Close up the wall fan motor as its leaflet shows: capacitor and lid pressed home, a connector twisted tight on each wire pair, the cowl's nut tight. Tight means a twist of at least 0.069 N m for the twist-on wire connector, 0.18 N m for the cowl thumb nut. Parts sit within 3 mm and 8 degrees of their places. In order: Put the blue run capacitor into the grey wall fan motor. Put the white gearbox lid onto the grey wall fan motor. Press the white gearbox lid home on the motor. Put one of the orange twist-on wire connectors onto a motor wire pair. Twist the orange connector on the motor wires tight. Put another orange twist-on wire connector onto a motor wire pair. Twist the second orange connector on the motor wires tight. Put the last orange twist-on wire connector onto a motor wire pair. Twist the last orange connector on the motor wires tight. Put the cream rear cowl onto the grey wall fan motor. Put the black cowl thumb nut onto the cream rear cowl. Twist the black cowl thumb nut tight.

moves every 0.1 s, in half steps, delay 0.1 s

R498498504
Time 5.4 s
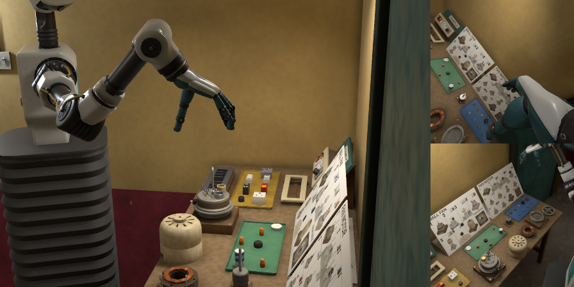C519 R490597563500600500598500519096t515488623i521606624m504606625r487607622l472604602e413598590

Rm500498500
Ri498500500m500481499r500489501l500498501
Ri496500500m500456485r500458494l502476507
Ri495500500m502445462r502437467l506446496
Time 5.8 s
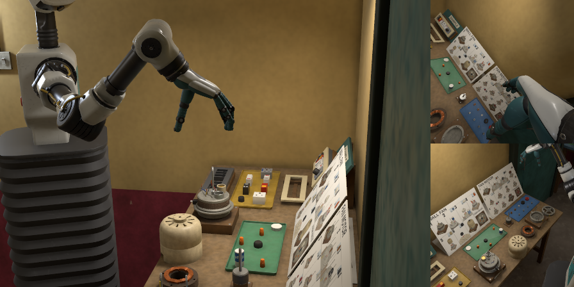C519 R490597563500600500598500518096t515488623i520606624m504593625r487599622l472602604e414598590

Rm502460457r503451448l507440468
Ri498500500m502484470l505463455
Rm501496488l501490465
Rm500499494l500500486
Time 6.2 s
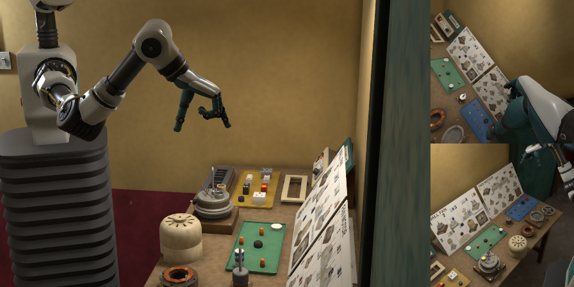C519 R490597563500600500598500518071t515488623i516605624m506544580r490540572l479538570e414598590

Rm500500495r500500495l500501494
B499499502
Rr500500498 B497496506
Rr500500499 B495493513
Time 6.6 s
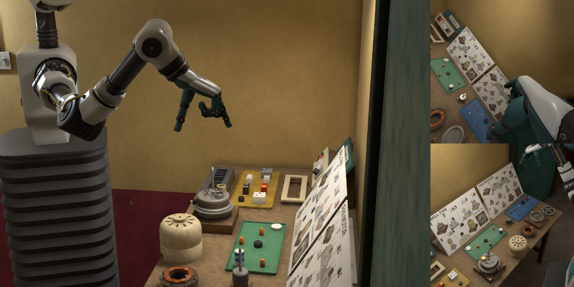C519 R490597563500600500598500519072t515488623i515606624m506544574r490540567l479539560e414598590

B492489520
B489485526
B487481531
B485478537
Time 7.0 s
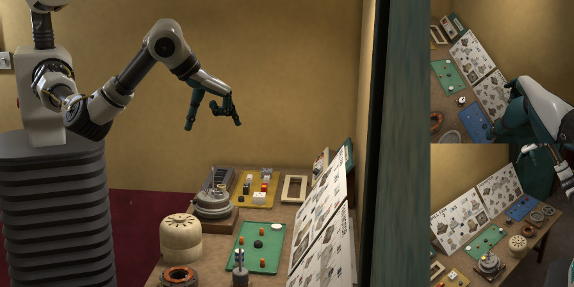C519 R498597566500600500596500526072t515488623i515606624m506544574r490540566l479539560e420598587

B483475542
B482473546
B481471549
B479469552
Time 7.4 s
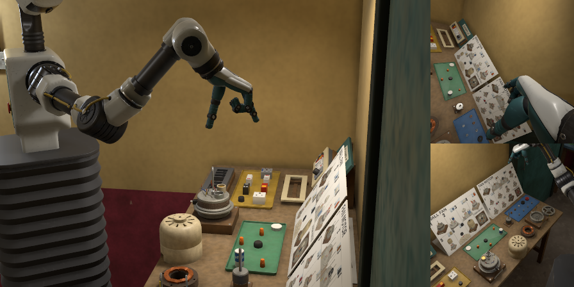C519 R509597571500600500593500537072t515488623i515606624m506544574r490540566l479539560e428598584

B478467556
B478466557
B478466558
B478466557
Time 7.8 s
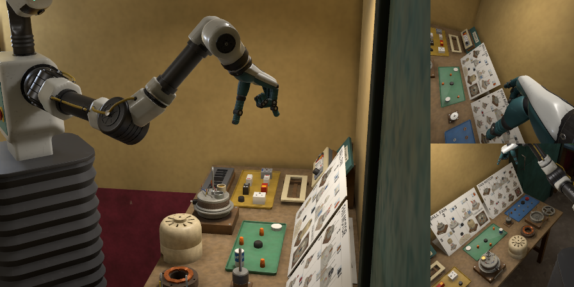C519 R525597581500600500584500554072t515488623i515606624m506544574r490540566l479539560e445598579

B478467556
B478468554
B479470552
B481471548
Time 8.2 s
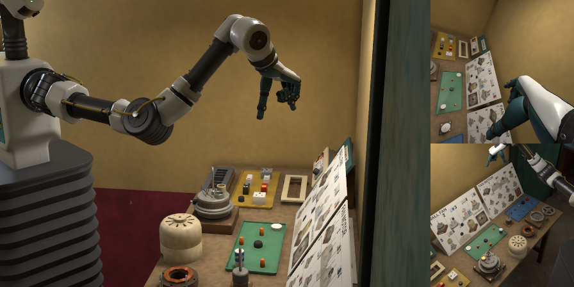C519 R536597592500600500576500566072t515488623i515606624m506544574r490540566l479539560e456598578

B483474544
R497498505 B484476541
B486479536
B488482530
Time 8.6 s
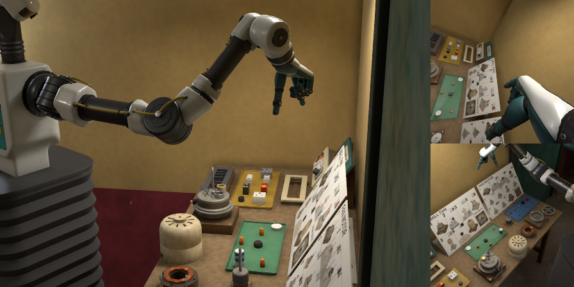C519 R545597603500600500567500575072t515488623i515606624m506544574r490540566l479539560e467598578

B490486524
B492490518
B495494511
hold
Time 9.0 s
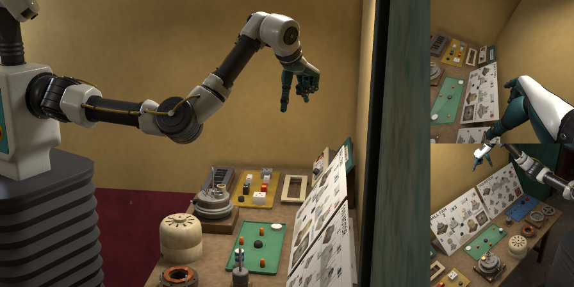C519 R549597608500600500562500579072t515488623i515606624m506544574r490540566l479539560e474598579

hold
hold
hold
hold
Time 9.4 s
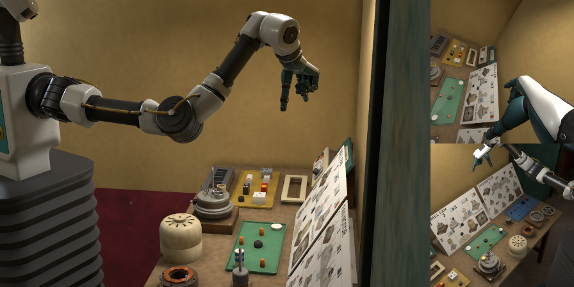C519 R549597609500600500561500579072t515488623i515606624m506544574r490540566l479539560e474598579

hold
hold
hold
hold
hold
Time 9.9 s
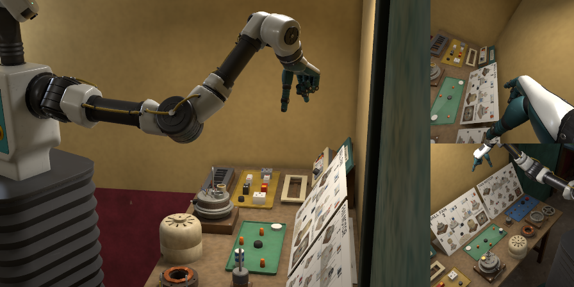C519 R549597609500600500561500579072t515488623i515606624m506544574r490540566l479539560e474598579

R495504504499504502500
R497514510495508504500
R496524516492514507500
R495534527491520509500
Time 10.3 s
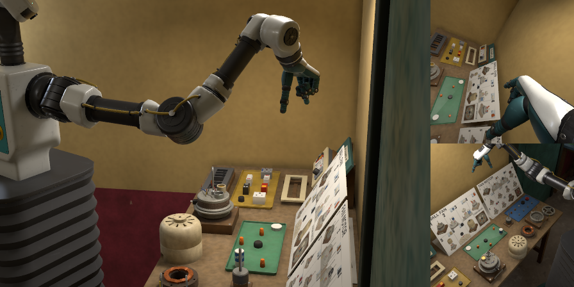C519 R549599610498600498564503577072t515488623i515606624m506544574r490540566l479539560e474598579

R493544530487526511500
R492556536486532513500
R490564540485536510500
R487572541485540508500
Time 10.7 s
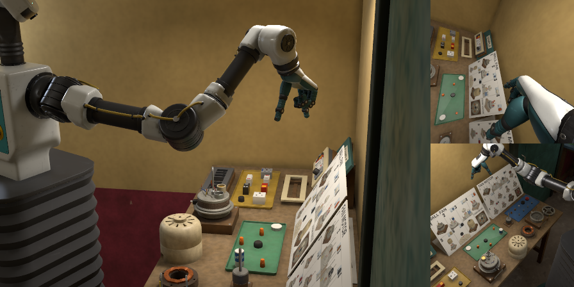C519 R548609616489599491577514562072t515488623i515606624m506544574r490540566l479539560e475603583

R483578541484544505500
R476584540486548504500
R472586539488550501500
R469586536491550495500
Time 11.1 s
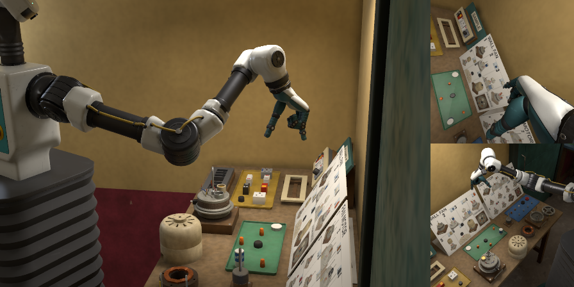C519 R545626623482597486591522534072t515488623i515606624m506544574r490540566l479539560e473614585

R465586536493548492500
R461582531495548488500
R459578526499546486500
R457570520501542485500
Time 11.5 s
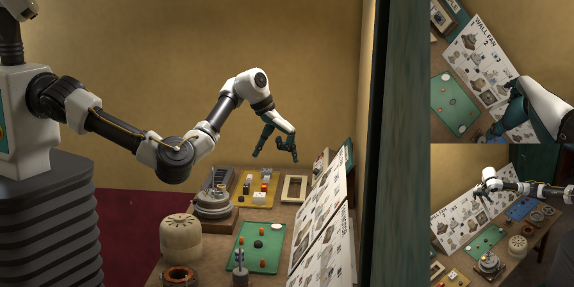C519 R538643630483598488599517501072t515488623i515606624m506544574r490540566l479539560e469626587

R457562516504538484500
R458554511506536485500
R459546508508532486500
R465536506508526486500
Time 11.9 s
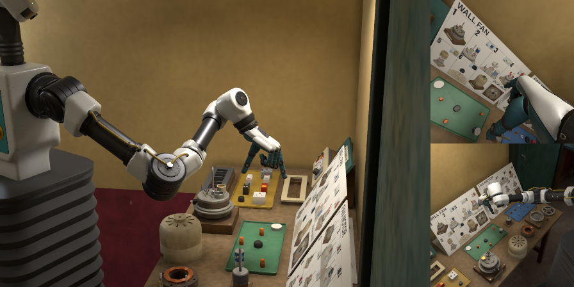C519 R529657633493600495596506473072t515488623i515606624m506544574r490540566l479539560e461638585

R470528504507522488500
R476520503505516491500
R483512502503512495500
R490504501
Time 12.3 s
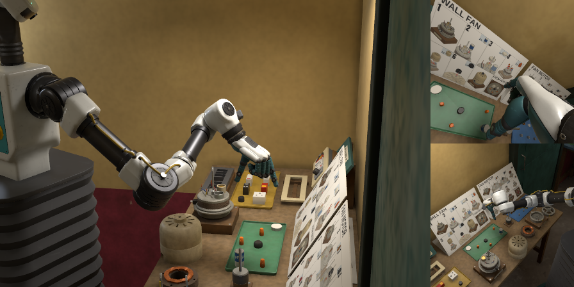C519 R525662634499600499592500462072t515488623i515606624m506544574r490540566l479539560e457642583

R496500503
R499498502500500500500
hold
hold
R496496503
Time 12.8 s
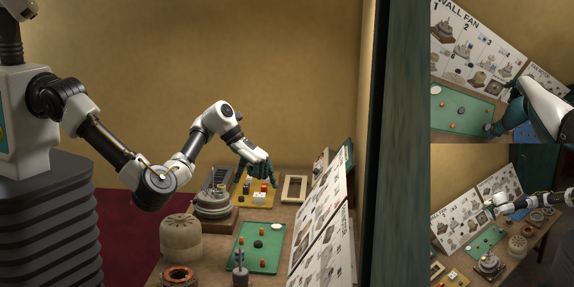C519 R525663634500600500592500460072t515488623i515606624m506544574r490540566l479539560e456644583

hold
R497494501t500509502i500492502
R496486498t500512501i500489501
R491488495t500513501i500487501
R483508489500502500500t500511500i500489500
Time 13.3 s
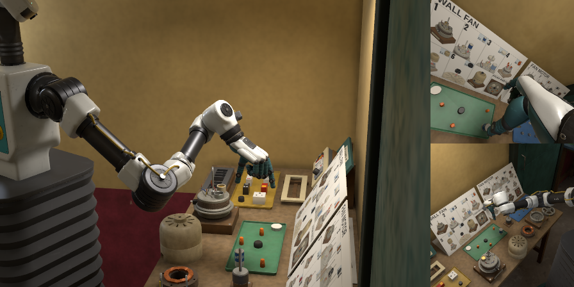C519 R524662634500600500592500460060t515496625i515598626m506544574r490540566l479539560e456643583

R478536481500506500500t500511500i500488500
R473562474500510500500t500511500i500488500
R470578472500512500500t500511500i500488500
R468590471500514500500t500510500i500495500
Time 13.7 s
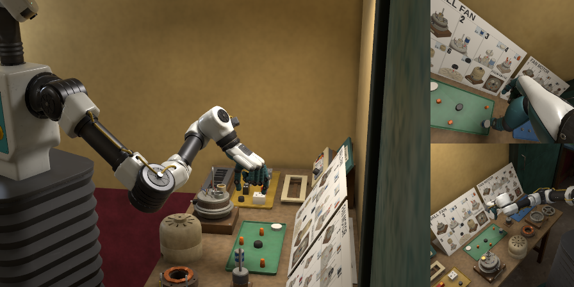C519 R521668630500600500590500457038t515510625i515582625m506544574r490540566l479539560e454641576

R468592471500516500500t500503500i500495500
R468592471500516500500t500502500
R472582476500512500500
R476570480500510500500t501510498i501490498m500500499r500500498l500500499
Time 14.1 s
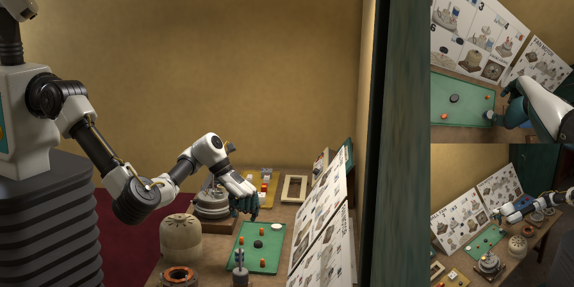C519 R514689623500600500585500447027t515517625i516574626m506544574r490540566l479539560e442650572

R481560485500510500500t500503500i500497500m500500501r500501500l501500500
R487544491t499500500i499502500m500500501
R493530496r500500501
R497514501
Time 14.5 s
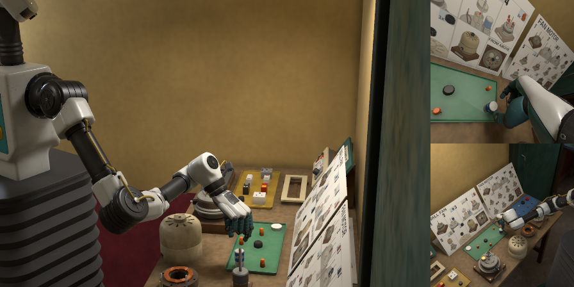C519 R511699620500600500582500443021t515522624i516571625m506544574r490541566l479539559e437654573

Rt500499500
R499496502
hold
hold
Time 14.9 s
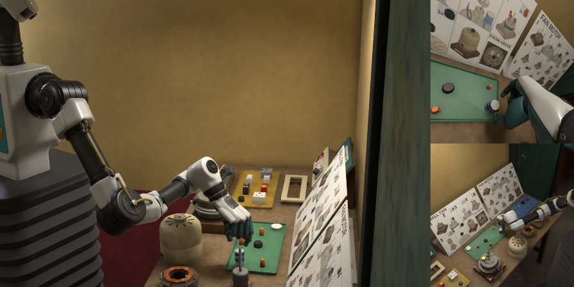C519 R511701620500600500582500443024t515520624i515574625m506544575r490540566l479539560e436655574

hold
R499498502
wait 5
R498494504
hold
hold
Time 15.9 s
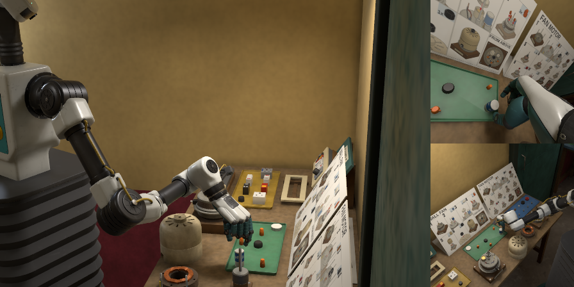C519 R511701620500600500582500443024t515520624i515574625m506544575r490540566l479539560e436655574

hold
R499508502
R499520502
R499532502
R502532501
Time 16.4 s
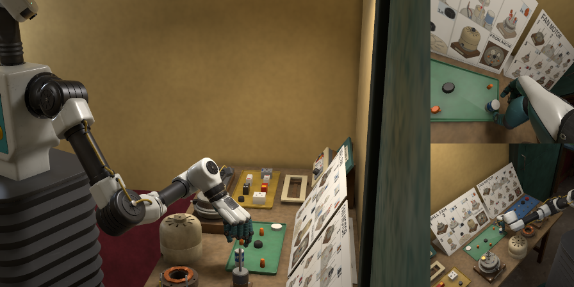C519 R511704620499600500582501443024t515520624i515574625m506544575r490540566l479539560e434657575

R501528503
R499520502
R497512501
hold
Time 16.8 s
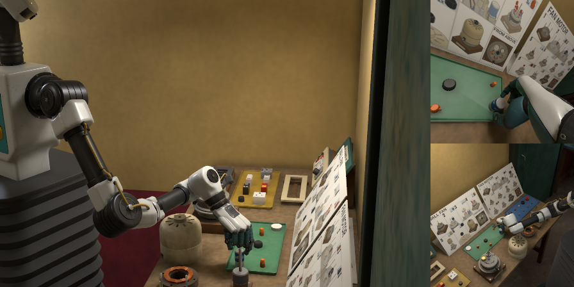C519 R511710620500600500582500443024t515520624i515574625m506544575r490540566l479539560e432659578

hold
hold
Rt500505500i500496500
hold
Rt500505500i500496500
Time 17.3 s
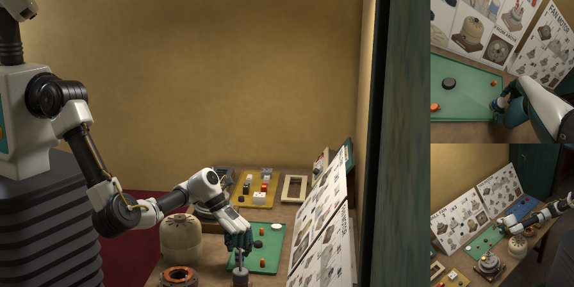C519 R511710620500600500582500443023t515521624i515573625m506544575r490540566l479539560e432659578

Rt500504500i500496500
Rt500504500i500496500
Rt500504500i500496500
Rt500504500i500495500
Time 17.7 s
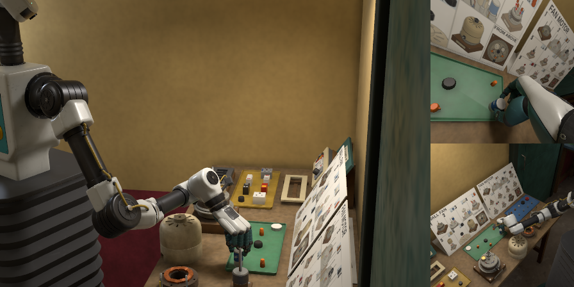C519 R511710620500600500582500443014t515527624i515568625m506544575r490540566l479539560e432659578

Rt500502500i500498500
Rt501506498i501494498m500500498r500500498l500500499
Rt501510497i501490497m500500497r500500497l500500497
Rm500500497
Rt500510498i501490498m500500497r500500497l501500497
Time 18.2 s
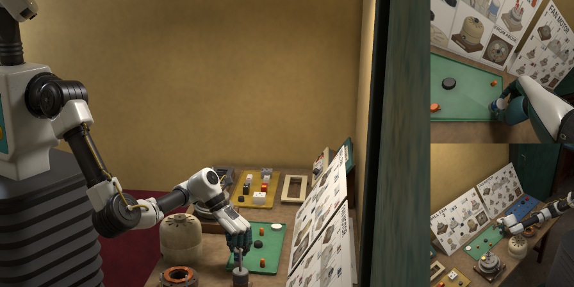C519 R511710620500600500582500443011t515529624i515566625m506544573r490540565l479539558e432659578

Rm500500497r500500497
Rt501511497m500500497r500500497l501500498
Rm500500497r500500497l500500498
R498494504i501489497m500500497l500500498
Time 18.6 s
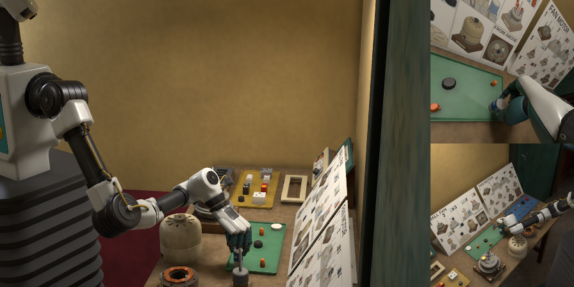C519 R511710620500600500582500443011t515529624i515566625m506544569r491540561l480539555e432659578

R497478510i502489497m500500497r500500497l500500498
R495458522500496500500m500500497r499501498l500501498
R491442547498492499500
R484438571498486499500m500501498r499501499
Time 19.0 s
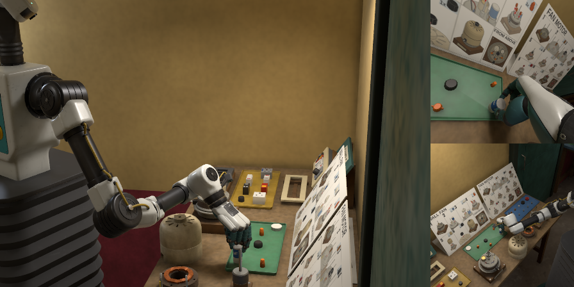C519 R511706622500600500582500443011t515529624i516566625m506544565r491540558l479540553e433659578

R480436592500482500500
R478438600500482500500i501489497m500501498r500501499l500501499
R479440602500482500500
R478442604500480500500
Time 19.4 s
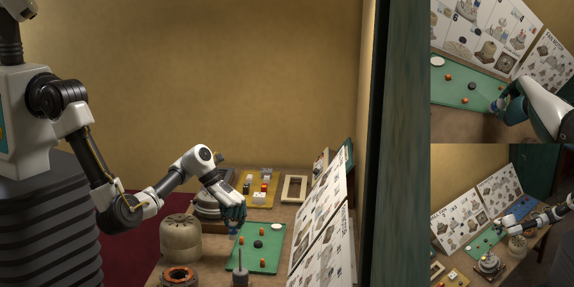C519 R507693640500600500589500454011t515529624i516566625m506545563r490541557l478541551e430667598

R477442601500480500500r500502499
R477442601500480500500
R476442599500482500500
R476442599501482498500
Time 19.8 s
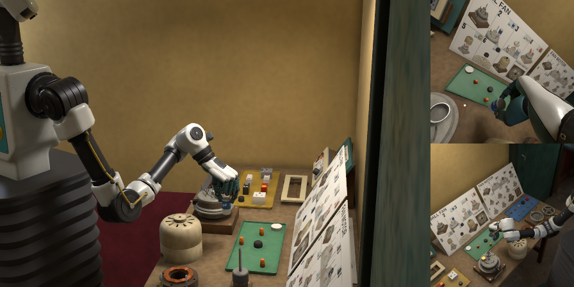C519 R503683658500600500594500465012t515529624i515566625m506545562r490543556l478541551e427669616

R477446597501482498500
R478456591500484500500
R483478575500488500500
R486500556500492500500
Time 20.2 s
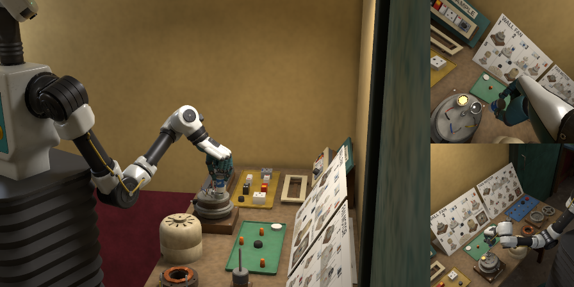C519 R499673677501600500597499476011t515529624i515566625m506545562r490543556l478541551e423666637

R491520534
R494526515
R496518503
hold
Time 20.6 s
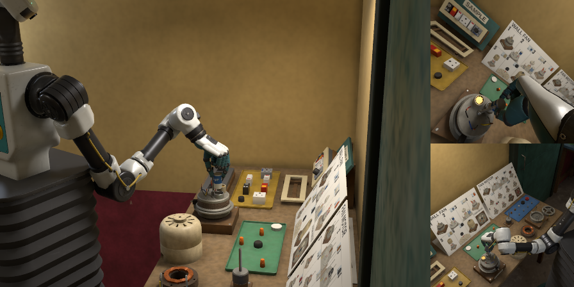C519 R497677685500600499598500480011t515529624i515566625m506545562r490543556l478541551e419665643

hold
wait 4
R498498499
hold
hold
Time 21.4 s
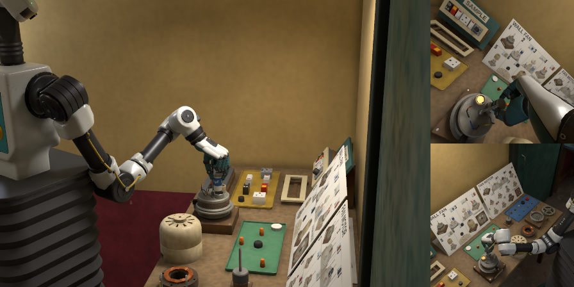C519 R497677685500600500598500480011t515529624i515566625m506545562r490543556l478541551e419665643

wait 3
R496494498
hold
hold
R496498500
hold
hold
R501504498
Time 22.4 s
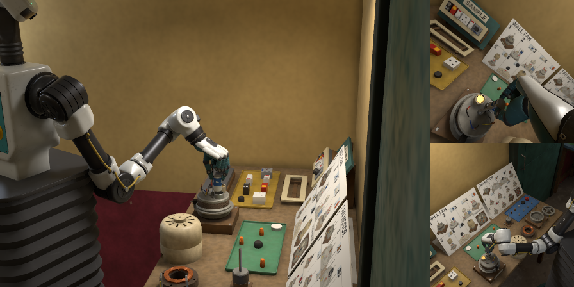C519 R497677685500600500598500480011t515529624i515566625m506545562r490543556l478541551e419665643

R505512496
R503516495
R501514498501500498500
R497508501
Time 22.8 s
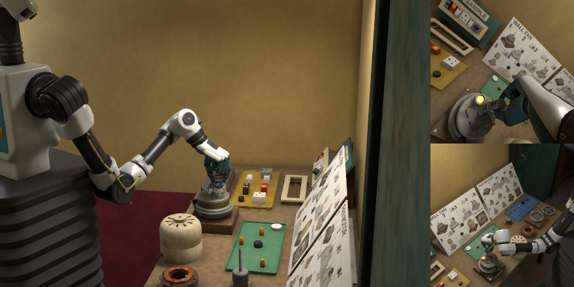C519 R498680684500600500598500480011t515529624i515566625m506545562r490543556l478541551e419666641

hold
hold
hold
R497506501t501514496i502485495m500500501
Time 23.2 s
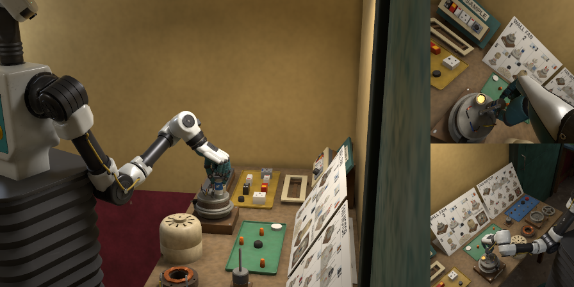C519 R498681684501600500598499480011t515529624i515566625m506545562r490543556l478541551e419666641

R496512498t503526491i504474490m500499502r500500501l500500501
R495518497t505536484i507465483
R496520498t505537483
R496522500i507464482m500501499r500500499l500500499
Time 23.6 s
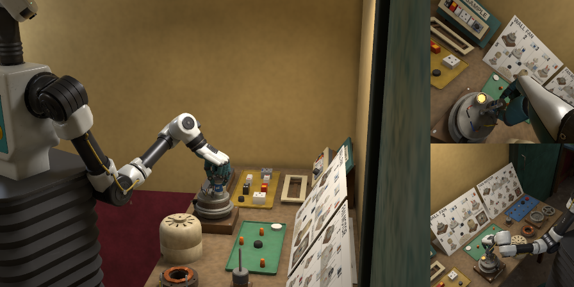C519 R498683684502600500598498480009t515530624i515565625m506544564r490543557l478541552e418666640

R494528499
R494532499
R496532498
hold
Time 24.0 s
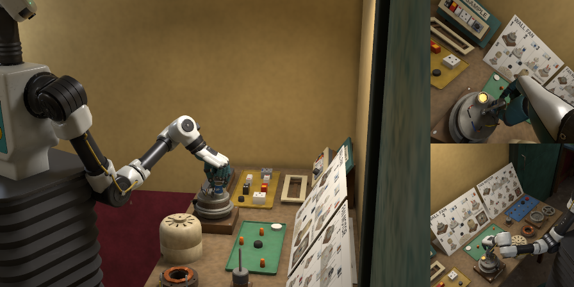C519 R498684685503600501598498480009t516531624i516565625m506545563r490543556l478541551e418667639

hold
R496522498t503533485i506466484
R496514498t502528489i504472488l501501500
R496506498t502524492i504476491
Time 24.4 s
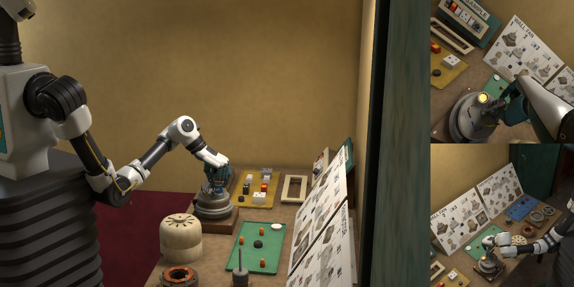C519 R498684685503600501598498480009t516531624i516565625m506545563r490543556l478541551e418667639

R497500501t501521493i502478492
Rt499519494i499480493
Rt499518494i500482494
Rt501517495i502484495
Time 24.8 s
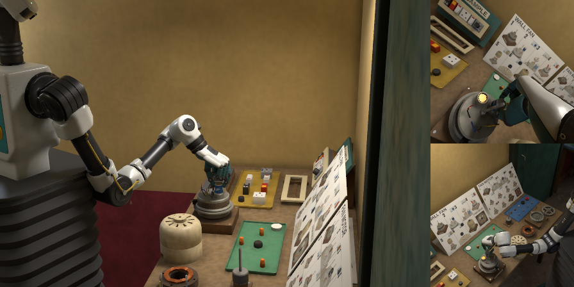C519 R498684685501600500598499480011t515530624i515565625m506545563r490543556l478542551e418667640

Rt501516495i502484495
Rt501516496i502485496
R497496501t501515496
hold
hold
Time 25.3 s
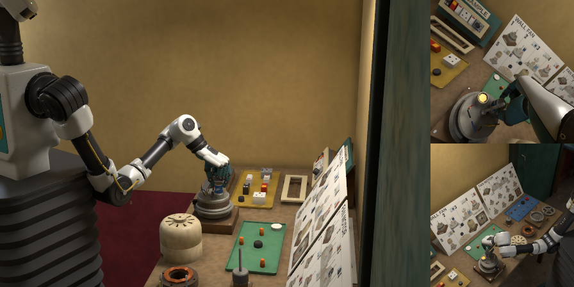C519 R498684685501600500598499480011t515530624i515566625m506545563r490543556l478542551e418666640

hold
R498498499t500509498i501490498
R496500498t500502500i500498500
R496502498t500498500i500502500
Rt500497500i500504500
Rt500492500i500507500m500500502r500499501l500499501
Rt500490500i500510500m500499505r500497503
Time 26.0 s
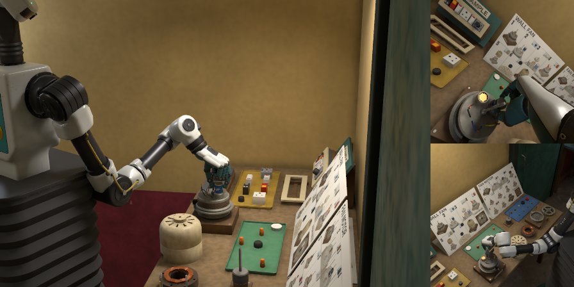C519 R498684684501600500598499480018t515525624i515570626m506545563r490543556l478542551e418667640

Ri500506500m500500506r500498506l501498505
Rm500500506r500499504l500499504
Rt500499500i500499500m500500505r500500503l500499506
Rm500499505r500500502l500499504
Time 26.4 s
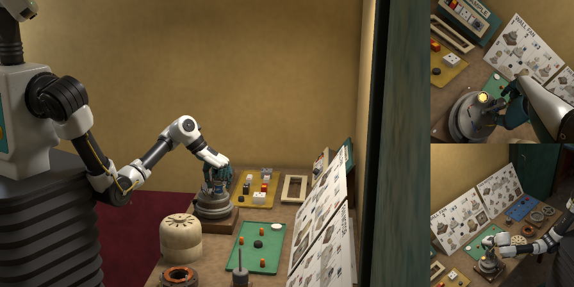C519 R498684684501600500598499480028t515518624i515577626m506545570r490540561l478540555e418667640

Rr500500502
Rr500500502
R498488499r500500502l500500501
R500468500500498500500r500500502
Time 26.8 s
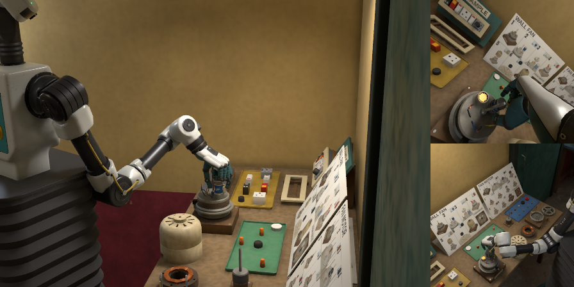C519 R498684684501600500598499480027t515518624i515576626m506544574r490540564l478539559e418667640

R510454499500492500500r500500502
R531456494500484500500
R556474489500476500500
R581504485500470500500
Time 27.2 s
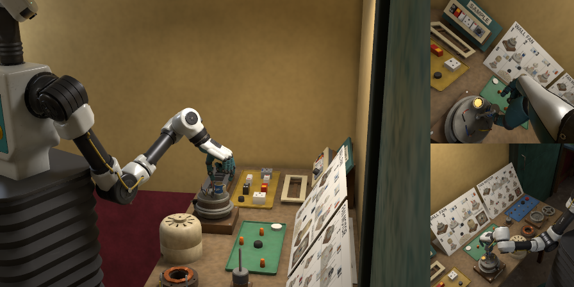C519 R502677684501600500599499487027t515518624i515576626m506544574r490540566l478539559e422665640

R595530483500464500500
R601544482500460500500
R601550482501460498500
R601552482501460498500
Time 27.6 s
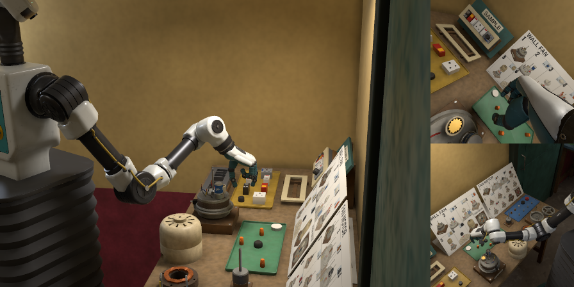C519 R524685680500600500599500516027t515518624i515576626m506544574r490540566l478539559e440661627

R595556483501460498500
R585564485501462498500
R566574488501464498500
R541576491501468498500
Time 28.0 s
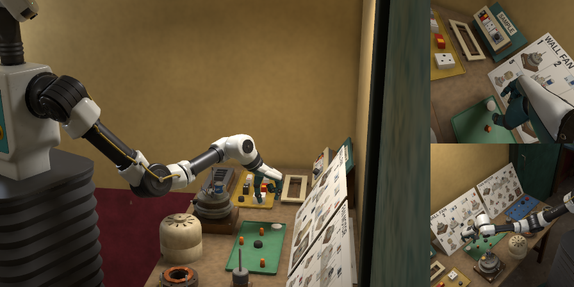C519 R540696677500600500592500538027t515518624i515576626m506544574r490540566l478539559e449655625

R521570495501474498500
R507558499501482498500
R499538502501490498500
R496518500
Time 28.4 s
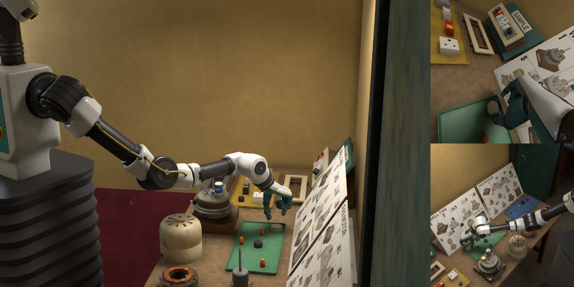C519 R545710677500600500585500552027t515518624i515576626m506544574r490540566l478539559e453651628

hold
hold
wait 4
R496506498500494500500
R497516496500490500500
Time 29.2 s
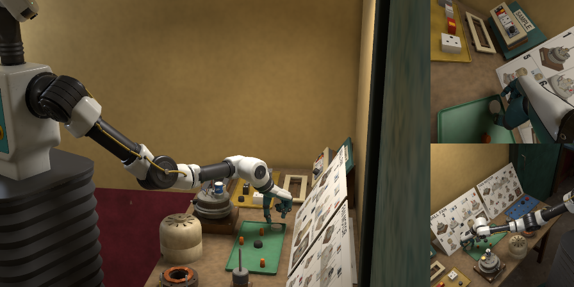C519 R545711677501600500585499553027t515518624i515576626m506544574r490540566l478539559e453651628

R498524495500488500500
R499524497
R496522498500496500500
R496514500
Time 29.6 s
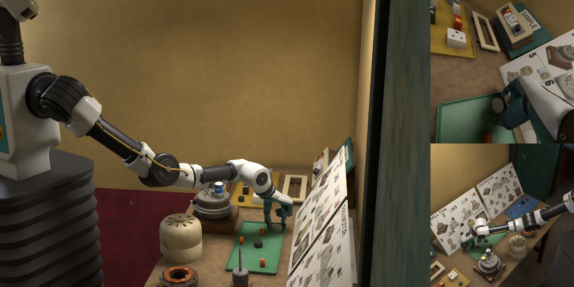C519 R545716676500600500581500559027t515518624i515576626m506544574r490540566l478539559e455649630

R496504500
hold
hold
hold
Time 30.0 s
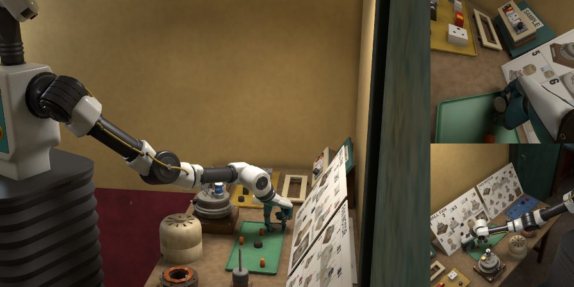C519 R545719676500600500581500559027t515518624i515576626m506544574r490540566l478539559e455648631

R496498498i500500499
R496500498
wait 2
R497498501t500505500i500496500
R500496500
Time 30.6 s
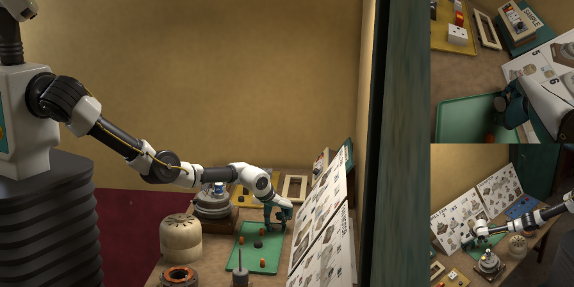C519 R545719676500600500581500559027t515518624i515576625m506544574r490540566l478539559e455648632

R500494500
Rt500505500i500497501
Ri500497501
Rt500501500i500496500
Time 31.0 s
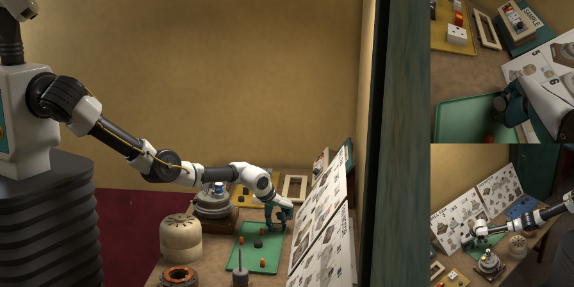C519 R546719676500600500581500559020t516523625i515572626m506544574r490540566l478539559e455647632

Rt500503499i500497499
R496496500t500507498i501494498m500500497r500500497l501500497
hold
Rt500507499i501494499m500500497r500500497
R496494500m500500497r500500497l500500498
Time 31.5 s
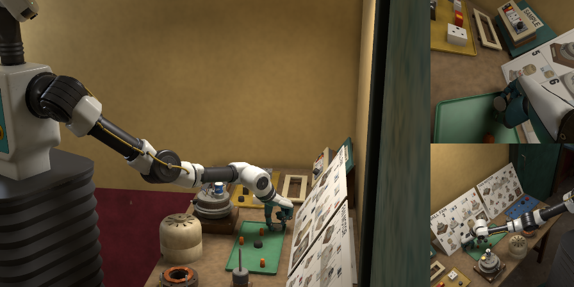C519 R546719676500600500581500559018t515524624i516571625m507544572r490540564l479539557e455647632

Ri500493499m500500497l500500498
Rm500500497r500500497l500501498
hold
Rm500500497r499501498l500501498
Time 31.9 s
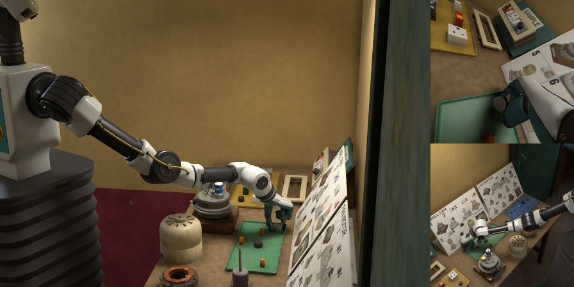C519 R546719676500600500581500559018t515524624i515570625m507544568r491540561l479539555e455648632

R495484502
R489466508500504500500
R478444520500514500500r500502499
R461430538500526500500
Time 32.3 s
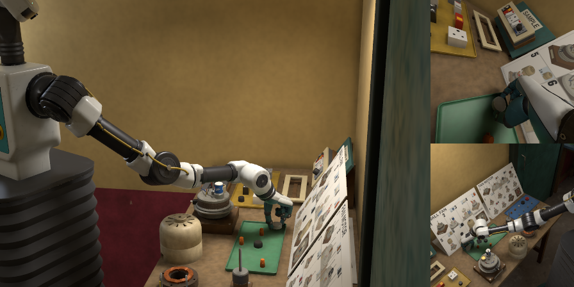C519 R545716677500600500581500558018t515524624i515570625m507544565r490541559l478541553e454649630

R448422554500534500500
R443420564500538500500
R438420564500538500500
R430420558500540500500
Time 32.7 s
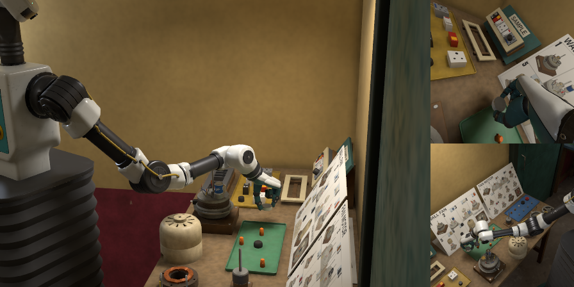C519 R537702686500600500591499540018t515524624i515570625m507544565r490542558l478540553e447655632

R423420542500540500500
R417420528500540500500
R413424514500538500500
R411428504499536502500
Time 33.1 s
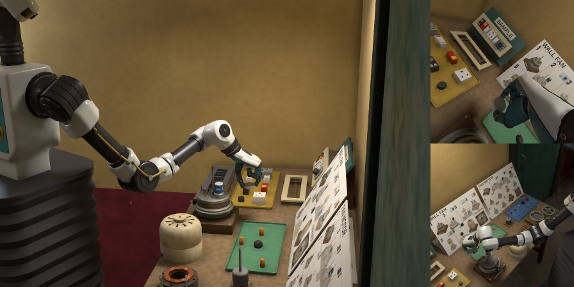C519 R522687695501600501599499514018t515524624i515570625m507544565r490542558l478540553e437658641

R415442497499532502500
R425460496497528501500
R438492496497520501500
R455524499
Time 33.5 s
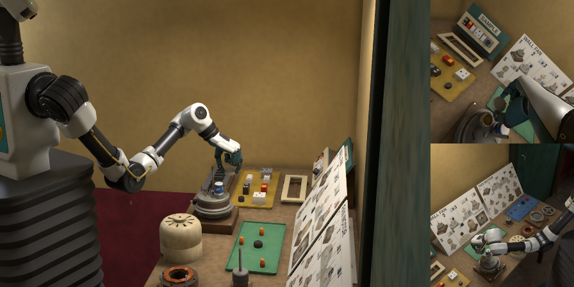C519 R506675695501600501600499491018t515524624i515570625m507544565r490542558l478540553e426660648

R474544497
R488544498
R494532499
hold
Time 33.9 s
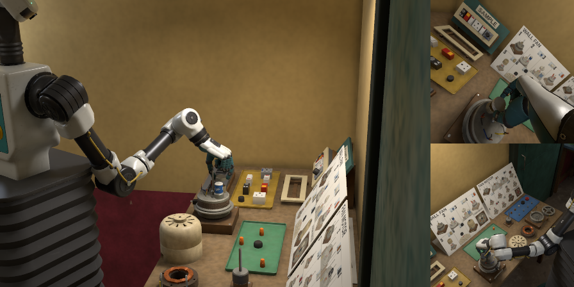C519 R500682695501600500599499486018t515524624i515570625m507544565r490542558l478540553e420663647

R497500501
hold
hold
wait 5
R498506499
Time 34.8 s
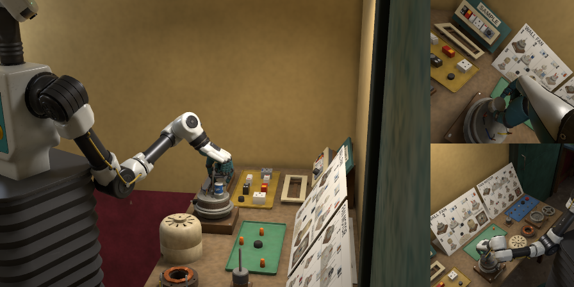C519 R500684695501600500599499487018t515524624i515570625m507544565r490542558l478540553e419663647

R499516497
R500520496
R499516497
R498508499
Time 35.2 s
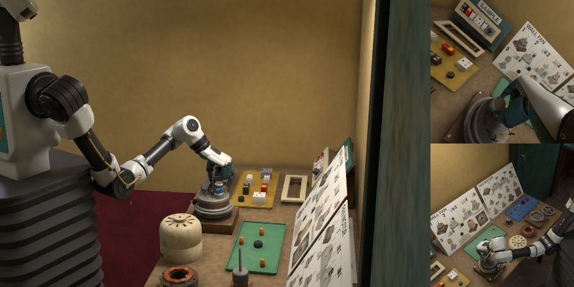C519 R500688694501600500599499487018t515524624i515570625m507544565r490542558l478540553e419664645

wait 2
Rt500503500i501497500
Rt500499500i500499500
Rt500498500i500502500
Rt500497500i500503500
Ri500503500
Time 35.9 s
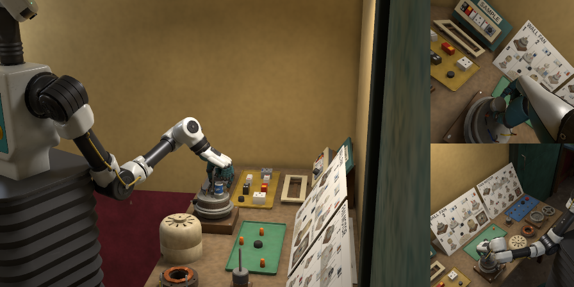C519 R500688694501600500599499487020t515522624i515571625m507544565r490542558l478540553e419664645

Rt500498500m500500502r500500502l500500502
Rm500500505l501498503
Rm500500506r500497504l501498503
R497490501m500500506r500498504l501499503
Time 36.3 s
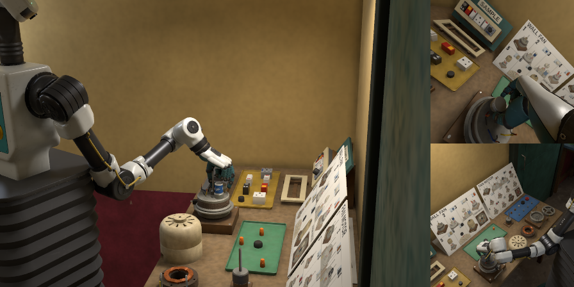C519 R500689694501600500599499487024t515520624i515574625m507544569r490542560l479539555e419664645

R497480501r500499504l500500502
R497472501r500501503l500500502
R497472501m500500501r500500502
R497478501r500500502l500500502
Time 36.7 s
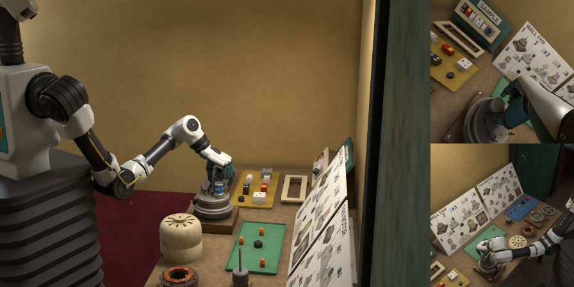C519 R500686695501600500599499487024t515520624i515574625m507544573r490540564l479539558e419663646

hold
hold
R496496498
hold
Rt500505500i500495500
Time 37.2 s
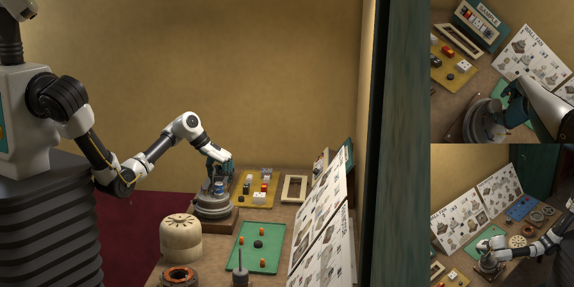C519 R500684695501600500599499487024t515520624i515574625m507544574r490541566l478539560e420663647

hold
Rt500505500i500495500
Rt500504500i500495500
Rt500504500i500495500
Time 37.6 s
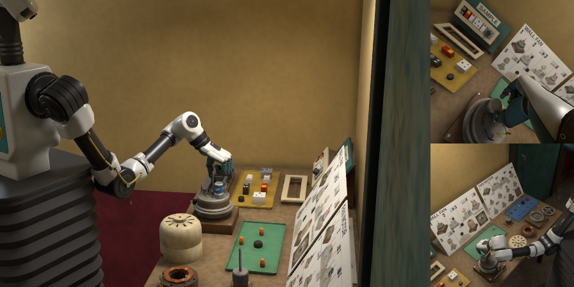C519 R500684694501600500599499487017t515524624i515569625m507544574r490541566l478539560e420663647

Rt500504500i500495500
Rt500504500i501494500
Rt500504500i501494500
Rt500504500i501494500
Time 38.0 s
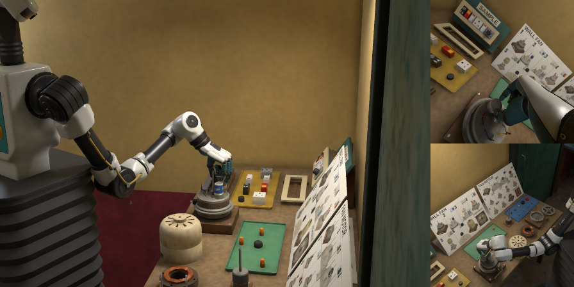C519 R500684694501600500599499487009t515529624i515563626m507544574r490541566l478539560e420663647

Rt499505500i500494500
Rt499505500i500494500
Rt500505500i501494500
Rt500505500i501495500
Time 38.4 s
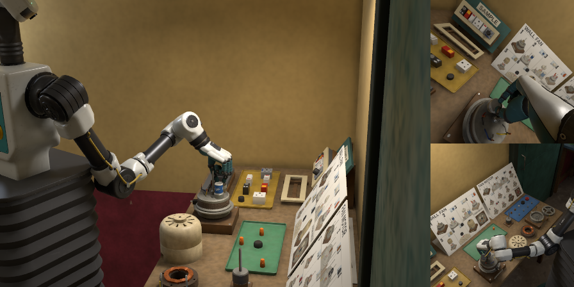C519 R500684694501600500599499487000t515535625i516556626m507544574r490541566l478539560e420663647

Rt500505500
Rt500505500
Rt500503499i500496499
Rt501509497i501490497m500500499r500500498l501501498
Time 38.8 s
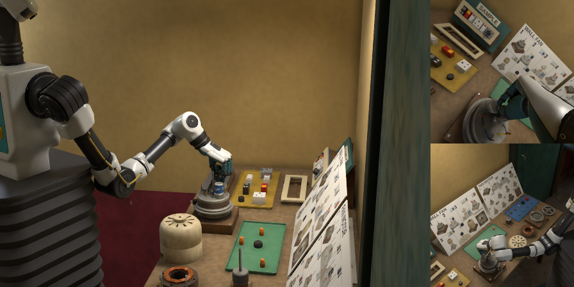C519 R500684694501600500599499487000t515540625i517552626m507544574r490541566l478539560e420663647

Rt501504498i501494498m500500497r500500497l501500497
Rr500500497l501500497
Rm500500497r500500497l500500498
Rm500500497
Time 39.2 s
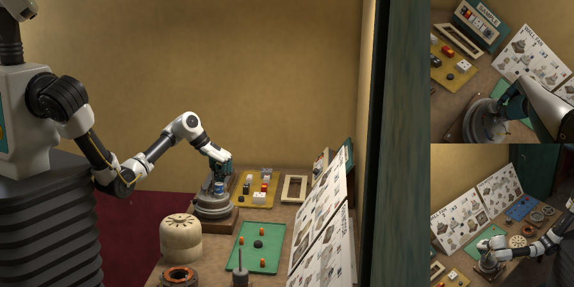C519 R500684694501600500599499487000t515540624i517551625m507544571r490540563l479539557e420663647

Rr500501498l500501499
Rl500501499
hold
R497498501
R500502500i500496499
R500508500t500504499
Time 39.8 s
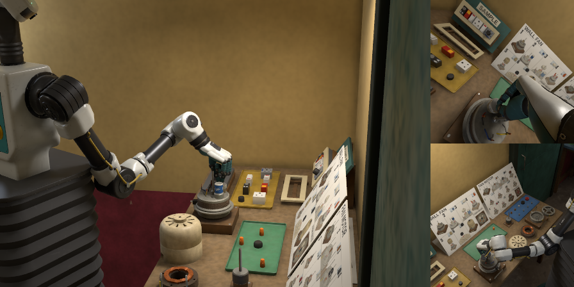C519 R500684694501600500599499487000t515540624i517551625m507544568r490541561l479540555e420663647

R500510500i501496499
R496512498
R495518497t501506498i501494498
R495522497t501512495i502488495m500500499r500500499l500500499
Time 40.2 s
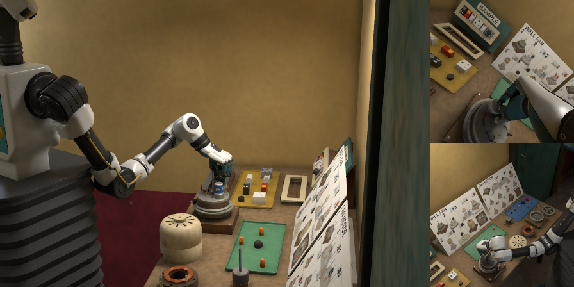C519 R501685695501600500599499487000t514540624i517551625m507544568r490541561l479540555e420663646

R495528497t502517493i503483492m500500497r500501498l500501498
R495532497r500500497
Ri503484493m500500497r500501497l500501498
Rm500501498l500501498
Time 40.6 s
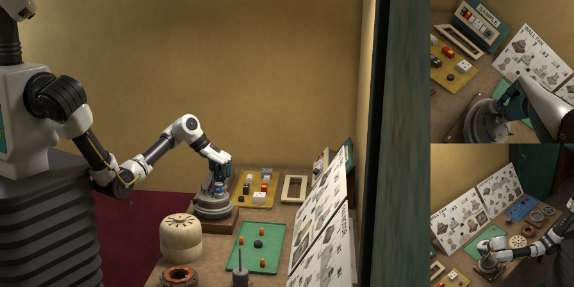C519 R500685695502600501599498487000t515541624i517550625m507544566r490542559l478541553e420664646

Rm500501498r499501498
Rt502517494i503483493
hold
R497524496
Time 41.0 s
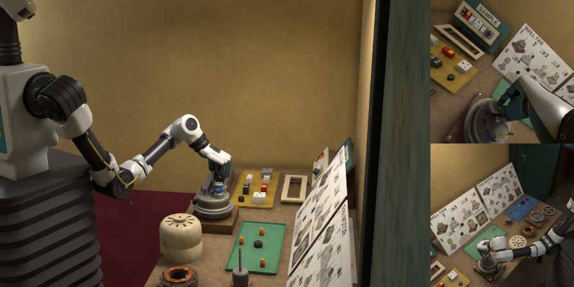C519 R500685695502600502599498487000t515541623i517550625m507545563r490543556l478542551e419664646

R498512499t502516495i502484493
R498498499t502514495i502485494
R497486501t502515494i502484493
R497480501t502517493i502483492
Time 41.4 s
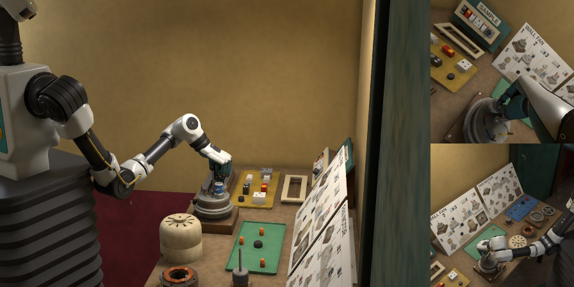C519 R500685695501600500599499487000t514541624i517550625m507545563r490543556l478542551e420663646

R495480502500500500500
Ri503483493
hold
Rt503517494
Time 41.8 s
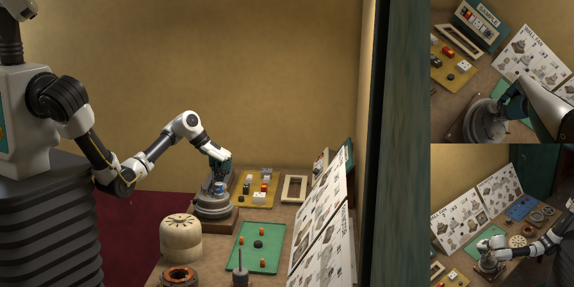C519 R500683695500600500599500487000t514541624i518550625m507545563r490543556l478542551e420663647

Rt502508497i501492497m500501498r500501498l500500499
Rt501502500i499500500m500500501r500500501l501500500
R500498500t501501499i499501500m500499505r500499504l501498503
Ri500501500m500498507r500498506l501498505
Rt501505498i501498499
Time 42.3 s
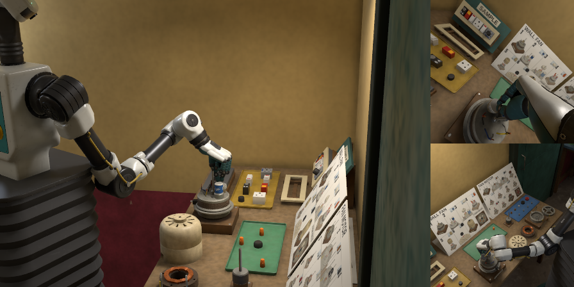C519 R500683695500600500599500487000t513539624i517550625m507544565r490542557l478541552e420663647

Rt501504499m500500503
Rt501505499r500500501
Rl501500501
Rt501504499i500501500r500500501
Rm500500501
Ri500502500r500499501l500500501
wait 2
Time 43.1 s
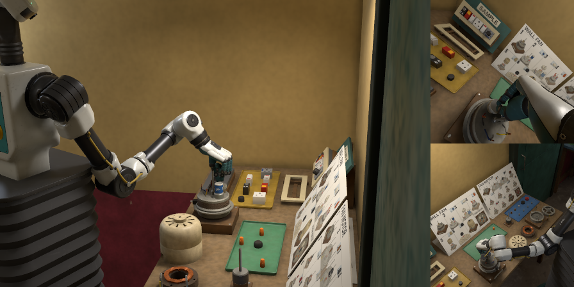C519 R500683695500600500599500487000t514538624i518549625m507544571r490540563l479540557e420663647

Rt501503499
hold
R498482499t501501499i500504501m500500501r500500501
R498462499t500495500i499510502m500500502r500500502l500500501
R504442497t501490499i499516501m500500503r500500502l500500502
R511434497t500490500i497519502r500500502
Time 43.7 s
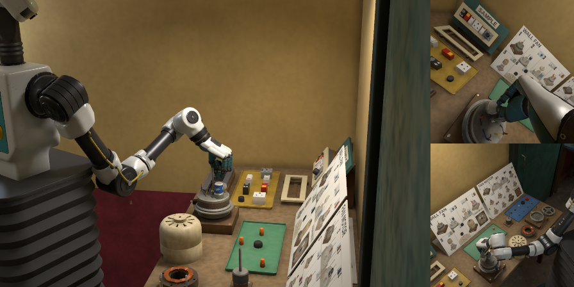C519 R501677695500600500599500487001t514534624i517556627m507544573r490540565l478540558e422662648

R528450495500496500500t500494500i498510499
R544476490500492500500i499503499l501499501
R560514485500484500500t501500500
R571540482500478500500
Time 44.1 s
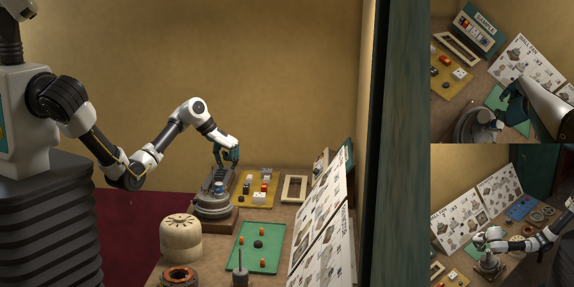C519 R507672693500600500600500490012t514528624i516566626m507544574r490540566l479539560e428659649

R572562473500474500500i499500500
R569570465501474498500
R561576451501472498500
R548576440501472498500
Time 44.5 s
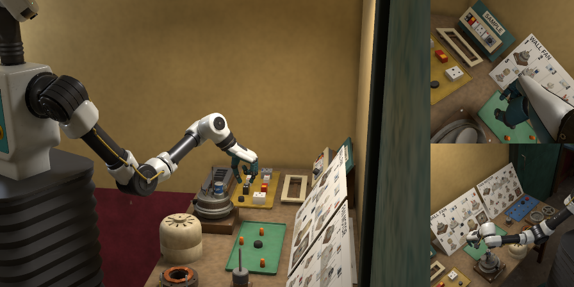C519 R522684688500600500600500508012t515528624i515566626m507544574r490540566l479539560e437659638

R536572429501474498500t500501501
R526568426501474498500
R519562431501476498500t500501500
R516554441500480500500
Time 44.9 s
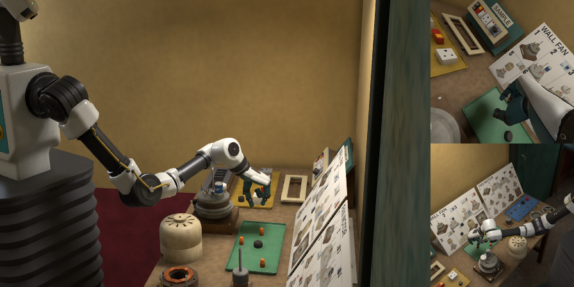C519 R530699674501600500597500526011t515529625i515566626m507544574r490540566l479539560e442661622

R511544458500486500500
R506534476500492500500
R501520489
R497506496
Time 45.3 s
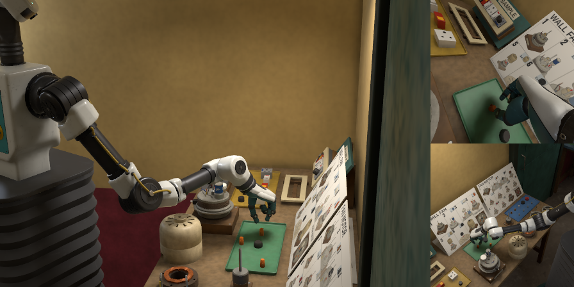C519 R532708666500600500594500534010t515529624i515566626m507544574r490540566l479539560e443661612

hold
hold
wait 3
R498506499
R496516498
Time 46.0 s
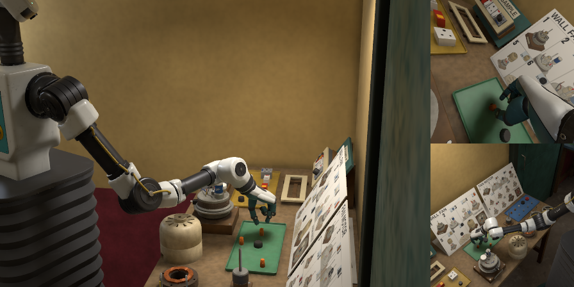C519 R532709666500600500594500534010t515529624i515566626m507544574r490540566l479539560e443661612

R496524498
R496524498
R498522499
R497516501
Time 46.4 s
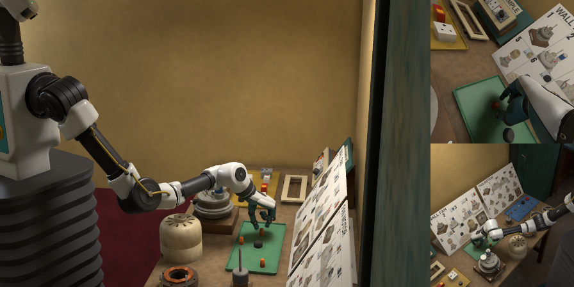C519 R532713666500600500594500534010t515529624i515566626m507544574r490540566l479539560e442662613

R497508501
hold
hold
Rt500504500i501494500
hold
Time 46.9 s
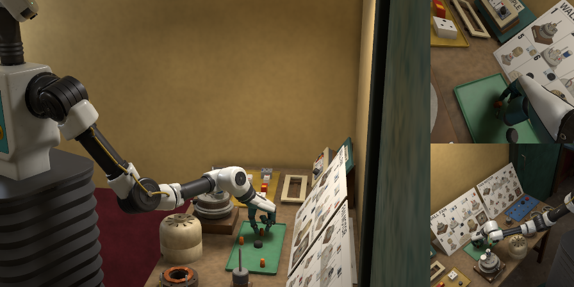C519 R532716666500600500594500534010t515529624i515565626m507544574r490540566l479539560e442662614

Rt500504500i501494500
Rt500504500i500494500
Rt500504500i500494500
Rt500501500i500497499
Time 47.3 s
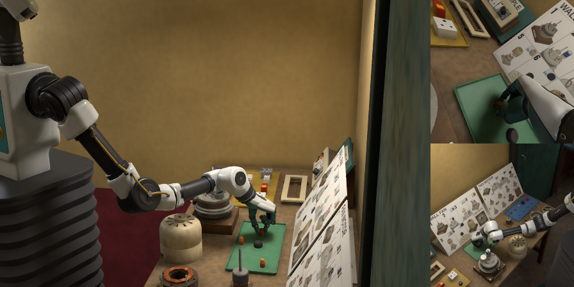C519 R532716666500600500594500534002t515534624i516559627m507544574r490540566l479539560e442662613

Rt500505498i501493497m500500498r500500498l500500498
Rt501506498m500500497r500500497l500500497
Rt501509498i501492498m500500497r500500497
Rm500500497r500500497l501500497
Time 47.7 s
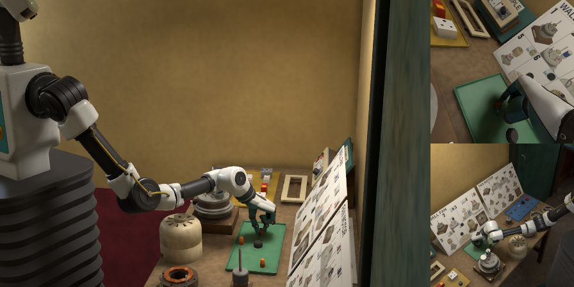C519 R532716666500600500594500534002t515533624i516557626m507544572r490540564l479539558e442662613

Rt501508498m500500497r500500497
Rt501507498m500500497r500500497l501501498
hold
Rm500500497r500501498l500501498
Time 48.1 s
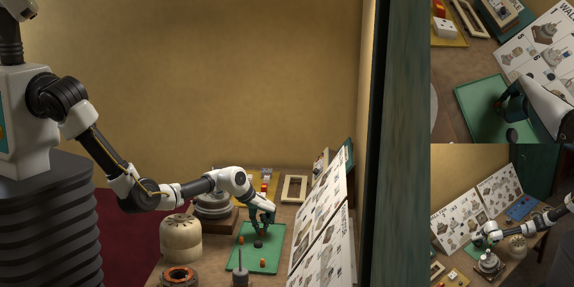C519 R532716666500600500594500534001t515534625i516557626m507544568r490540561l479540555e442662613

R497484501500498500500
R497462501500496500500
R493432505501490498500r500501499l500501499
R485408510501482498500
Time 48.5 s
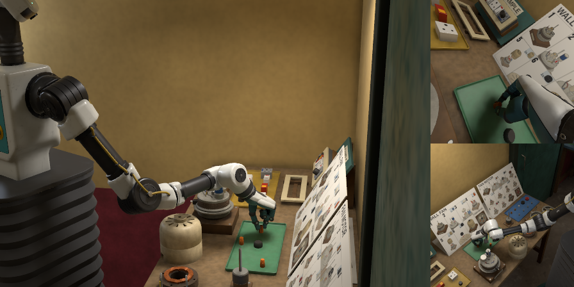C519 R532712666500600500593500536001t515534625i516557626m507544566r490541559l479540553e442662612

R471396525500476500500
R455396537499474502500
R440402552499472502500
R432414559500472500500
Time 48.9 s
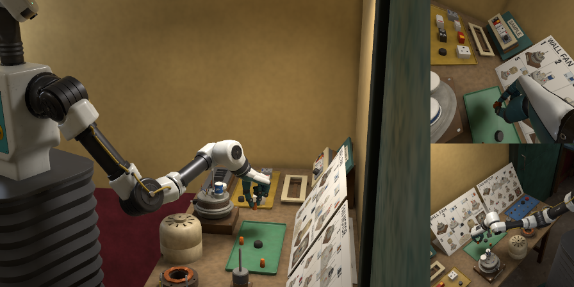C519 R526693671501600500586499550001t515534625i516557626m507544566r490541558l479541553e444660608

R426420565500472500500
R423422567502472501500
R426422565501472503500
R425422567499472502500
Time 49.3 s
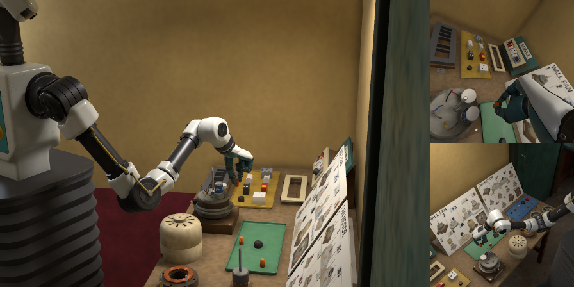C519 R511677684501600501575499566001t515534625i516557626m507544566r490541558l479541553e442662615

R430428562500474500500
R432440559500476500500
R442466548500480500500
R451500540499482502500
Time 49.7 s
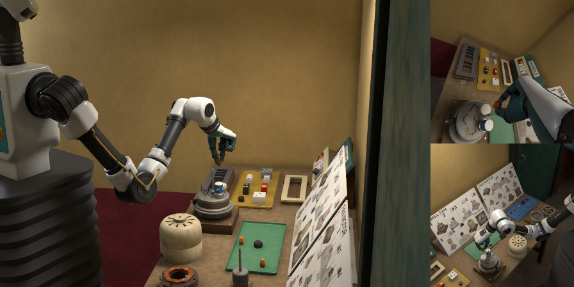C519 R498664696501600501562499578001t515534625i516557626m507544566r490541558l479541553e437662630

R467534528499484502500
R480560516500482500500
R490566506500484500500
R496556500502490501500
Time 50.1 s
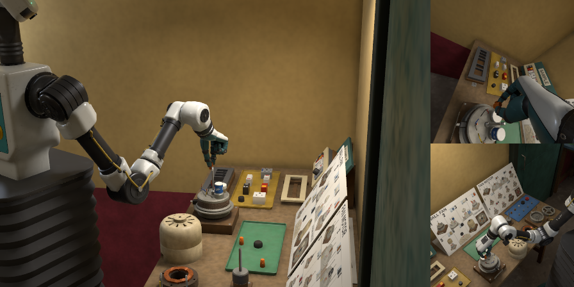C519 R492672701500600500553500585001t515534625i516557626m507544566r490541558l479541553e431664634

R498534499
R496514500501498498500
R496500500
hold
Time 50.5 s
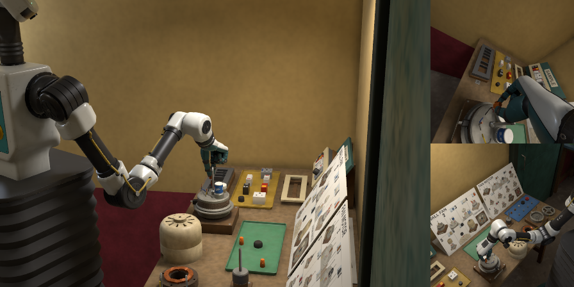C519 R492679701500600501550499587001t515534625i516557626m507544566r490541558l479541553e429666631

hold
hold
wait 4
R497504501
R497510501
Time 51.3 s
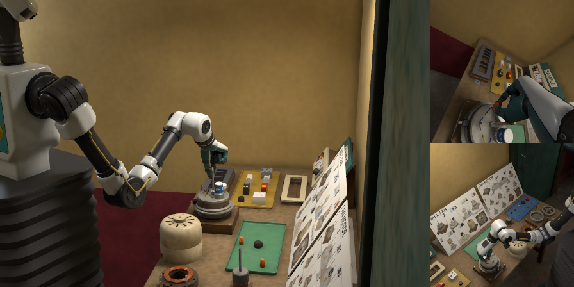C519 R492679701501600501550499587001t515534625i516557626m507544566r490541558l479541553e429666631

R496514498
R496512498
R498512499
R497508501
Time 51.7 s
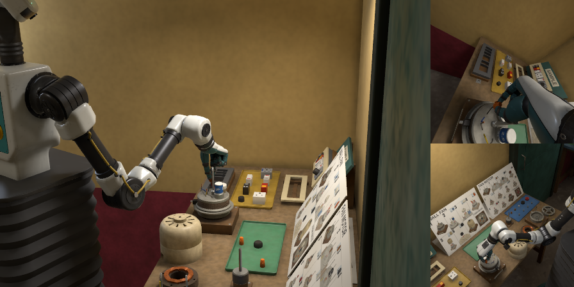C519 R492682701500600501550499587001t515534625i516557626m507544566r490541558l479541553e428666630

R497504501
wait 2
Rt501503499i501497499m500500501r500500501l500500501
Rt500496500i500504500m500500502r500500502l500500502
Rt498495500i501504500m500500503r500499503
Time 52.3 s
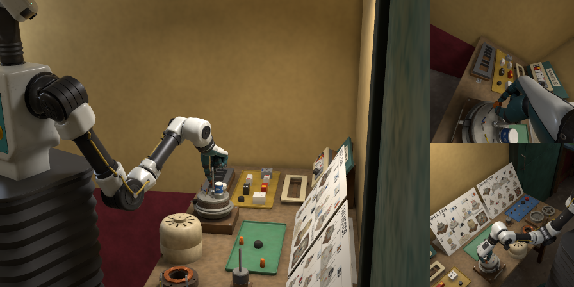C519 R492683701501600501550499587002t515534624i516557626m507544566r490541559l479541553e428666630

Rt495497500i505503500m500500503l500499502
Rt491501500i509499500m500500503r500500502
Rt490505500i510496500r500500502l501500502
Rt493506500i506494500m500500502
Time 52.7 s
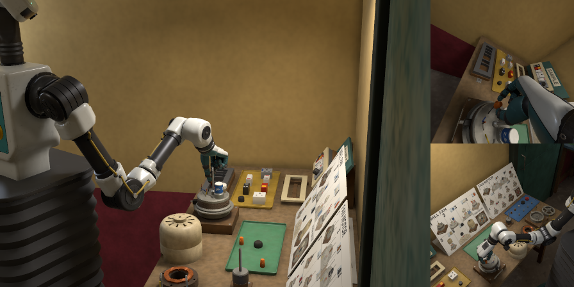C519 R492684701500600501550499587007t510530624i521561626m507544570r490541562l478540555e428666630

Rt499507500i500493499
Rt505509499i496491498r500500501
Rt508510499i495490498m500500501
Rt508507499i495491498r500500501l500499501
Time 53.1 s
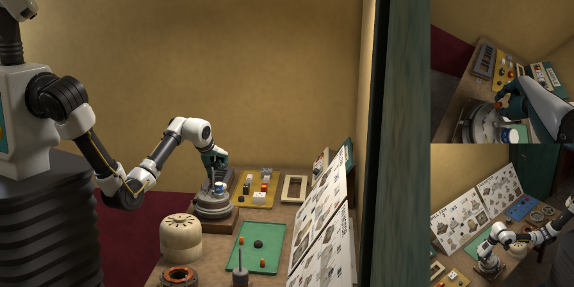C519 R492683701500600501550499587000t504535625i526557627m507544572r491541563l479541557e428666630

Rt509507499
Ri496491497r500500501
Rt509507499i496492497
R496504498500502500500t509506498i496493497
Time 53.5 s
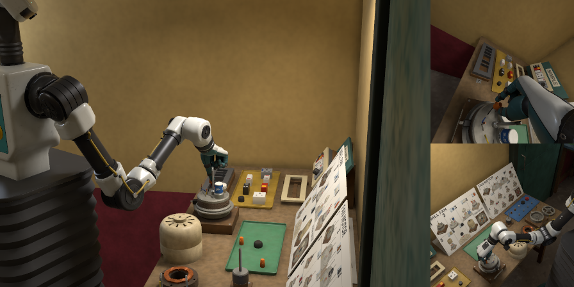C519 R492683701501600501550499587000t506535625i524556627m507544572r491540564l479540558e428666630

Rt509506498i496496498
Rt510507498m500500501
R497504496i497496498
hold
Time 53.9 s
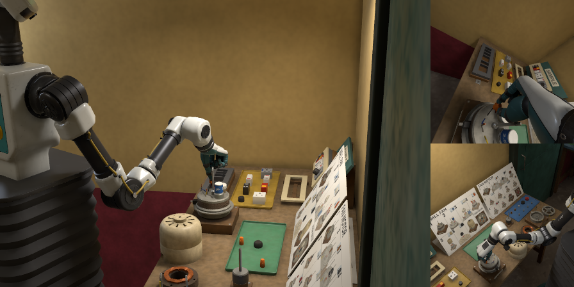C519 R492682701501600502550498586000t508534625i518553626m507544573r491540565l479540558e428666630

Rt506500500i498504500
Rt504497499i499507500
Ri499507500
Rt498498500i502505500
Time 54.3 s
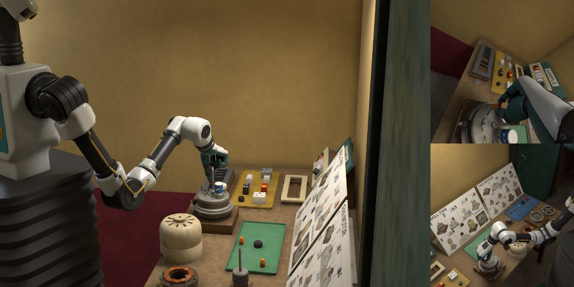C519 R492682701501600502550498586003t514531625i516556627m507544573r491540565l479540558e428666630

Rt492500500i507503499
R496504498t489504500i510499499
Rt490506500i509496499
Rt496507500i504495499
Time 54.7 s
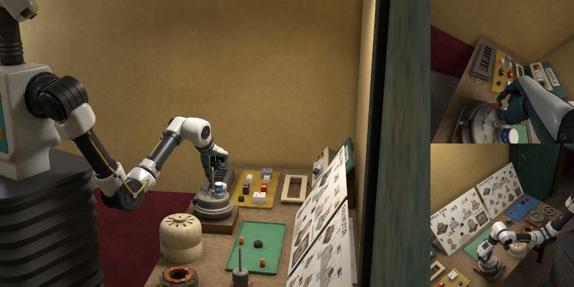C519 R492684701501600501550499586004t506532625i524558626m507544573r491540565l479540558e428667629

Rt503508500i499493499
Rt507508499i495492498
Rt508505500
hold
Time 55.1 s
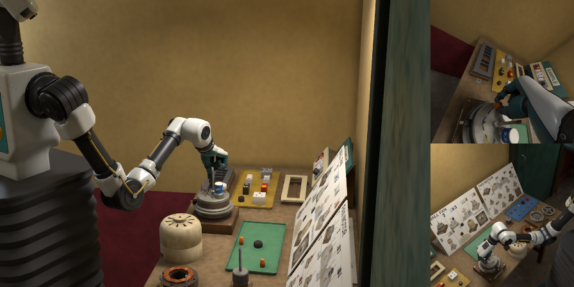C519 R492683701501600501550499586000t506539625i525553626m507544573r491540565l479540558e427667629

Rt507504499i497495498
Rt508504499
Rt508504498i496495498
Rt508505498i496495498
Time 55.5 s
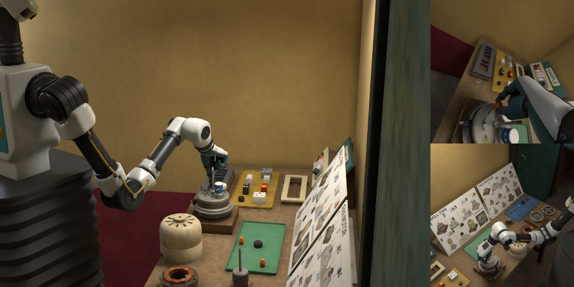C519 R492683701501600501550499586000t508537625i522555627m507544573r491540565l479540558e427667630

Rt508506498i496494497
Rt508507498
Ri499493498
Rt504500500i499500500
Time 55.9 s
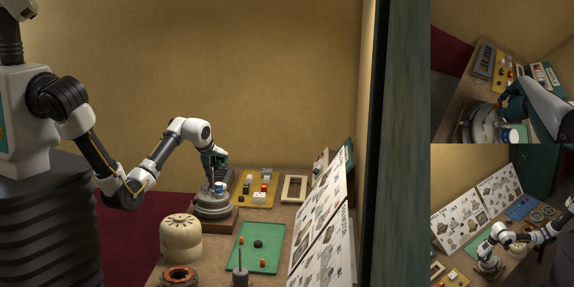C519 R492683701501600501550499586001t512534625i517557626m507544573r491540565l479540558e427667629

Rt503497500i499503500
Rt502495500i499504500
Rt500497500i501503500
Rt494499500i505501500
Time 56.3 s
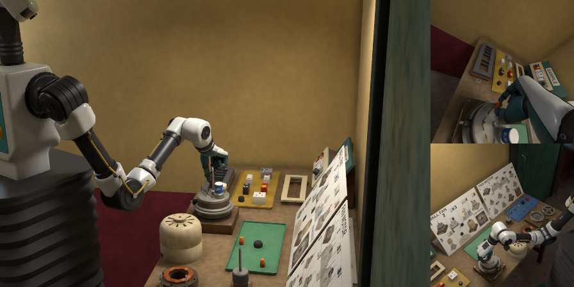C519 R492683701501600501550499586005t516531625i516560627m507544573r491540565l479540558e427667629

Rt489503500i509498500
Rt489506500i510495500
Rt494506499i506494499
Rt500507499i500493499
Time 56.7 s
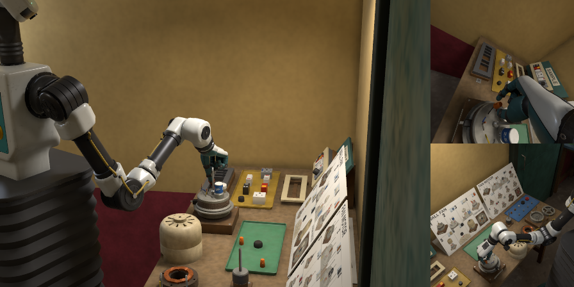C519 R492683701501600501550499586004t505532625i525559627m507544573r491540565l479540558e427667629

Rt505508499i496492498
Rt507508499i495492498
Rt507504500i497495499
hold
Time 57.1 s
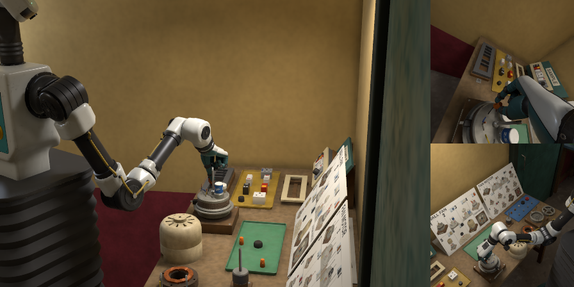C519 R492683701501600501550499586000t506539624i524553626m507544573r491540565l479540558e427667630

Rt507504499i497495498
Rt508504499
Rt508504498i496495497
Rt508505498i496494497
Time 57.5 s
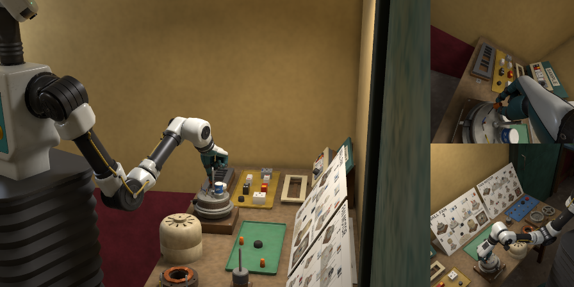C519 R492683701501600501550499586000t508537625i522555627m507544573r491540565l479540558e428667630

Rt508506498i496494498
Rt508507498
hold
Rt504499500i500501500
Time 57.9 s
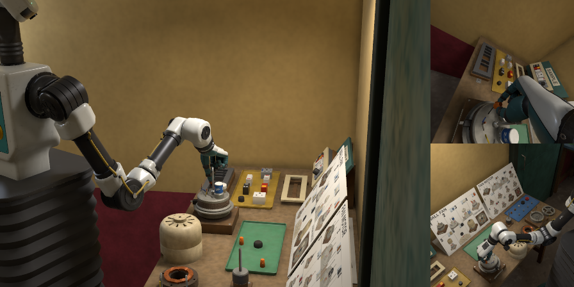C519 R492683701501600501550499586001t513534625i516557627m507544573r491540565l479540558e428667629

Rt503496500i500504500
Rt502496500
Rt496497500i503503500
Rt491501500i508499500
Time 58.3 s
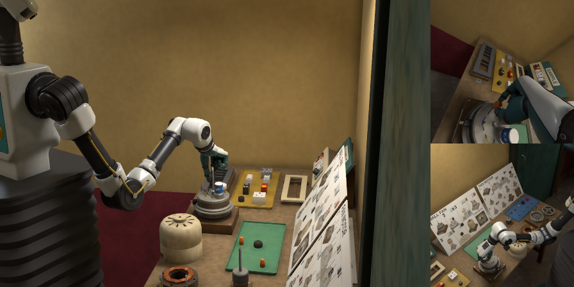C519 R492683701501600501550499586006t516531625i516560627m507544573r491540565l479540558e427667629

Rt488505500i510496500
Rt492507500i508494499
Rt497507500i502493499
Rt504508499i497491498
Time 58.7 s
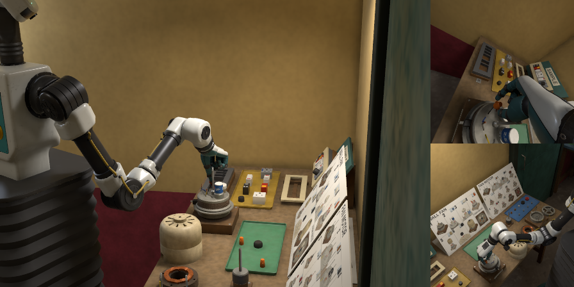C519 R492683701501600501550499586003t504533625i527558627m507544573r491540565l479540558e427667630

Rt507509499i494490498
Rt508507499i495491498
Rt508506499i496492497
Rt508506499
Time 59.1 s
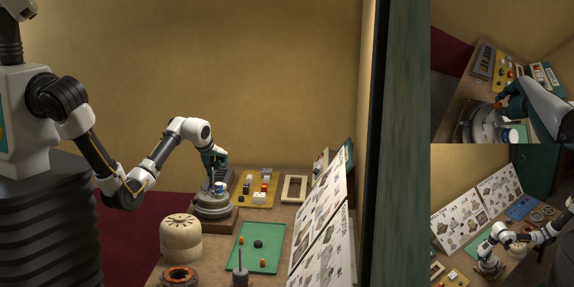C519 R492683701501600501550498586000t505536625i524556627m507544573r491540565l479540558e428667630

Rt507505499i497496498
Rt509505498
Ri496497498
Rt510507498
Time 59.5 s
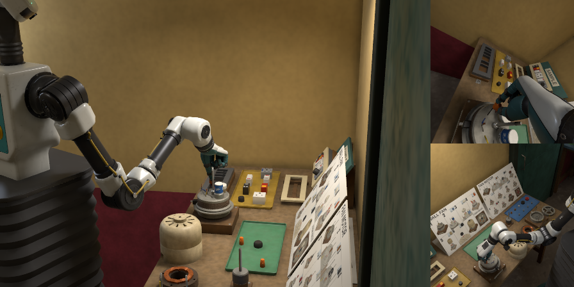C519 R492683701501600502550498586000t507535625i521553626m507544573r491540565l479540558e428666630

Rt510508498i497496498
hold
Rt505501499i498503500
Rt503498499i499506500
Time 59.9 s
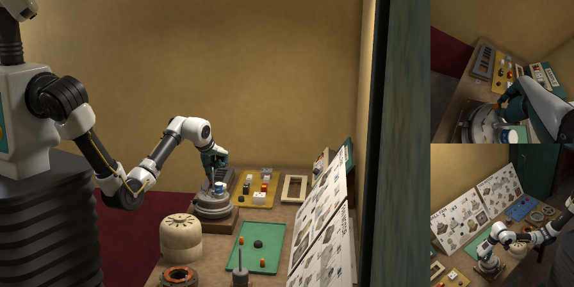C519 R492683701501600502550498586001t513533625i516554626m507544573r491540565l479540558e428666630

Rt502497500i499507500
Rt499498500i502506500
Rt494500500i506504499
Rt490503500i510500499
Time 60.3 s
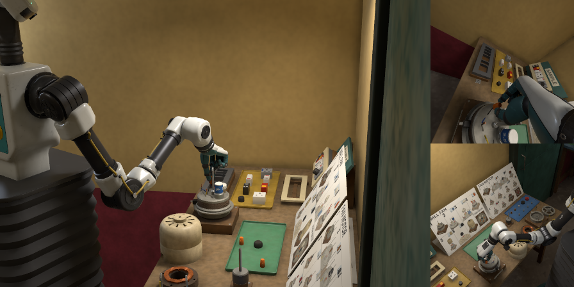C519 R492683701501600501550498586005t515530625i516557627m507544573r491540565l479540558e428667630

Rt489506500i509497499
Rt495506500i505496500
Rt501507499i499494499
Rt506508499i495492498
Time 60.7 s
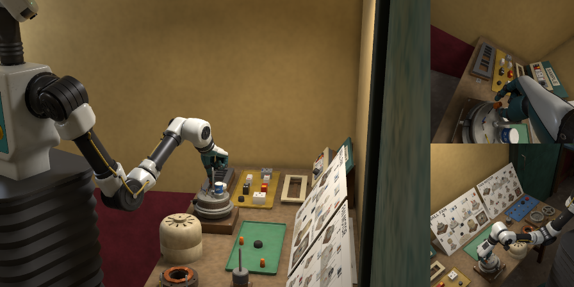C519 R492684701501600501550499586000t503535625i527556627m507544573r491540565l479540558e427667629

Rt507508499i496492498
Rt507504500i497495499
hold
Rt507504499i497496498
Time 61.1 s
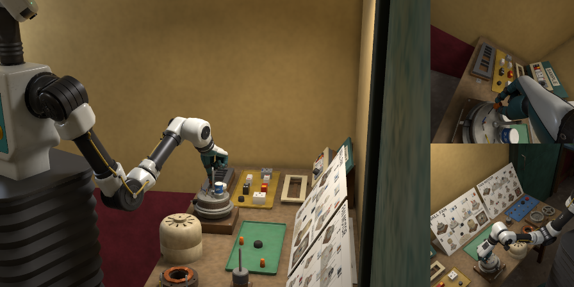C519 R492683701501600501550499586000t506538624i524553627m507544573r491540565l479540558e427667630

Rt507504499i496495498
Rt508505498
Rt509506498i496496498
Rt509507498
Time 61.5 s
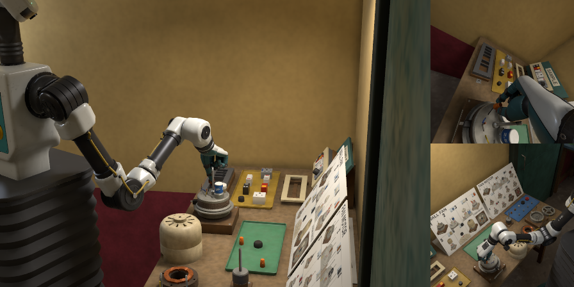C519 R492683701501600501550499586000t508535625i520553626m507544573r491540565l479540558e428667630

Rt509508498
Ri499495498
Rt504499500i498505500
Rt503496500i498507500
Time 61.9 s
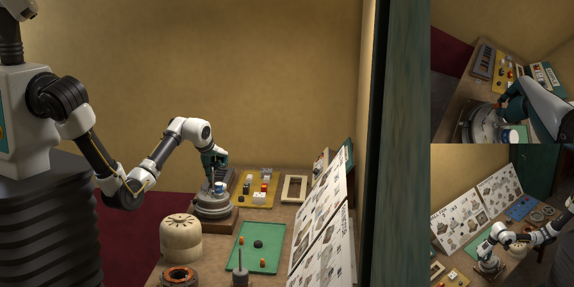C519 R492683701501600501550499586001t513533625i517555626m507544573r491540565l479540558e428667630

Rt502497500i500506500
Rt496499499i504504499
Rt491502499i509501499
Rt488505500i510497499
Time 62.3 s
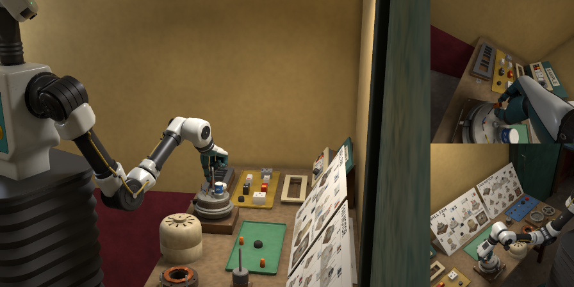C519 R492683701501600501550499586007t514530625i517559627m507544573r491540565l479540558e427667629

Rt492506500i507496500
Rt499507500i501494500
Rt505508499i497492498
Rt507508499i495491497
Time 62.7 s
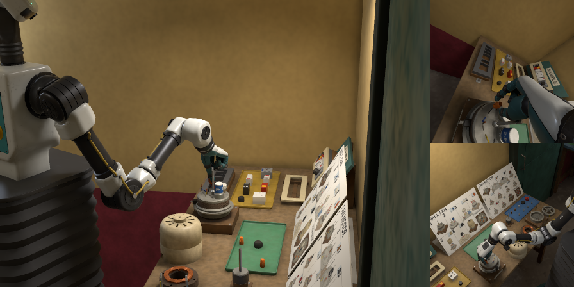C519 R492684701501600501550499586000t503536625i527555627m507544573r491540565l479540558e427667629

Rt507504500i496495499
hold
Rt507504499i497496498
Rt507504499i497495498
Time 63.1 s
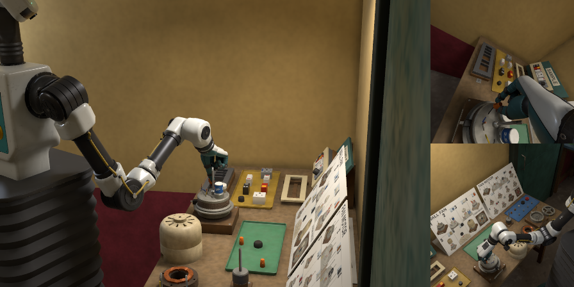C519 R492683701501600501550499586000t507538625i523554627m507544573r491540565l479540558e427667630

Rt508504498i497495497
Rt508505498i496494498
Rt508506498
Rt508507498i498493498
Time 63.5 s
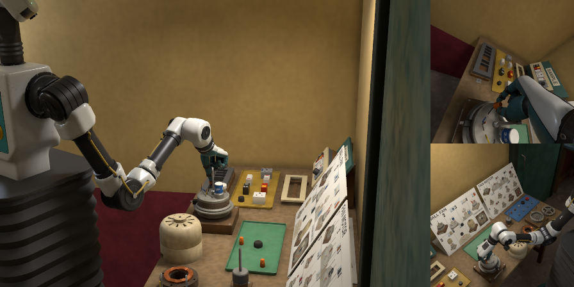C519 R492684701501600501550499586000t510535624i519556627m507544573r491540565l479540558e427667630

hold
Rt504499500i499501500
Rt503496500i498504500
Rt502496500i499504500
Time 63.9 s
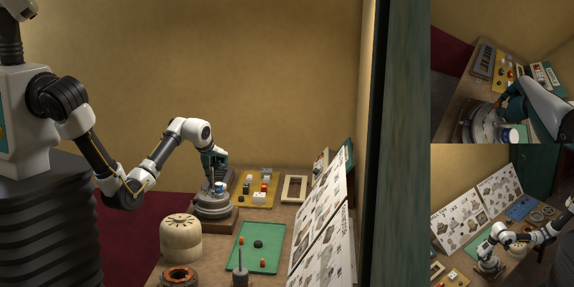C519 R492683701501600501550499586002t513534625i516557627m507544573r491540565l479540558e428667629

Rt497497500i502503500
Rt492500500i507500500
Rt489504500i510496500
Rt490506500i509495500
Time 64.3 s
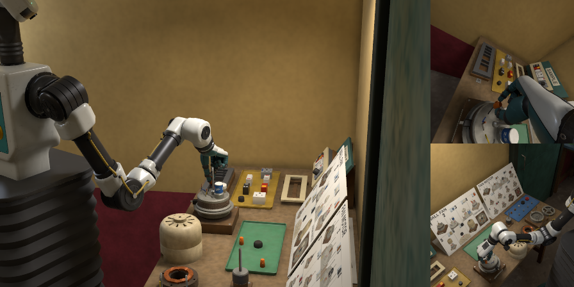C519 R492683701501600501550499586008t512530625i519561627m507544573r491540565l479540558e427667630

Rt497507500i504494499
Rt503508499i498492498
Rt507509499i495490498
Rt509507499
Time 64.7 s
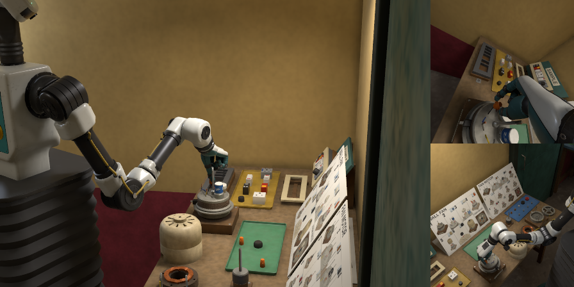C519 R492683701501600501550499586000t503536625i527556627m507544573r491540565l479540558e427667630

Ri496492498
Ri497494498
Rt507504499i497495498
Rt508504499i496496498
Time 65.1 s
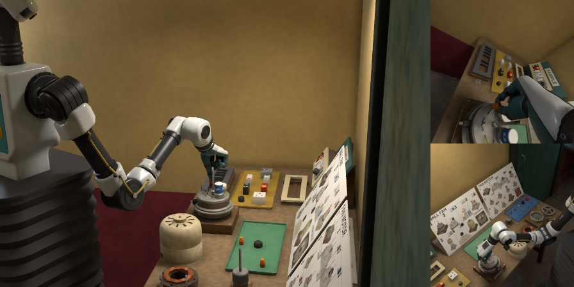C519 R492683701501600501550498586000t506538625i523553627m507544573r491540565l479540558e428666630

Rt509504499i496496498
Rt510506498
Rt510507498i497496498
hold
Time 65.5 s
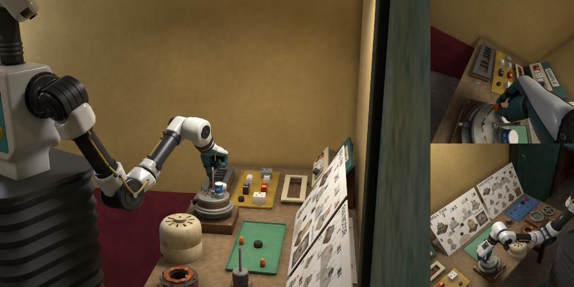C519 R492683701501600502550498586000t508534625i519553626m507544573r491540565l479540558e428666630

Rt506501500i498503500
Rt504498499i499506500
Rt503497499i499507500
Rt501497500i501506500
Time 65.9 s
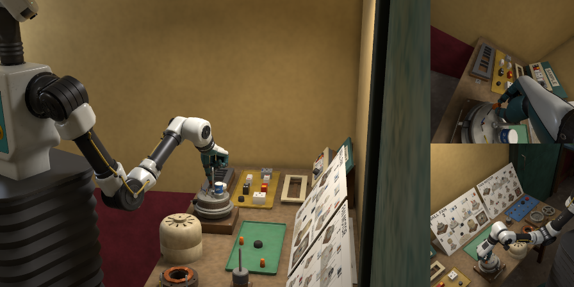C519 R493683701501600501550498586003t514532625i516556627m507544573r491540565l479540558e428666630

Rt494499500i505504499
Rt490503500i509501499
Rt489506500i510497499
Rt494507500i506496500
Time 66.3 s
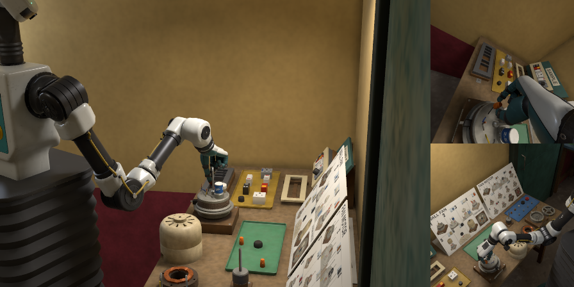C519 R492683701501600501550499586006t509530625i521559626m507544573r491540565l479540558e427667629

Rt500507500i500494499
Rt506508499i496492498
Rt507508499i495492498
Rt507504500i497495499
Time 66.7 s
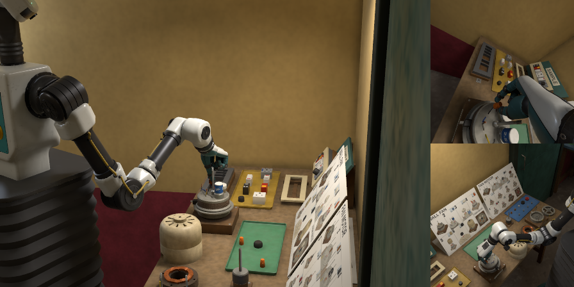C519 R492684701501600501550499586000t505539625i525553626m507544573r491540565l479540558e427667629

hold
Rt507503499i497496498
Rt508504499
Rt508504498i496495498
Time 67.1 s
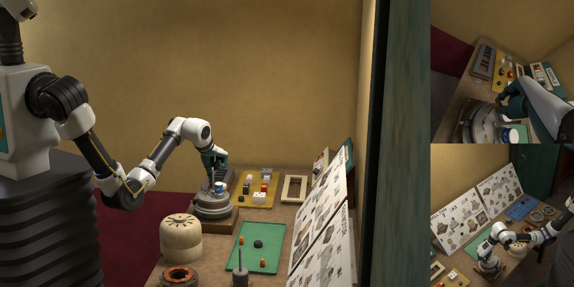C519 R492683701501600501550499586000t507537625i522554627m507544573r491540565l479540558e427667629

Rt508505498i496495498
Rt508506498
Rt508507498i498493498
hold
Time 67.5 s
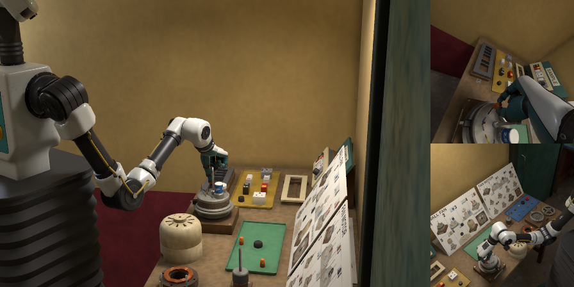C519 R492683701501600501550499586001t511535625i517556627m507544573r491540565l479540558e427667629

Rt504498500i499502500
Rt502495500i499504500
hold
Rt496498500i503502500
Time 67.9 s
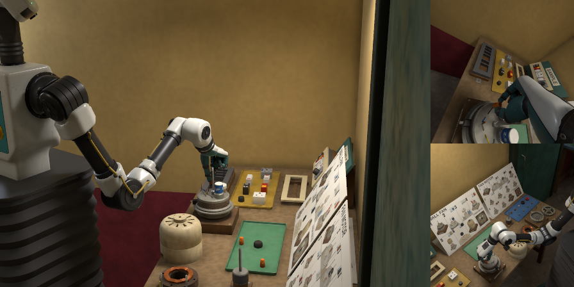C519 R492683701501600501550499586004t515532625i516559627m507544573r491540565l479540558e427667630

Rt491501500i508499500
Rt488505500i511496500
Rt491507499i508495499
Rt498507500i503494499
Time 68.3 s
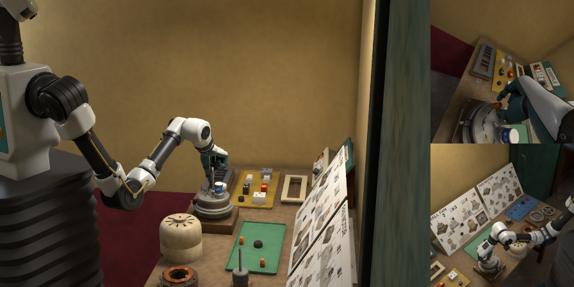C519 R492683701501600501550499586005t507531625i523559627m507544573r491540565l479540558e427667630

Rt504507499i497493498
Rt507508499i495492498
Rt507504500
Ri497495499
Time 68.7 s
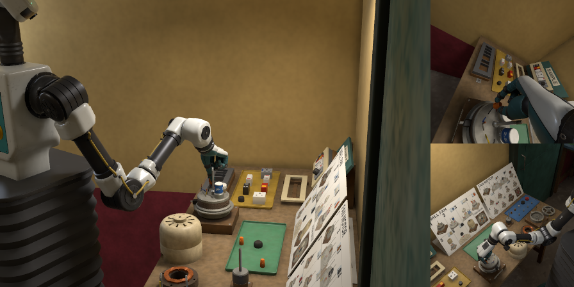C519 R492683701501600501550499586000t506539624i524553626m507544573r491540565l479540558e427667630

Rt507504499
Rt507504499i497496498
Rt508504499i497495498
Rt509505498i496495497
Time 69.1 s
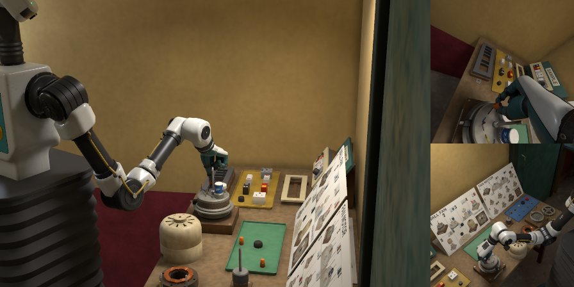C519 R492683701501600501550499586000t507537625i522554627m507544573r491540565l479540558e427667630

Rt509506498
Rt509506498i497494498
Rt508507498
Rt505499500i499501500
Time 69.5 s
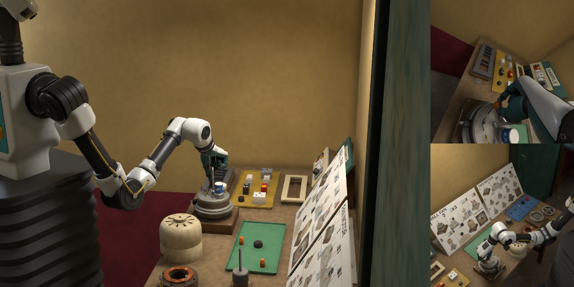C519 R492683701501600501550499586000t511535625i517557626m507544573r491540565l479540558e428667629

Rt503496500i499503500
Rt502495500i499504500
Rt499497500i502503500
Rt493500500i506501500
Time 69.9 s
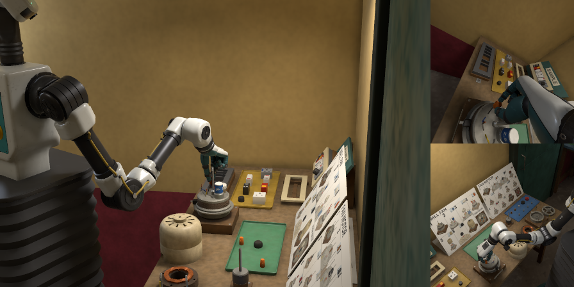C519 R492683701501600501550499586006t515531625i515560627m507544573r491540565l479540558e427667629

Rt489504500i510497500
Rt489506500i509495500
Rt495506500i505493499
Rt502507499i499492498
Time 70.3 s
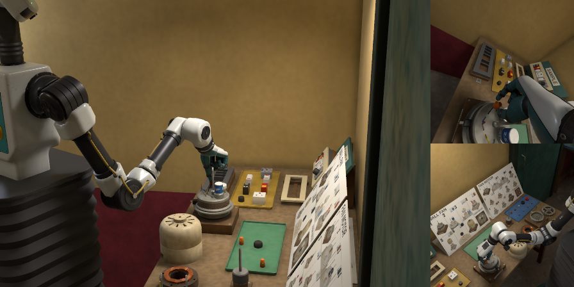C519 R492683701501600501550499586004t505533625i526559627m507544573r491540565l479540558e427667630

Rt507508499i496491498
Rt508508499i495491498
Rt507504500i496494499
hold
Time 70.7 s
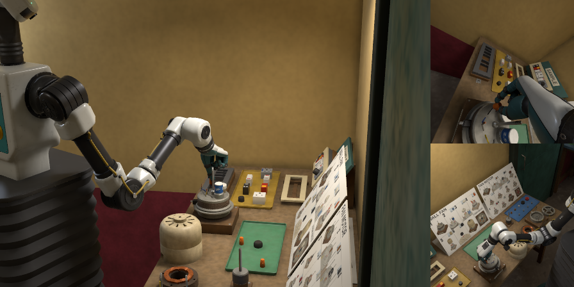C519 R492683701501600501550499586000t506539624i524552626m507544573r491540565l479540558e428667630

Rt507504499i497497498
Rt508504499i497496498
Rt509505498i496496498
Rt510506498
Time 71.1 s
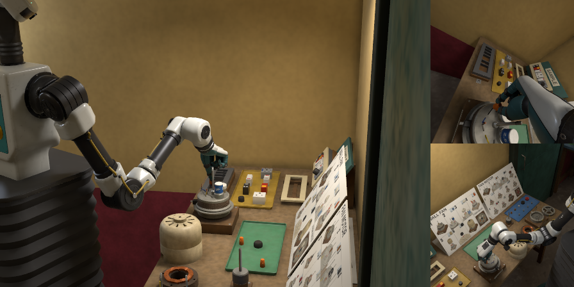C519 R492683701501600501550498586000t507536625i521553626m507544573r491540565l479540558e428667630

Ri497496498
Rt510508498i498496498
hold
Rt505499499i499505500
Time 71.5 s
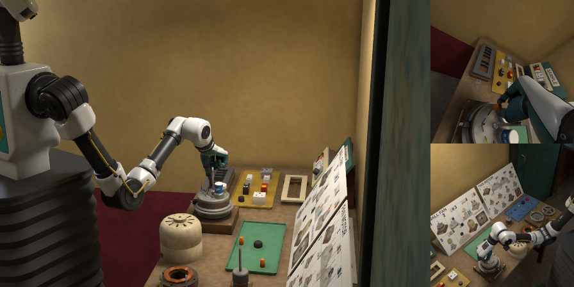C519 R492683701501600501550498586001t511533625i517554626m507544573r491540565l479540558e428667630

Rt503497499i499507500
Rt501497500i500507500
Rt495498500i504505499
Rt490502500i508500499
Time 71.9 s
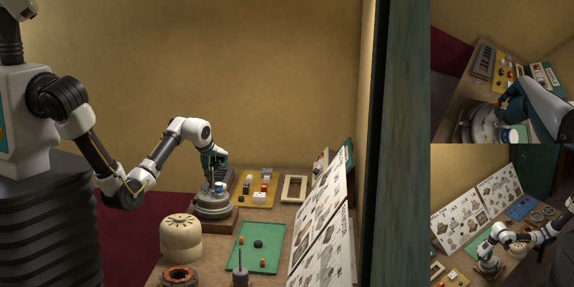C519 R492683701501600501550499586007t515530624i516559627m507544573r491540565l479540558e427667629

Rt489505500i510497500
Rt493507500i507495500
Rt499507500i502493499
Rt505508499i497492498
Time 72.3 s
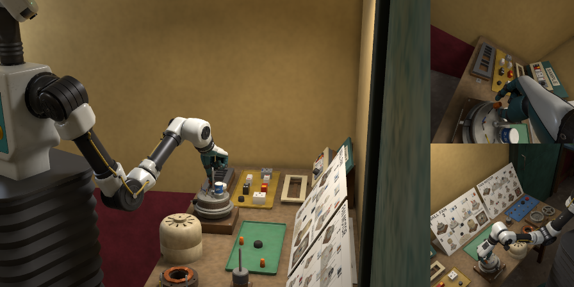C519 R492684701501600501550499586002t504534625i527557627m507544573r491540565l479540558e427667629

Rt507508499i495491498
Rt507504500i496495499
hold
Rt507504499i497496498
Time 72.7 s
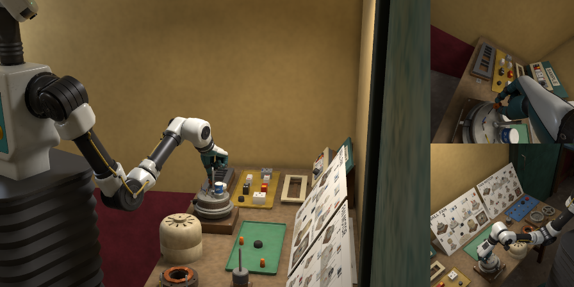C519 R492683701501600501550499586000t506538625i524553626m507544573r491540565l479540558e427667630

Ri497496498
Rt508505498i496496498
Rt508505498i496495498
Rt508506498i496494498
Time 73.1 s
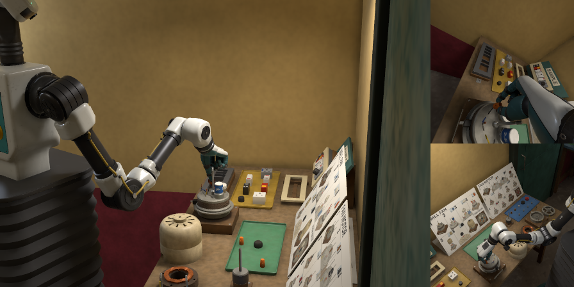C519 R492683701501600501550499586000t509536625i520556627m507544573r491540565l479540558e427667630

Rt508507498
hold
Rt503499500i499501500
Rt502496500i499504500
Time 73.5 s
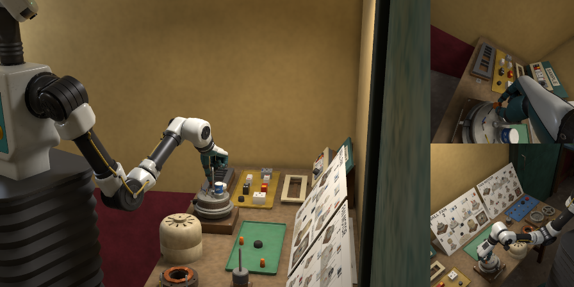C519 R492683701501600501550499586001t514534625i516557627m507544573r491540565l479540558e428667629

Rt501496500i499505500
Rt498497500i503503500
Rt492500500i507500500
Rt489504500i511496500
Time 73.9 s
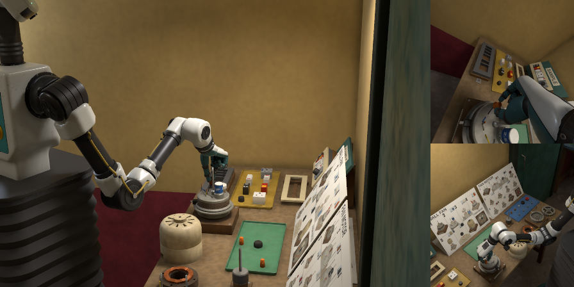C519 R492683701501600501550499586008t514530625i517561627m507544573r491540565l479540558e427667629

Rt490506500i509495500
Rt496507499i503494499
Rt503508499i498492498
Rt507508499i496491498
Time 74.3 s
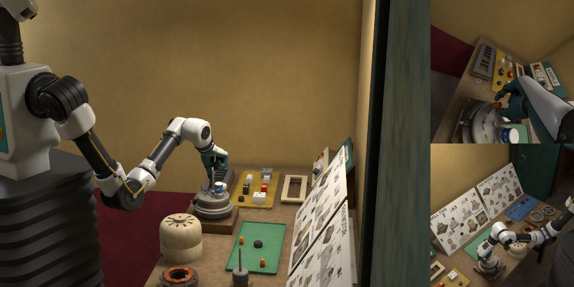C519 R492683701501600501550499586000t503535625i527556627m507544573r491540565l479540558e427667630

Rt508505500i496493499
hold
Ri497495498
Rt507504499i497496498
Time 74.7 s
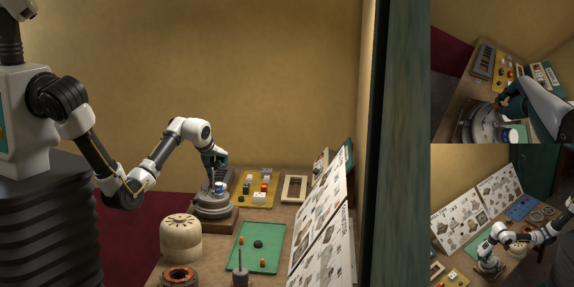C519 R492683701501600501550499586000t507538625i524553626m507544573r491540565l479540558e428667630

Rt508504499i496496498
Rt509505498i496497498
Rt510506498i496496498
Rt510507498i497496498
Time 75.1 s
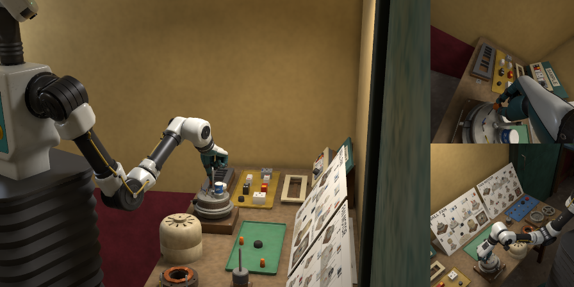C519 R492683701501600501550499586000t507535625i520553626m507544573r491540565l479540558e428667630

hold
Rt506508498
Rt505504499i500499499
Rt504499500i499505500
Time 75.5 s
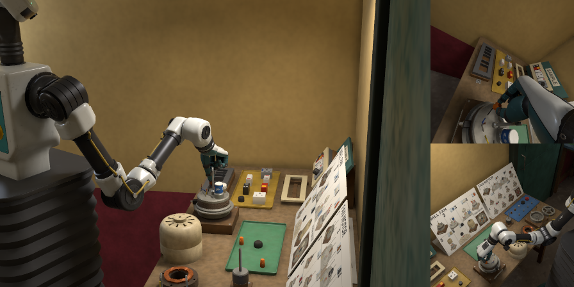C519 R492683701501600501550499586001t512533625i516555626m507544573r491540565l479540558e428667630

Rt504496500i499507500
Ri499506500
Ri500505500
Ri500504499
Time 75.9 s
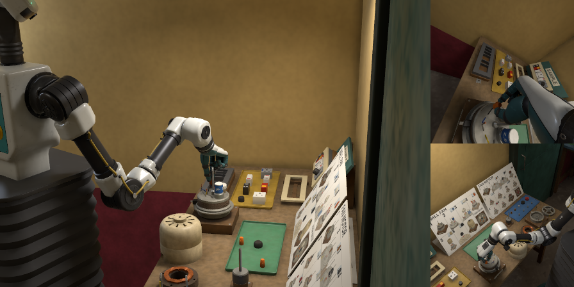C519 R492683701501600501550499586006t515530625i516558627m507544573r491540565l479540558e428667630

Rt499500499
Rt500501500i500499500
Ri500501500r500500501l500499501
Rt500501500i500501499m499500501
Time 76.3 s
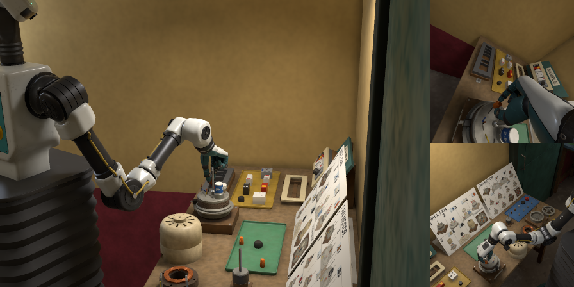C519 R492684701501600501550499586008t515529624i516561627m507544573r491540565l479540558e427667629

Ri500498497l500500501
Ri499504498l500500501
R497498501i499507499
R496500500i500504500
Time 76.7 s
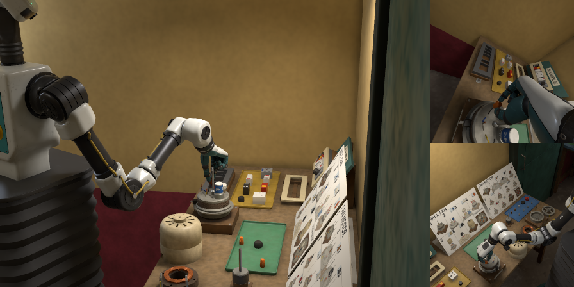C519 R492684701501600501550499586007t515530624i515562625m506544574r491540566l479539559e427667630

R496500498497500501500i500501500
Ri500498500
hold
hold
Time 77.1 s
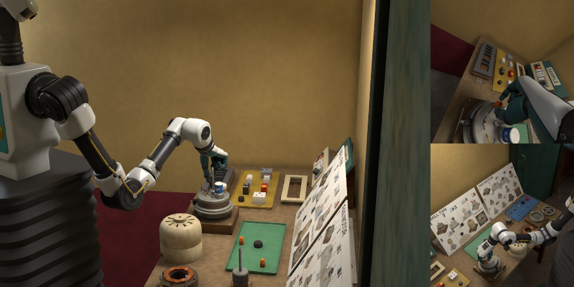C519 R492684700500600500550500586008t515531624i515563625m506544574r491540566l479539559e427667630

Rt499505500i500496500
Ri500496500
Rt500503500i501495500
Rt500503499i500497499m500500499
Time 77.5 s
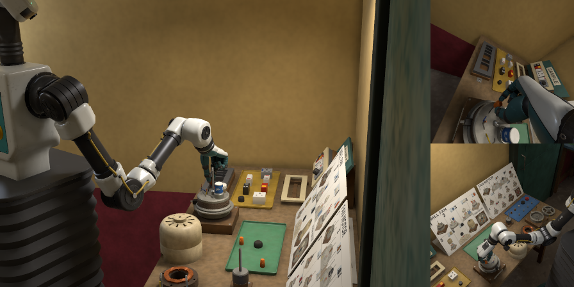C519 R492684700500600500550500586005t515533625i515561626m506544574r491540566l479539559e427667630

Rt501506498i501494498m500500497r499500497l500500498
R497498501t500504498i500497498
Rt500505499i501496499m500500497r500500497l501500497
Rm500500497r500501498l501501498
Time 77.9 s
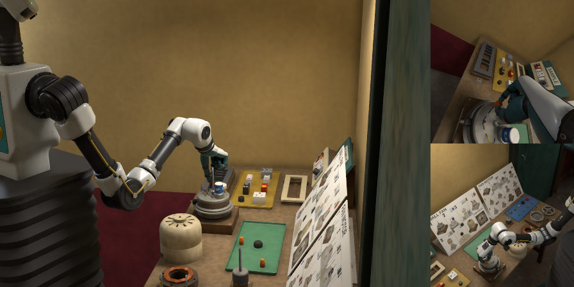C519 R492684700500600500550500586003t515534624i516559625m506544572r490540563l478539558e427667630

Rm500500497r500501498
Rl500501499
hold
hold
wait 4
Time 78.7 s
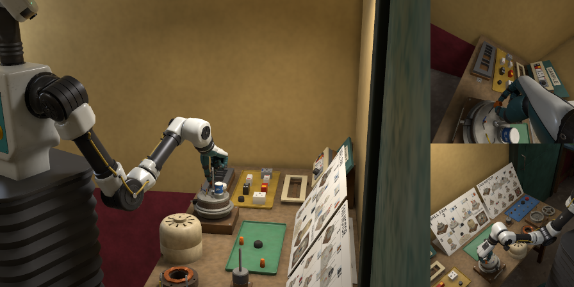C519 R492684700500600500550500586002t515534624i516559625m506544569r490541561l479540555e427667630

hold
Rt501505499i500496499m500500499r500500499l500500499
Ri500495499
hold
Rt501506498m500500499
Ri501494498r500501499
hold
Rm500500499l500500499
Rt500503499i500498499m500500501r500499502l500500501
Rt500496500i500505500m500500503r500499503l500500502
Rt498496500i501505500l500500503
Rt495497500i505503500m500500503r500500502
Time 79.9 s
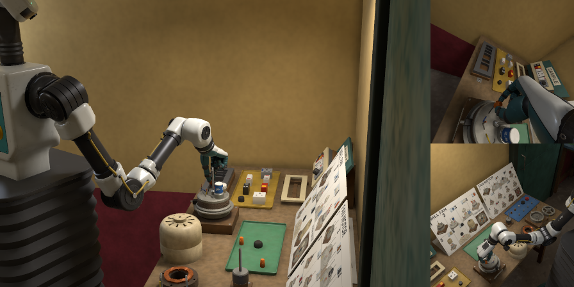C519 R492684701500600500550500586005t515533624i516561625m506544569r490541562l478540556e427667630

Rt491501500i509499500m500500502r500500502l501500502
Rt490505500i510495500m500500502r500500502
Rt493506500i507494500m500500502r500500502l500500502
Rt499507500i501493500
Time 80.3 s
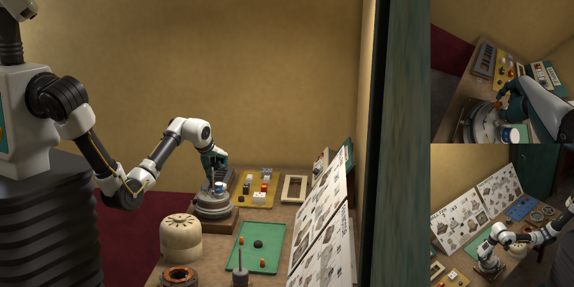C519 R492684701500600500550500586004t505533624i526560625m506544572r490541564l479540558e427667630

Rt504508499i496492498r500500501
Rt507509499i495491498m500500501r500500501
Rt508507499i496494498
hold
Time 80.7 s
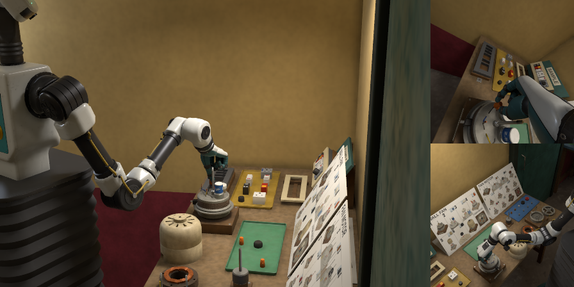C519 R492684701500600500550500586000t505539624i524554625m506544573r490541566l478540559e427667630

Rt507504499i497497498
Rt507504499i496496498r500500501l501500501
Rt508504498i496496498m500501501
Rt508505498i496495498
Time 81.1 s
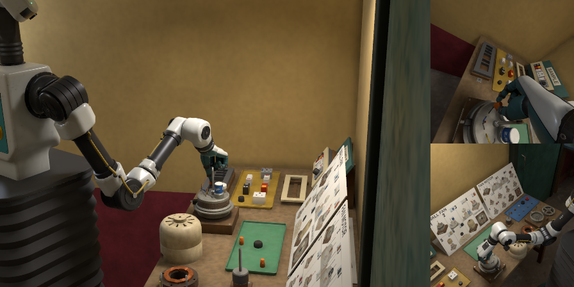C519 R492684701500600500550500586000t508537624i521556625m506544574r490541566l479540560e427667630

Rt508506498
Rt508507498i498494498
Ri499494498
Rt503499500i498502500
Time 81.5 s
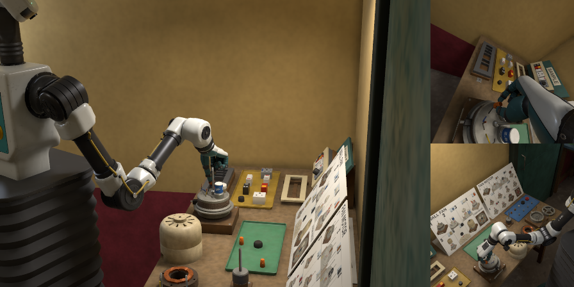C519 R492684701500600500550500586001t513535624i517557625m506545575r490541567l479540560e427667630

Rt503496500i499505500
Rt502495500i499505500
Rt497497500i502503500
Rt491500500i507500500
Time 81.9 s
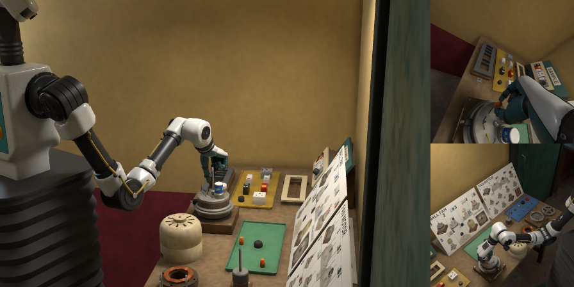C519 R492684701500600500550500586008t516531624i516562625m506545575r490541567l479540560e427667630

Rt488504500i510497500
Rt490506500i509495500
Rt496507500i504494500
Rt503508499i499493499
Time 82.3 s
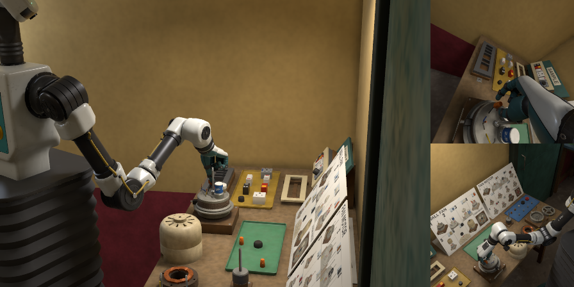C519 R492684701500600500550500586002t503535625i527559626m506545575r490541567l479540560e427667630

Rt507509499i496491498
Rt508505499i496494498
Ri497496499
Rt507503499
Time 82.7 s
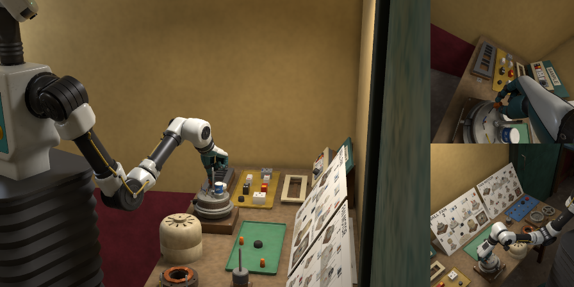C519 R492684701500600500550500586000t506540624i524554625m506545575r490541567l479540560e427667630

Rt507504499i497496498
Rt508504499i497496498
Ri496496498
Rt509505498i496495498
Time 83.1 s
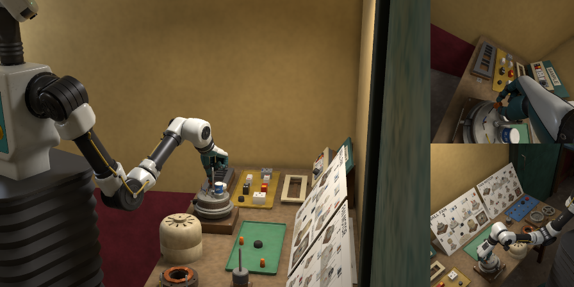C519 R492684701500600500550500586000t508537624i521556626m506545575r490541567l479540560e427667630

Ri496495498
Rt508507498
Rt505500500i499501500
Rt503497500i499504500
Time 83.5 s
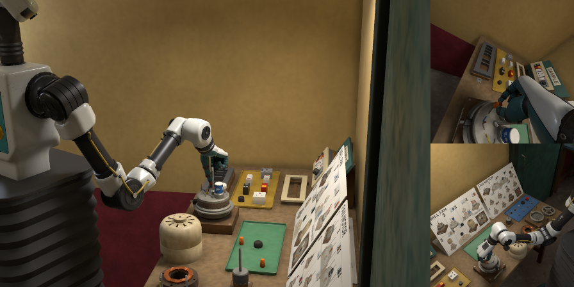C519 R492684701500600500550500586002t513535625i516558626m506545575r490541567l479540560e427667630

Rt502495500i499505500
Rt500497500i501504500
Rt494499500i505502500
Rt490503500i510498500
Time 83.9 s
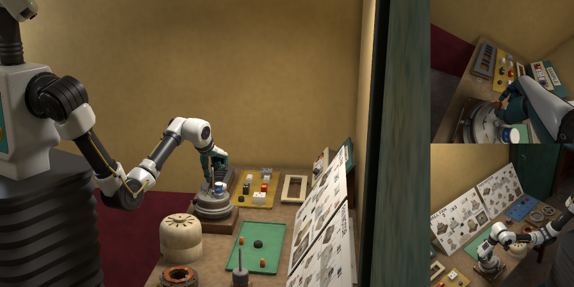C519 R492684701500600500550500586008t515531625i516563626m506545575r490541567l479540560e427667630

Rt488506500i510495500
Rt493506499i506494499
Rt500507499i500493499
Rt506508499i497492498
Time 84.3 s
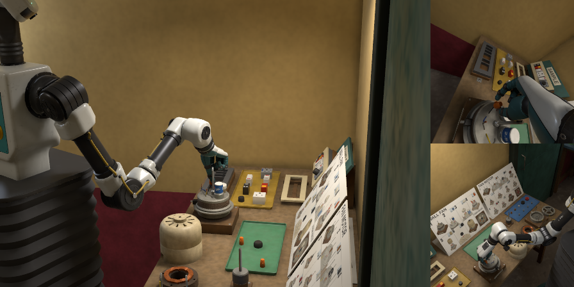C519 R492684701500600500550500586000t503536624i527558625m506545575r490541567l479540560e427667630

Rt507508499i495491498
Rt507505500i496494499
Rt507504500i497496499
Rt507504499
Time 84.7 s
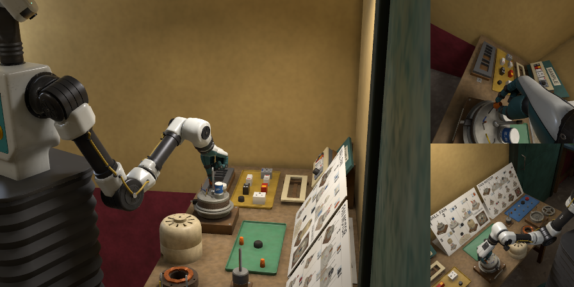C519 R492684701500600500550500586000t506539624i523554626m506545575r490541567l479540560e427667630

Rt508504499i497496498
Rt508504498i496496498
Rt509505498i496496498
Rt509506498i496495498
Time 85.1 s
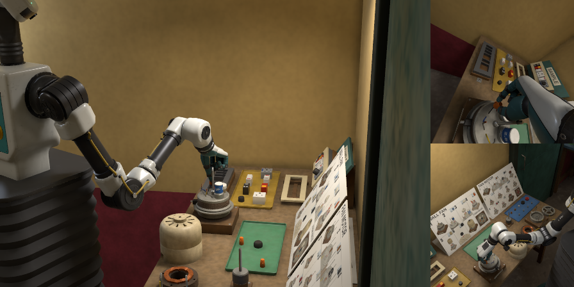C519 R492684701500600500550500586000t508537624i520556626m506545575r490541567l479540560e427667630

Rt509506498
Rt508507498
Rt504498500i499502500
Rt503495500i499505500
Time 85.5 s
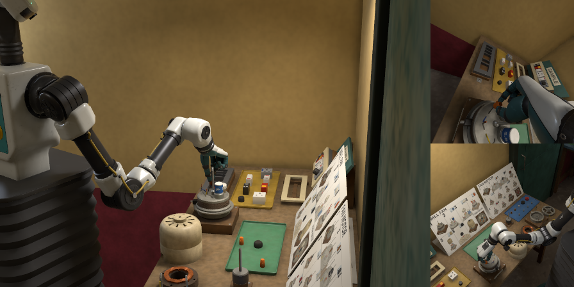C519 R492684701500600500550500586002t514535624i516558626m506545575r490541567l479540560e427666630

Rt501496500
Rt496497500i503503500
Rt491501500i508500500
Rt488505500i511496500
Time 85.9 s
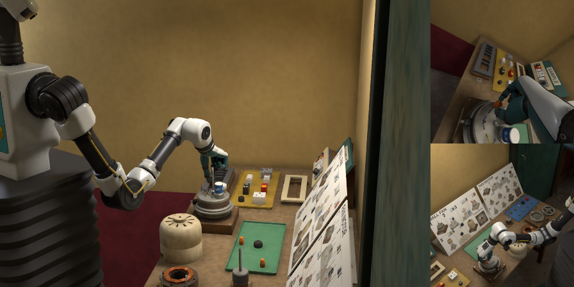C519 R492684700500600500550500586008t513531624i517563626m506545575r490541567l479540560e427667630

Rt492507500i509494500
Rt498507500i503493499
Rt504508499i498492498
Rt507509499i495492498
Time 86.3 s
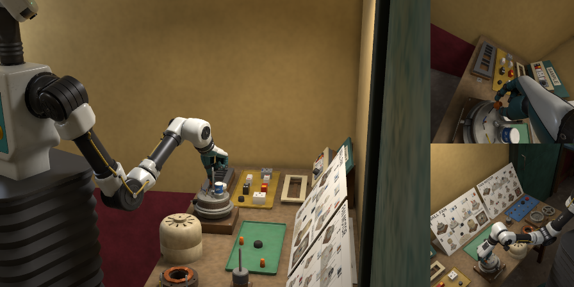C519 R492684701500600500550500586000t504537625i527556625m506545575r490541567l479540560e427667630

Rt508506500
Rt507504500i497496499
Rt507504499i497496498
Rt507504498i497496498
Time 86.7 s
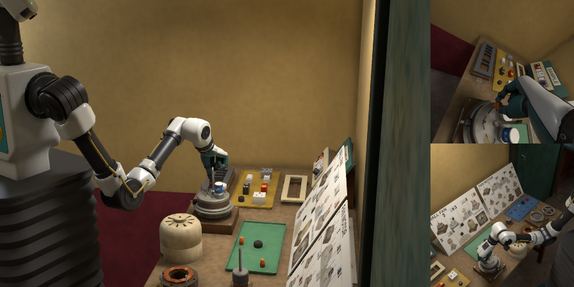C519 R492684701500600500550500586000t507539625i523555626m506545575r490541567l479540560e427667630

Rt508504498i496496498
Rt508505498i496496498
Rt508506498i496495498
Rt507507498
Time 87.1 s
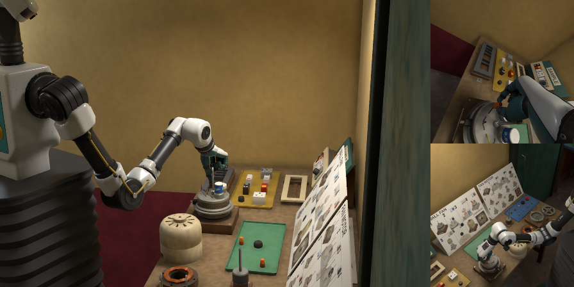C519 R492684701500600500550500586000t510536624i519557626m506545575r490541567l479540560e427667630

Rt507507498
Rt504499500i499501500
Rt503496500i499504500
Rt502495500i499505500
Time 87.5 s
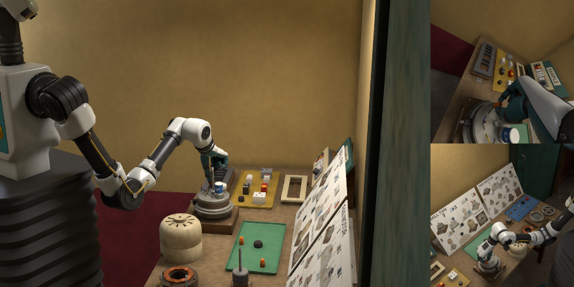C519 R492684701500600500550500586003t514534625i516559626m506545575r490541567l479540560e427667630

Rt498497500i501504500
Rt493500500i506501500
Rt489504500i510497500
Rt489506500i510495500
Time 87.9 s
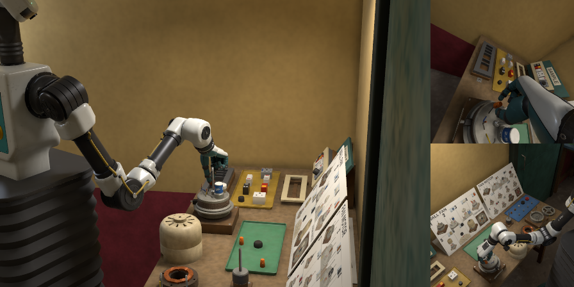C519 R492684701500600500550500586008t511531625i520562626m506545575r490541567l479540560e427667630

Rt495506499i505494499
Rt501507499i499493499
Rt506508499i496492498
Rt507507499i496492498
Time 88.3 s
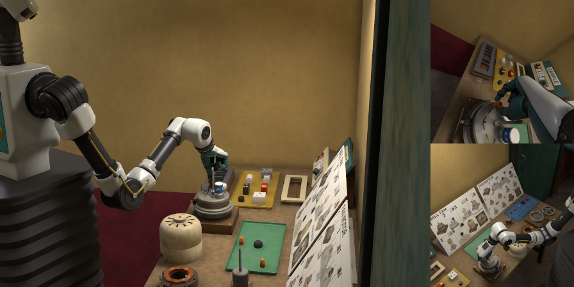C519 R492684701500600500550500586000t505539624i526555625m506545575r490541567l479540560e427667630

Rt507504500i497496499
hold
Rt507503499i497497498
Rt508504499i497496498
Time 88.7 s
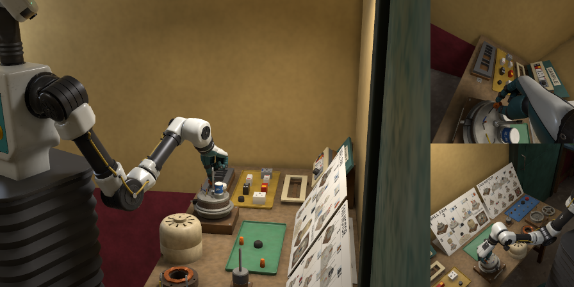C519 R492684701500600500550500586000t507539624i523555625m506545575r490541567l479540560e427667630

Rt508504498i496496498
Rt509505498i496495498
Ri496495498
Rt508507498
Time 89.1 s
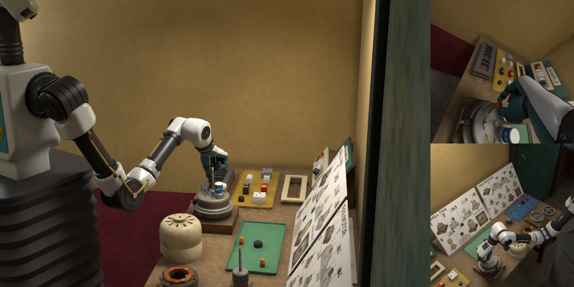C519 R492684701500600500550500586000t511536624i518557625m506545575r490541567l479540560e427667630

hold
Rt503498500i499503500
Rt503495500i499506500
Rt501495500i500505500
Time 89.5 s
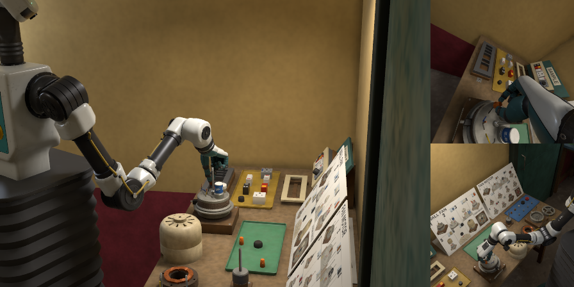C519 R492684701500600500550500586003t514534625i516559625m506545575r490541567l479540560e427667630

Rt495498500i504503500
Rt490502500i509499500
Rt489505500i511495500
Rt492507500i507494500
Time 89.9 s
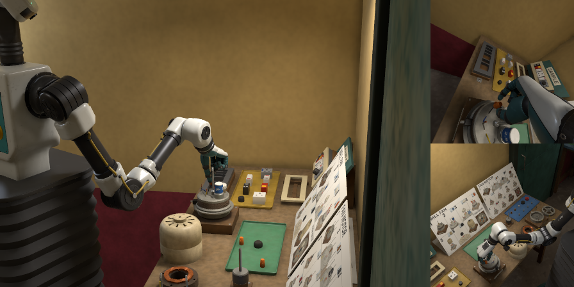C519 R492684701500600500550500586007t508532625i522562625m506545575r490541567l479540560e427667630

Rt499507499i502493499
Rt505508499i497492499
Rt507508499i495492498
Rt507505500i496494499
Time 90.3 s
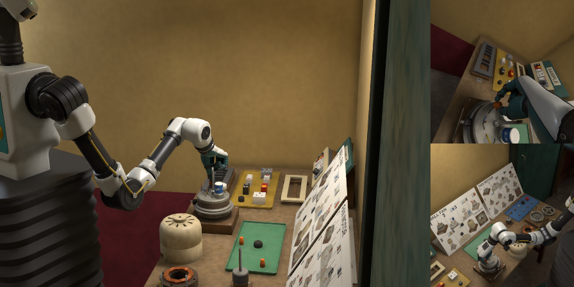C519 R492684701500600500550500586000t506539624i526555625m506545575r490541567l479540560e427667630

Ri497496498
Rt507504499
Ri497496498
Rt508504498i496496498
Rt509504498i496496498
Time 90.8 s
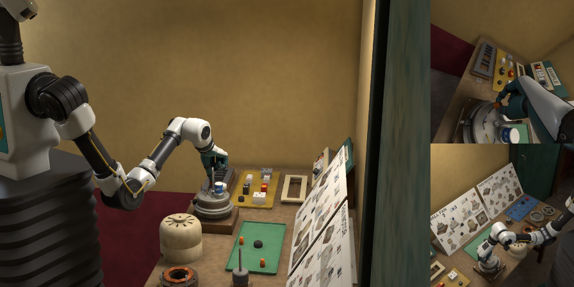C519 R492684701500600500550500586000t507538624i522555625m506545575r490541567l479540560e427667630

Rt510505498i496495498
hold
Rt510506498
Rt508498500i499503500
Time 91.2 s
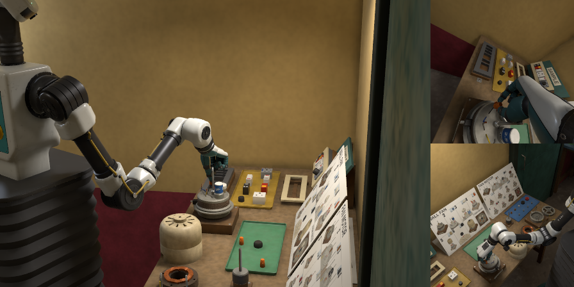C519 R492684701500600500550500586000t508537624i517557625m506545575r490541567l479540560e427667630

Rt508494501i499506500
hold
Rt498497500i502503500
Rt492500500i507500500
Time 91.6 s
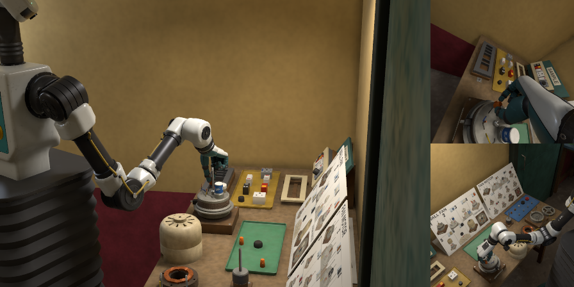C519 R492684700500600500550500586007t516532624i516562625m506545575r490541567l479540560e427667630

Rt488504500i510497500
Rt490506500i509495500
Rt496507500i504494500
Rt502508499i498493499
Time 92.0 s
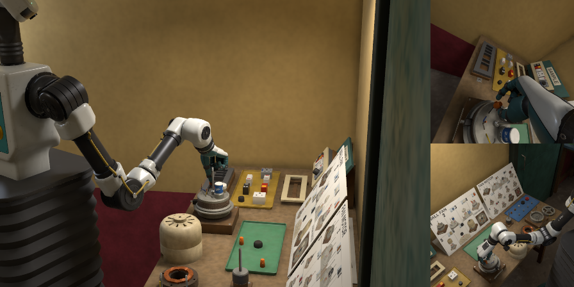C519 R492684701500600500550500586004t504534624i526560625m506545575r490541567l479540560e427667630

Rt506508499i495491498
Rt508506499i496493498
Ri497495499
hold
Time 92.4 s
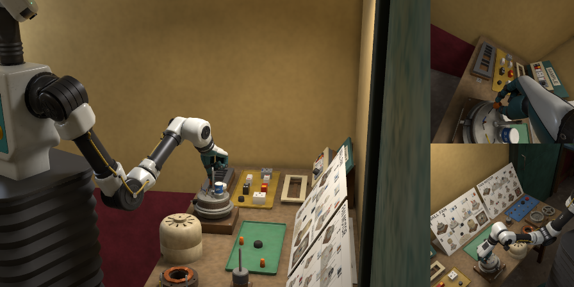C519 R492684701500600500550500586000t506539624i524554625m506545575r490541567l479540560e427666630

Rt507504499i497497498
Rt508504499i496497498
Rt509504499i496497498
Rt510504498i496496498
Rt511504498
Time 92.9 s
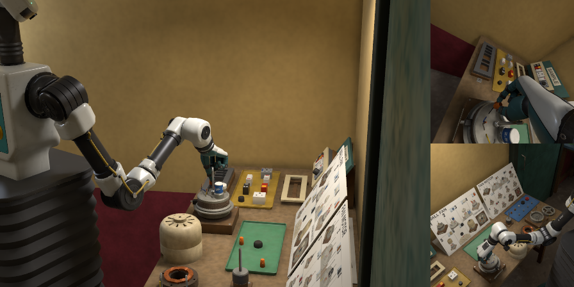C519 R492684701500600500550500586000t507538624i519556625m506545575r490541567l479540560e427667630

hold
Rt508505499
Rt508501500i499499499
Rt508495501i499504500
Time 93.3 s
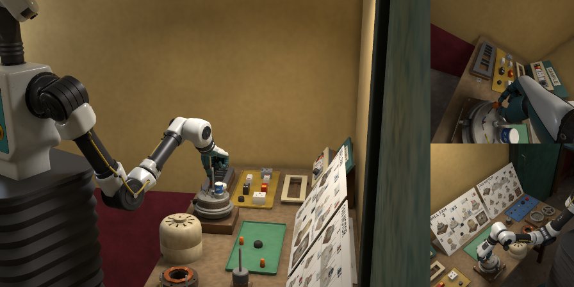C519 R493684701500600500550500586000t509538623i517557625m506545575r490541567l479540560e428666630

Rt507492501i498506500
hold
hold
Rt499499500i500501500
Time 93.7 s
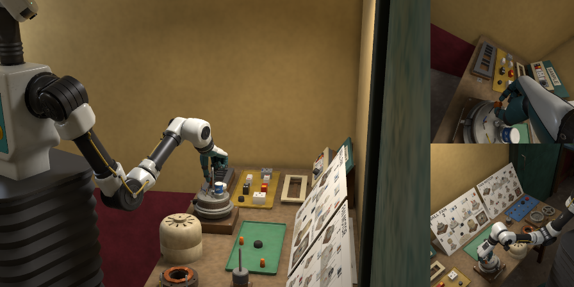C519 R492684701500600500550500586009t516530624i515562625m506545575r490541567l479540560e427667630

hold
Rt500501500
Rt500500501m500499500l500499500
Rm500498500r500499499
Ri500501500
R497496501499510497500m500499499
R497498501497524494500
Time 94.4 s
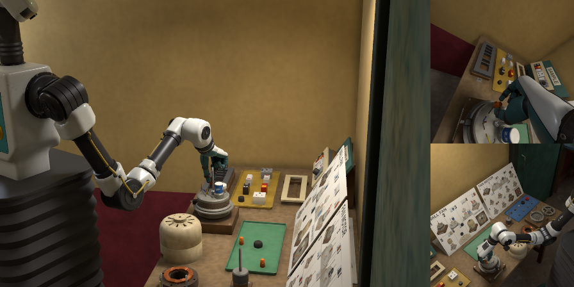C519 R492684701500600500550500586009t515530625i516563625m506544575r490540566l479539560e427667630

R495498502494534490500
R494498503492536489500
R496498503490536490500
R496498503490538490500
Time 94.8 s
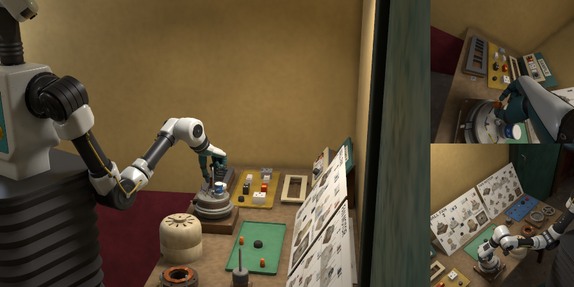C519 R492684701505600496566500575009t515530625i516563625m506544574r490540566l479539560e420667636

R497498501490538493500
R496498503490536493500
R498498504489536492500
R496498503488536493500
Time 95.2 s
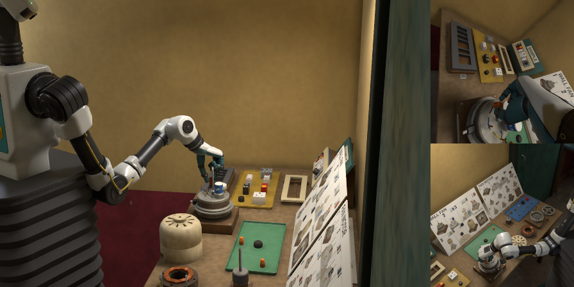C519 R492684701508599487585500553009t515530625i516563625m506544574r490540566l479539560e413665646

R498496504488538493500
R498498504487538495500
R498498504488536496500
R497498501488536496500
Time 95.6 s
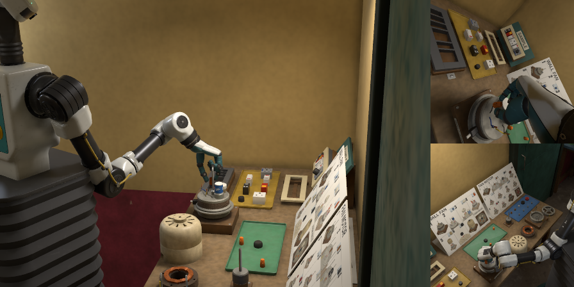C519 R492684701508597477595500532009t515530625i516563625m506544574r490540566l479539560e412663651

R499498502488536498500
R499498502488536498500
R499498502487536500500
R499498502487536500500
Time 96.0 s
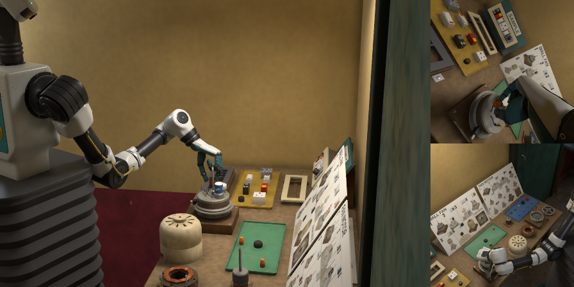C519 R492685701502594467600500505009t515530625i516563625m506544574r490540566l479539560e415657659

R499496502488534501500
R499498502491528500500
R498498499494518499500
R498498499497508501500
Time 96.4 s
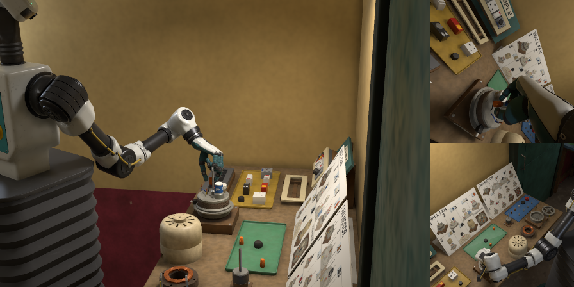C519 R492685701494592461599500485009t515530625i516563625m506544574r490540566l479539560e419652663

hold
hold
hold
Rt500507500i500497501
hold
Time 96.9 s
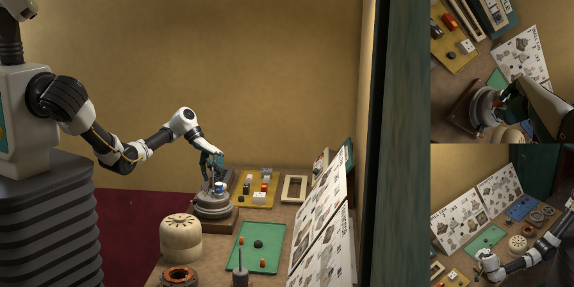C519 R492685701492591460598500481008t515530625i516563625m506544574r490540566l479539560e420651664

Rt500507499i500495500
Rt500501499i501493499
Ri501494500
Rt500508498i501494498l500500499
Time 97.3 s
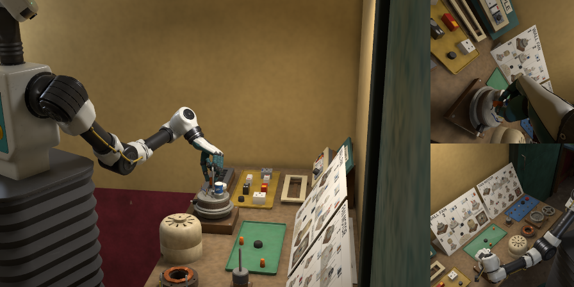C519 R492685701492591460598500481002t515534625i516560626m506544574r490540566l479539560e420651664

Rt501517495i502488495m500500497r500500498l500500497
Rt502524491i503481491r500500497
R497496501500504500500t502522492m500500497r500500497l501500497
R498496499500512500500m500500497r500500497l501501498
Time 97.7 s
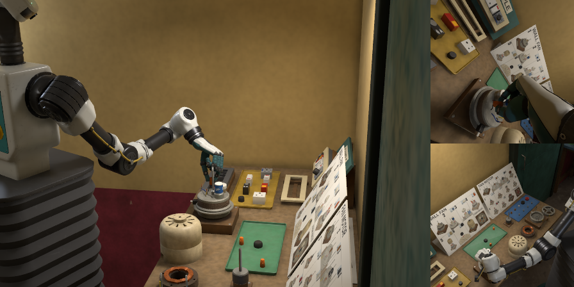C519 R492685701492591460598500481000t515536624i516558625m506544572r490540563l479539557e420651664

R500496500500522500500m500500497r500500497l501501498
R500496500501526498500t503521492m500500497r500500497l500500498
R498496499501528498500
R498496499500528500500m500500497r500500497l500500498
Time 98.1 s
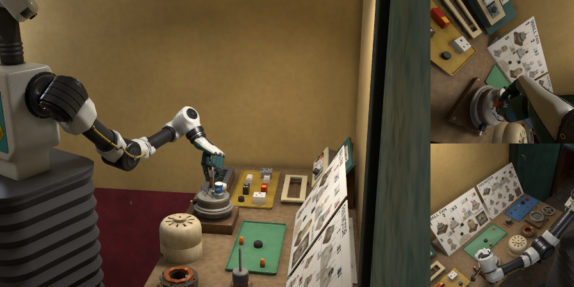C519 R492685701488591461595500469000t514536624i516558625m506544569r491540560l479540555e423648666

R499496497500528500500
R499496497500526500500
R499494497500526500500t506521492m500500497r499501499l500501498
R499494497500528500500
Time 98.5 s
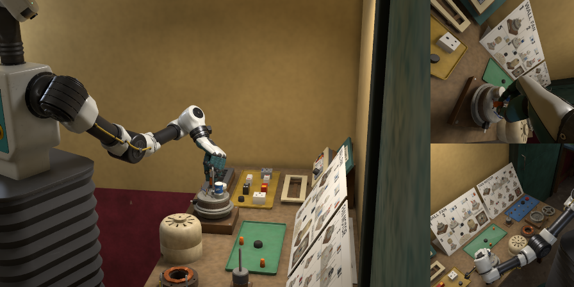C519 R492685701481592465588500452000t512536624i516557625m506544566r491540558l479540553e427643669

R497494496500528500500t508521492i503482493m500501498r500501499
R496494498500528500500
R496494498500526500500i503483493m500501499r500502499l500501499
R496496498500520500500
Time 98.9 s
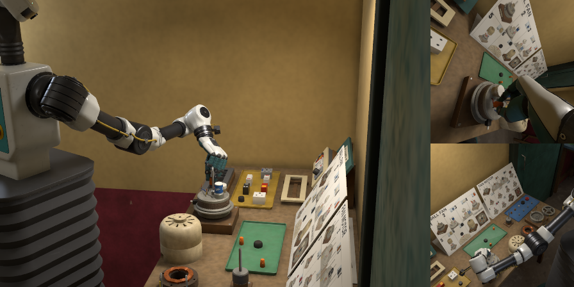C519 R493685701474591469576500435000t512536624i516557625m507545563r490541557l478541551e433635673

R496496498500514500500
R496496498500510500500t509522492r499501500
R496496498500510500500
R496496498500510500500
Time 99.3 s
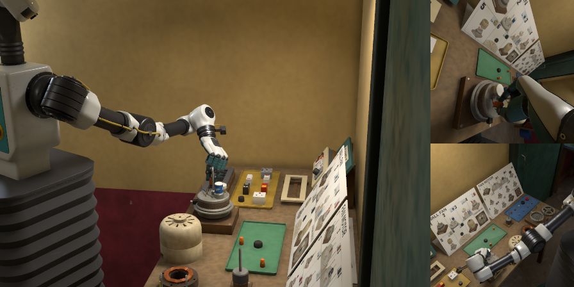C519 R493685701471591472570500428001t512536624i516557625m507545563r490542556l478542551e434632674

R496496500500508500500
Rt510522491
R496496498500498500500
hold
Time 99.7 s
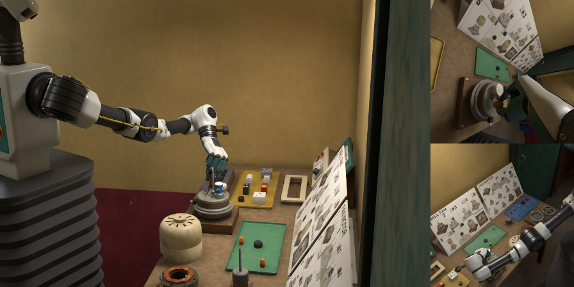C519 R493685701470591473566500425001t512536624i516557625m507545563r489543556l478542551e436629675

Rt511522492
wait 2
Rt508515495i502489496
Rt502504499i501497499
Rt500499500i500502500
Rt500497500i499504500
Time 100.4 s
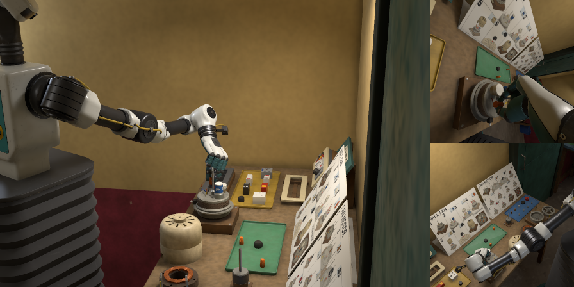C519 R493685701470591472567500426002t512535625i517558625m507545563r489543556l478542551e436630674

Rt501496500i499504500
hold
Ri499502500
hold
hold
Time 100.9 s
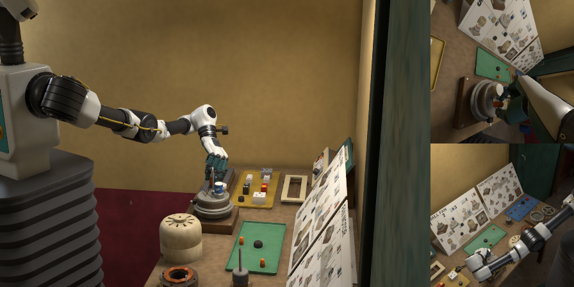C519 R493685701470591473567500426008t512531624i515562625m507545563r489543556l478542551e436629674

hold
R497488501501500498500
R501470503505496496500
R505452507509490491500t501499500m500499504r500499502l500498503
R509442512514484487500t502499500r500498506l500499503
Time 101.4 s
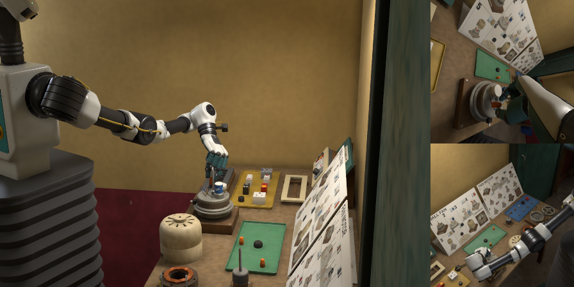C519 R493682702472592474568500427008t512531624i515563625m507545563r489543556l478542551e435631674

R513438518519478481500t502500500m500499507r500499505l501498506
R518438521522476480500m500500504l501499503
R520440522524474481500r500500502
R523442524524474481500m500500502r500500502l500500502
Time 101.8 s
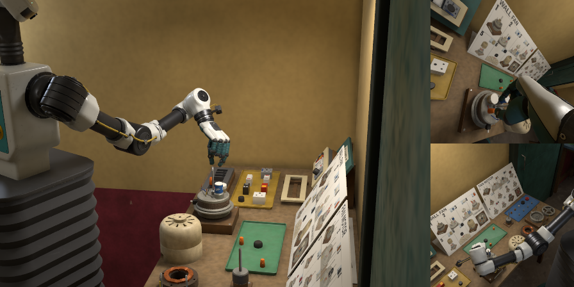C519 R497671706487598484578500438008t514530624i515563625m507544569r490541562l478540556e431638671

R523446521523476483500
R517454518521480486500m499500502r500500502
R513464514516486491500m499500502l501500502
Rm500500502r500500502
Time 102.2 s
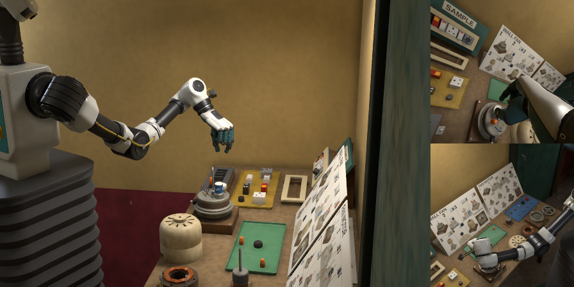C519 R502661710498600498587500451008t514530624i515563625m506544571r490541564l478540558e429641670

R501490503504496497500m500500502r500499501
Rm500500502
R496496498500500500500r500499501
hold
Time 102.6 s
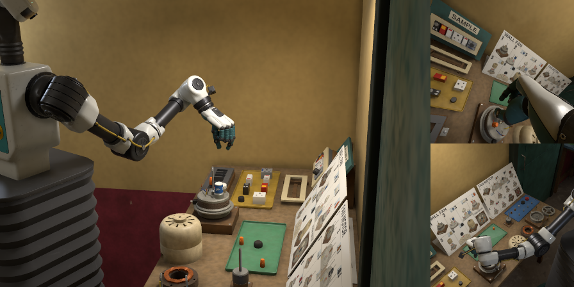C519 R503660711500600501588500453008t514530624i515563625m506544574r490540566l479540559e429642669

hold
B496498501
B487493502
B475487503
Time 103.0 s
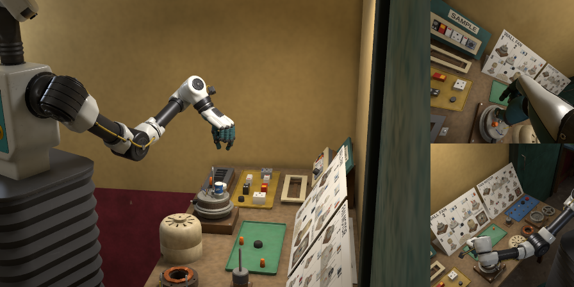C519 R503660711500600500588500453008t514530624i515563625m506544574r490540566l479540559e429642669

B465482505
R495494488 B460479506
B459479506
B463481505
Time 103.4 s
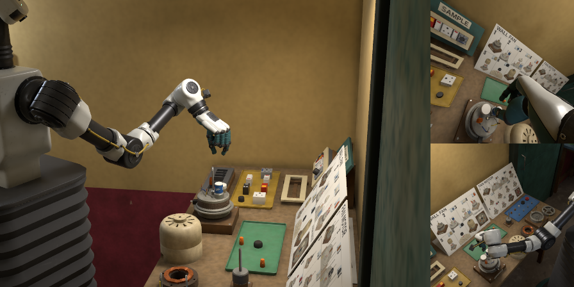C519 R498660695500600501589500454008t514530624i515563625m506544574r490540566l479540559e426642655

B470485504
B481490503
hold
hold
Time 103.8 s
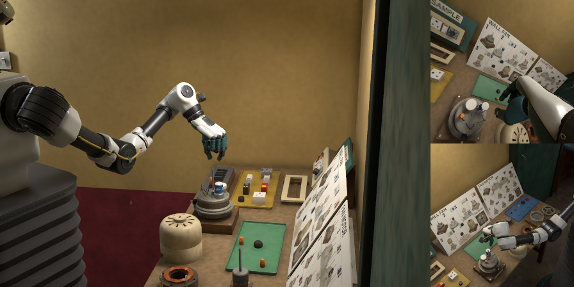C519 R495660684500600501589500455008t514530624i515563625m506544574r490540566l479540559e423641641

hold
hold
hold
hold
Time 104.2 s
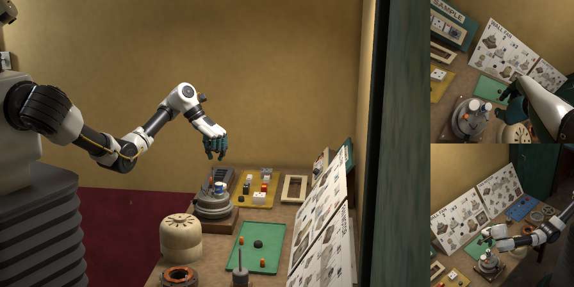C519 R496660686500600500589500455008t514530624i515563625m506544574r490540566l479540559e423641642

hold
hold
hold
hold
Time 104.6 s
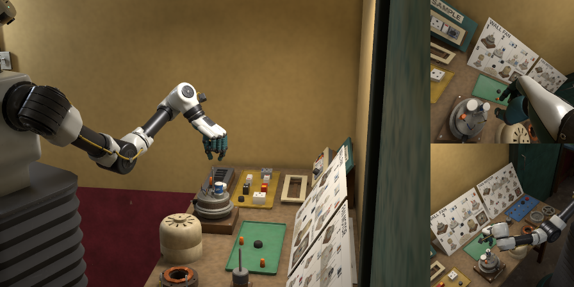C519 R496660685500600500589500455008t514530624i515563625m506544574r490540566l479540559e423642641

hold
R500484491t501499500i500501500
R505478478
R516492458500502500500t500499500
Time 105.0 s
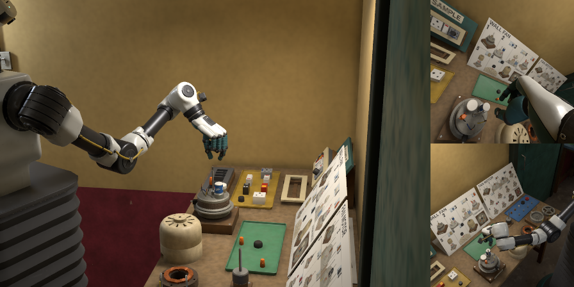C519 R496659684500600500589500455009t515530624i515563625m506544574r490540566l479540559e423642641

R525518441500504500500
R534542425
R538554416500506500500
R538562412500506500500
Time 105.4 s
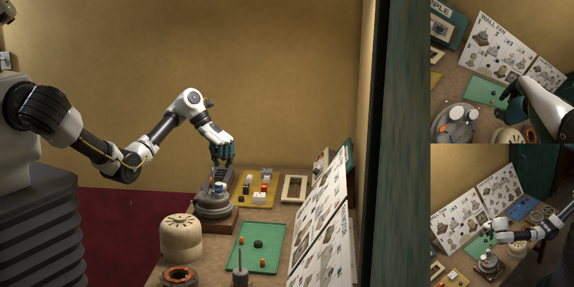C519 R502664672500600500588501453010t515529624i515564625m506544574r490540566l479540559e427647634

R538562412498506499500
R537562411498506499500
R538562412500506500500
R538562412501506498500
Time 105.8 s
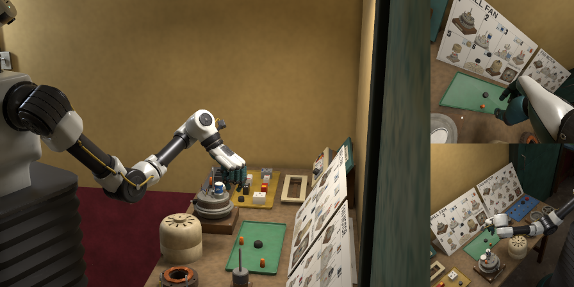C519 R511677655499600500586500449010t515529624i515564625m506544574r490540566l479540559e431655619

R538564412501506498500
R538562413500506500500
R538562412498506499500
R538560413498506499500
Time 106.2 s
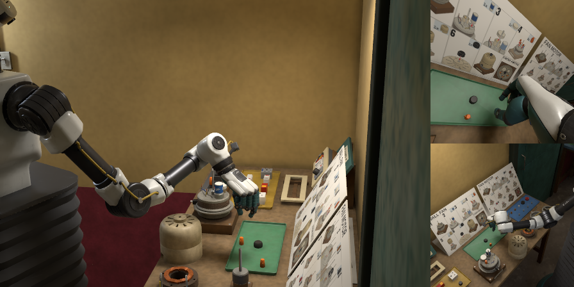C519 R519691637499600500584501446010t515529624i515564625m506544574r490540566l479540559e436660603

R536560417500506500500
R530554428501506498500
R523548440
R516540458498504499500
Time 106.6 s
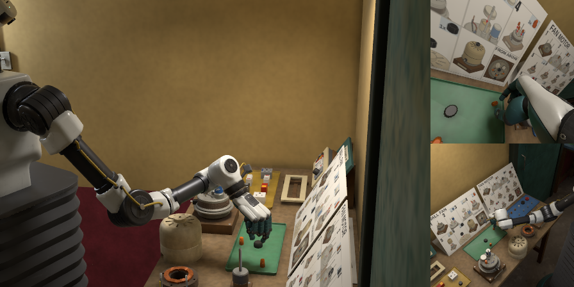C519 R526703621500600500582500443010t515529624i515564625m506544574r490540566l479540559e439660590

R510530478500502500500
R503516490
hold
hold
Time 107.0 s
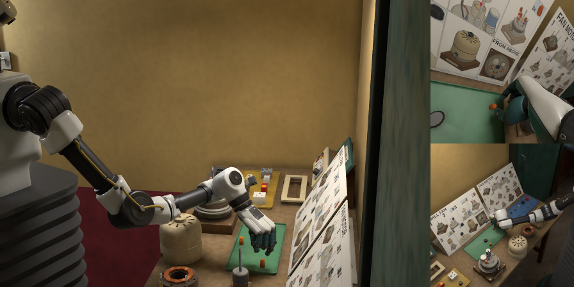C519 R528709617500600500581500442010t515529624i515564625m506544574r490540566l479540559e440660587

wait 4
R497506501
R498516499
R496522498
R496524498
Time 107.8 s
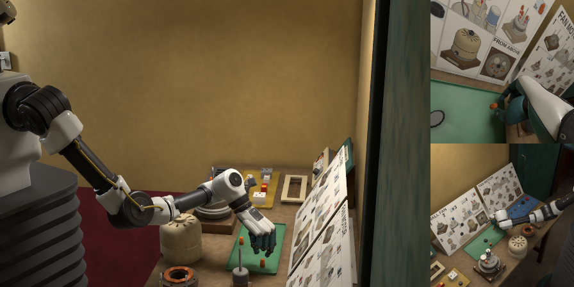C519 R528711617500600500581500442010t515529624i515564625m506544574r490540566l479540559e439660587

R498522499
R498516499
R497506501
R497500501
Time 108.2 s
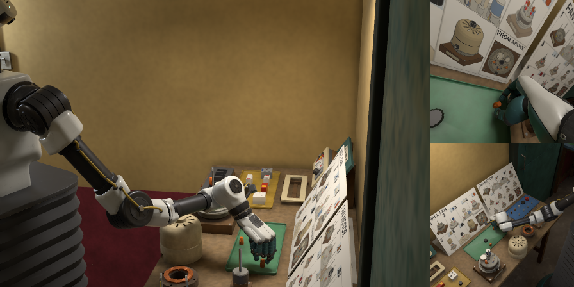C519 R528716617500600500581500442010t515529624i515564625m506544574r490540566l479540559e439661588

hold
hold
Rt500506500i500496500
hold
Rt500506500i500496500
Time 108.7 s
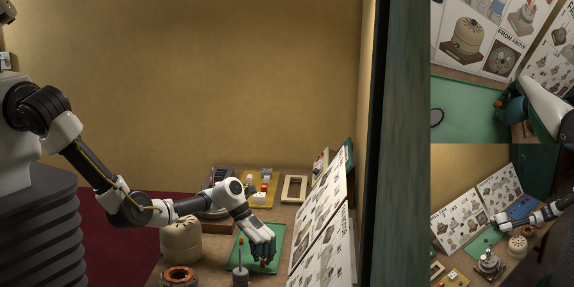C519 R528716617500600500581500442008t515530625i515563625m506544574r490540566l479540559e439661588

Rt500505500i500496500
Rt500501500i500499500
Rt501504498i501496498m500500499r500500499
Rt501506498i501494498m500500497r500500497l500500497
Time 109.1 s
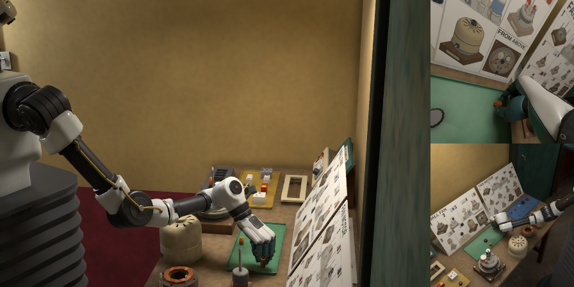C519 R528716617500600500581500442002t515535625i516560626m506544574r490540566l479540559e439661588

Rt501507498
Rm500500497r500500497
Rm500500497r500500497l501501498
Ri501494498m500500497l501501498
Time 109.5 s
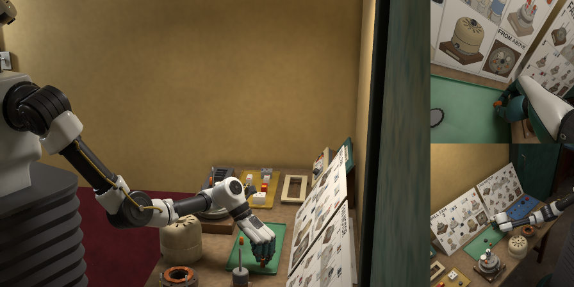C519 R528716617500600500581500442001t515536624i516559625m506544571r490540563l479540556e439661588

Rm500500497r500500497l500501498
R495486504
R489468512m500500497r500501498l500500498
R478450532500502500500
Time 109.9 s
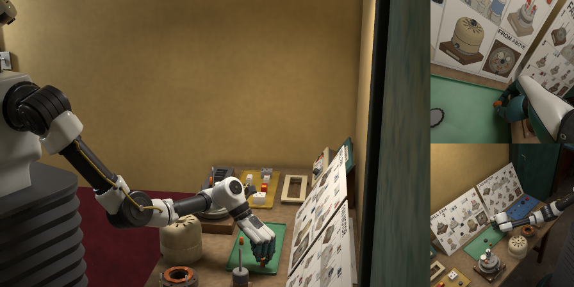C519 R528715617500600500581500442001t515536624i516559625m506544567r490540560l478541554e438661588

R463442555
R451440578500502500500r500501499
R443442590500502500500
R441446593500504500500
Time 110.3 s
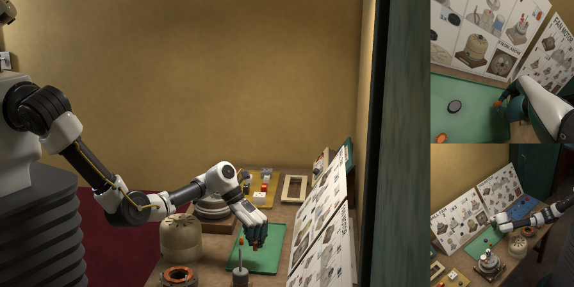C519 R522705627500600501581500441001t515536624i516559625m506544566r490541559l478541553e436662593

R440446595
R441448593500504500500
R441448593
R441448593
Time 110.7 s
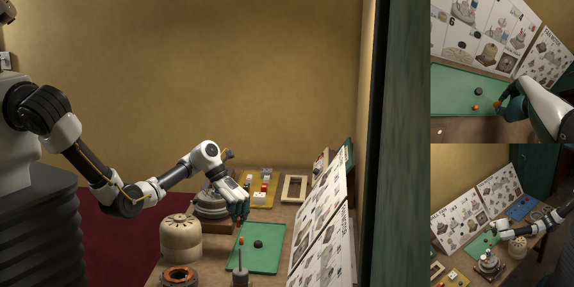C519 R510695645500600501579500439001t515536624i516559625m506544566r490541558l478541553e429661609

R442448591499502502500
R442448591500504500500
R442450591500504500500
R444456583
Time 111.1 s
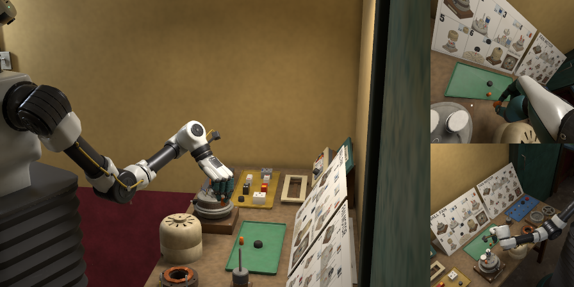C519 R499685664500600500578500438001t515536624i516559625m506544566r490541558l478541553e423656625

R452462572500502500500
R462474557
R474490540
R483502523
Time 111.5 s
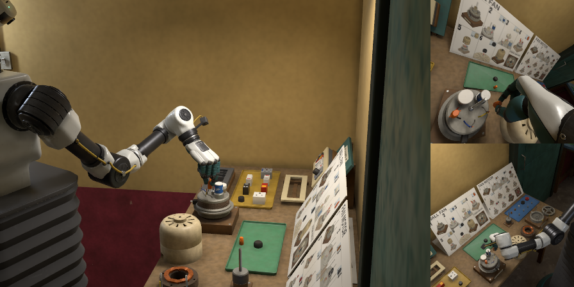C519 R490678679500600500577500436001t515536624i516559625m506544566r490541558l478541553e418649637

hold
hold
hold
hold
hold
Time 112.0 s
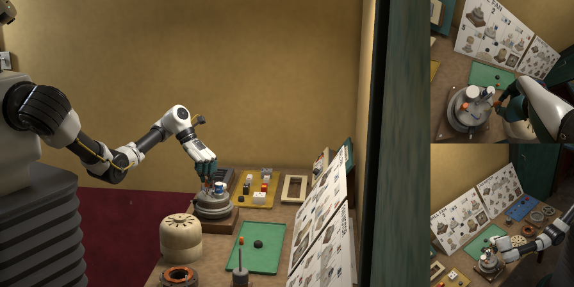C519 R488679682500600500577500436001t515536624i516559625m506544566r490541558l478541553e417648639

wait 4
R496502500
R496510500
R496514500
R497514501
R498510499
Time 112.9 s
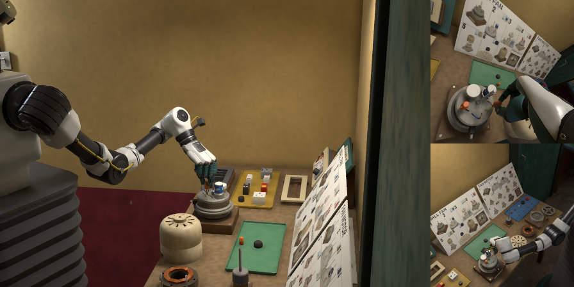C519 R488681682500600500577500436001t515536624i516559625m506544566r490541558l478541553e417648638

R498508499
hold
R497500501
hold
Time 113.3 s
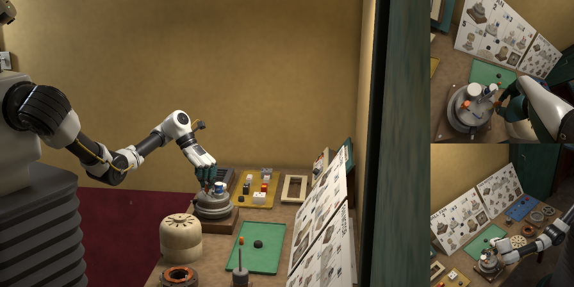C519 R488683682500600500577500436001t515536624i516559625m506544566r490541558l478541553e416649638

hold
R497498501t501505499i500496499
Rt500502500i500499500
Rt500499500i500501500
Rt500497500i500502500
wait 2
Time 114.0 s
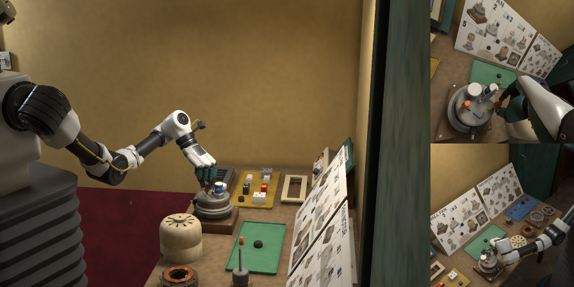C519 R488683682500600500577500436004t514534624i516561625m506544566r490541558l478541553e416649638

hold
R498496499
R500496500
hold
Rt501499500i500499500m500500502r500500502l500500502
Ri499500500m500501504r500498503
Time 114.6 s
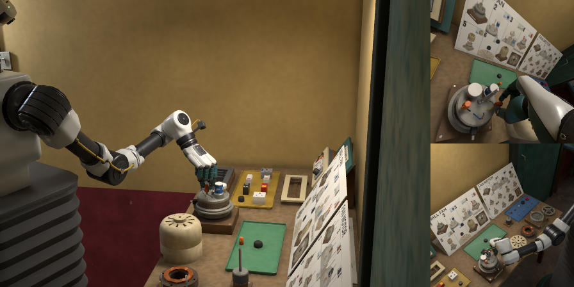C519 R488684682500600500577500436005t514533625i516562625m506544566r490541558l478541553e417649638

Rm500500504r500498504l501498503
Rt500499500m500501504r500498503l501498503
Rm500500502r500500502l501499503
Rt500506500i501495500m500499504r500501504l500500504
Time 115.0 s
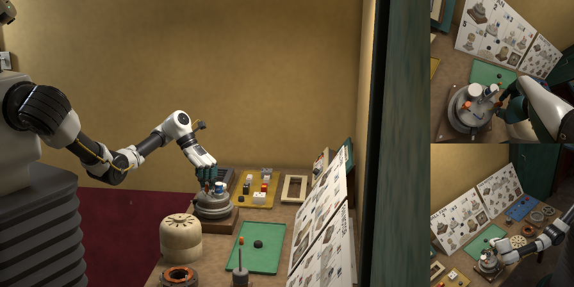C519 R488683682500600500577500436006t515532625i515562625m507544570r490539562l479539556e417649638

Rt500506500
Rt500506500i501495500
Rt500503499i500497499
Rt501507497i501493497m500500498r500500497l500500498
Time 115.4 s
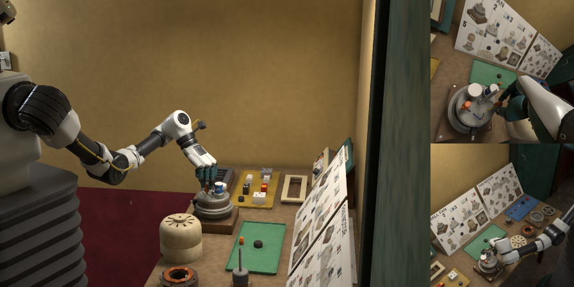C519 R488683682500600500577500436001t515535625i516559626m507543573r490540566l479539560e417648638

Rm500500497l501500497
Rt500509498i501492498m500500497r500500497
Rm500500497r500500497l501501497
hold
Rm500500497r500500497l500500498
Rm500500497r500501498l500500498
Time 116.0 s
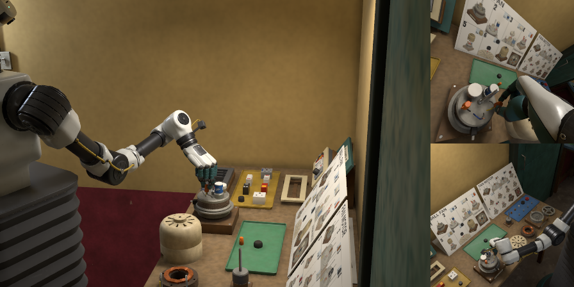C519 R488683682500600500577500436001t515536625i516559626m507544569r490540561l479540555e417648638

hold
Rm500501498r500501498l500501499
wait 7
Rt500503499i500497499m500500501r500500501l500500501
Rt500496500i500504500m500500502r500500502l500500502
Rt498495500i501505500m500500503r500499503
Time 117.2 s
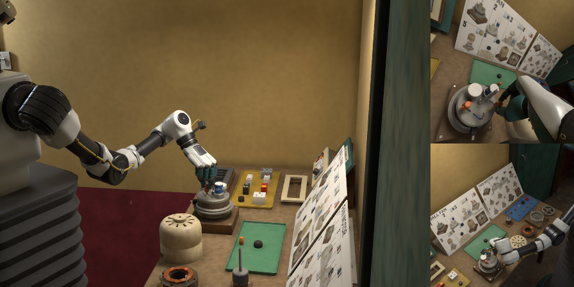C519 R488683682500600500577500436002t515535625i516559626m507545566r490541559l478540554e417648638

Rt495497500i505503500m500500503l501499502
Rt491501500i509499500r500500502l501499502
Rt490505500i510495500m500500502r500500502
Rt493507500i506494500m500500502l500500502
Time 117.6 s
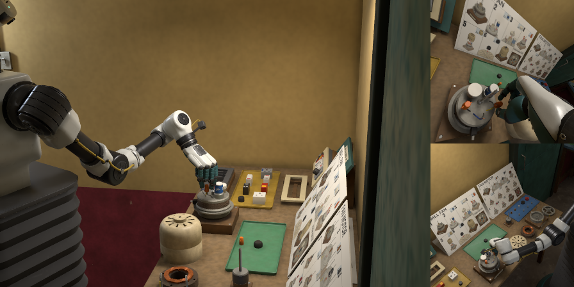C519 R488684682500600500577500436007t510532625i521563626m507545570r491540562l479540556e417649638

Rt499507500i501494500r500500501
Rt505508499i497492498r500500501
Rt507508499i495492498m500500501
Rt507505500i496495499r500500501
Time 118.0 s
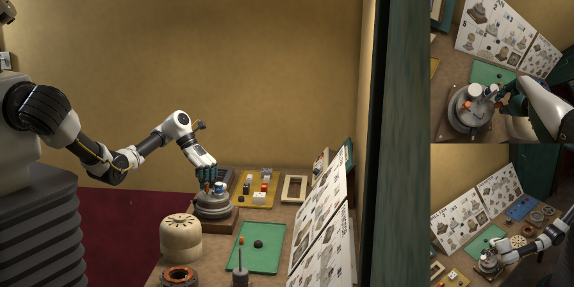C519 R488684682500600500577500436000t505539625i526555626m507545571r491540564l479539558e417649638

Ri497496499
Rt508504499i498496498
Ri497496498l500500501
Rt509505498i497496498m500500501
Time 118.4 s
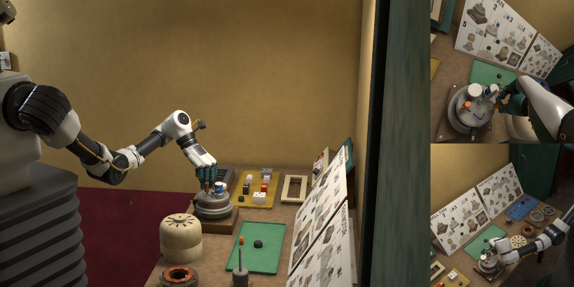C519 R488683682500600500577500436000t506539626i523555626m507545572r491540564l479540558e417648638

Rt509505498i496495498
Rt509506498i496494498
Rt509507498
hold
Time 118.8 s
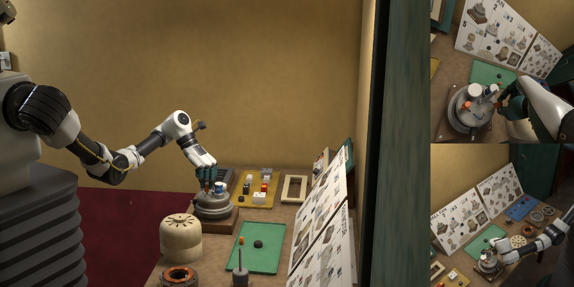C519 R488683682500600500577500436000t510536625i518558626m507545573r491540565l479539559e417649638

Rt504500500i500501500r500500501
Rt503496500i500504500
Rt502496500i500505500
Rt497497500i502503500
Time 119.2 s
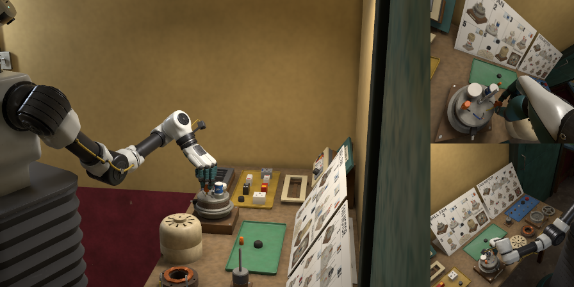C519 R488683682500600500577500436004t515534625i516560626m507545573r491540565l479539559e417649638

Rt492500500i507500500
Rt488504500i510496500
Rt490506499i509495499
Rt496507499i504494499
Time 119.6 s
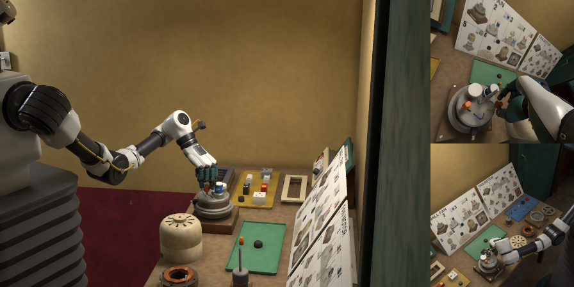C519 R488683682500600500577500436006t508532626i523562626m507545573r491540565l479539559e417648638

Rt503508499i499493498
Rt507510499i495491498
Rt508508500
Rt508506500
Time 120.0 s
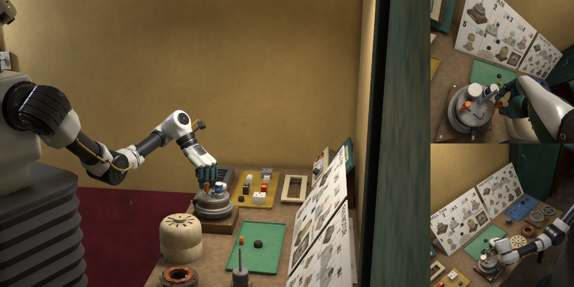C519 R488683682500600500577500436000t505537625i526557626m507545573r491540565l479539559e417648638

Rt507504499i497496499
Rt507505499
Rt508505498i496496498
Rt509505498i496495498
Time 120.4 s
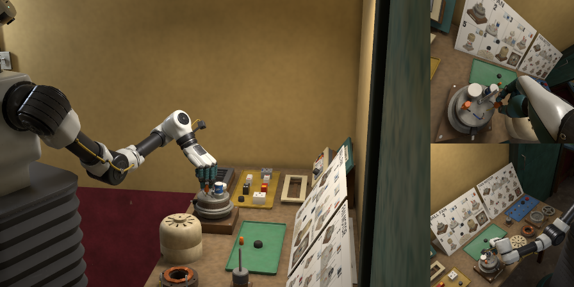C519 R488683682500600500577500436000t507538625i522556626m507545573r491540565l479539559e417648638

Ri496495498
Rt509507498i497494498
Rt509508498
Rt506500500i499501500
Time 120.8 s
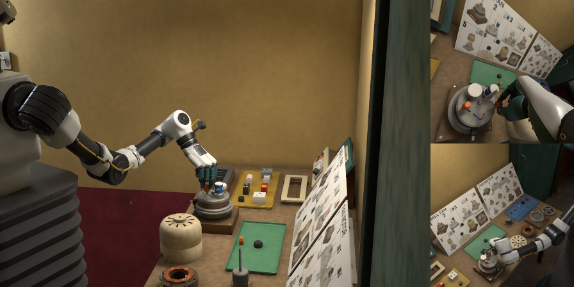C519 R488683682500600500577500436001t511535625i517558626m507545573r491540565l479539559e417648638

Rt504498500i499504500
Rt503496500i499505500
Rt499497500i500504500
Rt494499500i505501500
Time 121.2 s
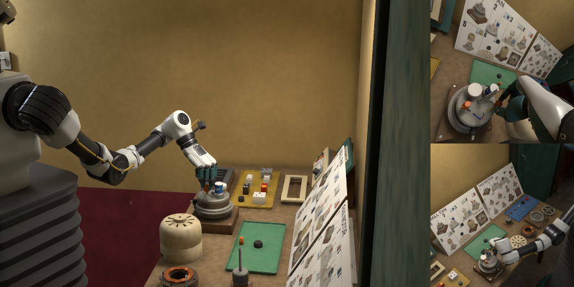C519 R488684682500600500577500436005t516533625i515561626m507545573r491540565l479539559e417649638

Rt489503500i510498500
Rt489505500i511495500
Rt493506499i506494499
Rt500508499i500493499
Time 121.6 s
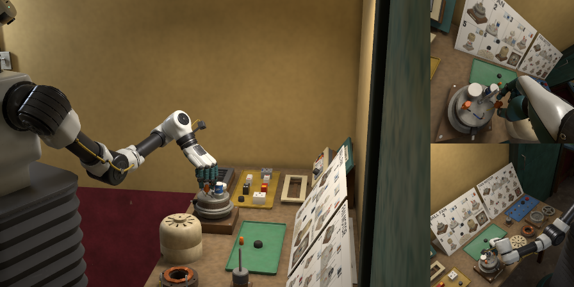C519 R488684682500600500577500436004t504534626i527560626m507545573r491540565l479539559e417649638

Rt506509499i496491498
Rt508510499i495490498
Rt509508499i496492498
hold
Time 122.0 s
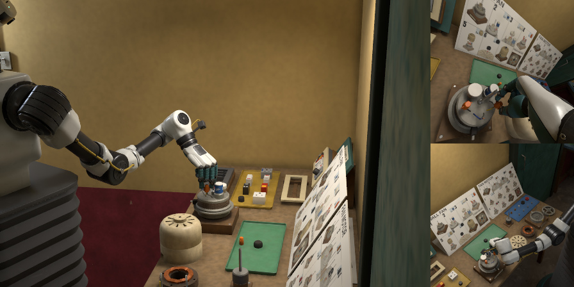C519 R488683682500600500577500436000t504536625i525558627m507545573r491540565l479539559e417648638

Rt509507499i496493497
Ri496493497
Rt508505499i496495498
Rt508506498i496496498
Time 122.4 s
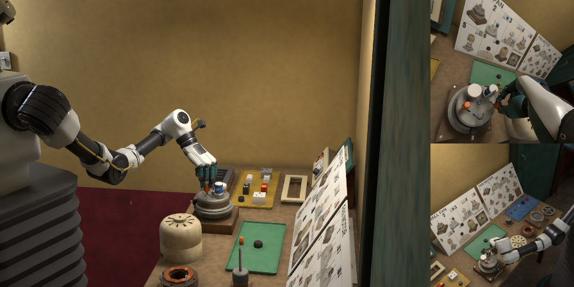C519 R488682682500600500577500436000t508538625i522555626m507545573r491540565l479539559e417648638

Rt509506498i496496498
hold
Rt508508498
Rt504499500i499504501
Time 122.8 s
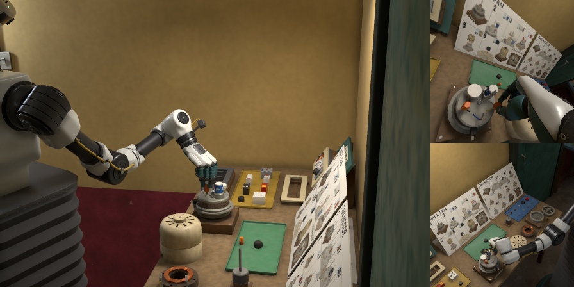C519 R488683682500600500577500436000t512536625i516557625m507545573r491540565l479539559e417648638

Rt503496500i499507501
Rt502496500
Rt497498500i503505501
Rt492501500i508503501
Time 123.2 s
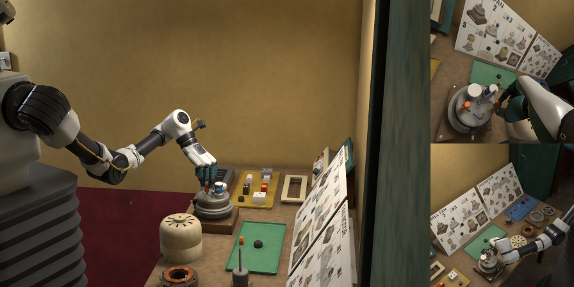C519 R488683682500600500577500436004t515532625i516558625m507545573r491540565l479539559e417648638

Rt489504500i511500501
Rt492506500i508496500
Rt497507499i502494499
Rt503508499i497492498
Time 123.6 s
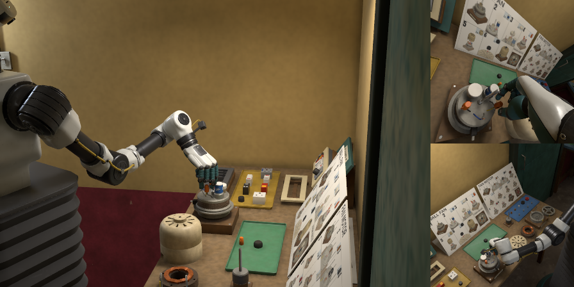C519 R488684682500600500577500436003t504534626i527559626m507545573r491540565l479539559e417648638

Rt507509499i496492498
Rt508505500i497495499
Ri497496499
Rt507504499
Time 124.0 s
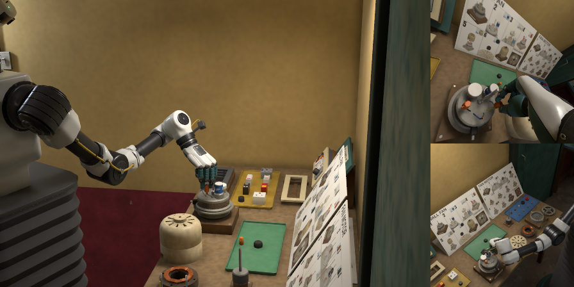C519 R488683682500600500577500436000t506540625i524555626m507545573r491540565l479539559e417649638

Ri497496498
Rt508505498i496496498
Rt509505498i496496498
Rt510506498i496495498
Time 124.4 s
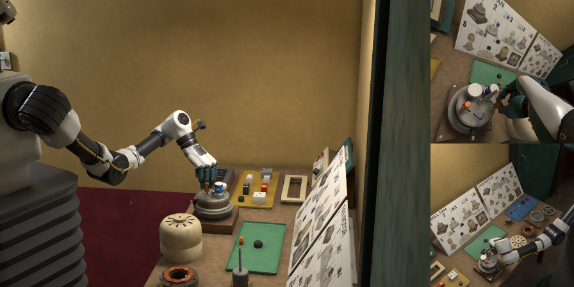C519 R488683682500600500577500436000t508537625i520557626m507545573r491540565l479539559e417648638

Rt509507498
hold
Rt504500500i499501500
Rt503497500i499504500
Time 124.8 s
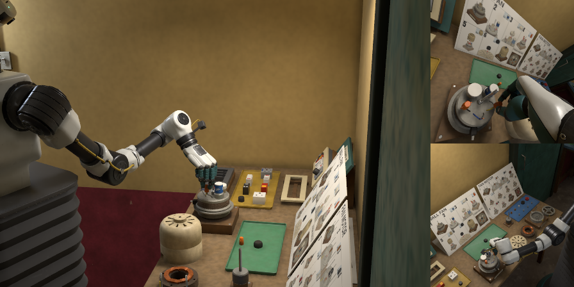C519 R488683682500600500577500436001t513535625i516558626m507545573r491540565l479539559e417649638

Rt503496500i499505500
Rt498497500i501504500
Rt493499500i506501500
Rt489503500i510497500
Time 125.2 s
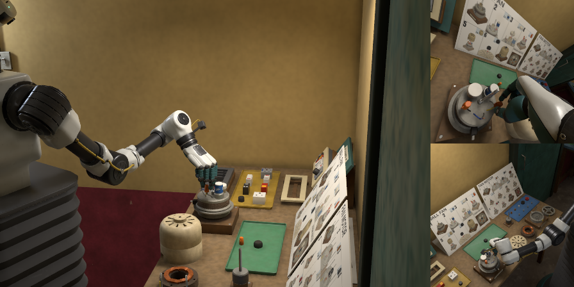C519 R488684682500600500577500436007t516532625i516563626m507545573r491540565l479539559e417648638

Rt489506500i510495500
Rt495507500i505494500
Rt501508499i499493499
Rt507509499i496491498
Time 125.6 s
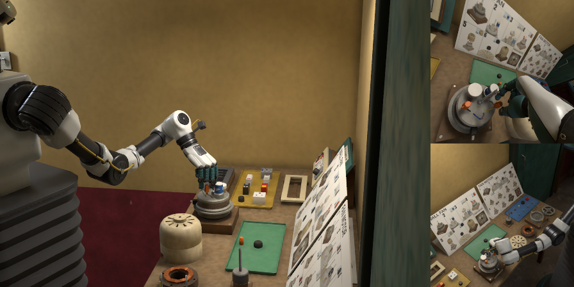C519 R488683682500600500577500436000t503537625i527558626m507545573r491540565l479539559e417649638

Rt507508499i496492498
Rt507504500i497496499
hold
Rt508504499i497496498
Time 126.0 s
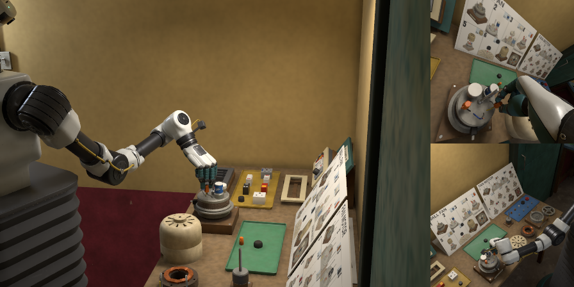C519 R488683682500600500577500436000t506540625i524554626m507545573r491540565l479539559e417649638

Ri496496498
Rt509505498i496496498
Rt509506498i496495498
Rt509507498i497494498
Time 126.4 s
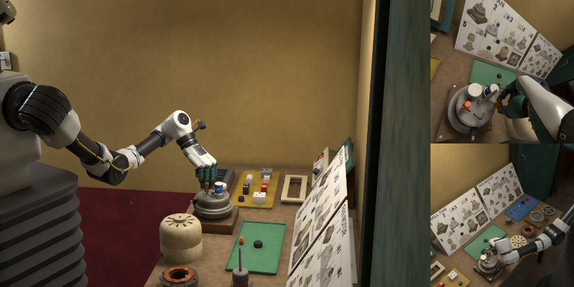C519 R488683682500600500577500436000t509537625i520557626m507545573r491540565l479539559e417649638

hold
hold
R497496501t503498500i499503500
Rt503496500i499505500
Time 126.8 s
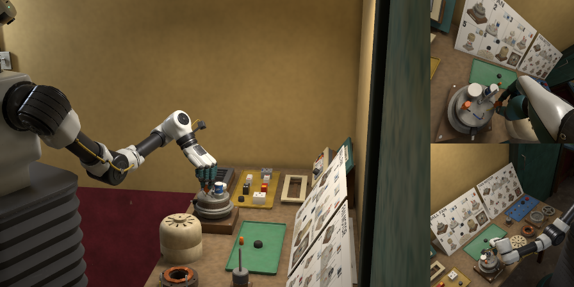C519 R488683682500600500577500436001t513535626i516558626m507545573r491540565l479539559e417649638

Rt501496500i500505500
Rt495498500i504502500
Rt490502500i509499500
Rt489505500i511495500
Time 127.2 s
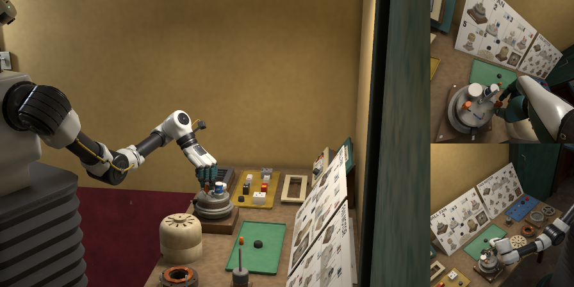C519 R488683682500600500577500436008t514531626i517563626m507545573r491540565l479539559e417648638

Rt493506499i507494499
Rt499507499i501493499
Rt505509499i497492499
Rt507510499i495491498
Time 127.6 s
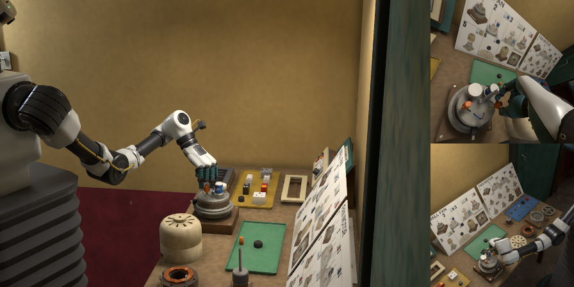C519 R488683682500600500577500436001t503536625i527558626m507545573r491540565l479539559e417648638

Rt508508499i495493498
Rt508507499
Rt507505499
Rt507505499i497496498
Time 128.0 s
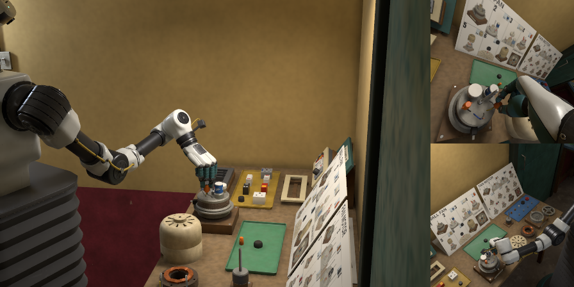C519 R488683683500600501577500436000t507538625i523555626m507545573r491540565l479539559e417648638

Rt508506498i497496498
Rt508506498i496495498
Rt508507498i497495498
Rt507507498i497494498
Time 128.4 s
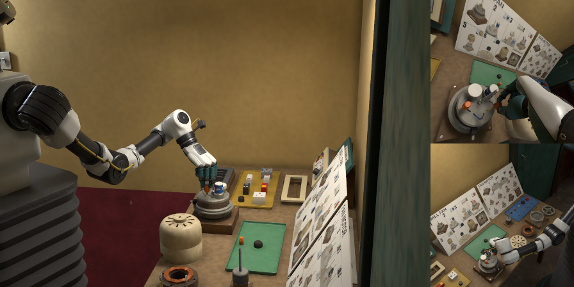C519 R488683682500600500577500436000t511537625i519557626m507545573r491540565l479539559e417648638

hold
Rt504499500i499502500
Rt503496500i500505500
Rt502496500i499505500
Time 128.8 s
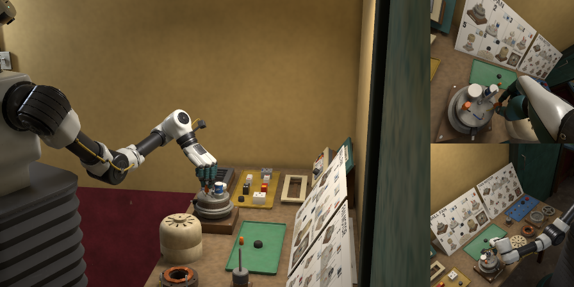C519 R488683682500600500577500436002t514535625i516558626m507545573r491540565l479539559e417648638

Rt498497500i502504500
Rt492500500i507500500
Rt489504500i511496500
Rt490506500i510495500
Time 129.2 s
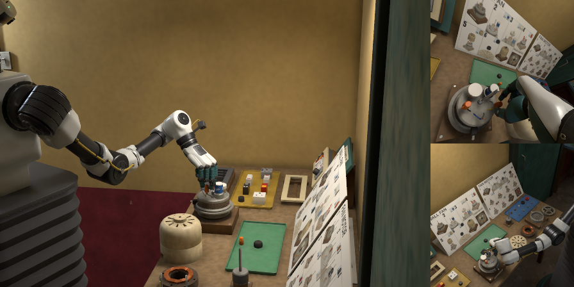C519 R488684682500600500577500436007t510531626i521563626m507545573r491540565l479539559e417648638

Rt496507499i504494499
Rt503508499i498493499
Rt507509499i495491498
Rt508505500i496494499
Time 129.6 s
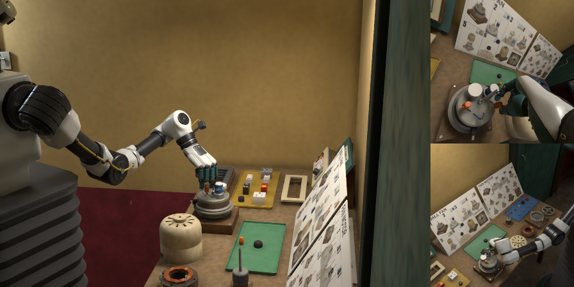C519 R488683682500600500577500436000t504539625i526556625m507545573r491540565l479539559e417648638

Ri497496499
Rt507504499
Rt507504499i497497498
Rt508504498i496496498
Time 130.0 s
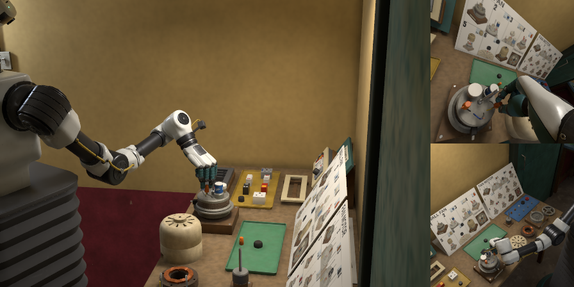C519 R488683682500600500577500436000t507539625i523555626m507545573r491540565l479539559e417648638

Rt509505498i496496498
Rt509506498i496495498
hold
Rt508508498
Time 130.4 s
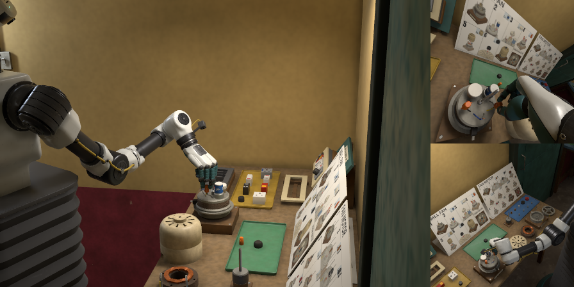C519 R488683682500600500577500436000t510536625i518557626m507545573r491540565l479539559e417648638

Rt505500500i499501500
Rt504498500i499503500
Rt502496500i499505500
Rt499497500i500504500
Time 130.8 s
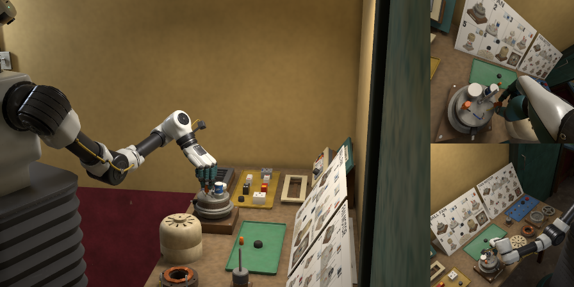C519 R488683682500600500577500436003t515534625i516560626m507545573r491540565l479539559e417648638

Rt494498500i505502500
Rt489502500i509498500
Rt489505500i511495500
Rt493507500i506494500
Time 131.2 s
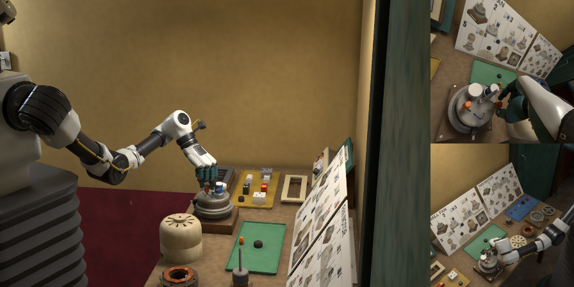C519 R488683682500600500577500436007t510532625i521563626m507545573r491540565l479539559e417648638

Rt501508499i501493499
Rt506509499i496492498
Rt507508499i495492498
Rt507504500i497495499
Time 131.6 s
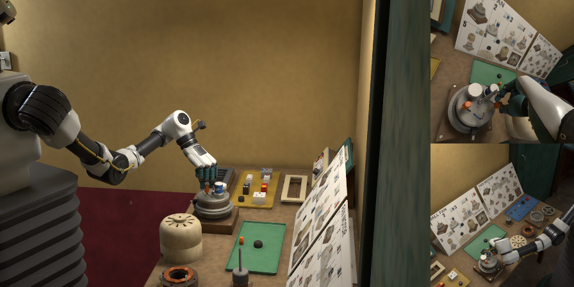C519 R488683682500600500577500436000t505540625i525555625m507545573r491540565l479539559e417648638

Ri498496499
Rt507504499i497496498
Rt508504499
Rt509505498i496496498
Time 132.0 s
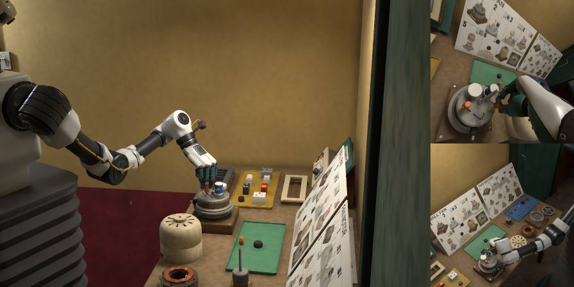C519 R488683682500600500577500436000t506539625i523555626m507545573r491540565l479539559e417648638

Rt509506498i496496498
Rt509506498i496495498
Rt509507498
hold
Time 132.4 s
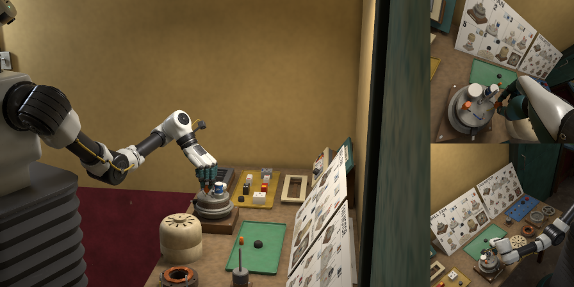C519 R488683682500600500577500436001t511536625i517558626m507545573r491540565l479539559e417648638

Rt504499500i499502500
Rt503496500i499505500
Rt501496500
Rt496497500i503503500
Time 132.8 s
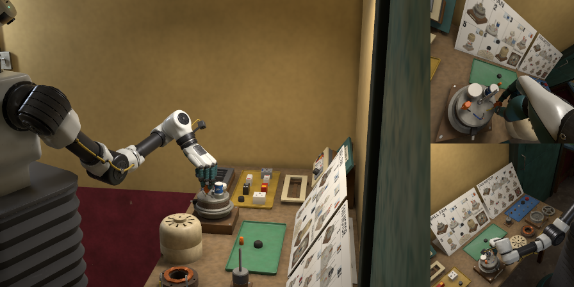C519 R488683682500600500577500436004t516534625i515560626m507545573r491540565l479539559e417648638

Rt491501500i508499500
Rt489505500i511496500
Rt491507500i508494500
Rt497507499i503493499
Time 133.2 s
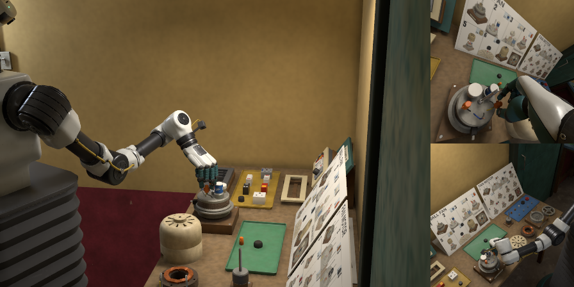C519 R488683682500600500577500436006t507532626i523562626m507545573r491540565l479539559e417648638

Rt504509499i498492499
Rt507509499i495491498
Rt509507500i496494499
hold
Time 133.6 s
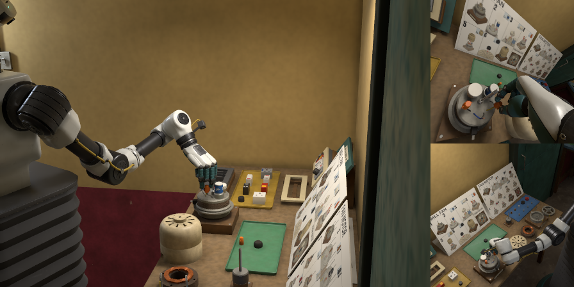C519 R488683682500600500577500436000t505539625i525554626m507545573r491540565l479539559e417648638

Rt508504499i498497498
Ri497497498
Rt508504498i496496498
Rt509505498i496496498
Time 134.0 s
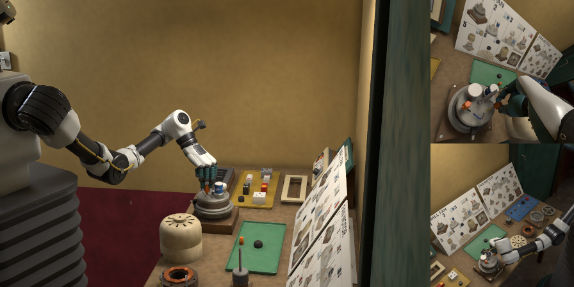C519 R488683682500600500577500436000t507538625i522556626m507545573r491540565l479539559e417648638

Rt509506498i496495498
Rt508507498
Rt507508498
Rt504500500i499501500
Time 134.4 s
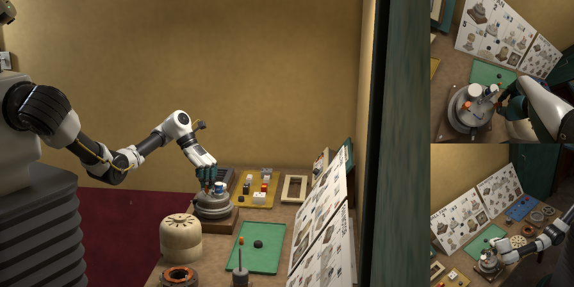C519 R488683682500600500577500436001t513536625i517558626m507545573r491540565l479539559e417648638

Rt503497500i499504500
Rt502495500i499505500
Rt498497500i501504500
Rt493499500i506501500
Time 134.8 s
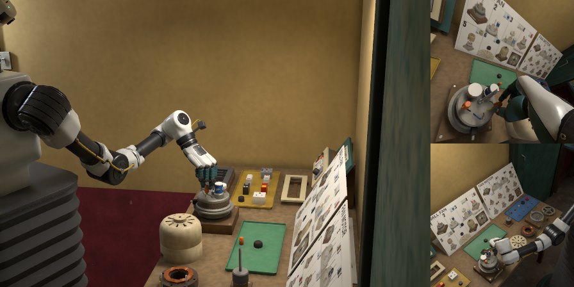C519 R488684682500600500577500436005t516533625i516561626m507545573r491540565l479539559e417648638

Rt489503500i510497500
Rt489506500i510495500
Rt495507500i505494500
Rt502508499i500493499
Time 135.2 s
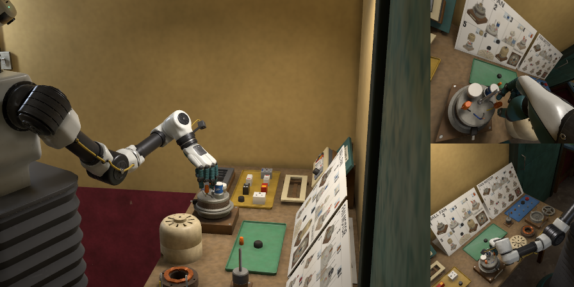C519 R488683682500600500577500436004t505534626i525560626m507545573r491540565l479539559e417648638

Rt507509499i496491498
Rt507508499i495492498
Rt507504500i497496499
Ri497497499
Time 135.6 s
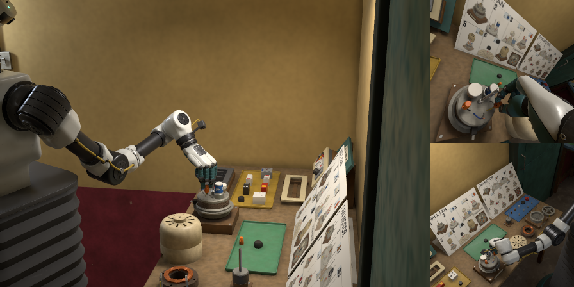C519 R488683682500600500577500436000t506540625i524554626m507545573r491540565l479539559e417648638

Rt507504499i497497498
Rt508504498i497497498
Rt509505498i497496498
Ri496495498
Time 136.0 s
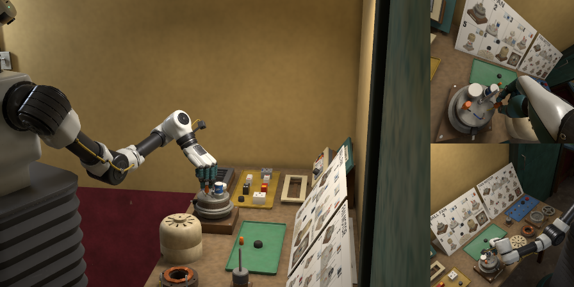C519 R488683682500600500577500436000t508538625i521556626m507545573r491540565l479539559e417648638

Rt508507498
Rt508508498i498494498
hold
Rt504498500i499503500
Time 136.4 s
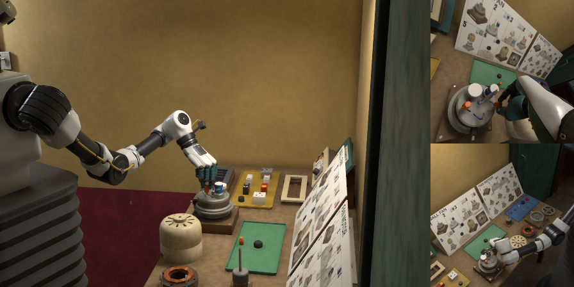C519 R488683682500600500577500436001t513535625i516558626m507545573r491540565l479539559e417648638

Rt503495500i499506500
Rt501496500
Rt495498500i504502500
Rt490502500i509498500
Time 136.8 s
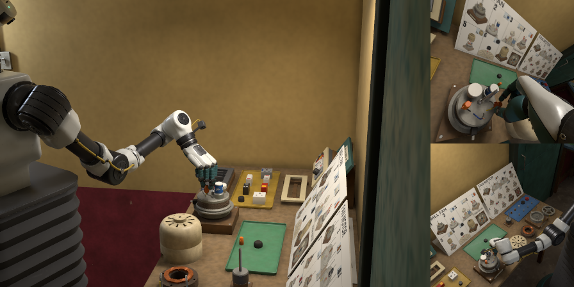C519 R488683682500600500577500436007t516532625i516563626m507545573r491540565l479539559e417648638

Rt488505500i511495500
Rt492506500i507494500
Rt499507499i501494499
Rt505509499i497492499
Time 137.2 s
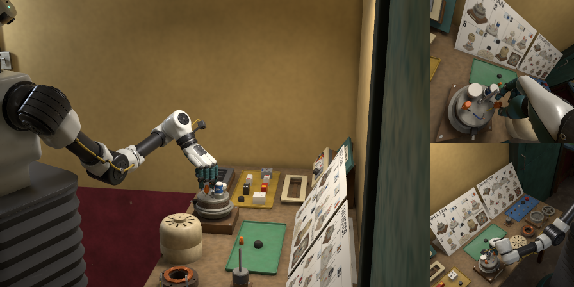C519 R488683682500600500577500436002t504535626i527559626m507545573r491540565l479539559e417648638

Rt507509499i495492498
Rt507505500i496494499
Rt507504499i497496498
Rt507504499
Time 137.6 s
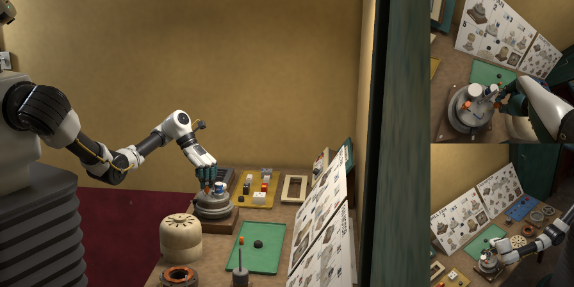C519 R488683682500600500577500436000t506539625i523555626m507545573r491540565l479539559e417648638

Rt508504499i497496498
Rt509505498i497496498
Rt509505498i496496498
Rt509506498i496495498
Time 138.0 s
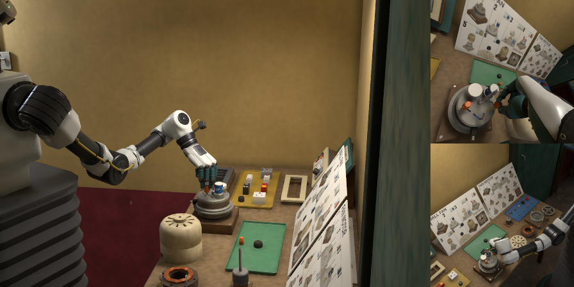C519 R488683682500600500577500436000t508537625i521556626m507545573r491540565l479539559e417648638

Rt509507498
hold
Rt504499500i499502500
Rt503496500i499505500
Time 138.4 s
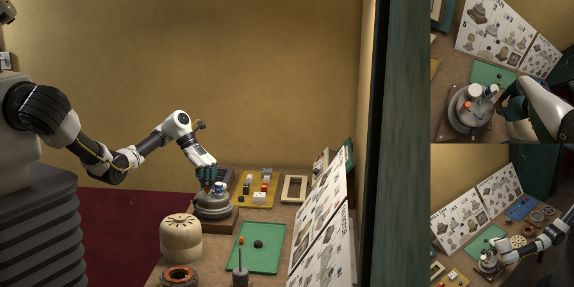C519 R488683682500600500577500436001t513535625i516558626m507545573r491540565l479539559e417648638

Rt502496500i499505500
Rt498497500i503503500
Rt492500500i507500500
Rt488504500i510496500
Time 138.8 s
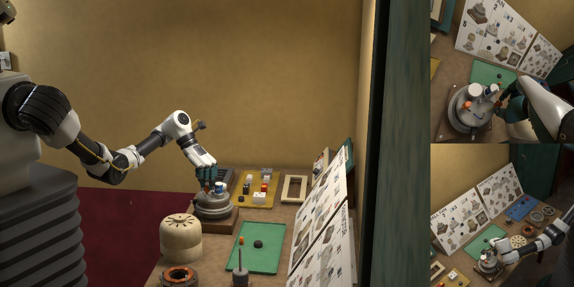C519 R488684682500600500577500436007t515532625i516563626m507545573r491540565l479539559e417648638

Rt490506500i509494500
Rt496507500i504494500
Rt503508499i498493499
Rt507509499i495492498
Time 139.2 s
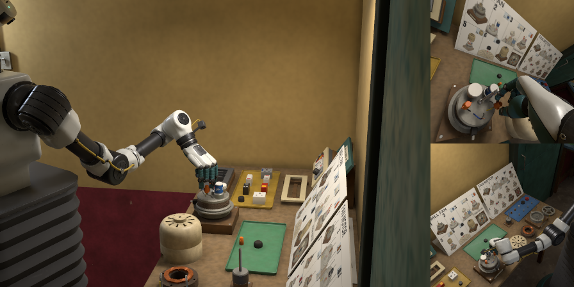C519 R488683682500600500577500436000t503536625i527558626m507545573r491540565l479539559e417648638

Rt508506499
hold
Rt507504500i498496499
Rt508504499i497496498
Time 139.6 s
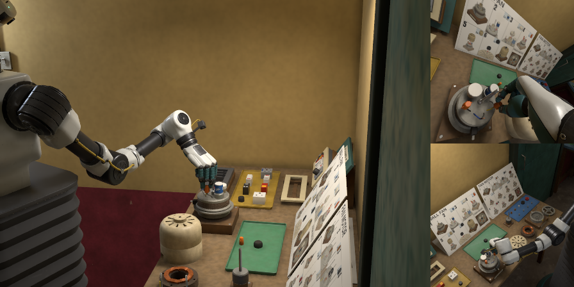C519 R488683682500600500577500436000t506539625i523555626m507545573r491540565l479539559e417648638

Rt508504499i496496498
Rt509505498i496496498
Rt509506498i497495498
Rt508507498i497494498
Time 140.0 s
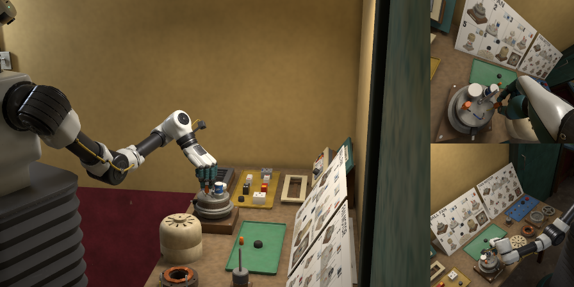C519 R488683682500600500577500436000t509537625i519557626m507545573r491540565l479539559e417648638

Rt507508498
Rt505507498
Rt503503499i500497499
Rt503498500i500503500
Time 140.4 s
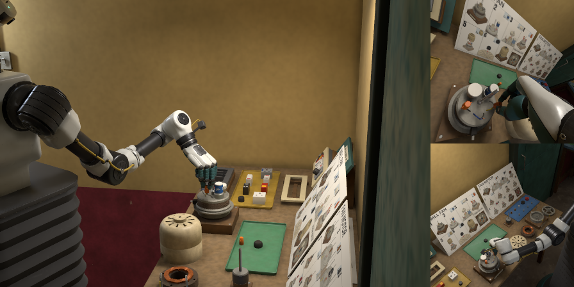C519 R488683682500600500577500436001t513536625i516558626m507545573r491540565l479539559e417648638

Rt503495500i499505500
hold
Rt500497500
Ri500501500
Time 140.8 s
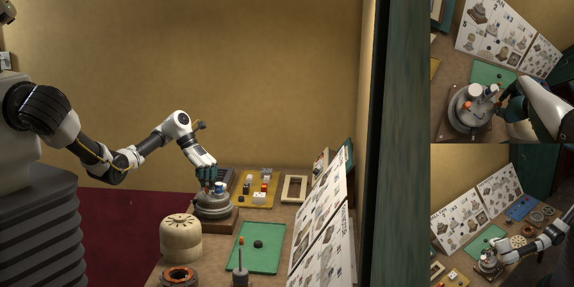C519 R488683682500600500577500436008t516531625i515563626m507545573r491540565l479539559e417648638

Rt499500500i501501500
Rt500500499i500500499
Rm500499501
Rt499499499
hold
R498498499
R498502499
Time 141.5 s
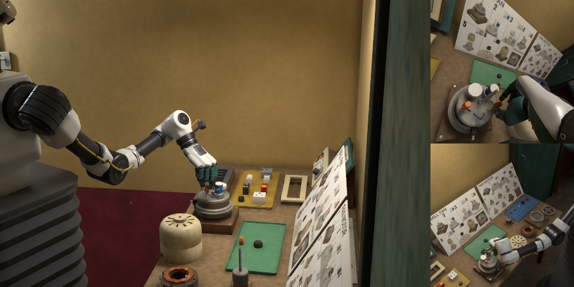C519 R488683682500600500577500436008t515530624i515563625m507544574r491540565l479539559e417648638

hold
R496500500
hold
hold
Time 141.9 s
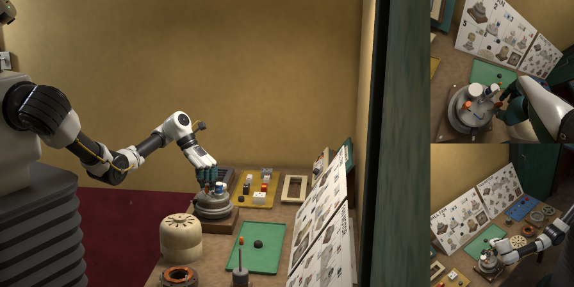C519 R488684682500600500577500436009t515530624i515563625m507544574r491540565l479539559e417649638

hold
Rt500504500i500496500
hold
Rt500504500i500496500m499500500
Rt500504500i500501500
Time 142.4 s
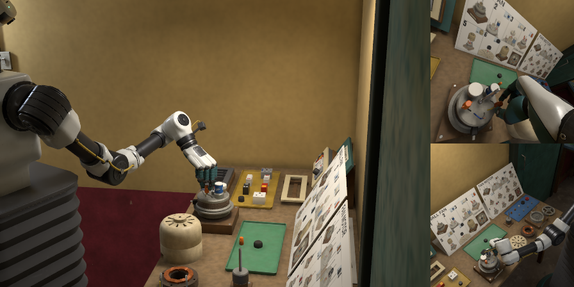C519 R488684682500600500577500436004t515533624i515560625m507544574r491540565l479539559e417649638

Ri500501500
Rt500499500i500499500
Rt501503499i501494499m500499499
R498496499t501505498i501492498m500500497r499500497l500500497
hold
Rt500506499m500500497r500500497
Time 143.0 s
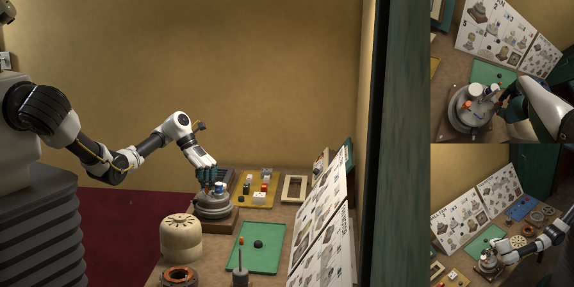C519 R488684682500600500577500436001t515535624i516559626m506544573r490540565l479540558e417649638

Rm500500497r500500497l501501498
Rm500500497l501501498
Rm500500497r500501497l500501498
hold
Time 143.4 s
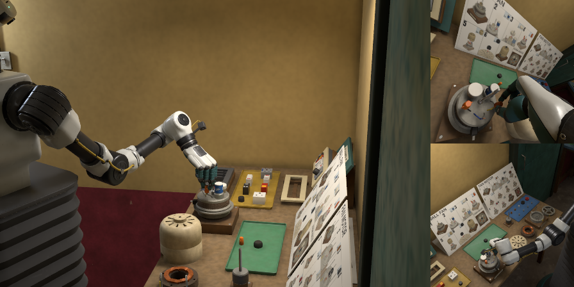C519 R488684682500600500577500436001t515535624i516559625m506544569r490540560l479541554e417649638

Rm500500497l500500498
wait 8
Rt501505499i501495499m500500501r500500501l500500501
Rt500497500i500503500m500500502r500500502
Rt499495500i500505500m500500503r500500503l500499502
Rt496496500i504503500m500500503l501499502
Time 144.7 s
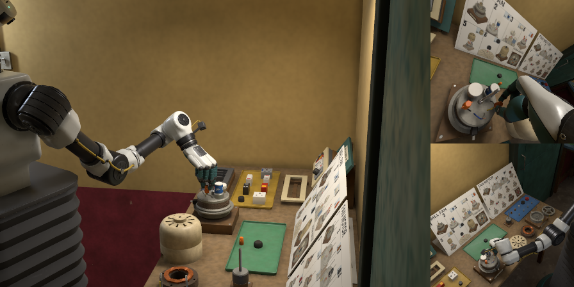C519 R488684682500600500577500436002t515535625i516560626m506544567r490541560l478541553e417649638

Rt492500500i508500500r500499502
Rt490504500i510496500m500500502r500499502l500500502
Rt491506500i508495500
Rt497507500i502494500m500500502r500500502
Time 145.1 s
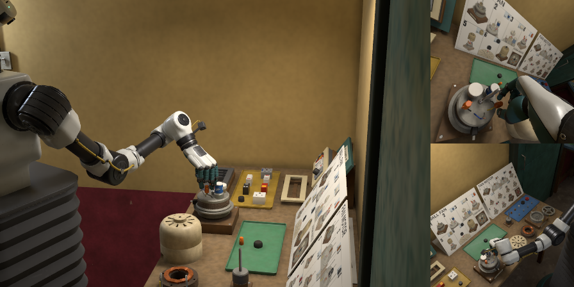C519 R488684682500600500577500436005t507533625i524561626m506544570r490540562l479540556e417649638

Rt503508499i497493498
Rt507508499i495492498l501500501
Rt508505500
Ri498496499m500500501
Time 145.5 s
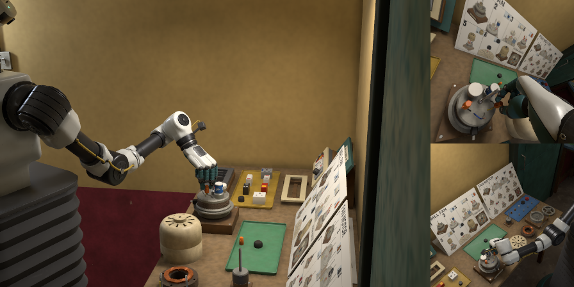C519 R488684682500600500577500436000t505540624i524554625m506544572r490540564l478540557e417649638

Rt507504499i498496498
Rt508504498i497496498r500500501
Rt508504498i496496498
Rt509505498i496496498
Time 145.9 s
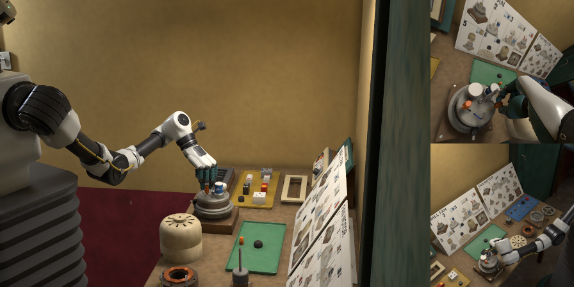C519 R488684682500600500577500436000t507539624i522556625m506544573r490540565l479540557e417649638

Rt509506498i497495498
Ri497494498
Rt507507498
Rt504499500i498501500
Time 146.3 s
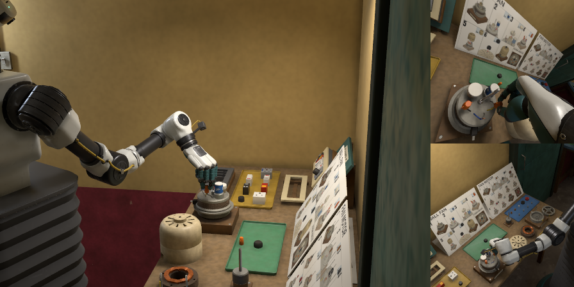C519 R488684682500600500577500436000t511536624i517558626m506544573r490540565l479540558e417649638

Rt503497500i499504500l500500501
Rt503496500i499505500
Rt499497500i501504500
Rt494499500i506501500
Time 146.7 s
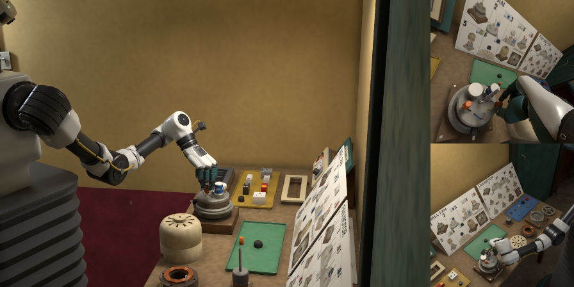C519 R488684682500600500577500436005t515533625i515561626m506544573r490540565l479540558e417649638

Rt489503500i510497500
Rt489506500i510495500
Rt494506500i505494500
Rt501507500i500493499
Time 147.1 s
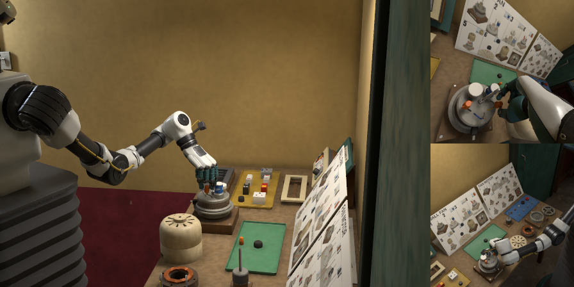C519 R488684682500600500577500436003t505534625i525560626m506544573r490540565l479540558e417649638

Rt506508499i496492498
Rt507508499i495492498
Rt507505499i496495498
Rt507504499
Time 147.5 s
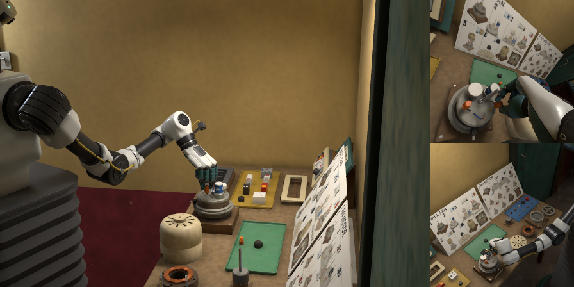C519 R488684682500600500577500436000t505540625i524555625m506544573r490540565l479540558e417649638

Rt508504499i498496498
Rt508504499i497496498
Rt509504498i497496498
Rt509505498i496495498
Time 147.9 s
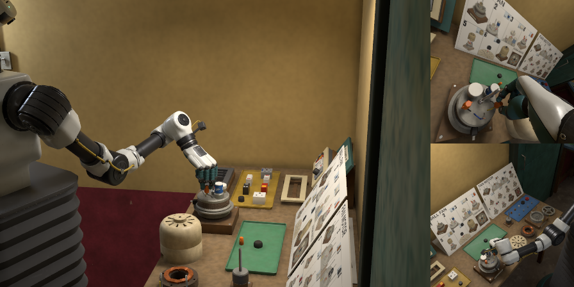C519 R488684682500600500577500436000t507538624i522556625m506544573r490540565l479540558e417649638

Rt509506498
Rt509507498i498494498
hold
Rt504498500i498502500
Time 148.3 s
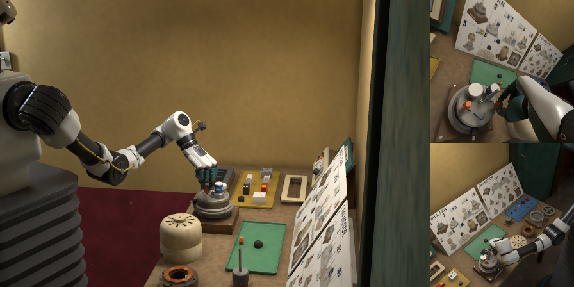C519 R488684682500600500577500436001t512535624i517558626m506544573r490540565l479540558e417649638

Rt503496500i498505500
Rt501496500i499504500
Rt496498500i504503500
Rt491501500i509499500
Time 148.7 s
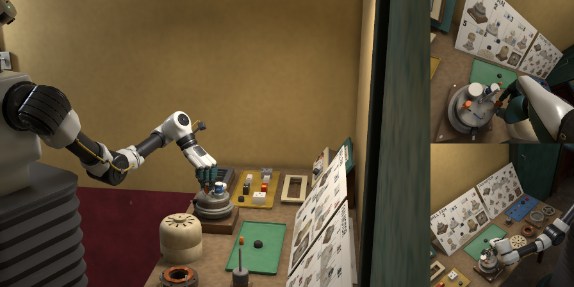C519 R488684682500600500577500436007t515532625i515562626m506544573r490540565l479540558e417649638

Rt489505500i511496500
Rt492506500i508494500
Rt498507500i502493499
Rt504509499i497492498
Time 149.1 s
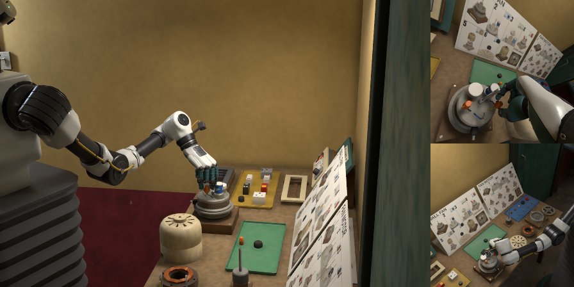C519 R488684682500600500577500436003t504534625i527560626m506544573r490540565l479540558e417649638

Rt507510499i495491498
Rt508507499i495493498
hold
Rt508506499i498498499
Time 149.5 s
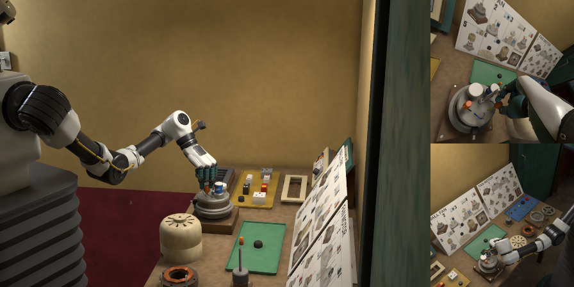C519 R488684683500600500577500436000t505538625i524553625m506544573r490540565l479540558e417648638

Rt507506498i497497498
Rt508506498i497497498
Rt508506498i496497498
Rt508506498i496496498
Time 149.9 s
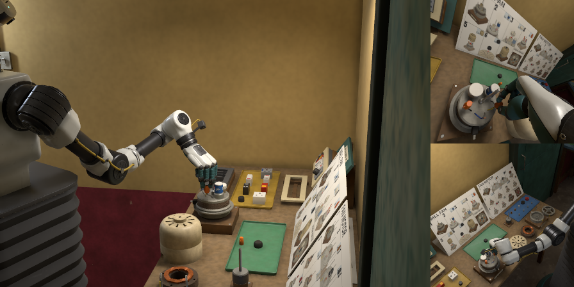C519 R488684683500600501577500436000t509537625i520556625m506544573r490540565l479540558e417648638

Rt507507498
hold
Rt501499499i499501500
Rt501496499i499505500
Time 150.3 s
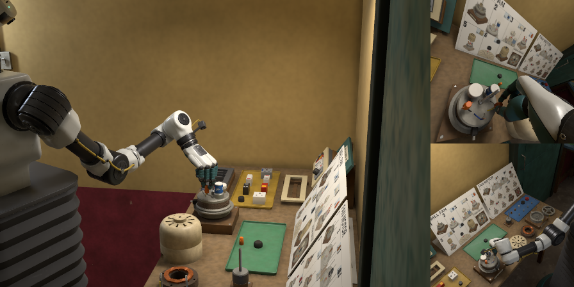C519 R488684682500600501577500436001t515536625i516558625m506544573r490540565l479540558e417648638

Rt500495499i499505500
Rt497497500i502504500
Rt492500500i507501500
Rt489504500i510497500
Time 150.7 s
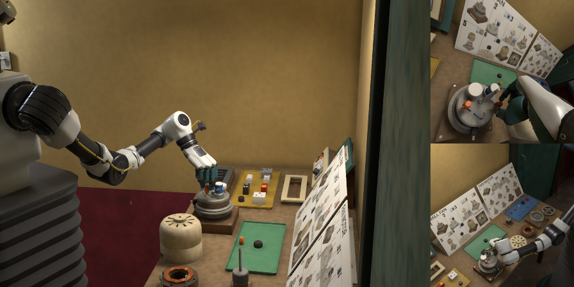C519 R488684682500600500577500436007t515531624i516563625m506544573r490540565l479540558e417649638

Rt490506500i510494500
Rt495507500i504494500
Rt502507500i499493499
Rt506508499i495492498
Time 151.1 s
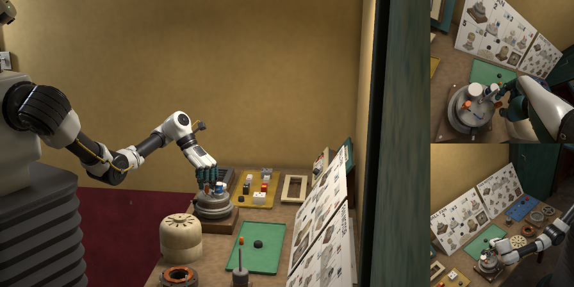C519 R488684682500600500577500436000t503536624i527558625m506544573r490540565l479540558e417649638

Rt508505500i496494499
Ri497496499
Rt507504500
Rt507504499i497496498
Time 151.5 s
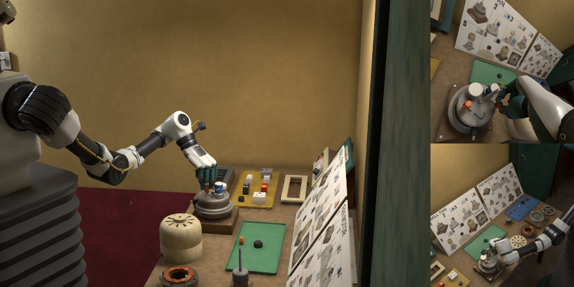C519 R488684682500600500577500436000t506539624i524554625m506544573r490540565l479540558e417649638

Rt508504499i496496498
Rt509504498i496496498
Rt509505498i496495498
Rt509506498
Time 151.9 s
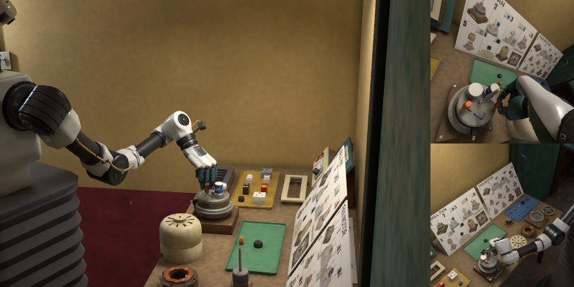C519 R488684682500600500577500436000t509537625i520557626m506544573r490540565l479540558e417649638

hold
Rt504500500i498501500
Rt503498500i499503500
Rt503496500i499505500
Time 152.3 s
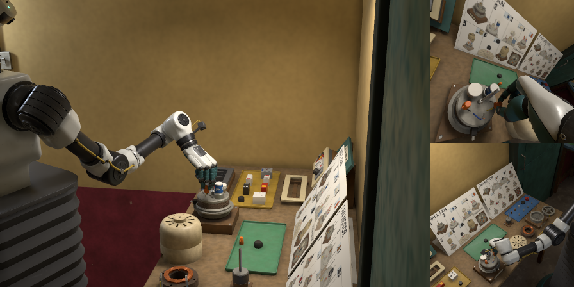C519 R488684682500600500577500436001t513535625i516558626m506544573r490540565l479540558e417649638

Rt500496500i501504500
Rt495498500i505502500
Rt490502500i509498500
Rt488506500i510495500
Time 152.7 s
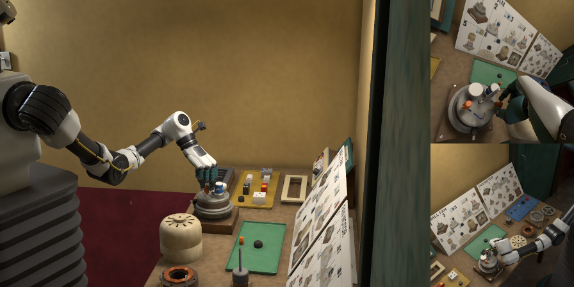C519 R488684682500600500577500436008t514531625i517563626m506544573r490540565l479540558e417649638

Rt493507499i507494499
Rt500507499i501494499
Rt505508499i496493498
Rt507508499i495492498
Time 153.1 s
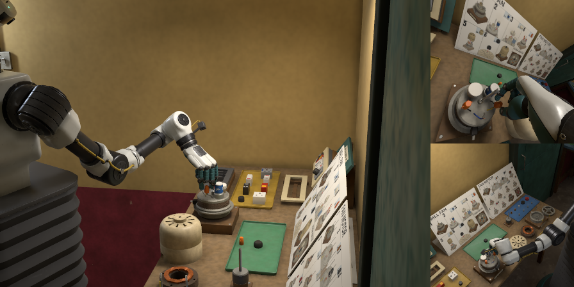C519 R488684682500600500577500436000t504538624i527556625m506544573r490540565l479540558e417649638

Rt507505500i496495499
hold
Rt507504499
Rt508504498i497496498
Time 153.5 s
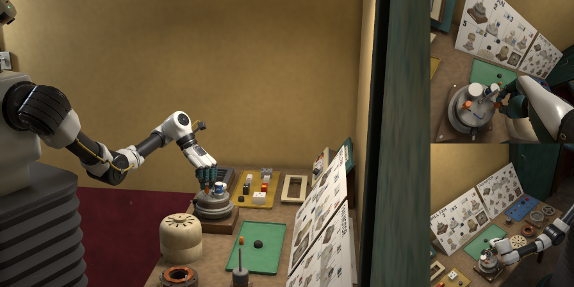C519 R488684682500600500577500436000t506539625i523555626m506544573r490540565l479540558e417649638

Ri496496498
Rt509505498i496496498
Rt509506498i496495498
Rt509507498
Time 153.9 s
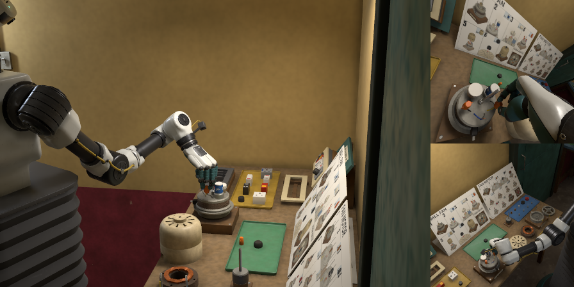C519 R488684682500600500577500436000t510536624i518558626m506544573r490540565l479540558e417649638

hold
Rt504499500i499502500
Rt503496500i499505500
Rt502496500
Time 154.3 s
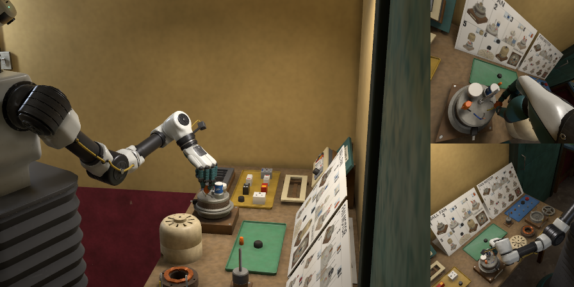C519 R488684682500600500577500436003t514534624i516560626m506544573r490540565l479540558e417649638

Rt497497500i503503500
Rt492500500i508500500
Rt489504500i511496500
Rt491506500i509494500
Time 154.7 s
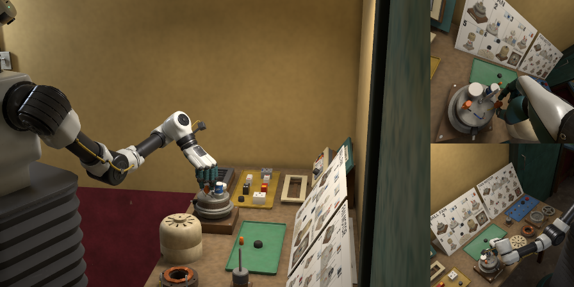C519 R488684682500600500577500436007t509532625i521563626m506544573r490540565l479540558e417649638

Rt497507500i503493499
Rt503508499i497492498
Rt507509499i495491498
Rt509507500i496494499
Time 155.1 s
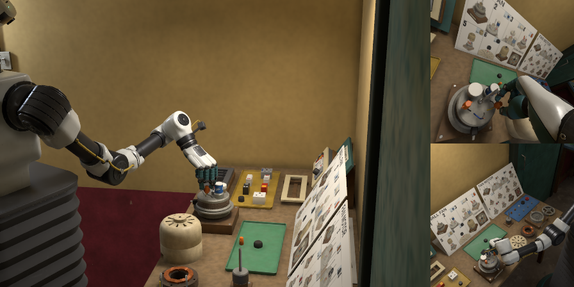C519 R488684682500600500577500436000t504538625i525555625m506544573r490540565l479540558e417649638

Rt508505500
Rt507503499i497497498
Rt508504499i497497498
Rt508504498i497497498
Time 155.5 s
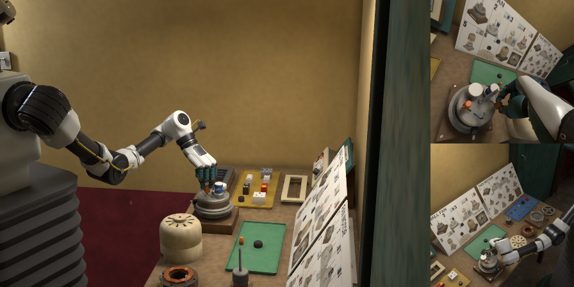C519 R488684682500600500577500436000t507538625i522555625m506544573r490540565l479540558e417648638

Rt508505498i496496498
Rt508506498
Rt508507498i497495498
hold
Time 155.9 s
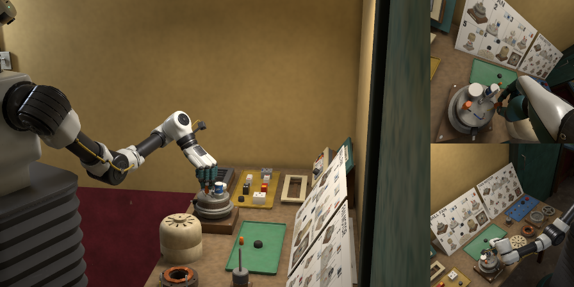C519 R488684682500600500577500436000t511536625i518557625m506544573r490540565l479540558e417648638

Rt504499500i498501500
Rt504497500i499504500
Rt504495500i499505500
Rt499497500i501504500
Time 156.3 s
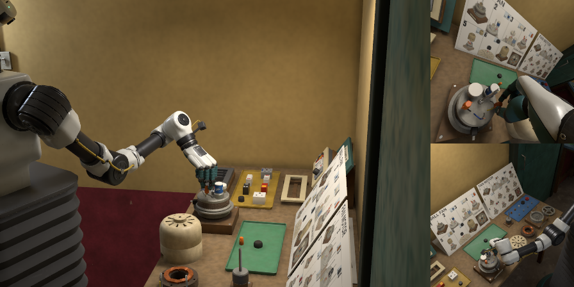C519 R488684682500600500577500436004t515534625i516560625m506544573r490540565l479540558e417649638

Rt494499500i506501500
Rt489503500i510498500
Rt489506500i510495500
Rt494507500i505494500
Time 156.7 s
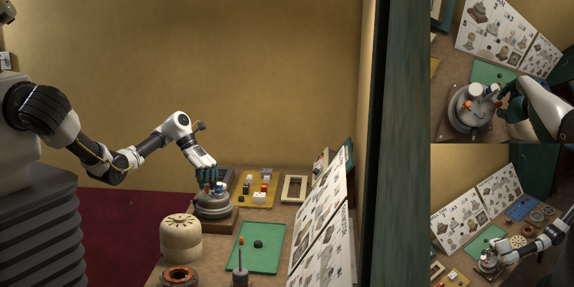C519 R488684682500600500577500436005t507533625i524561625m506544573r490540565l479540558e417649638

Rt501507499i500493499
Rt506508499i496492499
Rt507508499i495492498
Rt507504500i497496499
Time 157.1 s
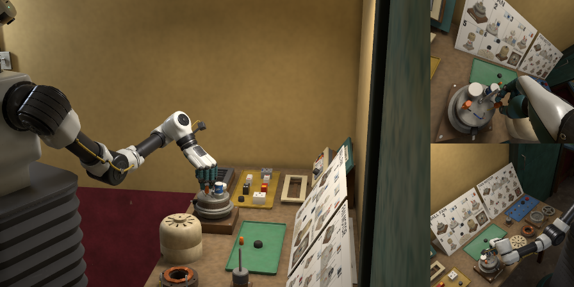C519 R488684682500600500577500436000t505540624i525554625m506544573r490540565l479540558e417649638

Ri498497498
Rt507504499i497497498
Rt508504498
Rt509504498i496496498
Rt510504498i496496498
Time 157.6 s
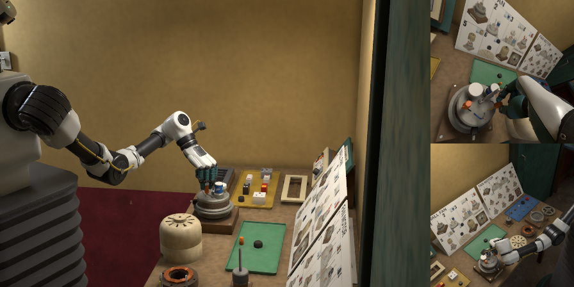C519 R488684682500600500577500436000t506539624i522555625m506544573r490540565l479540558e417649638

Ri496496498
Rt511506499
Ri499495499
Rt508497501i498504501
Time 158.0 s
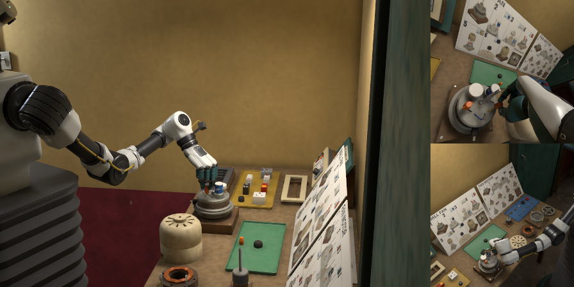C519 R489684682500600500577500436000t507537624i517556625m506544573r490540565l479540558e417649638

Rt508494500i498506500
Rt505495500i499505500
Rt497497500i504503500
Rt491501500i509499500
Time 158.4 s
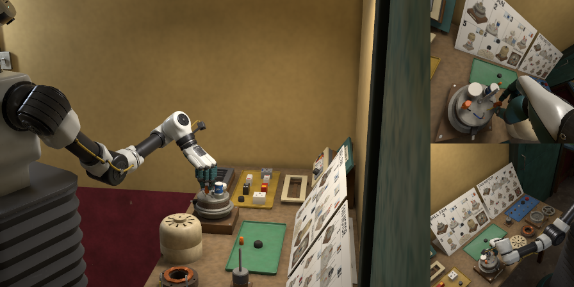C519 R488684682500600500577500436006t515532624i515562625m506544573r490540565l479540558e417649638

Rt489505500i511496500
Rt492507500i507494500
Rt498507500i502494499
Rt504508500i497492499
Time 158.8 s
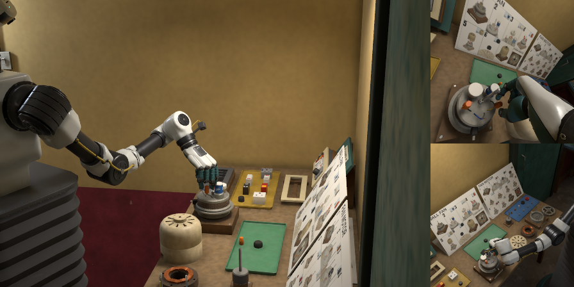C519 R488684682500600500577500436002t504535624i527559626m506544573r490540565l479540558e417649638

Rt507508499i496492498
Rt507504500i496495499
hold
Rt507503499i497497498
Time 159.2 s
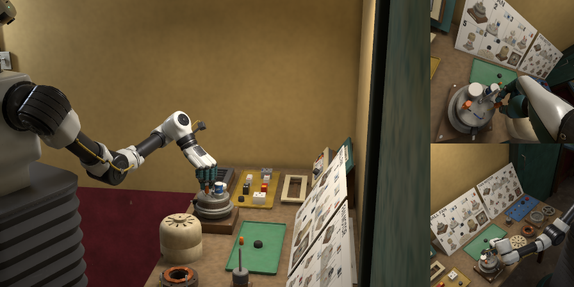C519 R488684682500600500577500436000t506539625i523554626m506544573r490540565l479540558e417649638

Rt508504499i497497498
Rt509504498i497497498
Rt510504498i497496498
Rt510505498i496495498
Rt510506498
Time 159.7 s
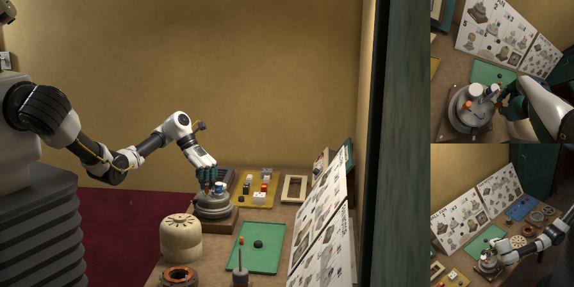C519 R488684682500600500577500436000t507538624i520556625m506544573r490540565l479540558e417649638

Rt510506499
Rt508505499i499496499
Rt508501500i499501500
Rt508496500i499506500
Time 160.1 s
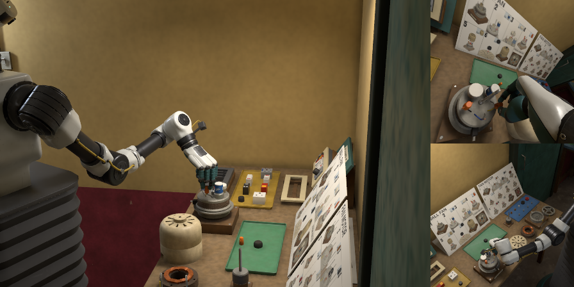C519 R489684682500600500577500437000t508536624i517557625m506544573r490540565l479540558e417649638

Rt506495501i499506500
Ri499504500
hold
Rt499499500i500501500
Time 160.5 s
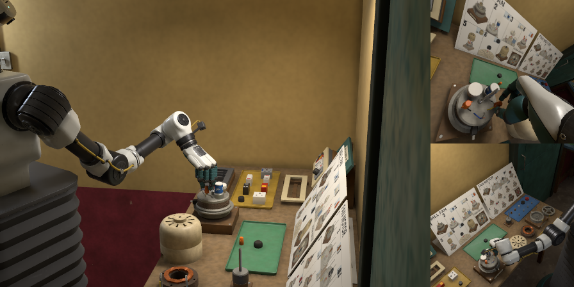C519 R488684682500600500577500436007t515532625i515563625m506544573r490540565l479540558e417649638

hold
Rt500499500i499500500
Ri499500500m500499501l500500501
Rr500500501
Rt500499500i500501500l500499501
R498500499498496499500
R498504499498492499500
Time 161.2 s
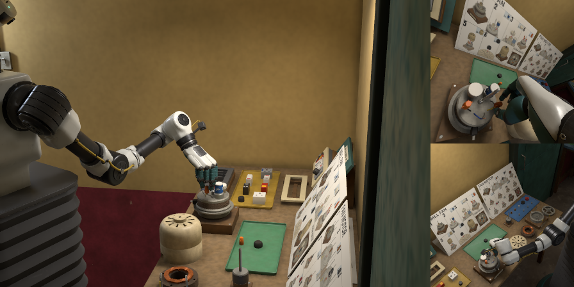C519 R488684682500600500577500436009t515530625i515563625m506544574r490540566l479539560e417649638

hold
hold
hold
Rt500506500i500495500
hold
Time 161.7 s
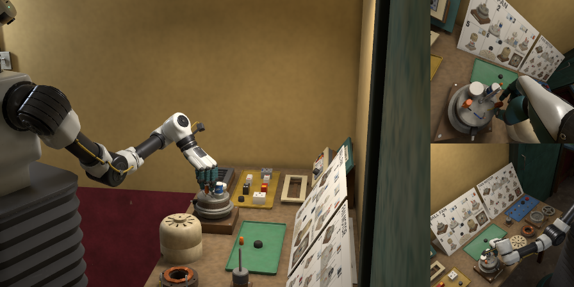C519 R488685682500600499579499439009t515530625i515564625m506544574r490540566l479539560e416649637

Rt500506500i501495500
Rt500502500i501495500
Rt500505499i500496499
Rt501512496i501489496m500500498r500500498l500501498
Rt502519493i503483493m500500497r500500497l501500497
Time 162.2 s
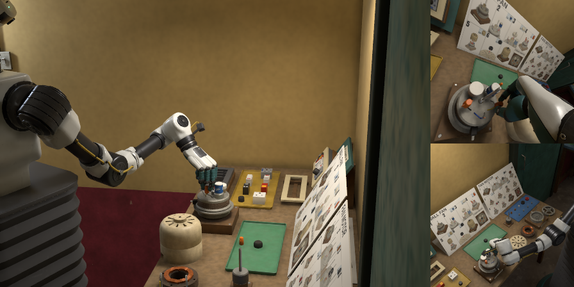C519 R488685682500600499579499439002t515534625i516559626m506543574r490540566l479539560e416649637

Rt502521492i503481492m500500497l501501497
Rt502521492m500500497r500500497l501501497
R497496501500510500500i504481492m500500497r500500497
R497496501500518500500m500500497r500500497l500500498
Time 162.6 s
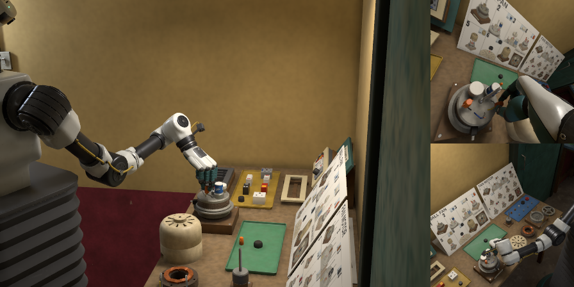C519 R488685682500600499579499439000t515536624i516558625m506544570r491540562l479540556e416649637

R498494499500524500500m500500497r500500497l500500498
R498494499500526500500
R498496499500526500500t503518494i498484494m500500497r500501497l500501498
R498496499500526500500t503512496i496490496m500500497l500501498
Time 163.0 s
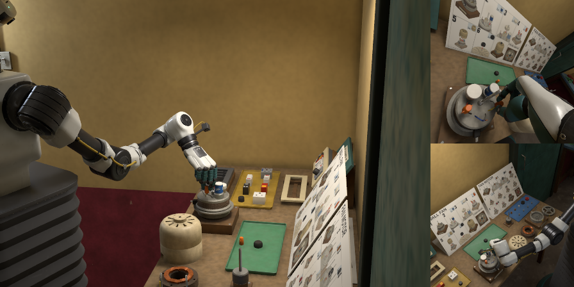C519 R488685682500600499568499426000t514536624i521556625m506544567r491540559l479540553e419646640

R496496498500524500500t505510497i497492497m500500497
R496496498500524500500i499492497m500501498r499501499l500501499
R496496500500526500500t507512497i501491497r499501499
R495496497500526500500t508514496i501489496r499501499
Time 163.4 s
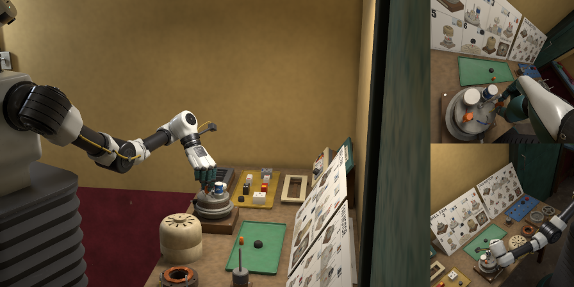C519 R489685682500600499554499416001t512535624i516557625m506545563r490541557l479542551e422641643

R495496497500520500500t508516495i501487496r500501499
R496496498500512500500t509518494i502486495r500502499
R494496499500508500500t509520493i503484494
R494496499500508500500t509522491i503482492
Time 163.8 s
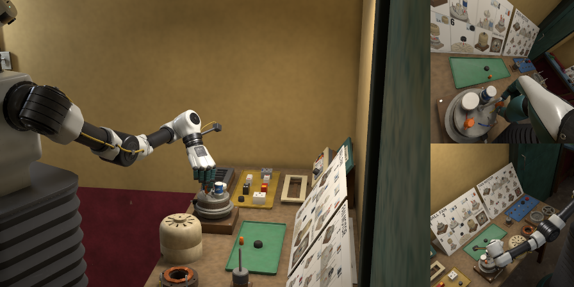C519 R488685682500600499543499410000t512536624i517557626m506545563r490543556l478542551e424637645

R496496498500510500500t509522492
R496496498500510500500
R494494499500516500500t510521492
R494494499500520500500
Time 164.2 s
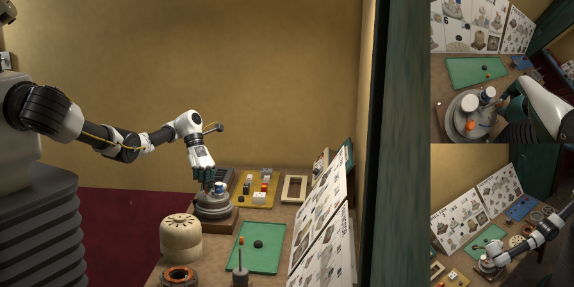C519 R489685682500600499536499407000t512536624i516557625m506545563r490543556l478542551e426634646

R496496498500498500500
hold
Rt512522492i503483493
hold
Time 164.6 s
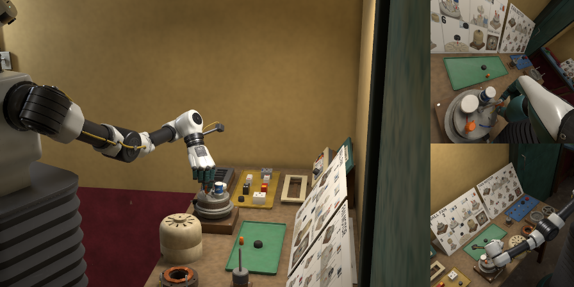C519 R489685682500600499537499407000t512536624i516557625m506545563r490543556l478542551e426634646

hold
Rt509518494i502486495
Rt504507498i501495498
Rt500499500i500501500
Rt500497500i499503500
Rt501495500i499505500
Rt502494500i499506500m500501503r500500503l500500502
Rt502496500i499506500m500500505r500498506l501498505
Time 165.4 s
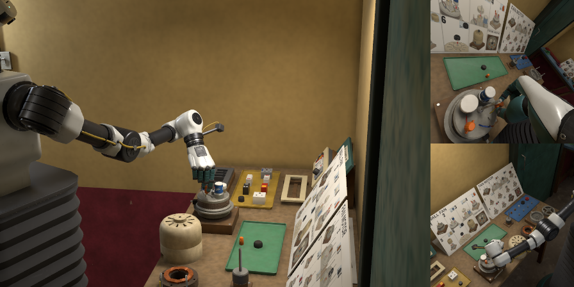C519 R488685682500600499537499407005t512532624i516560625m506545563r490543556l478542551e426634646

Rt502499500i500503500m500497506r500496505l500499503
Ri500499500m500499506r500498505l501498505
Ri500499500m500501504r500501503l500499504
R498492499i500499500m500501504r500501503l501499503
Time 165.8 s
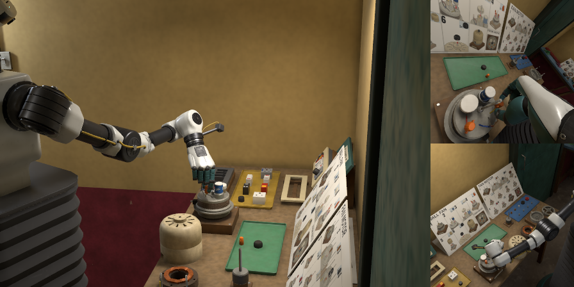C519 R488685682500600499537499407010t514529624i515565625m507543570r490540562l478540556e426634646

R498480499500496500500r500500502l500500502
R498466499500492500500
R498462495500480500500m500500501r500499501
R502468492501468498500
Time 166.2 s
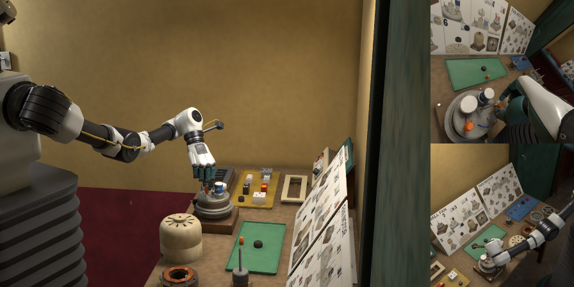C519 R489682682500600499540499408010t515529624i515565625m507544573r490541565l479539559e425635645

R505478487500460500500
R509484484500460500500
R512490482500460500500
R514496483499460497500
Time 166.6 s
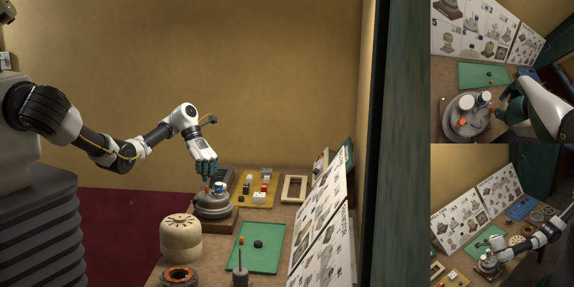C519 R490678680500600500561500420010t515529624i515565625m507544574r490540566l479539560e422643641

R512500482498460499500
R512504482500462500500
R512506482500460500500
R512508482501460498500
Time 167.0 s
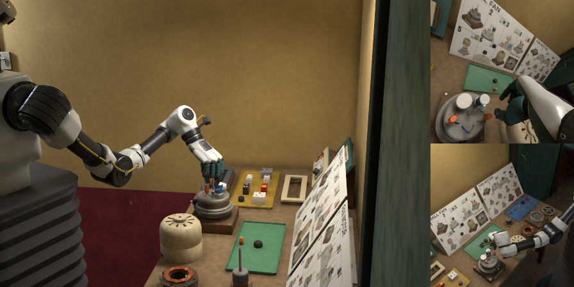C519 R493678677500600500580500440010t515529624i515565625m507544574r490540566l479539560e420650635

R511508483501460498500
R511508483500462500500
R510510485500462500500
R511510483500462500500
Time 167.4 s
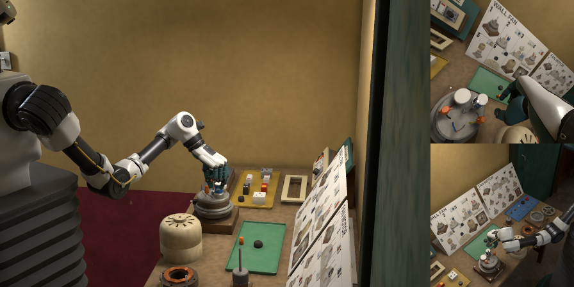C519 R496681673500600500593500464010t515529624i515565625m507544574r490540566l479539560e419656627

R509512482500460500500
R511510483501460498500
R510510485501460498500
R511510483500460500500
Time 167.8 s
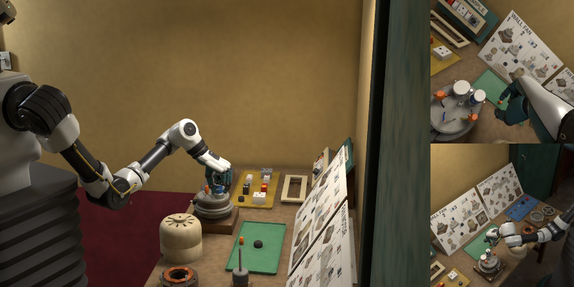C519 R499683670500600500600500491010t515529624i515565625m507544574r490540566l479539560e419661619

R511510483500460500500
R511510483500462500500
R510510485500462500500
R510510485500460500500
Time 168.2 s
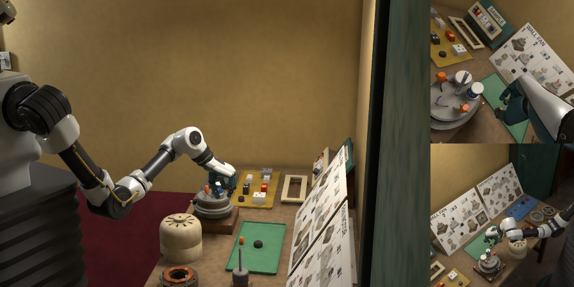C519 R502686667501600500598500518010t515529624i515565625m507544574r490540566l479539560e422664610

R511508483500460500500
R511508483502462501500
R511510483502462501500
R511510483500460500500
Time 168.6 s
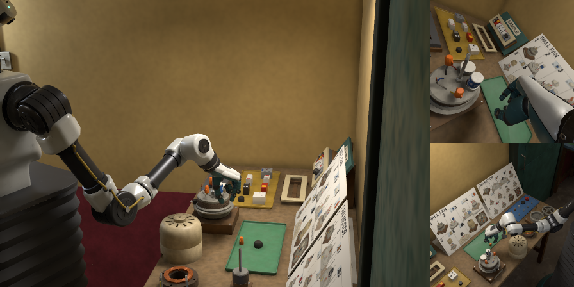C519 R505689663500600500588500547010t515529624i515565625m507544574r490540566l479539560e428665598

R511510483501460498500
R510510485501460498500
R509512482500460500500
R511510483500460500500
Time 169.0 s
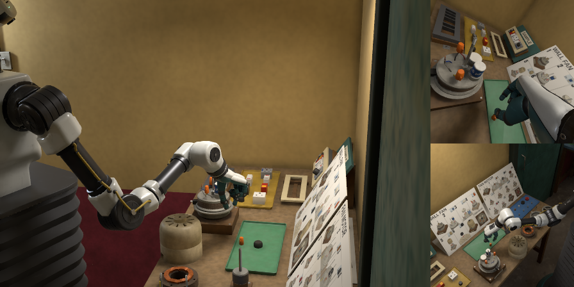C519 R507692661501600500574499567010t515529624i515565625m507544574r490540566l479539560e433664591

R510510485502462501500
R510512485502462501500
R510514485500462500500
R509514487500460500500
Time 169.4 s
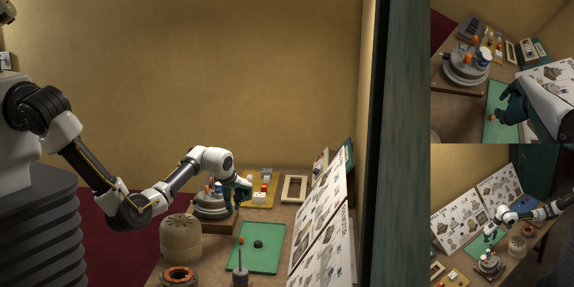C519 R510695657500600500553500585010t515529624i515565625m507544574r490540566l479539560e439660584

R509514487500460500500
R509512487500460500500
R508514489500460500500
R508516489500460500500
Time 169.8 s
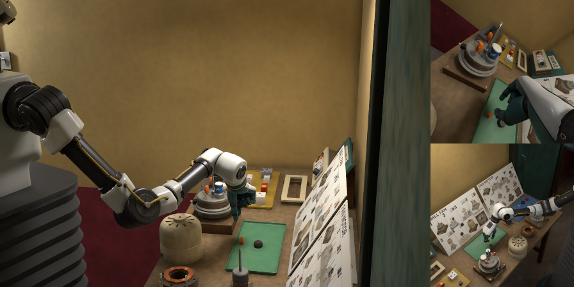C519 R512698655500600500528500596010t515529624i515565625m507544574r490540566l479539560e445656582

R506518489500460500500
R506518489500460500500
R504518493500460500500
R503520495500462500500
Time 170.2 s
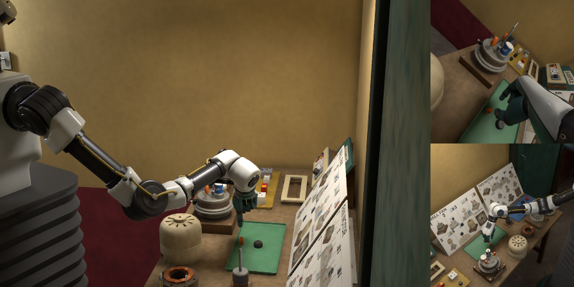C519 R514702653500600500501500600010t515529624i515565625m507544574r490540566l479539560e450652585

R500522496500468500500
R499524497500474500500
R498516499501484498500
hold
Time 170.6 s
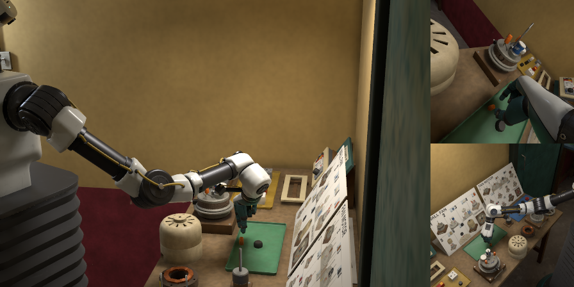C519 R515708652499600500478500598010t515529624i515565625m507544574r490540566l479539560e454647593

hold
hold
hold
hold
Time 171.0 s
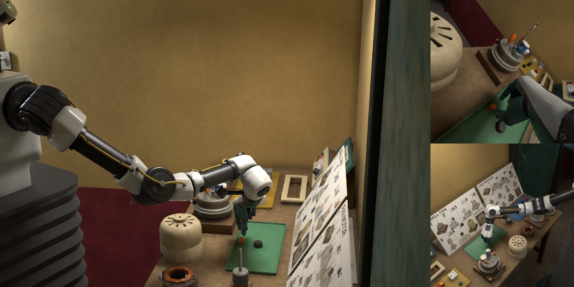C519 R515709652500600501475500597010t515529624i515565625m507544574r490540566l479539560e454647594

hold
hold
hold
R494494499
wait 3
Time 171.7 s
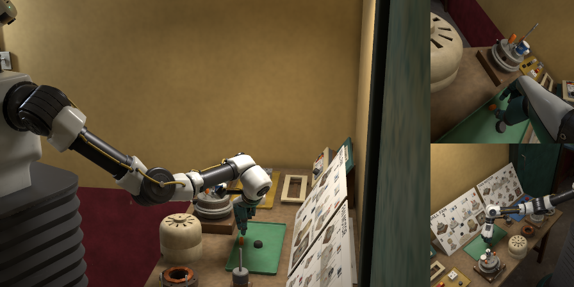C519 R515708652500600500475500597010t515529624i515565625m507544574r490540566l479539560e454647594

R496506500
R496516500
R496524500
R498524499
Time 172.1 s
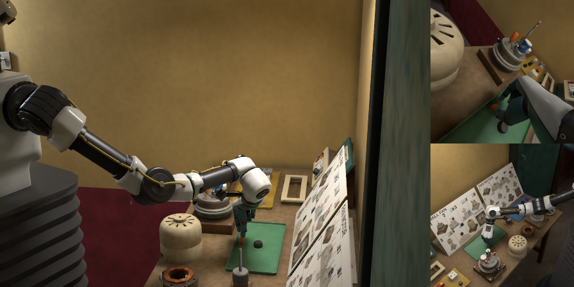C519 R515712652500600500475500597010t515529624i515565625m507544574r490540566l479539560e453647595

R498520499
R496516498
hold
R496500500
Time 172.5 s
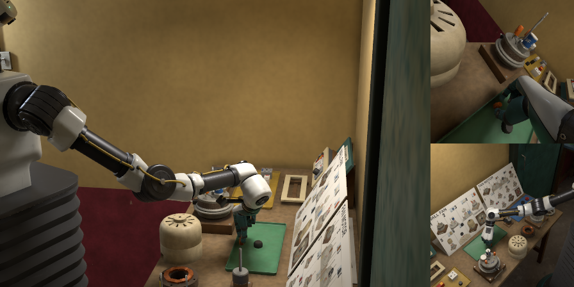C519 R515716652500600500475500597010t515529624i515565625m507544574r490540566l479539560e454646597

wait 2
Rt500505500i500495500
hold
Rt500505500i500495500
Rt500505500i500495500
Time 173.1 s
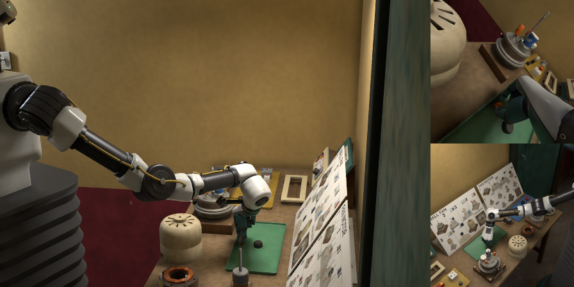C519 R515716652500600500475500597005t515533625i515561626m507544574r490540566l479539560e454646598

Rt500505500i500495500
Rt501503499i501497499
Rt501506497i501493497m500500497r500501498l500500498
Rr500500497
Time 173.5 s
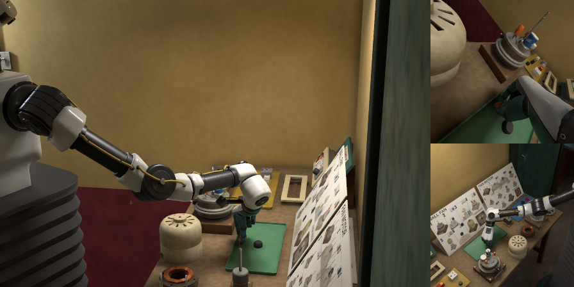C519 R515716652500600500475500597002t515535625i516559626m507544574r490540566l479539560e454646598

Rt500509498i501492498m500500497r500500497l501500497
Rm500500497r500500497
Rm500500497r500500497l501501498
Rt501508498m500500497r500500497l500500498
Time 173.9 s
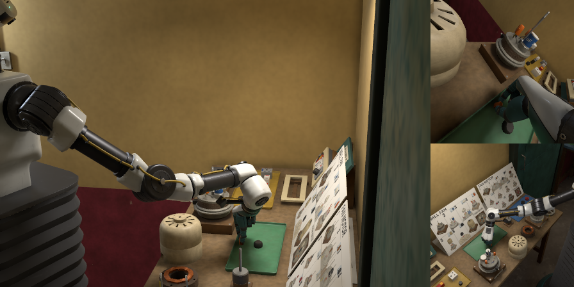C519 R515716652500600500475500597001t515535625i516558626m507544570r490540562l479539557e454646598

hold
R496492498m500500497r500501498l500500498
R496476498
R496454500500498500500
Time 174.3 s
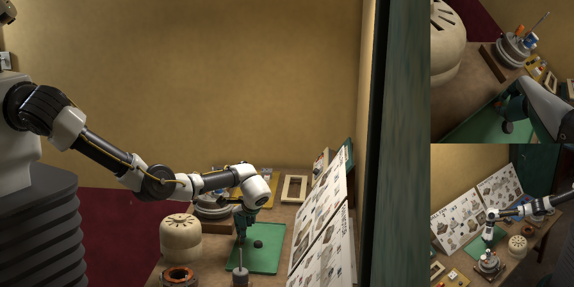C519 R515716652500600500475500597001t515536625i516558626m507544567r490540559l479540554e454646598

R496426503500494500500
R493408505500492500500
R484396517500490500500
R472400530499488502500
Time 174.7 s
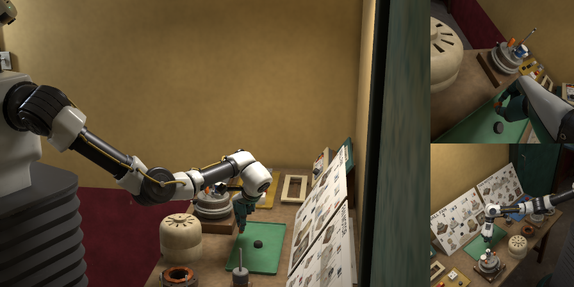C519 R515703652500600501472500596001t515536625i516558626m507544565r490541559l479540553e454647593

R460410549499486502500
R451422562500488500500
R442432573500488500500
R439438576500488500500
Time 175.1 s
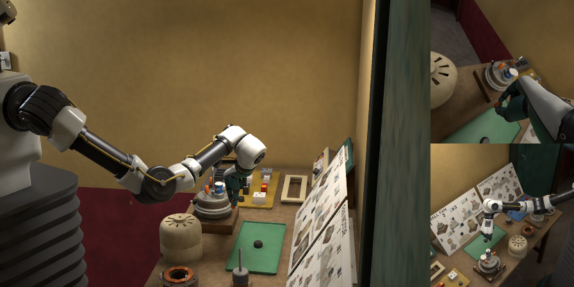C519 R508686661500600500464500593001t515536625i516558626m507544565r490541559l479540553e454647596

R438442578500488500500
R438442578500488500500
R439446576499488502500
R441452572500488500500
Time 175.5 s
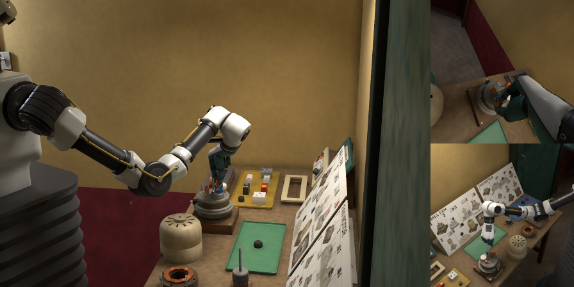C519 R496675676500600500457500590001t515536625i516558626m507544565r490541559l479540553e449647608

R447470565500490500500
R454492555500492500500
R467522539
R480542525
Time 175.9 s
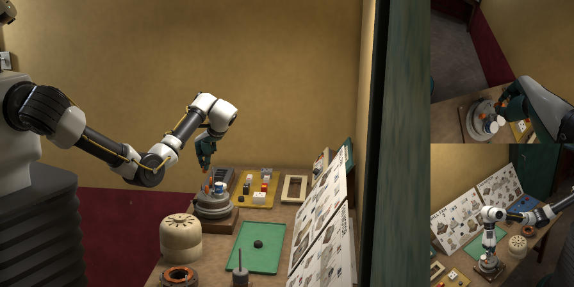C519 R486669690500600500450500587001t515536625i516558626m507544565r490541559l479540553e444645621

R490548510
R495538502
R496520498
hold
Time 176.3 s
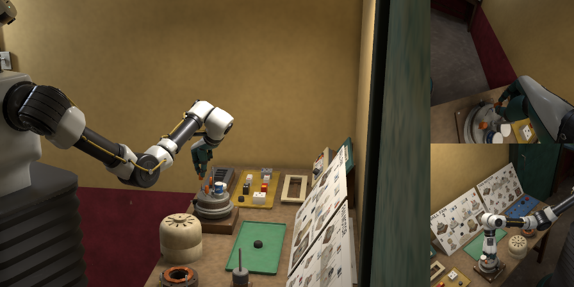C519 R483678693499600500450500586001t515536625i516558626m507544565r490541559l479540553e440647623

hold
hold
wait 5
R498504499
R499510497
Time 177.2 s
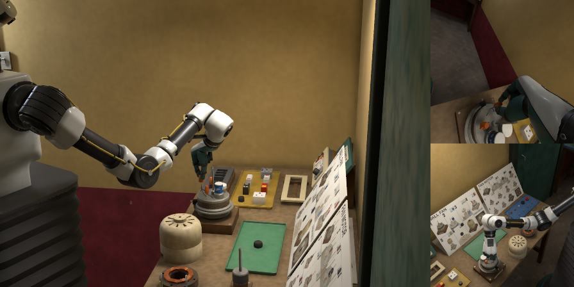C519 R483678693500600500450500586001t515536625i516558626m507544565r490541559l479540553e440647623

R497516496
R496514498
R496512500
R497510501
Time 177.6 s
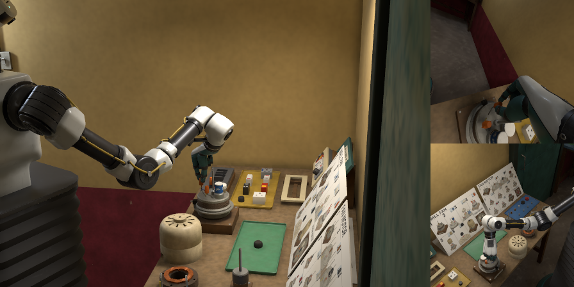C519 R483682692500600500450500586001t515536625i516558626m507544565r490541559l479540553e440647622

hold
hold
hold
Rt501506498i501494498m500500501r500500501l500500501
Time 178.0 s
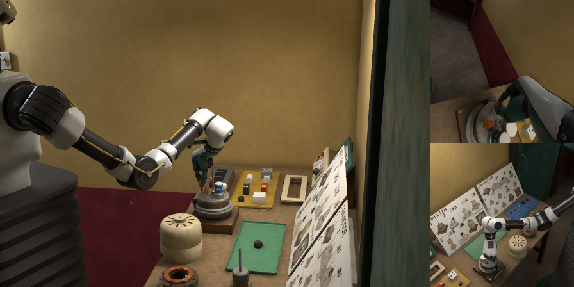C519 R484683693500600500450500586001t515535625i516558626m507544565r490541559l479540553e440647622

Rt500499500i500501500m500500502r500500502
Rt499495500i500505500m500500503l500500502
Rt497496500i503504500r500500502l500499502
Rt493499500i507501500m500500502r500499502l501499502
Rt490504500i510497500m500500502r500499502l501500502
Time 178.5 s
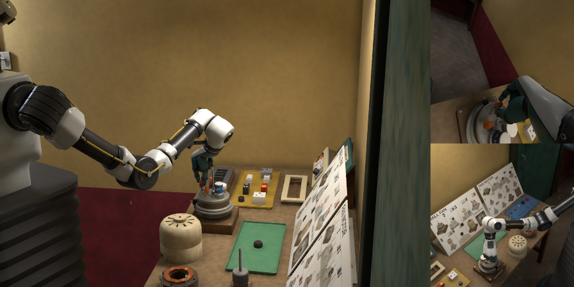C519 R483683693500600500450500586007t513531625i518562626m507544568r491541561l478539556e440647622

Rt491506500i509495500m500500502r500500502
Rt496507500i503494500m500500502l500500501
Rt502507499i498493499r500500501l500500501
Rt507508499i495492498r500500501
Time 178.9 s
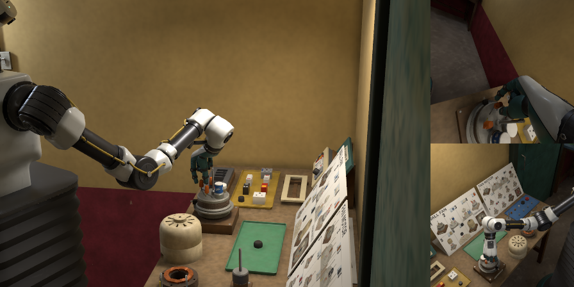C519 R483683693500600500450500586000t503537625i527556626m507544571r491541563l479539557e440647622

Rt508505500m500500501r500500501
Rl500500501
Ri497496499r500500501
Rt508505499
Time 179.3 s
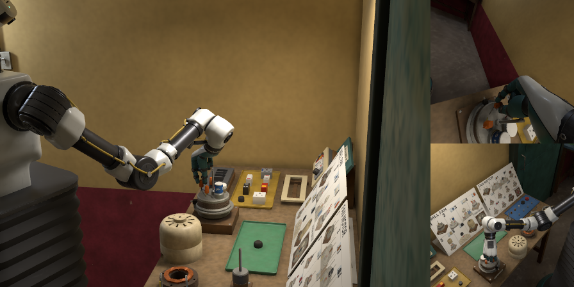C519 R484683693500600500450500586000t506538625i523554626m507544572r491540564l479539559e440647622

Rt508505498i496496498
Rt509506498
Rt509506498i497495498
Ri497494498
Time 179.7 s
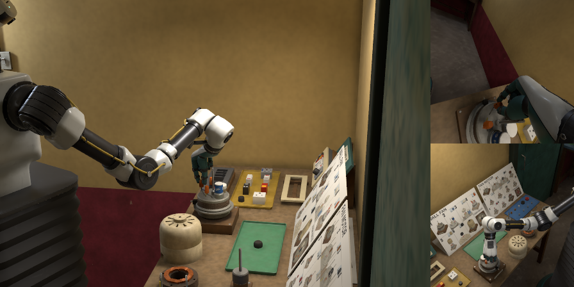C519 R483683693500600500450500586000t510536625i519557626m507544572r491540565l479539559e440647622

Rt508508498
Rt505500500i498501500m500500501
Rt504498500i499503500
Rt503496499i499505499
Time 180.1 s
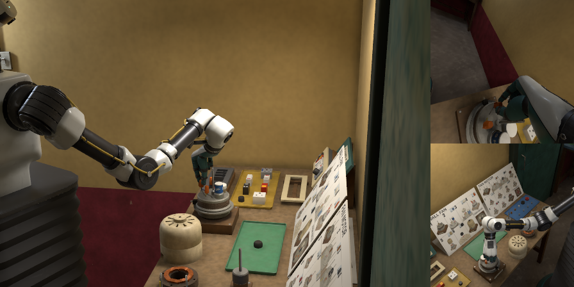C519 R483683693500600500450500586003t515534626i516559626m507544573r491540565l479539559e440647622

Rt500497499i501504499
Rt495499500i505502500
Rt490502500i509498500
Rt489505500i510495500
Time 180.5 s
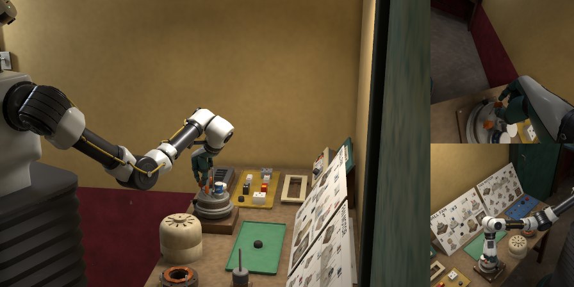C519 R483683693500600500450500586007t510532625i521562626m507544573r491540565l479539559e440647622

Rt493506500i506494500
Rt499507500i501494500
Rt505508499i497492498
Rt507509499i495491498
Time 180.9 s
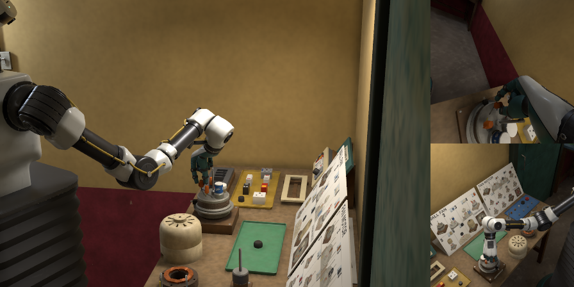C519 R483683693500600500450500586000t504537625i526556626m507544573r491540565l479539559e440647622

Rt507506499i496494498
Ri497496499
Rt508504499
Ri497496498
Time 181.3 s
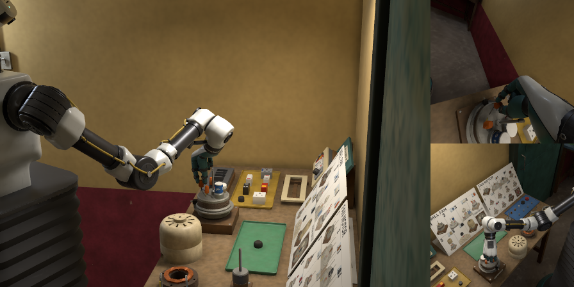C519 R483683693500600500450500586000t506539625i523554626m507544573r491540565l479539559e440647622

Rt509505499i496496498
Rt509506498
Rt510507498i497495498
Ri498494498
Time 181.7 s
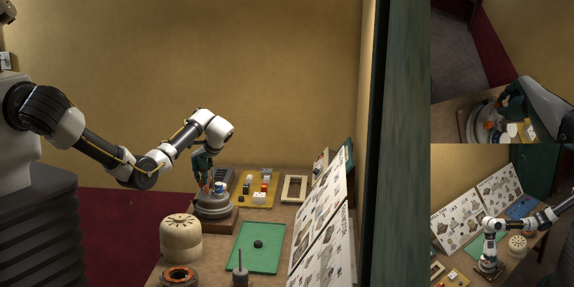C519 R483683693500600500450500586000t509536625i519557626m507544573r491540565l479539559e440647622

hold
Rt505499500i498502500
Rt504496500i499505500
hold
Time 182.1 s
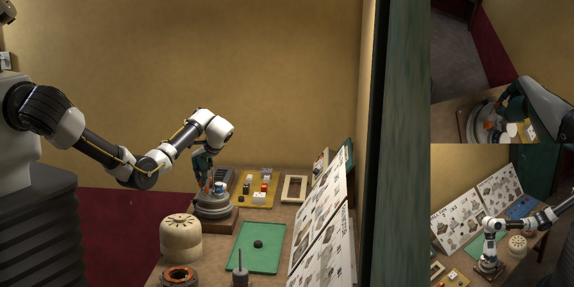C519 R483683693500600500450500586003t514534625i516559626m507544573r491540565l479539559e440647622

Rt497498500i503503500
Rt491501500i507499500
Rt488504500i510496500
Rt491506500i509495500
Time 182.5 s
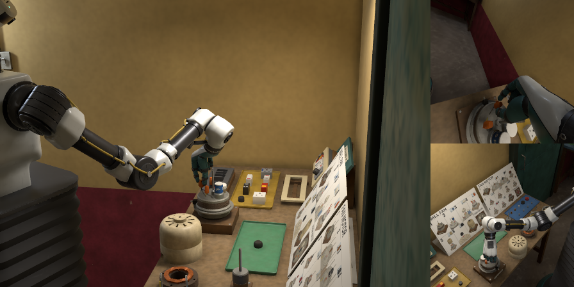C519 R484683693500600500450500586006t507532626i523561626m507544573r491540565l479539559e440647622

Rt497507499i503494499
Rt504509499i498492499
Rt508510499i495491498
Rt509508499
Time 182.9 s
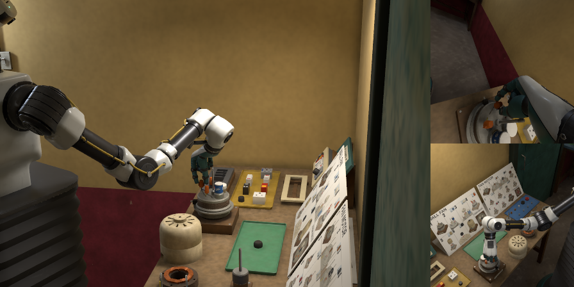C519 R484683693500600500450500587000t504536625i526557627m507544573r491540565l479539559e440647622

Ri496493498
Rt508506499
Ri497497498
R496504498t508506498i497497498
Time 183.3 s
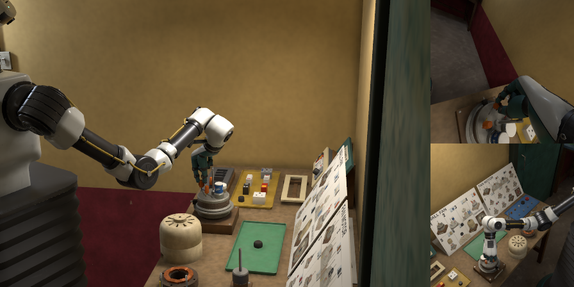C519 R484682693500600500450500586000t507537625i523553626m507544573r491540565l479539559e440647622

Rt508506498i496497498
Rt508507498i496496498
Rt508507498i497495498
hold
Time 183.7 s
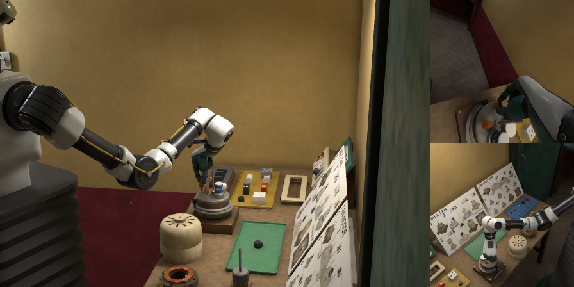C519 R484683693500600500450500586000t512535625i517556626m507544573r491540565l479539559e440647622

Rt504500499i499502500
Rt503498499i499504500
Rt502496499i499506500
Rt499497500i501505500
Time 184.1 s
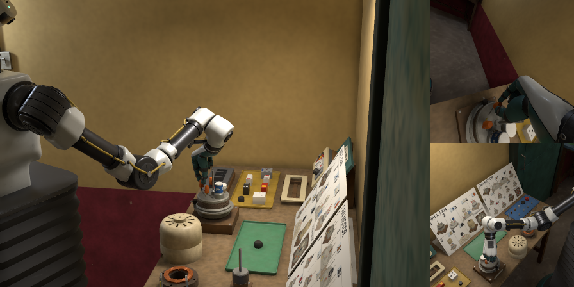C519 R484683693500600500450500586003t515533625i516559625m507544573r491540565l479539559e440647622

Rt494499500i506502500
Rt490503500i510498500
Rt490506500i510495500
Rt494507500i505494500
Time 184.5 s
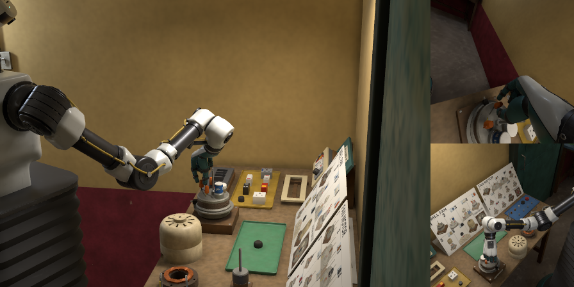C519 R483683693500600500450500586005t507533625i524561626m507544573r491540565l479539559e440648622

Rt501507500i500493500
Rt506508500i496492499
Rt507508499i495492498
Rt507505500i496496499
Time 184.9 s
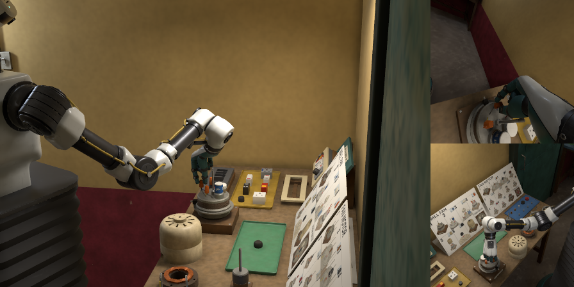C519 R484683692500600500450500586000t505539625i525553626m507544573r491540565l479539559e440648622

Rt507504499
Rt508504499i498497498
Rt508505498i497496498
Rt509506498i497496498
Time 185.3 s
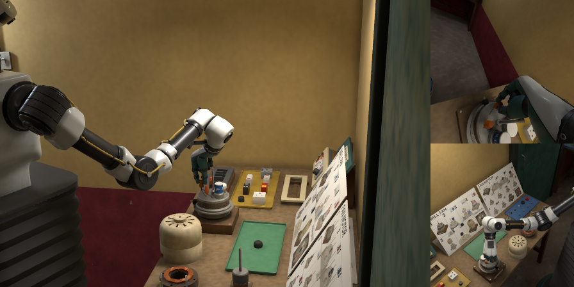C519 R483683693500600500450500586000t508537625i521555626m507544573r491540565l479539559e440647622

Rt509506498i497495498
Ri497495498
Rt508508498
hold
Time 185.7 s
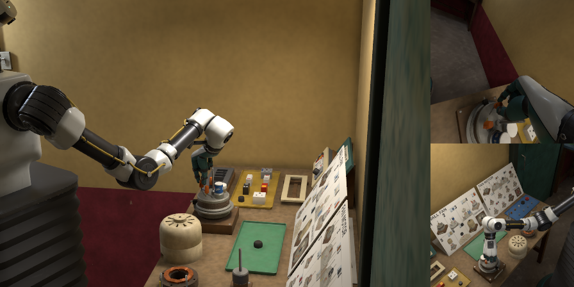C519 R483683693500600500450500586001t512535625i517557626m507544573r491540565l479539559e440648622

Rt504499500i499502500
Rt503496500i499505500
Rt501496500
Rt496498500i504502500
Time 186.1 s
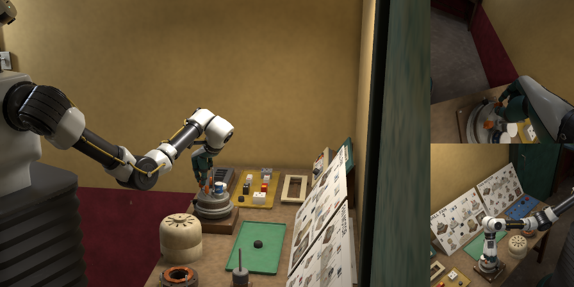C519 R483683693500600500450500586005t516533625i516561626m507544573r491540565l479539559e440648622

Rt490501500i508499500
Rt488505500i510496500
Rt492506499i507494499
Rt499507499i502494499
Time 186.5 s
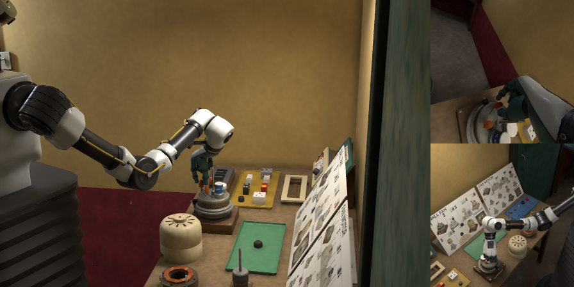C519 R483683693500600500450500586003t505534626i525560626m507544573r491540565l479539559e440648622

Rt504508499i497492499
Rt507508499i495492498
Rt507505500i496495499
Rt507504500
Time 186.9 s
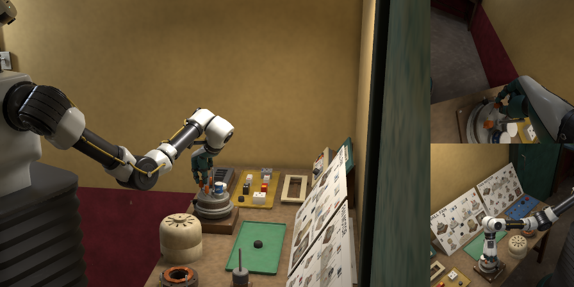C519 R483683692500600500450500586000t506539625i523553626m507544573r491540565l479539559e440648622

Rt507504499
Rt508505499i498496498
Rt509505498i497496498
Ri496496498
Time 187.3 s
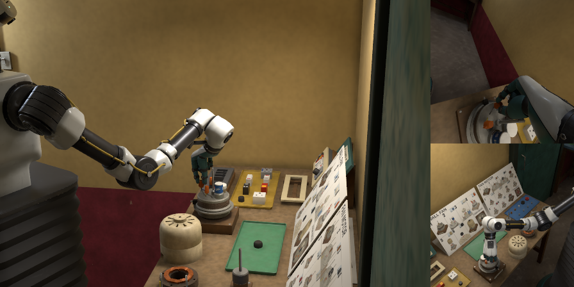C519 R483683693500600500450500586000t507538625i522555626m507544573r491540565l479539559e440647622

Rt509506498i496495498
Rt508507498
Rt508508498
Rt505500500i499501500
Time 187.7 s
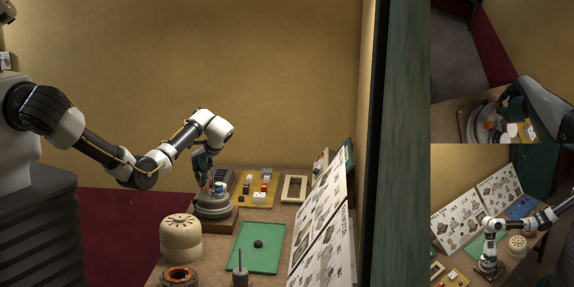C519 R483683693500600500450500586001t512535625i517557626m507544573r491540565l479539559e440648622

Rt504497500i499504500
Rt502496500i499505500
Rt498497500i502503500
Rt492500500i506500500
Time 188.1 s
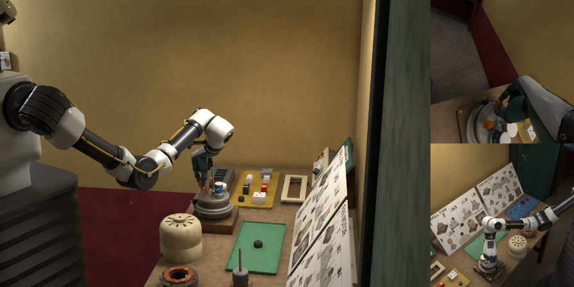C519 R483683693500600500450500586007t515531625i516562626m507544573r491540565l479539559e440648622

Rt489504500i510497500
Rt489506500i509495500
Rt496507499i505494499
Rt503508499i499492499
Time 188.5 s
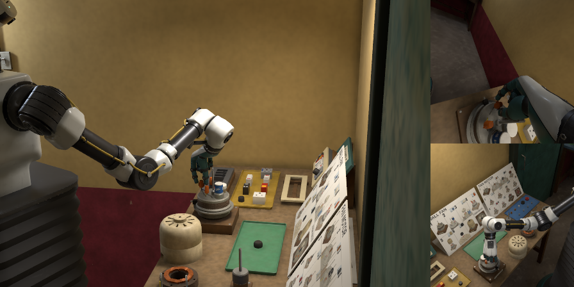C519 R483683692500600500450500586001t503535625i527558626m507544573r491540565l479539559e440648622

Rt507509499i495491498
Rt509507499
Ri496494498
Rt507506499i498498499
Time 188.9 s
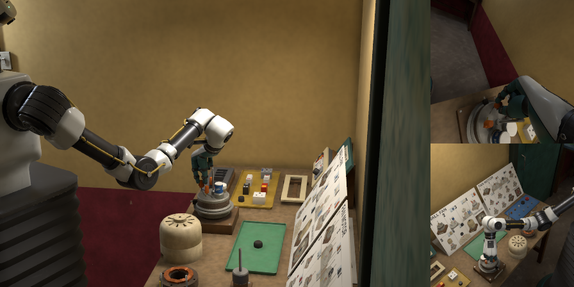C519 R484683692500600500450500587000t507538625i523552626m507544573r491540565l479539559e440647622

Rt506505499i497498499
Rt507506498i497497498
Rt508506498i497497498
Ri497496498
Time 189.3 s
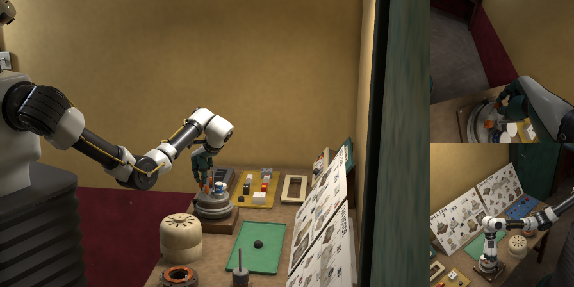C519 R483683692500600500450500586000t510536625i520555626m507544573r491540565l479539559e440647622

Rt507507498i497495498
Ri498494498
Rt502500499i498501500
Rt501498499i499503500
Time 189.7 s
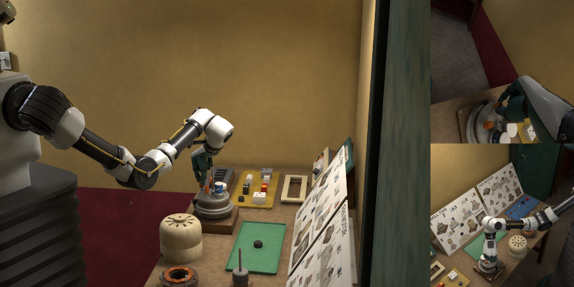C519 R483683693500600500450500586001t515535625i516557626m507544573r491540565l479539559e440647622

Rt501496500i499505500
Rt499497500i500504500
Rt495499500i505502500
Rt490502500i509498500
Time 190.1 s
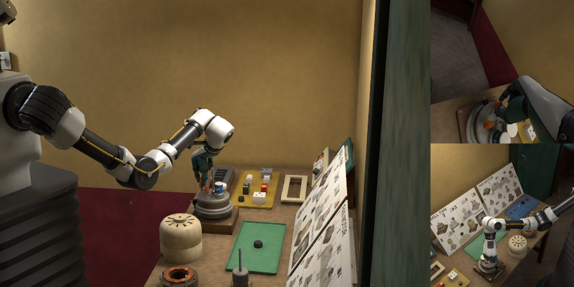C519 R483683693500600500450500586007t515531625i516562626m507544573r491540565l479539559e440647622

Rt489505500i510495500
Rt493506500i506494500
Rt500507499i501494499
Rt505508499i497492498
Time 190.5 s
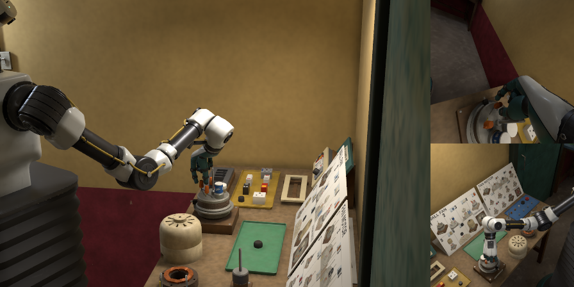C519 R483683693500600500450500586000t504536625i527557626m507544573r491540565l479539559e440648622

Rt507508499i496492498
Rt507505500i497496499
Ri497497499
Rt507504499
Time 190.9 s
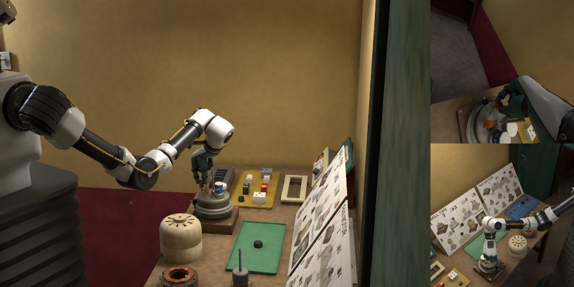C519 R483683692500600500450500586000t506539625i523554626m507544573r491540565l479539559e440648622

Rt508505499i497497499
Rt508505498i496496498
Rt509506498i496496498
Ri497495498
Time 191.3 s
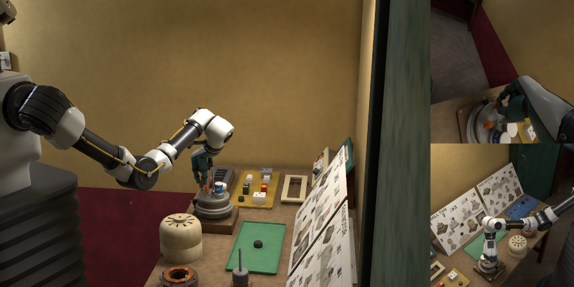C519 R483683693500600500450500586000t509536625i520556626m507544573r491540565l479539559e440648622

Rt508508498i498494498
hold
Rt504499500i499502500
Rt503496500i499505500
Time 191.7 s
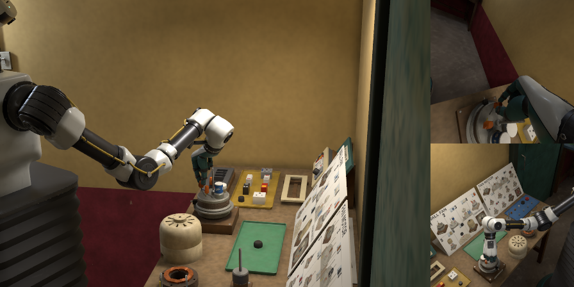C519 R483683693500600500450500586002t514535625i516558626m507544573r491540565l479539559e440647622

Rt501496500
Rt497498500i503503500
Rt491501500i507500500
Rt488504500i510496500
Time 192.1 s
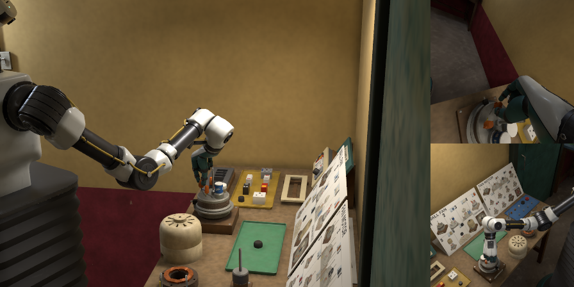C519 R483683693500600500450500586007t514531625i517562626m507544573r491540565l479539559e440648622

Rt491506500i509495500
Rt497507499i503494499
Rt504508499i498493499
Rt507508499i495491498
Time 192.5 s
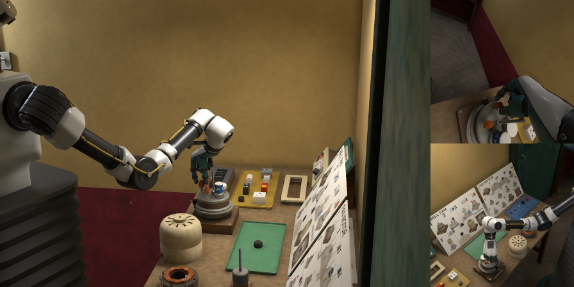C519 R483683693500600500450500586000t504538625i526556626m507544573r491540565l479539559e440648622

Rt508505500i496494499
Rt507505499
Rt507505499i498496498
Rt507505499i497496498
Rt508505499
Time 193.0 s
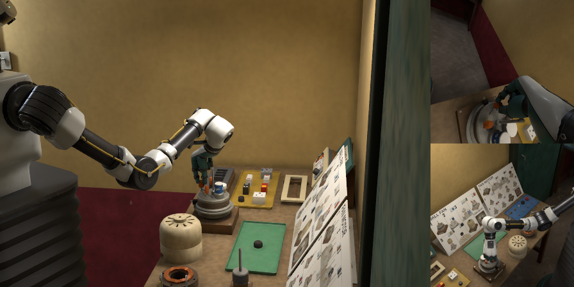C519 R483683693500600500450500586000t506538625i523554626m507544573r491540565l479539559e440647622

Rt509505498i496496498
Rt510506498
Ri497494498
Rt509508498
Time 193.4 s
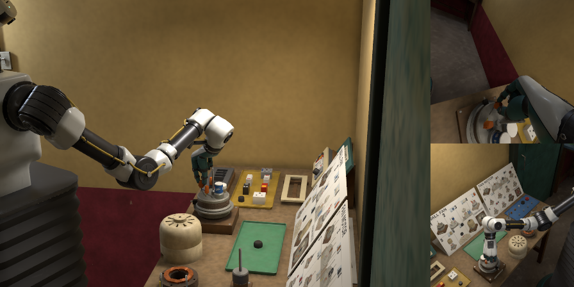C519 R483683693500600500450500586000t509536625i519557626m507544573r491540565l479539559e440648622

Rt506500500i498501500
Rt505497500i499504500
Rt503496500i499505500
Rt499497500i501503500
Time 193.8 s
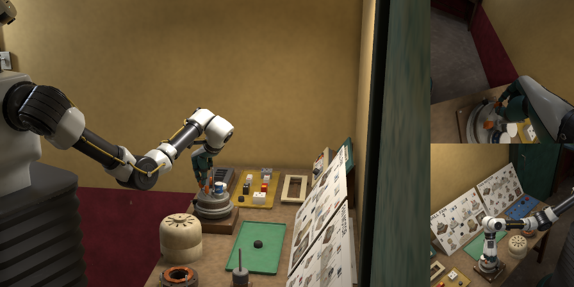C519 R483683693500600500450500586003t515534625i516559626m507544573r491540565l479539559e440647622

Rt493499500i506501500
Rt489503500i509497500
Rt489506500i510495500
Rt494507499i505494499
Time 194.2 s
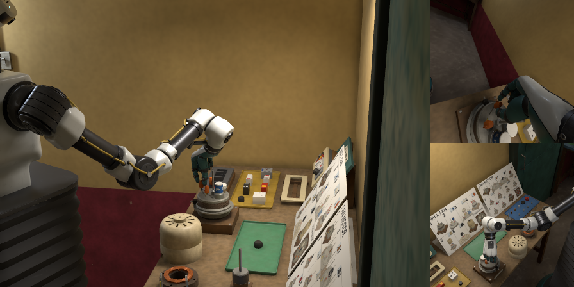C519 R483683693500600500450500586006t509532625i521562626m507544573r491540565l479539559e440648622

Rt501508499i500493499
Rt506509499i496492498
Rt508509499i496492498
Rt509506500i497495499
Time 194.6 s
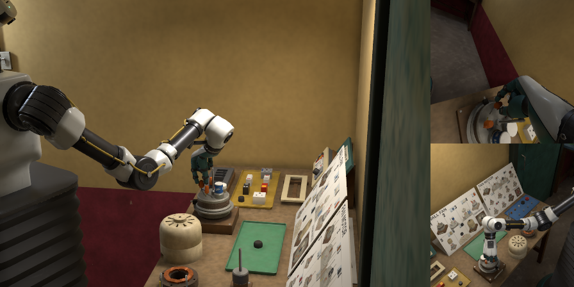C519 R484683692500600500450500587000t504537625i525554626m507544573r491540565l479539559e440648622

Rt508505499
Ri497497499
Rt508505498i497497498
Rt508505498i496497498
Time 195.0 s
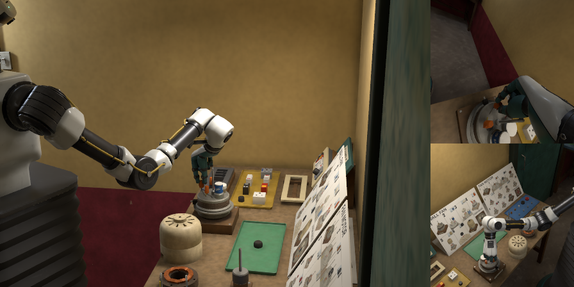C519 R483683692500600500450500586000t507538625i522554626m507544573r491540565l479539559e440647622

Rt509506498i496496498
Ri496495498
Rt507508498
hold
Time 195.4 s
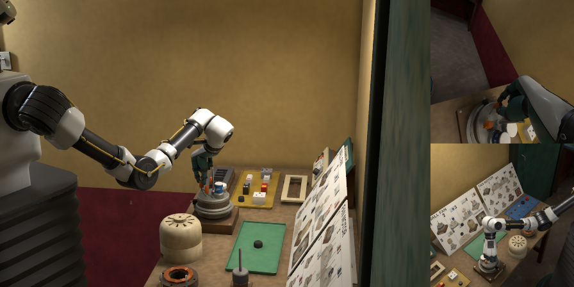C519 R483683693500600500450500586000t513535625i518557626m507544573r491540565l479539559e440647622

Rt502499500i499503500
Rt501496500i499505500
Ri500505500
Rt496498500i504503500
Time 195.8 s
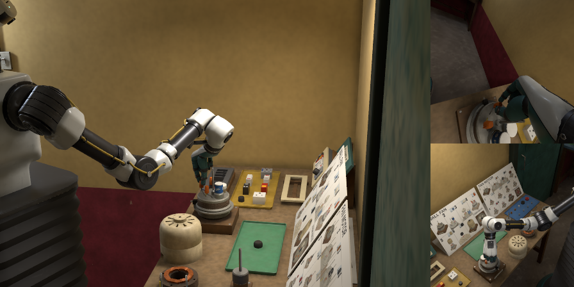C519 R483683693500600500450500586004t515533625i515560626m507544573r491540565l479539559e440647622

Rt491501500i509499500
Rt488505500i510495500
Rt492506500i507494500
Rt499507499i502494499
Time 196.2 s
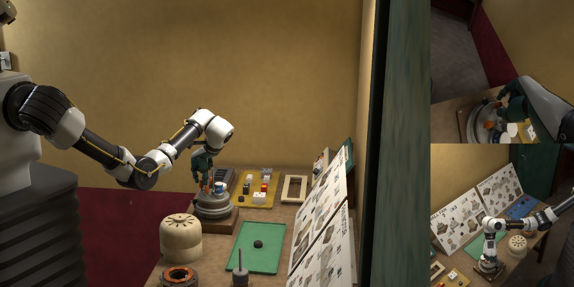C519 R483683693500600500450500586005t506533626i524560626m507544573r491540565l479539559e440648622

Rt505508499i497493499
Rt507508499i495492498
Rt507505500i496495499
Rt507504499
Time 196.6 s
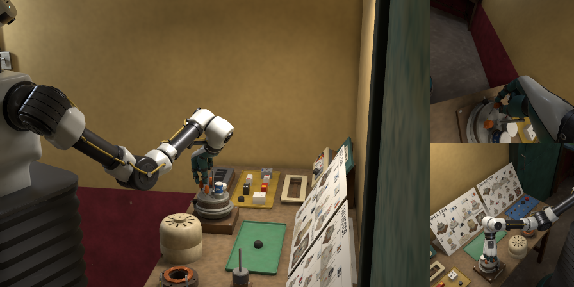C519 R484683692500600500450500586000t506539625i523554626m507544573r491540565l479539559e440648622

hold
Rt508505498i498496498
Rt508505498i496496498
Rt509506498
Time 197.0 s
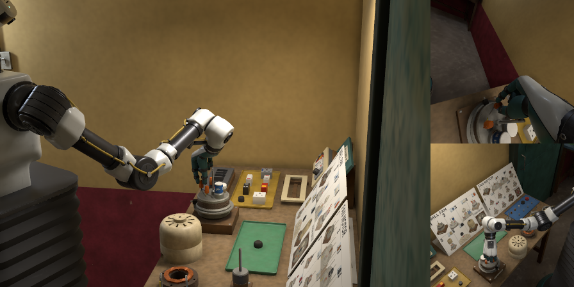C519 R483683693500600500450500586000t507538625i522554626m507544573r491540565l479539559e440648622

Rt509507498i496495498
Rt508508498
Rt507508498
Rt504500500i499502500
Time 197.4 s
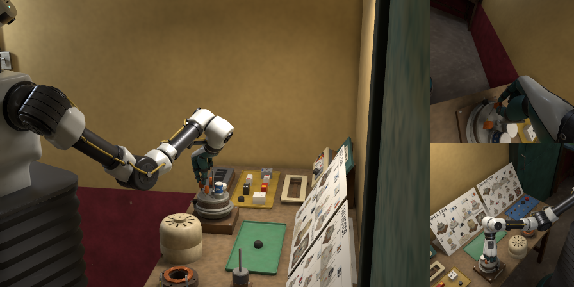C519 R483683693499600500450500586001t512535625i517557626m507544573r491540565l479539559e440648622

Rt503497500i499504500
Rt502496500i499505500
Rt498497500i502503500
Rt493500500i507500500
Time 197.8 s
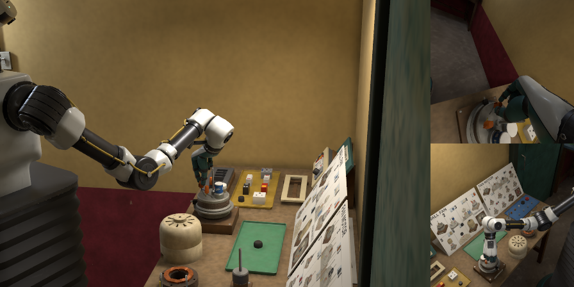C519 R483683692500600500450500586006t516532625i515562626m507544573r491540565l479539559e440648622

Rt489504500i510497500
Rt489506500i509495500
Rt495506499i504494499
Rt503508499i499493499
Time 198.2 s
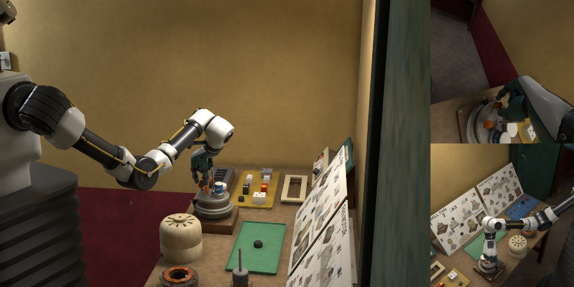C519 R483683693500600500450500586003t504534626i526559626m507544573r491540565l479539559e440648622

Rt507508499i496492498
Rt508505500i496494499
hold
Rt506504499i497496498
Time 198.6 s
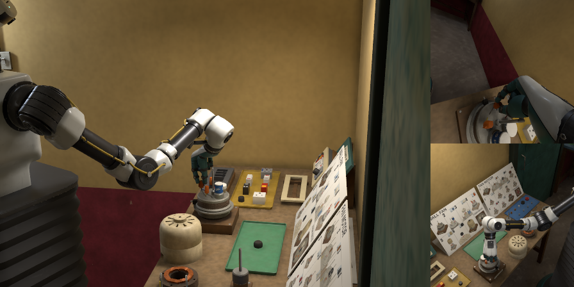C519 R484683693500600500450500586000t506539625i524553626m507544573r491540565l479539559e440647622

Rt507505499
Rt508505498i497497498
Rt509505498i496496498
Rt509506498
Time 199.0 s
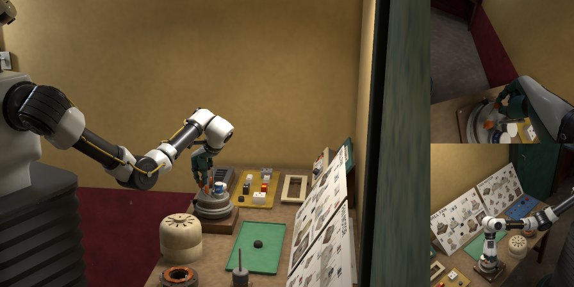C519 R483683693500600500450500586000t507537625i521555626m507544573r491540565l479539559e440648622

Rt509507498i497495498
Rt508508498
Rt506500500i498501500
Rt505498500i499503500
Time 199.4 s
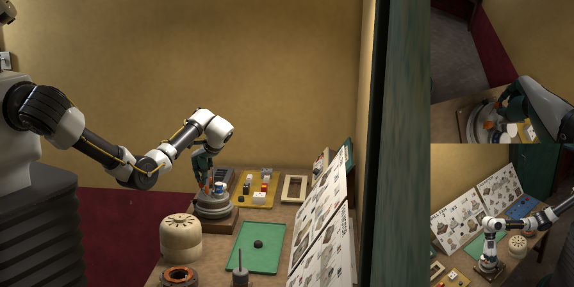C519 R483683693500600500450500586000t511535625i517557626m507544573r491540565l479539559e440647622

Rt504496500i499505500
Rt500497500i501504500
Rt494498500i505502500
Rt490502500i509498500
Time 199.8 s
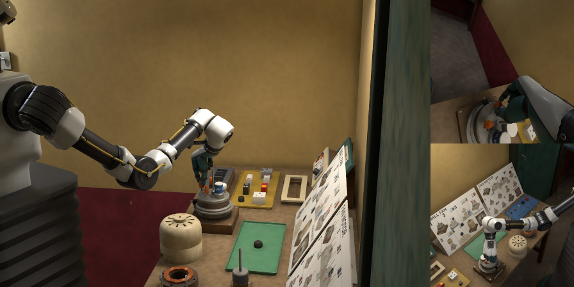C519 R483683693500600500450500586007t515531625i516562626m507544573r491540565l479539559e440648622

Rt489505500i510495500
Rt493507500i506494500
Rt499508499i500493499
Rt505509499i496492499
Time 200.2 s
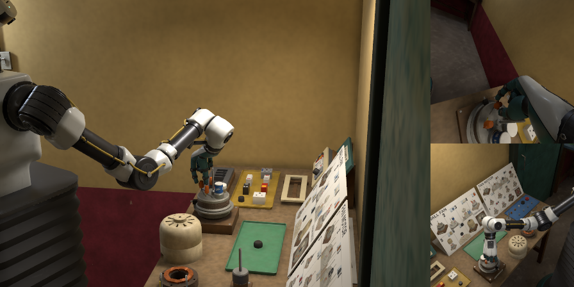C519 R483683692500600500450500586002t504535625i527558626m507544573r491540565l479539559e440648622

Rt508509499i496492498
Rt508504500i497496499
hold
Rt508504499i497497498
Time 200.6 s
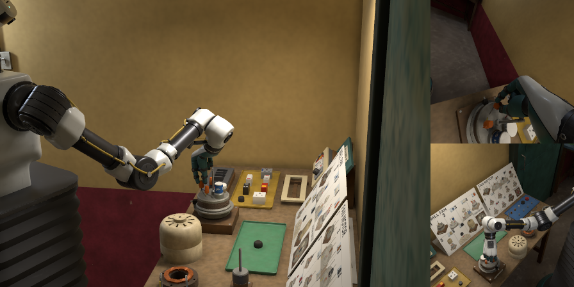C519 R484683693500600500450500586000t505540625i524553626m507544573r491540565l479539559e440647622

Rt508504499
Rt509505498i497496498
Rt509506498i496495498
Rt509506498i496495498
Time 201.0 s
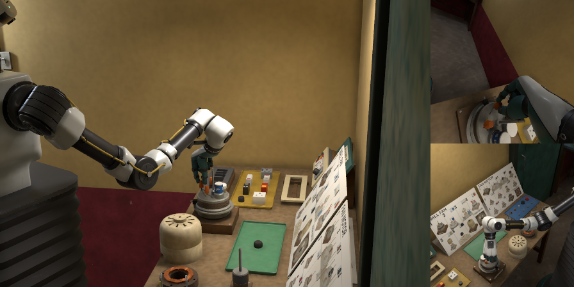C519 R483683693500600500450500586000t508537625i521556626m507544573r491540565l479539559e440647622

Rt508507498
Rt507508498
Rt504506498i500495498
Rt503501499i500500499
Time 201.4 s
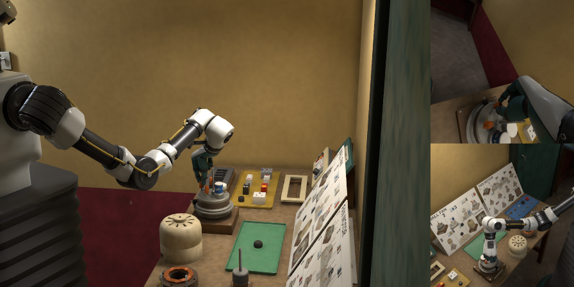C519 R483683693500600500450500586001t513535625i516558626m507544573r491540565l479539559e440648622

Rt503496500i499505500
Rt503496500
Rt501497500
hold
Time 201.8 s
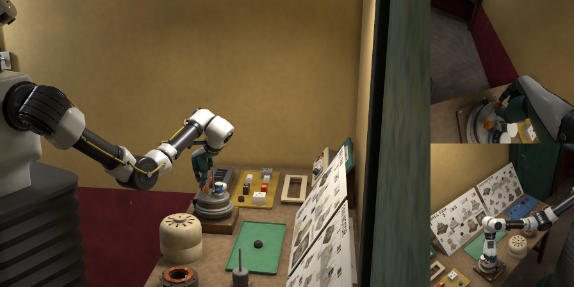C519 R483683693500600500450500586006t516532625i515561626m507544573r491540565l479539559e440648622

Rt499499500i501501500
Rt500501500i500499500
Rt500500499i499500500
Ri499500500m499499501r500500501l500500501
hold
Rt499499500
R499500502
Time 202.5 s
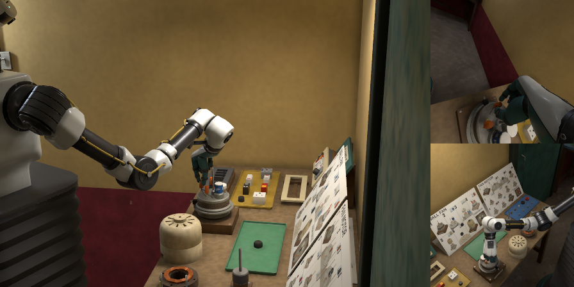C519 R483683693500600500450500586007t515531624i515562626m506543574r491540566l479539560e440648622

R501502503
hold
hold
hold
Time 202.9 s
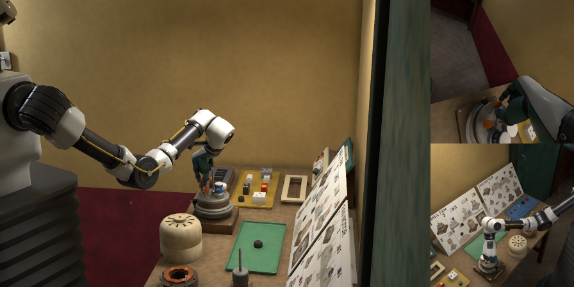C519 R484684693500600500450500586007t515531624i515562626m506543574r491540566l479539560e440647623

R496496498t500504501i501493500
hold
Rt500505500i501493499
Rt500506499i500498499
Ri501493498
Rt501508498i502490497m500500497r499500497l500500497
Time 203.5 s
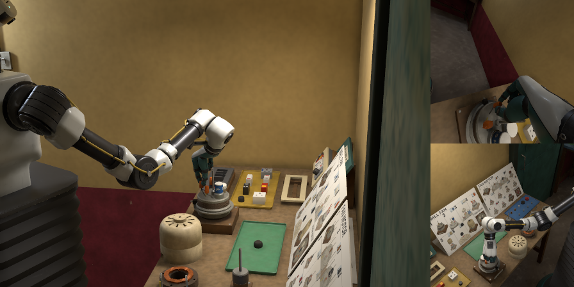C519 R484684693500600500450500586002t515534625i516558626m506543574r491540566l479539560e440647622

Rt501507498i502489497l501500497
Rm501500497r500500497
Ri501490497m501500497r500500497l501501498
hold
Rm500500497r500500497l500500498
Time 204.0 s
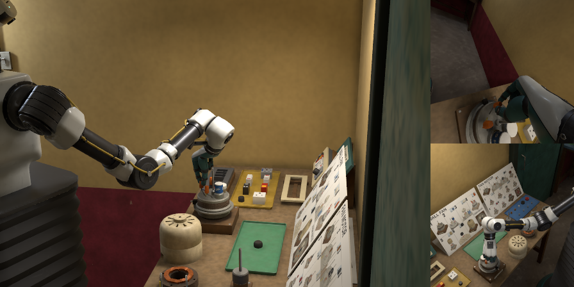C519 R484684693500600500450500586001t515535625i516557626m507544570r490540562l479540556e440647622

Rm500500497r500501498l500500498
hold
hold
Rm500501499r500501498l500501499
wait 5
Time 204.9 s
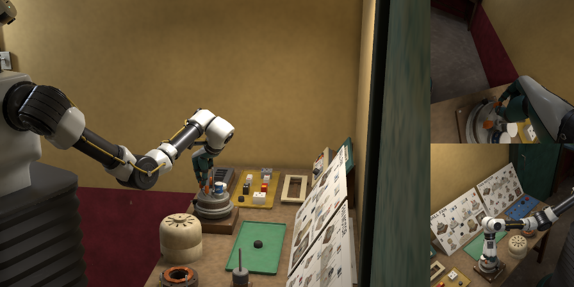C519 R484684693500600500450500586002t515535625i516558627m507545566r490542558l478541553e440647622

Rt501505499i501495499m500500501r500500501l500500501
Rt500497500i500503500m500500502r500500502
Rt499495500i500504500m500500503r500499502l500499502
Rt496496500i504503500m500500503r500499502l500499502
Rt492500500i508500500r500500502l501500502
Rt490504500i510496500m500500502r500500502l501500502
Rt492506500i508495500r500500502
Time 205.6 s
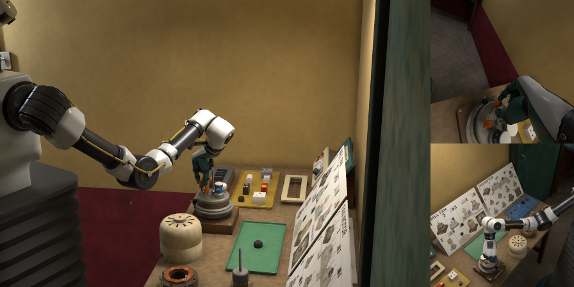C519 R484684693500600500450500586007t511531625i520561627m507545569r490541561l478540555e440647622

Rt497507500i502494499m500500502
Rt503508499i497493498r500500501l500500501
Rt507508499i495491498
Rt507504500i496494499r500500501
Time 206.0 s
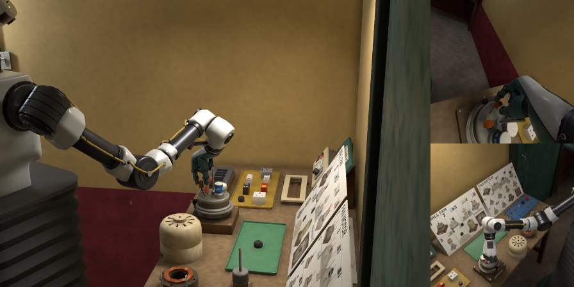C519 R484684693500600500450500586000t504538625i526555626m507544572r490541563l479540557e440647622

Rt507503500m500500501
Ri497495498
Rt507504499i497495498l500500501
Rt508504498i497495497
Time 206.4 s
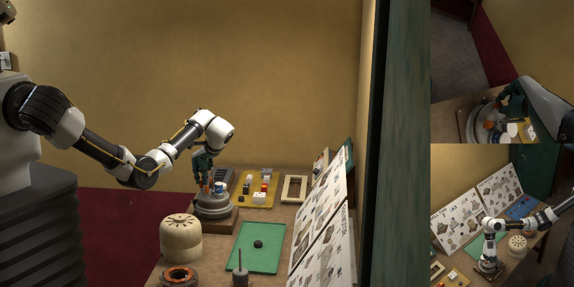C519 R484684693500600500450500586000t507538625i522555627m507544573r490541564l479540558e440647622

Rt508505498i496494497
Rt508506498
Rt508506498i497493498
hold
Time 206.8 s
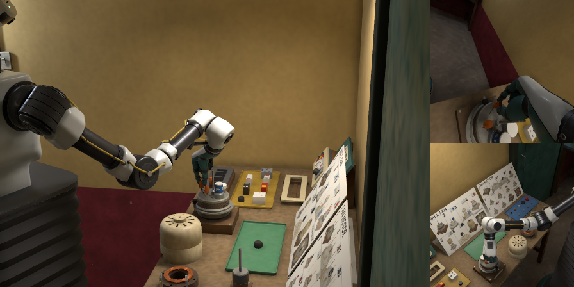C519 R484684693499600500450500586000t511536625i518557626m507544573r490541564l478540558e440647622

Rt504499500i499500500
Rt502496500i499503500
Rt502495500i499504500
Rt499497500i501503500r500500501
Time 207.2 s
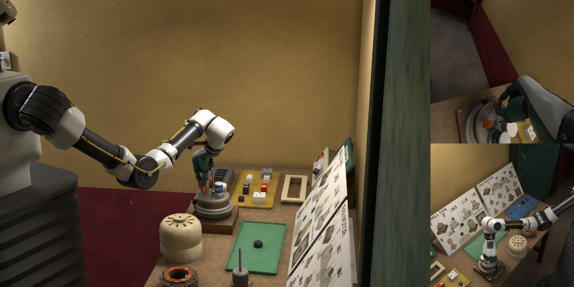C519 R484684693500600500450500586005t515533625i516560627m507544573r490541564l478540558e440647622

Rt494499500i506501500
Rt489503500i510497500
Rt489506500i510495500
Rt494507500i505494500
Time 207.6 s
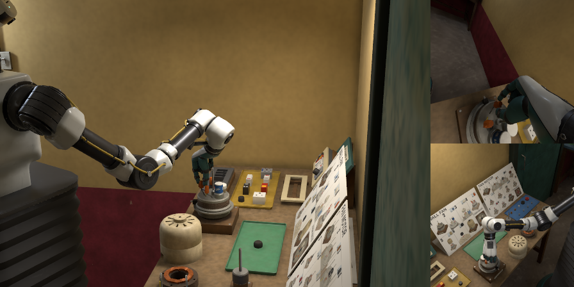C519 R484684693500600500450500586007t509531625i522561627m507545573r490541565l478540559e440647622

Rt501507500i500493499
Rt506508499i496491498
Rt507508499i495491497
Rt507504499i496494498
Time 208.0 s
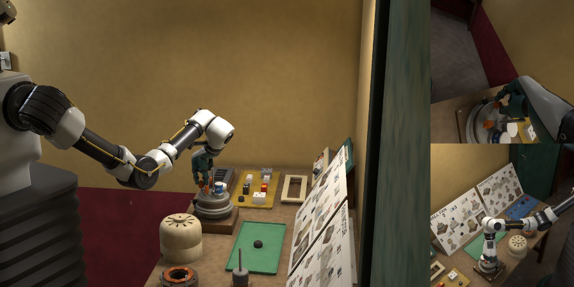C519 R484684693500600500450500586000t505538625i526555627m507545573r490541565l478540559e440647622

Ri497495498
Rt507503499i497495498
Rt508504499i497495498
Rt508504499i496495498
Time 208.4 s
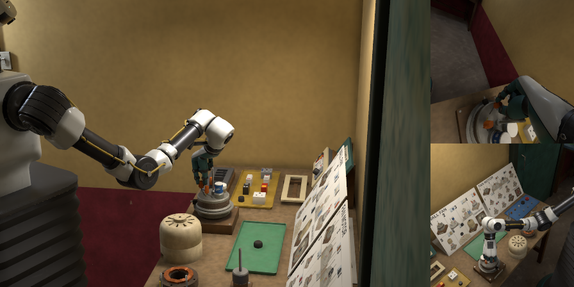C519 R484684693499600500450500586000t507538625i523555627m507545573r490541565l478540559e440647622

Rt509505498i496494497
Rt509506498i496493497
Rt508507498i498493498
hold
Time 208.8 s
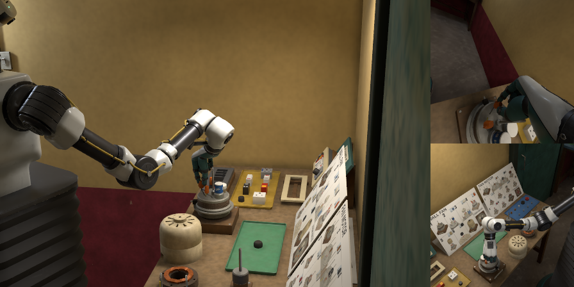C519 R484684693499600500450500586001t511535625i518558626m507545573r490541565l478540559e440647622

Rt503498500i499501500
Rt503495500i499504500
Rt501495500
Rt496498500i504502500
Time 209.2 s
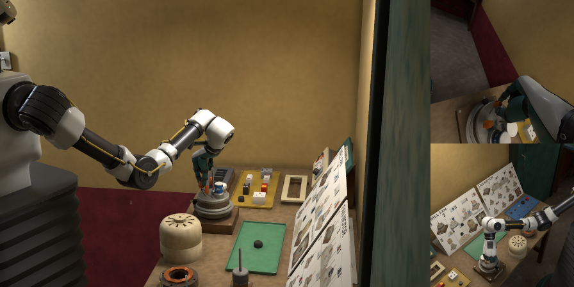C519 R484684693500600500450500586004t515533625i516560627m507545573r490541565l478540559e440647622

Rt490502500i508499500
Rt488505500i510495500
Rt492506500i507494499
Rt498507500i502492499
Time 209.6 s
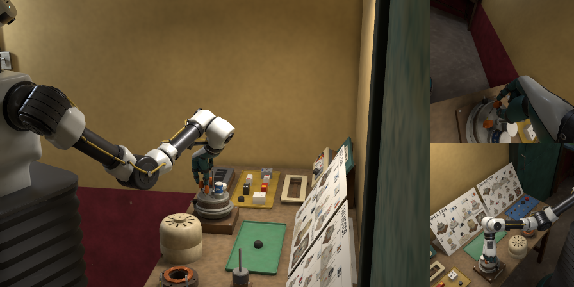C519 R484684693500600500450500586006t506532625i524561627m507545573r490541565l478540559e440647622

Rt505508499i497491498
Rt508509499i495489498
Rt508506499i495491497
Rt508505499i496491497
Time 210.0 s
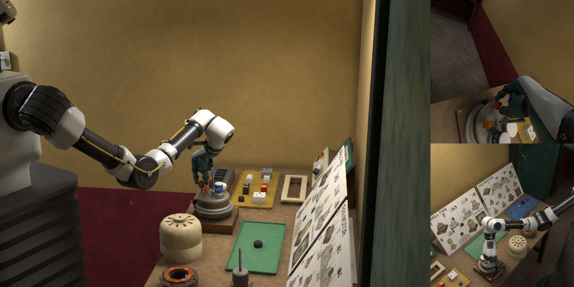C519 R484684693500600500450500586000t504538625i526558628m507545573r490541565l478540559e440647622

Ri496492497
Rt508503499i497495498
Rt508503499i497496498
Rt509504499i497496498
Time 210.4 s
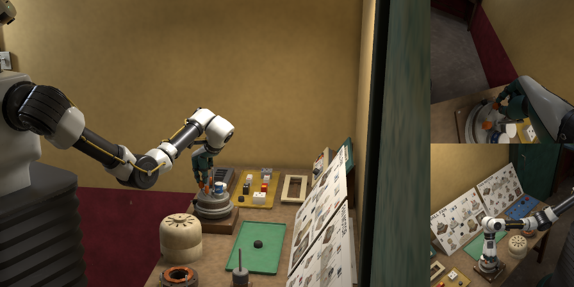C519 R484683693499600500450499586000t507538624i522554626m507545573r490541565l478540559e440647623

Rt509505498i497495498
Rt509506498i497495498
hold
Rt505498500i499503500
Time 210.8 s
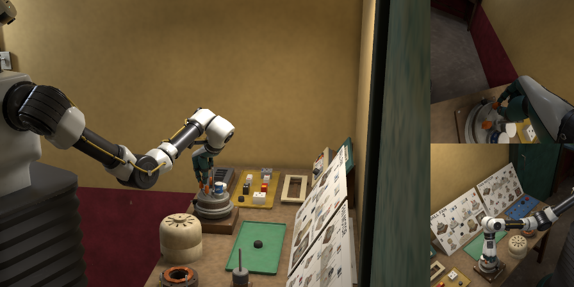C519 R484683693500600500450499586000t511536624i517556626m507545573r490541565l478540559e440647623

Rt504495500i499505500
Rt503494500i499506500
Rt499496501i502505501
Rt493500500i507502501
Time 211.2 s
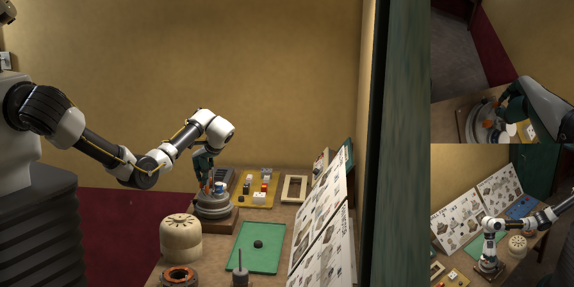C519 R484683693500600500450500587006t515531624i516559625m507545573r490541565l478540559e440647622

Rt489504500i510499501
Rt489506500i509496500
Rt495507500i504494500
Rt502508499i498493499
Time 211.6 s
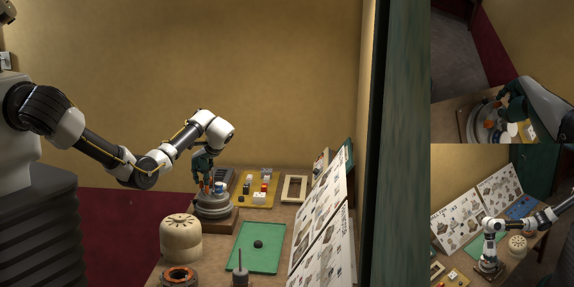C519 R484684693500600500450500586003t505533625i526559626m507545573r490541565l478540559e440647622

Rt507509499i495491498
Rt508505500
Ri497495499
Rt507503499
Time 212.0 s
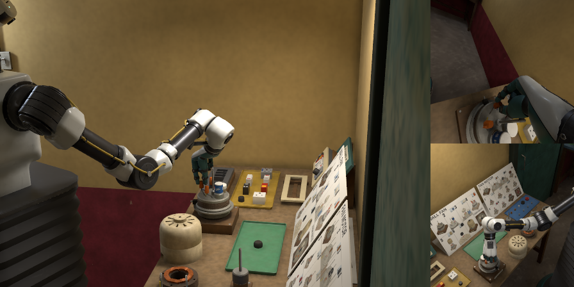C519 R484684693500600500450500586000t506540625i524554626m507545573r490541565l478540559e440647622

Rt507503499i497495498
Rt508503498i497495497
Ri496494497
Rt508505498i496494497
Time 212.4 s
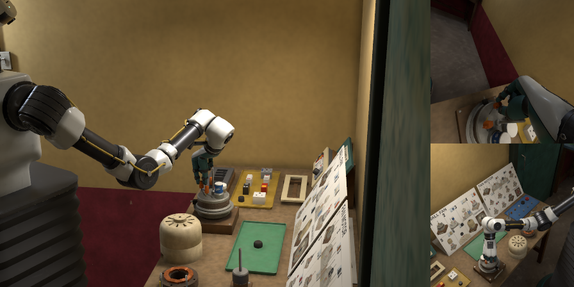C519 R484684693499600500450500586000t509537624i521556627m507545573r490541565l478540559e440647622

Rt508506499i497493498
hold
Rt504499500i498500500
Rt503497500i499502500
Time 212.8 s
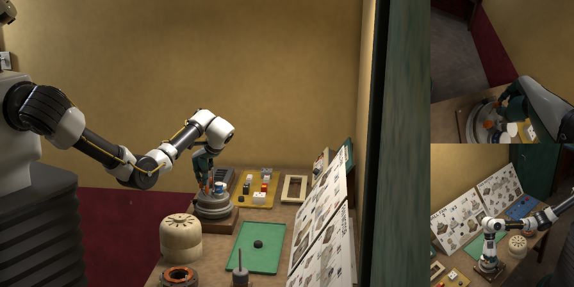C519 R484684693500600500450500586001t513535625i517558627m507545573r490541565l478540559e440647622

Rt503495500i499504500
Rt500496500i501503500
Rt495498500i505501500
Rt490502500i509498500
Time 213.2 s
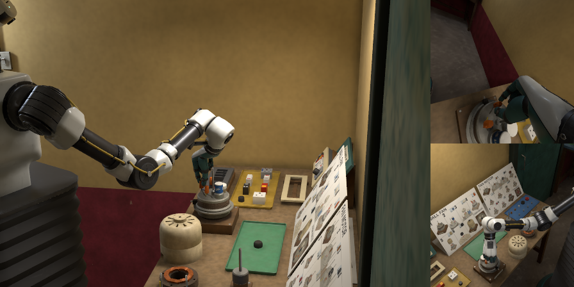C519 R484684693500600500450500586007t515531625i516561627m507545573r490541565l478540559e440647622

Rt489505500i510495500
Rt493507500i506494499
Rt500507500i501493499
Rt505508499i497492498
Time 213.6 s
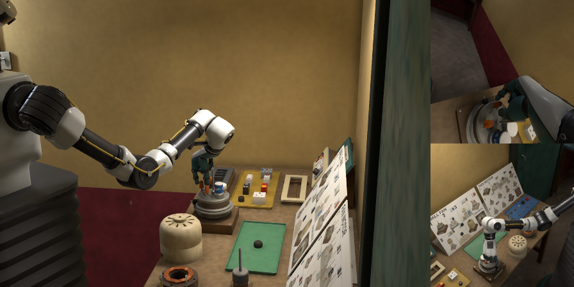C519 R484684693500600500450500586002t504534625i527557627m507545573r490541565l478540559e440647622

Rt507508499i495492498
Rt506504500i496495499
Rt506503499
Rt507504499i498495498
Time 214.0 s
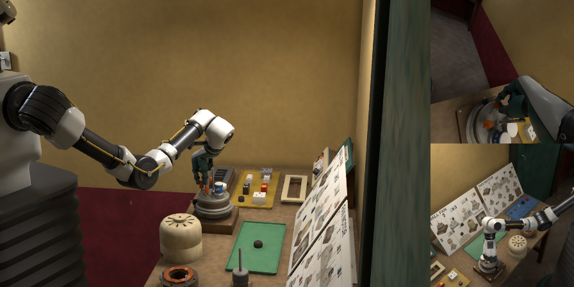C519 R484684693500600500450500586000t506539625i524554627m507545573r490541565l478540559e440647622

Ri497495498
Rt508504498i496495497
Rt509505498i496495497
Ri496494497
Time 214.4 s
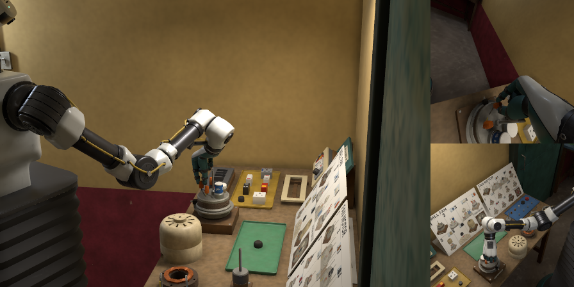C519 R484684693499600500450500586000t508537625i521556627m507545573r490541565l478540559e440647622

Rt507507498
Rt506507498i499492498
Rt502498500i499501500
Rt502495500i500504500
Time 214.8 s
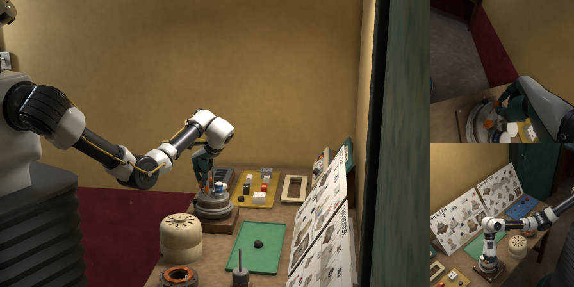C519 R484684693500600500450500586001t514535625i516558626m507545573r490541565l478540559e440647622

Rt501495500
Rt496497500i503502500
Rt491501500i507499500
Rt488505500i510496500
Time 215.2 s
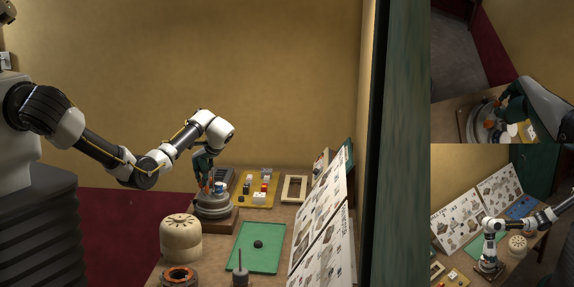C519 R484684693500600500450500586008t515530625i516562626m507545573r490541565l478540559e440647622

Rt491506500i509495500
Rt497507499i503493499
Rt504508499i498491498
Rt507508499i495490498
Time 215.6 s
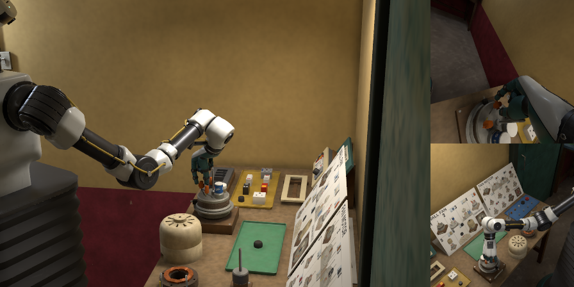C519 R484684693500600500450500586000t503536625i528558627m507545573r490541565l478540559e440647622

Rt508506500i495492498
hold
Rt507503500i497495498
Rt508503499i497495498
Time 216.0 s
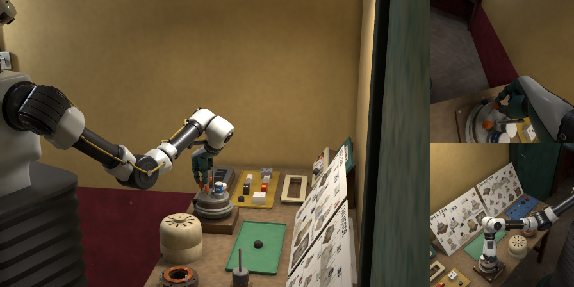C519 R484683693500600500450500586000t506539625i524554626m507545573r490541565l478540559e440647623

Ri496495498
Rt509504499i496495498
Rt509505498i497494498
Ri497494498
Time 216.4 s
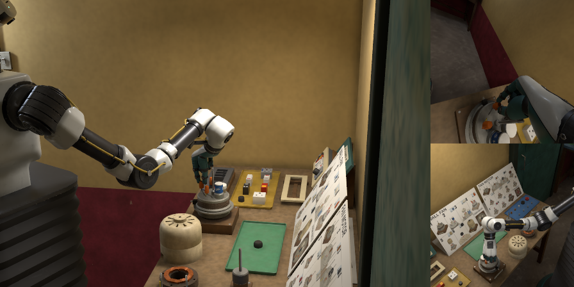C519 R484683693499600500450499586000t509537625i520556627m507545573r490541565l478540559e440647623

Rt508507498
Rt504499500i498501500
Rt504496500i500504500
Rt503495500i499505500
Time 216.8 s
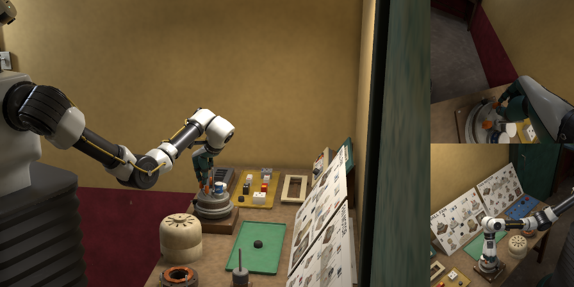C519 R484683693500600500450499586001t512535625i516557627m507545573r490541565l478540559e440647623

Rt500497500i502504500
Rt494499500i506501500
Rt490503500i510497500
Rt489506500i509494500
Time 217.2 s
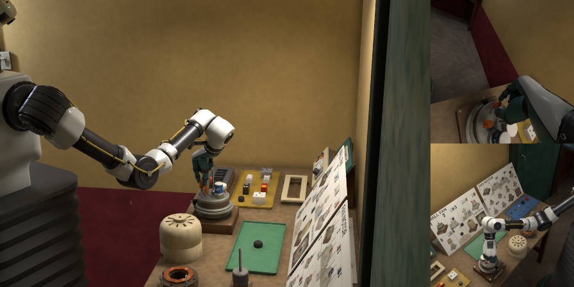C519 R484684693500600500450500586008t513531625i518562627m507545573r490541565l478540559e440647622

Rt494507500i505494500
Rt501507500i500493499
Rt506508499i496492498
Rt507507499i495492498
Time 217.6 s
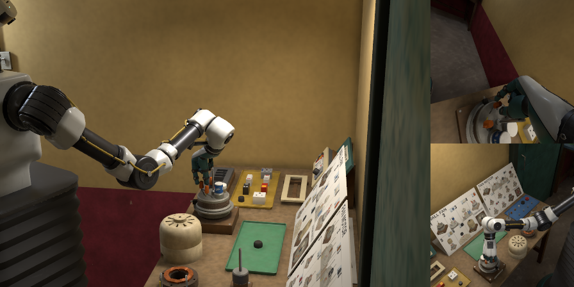C519 R484684693500600500450500586000t504537625i527555627m507545573r490541565l478540559e440647622

Rt506504499i496495498
Rt506503499i497495498
Rt507503499i497496498
Rt508504499i497497498
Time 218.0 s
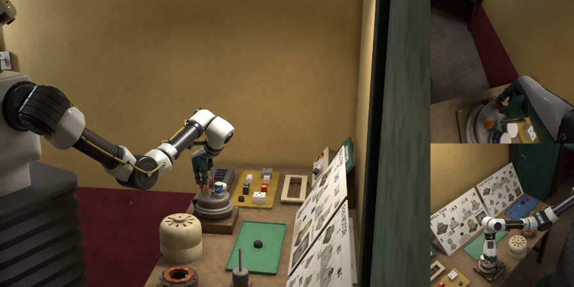C519 R483684693499600500450500586000t506538625i523553626m507545573r490541565l478540559e440647622

Rt510505499i497497498
Ri497497498
Rt511507498i497497498
Rt511507498
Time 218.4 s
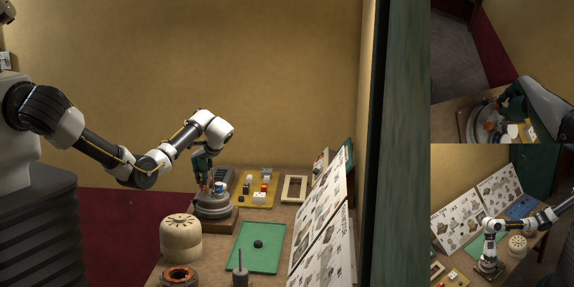C519 R483684693499600500450500586000t506536625i520553626m507545573r490541565l478540559e440647623

hold
Rt509498500i498505500
Rt509495501i498508500
Rt506496501i498508500
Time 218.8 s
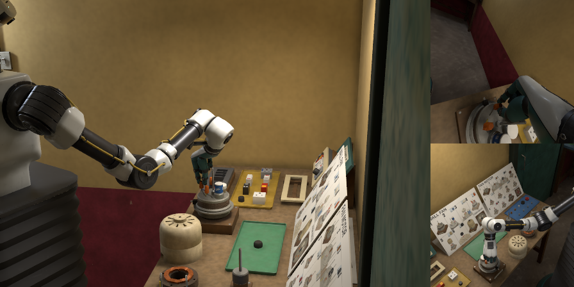C519 R483684693499600500449500586002t511533624i517556627m507545573r490541565l478540559e440647622

Rt498498500i503504499
Rt491502500i508500500
Rt489505500i510496500
Rt492507500i507494500
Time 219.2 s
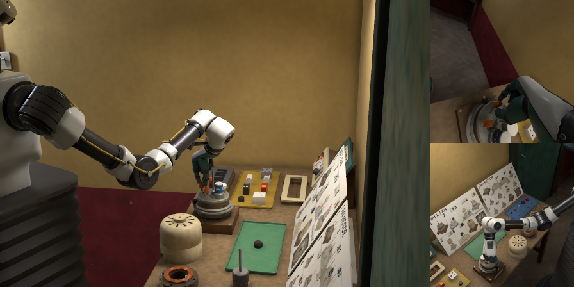C519 R484684693500600500450500586007t511531625i520562626m507545573r490541565l478540559e440647622

Rt498507499i502493499
Rt504508499i497492498
Rt507508499i495492498
Rt507504500i496494499
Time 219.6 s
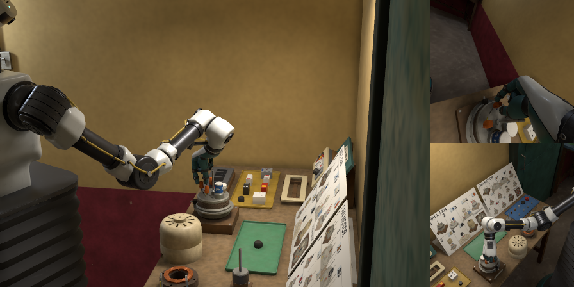C519 R484684693500600500450500586000t505539624i526554626m507545573r490541565l478540559e440647622

Ri497495499
Rt507503499
Ri497495498
Rt509503499i497495498
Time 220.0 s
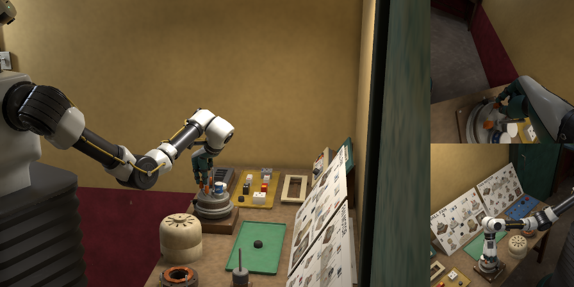C519 R484684693499600500450500586000t506539624i523554627m507545573r490541565l478540559e440647622

Ri496495498
Rt510504499i496495498
Rt510505499
Rt511505499
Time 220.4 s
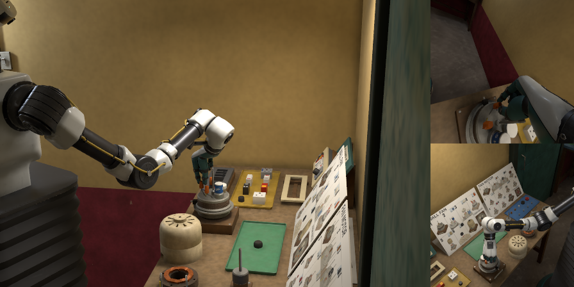C519 R484684693499600500450500586000t508538624i518556627m507545573r490541565l478540559e440647623

Rt508504499i500494498
Rt508499500i499499499
Rt508494501i499505500
Rt508493501i499506500
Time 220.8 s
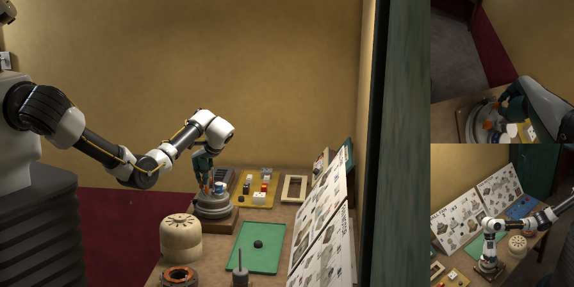C519 R484684693499600500450500586002t512534624i516558627m507545573r490541565l478540559e440647622

Rt504496500i499504500
Rt500498500
Ri500501500
hold
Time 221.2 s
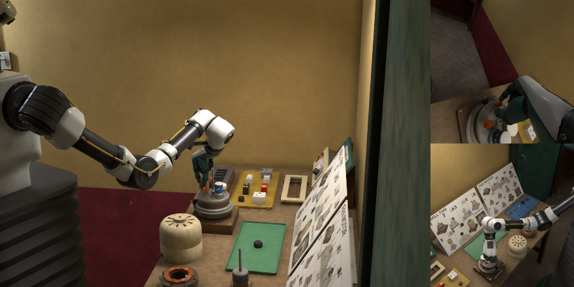C519 R484684693500600500450500586008t516530625i516562626m507545573r490541565l478540559e440647622

hold
Ri500501499m499499501r500499501l500499501
Ri499502499m499499502
R496496498501498498500
R496498500503486495500
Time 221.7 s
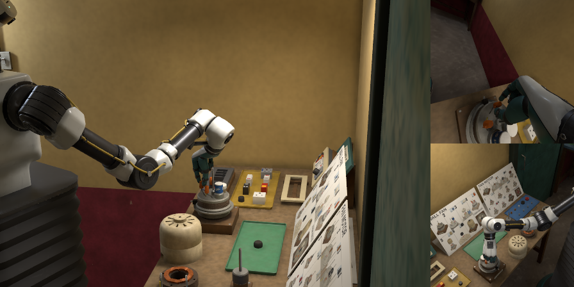C519 R484684693500600500450500586008t515530625i516563626m506544574r490540565l478539559e440647622

R494498499507472490500
R494498499508464489500
R495498497508462489500
R496500498510466490500
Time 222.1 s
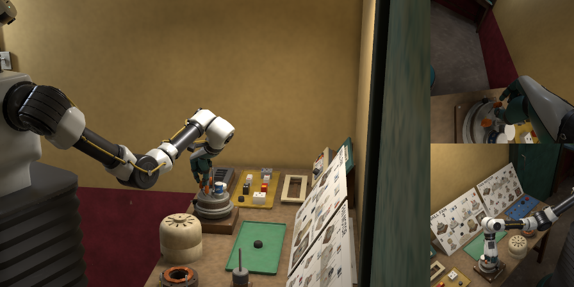C519 R484684693505600504437500578009t515530625i515564625m506544575r490540566l478539559e440647623

R496502498509472491500
R497500496505484496500
hold
hold
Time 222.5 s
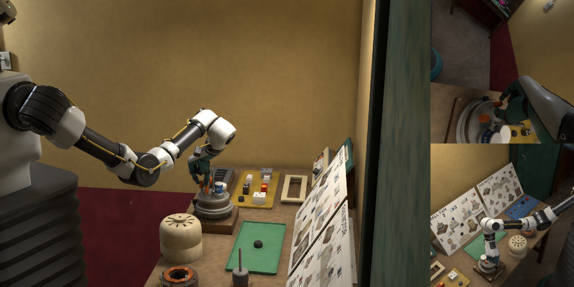C519 R484685693509599511423500564009t515530625i515564625m506544575r490540566l478539559e441645624

hold
Rt500507499i501495500
hold
Rt500506500i501495500
Rt500499500i500497500
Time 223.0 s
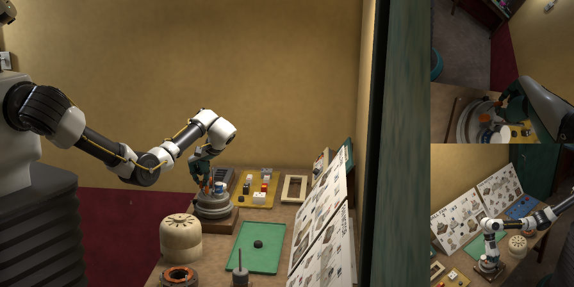C519 R484685693509599511423500564002t515535625i516560626m506544575r490540566l478539559e441645624

Rt501506498i501493498m500500499
Rt501514495i502486495m500500497r500500497l501500497
Rt502520492i503481492
Rm500500497r500500497
R496496500501506498500t502519493i503481492m500500497r500500497l501500498
R496496500501514498500m500500497l501500498
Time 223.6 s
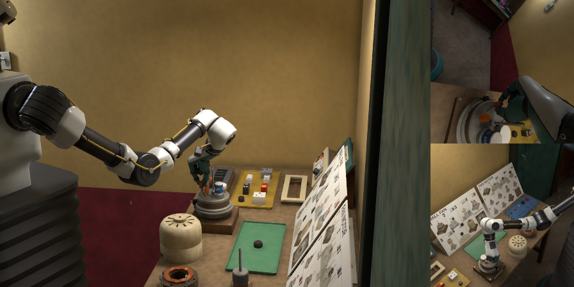C519 R484685693509599511423500564000t515536624i516558625m506544572r491540563l479539557e441645624

R496496500500522500500m500500497r500500497l500500498
R497496501500524500500m500500497r500500497l500500498
R497496501500524500500
R497496501500526500500t504519493m500500497r499501498l500501498
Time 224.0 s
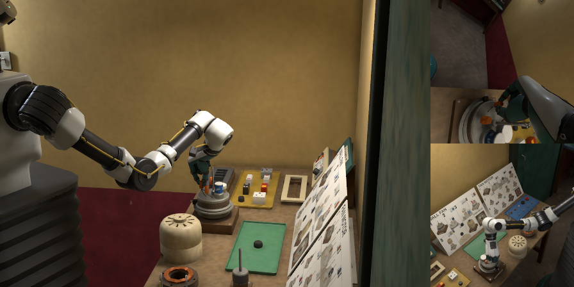C519 R484685693510599509433500574000t514536624i516558625m506544568r491540559l479539554e439650621

R497496501500526500500
R497496501501526498500m500500497
R497496501501526498500m500500497r500501499l500501499
R497496501500526500500
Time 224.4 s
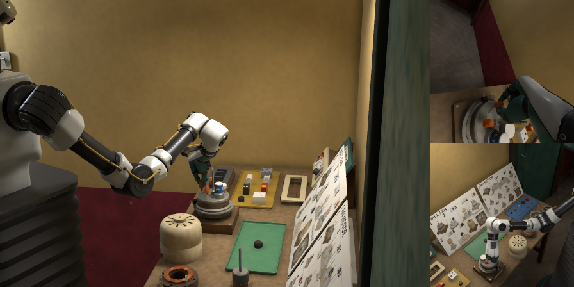C519 R483685693512599508446500584000t512536624i516557625m506544565r490541557l479540552e436652619

R499496502500522500500
R500496500500514500500t508520493i503483493m500501499r500501499l500501499
R500496500501510498500
R500496500501508498500
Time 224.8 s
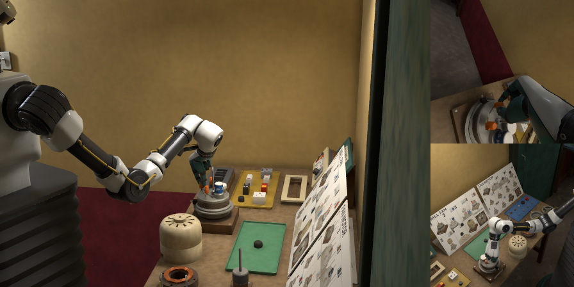C519 R483685693512599506458500591000t511536624i516557625m506545563r490542556l478542551e434655617

R500496500500510500500
R500496500500510500500
R500496500498510499500t509520492r499501500
R500496500499508497500
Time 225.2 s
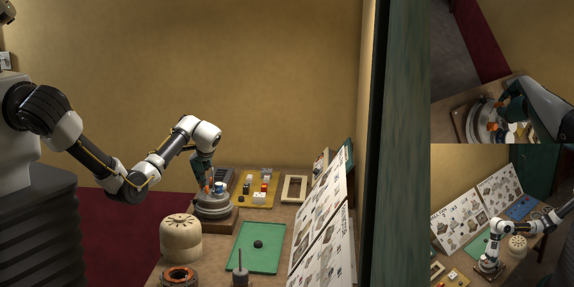C519 R483685693512599505464499593001t511536624i516557625m506545562r490542556l478542551e433656617

R500496500501508498500
R498496499500500500500
Rt510520493
hold
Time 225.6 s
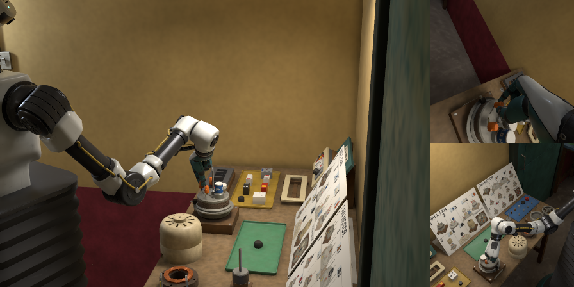C519 R483685693513599505468500595001t512535624i516557625m506545562r489543556l478542551e432657617

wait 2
Rt509518494i502486495
Rt504507498i501494498
Rt500499500i500501500
Rt500497500i500503500
Rt500495500i499504500
Rt502486500i499515500m500499504r500499504l501498502
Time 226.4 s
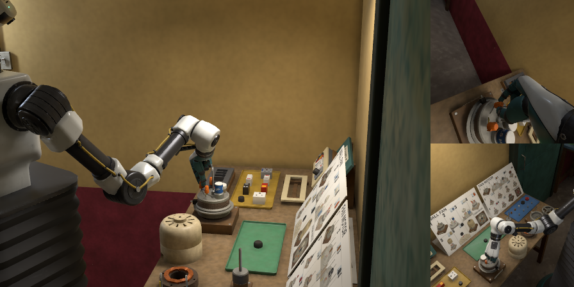C519 R483685693513599505467500594004t511533624i516559625m506545562r489543556l478542551e432656617

Rt503480500i499525499m500500505l500499503
Rt502485500i499521499m500499507r501497504l501498506
Ri500508500m500500506r500499505l500499504
Rt501495501i500499501m500499505r500499505
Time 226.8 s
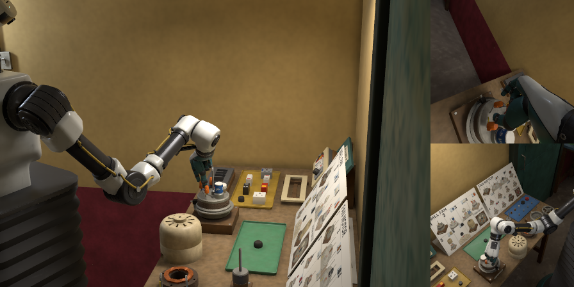C519 R484685693513599505467500594030t514518624i515581624m506545568r490541560l478540554e432656617

Rt501495501m500499504r500500504l500500502
Rt502494500
R496498498l501500502
Rt502493500m500500501r500500501
R496496498
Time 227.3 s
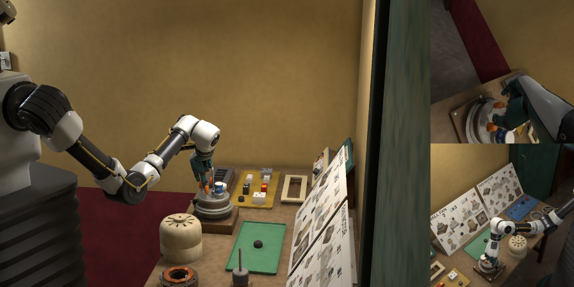C519 R483685693513599505467500594031t515516624i515580625m506543574r490540565l478540559e432656617

R496484491t502493501l500499501
R493470480500498500500t501493500
R486466454499492502500
R479472425497484505500t499493500
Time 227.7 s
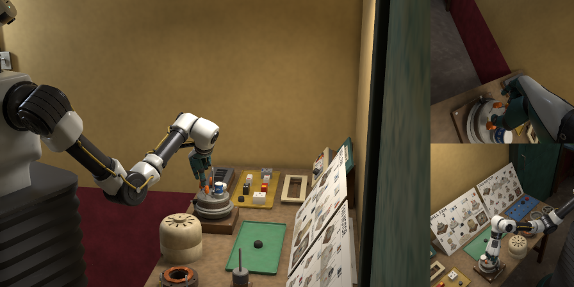C519 R482682691513599505466500594033t517514624i515580625m506543574r490540566l478539560e432657616

R473486403496478507500t499498500
R468494394496476507500t499503500
R466500391495476509500t499505500
R466500391495474509500
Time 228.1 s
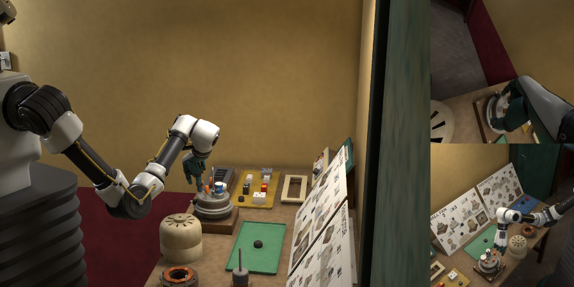C519 R478680672509600504453500588036t516510624i515580625m506543574r490540566l478539560e436660600

R468502392495474509500
R467502393495476509500
R469504406495478509500
R472506421494482506500
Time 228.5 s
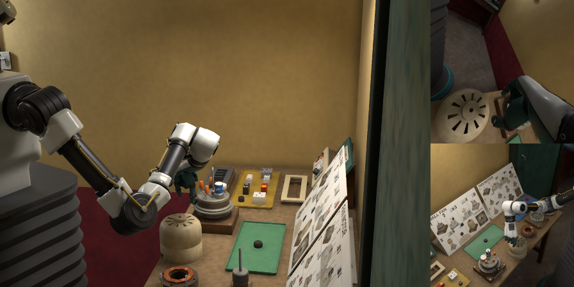C519 R472681651503600502439500579034t515513624i515580625m506543574r490540566l478539560e443657574

R480510444497488505500
R486514463498492504500
R493512483
R497506494
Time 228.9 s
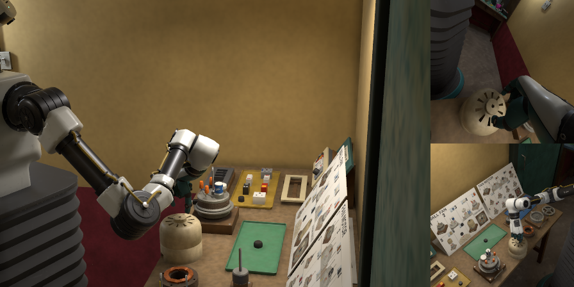C519 R468683640500600500433500574034t515513624i515580625m506543574r490540566l478539560e447650558

hold
hold
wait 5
R498498504
hold
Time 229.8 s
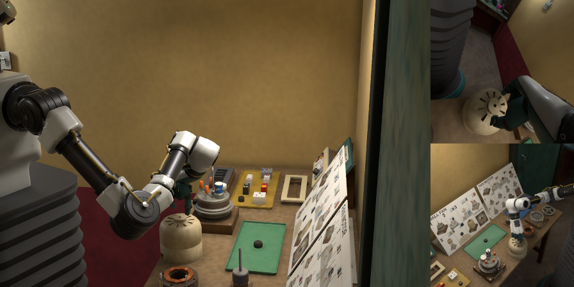C519 R468684640500600500433500574034t515513624i515580625m506543574r490540566l478539560e447650557

hold
hold
R499506502
R499516502
R496524503
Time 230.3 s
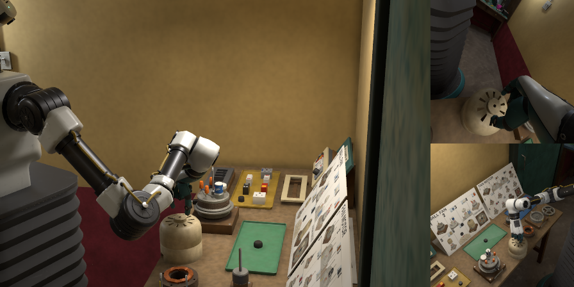C519 R468684640500600500433500574034t515513624i515580625m506543574r490540566l478539560e446650558

R496524503
R497522501
R499516502
R499508502
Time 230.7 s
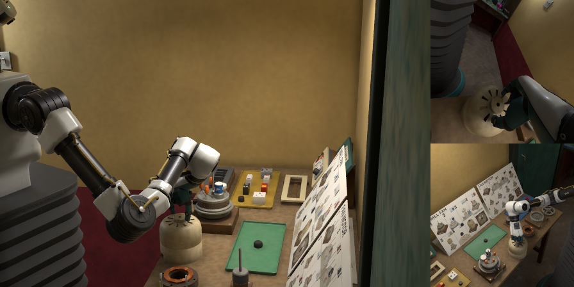C519 R468690640500600500433500574034t515513624i515580625m506543574r490540566l478539560e443654560

hold
R497498501
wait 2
Rt500504500i500495500
hold
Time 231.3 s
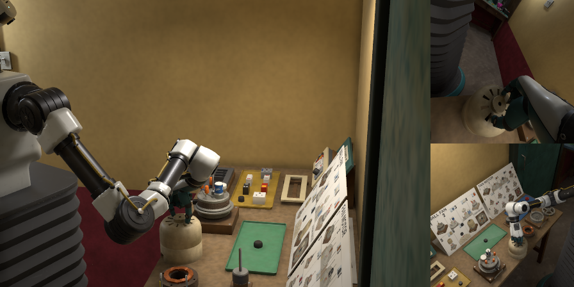C519 R468691640500600500433500574034t515513624i515580625m506543574r490540566l478539560e443654560

Rt500504500i500495500
Rt500504500i500495500
Rt500504500i500495500
Rt500504500i500494500
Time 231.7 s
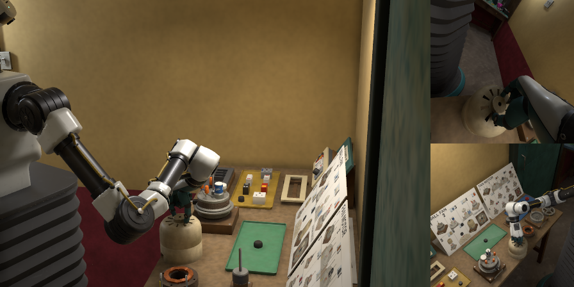C519 R468691640500600500433500574025t515518624i515574626m506543574r490540566l478539560e443654560

Rt500504500i500494500
Rt500499500i500497500
Rt500505499i501494499m500500499r500500499l501500499
Rt501511498i502489497m500500497r500500497l501501498
Rt501516497i502485496l501500497
Rm500500497r500500497l501500497
Rt501513498i501488498m500500497r500500497l501500497
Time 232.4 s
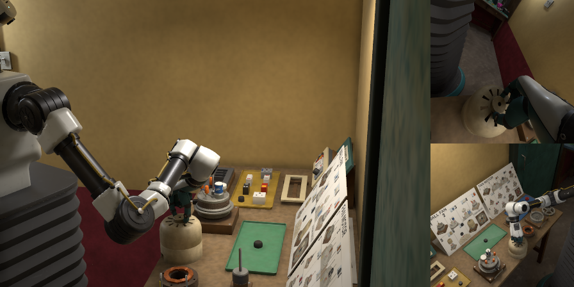C519 R468691640500600500433500574021t515521624i516570625m506543572r490540564l479539558e443654560

Rt500508499i500493499m500500497r500500497
Rt500507499i500494499m500500497r500500497l500500498
Rm500500497l500501498
Rt501507499r500501498
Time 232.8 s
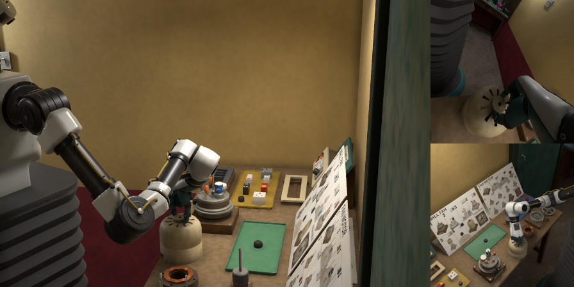C519 R468691640500600500433500574021t515521624i515570625m506543568r490540560l479539555e443654560

Rm500501498l500501499
hold
Rr499502499
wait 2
R499478502
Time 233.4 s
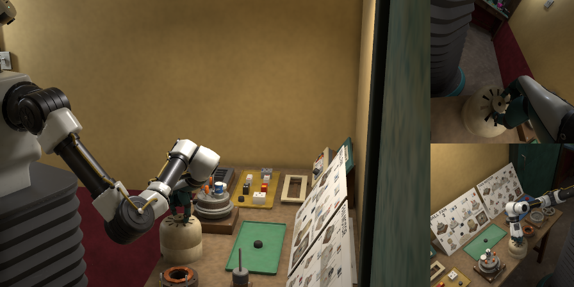C519 R468691640500600500433500574022t515520625i515571625m506544565r490542558l479541553e443654560

R499454502
R499424502t500508499i501493499
R497404501t500507499
R501390503500502500500t500509498i502492498
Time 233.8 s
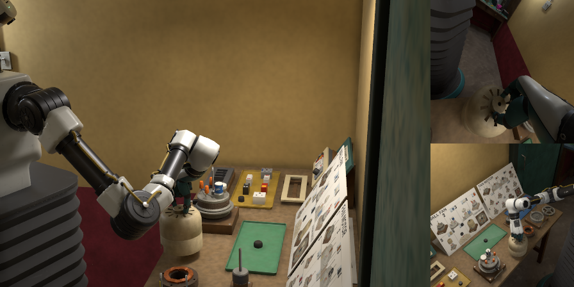C519 R468681640500600500433500574022t515521625i515571626m506544565r490542558l479541553e447650558

R505386507500506500500t500510498i502490498m500500499r500501499l500501499
R517392518500514500500t500511498i501489498m500501498r500501498
R533400531500524500500t500513497i501487497l500501499
R552416546500528500500t501514497i502486497
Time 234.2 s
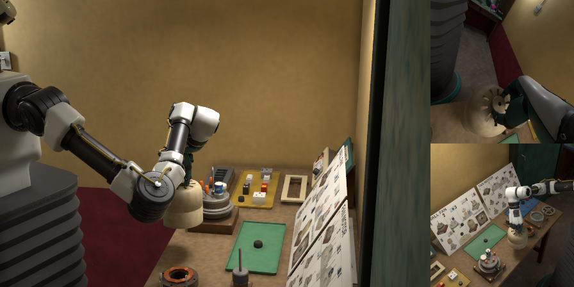C519 R471659642501600500438500578022t515521624i515570625m506545564r490543557l478541552e457638556

R564428557500530500500t501515497i502485496l500500499
R570440567500530500500
R568444575500530500500
R557446583500528500500i502486497m500500499
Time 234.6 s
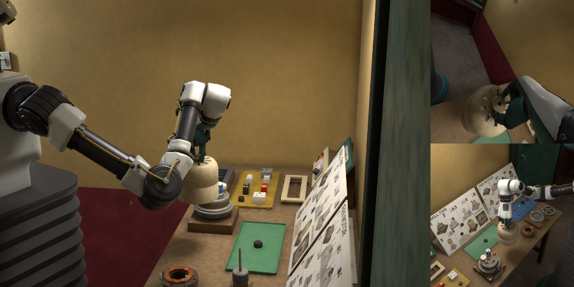C519 R484646653500600500455500589021t515521624i515570625m506545563r490543556l478542551e460640575

R544446587498528499500
R527446594499530497500
R516448597499530497500
R507454597499528497500
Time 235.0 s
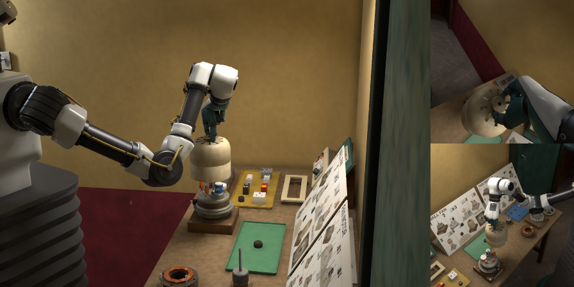C519 R493636671499600500474500596021t515521624i515570625m506545562r490543556l478542551e458638604

R502464590499524497500
R499484574499518497500
R499506556501512498500
R500524534501506498500
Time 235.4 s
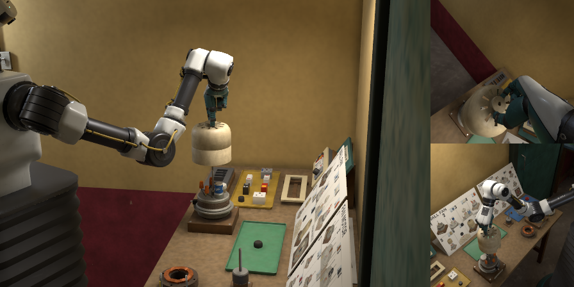C519 R494631688500600499488501599021t515521624i515570625m506545562r490543556l478542551e452632625

R499528515
R499518502
hold
hold
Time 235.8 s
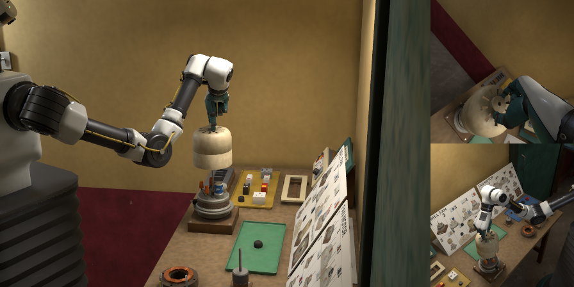C519 R494636691500600500490500599021t515521624i515570625m506545562r490543556l478542551e449633627

hold
hold
R496496500
hold
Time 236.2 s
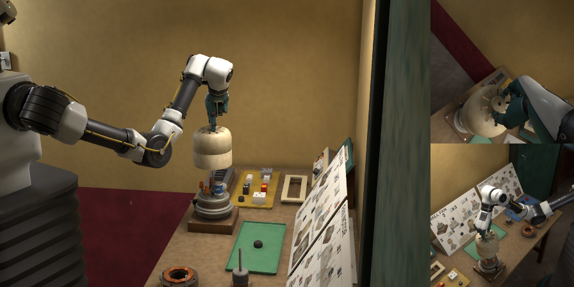C519 R494636691500600500490500599021t515521624i515570625m506545562r490543556l478542551e449633627

hold
hold
hold
R495494497t502514497
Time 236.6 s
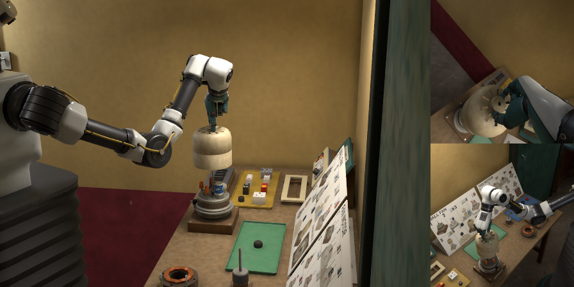C519 R494636691500600500490500599021t515521624i515570625m506545562r490543556l478542551e449633627

hold
hold
hold
R497508501500502500500
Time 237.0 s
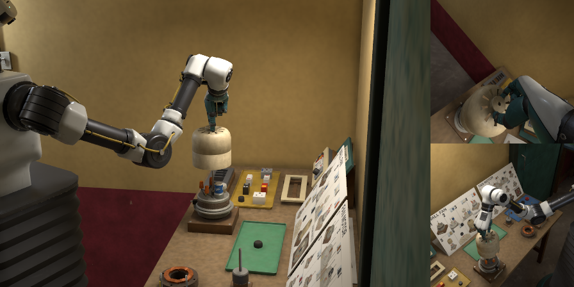C519 R494636691500600500490500599021t516521624i515570625m506545562r490543556l478542551e449633627

R499522502
R497540501500502500500
R498550499
R496562498
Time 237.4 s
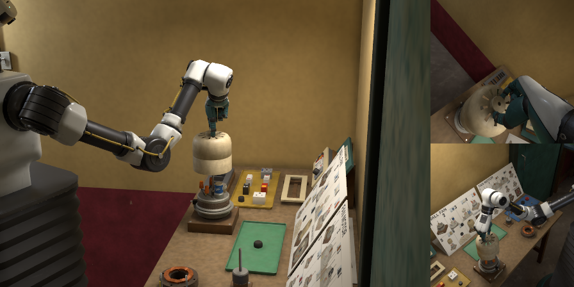C519 R494643691500600500491500600021t516521624i515570625m506545562r490543556l478542551e448637625

R496568498
R496568500
R497564501
R497554501
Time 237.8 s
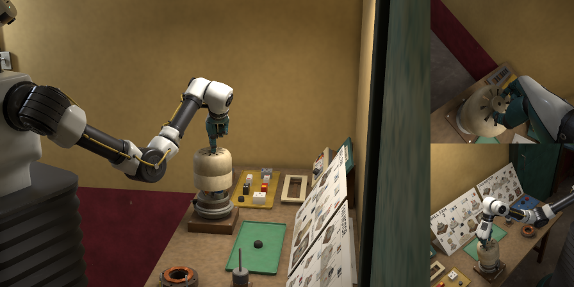C519 R494656691500600500491500600021t516521624i515570625m506545562r490543556l478542551e445642622

R496548500
R496536500
R496528500
R498512499
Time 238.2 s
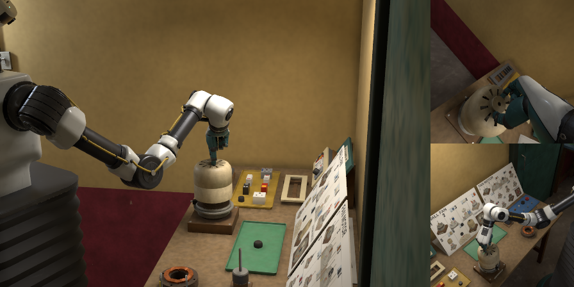C519 R494665691500600500491500600021t516521624i515570625m506545562r490543556l478542551e443646620

hold
hold
hold
R496496500
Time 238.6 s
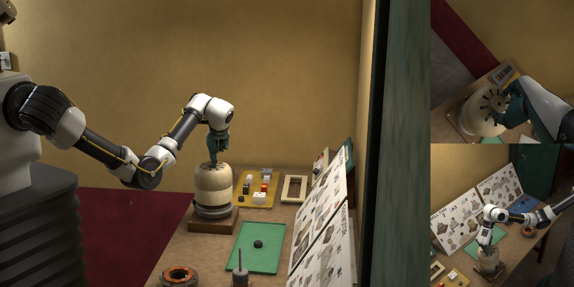C519 R494667691500600500491500600021t516521624i515570625m506545562r490543556l478542551e443647620

R496500500
R496504500
R497508501
R498508499
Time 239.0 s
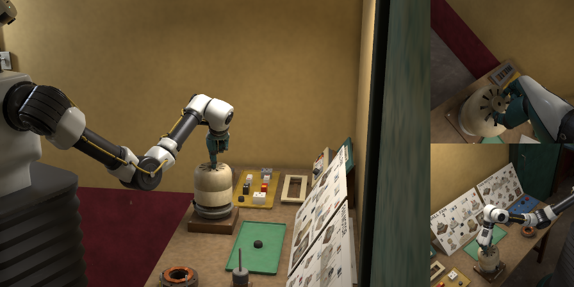C519 R494668691500600500491500600021t516521624i515570625m506545562r490543556l478542551e442647620

R496508498
R496508498
R496508500
R497508501
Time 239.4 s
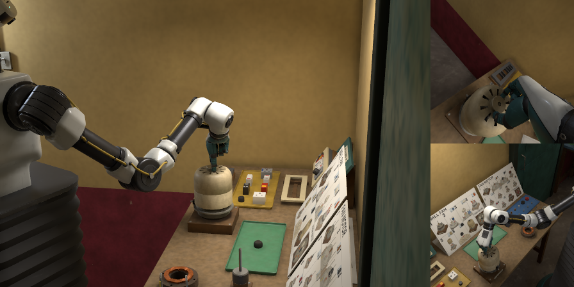C519 R494670691500600500491500600021t516521624i515570625m506545562r490543556l478542551e442648619

R497508501
R498508499
R496508498
R496508498
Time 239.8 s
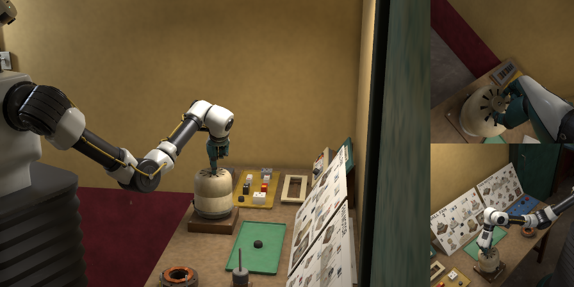C519 R494673691500600500491500600021t516521624i515570625m506545562r490543556l478542551e441648619

R496508500
R496496498
hold
hold
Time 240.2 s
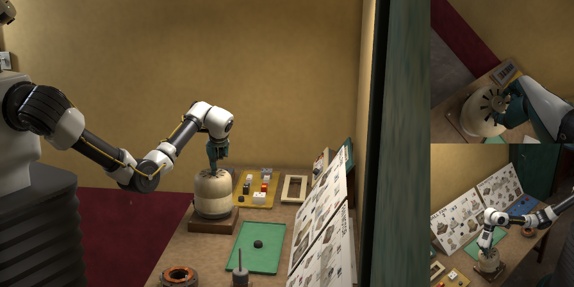C519 R494673691500600500491500600022t516521624i515570625m506545562r490543556l478542551e441649619

R497496501
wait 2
Rt500510498i501490498
Rt500503500i500497500
Rt500499500i500501500
Rt500497500i500503500
Rt500495500i500505500
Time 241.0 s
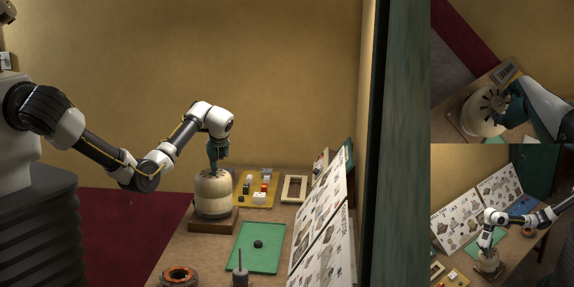C519 R494673691500600500491500600024t515519625i515571626m506545562r490543556l478542551e441649619

hold
Rt500499500
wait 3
R498492499
R502480492
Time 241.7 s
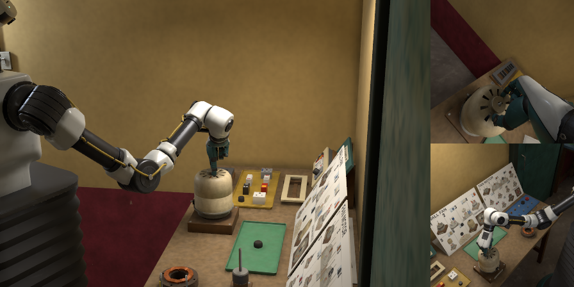C519 R494673691500600500491500600029t515516624i514576626m506545562r490543556l478542551e441649619

R512468482500502500500i500501500m500499503r500499502l501499502
R528472461500506500500m500498507r500497504l500499503
R543486441500510500500m500498507r500498506l501497504
R555502423500512500500m500499507r500500504l501499505
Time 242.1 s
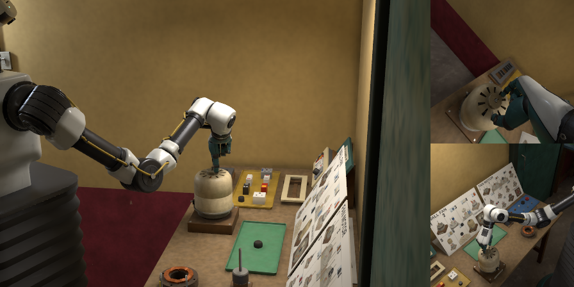C519 R498669686500600500494500600029t515516624i514576626m506543567r490541559l478540553e446648613

R562510415500514500500m500500505r500500503
R563514413500514500500r500500502l500500503
R564516412500514500500m500501502r500500502
R563516413500512500500r500500502l500500502
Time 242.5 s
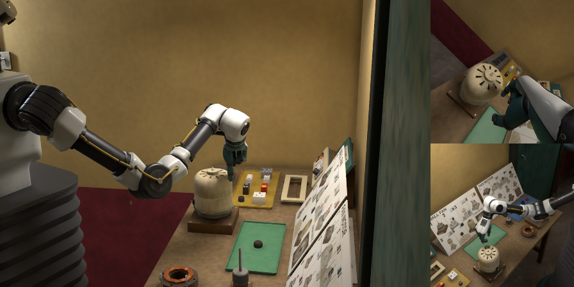C519 R509671672500600500502500600028t515516624i514577626m506543573r490541563l479539558e452647602

R562518415498512499500r500500502
R559530420499514497500
R549546434501514498500
R534568450500512500500
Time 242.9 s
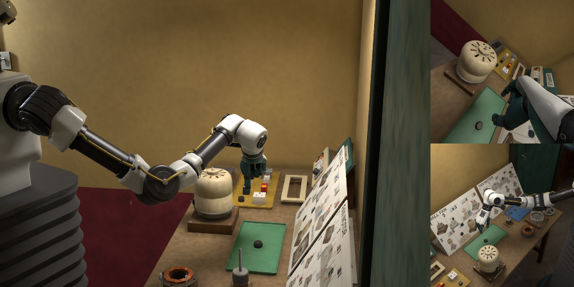C519 R524677653500600499512501599029t515516624i515577626m506544574r490541566l478539560e457644586

R522584468500508500500
R508594486
R500596496
R496586500
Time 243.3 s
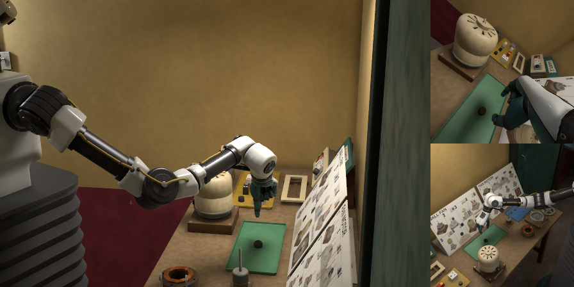C519 R528692648500600500517500599029t515516624i515577626m506544574r490541566l478539560e456645586

R496568500
R496552500
R498534499
R497516501
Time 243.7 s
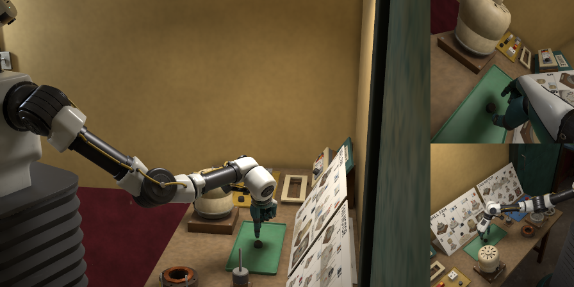C519 R528708647500600500517500599029t515516624i515577626m506544574r490541566l478539560e455647591

hold
hold
hold
hold
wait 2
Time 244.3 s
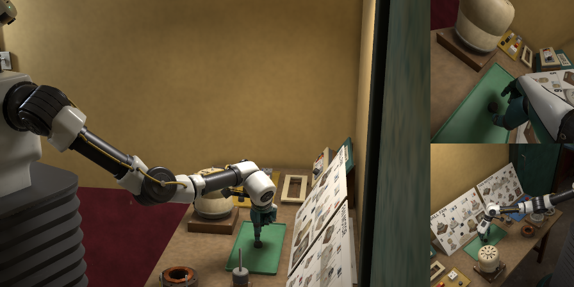C519 R528711648500600500517500599029t515516624i515577626m506544574r490541566l478539560e455646593

R496504498t500501500i501498500
R495516497t500505499i501494499
R495524497t499504500i500496500
R496524498t500505499i500495499
R498520499t500501500i499500500
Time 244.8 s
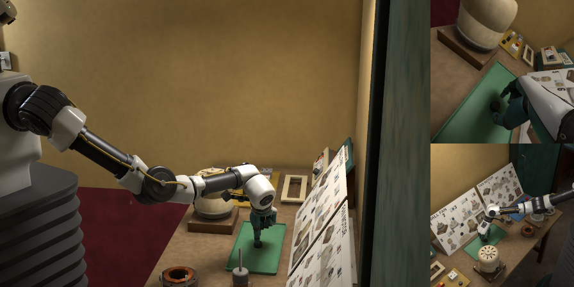C519 R528714647500600500517500599023t515520624i515572625m506544574r490541566l478539560e455646594

R496516500i500501500
R496508500
hold
hold
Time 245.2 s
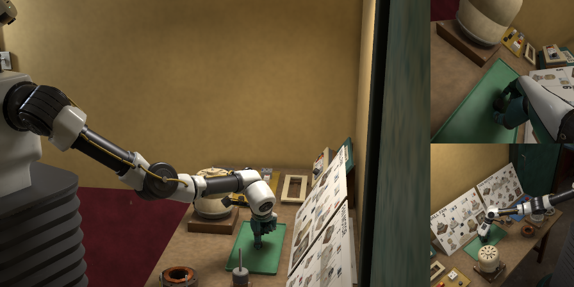C519 R528718647500600500517500599022t515521624i515573625m506544574r490541566l478539560e455645597

R496494500
hold
Rt500504500i500496500
hold
Ri500495500
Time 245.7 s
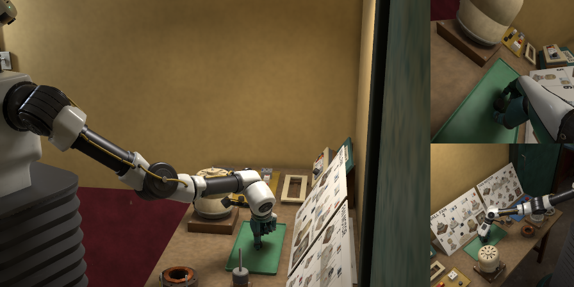C519 R528718647500600500517500599019t515523624i515571625m506544574r490541566l478539560e455645597

Rt500503500i500496500
Ri500496500
Rt500503500i500495500
Rt500499500i500499500
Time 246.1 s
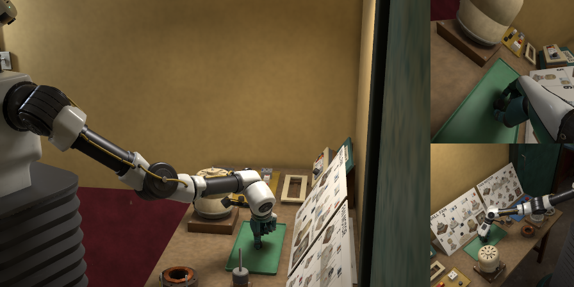C519 R528718647500600500517500599015t515526624i515567626m506544574r490541566l478539560e455645597

Rt500504499i500495498m500500499r500500499l501500499
Rt500506499i500494498m500500497r500500497l501500497
Rt501508499i501494499
Rt500507499m500500497r500500497l501500497
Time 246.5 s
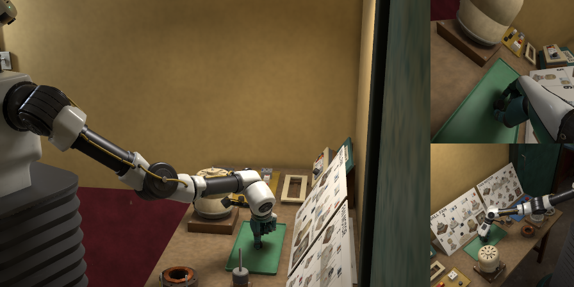C519 R528718647500600500517500599013t515526624i515565625m506544572r490541563l479539557e455645597

Rt500507499i501494499m500500497r500500497l500500498
Ri501493498m500500497l500500498
Rm500500497r500500497l500500498
hold
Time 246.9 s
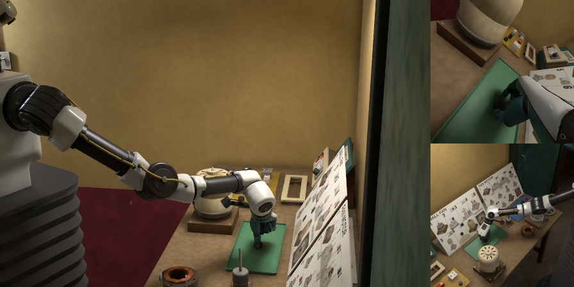C519 R528718647500600500517500599013t515527624i516565625m507544569r490540560l479539555e455645597

R496492498m500500497r500501498l500501498
R498472499500498500500
R496448500500492500500
R495420502500480500500m500500499r500501499l500501499
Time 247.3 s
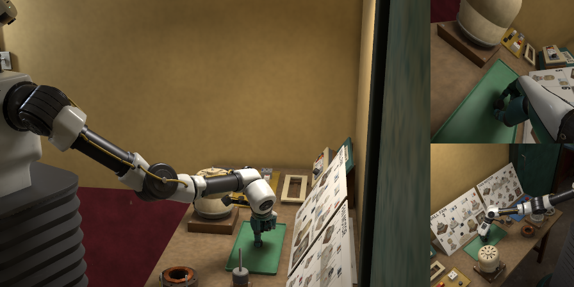C519 R528716647500600500516500599013t515527624i516565625m507544565r490541558l478540553e455645596

R490400506500468500500
R483392518500460500500
R472396530500458500500
R461406547500458500500
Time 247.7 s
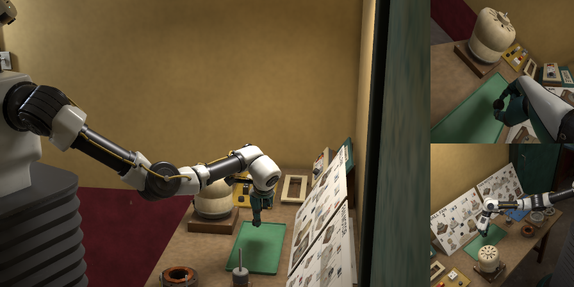C519 R526697650501600499494501600013t515527624i516565625m507544565r490542557l478541552e458643593

R450416559500460500500
R443424567500458500500
R442430569499458502500
R441432571501460503500
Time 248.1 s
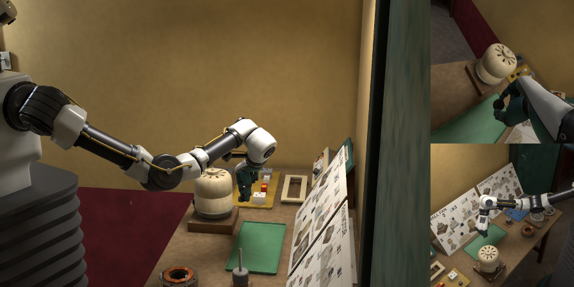C519 R516680663501600500462501593013t515527624i516565625m507544565r490542557l478541552e458639603

R439434572501460503500
R440436570500460500500
R441434571500458500500
R442438569500460500500
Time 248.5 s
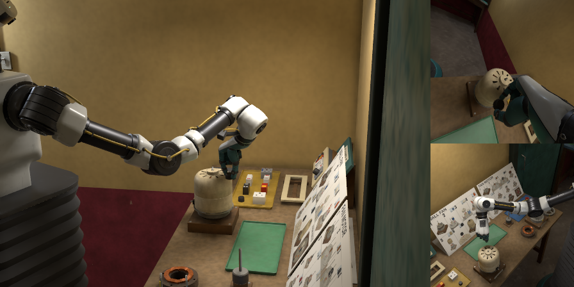C519 R504668677501600500438500578013t515527624i516565625m507544565r490542557l478541552e456632618

R443444567500464500500
R449466557500468500500
R460490544500474500500
R474514527500482500500
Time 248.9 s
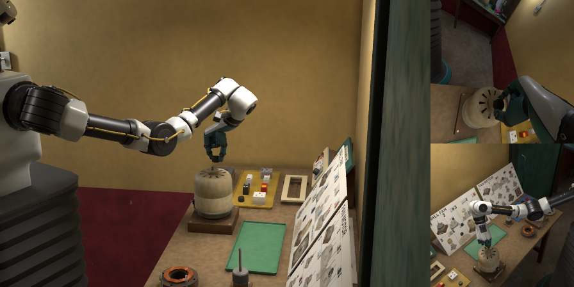C519 R496661688501600500423500564013t515527624i516565625m507544565r490542557l478541552e453625629

R486524513500490500500
R495518502
R496506498
hold
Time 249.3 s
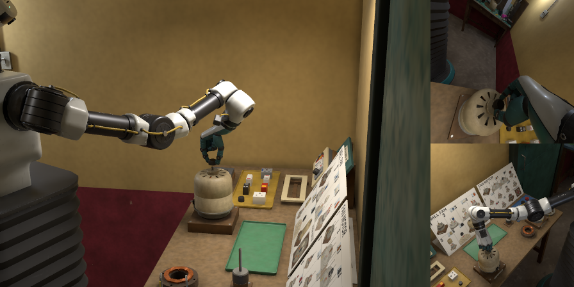C519 R494665691500600500419500559013t515527624i516565625m507544565r490542557l478541552e452621633

hold
hold
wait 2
R496502500
R496508500
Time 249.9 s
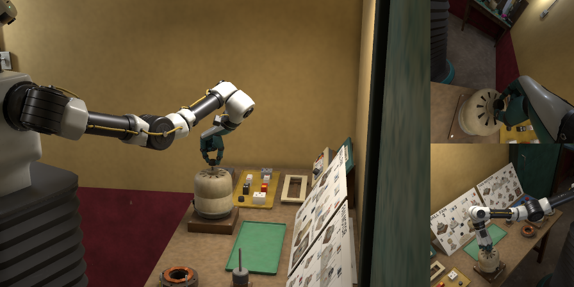C519 R493665691500600500419500559013t515527624i516565625m507544565r490542557l478541552e452622633

R494512499
R496512500
R496512500t501507498i500495499
R496508500
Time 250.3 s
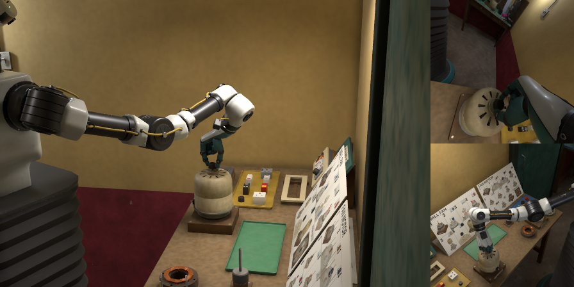C519 R493668691500600500419500559013t515527624i516565625m507544565r490542557l478541552e451622633

hold
R496500500
hold
hold
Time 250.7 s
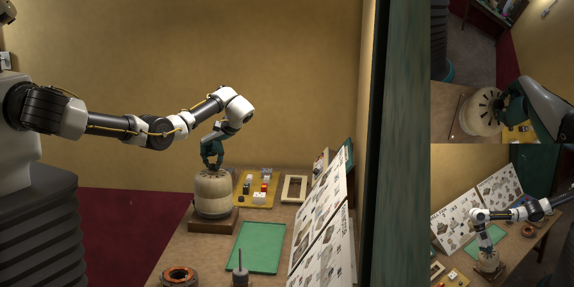C519 R493669691500600500419500559013t516527624i515565625m507544565r490542557l478541552e451622633

R496498500501504498500t500509498i501493498
R496498500501508498500t500514497i502488497
R496498500500522500500m500501499r499501499
R496498500500538500500i502488497
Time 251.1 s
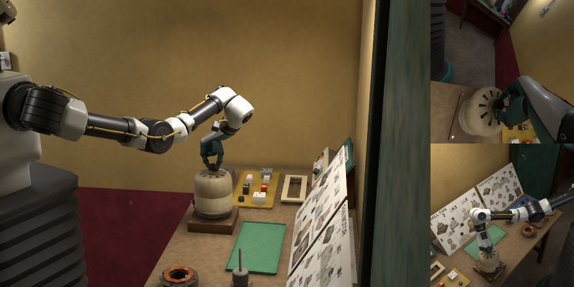C519 R493669691501600500421501562012t516527624i516564625m507544565r490542557l478541552e451624632

R496500500500560500500t501515496m500501499l500501499
R496500500500576500500m500500499
R496500500500590500500
R496500500500602500500
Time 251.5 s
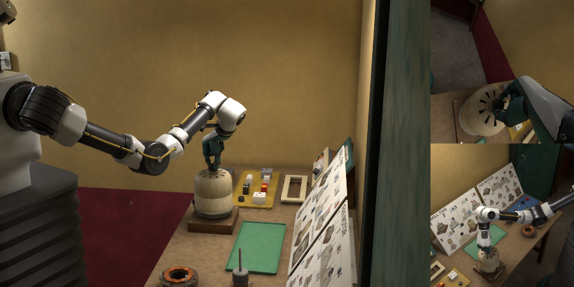C519 R493669691501600499461501592013t515527624i516564625m507545563r489543556l478542551e446642622

R496500500500610500500
R495500502502612501500
R495500502500614500500
R496498500500614500500
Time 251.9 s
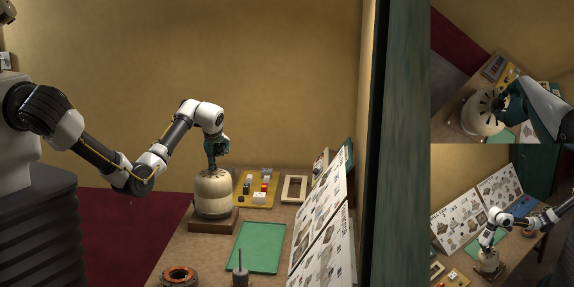C519 R493669691500600499526501597012t514527624i516564625m507545563r489543556l478542551e437652619

R496500500500614500500
R496500500498616499500
R495498502498614499500t504514496r500500499
R495498502498614499500
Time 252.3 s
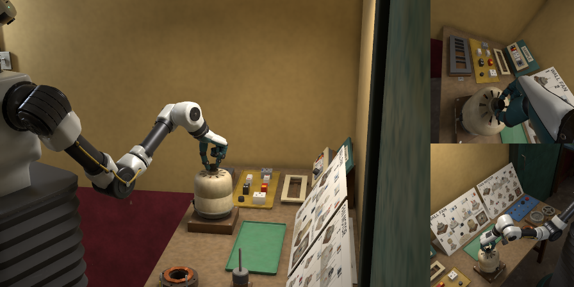C519 R493669691499600499586501551012t513528624i516565625m507545563r489543556l478542551e423655627

R495498502498616499500
R495498502498616499500
R495498502498612499500
R495498502498606499500t505513497i501486496
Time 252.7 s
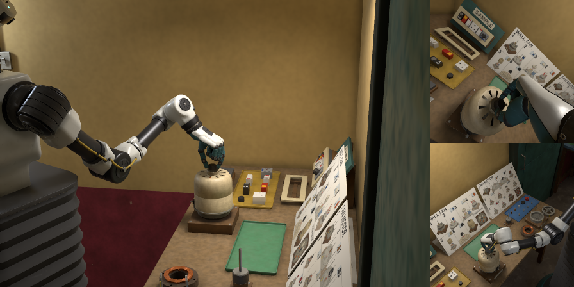C519 R493670691499600500594501467012t514529624i516566626m507545563r490543556l478542551e420644641

R496498503500598500500
R496498503500584500500
R497498501500572500500
R496498500500552500500
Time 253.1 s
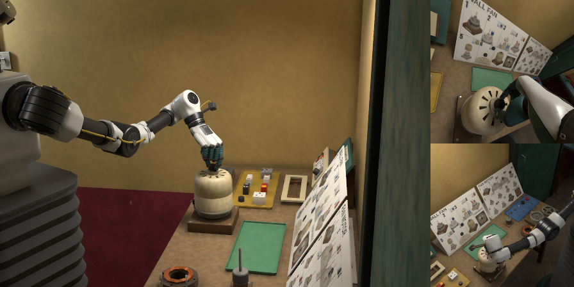C519 R493670691499600500564501424011t515529624i515566626m507545563r490543556l478542551e425631648

R496498500500526500500
hold
Rt502511497
hold
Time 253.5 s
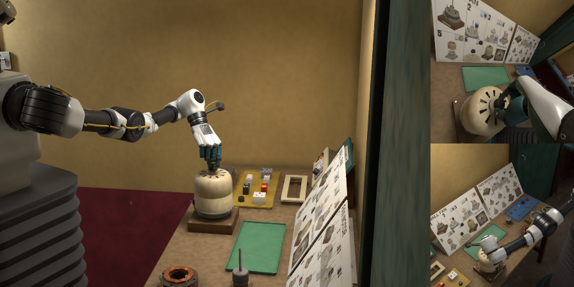C519 R493670691499600500551500414011t516529624i515566626m507545563r490543556l478542551e429621651

R497496501500500500500
hold
hold
hold
R497498501502488501500t501509498i502488497
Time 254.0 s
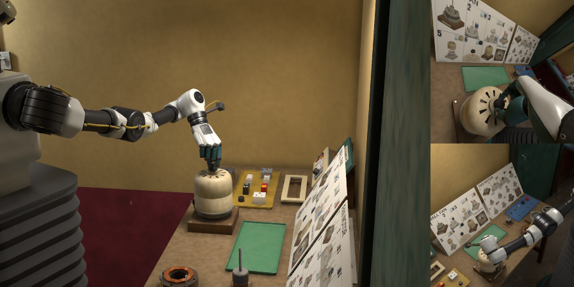C519 R493669691499600499551500414011t516529624i515566626m507545563r490543556l478542551e429621651

R497498501502472501500t500503499i500496499
R496498503503448499500t500499500i500501500
R497498501501430498500t500497500i500503500
R496496498500418500500t500495500i500504500
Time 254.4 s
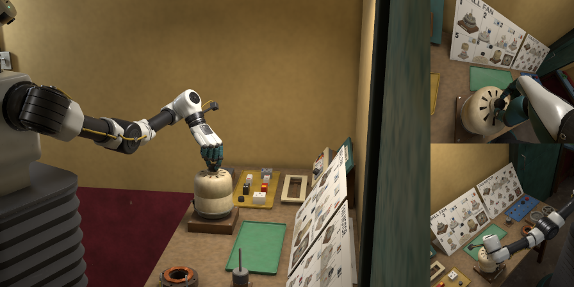C519 R493670691499600500570501428013t516528624i514569626m507545563r490543556l478542551e426629649

R496494498500406500500
R496494498500394500500m500499502r500499502l500499501
R497496496501386498500t499498501m500499506r500499504l500499502
R497496496501384498500m500498507l501498505
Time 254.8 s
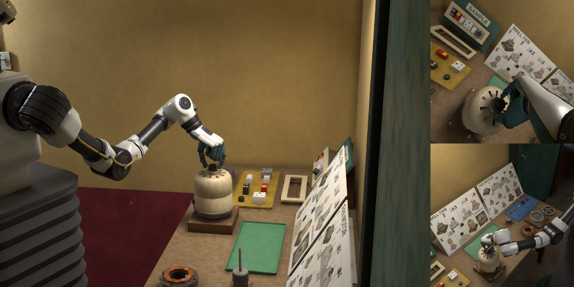C519 R493669691498600499599502487019t516524624i514572626m507544564r490542557l478542551e419646640

R498496499501382498500t499499500m500499507r500499506l501499503
R498496499501384498500m500500505l501498504
R498496499501384498500r500501503l501499503
R497496501500384500500r500500502l501499503
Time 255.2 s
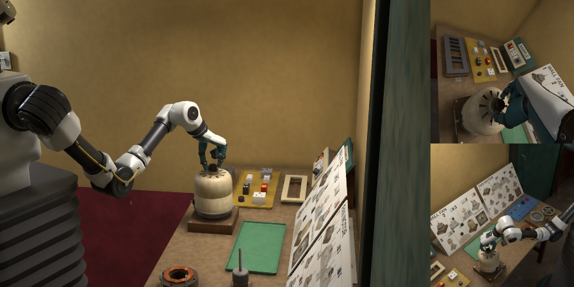C519 R493669691500600499578501562020t515522624i515572626m507543572r490541563l478539556e421655628

R496496500500384500500m499501501r500500502
R496494498500384500500l500500502
R496496498499384502500m500500501r500499501
R498496499499386502500m500500501
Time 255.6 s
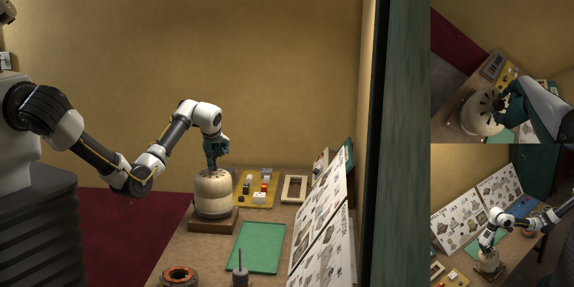C519 R493669691502600499510501600021t515522624i515572626m506544573r490541565l479539559e436652619

R498496499501394503500
R498494499501402503500
R496494498499416502500
R496494498500432500500
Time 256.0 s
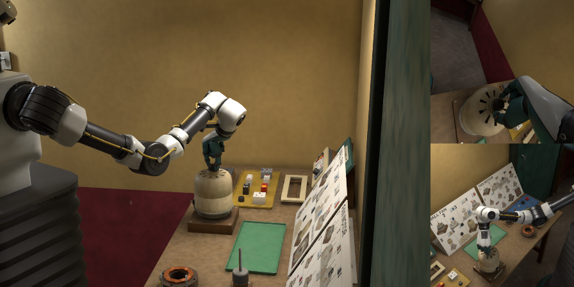C519 R494669691501600500442501581020t515522624i515572626m506543574r490540566l478539560e448638624

R496496498500444500500
R496494498500458500500
R494494499500478500500
hold
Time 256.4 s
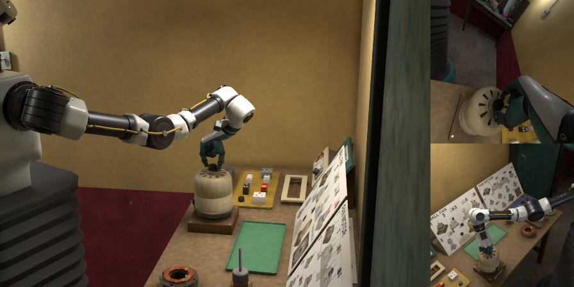C519 R494669691500600500418500557020t515522624i515572626m506543574r490540566l478539560e451621634

hold
hold
R496496498501502498500t500504500i500493499
R496496498501508498500
R496496498500522500500t500504500i500494500
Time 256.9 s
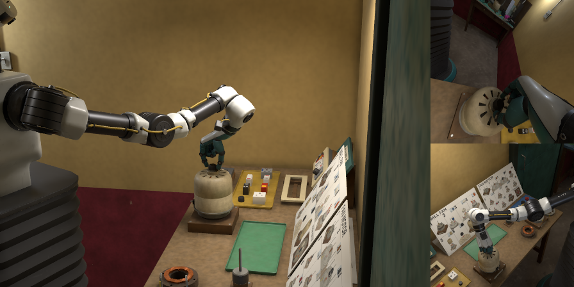C519 R493669691501600500417501556017t515524624i515569625m506543574r490540566l478539560e452620634

R496496498500538500500t500503500i501496500
R496496498500560500500t500499500i500496500
R496498498500574500500t500502499i500497499
R496498498500586500500t501508498i501492498m500500498r500500498l500500498
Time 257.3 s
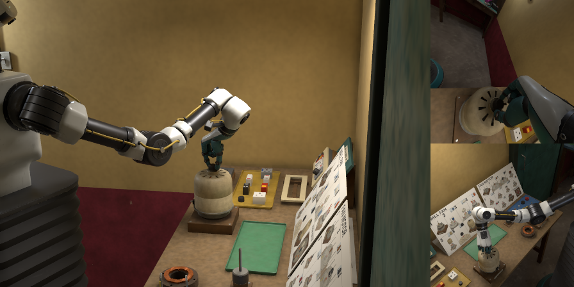C519 R493669691501600500438501579014t515525624i515565626m506543574r490540566l478539560e450632628

R498496499500600500500t501513497i502487496m500500497r500500497l501500497
R497496501500610500500t502513497i502486496m500500497r500500497
R496496500500614500500m500500497r500500497l501501497
R496496500500614500500i502486496m500500497r500500497
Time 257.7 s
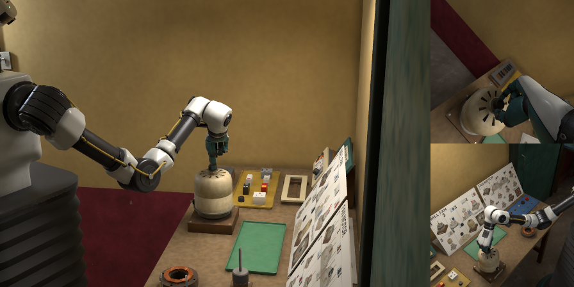C519 R493669691500600499512501599012t514527624i515565625m506544571r490540562l479539556e438651619

R496496500500614500500m500500497r500500497l501501498
R496496500498614499500m500500497r500501497l500500498
R496496500498614499500
R496496500498614499500m500500497r500501497l500500498
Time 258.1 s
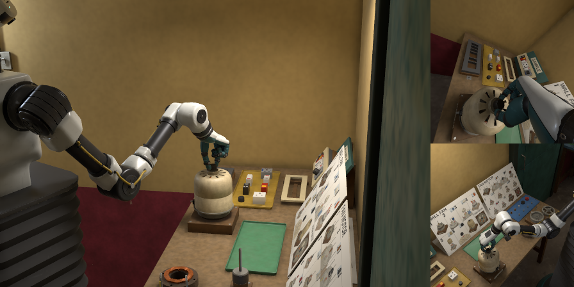C519 R494669691499600500572501569012t514528624i516565625m506544567r490541559l479540554e426655624

R496496500498616499500
R495496502498614499500m500500497r500501498l500501498
R495496502497614501500
R496496503497614501500
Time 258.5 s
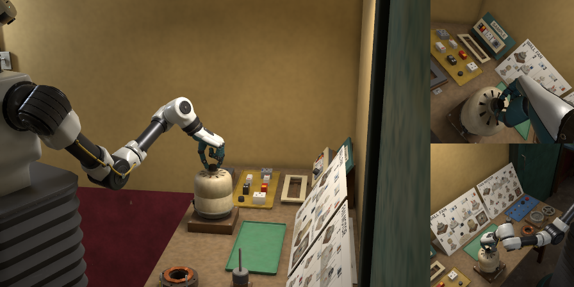C519 R494669691499600500600501498012t514528624i516565625m506544564r490542557l478541552e418651635

R496496503497608501500m500501499r499501499l500501499
R495496502497600501500
R495496502499586502500
R496496503499574502500
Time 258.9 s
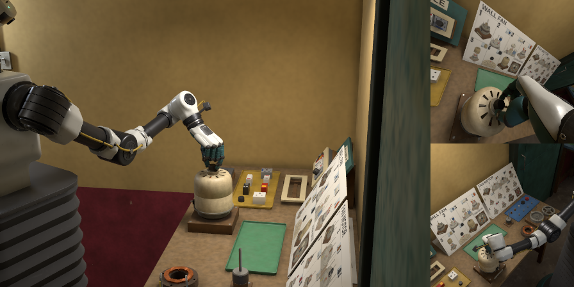C519 R494669691500600500574500433012t513528624i516565625m506545563r490542556l478542551e423636645

R496494500499552502500
R494494499499528502500t505512497r500501500
hold
hold
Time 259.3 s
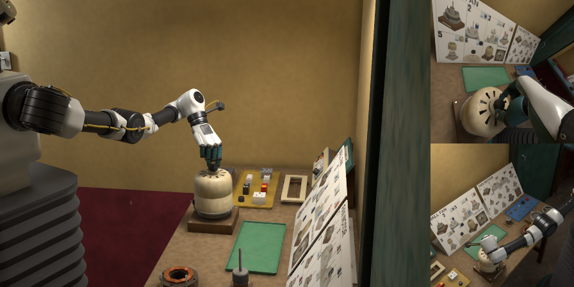C519 R494669691500600500550500414012t514528624i516565625m506545563r490543556l478542551e429622651

hold
R496496503499486502500t502506499i501493498
R496496503499470502500t499500500i500500501
R496496503502446501500t500498500i500502500
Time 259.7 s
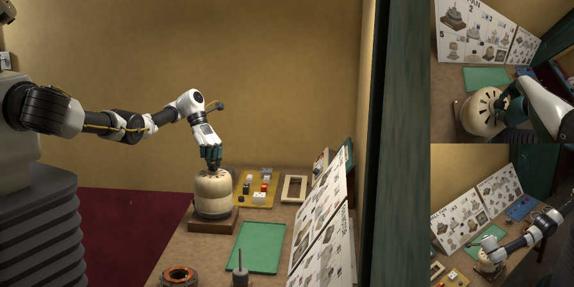C519 R494669691500600500555500416013t514528624i515566625m506545563r490543556l478542551e429623651

R496496500502428501500t500496500i501503500
R495498497499416502500t500495500i501503499
R495496497498402499500t500498500
R496496500500390500500t500499500i499502500m500499504r500499502l500499501
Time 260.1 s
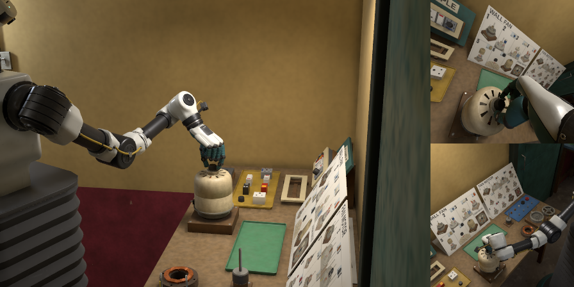C519 R493669691499600500588501452019t514523624i516570625m506545563r490543556l478542551e422639644

R496496498500384500500t501499500m500499506r500498506l501498505
R498496499501384498500m500500506r500499504l501499504
R498496499501384498500m500500506r500497504l500500504
R497496501501384498500t500499501m500500505r500498504l500499504
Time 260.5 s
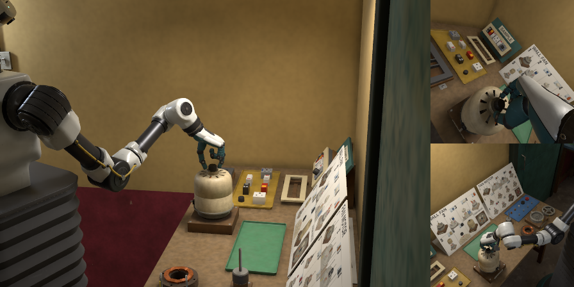C519 R493670691499600499596501529020t515523624i515571626m506544569r490541560l478540555e418652633

R497494501500386500500m500499503l501499504
R497496501500384500500m500500502
R496496498500384500500r500500502
R496496498500382500500r500501502l500500501
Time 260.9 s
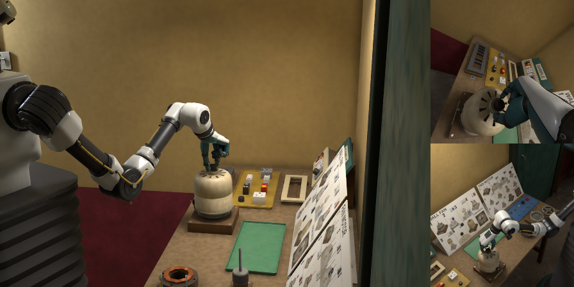C519 R493670691501600499546501589021t515522625i515571626m506543573r490539564l479539559e428655623

R498494499501384503500
R498494499501386503500
R498494499501394503500m500500501
R496494498499402502500
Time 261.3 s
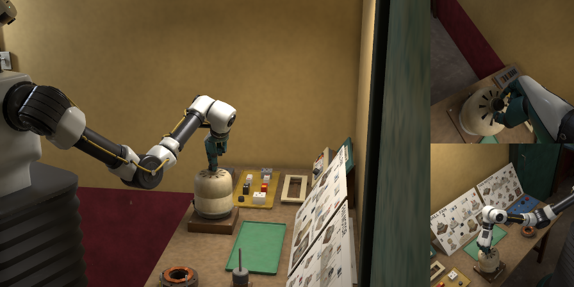C519 R494670691501600500470501595021t515522625i515571626m506543574r490540566l478539560e443646620

R496494498500418500500
R496494500500434500500
R496496498500444500500
R496494498500460500500
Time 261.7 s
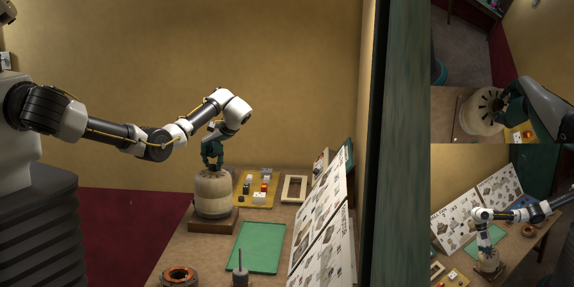C519 R494670691501600500425501566021t515522625i515571626m507543574r490540566l478539560e450629630

R495494497500480500500
hold
hold
R496496498t500502500i500498500
R496496498500502500500t500506500i500494500
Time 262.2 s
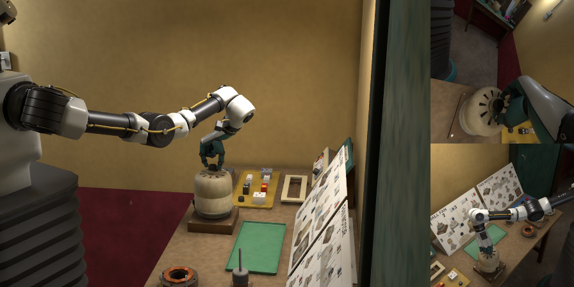C519 R493669691500600500417500556021t515522625i515571626m507543574r490540566l478539560e452620634

R496496500500508500500t500506500
R496496500501522498500t500506500i500494500
R496498498500538500500t500501499i500498499
R496498498500558500500t501506498i501495498m500500499r500500499
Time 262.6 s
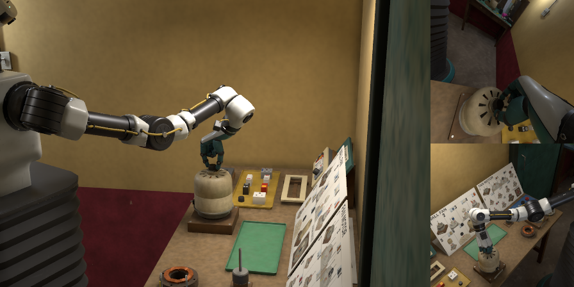C519 R494669691501600500421500561014t515526625i515566626m507543574r490540566l478539560e451624632

R496498498500574500500t502510497i501490497m500500497r500500497l501500497
R496496498500586500500t502511498i501490498
R496496500500600500500t503512497i501489497m500500497r500500497
R496496500500610500500t503513497i502487497m500500497r500500497l501500497
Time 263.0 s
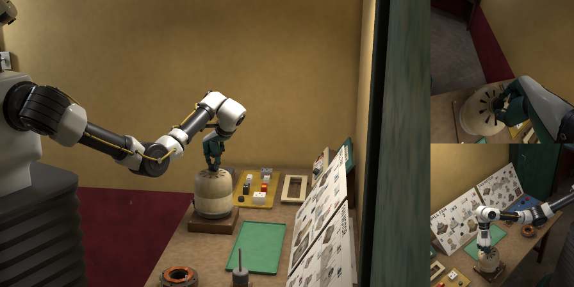C519 R494669691501600500457501590012t514527624i515565625m507544572r490540564l479539557e447641623

R496496500500614500500t503514496i502486496m500500497
R495496502500614500500m500500497r500500497
R495496502500614500500m500500497r500501497l500500498
R495496502498614499500m500500497l500500498
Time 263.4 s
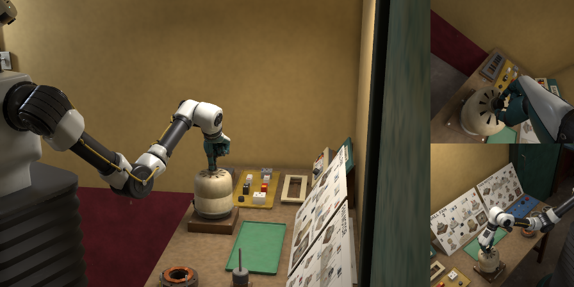C519 R494669691500600499531501595011t513528624i515565625m507544568r490540561l479539555e434653620

R495496502498614499500
R495496502498616499500t504514497m500500497r500501498l500501498
R496496503498614499500
R496496503497614501500
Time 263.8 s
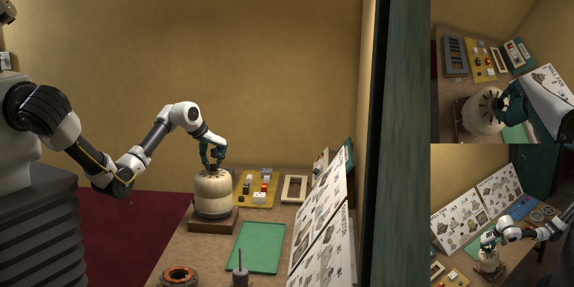C519 R494669690499600500593501536011t513528624i515565625m507544564r490541557l479540552e419653632

R496496503497614501500m500501499r499501499l500501499
R496496503498612499500
R496496503496606498500
R496496503497600501500
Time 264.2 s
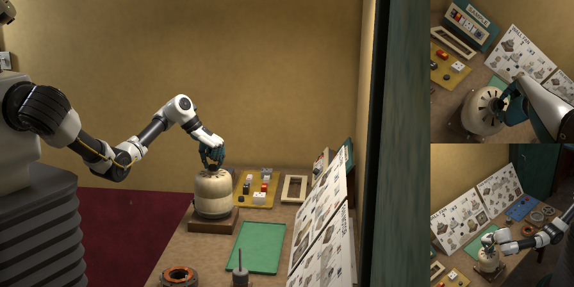C519 R494670690499600501595501469012t513528624i515565625m507545563r490542556l478541551e419645640

R496496503499588502500t505514496r500501499l500501500
R496496503499574502500
R497494501497552501500
R497494501499528502500
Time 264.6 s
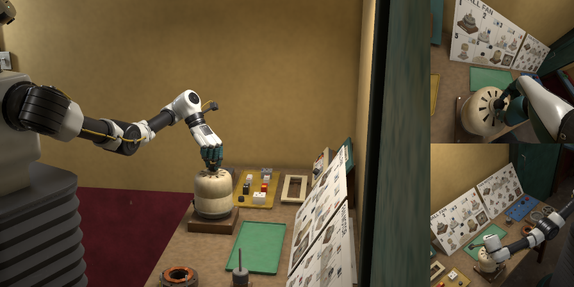C519 R493670691500600501561501420011t513529624i515565625m507545563r490543556l478542551e427628649

hold
hold
hold
R498496499500500500500
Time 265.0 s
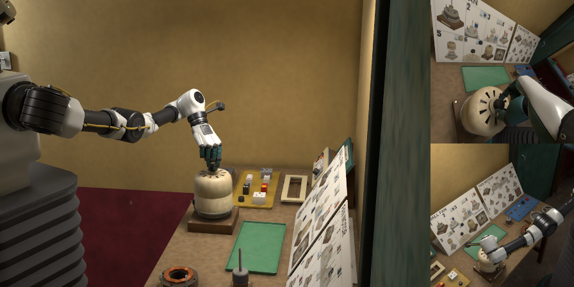C519 R493670691499600500550501413011t513529624i515565625m507545563r490543556l478542551e429621651

Rt506513497
hold
R497496501
R497496501499494502500t503508498i501491498
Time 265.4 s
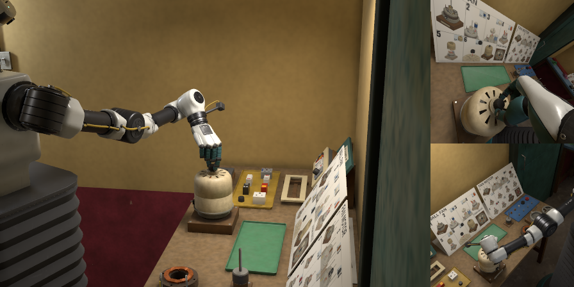C519 R493670691500600501550501413012t514528624i515565625m507545563r490543556l478542551e429622651

R497496501499480502500t500502500i500499500
R498496504499462502500t500498500i500502500
R496496503500442500500t500496500i500503500
R496496500500426500500t500495500i500504500m500500502r500499501l500499501
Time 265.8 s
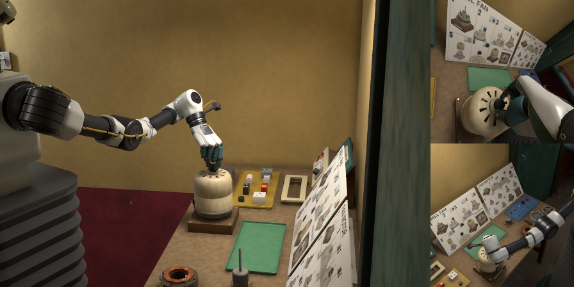C519 R494670691499600500564501423015t513527624i515568626m507545563r490543556l478542551e427627649

R495496497500412500500t501496500i501504500m500499506r500499502l501497503
R496494498500396500500i500502500r500498506l501497504
R496496498500388500500m499500506r500499504l501499505
R496496498499384497500m499500505
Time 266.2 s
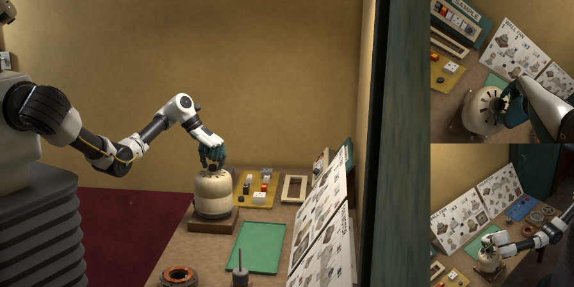C519 R493670691498600500597502476020t514522624i515572626m507544569r490541560l478539554e420644641

R498496499501384498500m500500502r500498503l501500502
R498496499501384498500m500500502r500498503l500500502
R498496499500382500500m500500502r500499503
R497496501500382500500l500500502
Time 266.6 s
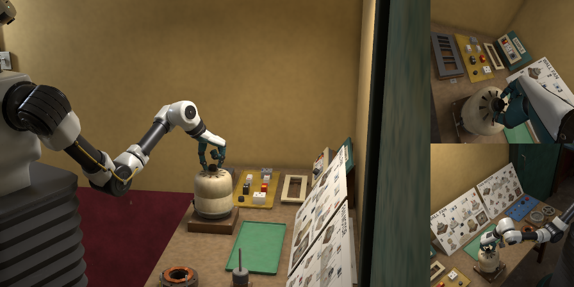C519 R493670691500600499579501561020t514522624i515572626m506543573r490539564l478539558e422655627

R497494501500384500500r500501501
R496494500500384500500m500500501r500501501
R496494500502384501500r500501501
R498496499501382503500
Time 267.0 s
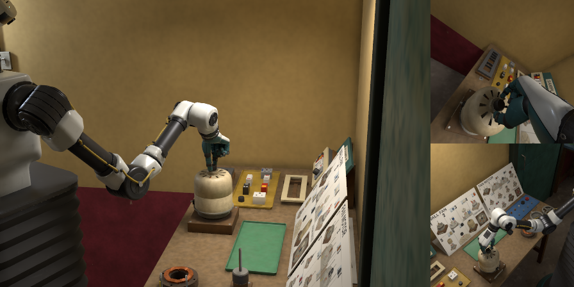C519 R493670691502600499522501598020t514522624i515572626m506543574r490540565l478539559e433654620

R498496499501388503500r500500501
R498494499499396502500
R496494498499406502500
R496494498500424500500
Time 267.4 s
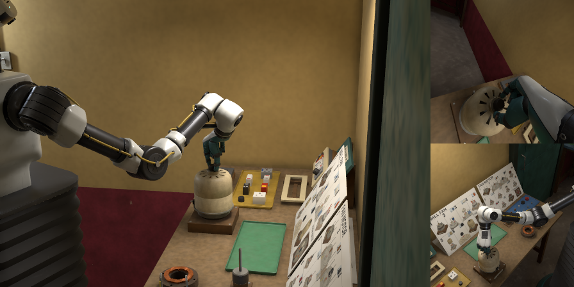C519 R494670691501600499450501586020t514522624i515572626m506543574r490540566l478539559e446641623

R496494498502438501500
R496494498500448500500
R495494497500464500500
hold
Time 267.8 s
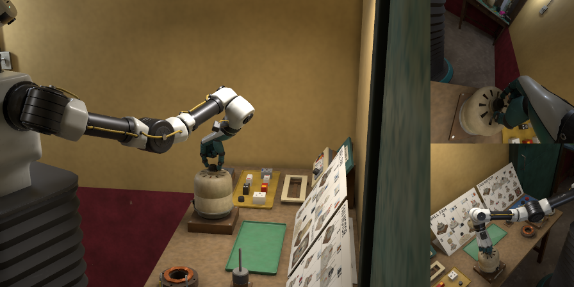C519 R494670691500600500419500558020t514522624i515572626m506543574r490540566l478539559e451624632

hold
hold
hold
R496496500500504500500t500503500i500495500
R496496500500508500500t500505500i500493500
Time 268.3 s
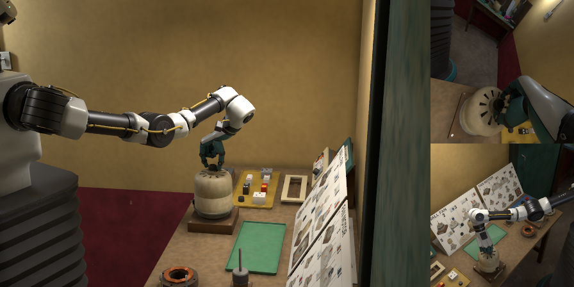C519 R493670691501600500417500556020t514522624i515572626m506543574r490540566l478539559e452620634

R496496498500522500500i500493500
R496496498500538500500t500504500i500493500
R496498498500558500500t501500500i500497499
R496498498500574500500t502505499i501492498m500500499r500500499
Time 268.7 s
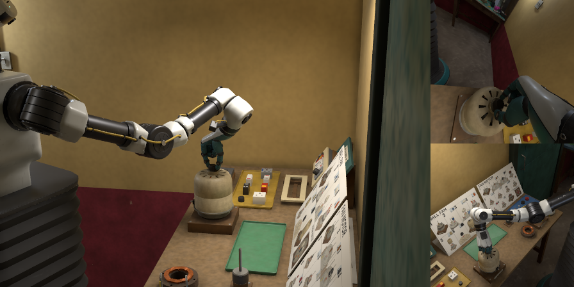C519 R493669691501600500429500570013t514526625i515565626m506543574r490540566l478539559e451627631

R496498498500586500500t502511497i502487496m500500497r500500497l501500497
R496496498500600500500t502515496i502485495
R496496498500608500500m500500497r500500497
R496496500500612500500t503514496i503484495m500500497r500500497l501501498
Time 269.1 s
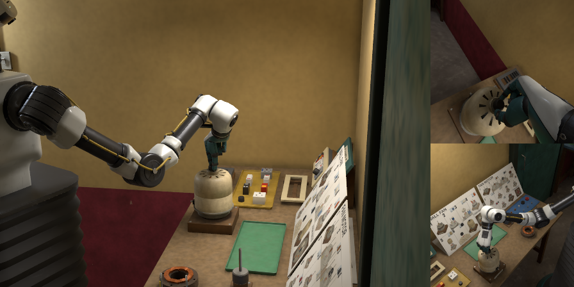C519 R494670691500600500492500600012t514527624i515565626m506543571r490540563l479539556e441648619

R496496500498616499500m500500497l501501498
R496496500498616499500m500500497r500500497l500500498
R496496500498616499500i502484495m500500497l500500498
R495496502498614499500t503513497m500500497r500501497l500500498
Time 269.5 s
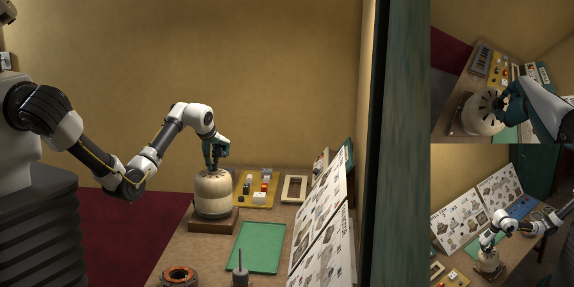C519 R494670691499600500558501582011t514528624i516565626m507544568r490540560l479540554e430655621

R495496502498614499500
R495496502498614499500m500500497r500501498l500501498
R495496502496614498500
R495496502496614500500
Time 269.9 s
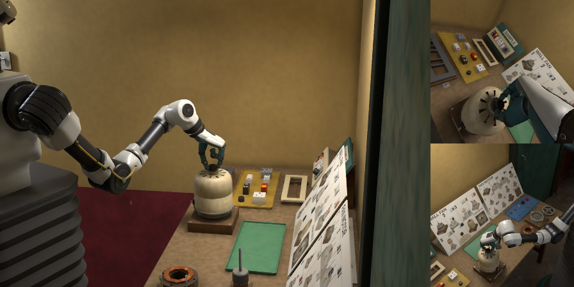C519 R494670690499600501598501518012t514528624i515565626m507544564r490541557l478541552e419653632

R495496502497612501500m500501499r499501499l500501499
R496496503498606499500
R495494504498600499500
R495494504497586501500t504514496m500501500r500502499
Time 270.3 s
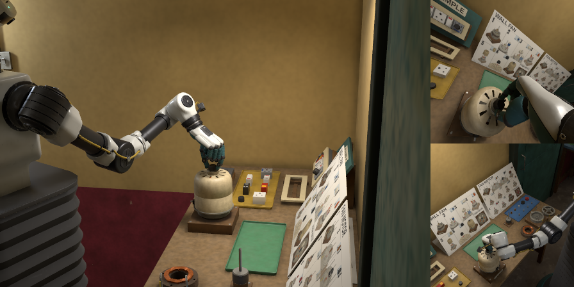C519 R494670691499600501584501446012t514527624i515564626m507544563r490542556l478542551e421641643

R496494503499574502500
R495494502499552502500
R495494502500528500500
hold
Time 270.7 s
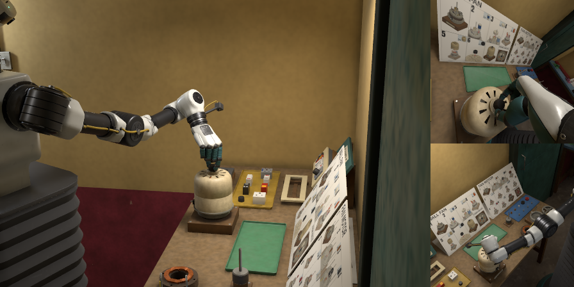C519 R493670691499600500552501414012t514528624i515565626m507545563r490543556l478542551e428624650

hold
R496494503499498502500
hold
hold
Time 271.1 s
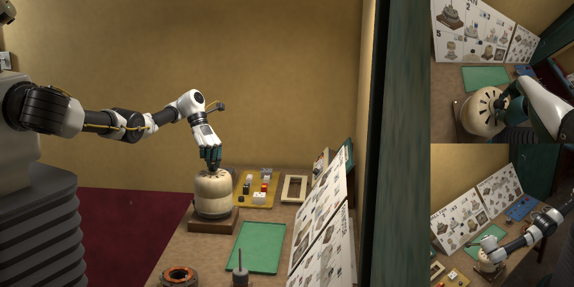C519 R493670691499600500550500413012t514528624i515565626m507545563r490543556l478542551e429622651

R497496501500500500500
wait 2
R497496501
Rt504511497i502486496
R497496501499488502500t502505499i501494499
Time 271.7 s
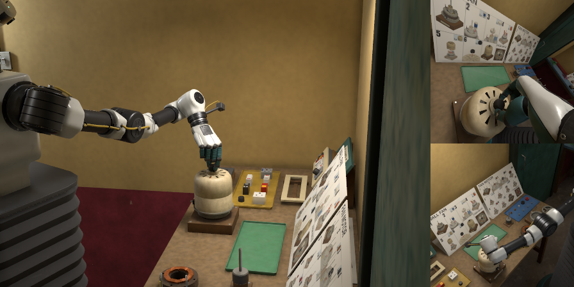C519 R493670691500600500550500413012t514528624i515565626m507545563r490543556l478542551e429621651

R496494503499472502500t500499500i500501500
R495494504500450500500t500497500i500503500
R496496503500430500500t500495500i500504500
R494496499500418500500i500505499m500499504r500498504l500499503
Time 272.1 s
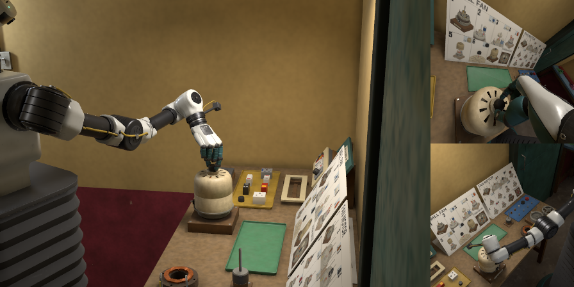C519 R494670691499600500564501423015t514526624i515567626m507545563r490543556l478542551e426629649

R495496497500404500500m500498507
R496496498500392500500i500502500m500498507r500498507l501498506
R498496499500386500500t501500500m500500506r500500504l500499503
R498494499501384498500m500500504r500500504l500500503
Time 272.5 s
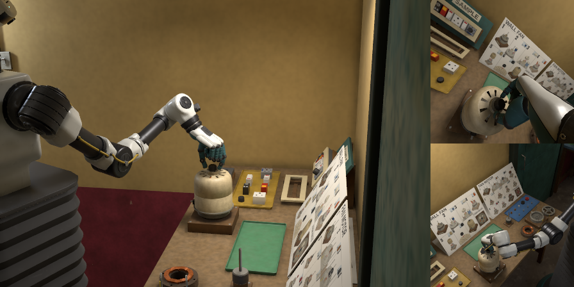C519 R493670691498600500597502476020t514522624i515572625m507543569r490541560l478540554e419646640

R498494499501384498500l500500502
R497496501501384498500m500500502r500500502
R497496501501384498500r500500502l501500501
R496496500500382500500l501500501
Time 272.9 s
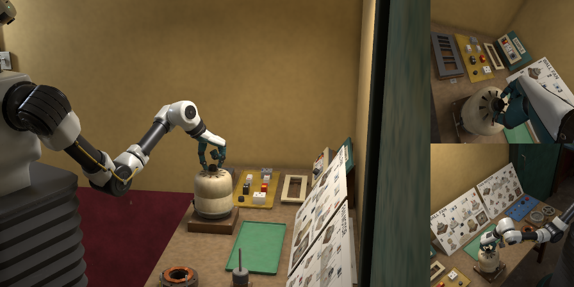C519 R493670691500600499585501552020t515522624i515572626m507543573r490541564l478540558e421655628

R496496498500384500500r500499501
R498494499499384502500
R498494499501384503500l500499501
R498494499501384503500
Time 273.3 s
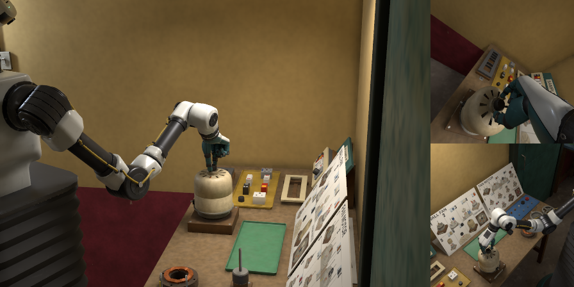C519 R493670691501600499522501598020t515522624i515572626m507543574r490540566l479540559e435653620

R496496498501392503500
R496494498501402503500
R496494500500414500500
R498494499500430500500
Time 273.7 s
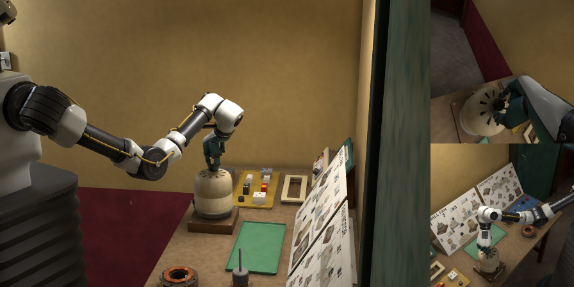C519 R493670691501600500450501587020t515522624i515572626m507543574r490540566l478539560e447639624

R496496498500444500500
R496494498500456500500
R494494499501474498500
hold
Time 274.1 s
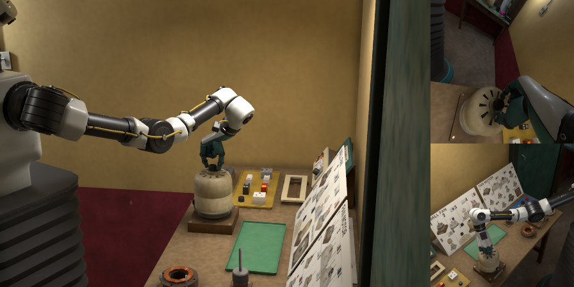C519 R494670691500600500418500557020t515522624i515572626m507543574r490540566l478539560e452620634

hold
hold
R496496498500504500500t500504501i500494500
R496496498500508500500
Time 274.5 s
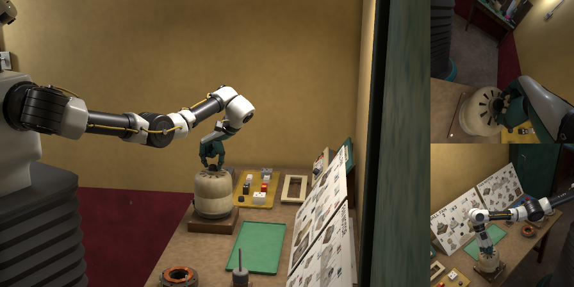C519 R493670691501600501417501555020t515522624i515572626m507543574r490540566l478539560e451620634

R496498498500522500500t500504500i500494500
R496498498500538500500t500506500i501494500
R496498498500560500500t500501500i501494500
R496496498500574500500t501503499i500496499
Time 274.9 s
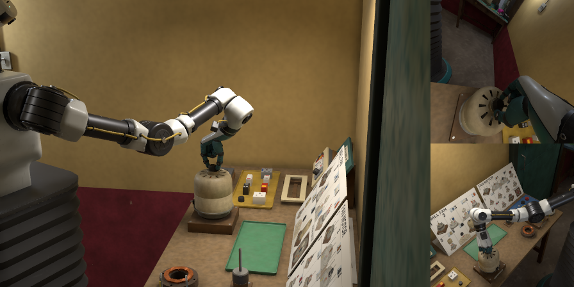C519 R494670691501600500425501567014t515526625i515566626m507543574r490540566l478539560e450628630

R496498498500588500500t502509498i501491497m500500498r500500498l500501498
R496498498500598500500t503515496i502487495m500500497r500500497l501500497
R496498500500608500500t503515496i502485495m500500497r500500497l501501497
R496496500500612500500m500500497r500500497l501501497
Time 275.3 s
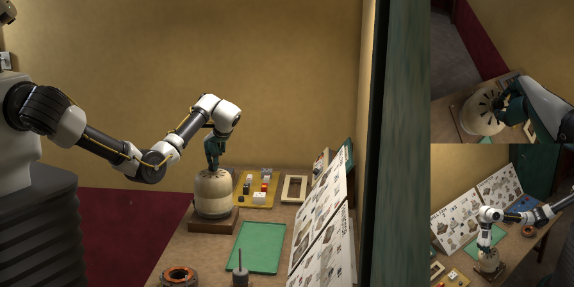C519 R494670691501600499474501597012t514527624i516565625m507543572r490540564l479539558e444645620

R496496500500614500500m500500497r500500497
R496496500500614500500m500500497r500500497l500500498
R495496502498614499500i502486496m500500497r500500497l500500498
R496496503498614499500
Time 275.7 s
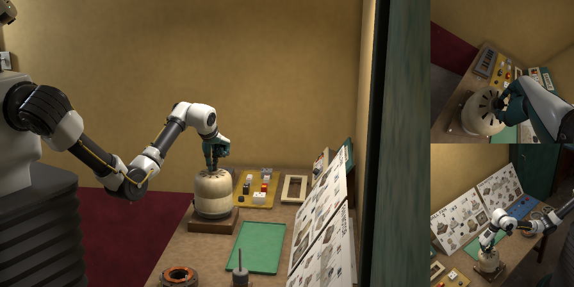C519 R494670691500600500549501587011t514528624i515565625m507544569r490540561l479540555e430655621

R495496502498614499500m500500497r500501497l500501498
R496496500498614499500
R496496503498616499500m500500497l500501498
R496496503498614499500
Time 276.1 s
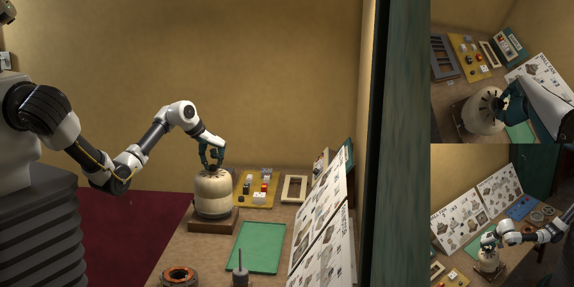C519 R494670690499600500596501527011t514528624i515565625m507544565r490541557l478541552e419653632

R496496503497612501500m500501498r500501499
R496496503497606501500
R496494503497600501500
R496494503497586501500r499502499
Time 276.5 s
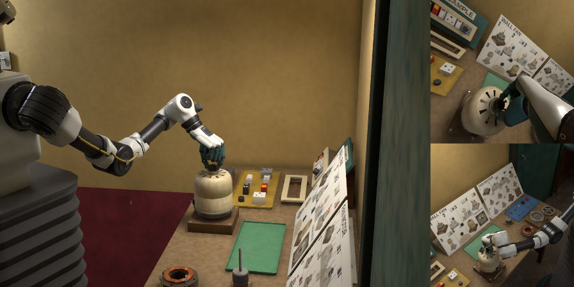C519 R494670691499600501588501453012t514528624i515565625m507544563r490541556l478541551e421641643

R496494503499574502500
R496494500500554500500
R496494500500528500500t505513497
hold
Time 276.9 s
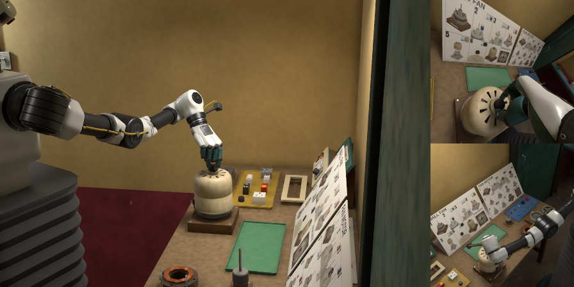C519 R494670691500600501554501416012t513528624i515565625m507545563r490543556l478542551e428624650

R496494500499500502500
hold
R497494501499498502500t504510498i502489497
R496494503499486502500t501503499i501496499
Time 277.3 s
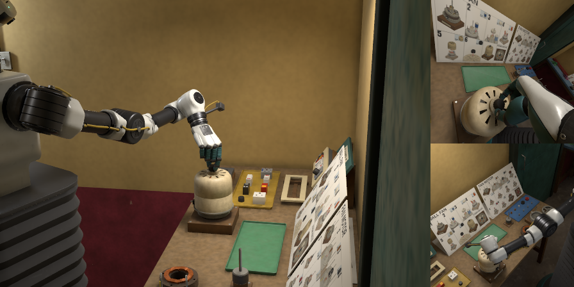C519 R493670691500600500550501414012t514528624i515565625m507545563r490543556l478542551e429622651

R496494503499470502500t500499500i500501500
R496496503500448500500t500497500i500503500
R496496500500428500500t500495500i500504500
R495496497500414500500t500495500i500504500m500499505r500498504l500499504
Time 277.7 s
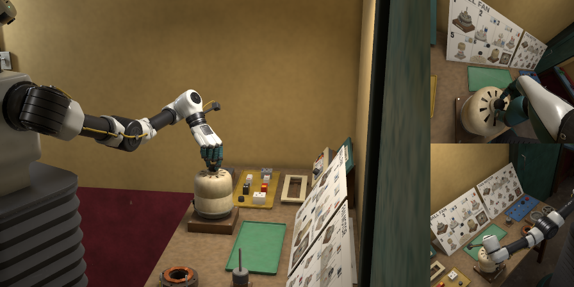C519 R494670691499600500565501424015t514527624i515568626m507545563r490543556l478542551e426629649

R496496498500402500500t501497500m500498507r500499504l500499503
R496496498500392500500i500501500m499499509r500498507l501498506
R496496498500384500500m499500506r500500504l500500503
R498496499501384498500m500500502r500501503l500500503
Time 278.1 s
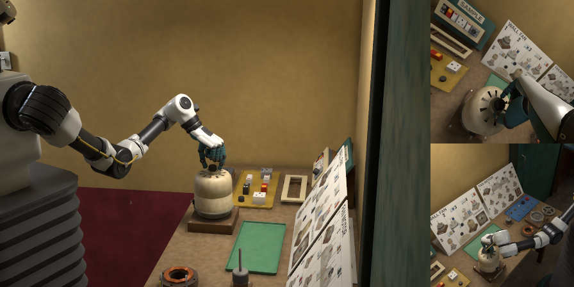C519 R493670691498600500598501480020t515522624i515572626m507543570r490541560l478540555e419647639

R498496499501382498500m500500502r500500502l500500502
R497496501501386498500m500501502r500500502
R497496501500384500500m500501502
R497496501500384500500r500499501l501500501
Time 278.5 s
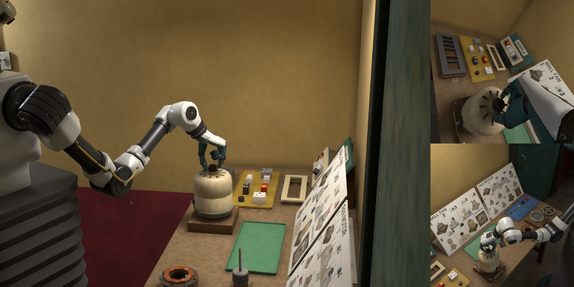C519 R493670691500600499583501556020t515522624i515572626m506543573r490541564l478540558e422655628

R496496498500382500500
R496494498502382501500r500499501
R496494498501382503500l500499501
R498494499499386502500
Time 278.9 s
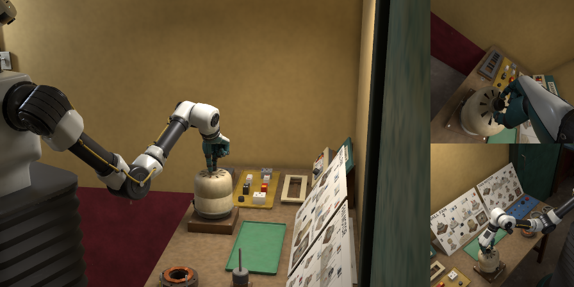C519 R493670691501600499517501598021t515522624i515572626m506544574r490540565l479540559e436652619

R497494501499394502500
R497494501501402503500
R496494498502418501500
R496494498500434500500
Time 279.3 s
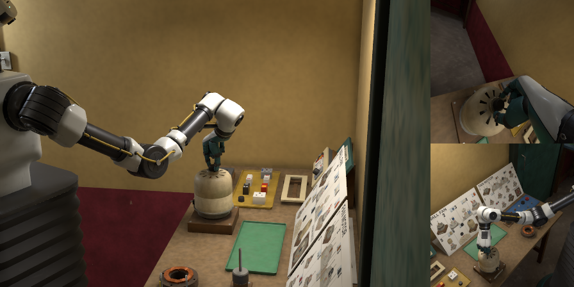C519 R493670691501600499447501585021t515522624i515572626m506544574r490540566l478539560e448637625

R496496498500446500500
R496494498500460500500
R495494497500478500500
hold
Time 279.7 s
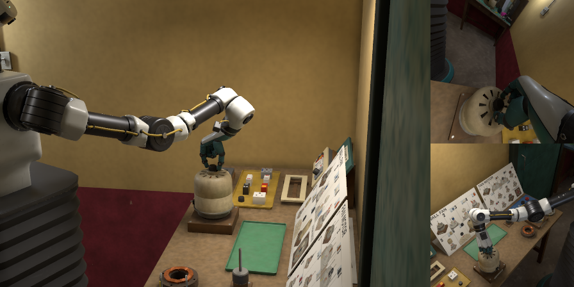C519 R494670691500600500418500558021t515522624i515572626m506544574r490540566l478539560e451621634

hold
hold
R496498498501504498500t500505500i500494500
R496498500501510498500
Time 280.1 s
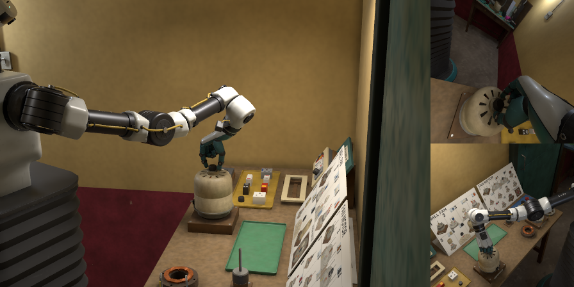C519 R493670691500600500417500555021t515522624i515572626m506544574r490540566l478539560e452619634

R496496498500522500500i500493499
R496496498500538500500t500504500i500493500
R496496498500558500500t500499500i500498500
R495496497500574500500t501505499i501494498m500500499l501501499
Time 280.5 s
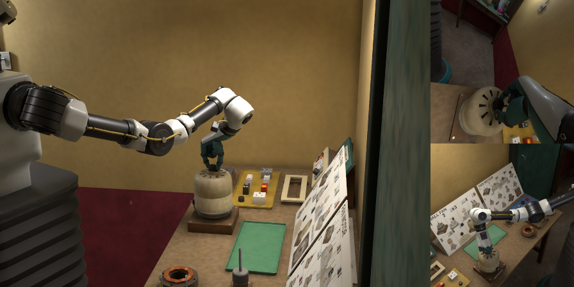C519 R494670691501600500426501567014t514526624i515566626m507544574r490540566l478539560e450628630

R496498498500586500500t503511497i502489496m500500497r500500497l501500497
R496496498500598500500t503515496i502486495l501500497
R497496501500610500500i502486496m500500497r500500497l501500497
R496496500500612500500m500500497r500500497l501501497
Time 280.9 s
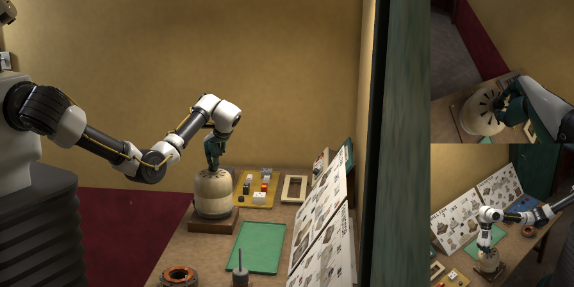C519 R494670691501600499483501598012t514528624i515565625m507544571r490540563l479539557e441648619

R496496500500614500500m500500497
R496496500500616500500m500500497r500500497l500500498
R497496501498616499500i502485496m500500497r500501497l500500498
R496496503498616499500
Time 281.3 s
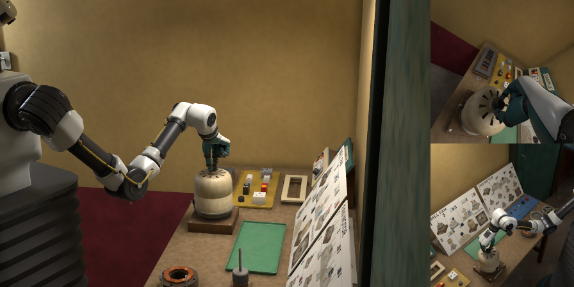C519 R494670691500600500549501587011t514528624i515565625m507544568r490540560l479540555e430655621

R495496502498616499500m500500497r500501498l500501498
R495496502498614499500
R495496502498614499500
R496496503497614501500m500501498r500501499l500501499
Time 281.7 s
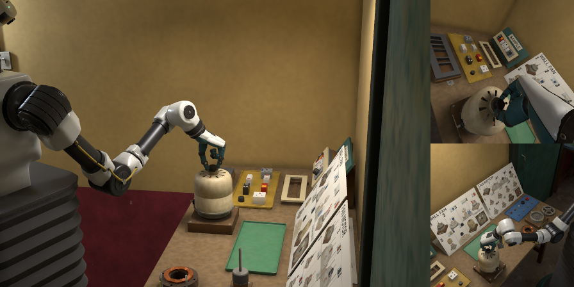C519 R494670691499600500598501518012t514528624i515565625m507544564r490541558l479541552e418651634

R496494503497612501500
R496494503497608501500
R495494502497602501500t504513497i502486496r499501499
R495494502497586501500
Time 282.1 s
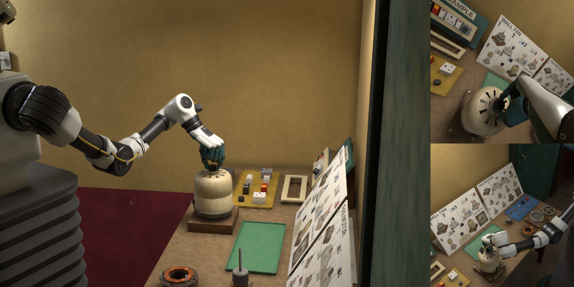C519 R494670691499600501588501453012t514528624i515564625m507545563r490542557l478541551e421641643

R496494503499574502500
R495494502500552500500
R496494500500528500500
hold
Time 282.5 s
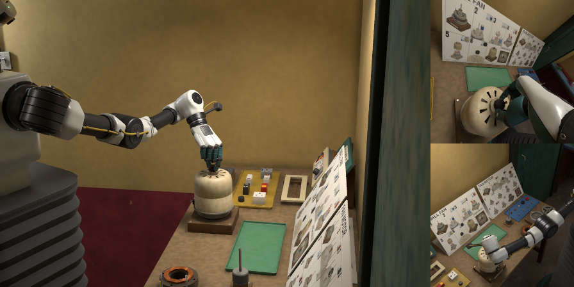C519 R494670691500600501554501416012t514528624i515565626m507545563r490543556l478542551e428624650

hold
R496494503499500502500
hold
hold
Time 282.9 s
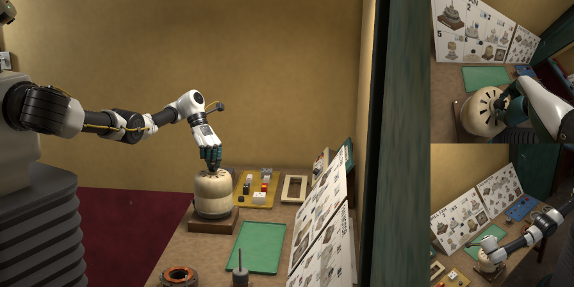C519 R494670691500600500550500414012t514528624i515565626m507545563r490543556l478542551e429622651

R497496501500500500500
hold
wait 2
R497496501501486503500t504511497i502488496
R496494503501468503500t502504499i501495499
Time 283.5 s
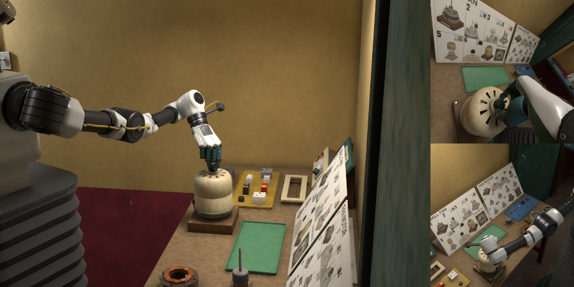C519 R494670691500600500550500414012t514528624i515565626m507545563r490543556l478542551e429623651

R496494503499446502500t500499500i500501500
R495494502499428502500t500497500i500502500
R496496500500414500500t500495500i500504500
R496496500500400500500t500494500i500505499m500499504r500499502l500499501
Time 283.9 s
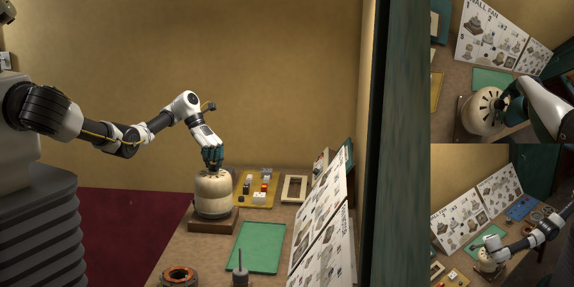C519 R494670691499600500575501433015t514526624i515568626m507545563r490543556l478542551e424634647

R496496498498390499500t500497500m500499506r500498506l501498505
R496496498498386499500t501499500i501502500m500500506l500499504
R496496498501386498500m499500506l500499503
R498496499501384498500i500499500m499500505r500500502l500500502
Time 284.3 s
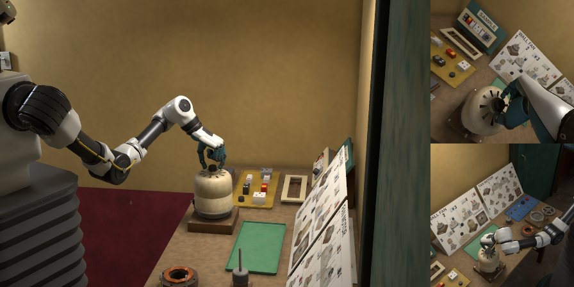C519 R493670691499600499600501499021t514522624i515572625m507544568r490541561l478540555e418650636

R498496499500384500500m500499504r500500502
R497496501500382500500m500500502l501500502
R497494501502382501500r500500502
R496496500502382501500m500500501r500500502l501500502
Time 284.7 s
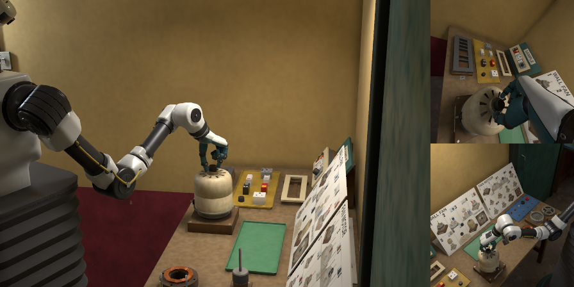C519 R494670691500600499570501571021t515522624i515572625m506543573r490541563l478540557e425655625

R496496498499384502500
R496496498499384502500r500500501
R498494499501386503500
R498494499501394503500
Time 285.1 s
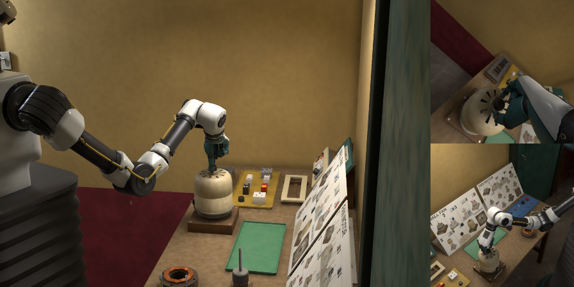C519 R493670691501600499498501600021t515522624i515572625m506543574r490541565l479540559e440649619

R496494498502404501500
R496494498500416500500
R496494498500434500500
R496494500500446500500
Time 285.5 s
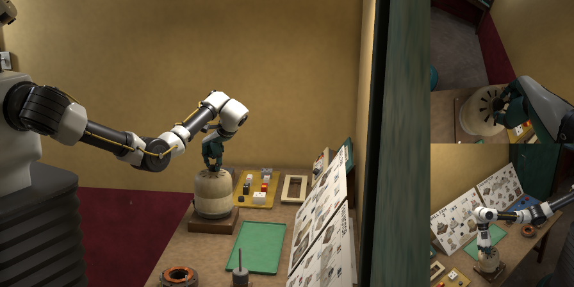C519 R494670691501600500436501577021t515522624i515572625m506543574r490541566l479540559e449633627

R496496500500460500500
R496494498500478500500
hold
hold
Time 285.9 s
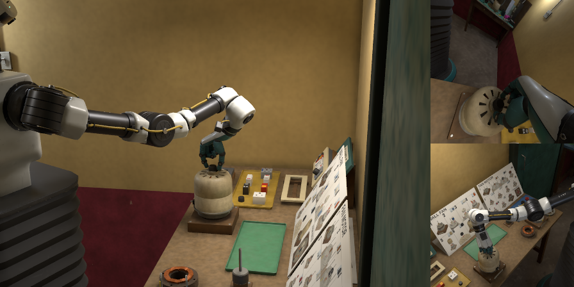C519 R494670691500600500417500555021t515522624i515572625m506543574r490541566l479540559e452619634

R495496497
hold
hold
R496496500500504500500t500504500i500496500
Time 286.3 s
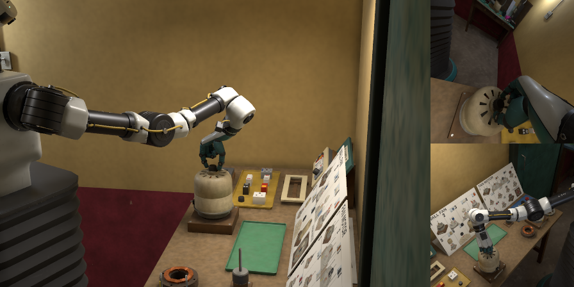C519 R494670691501600500417500555021t515522624i515572625m506543574r490541566l479540559e452620634

R496496500500508500500
R496496498500522500500i500496500
R496496498500538500500t500503500i500496500
R496498498500558500500t500503500i500496500
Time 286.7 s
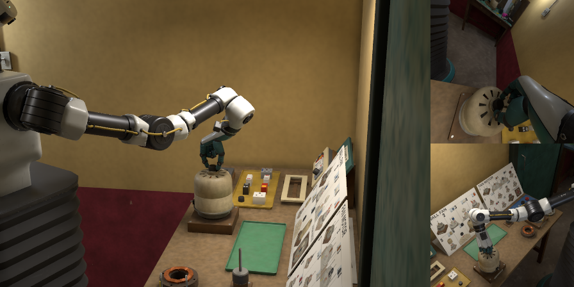C519 R493670691500600500421500561016t515525624i515568625m506543574r490541566l479540559e451624633

R495496497500574500500t500503500i500496500
R495496497500586500500t501502500
R496496500500600500500t502512497i502488496m500500498r500500498l500500499
R497496501500608500500t503522493i503478492m500500497r500500497l500500497
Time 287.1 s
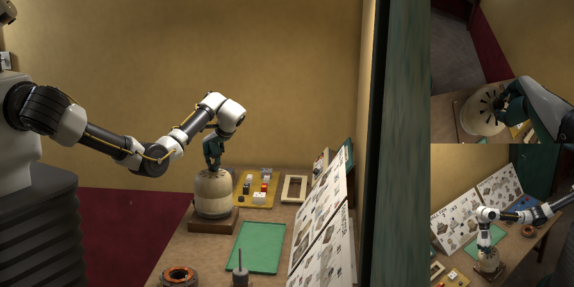C519 R493670691501600500457501590013t514527624i515566626m506543574r490541566l479540559e447641622

R497498501500614500500t503525491i504475490m500500497
R497496501500614500500t503526491i504475490m500500497r500500497l501501498
R497496501499614497500m500500497r500500497l501501498
R497496501498614499500m500500497l501501498
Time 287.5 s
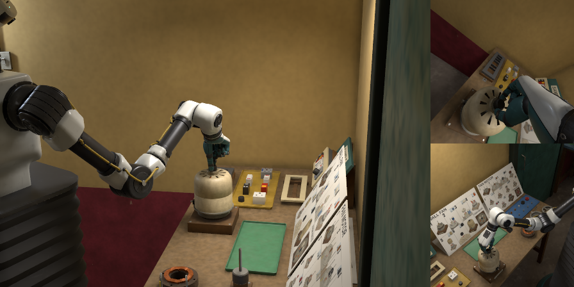C519 R493670691500600499531501595010t514528624i515564625m506543571r490540562l479540556e434654620

R497496501498614499500m500500497r500501497l500500498
R497496501498614499500
R496496500498614499500m500500497r500501497l500500498
R496496500498614499500
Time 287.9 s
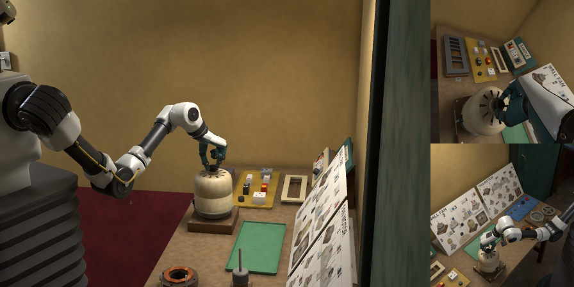C519 R493670691499600500589501546010t514528624i515564625m507543567r490541559l479540554e420655629

R497496501498614499500m500500497r500501498l500501498
R497496501497612501500
R496496500497606501500
R496496500500602500500t504525491m500502499r500501499
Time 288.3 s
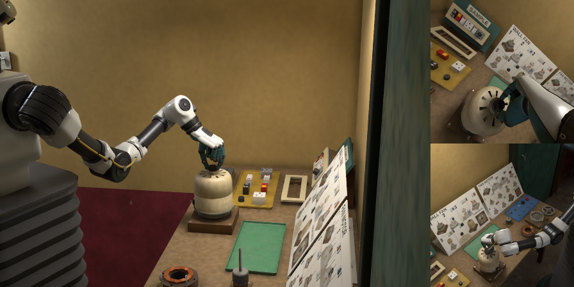C519 R494670691499600500595501470010t514529624i515565625m507543564r490542557l478541552e419645640

R497496501500588500500
R497494501500574500500
R496494500500552500500
R496494500500528500500
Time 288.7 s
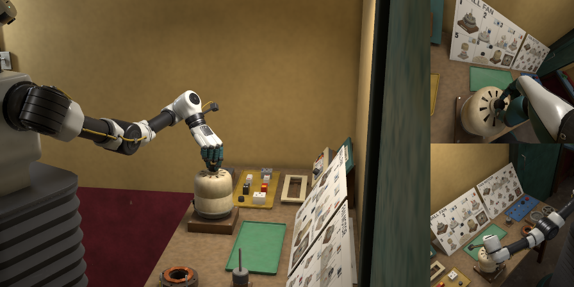C519 R494670691499600500561500421011t513529624i515565625m507545563r490543556l478542551e427627649

hold
hold
hold
R496496500502486501500t502513496i502487496
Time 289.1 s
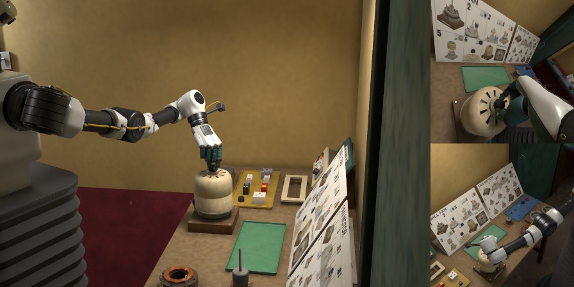C519 R494670691499600500550500414011t514529624i515565625m507545563r490543556l478542551e429621651

R496496500502470501500t499500500i500499500
R496496500500446500500t500498500i500502500
R497496501500428500500t499496500i500503500
R496496500500416500500t500494500i501504500m500499503r500499502l500499501
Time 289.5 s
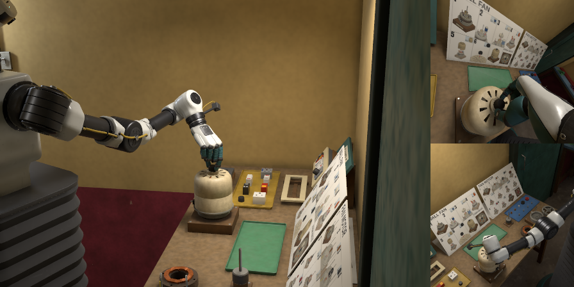C519 R493670691499600500566501425014t514528624i515567625m507545563r490543556l478542551e426630648

R496498498500404500500i500504500m500499506r500500504l500499504
R496498498500392500500r500499503l500499503
R499498497501384498500i500501500m500500506r500498506l501499505
R498496499501384498500t501500500m500500505r500498505
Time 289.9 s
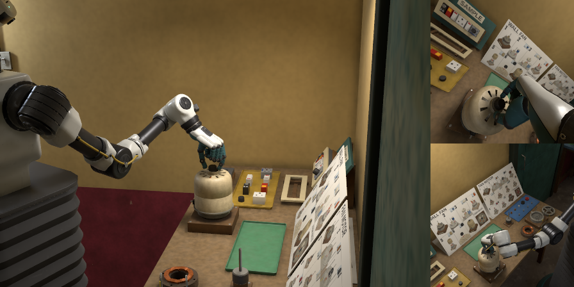C519 R493670691498600499598502480021t514522624i515572625m507544568r490542559l478540554e419646639

R498496499501384498500i500499500m499499505r500499505l501499504
R497496501501384498500m499500502r500500502l500500502
R496496498500382500500m500500502r500500502
R496496498500382500500m500500501l500500501
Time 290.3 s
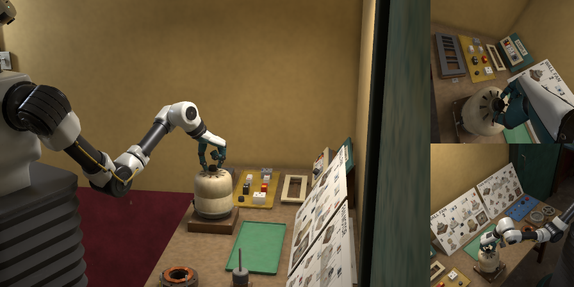C519 R493670691500600499583501556021t515522624i515572625m506543573r490540565l479539559e422655628

R498496499500382500500
R497496501500384500500
R497496501501384503500
R496496498501386503500
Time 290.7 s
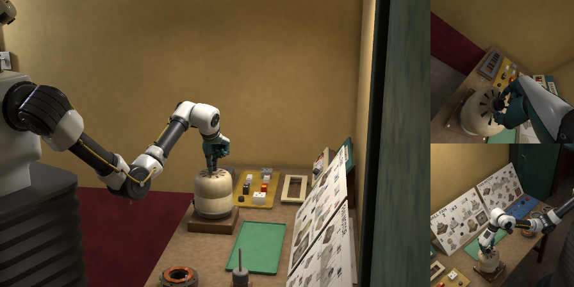C519 R493670691502600499517501599021t515522624i515572625m506543574r490540566l479539560e436652619

R497494496501394503500
R496494498499404502500
R498494499500420500500
R496494500500436500500
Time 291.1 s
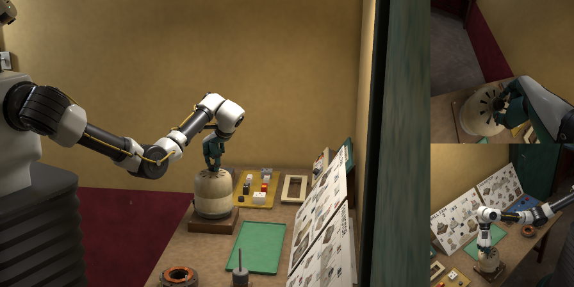C519 R494670691501600500447501585021t515522624i515572625m506543574r490540566l479539560e448638625

R496496498500446500500
R495494497500458500500
hold
R496496498
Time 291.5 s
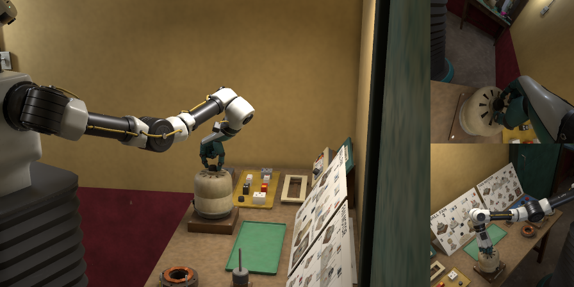C519 R494670691501600500418500558021t515522624i515572625m506543574r490540566l479539560e451622634

R496496498500500500500
hold
hold
R496498498500502500500t500504501i500495500
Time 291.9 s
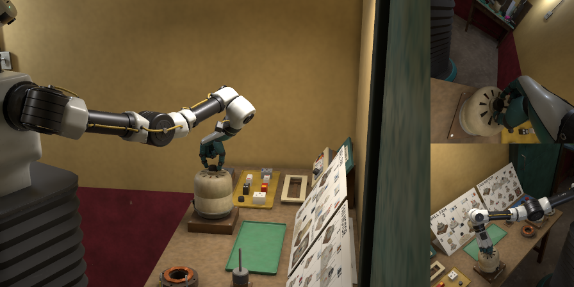C519 R494670691500600500417500555021t515522624i515572625m506543574r490540566l479539560e452619634

R496498498500508500500
R496496498501524498500t500504500i500495500
R496496498499540497500t500505500i500495500
R495498497498560499500t500506500i500495500
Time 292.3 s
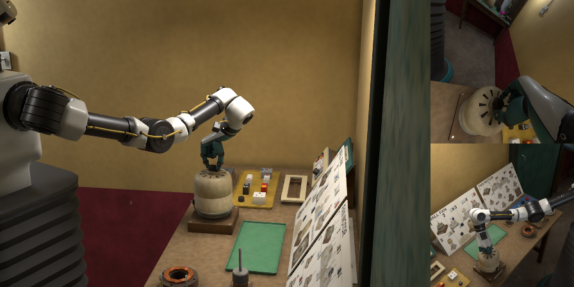C519 R494670691501600500423501564014t515526625i515567626m506543574r490540566l479539560e451624632

R494496499500574500500t500501500i500498500
R496498500502586501500t502510497i502489497m500500499r500500499l500500499
R496498500500600500500t503520493i503480493m500500497r500500497l501500497
R497498501500612500500t504527490i504474489
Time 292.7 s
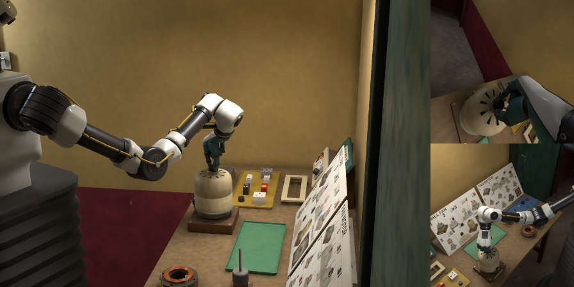C519 R494670691501600499474501597011t514528624i516565626m506543573r490540565l479539559e444645620

R496496500500618500500m500500497r500500497l501501497
R496496500500614500500t505527490i505474489m500500497r500500497l501500497
R497496501501602498500i505474490m500500497r500500497l500500498
R495496502501588498500m500500497r500500497l500500498
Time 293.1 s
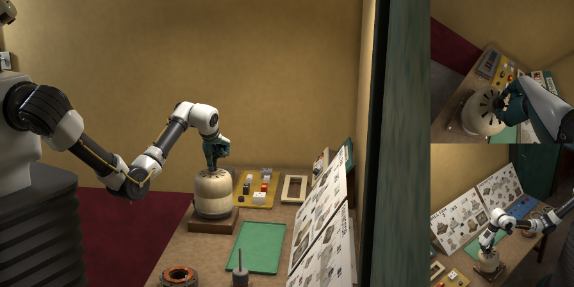C519 R494670691500600499542501591010t513529624i519564625m506544570r490540562l479540555e433654620

R494496503500568500500
R491494504497554501500t512525491i492475489m500500497r500501497l500501498
R493494505498546499500t516525491i491475488m500500497l500501498
R494494503498546499500t518525491m500500497
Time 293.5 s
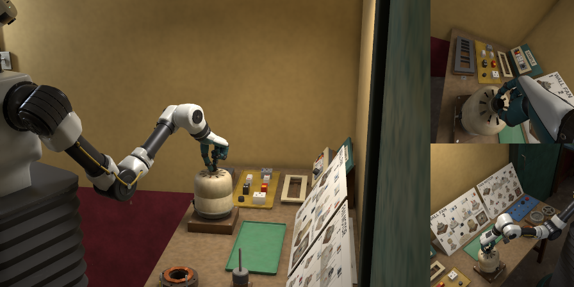C519 R494670691500600500578500563008t508531623i523563626m506544566r491541558l479540553e423656625

R497496501498544499500i500474489m500501498r499501498l500501499
R496496503499544502500i503475490m500501498l500501499
R494496503499544502500t504528489r499501499
R494496506499546502500
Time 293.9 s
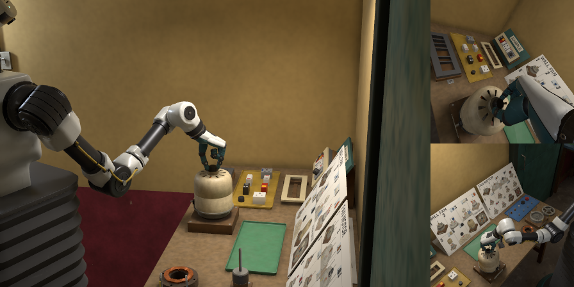C519 R494670690500600500593500536011t521528624i517564626m506545563r490542556l478542551e419654630

R493496508500546500500t501527490i501474489r500502499
R493496508500544500500
R496496507498544499500
R496496507497544501500t507527490i500473488
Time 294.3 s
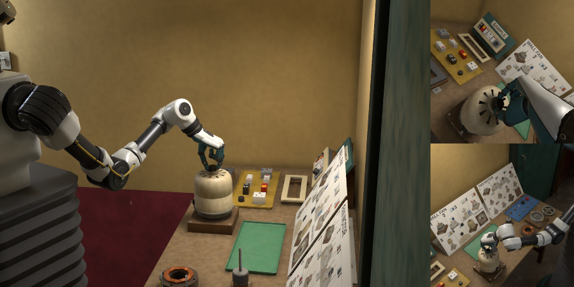C519 R493670690500600500600500505011t515529624i520564626m506545563r490543556l478542551e418652634

R497496505499546502500
R497496505500546500500t510527490
R497494505500546500500
R497494505500546500500
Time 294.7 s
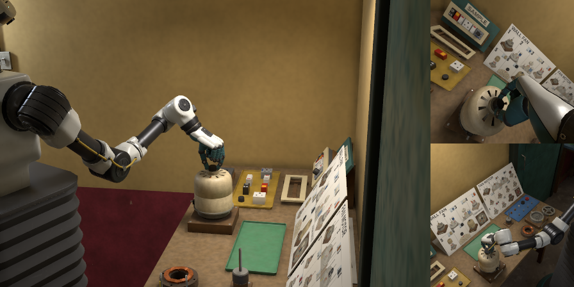C519 R493670690500600500597500474011t515529624i520564626m506545563r490543556l478542551e419647639

R497496505499544502500
R497496505499544502500
R497494505500546500500t510528490
R497494505500546500500
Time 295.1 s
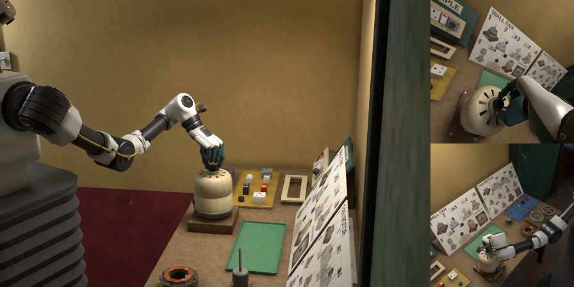C519 R493670690500600500582500442011t516529624i520564626m506545563r490543556l478542551e422638645

R499494506500546500500
R500494504499546502500
R500496504499546502500t511528489
R500496504500540500500
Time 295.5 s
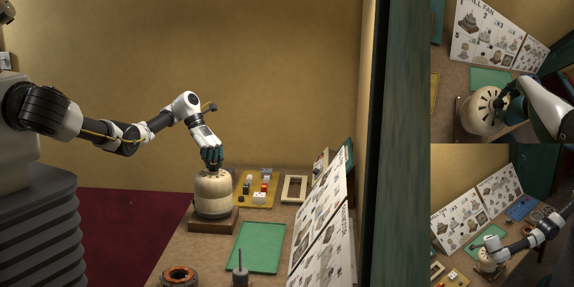C519 R493670690499600500560500420010t515529624i520564626m506545563r490543556l478542551e427627649

R498494504500526500500
Rt514527489
hold
hold
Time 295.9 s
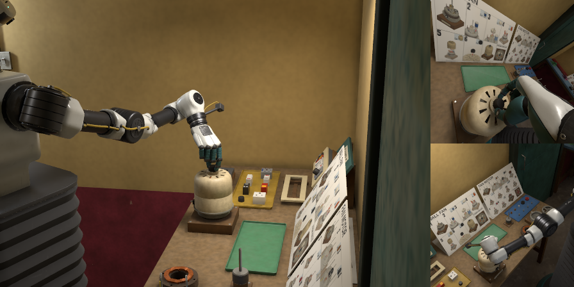C519 R493670691500600500550500414010t515529624i521565626m506545563r490543556l478542551e429622651

R497496501500500500500
hold
hold
hold
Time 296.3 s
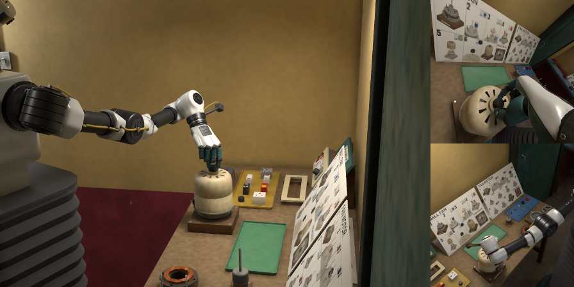C519 R493670690500600500550500414010t516529624i521565626m506545563r490543556l478542551e429622651

R501496503502486501500t509520493i498477491
R503494504501470503500t503507498i499492498
R501496503499448502500t500499500i501501500
R496494503500430500500t501497500i504503500
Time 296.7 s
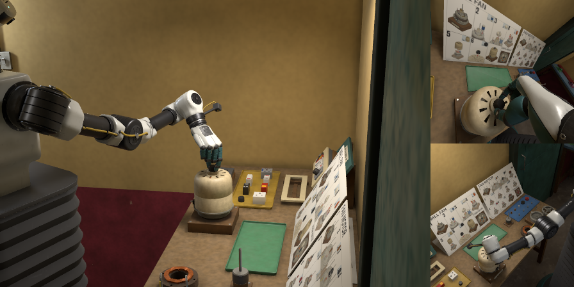C519 R493670691499600500561501421012t516528624i517565626m506545563r490543556l478542551e427626650

R497496501500416500500t501496500i502504500
R496496500500402500500t500494500i499506500m500499505r500498504l501498502
R496496498500392500500t499496500i497504500m500498507l501497503
R495494497501400498500i496501500m500498507r500498507l500498505
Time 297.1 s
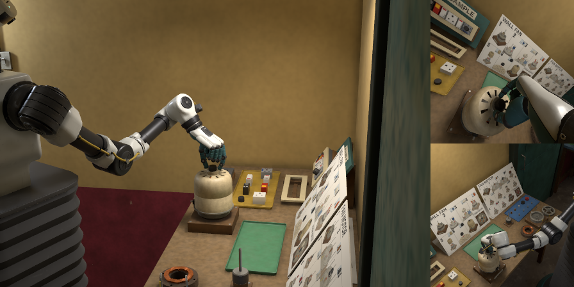C519 R493670691498600500596501470020t516523624i519571626m506544566r490542558l479540552e420643642

R496494498499418497500m500500506r500500504
R497496501499452497500m500501504r500500502l500500502
R497496501500480500500i499500499m500501503r500500502l501500502
hold
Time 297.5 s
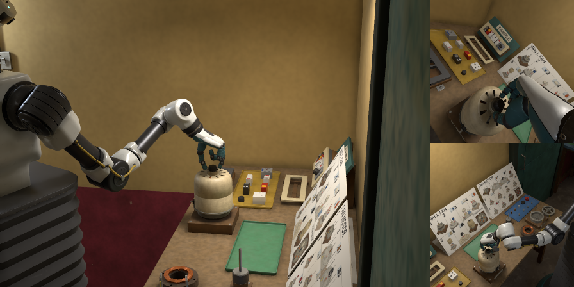C519 R493670691500600499598500518020t516522624i516571626m506543573r490541563l478539557e418652633

R498496499500500500500i499500500r500500502
R498496499t500501500r500499502l500500502
Rt500504500i500496500
Ri500494500
Rt499504500i500494500
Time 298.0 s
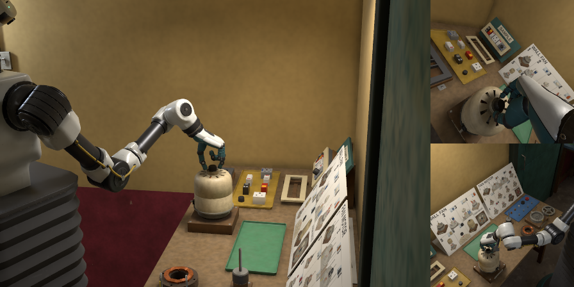C519 R493670691500600499598501518019t516523624i515571626m506543574r490540565l479539559e418652633

Rt499504500i500495500
hold
Rt501504499i501493498
Rt501514496i502484495m500500498r500501498l500501498
Rt502523492i504475490m500500497r500500497l501500497
R496496500500510500500t503525491i505474489m500500497r500500497l501501497
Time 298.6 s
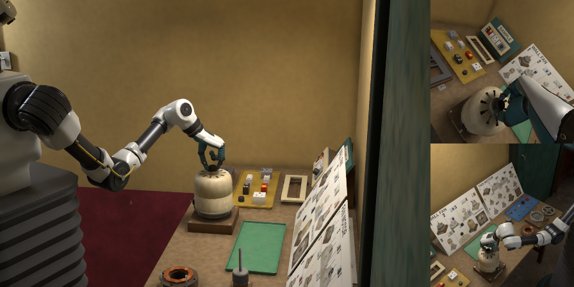C519 R494670691500600499598501518011t515528624i515565625m506543573r490540564l478539558e418652633

R496496500500528500500t503525491i505474490m500500497r500500497l501501498
R495496502500540500500m500500497r500500497l501500498
R495494504500544500500t506525491i493475489m500500497r500500497l500500498
R497494505500544500500t511524491i491476489m500500497r500500497l500500498
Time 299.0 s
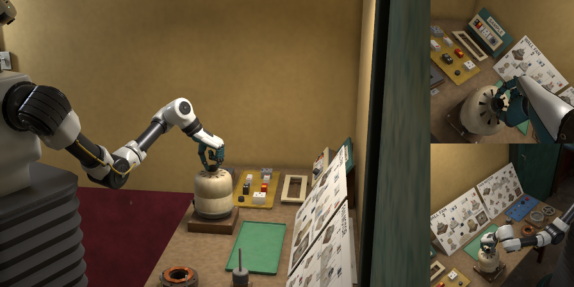C519 R493670690499600499600501499007t510530623i529561625m506544569r490540561l479540555e418650635

R498494504500544500500t513524491m500500497l500500498
R497494496500544500500t515525491i499474489m500500497r500501498l500501498
R495494493500546500500i502475490m500500497r500501498l500501498
R495494493500538500500
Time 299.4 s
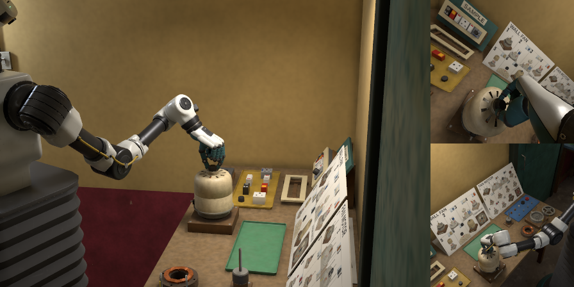C519 R494670691499600500594501466009t514529624i519563625m506544564r490541558l479541552e420644641

R494494494498528499500m500501498r499501499l500501499
R495496497498520499500
R495496497500518500500t511525491i499474489r500501499
R496496495500516500500
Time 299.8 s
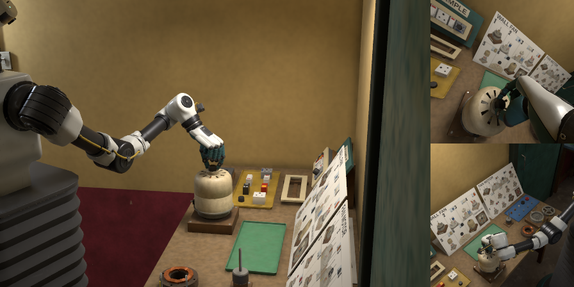C519 R494670691499600500588500453009t513530624i521563626m506545563r490542557l478542551e421641643

R496496495500516500500
R495496497500496500500t512525490i501474489r499501499
R495496497500492500500
hold
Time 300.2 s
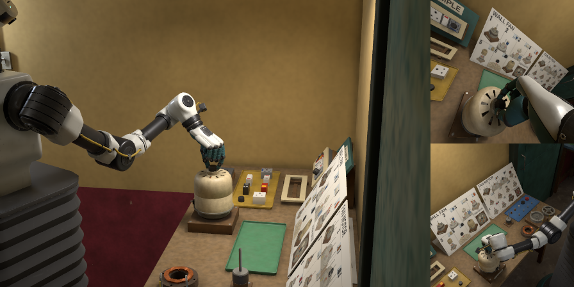C519 R493670691499600500587500451008t516529624i526561625m506545562r490542556l478542551e421640644

Rt509525490i492475487
hold
Rt507516495i492482492
Rt494493502i504494498
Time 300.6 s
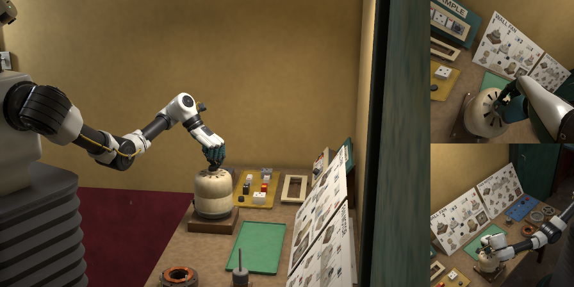C519 R495671693500600501587500451000t526547618i519555623m506545562r489543556l478542551e421640644

Rt492481506i513505502
Rt492481505i512507502
Rt491481505i508506501
Rt491486503i502502500
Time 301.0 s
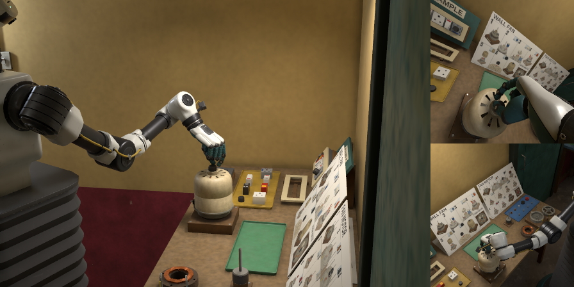C519 R494669691500600501587500451001t525536621i531559625m506545562r489543556l478542551e421640644

Rt493488502i496505501m500499504r500499504l501498502
Rt496494501i490508501m500498507r500499503l500499503
Ri490509501m500499509r500498506l501498506
Ri491506500r500499504l500500504
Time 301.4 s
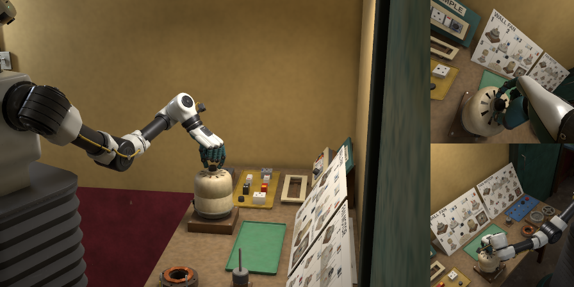C519 R494670691499600500587501451019t516522624i523568626m506543569r490541560l478540555e421640643

Ri493504500m500501504l500500503
Rm500501502r500500502l500500502
Ri497501499m500500502r500500502
Rr500500502
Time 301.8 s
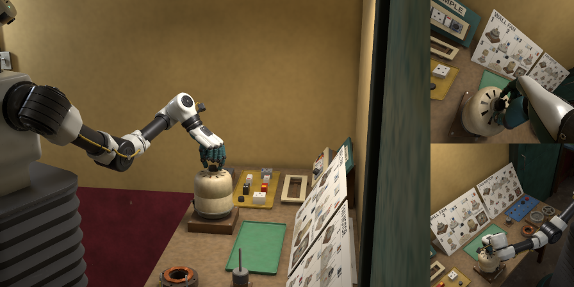C519 R494670691500600500587500451021t516521624i517572626m506544573r490540563l478540558e421640643

Rr500500502l501500501
Ri499500500l501499501
R497496501500492500500t500504500i500498500
R496496500500480500500t499500500i499501500
R496496498500454500500t500505500i500496500m500500499
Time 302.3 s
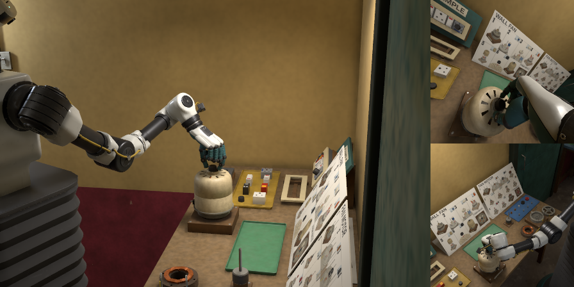C519 R494670691499600500590501456019t515523624i515571625m506543574r490540565l479539559e421642643

R499496497500426500500t500499500i500500501m500501500
R499494497501414498500
R499494497501420498500m500500501
R498494499501446498500
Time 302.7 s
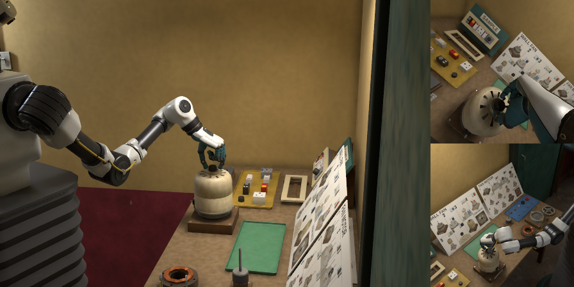C519 R494670691499600500600501500020t515523624i515571626m506544574r490540565l479539559e418649637

hold
R497498501500494500500
hold
hold
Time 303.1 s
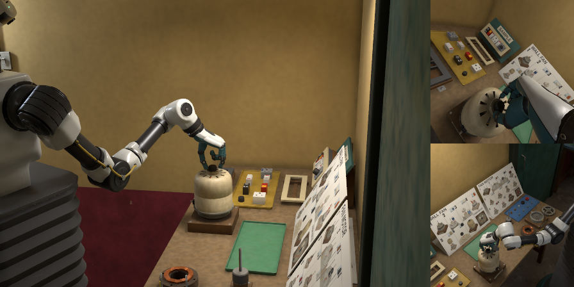C519 R494670691500600500598500518020t515522624i515571626m506543575r490540566l479539559e418652633

Rt500504500i500493499
hold
Rt500504500
Rt500499500i500496500
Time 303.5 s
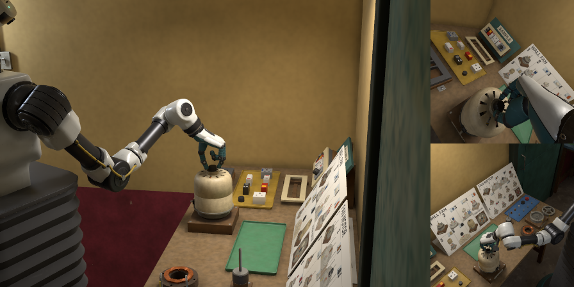C519 R494670691500600500598500518015t515524624i516566625m506543575r490540565l479539559e418652633

hold
Rt500502500i500499500
Rt500512498i501491497m500500498r500500499l500501499
R496496500t501516497i502488496m500500497r500500497l501500497
R496496500500506500500t500513497i501490497m500500497l501500497
R496496498500520500500t501513497i502488497m500500497r500500497l501501497
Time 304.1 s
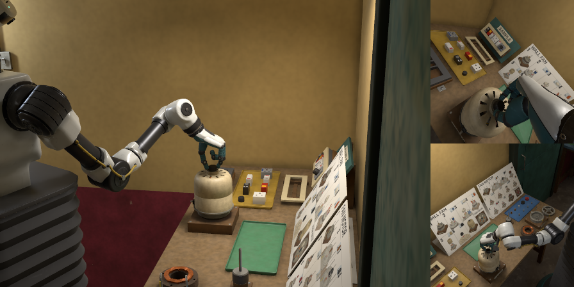C519 R494670691500600500598500518012t515526624i516563625m507543572r490540564l479539558e418652633

R498496499500534500500t501514496i502488496m500500497r500500497l501500497
R497496501500542500500i502487496m500500497l500500498
R497496501500544500500t502513497i501488496m500500497r500501497l500500498
R498496499500546500500t504512498i501489497m500500497l500500498
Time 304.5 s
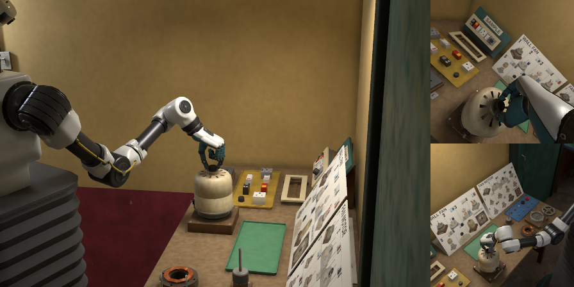C519 R494670691499600500600501494012t512526624i516563625m507544569r490540560l479539554e418649636

R496496498500544500500t506514497i501488496m500500497r500501497l500501498
R496496498498544499500t508518495i501486495m500500497l500501498
R496496498498542499500t510521494i502483494m500500497r500501498
R496494498500532500500t512523493i502481493m500501498l500501499
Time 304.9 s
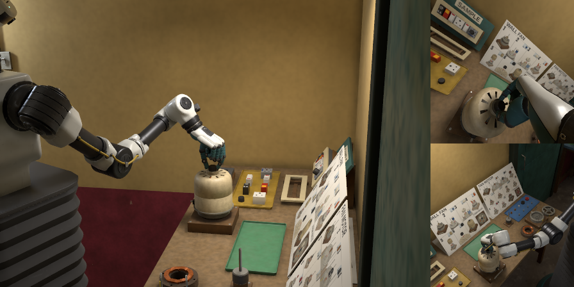C519 R494670691500600500594500465011t508526624i516562625m507544565r490541557l478540552e420644641

R495494497500522500500t514526492i503479492r500501499l500501499
R495496497500516500500t515527491i503477491m500501499r500501499
R496496498500496500500
Rt516527491i500477490
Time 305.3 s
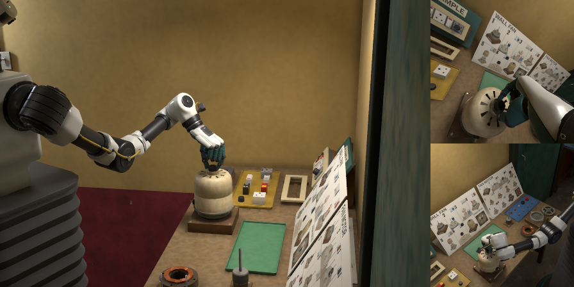C519 R494670691500600500589500454011t509528624i521561625m507545563r490543556l478542551e421641643

Ri499476489
R499496502t515527490i499477490
Rt511527490i503478491
R496496498501500498500
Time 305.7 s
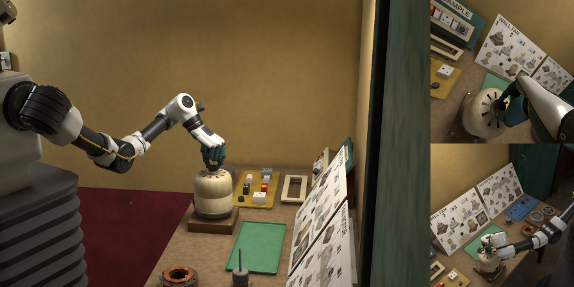C519 R495670692500600500590500457011t515527624i515561625m507545563r490543556l478542551e421641643

R496496498
Rt495521492i505476490
Rt491511496
Rt492504499i504479491
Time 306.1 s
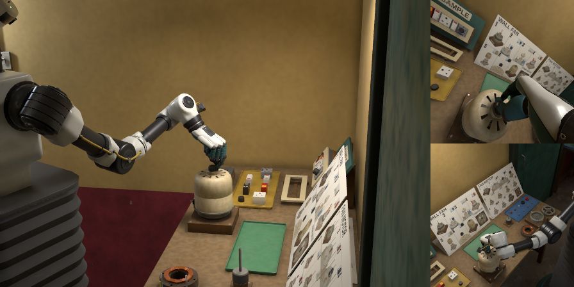C519 R496670691501600501590500457000t526550617i516556623m507545562r490543556l478542551e421642642

Rt492505499
Ri504479491
R486494497499500502500t494502500i504482492m500500501r500500501l500500501
Rt491488504i501497498m500500504r500500503l501499503
Rt489472507i499514501m500499508r500498508l501498507
R486494497499500502500t489466507i499521501r500498505l500498505
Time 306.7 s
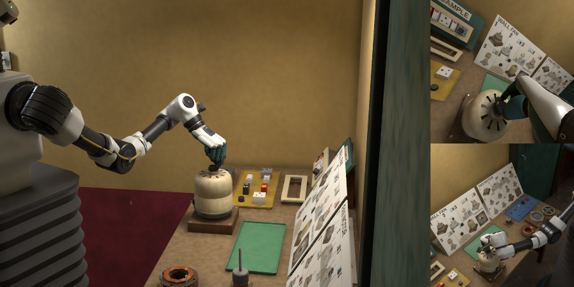C519 R496670692501600501590500456000t526551618i516556624m507545564r490542557l478541552e421642642

Rt487462506i499521501r500499503
R487506495t485465503i499510500m499500502r500500502l500500502
Rt493485500i500502500m499500504
Rt500501500r500500502l501500502
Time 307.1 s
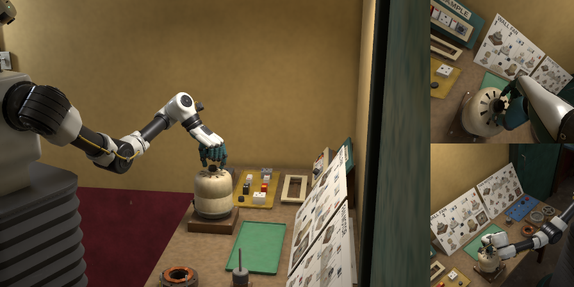C519 R494669691500600500590500456033t514513624i515578625m506544571r490541563l478539557e421642643

Rt503508500r500500502
hold
R496482500
R496462500
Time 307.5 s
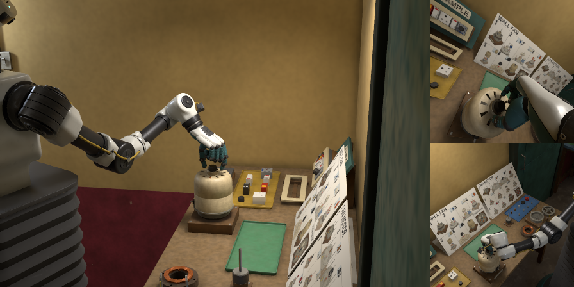C519 R494670691500600500590500456030t514515624i515577625m506544574r490541565l479539559e421642643

R496434498
R495410497
R493402496
R493408496
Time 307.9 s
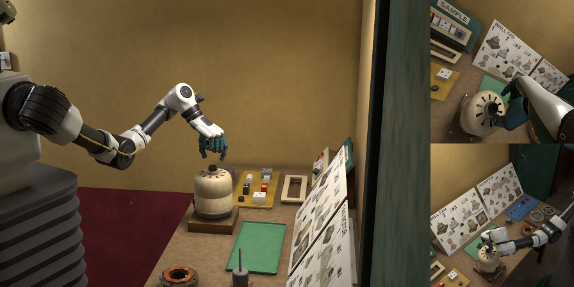C519 R494659691500600501590500456029t514516624i515577625m506544574r490541566l479539559e422638645

R493424496
R495440497498500499500
R496462498
R496480498
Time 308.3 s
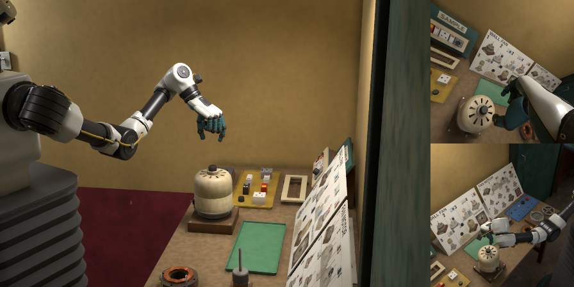C519 R493643690500600500590500456029t514516624i515577625m506544574r490541566l479539559e424632648

hold
hold
hold
hold
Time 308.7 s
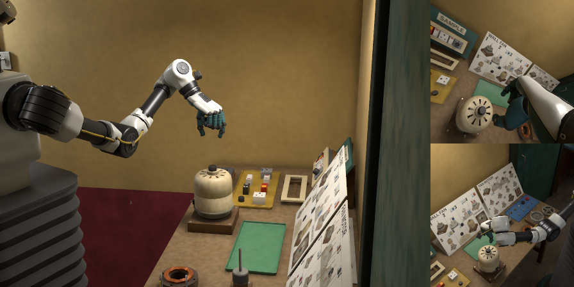C519 R493642690500600500590500456029t514516624i515577625m506544574r490541566l479539559e424632648

hold
hold
hold
hold
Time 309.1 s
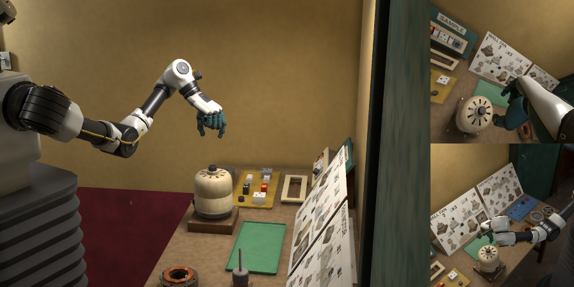C519 R493642690500600500590500456029t514516624i515577625m506544574r490541566l479539559e424632648

hold
hold
hold
hold
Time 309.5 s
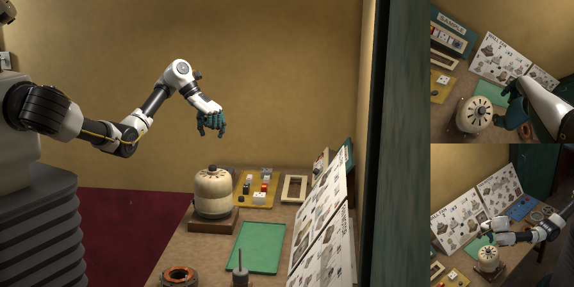C519 R493642690500600500590500456029t514516624i515577625m506544574r490541566l479539559e424632648

done
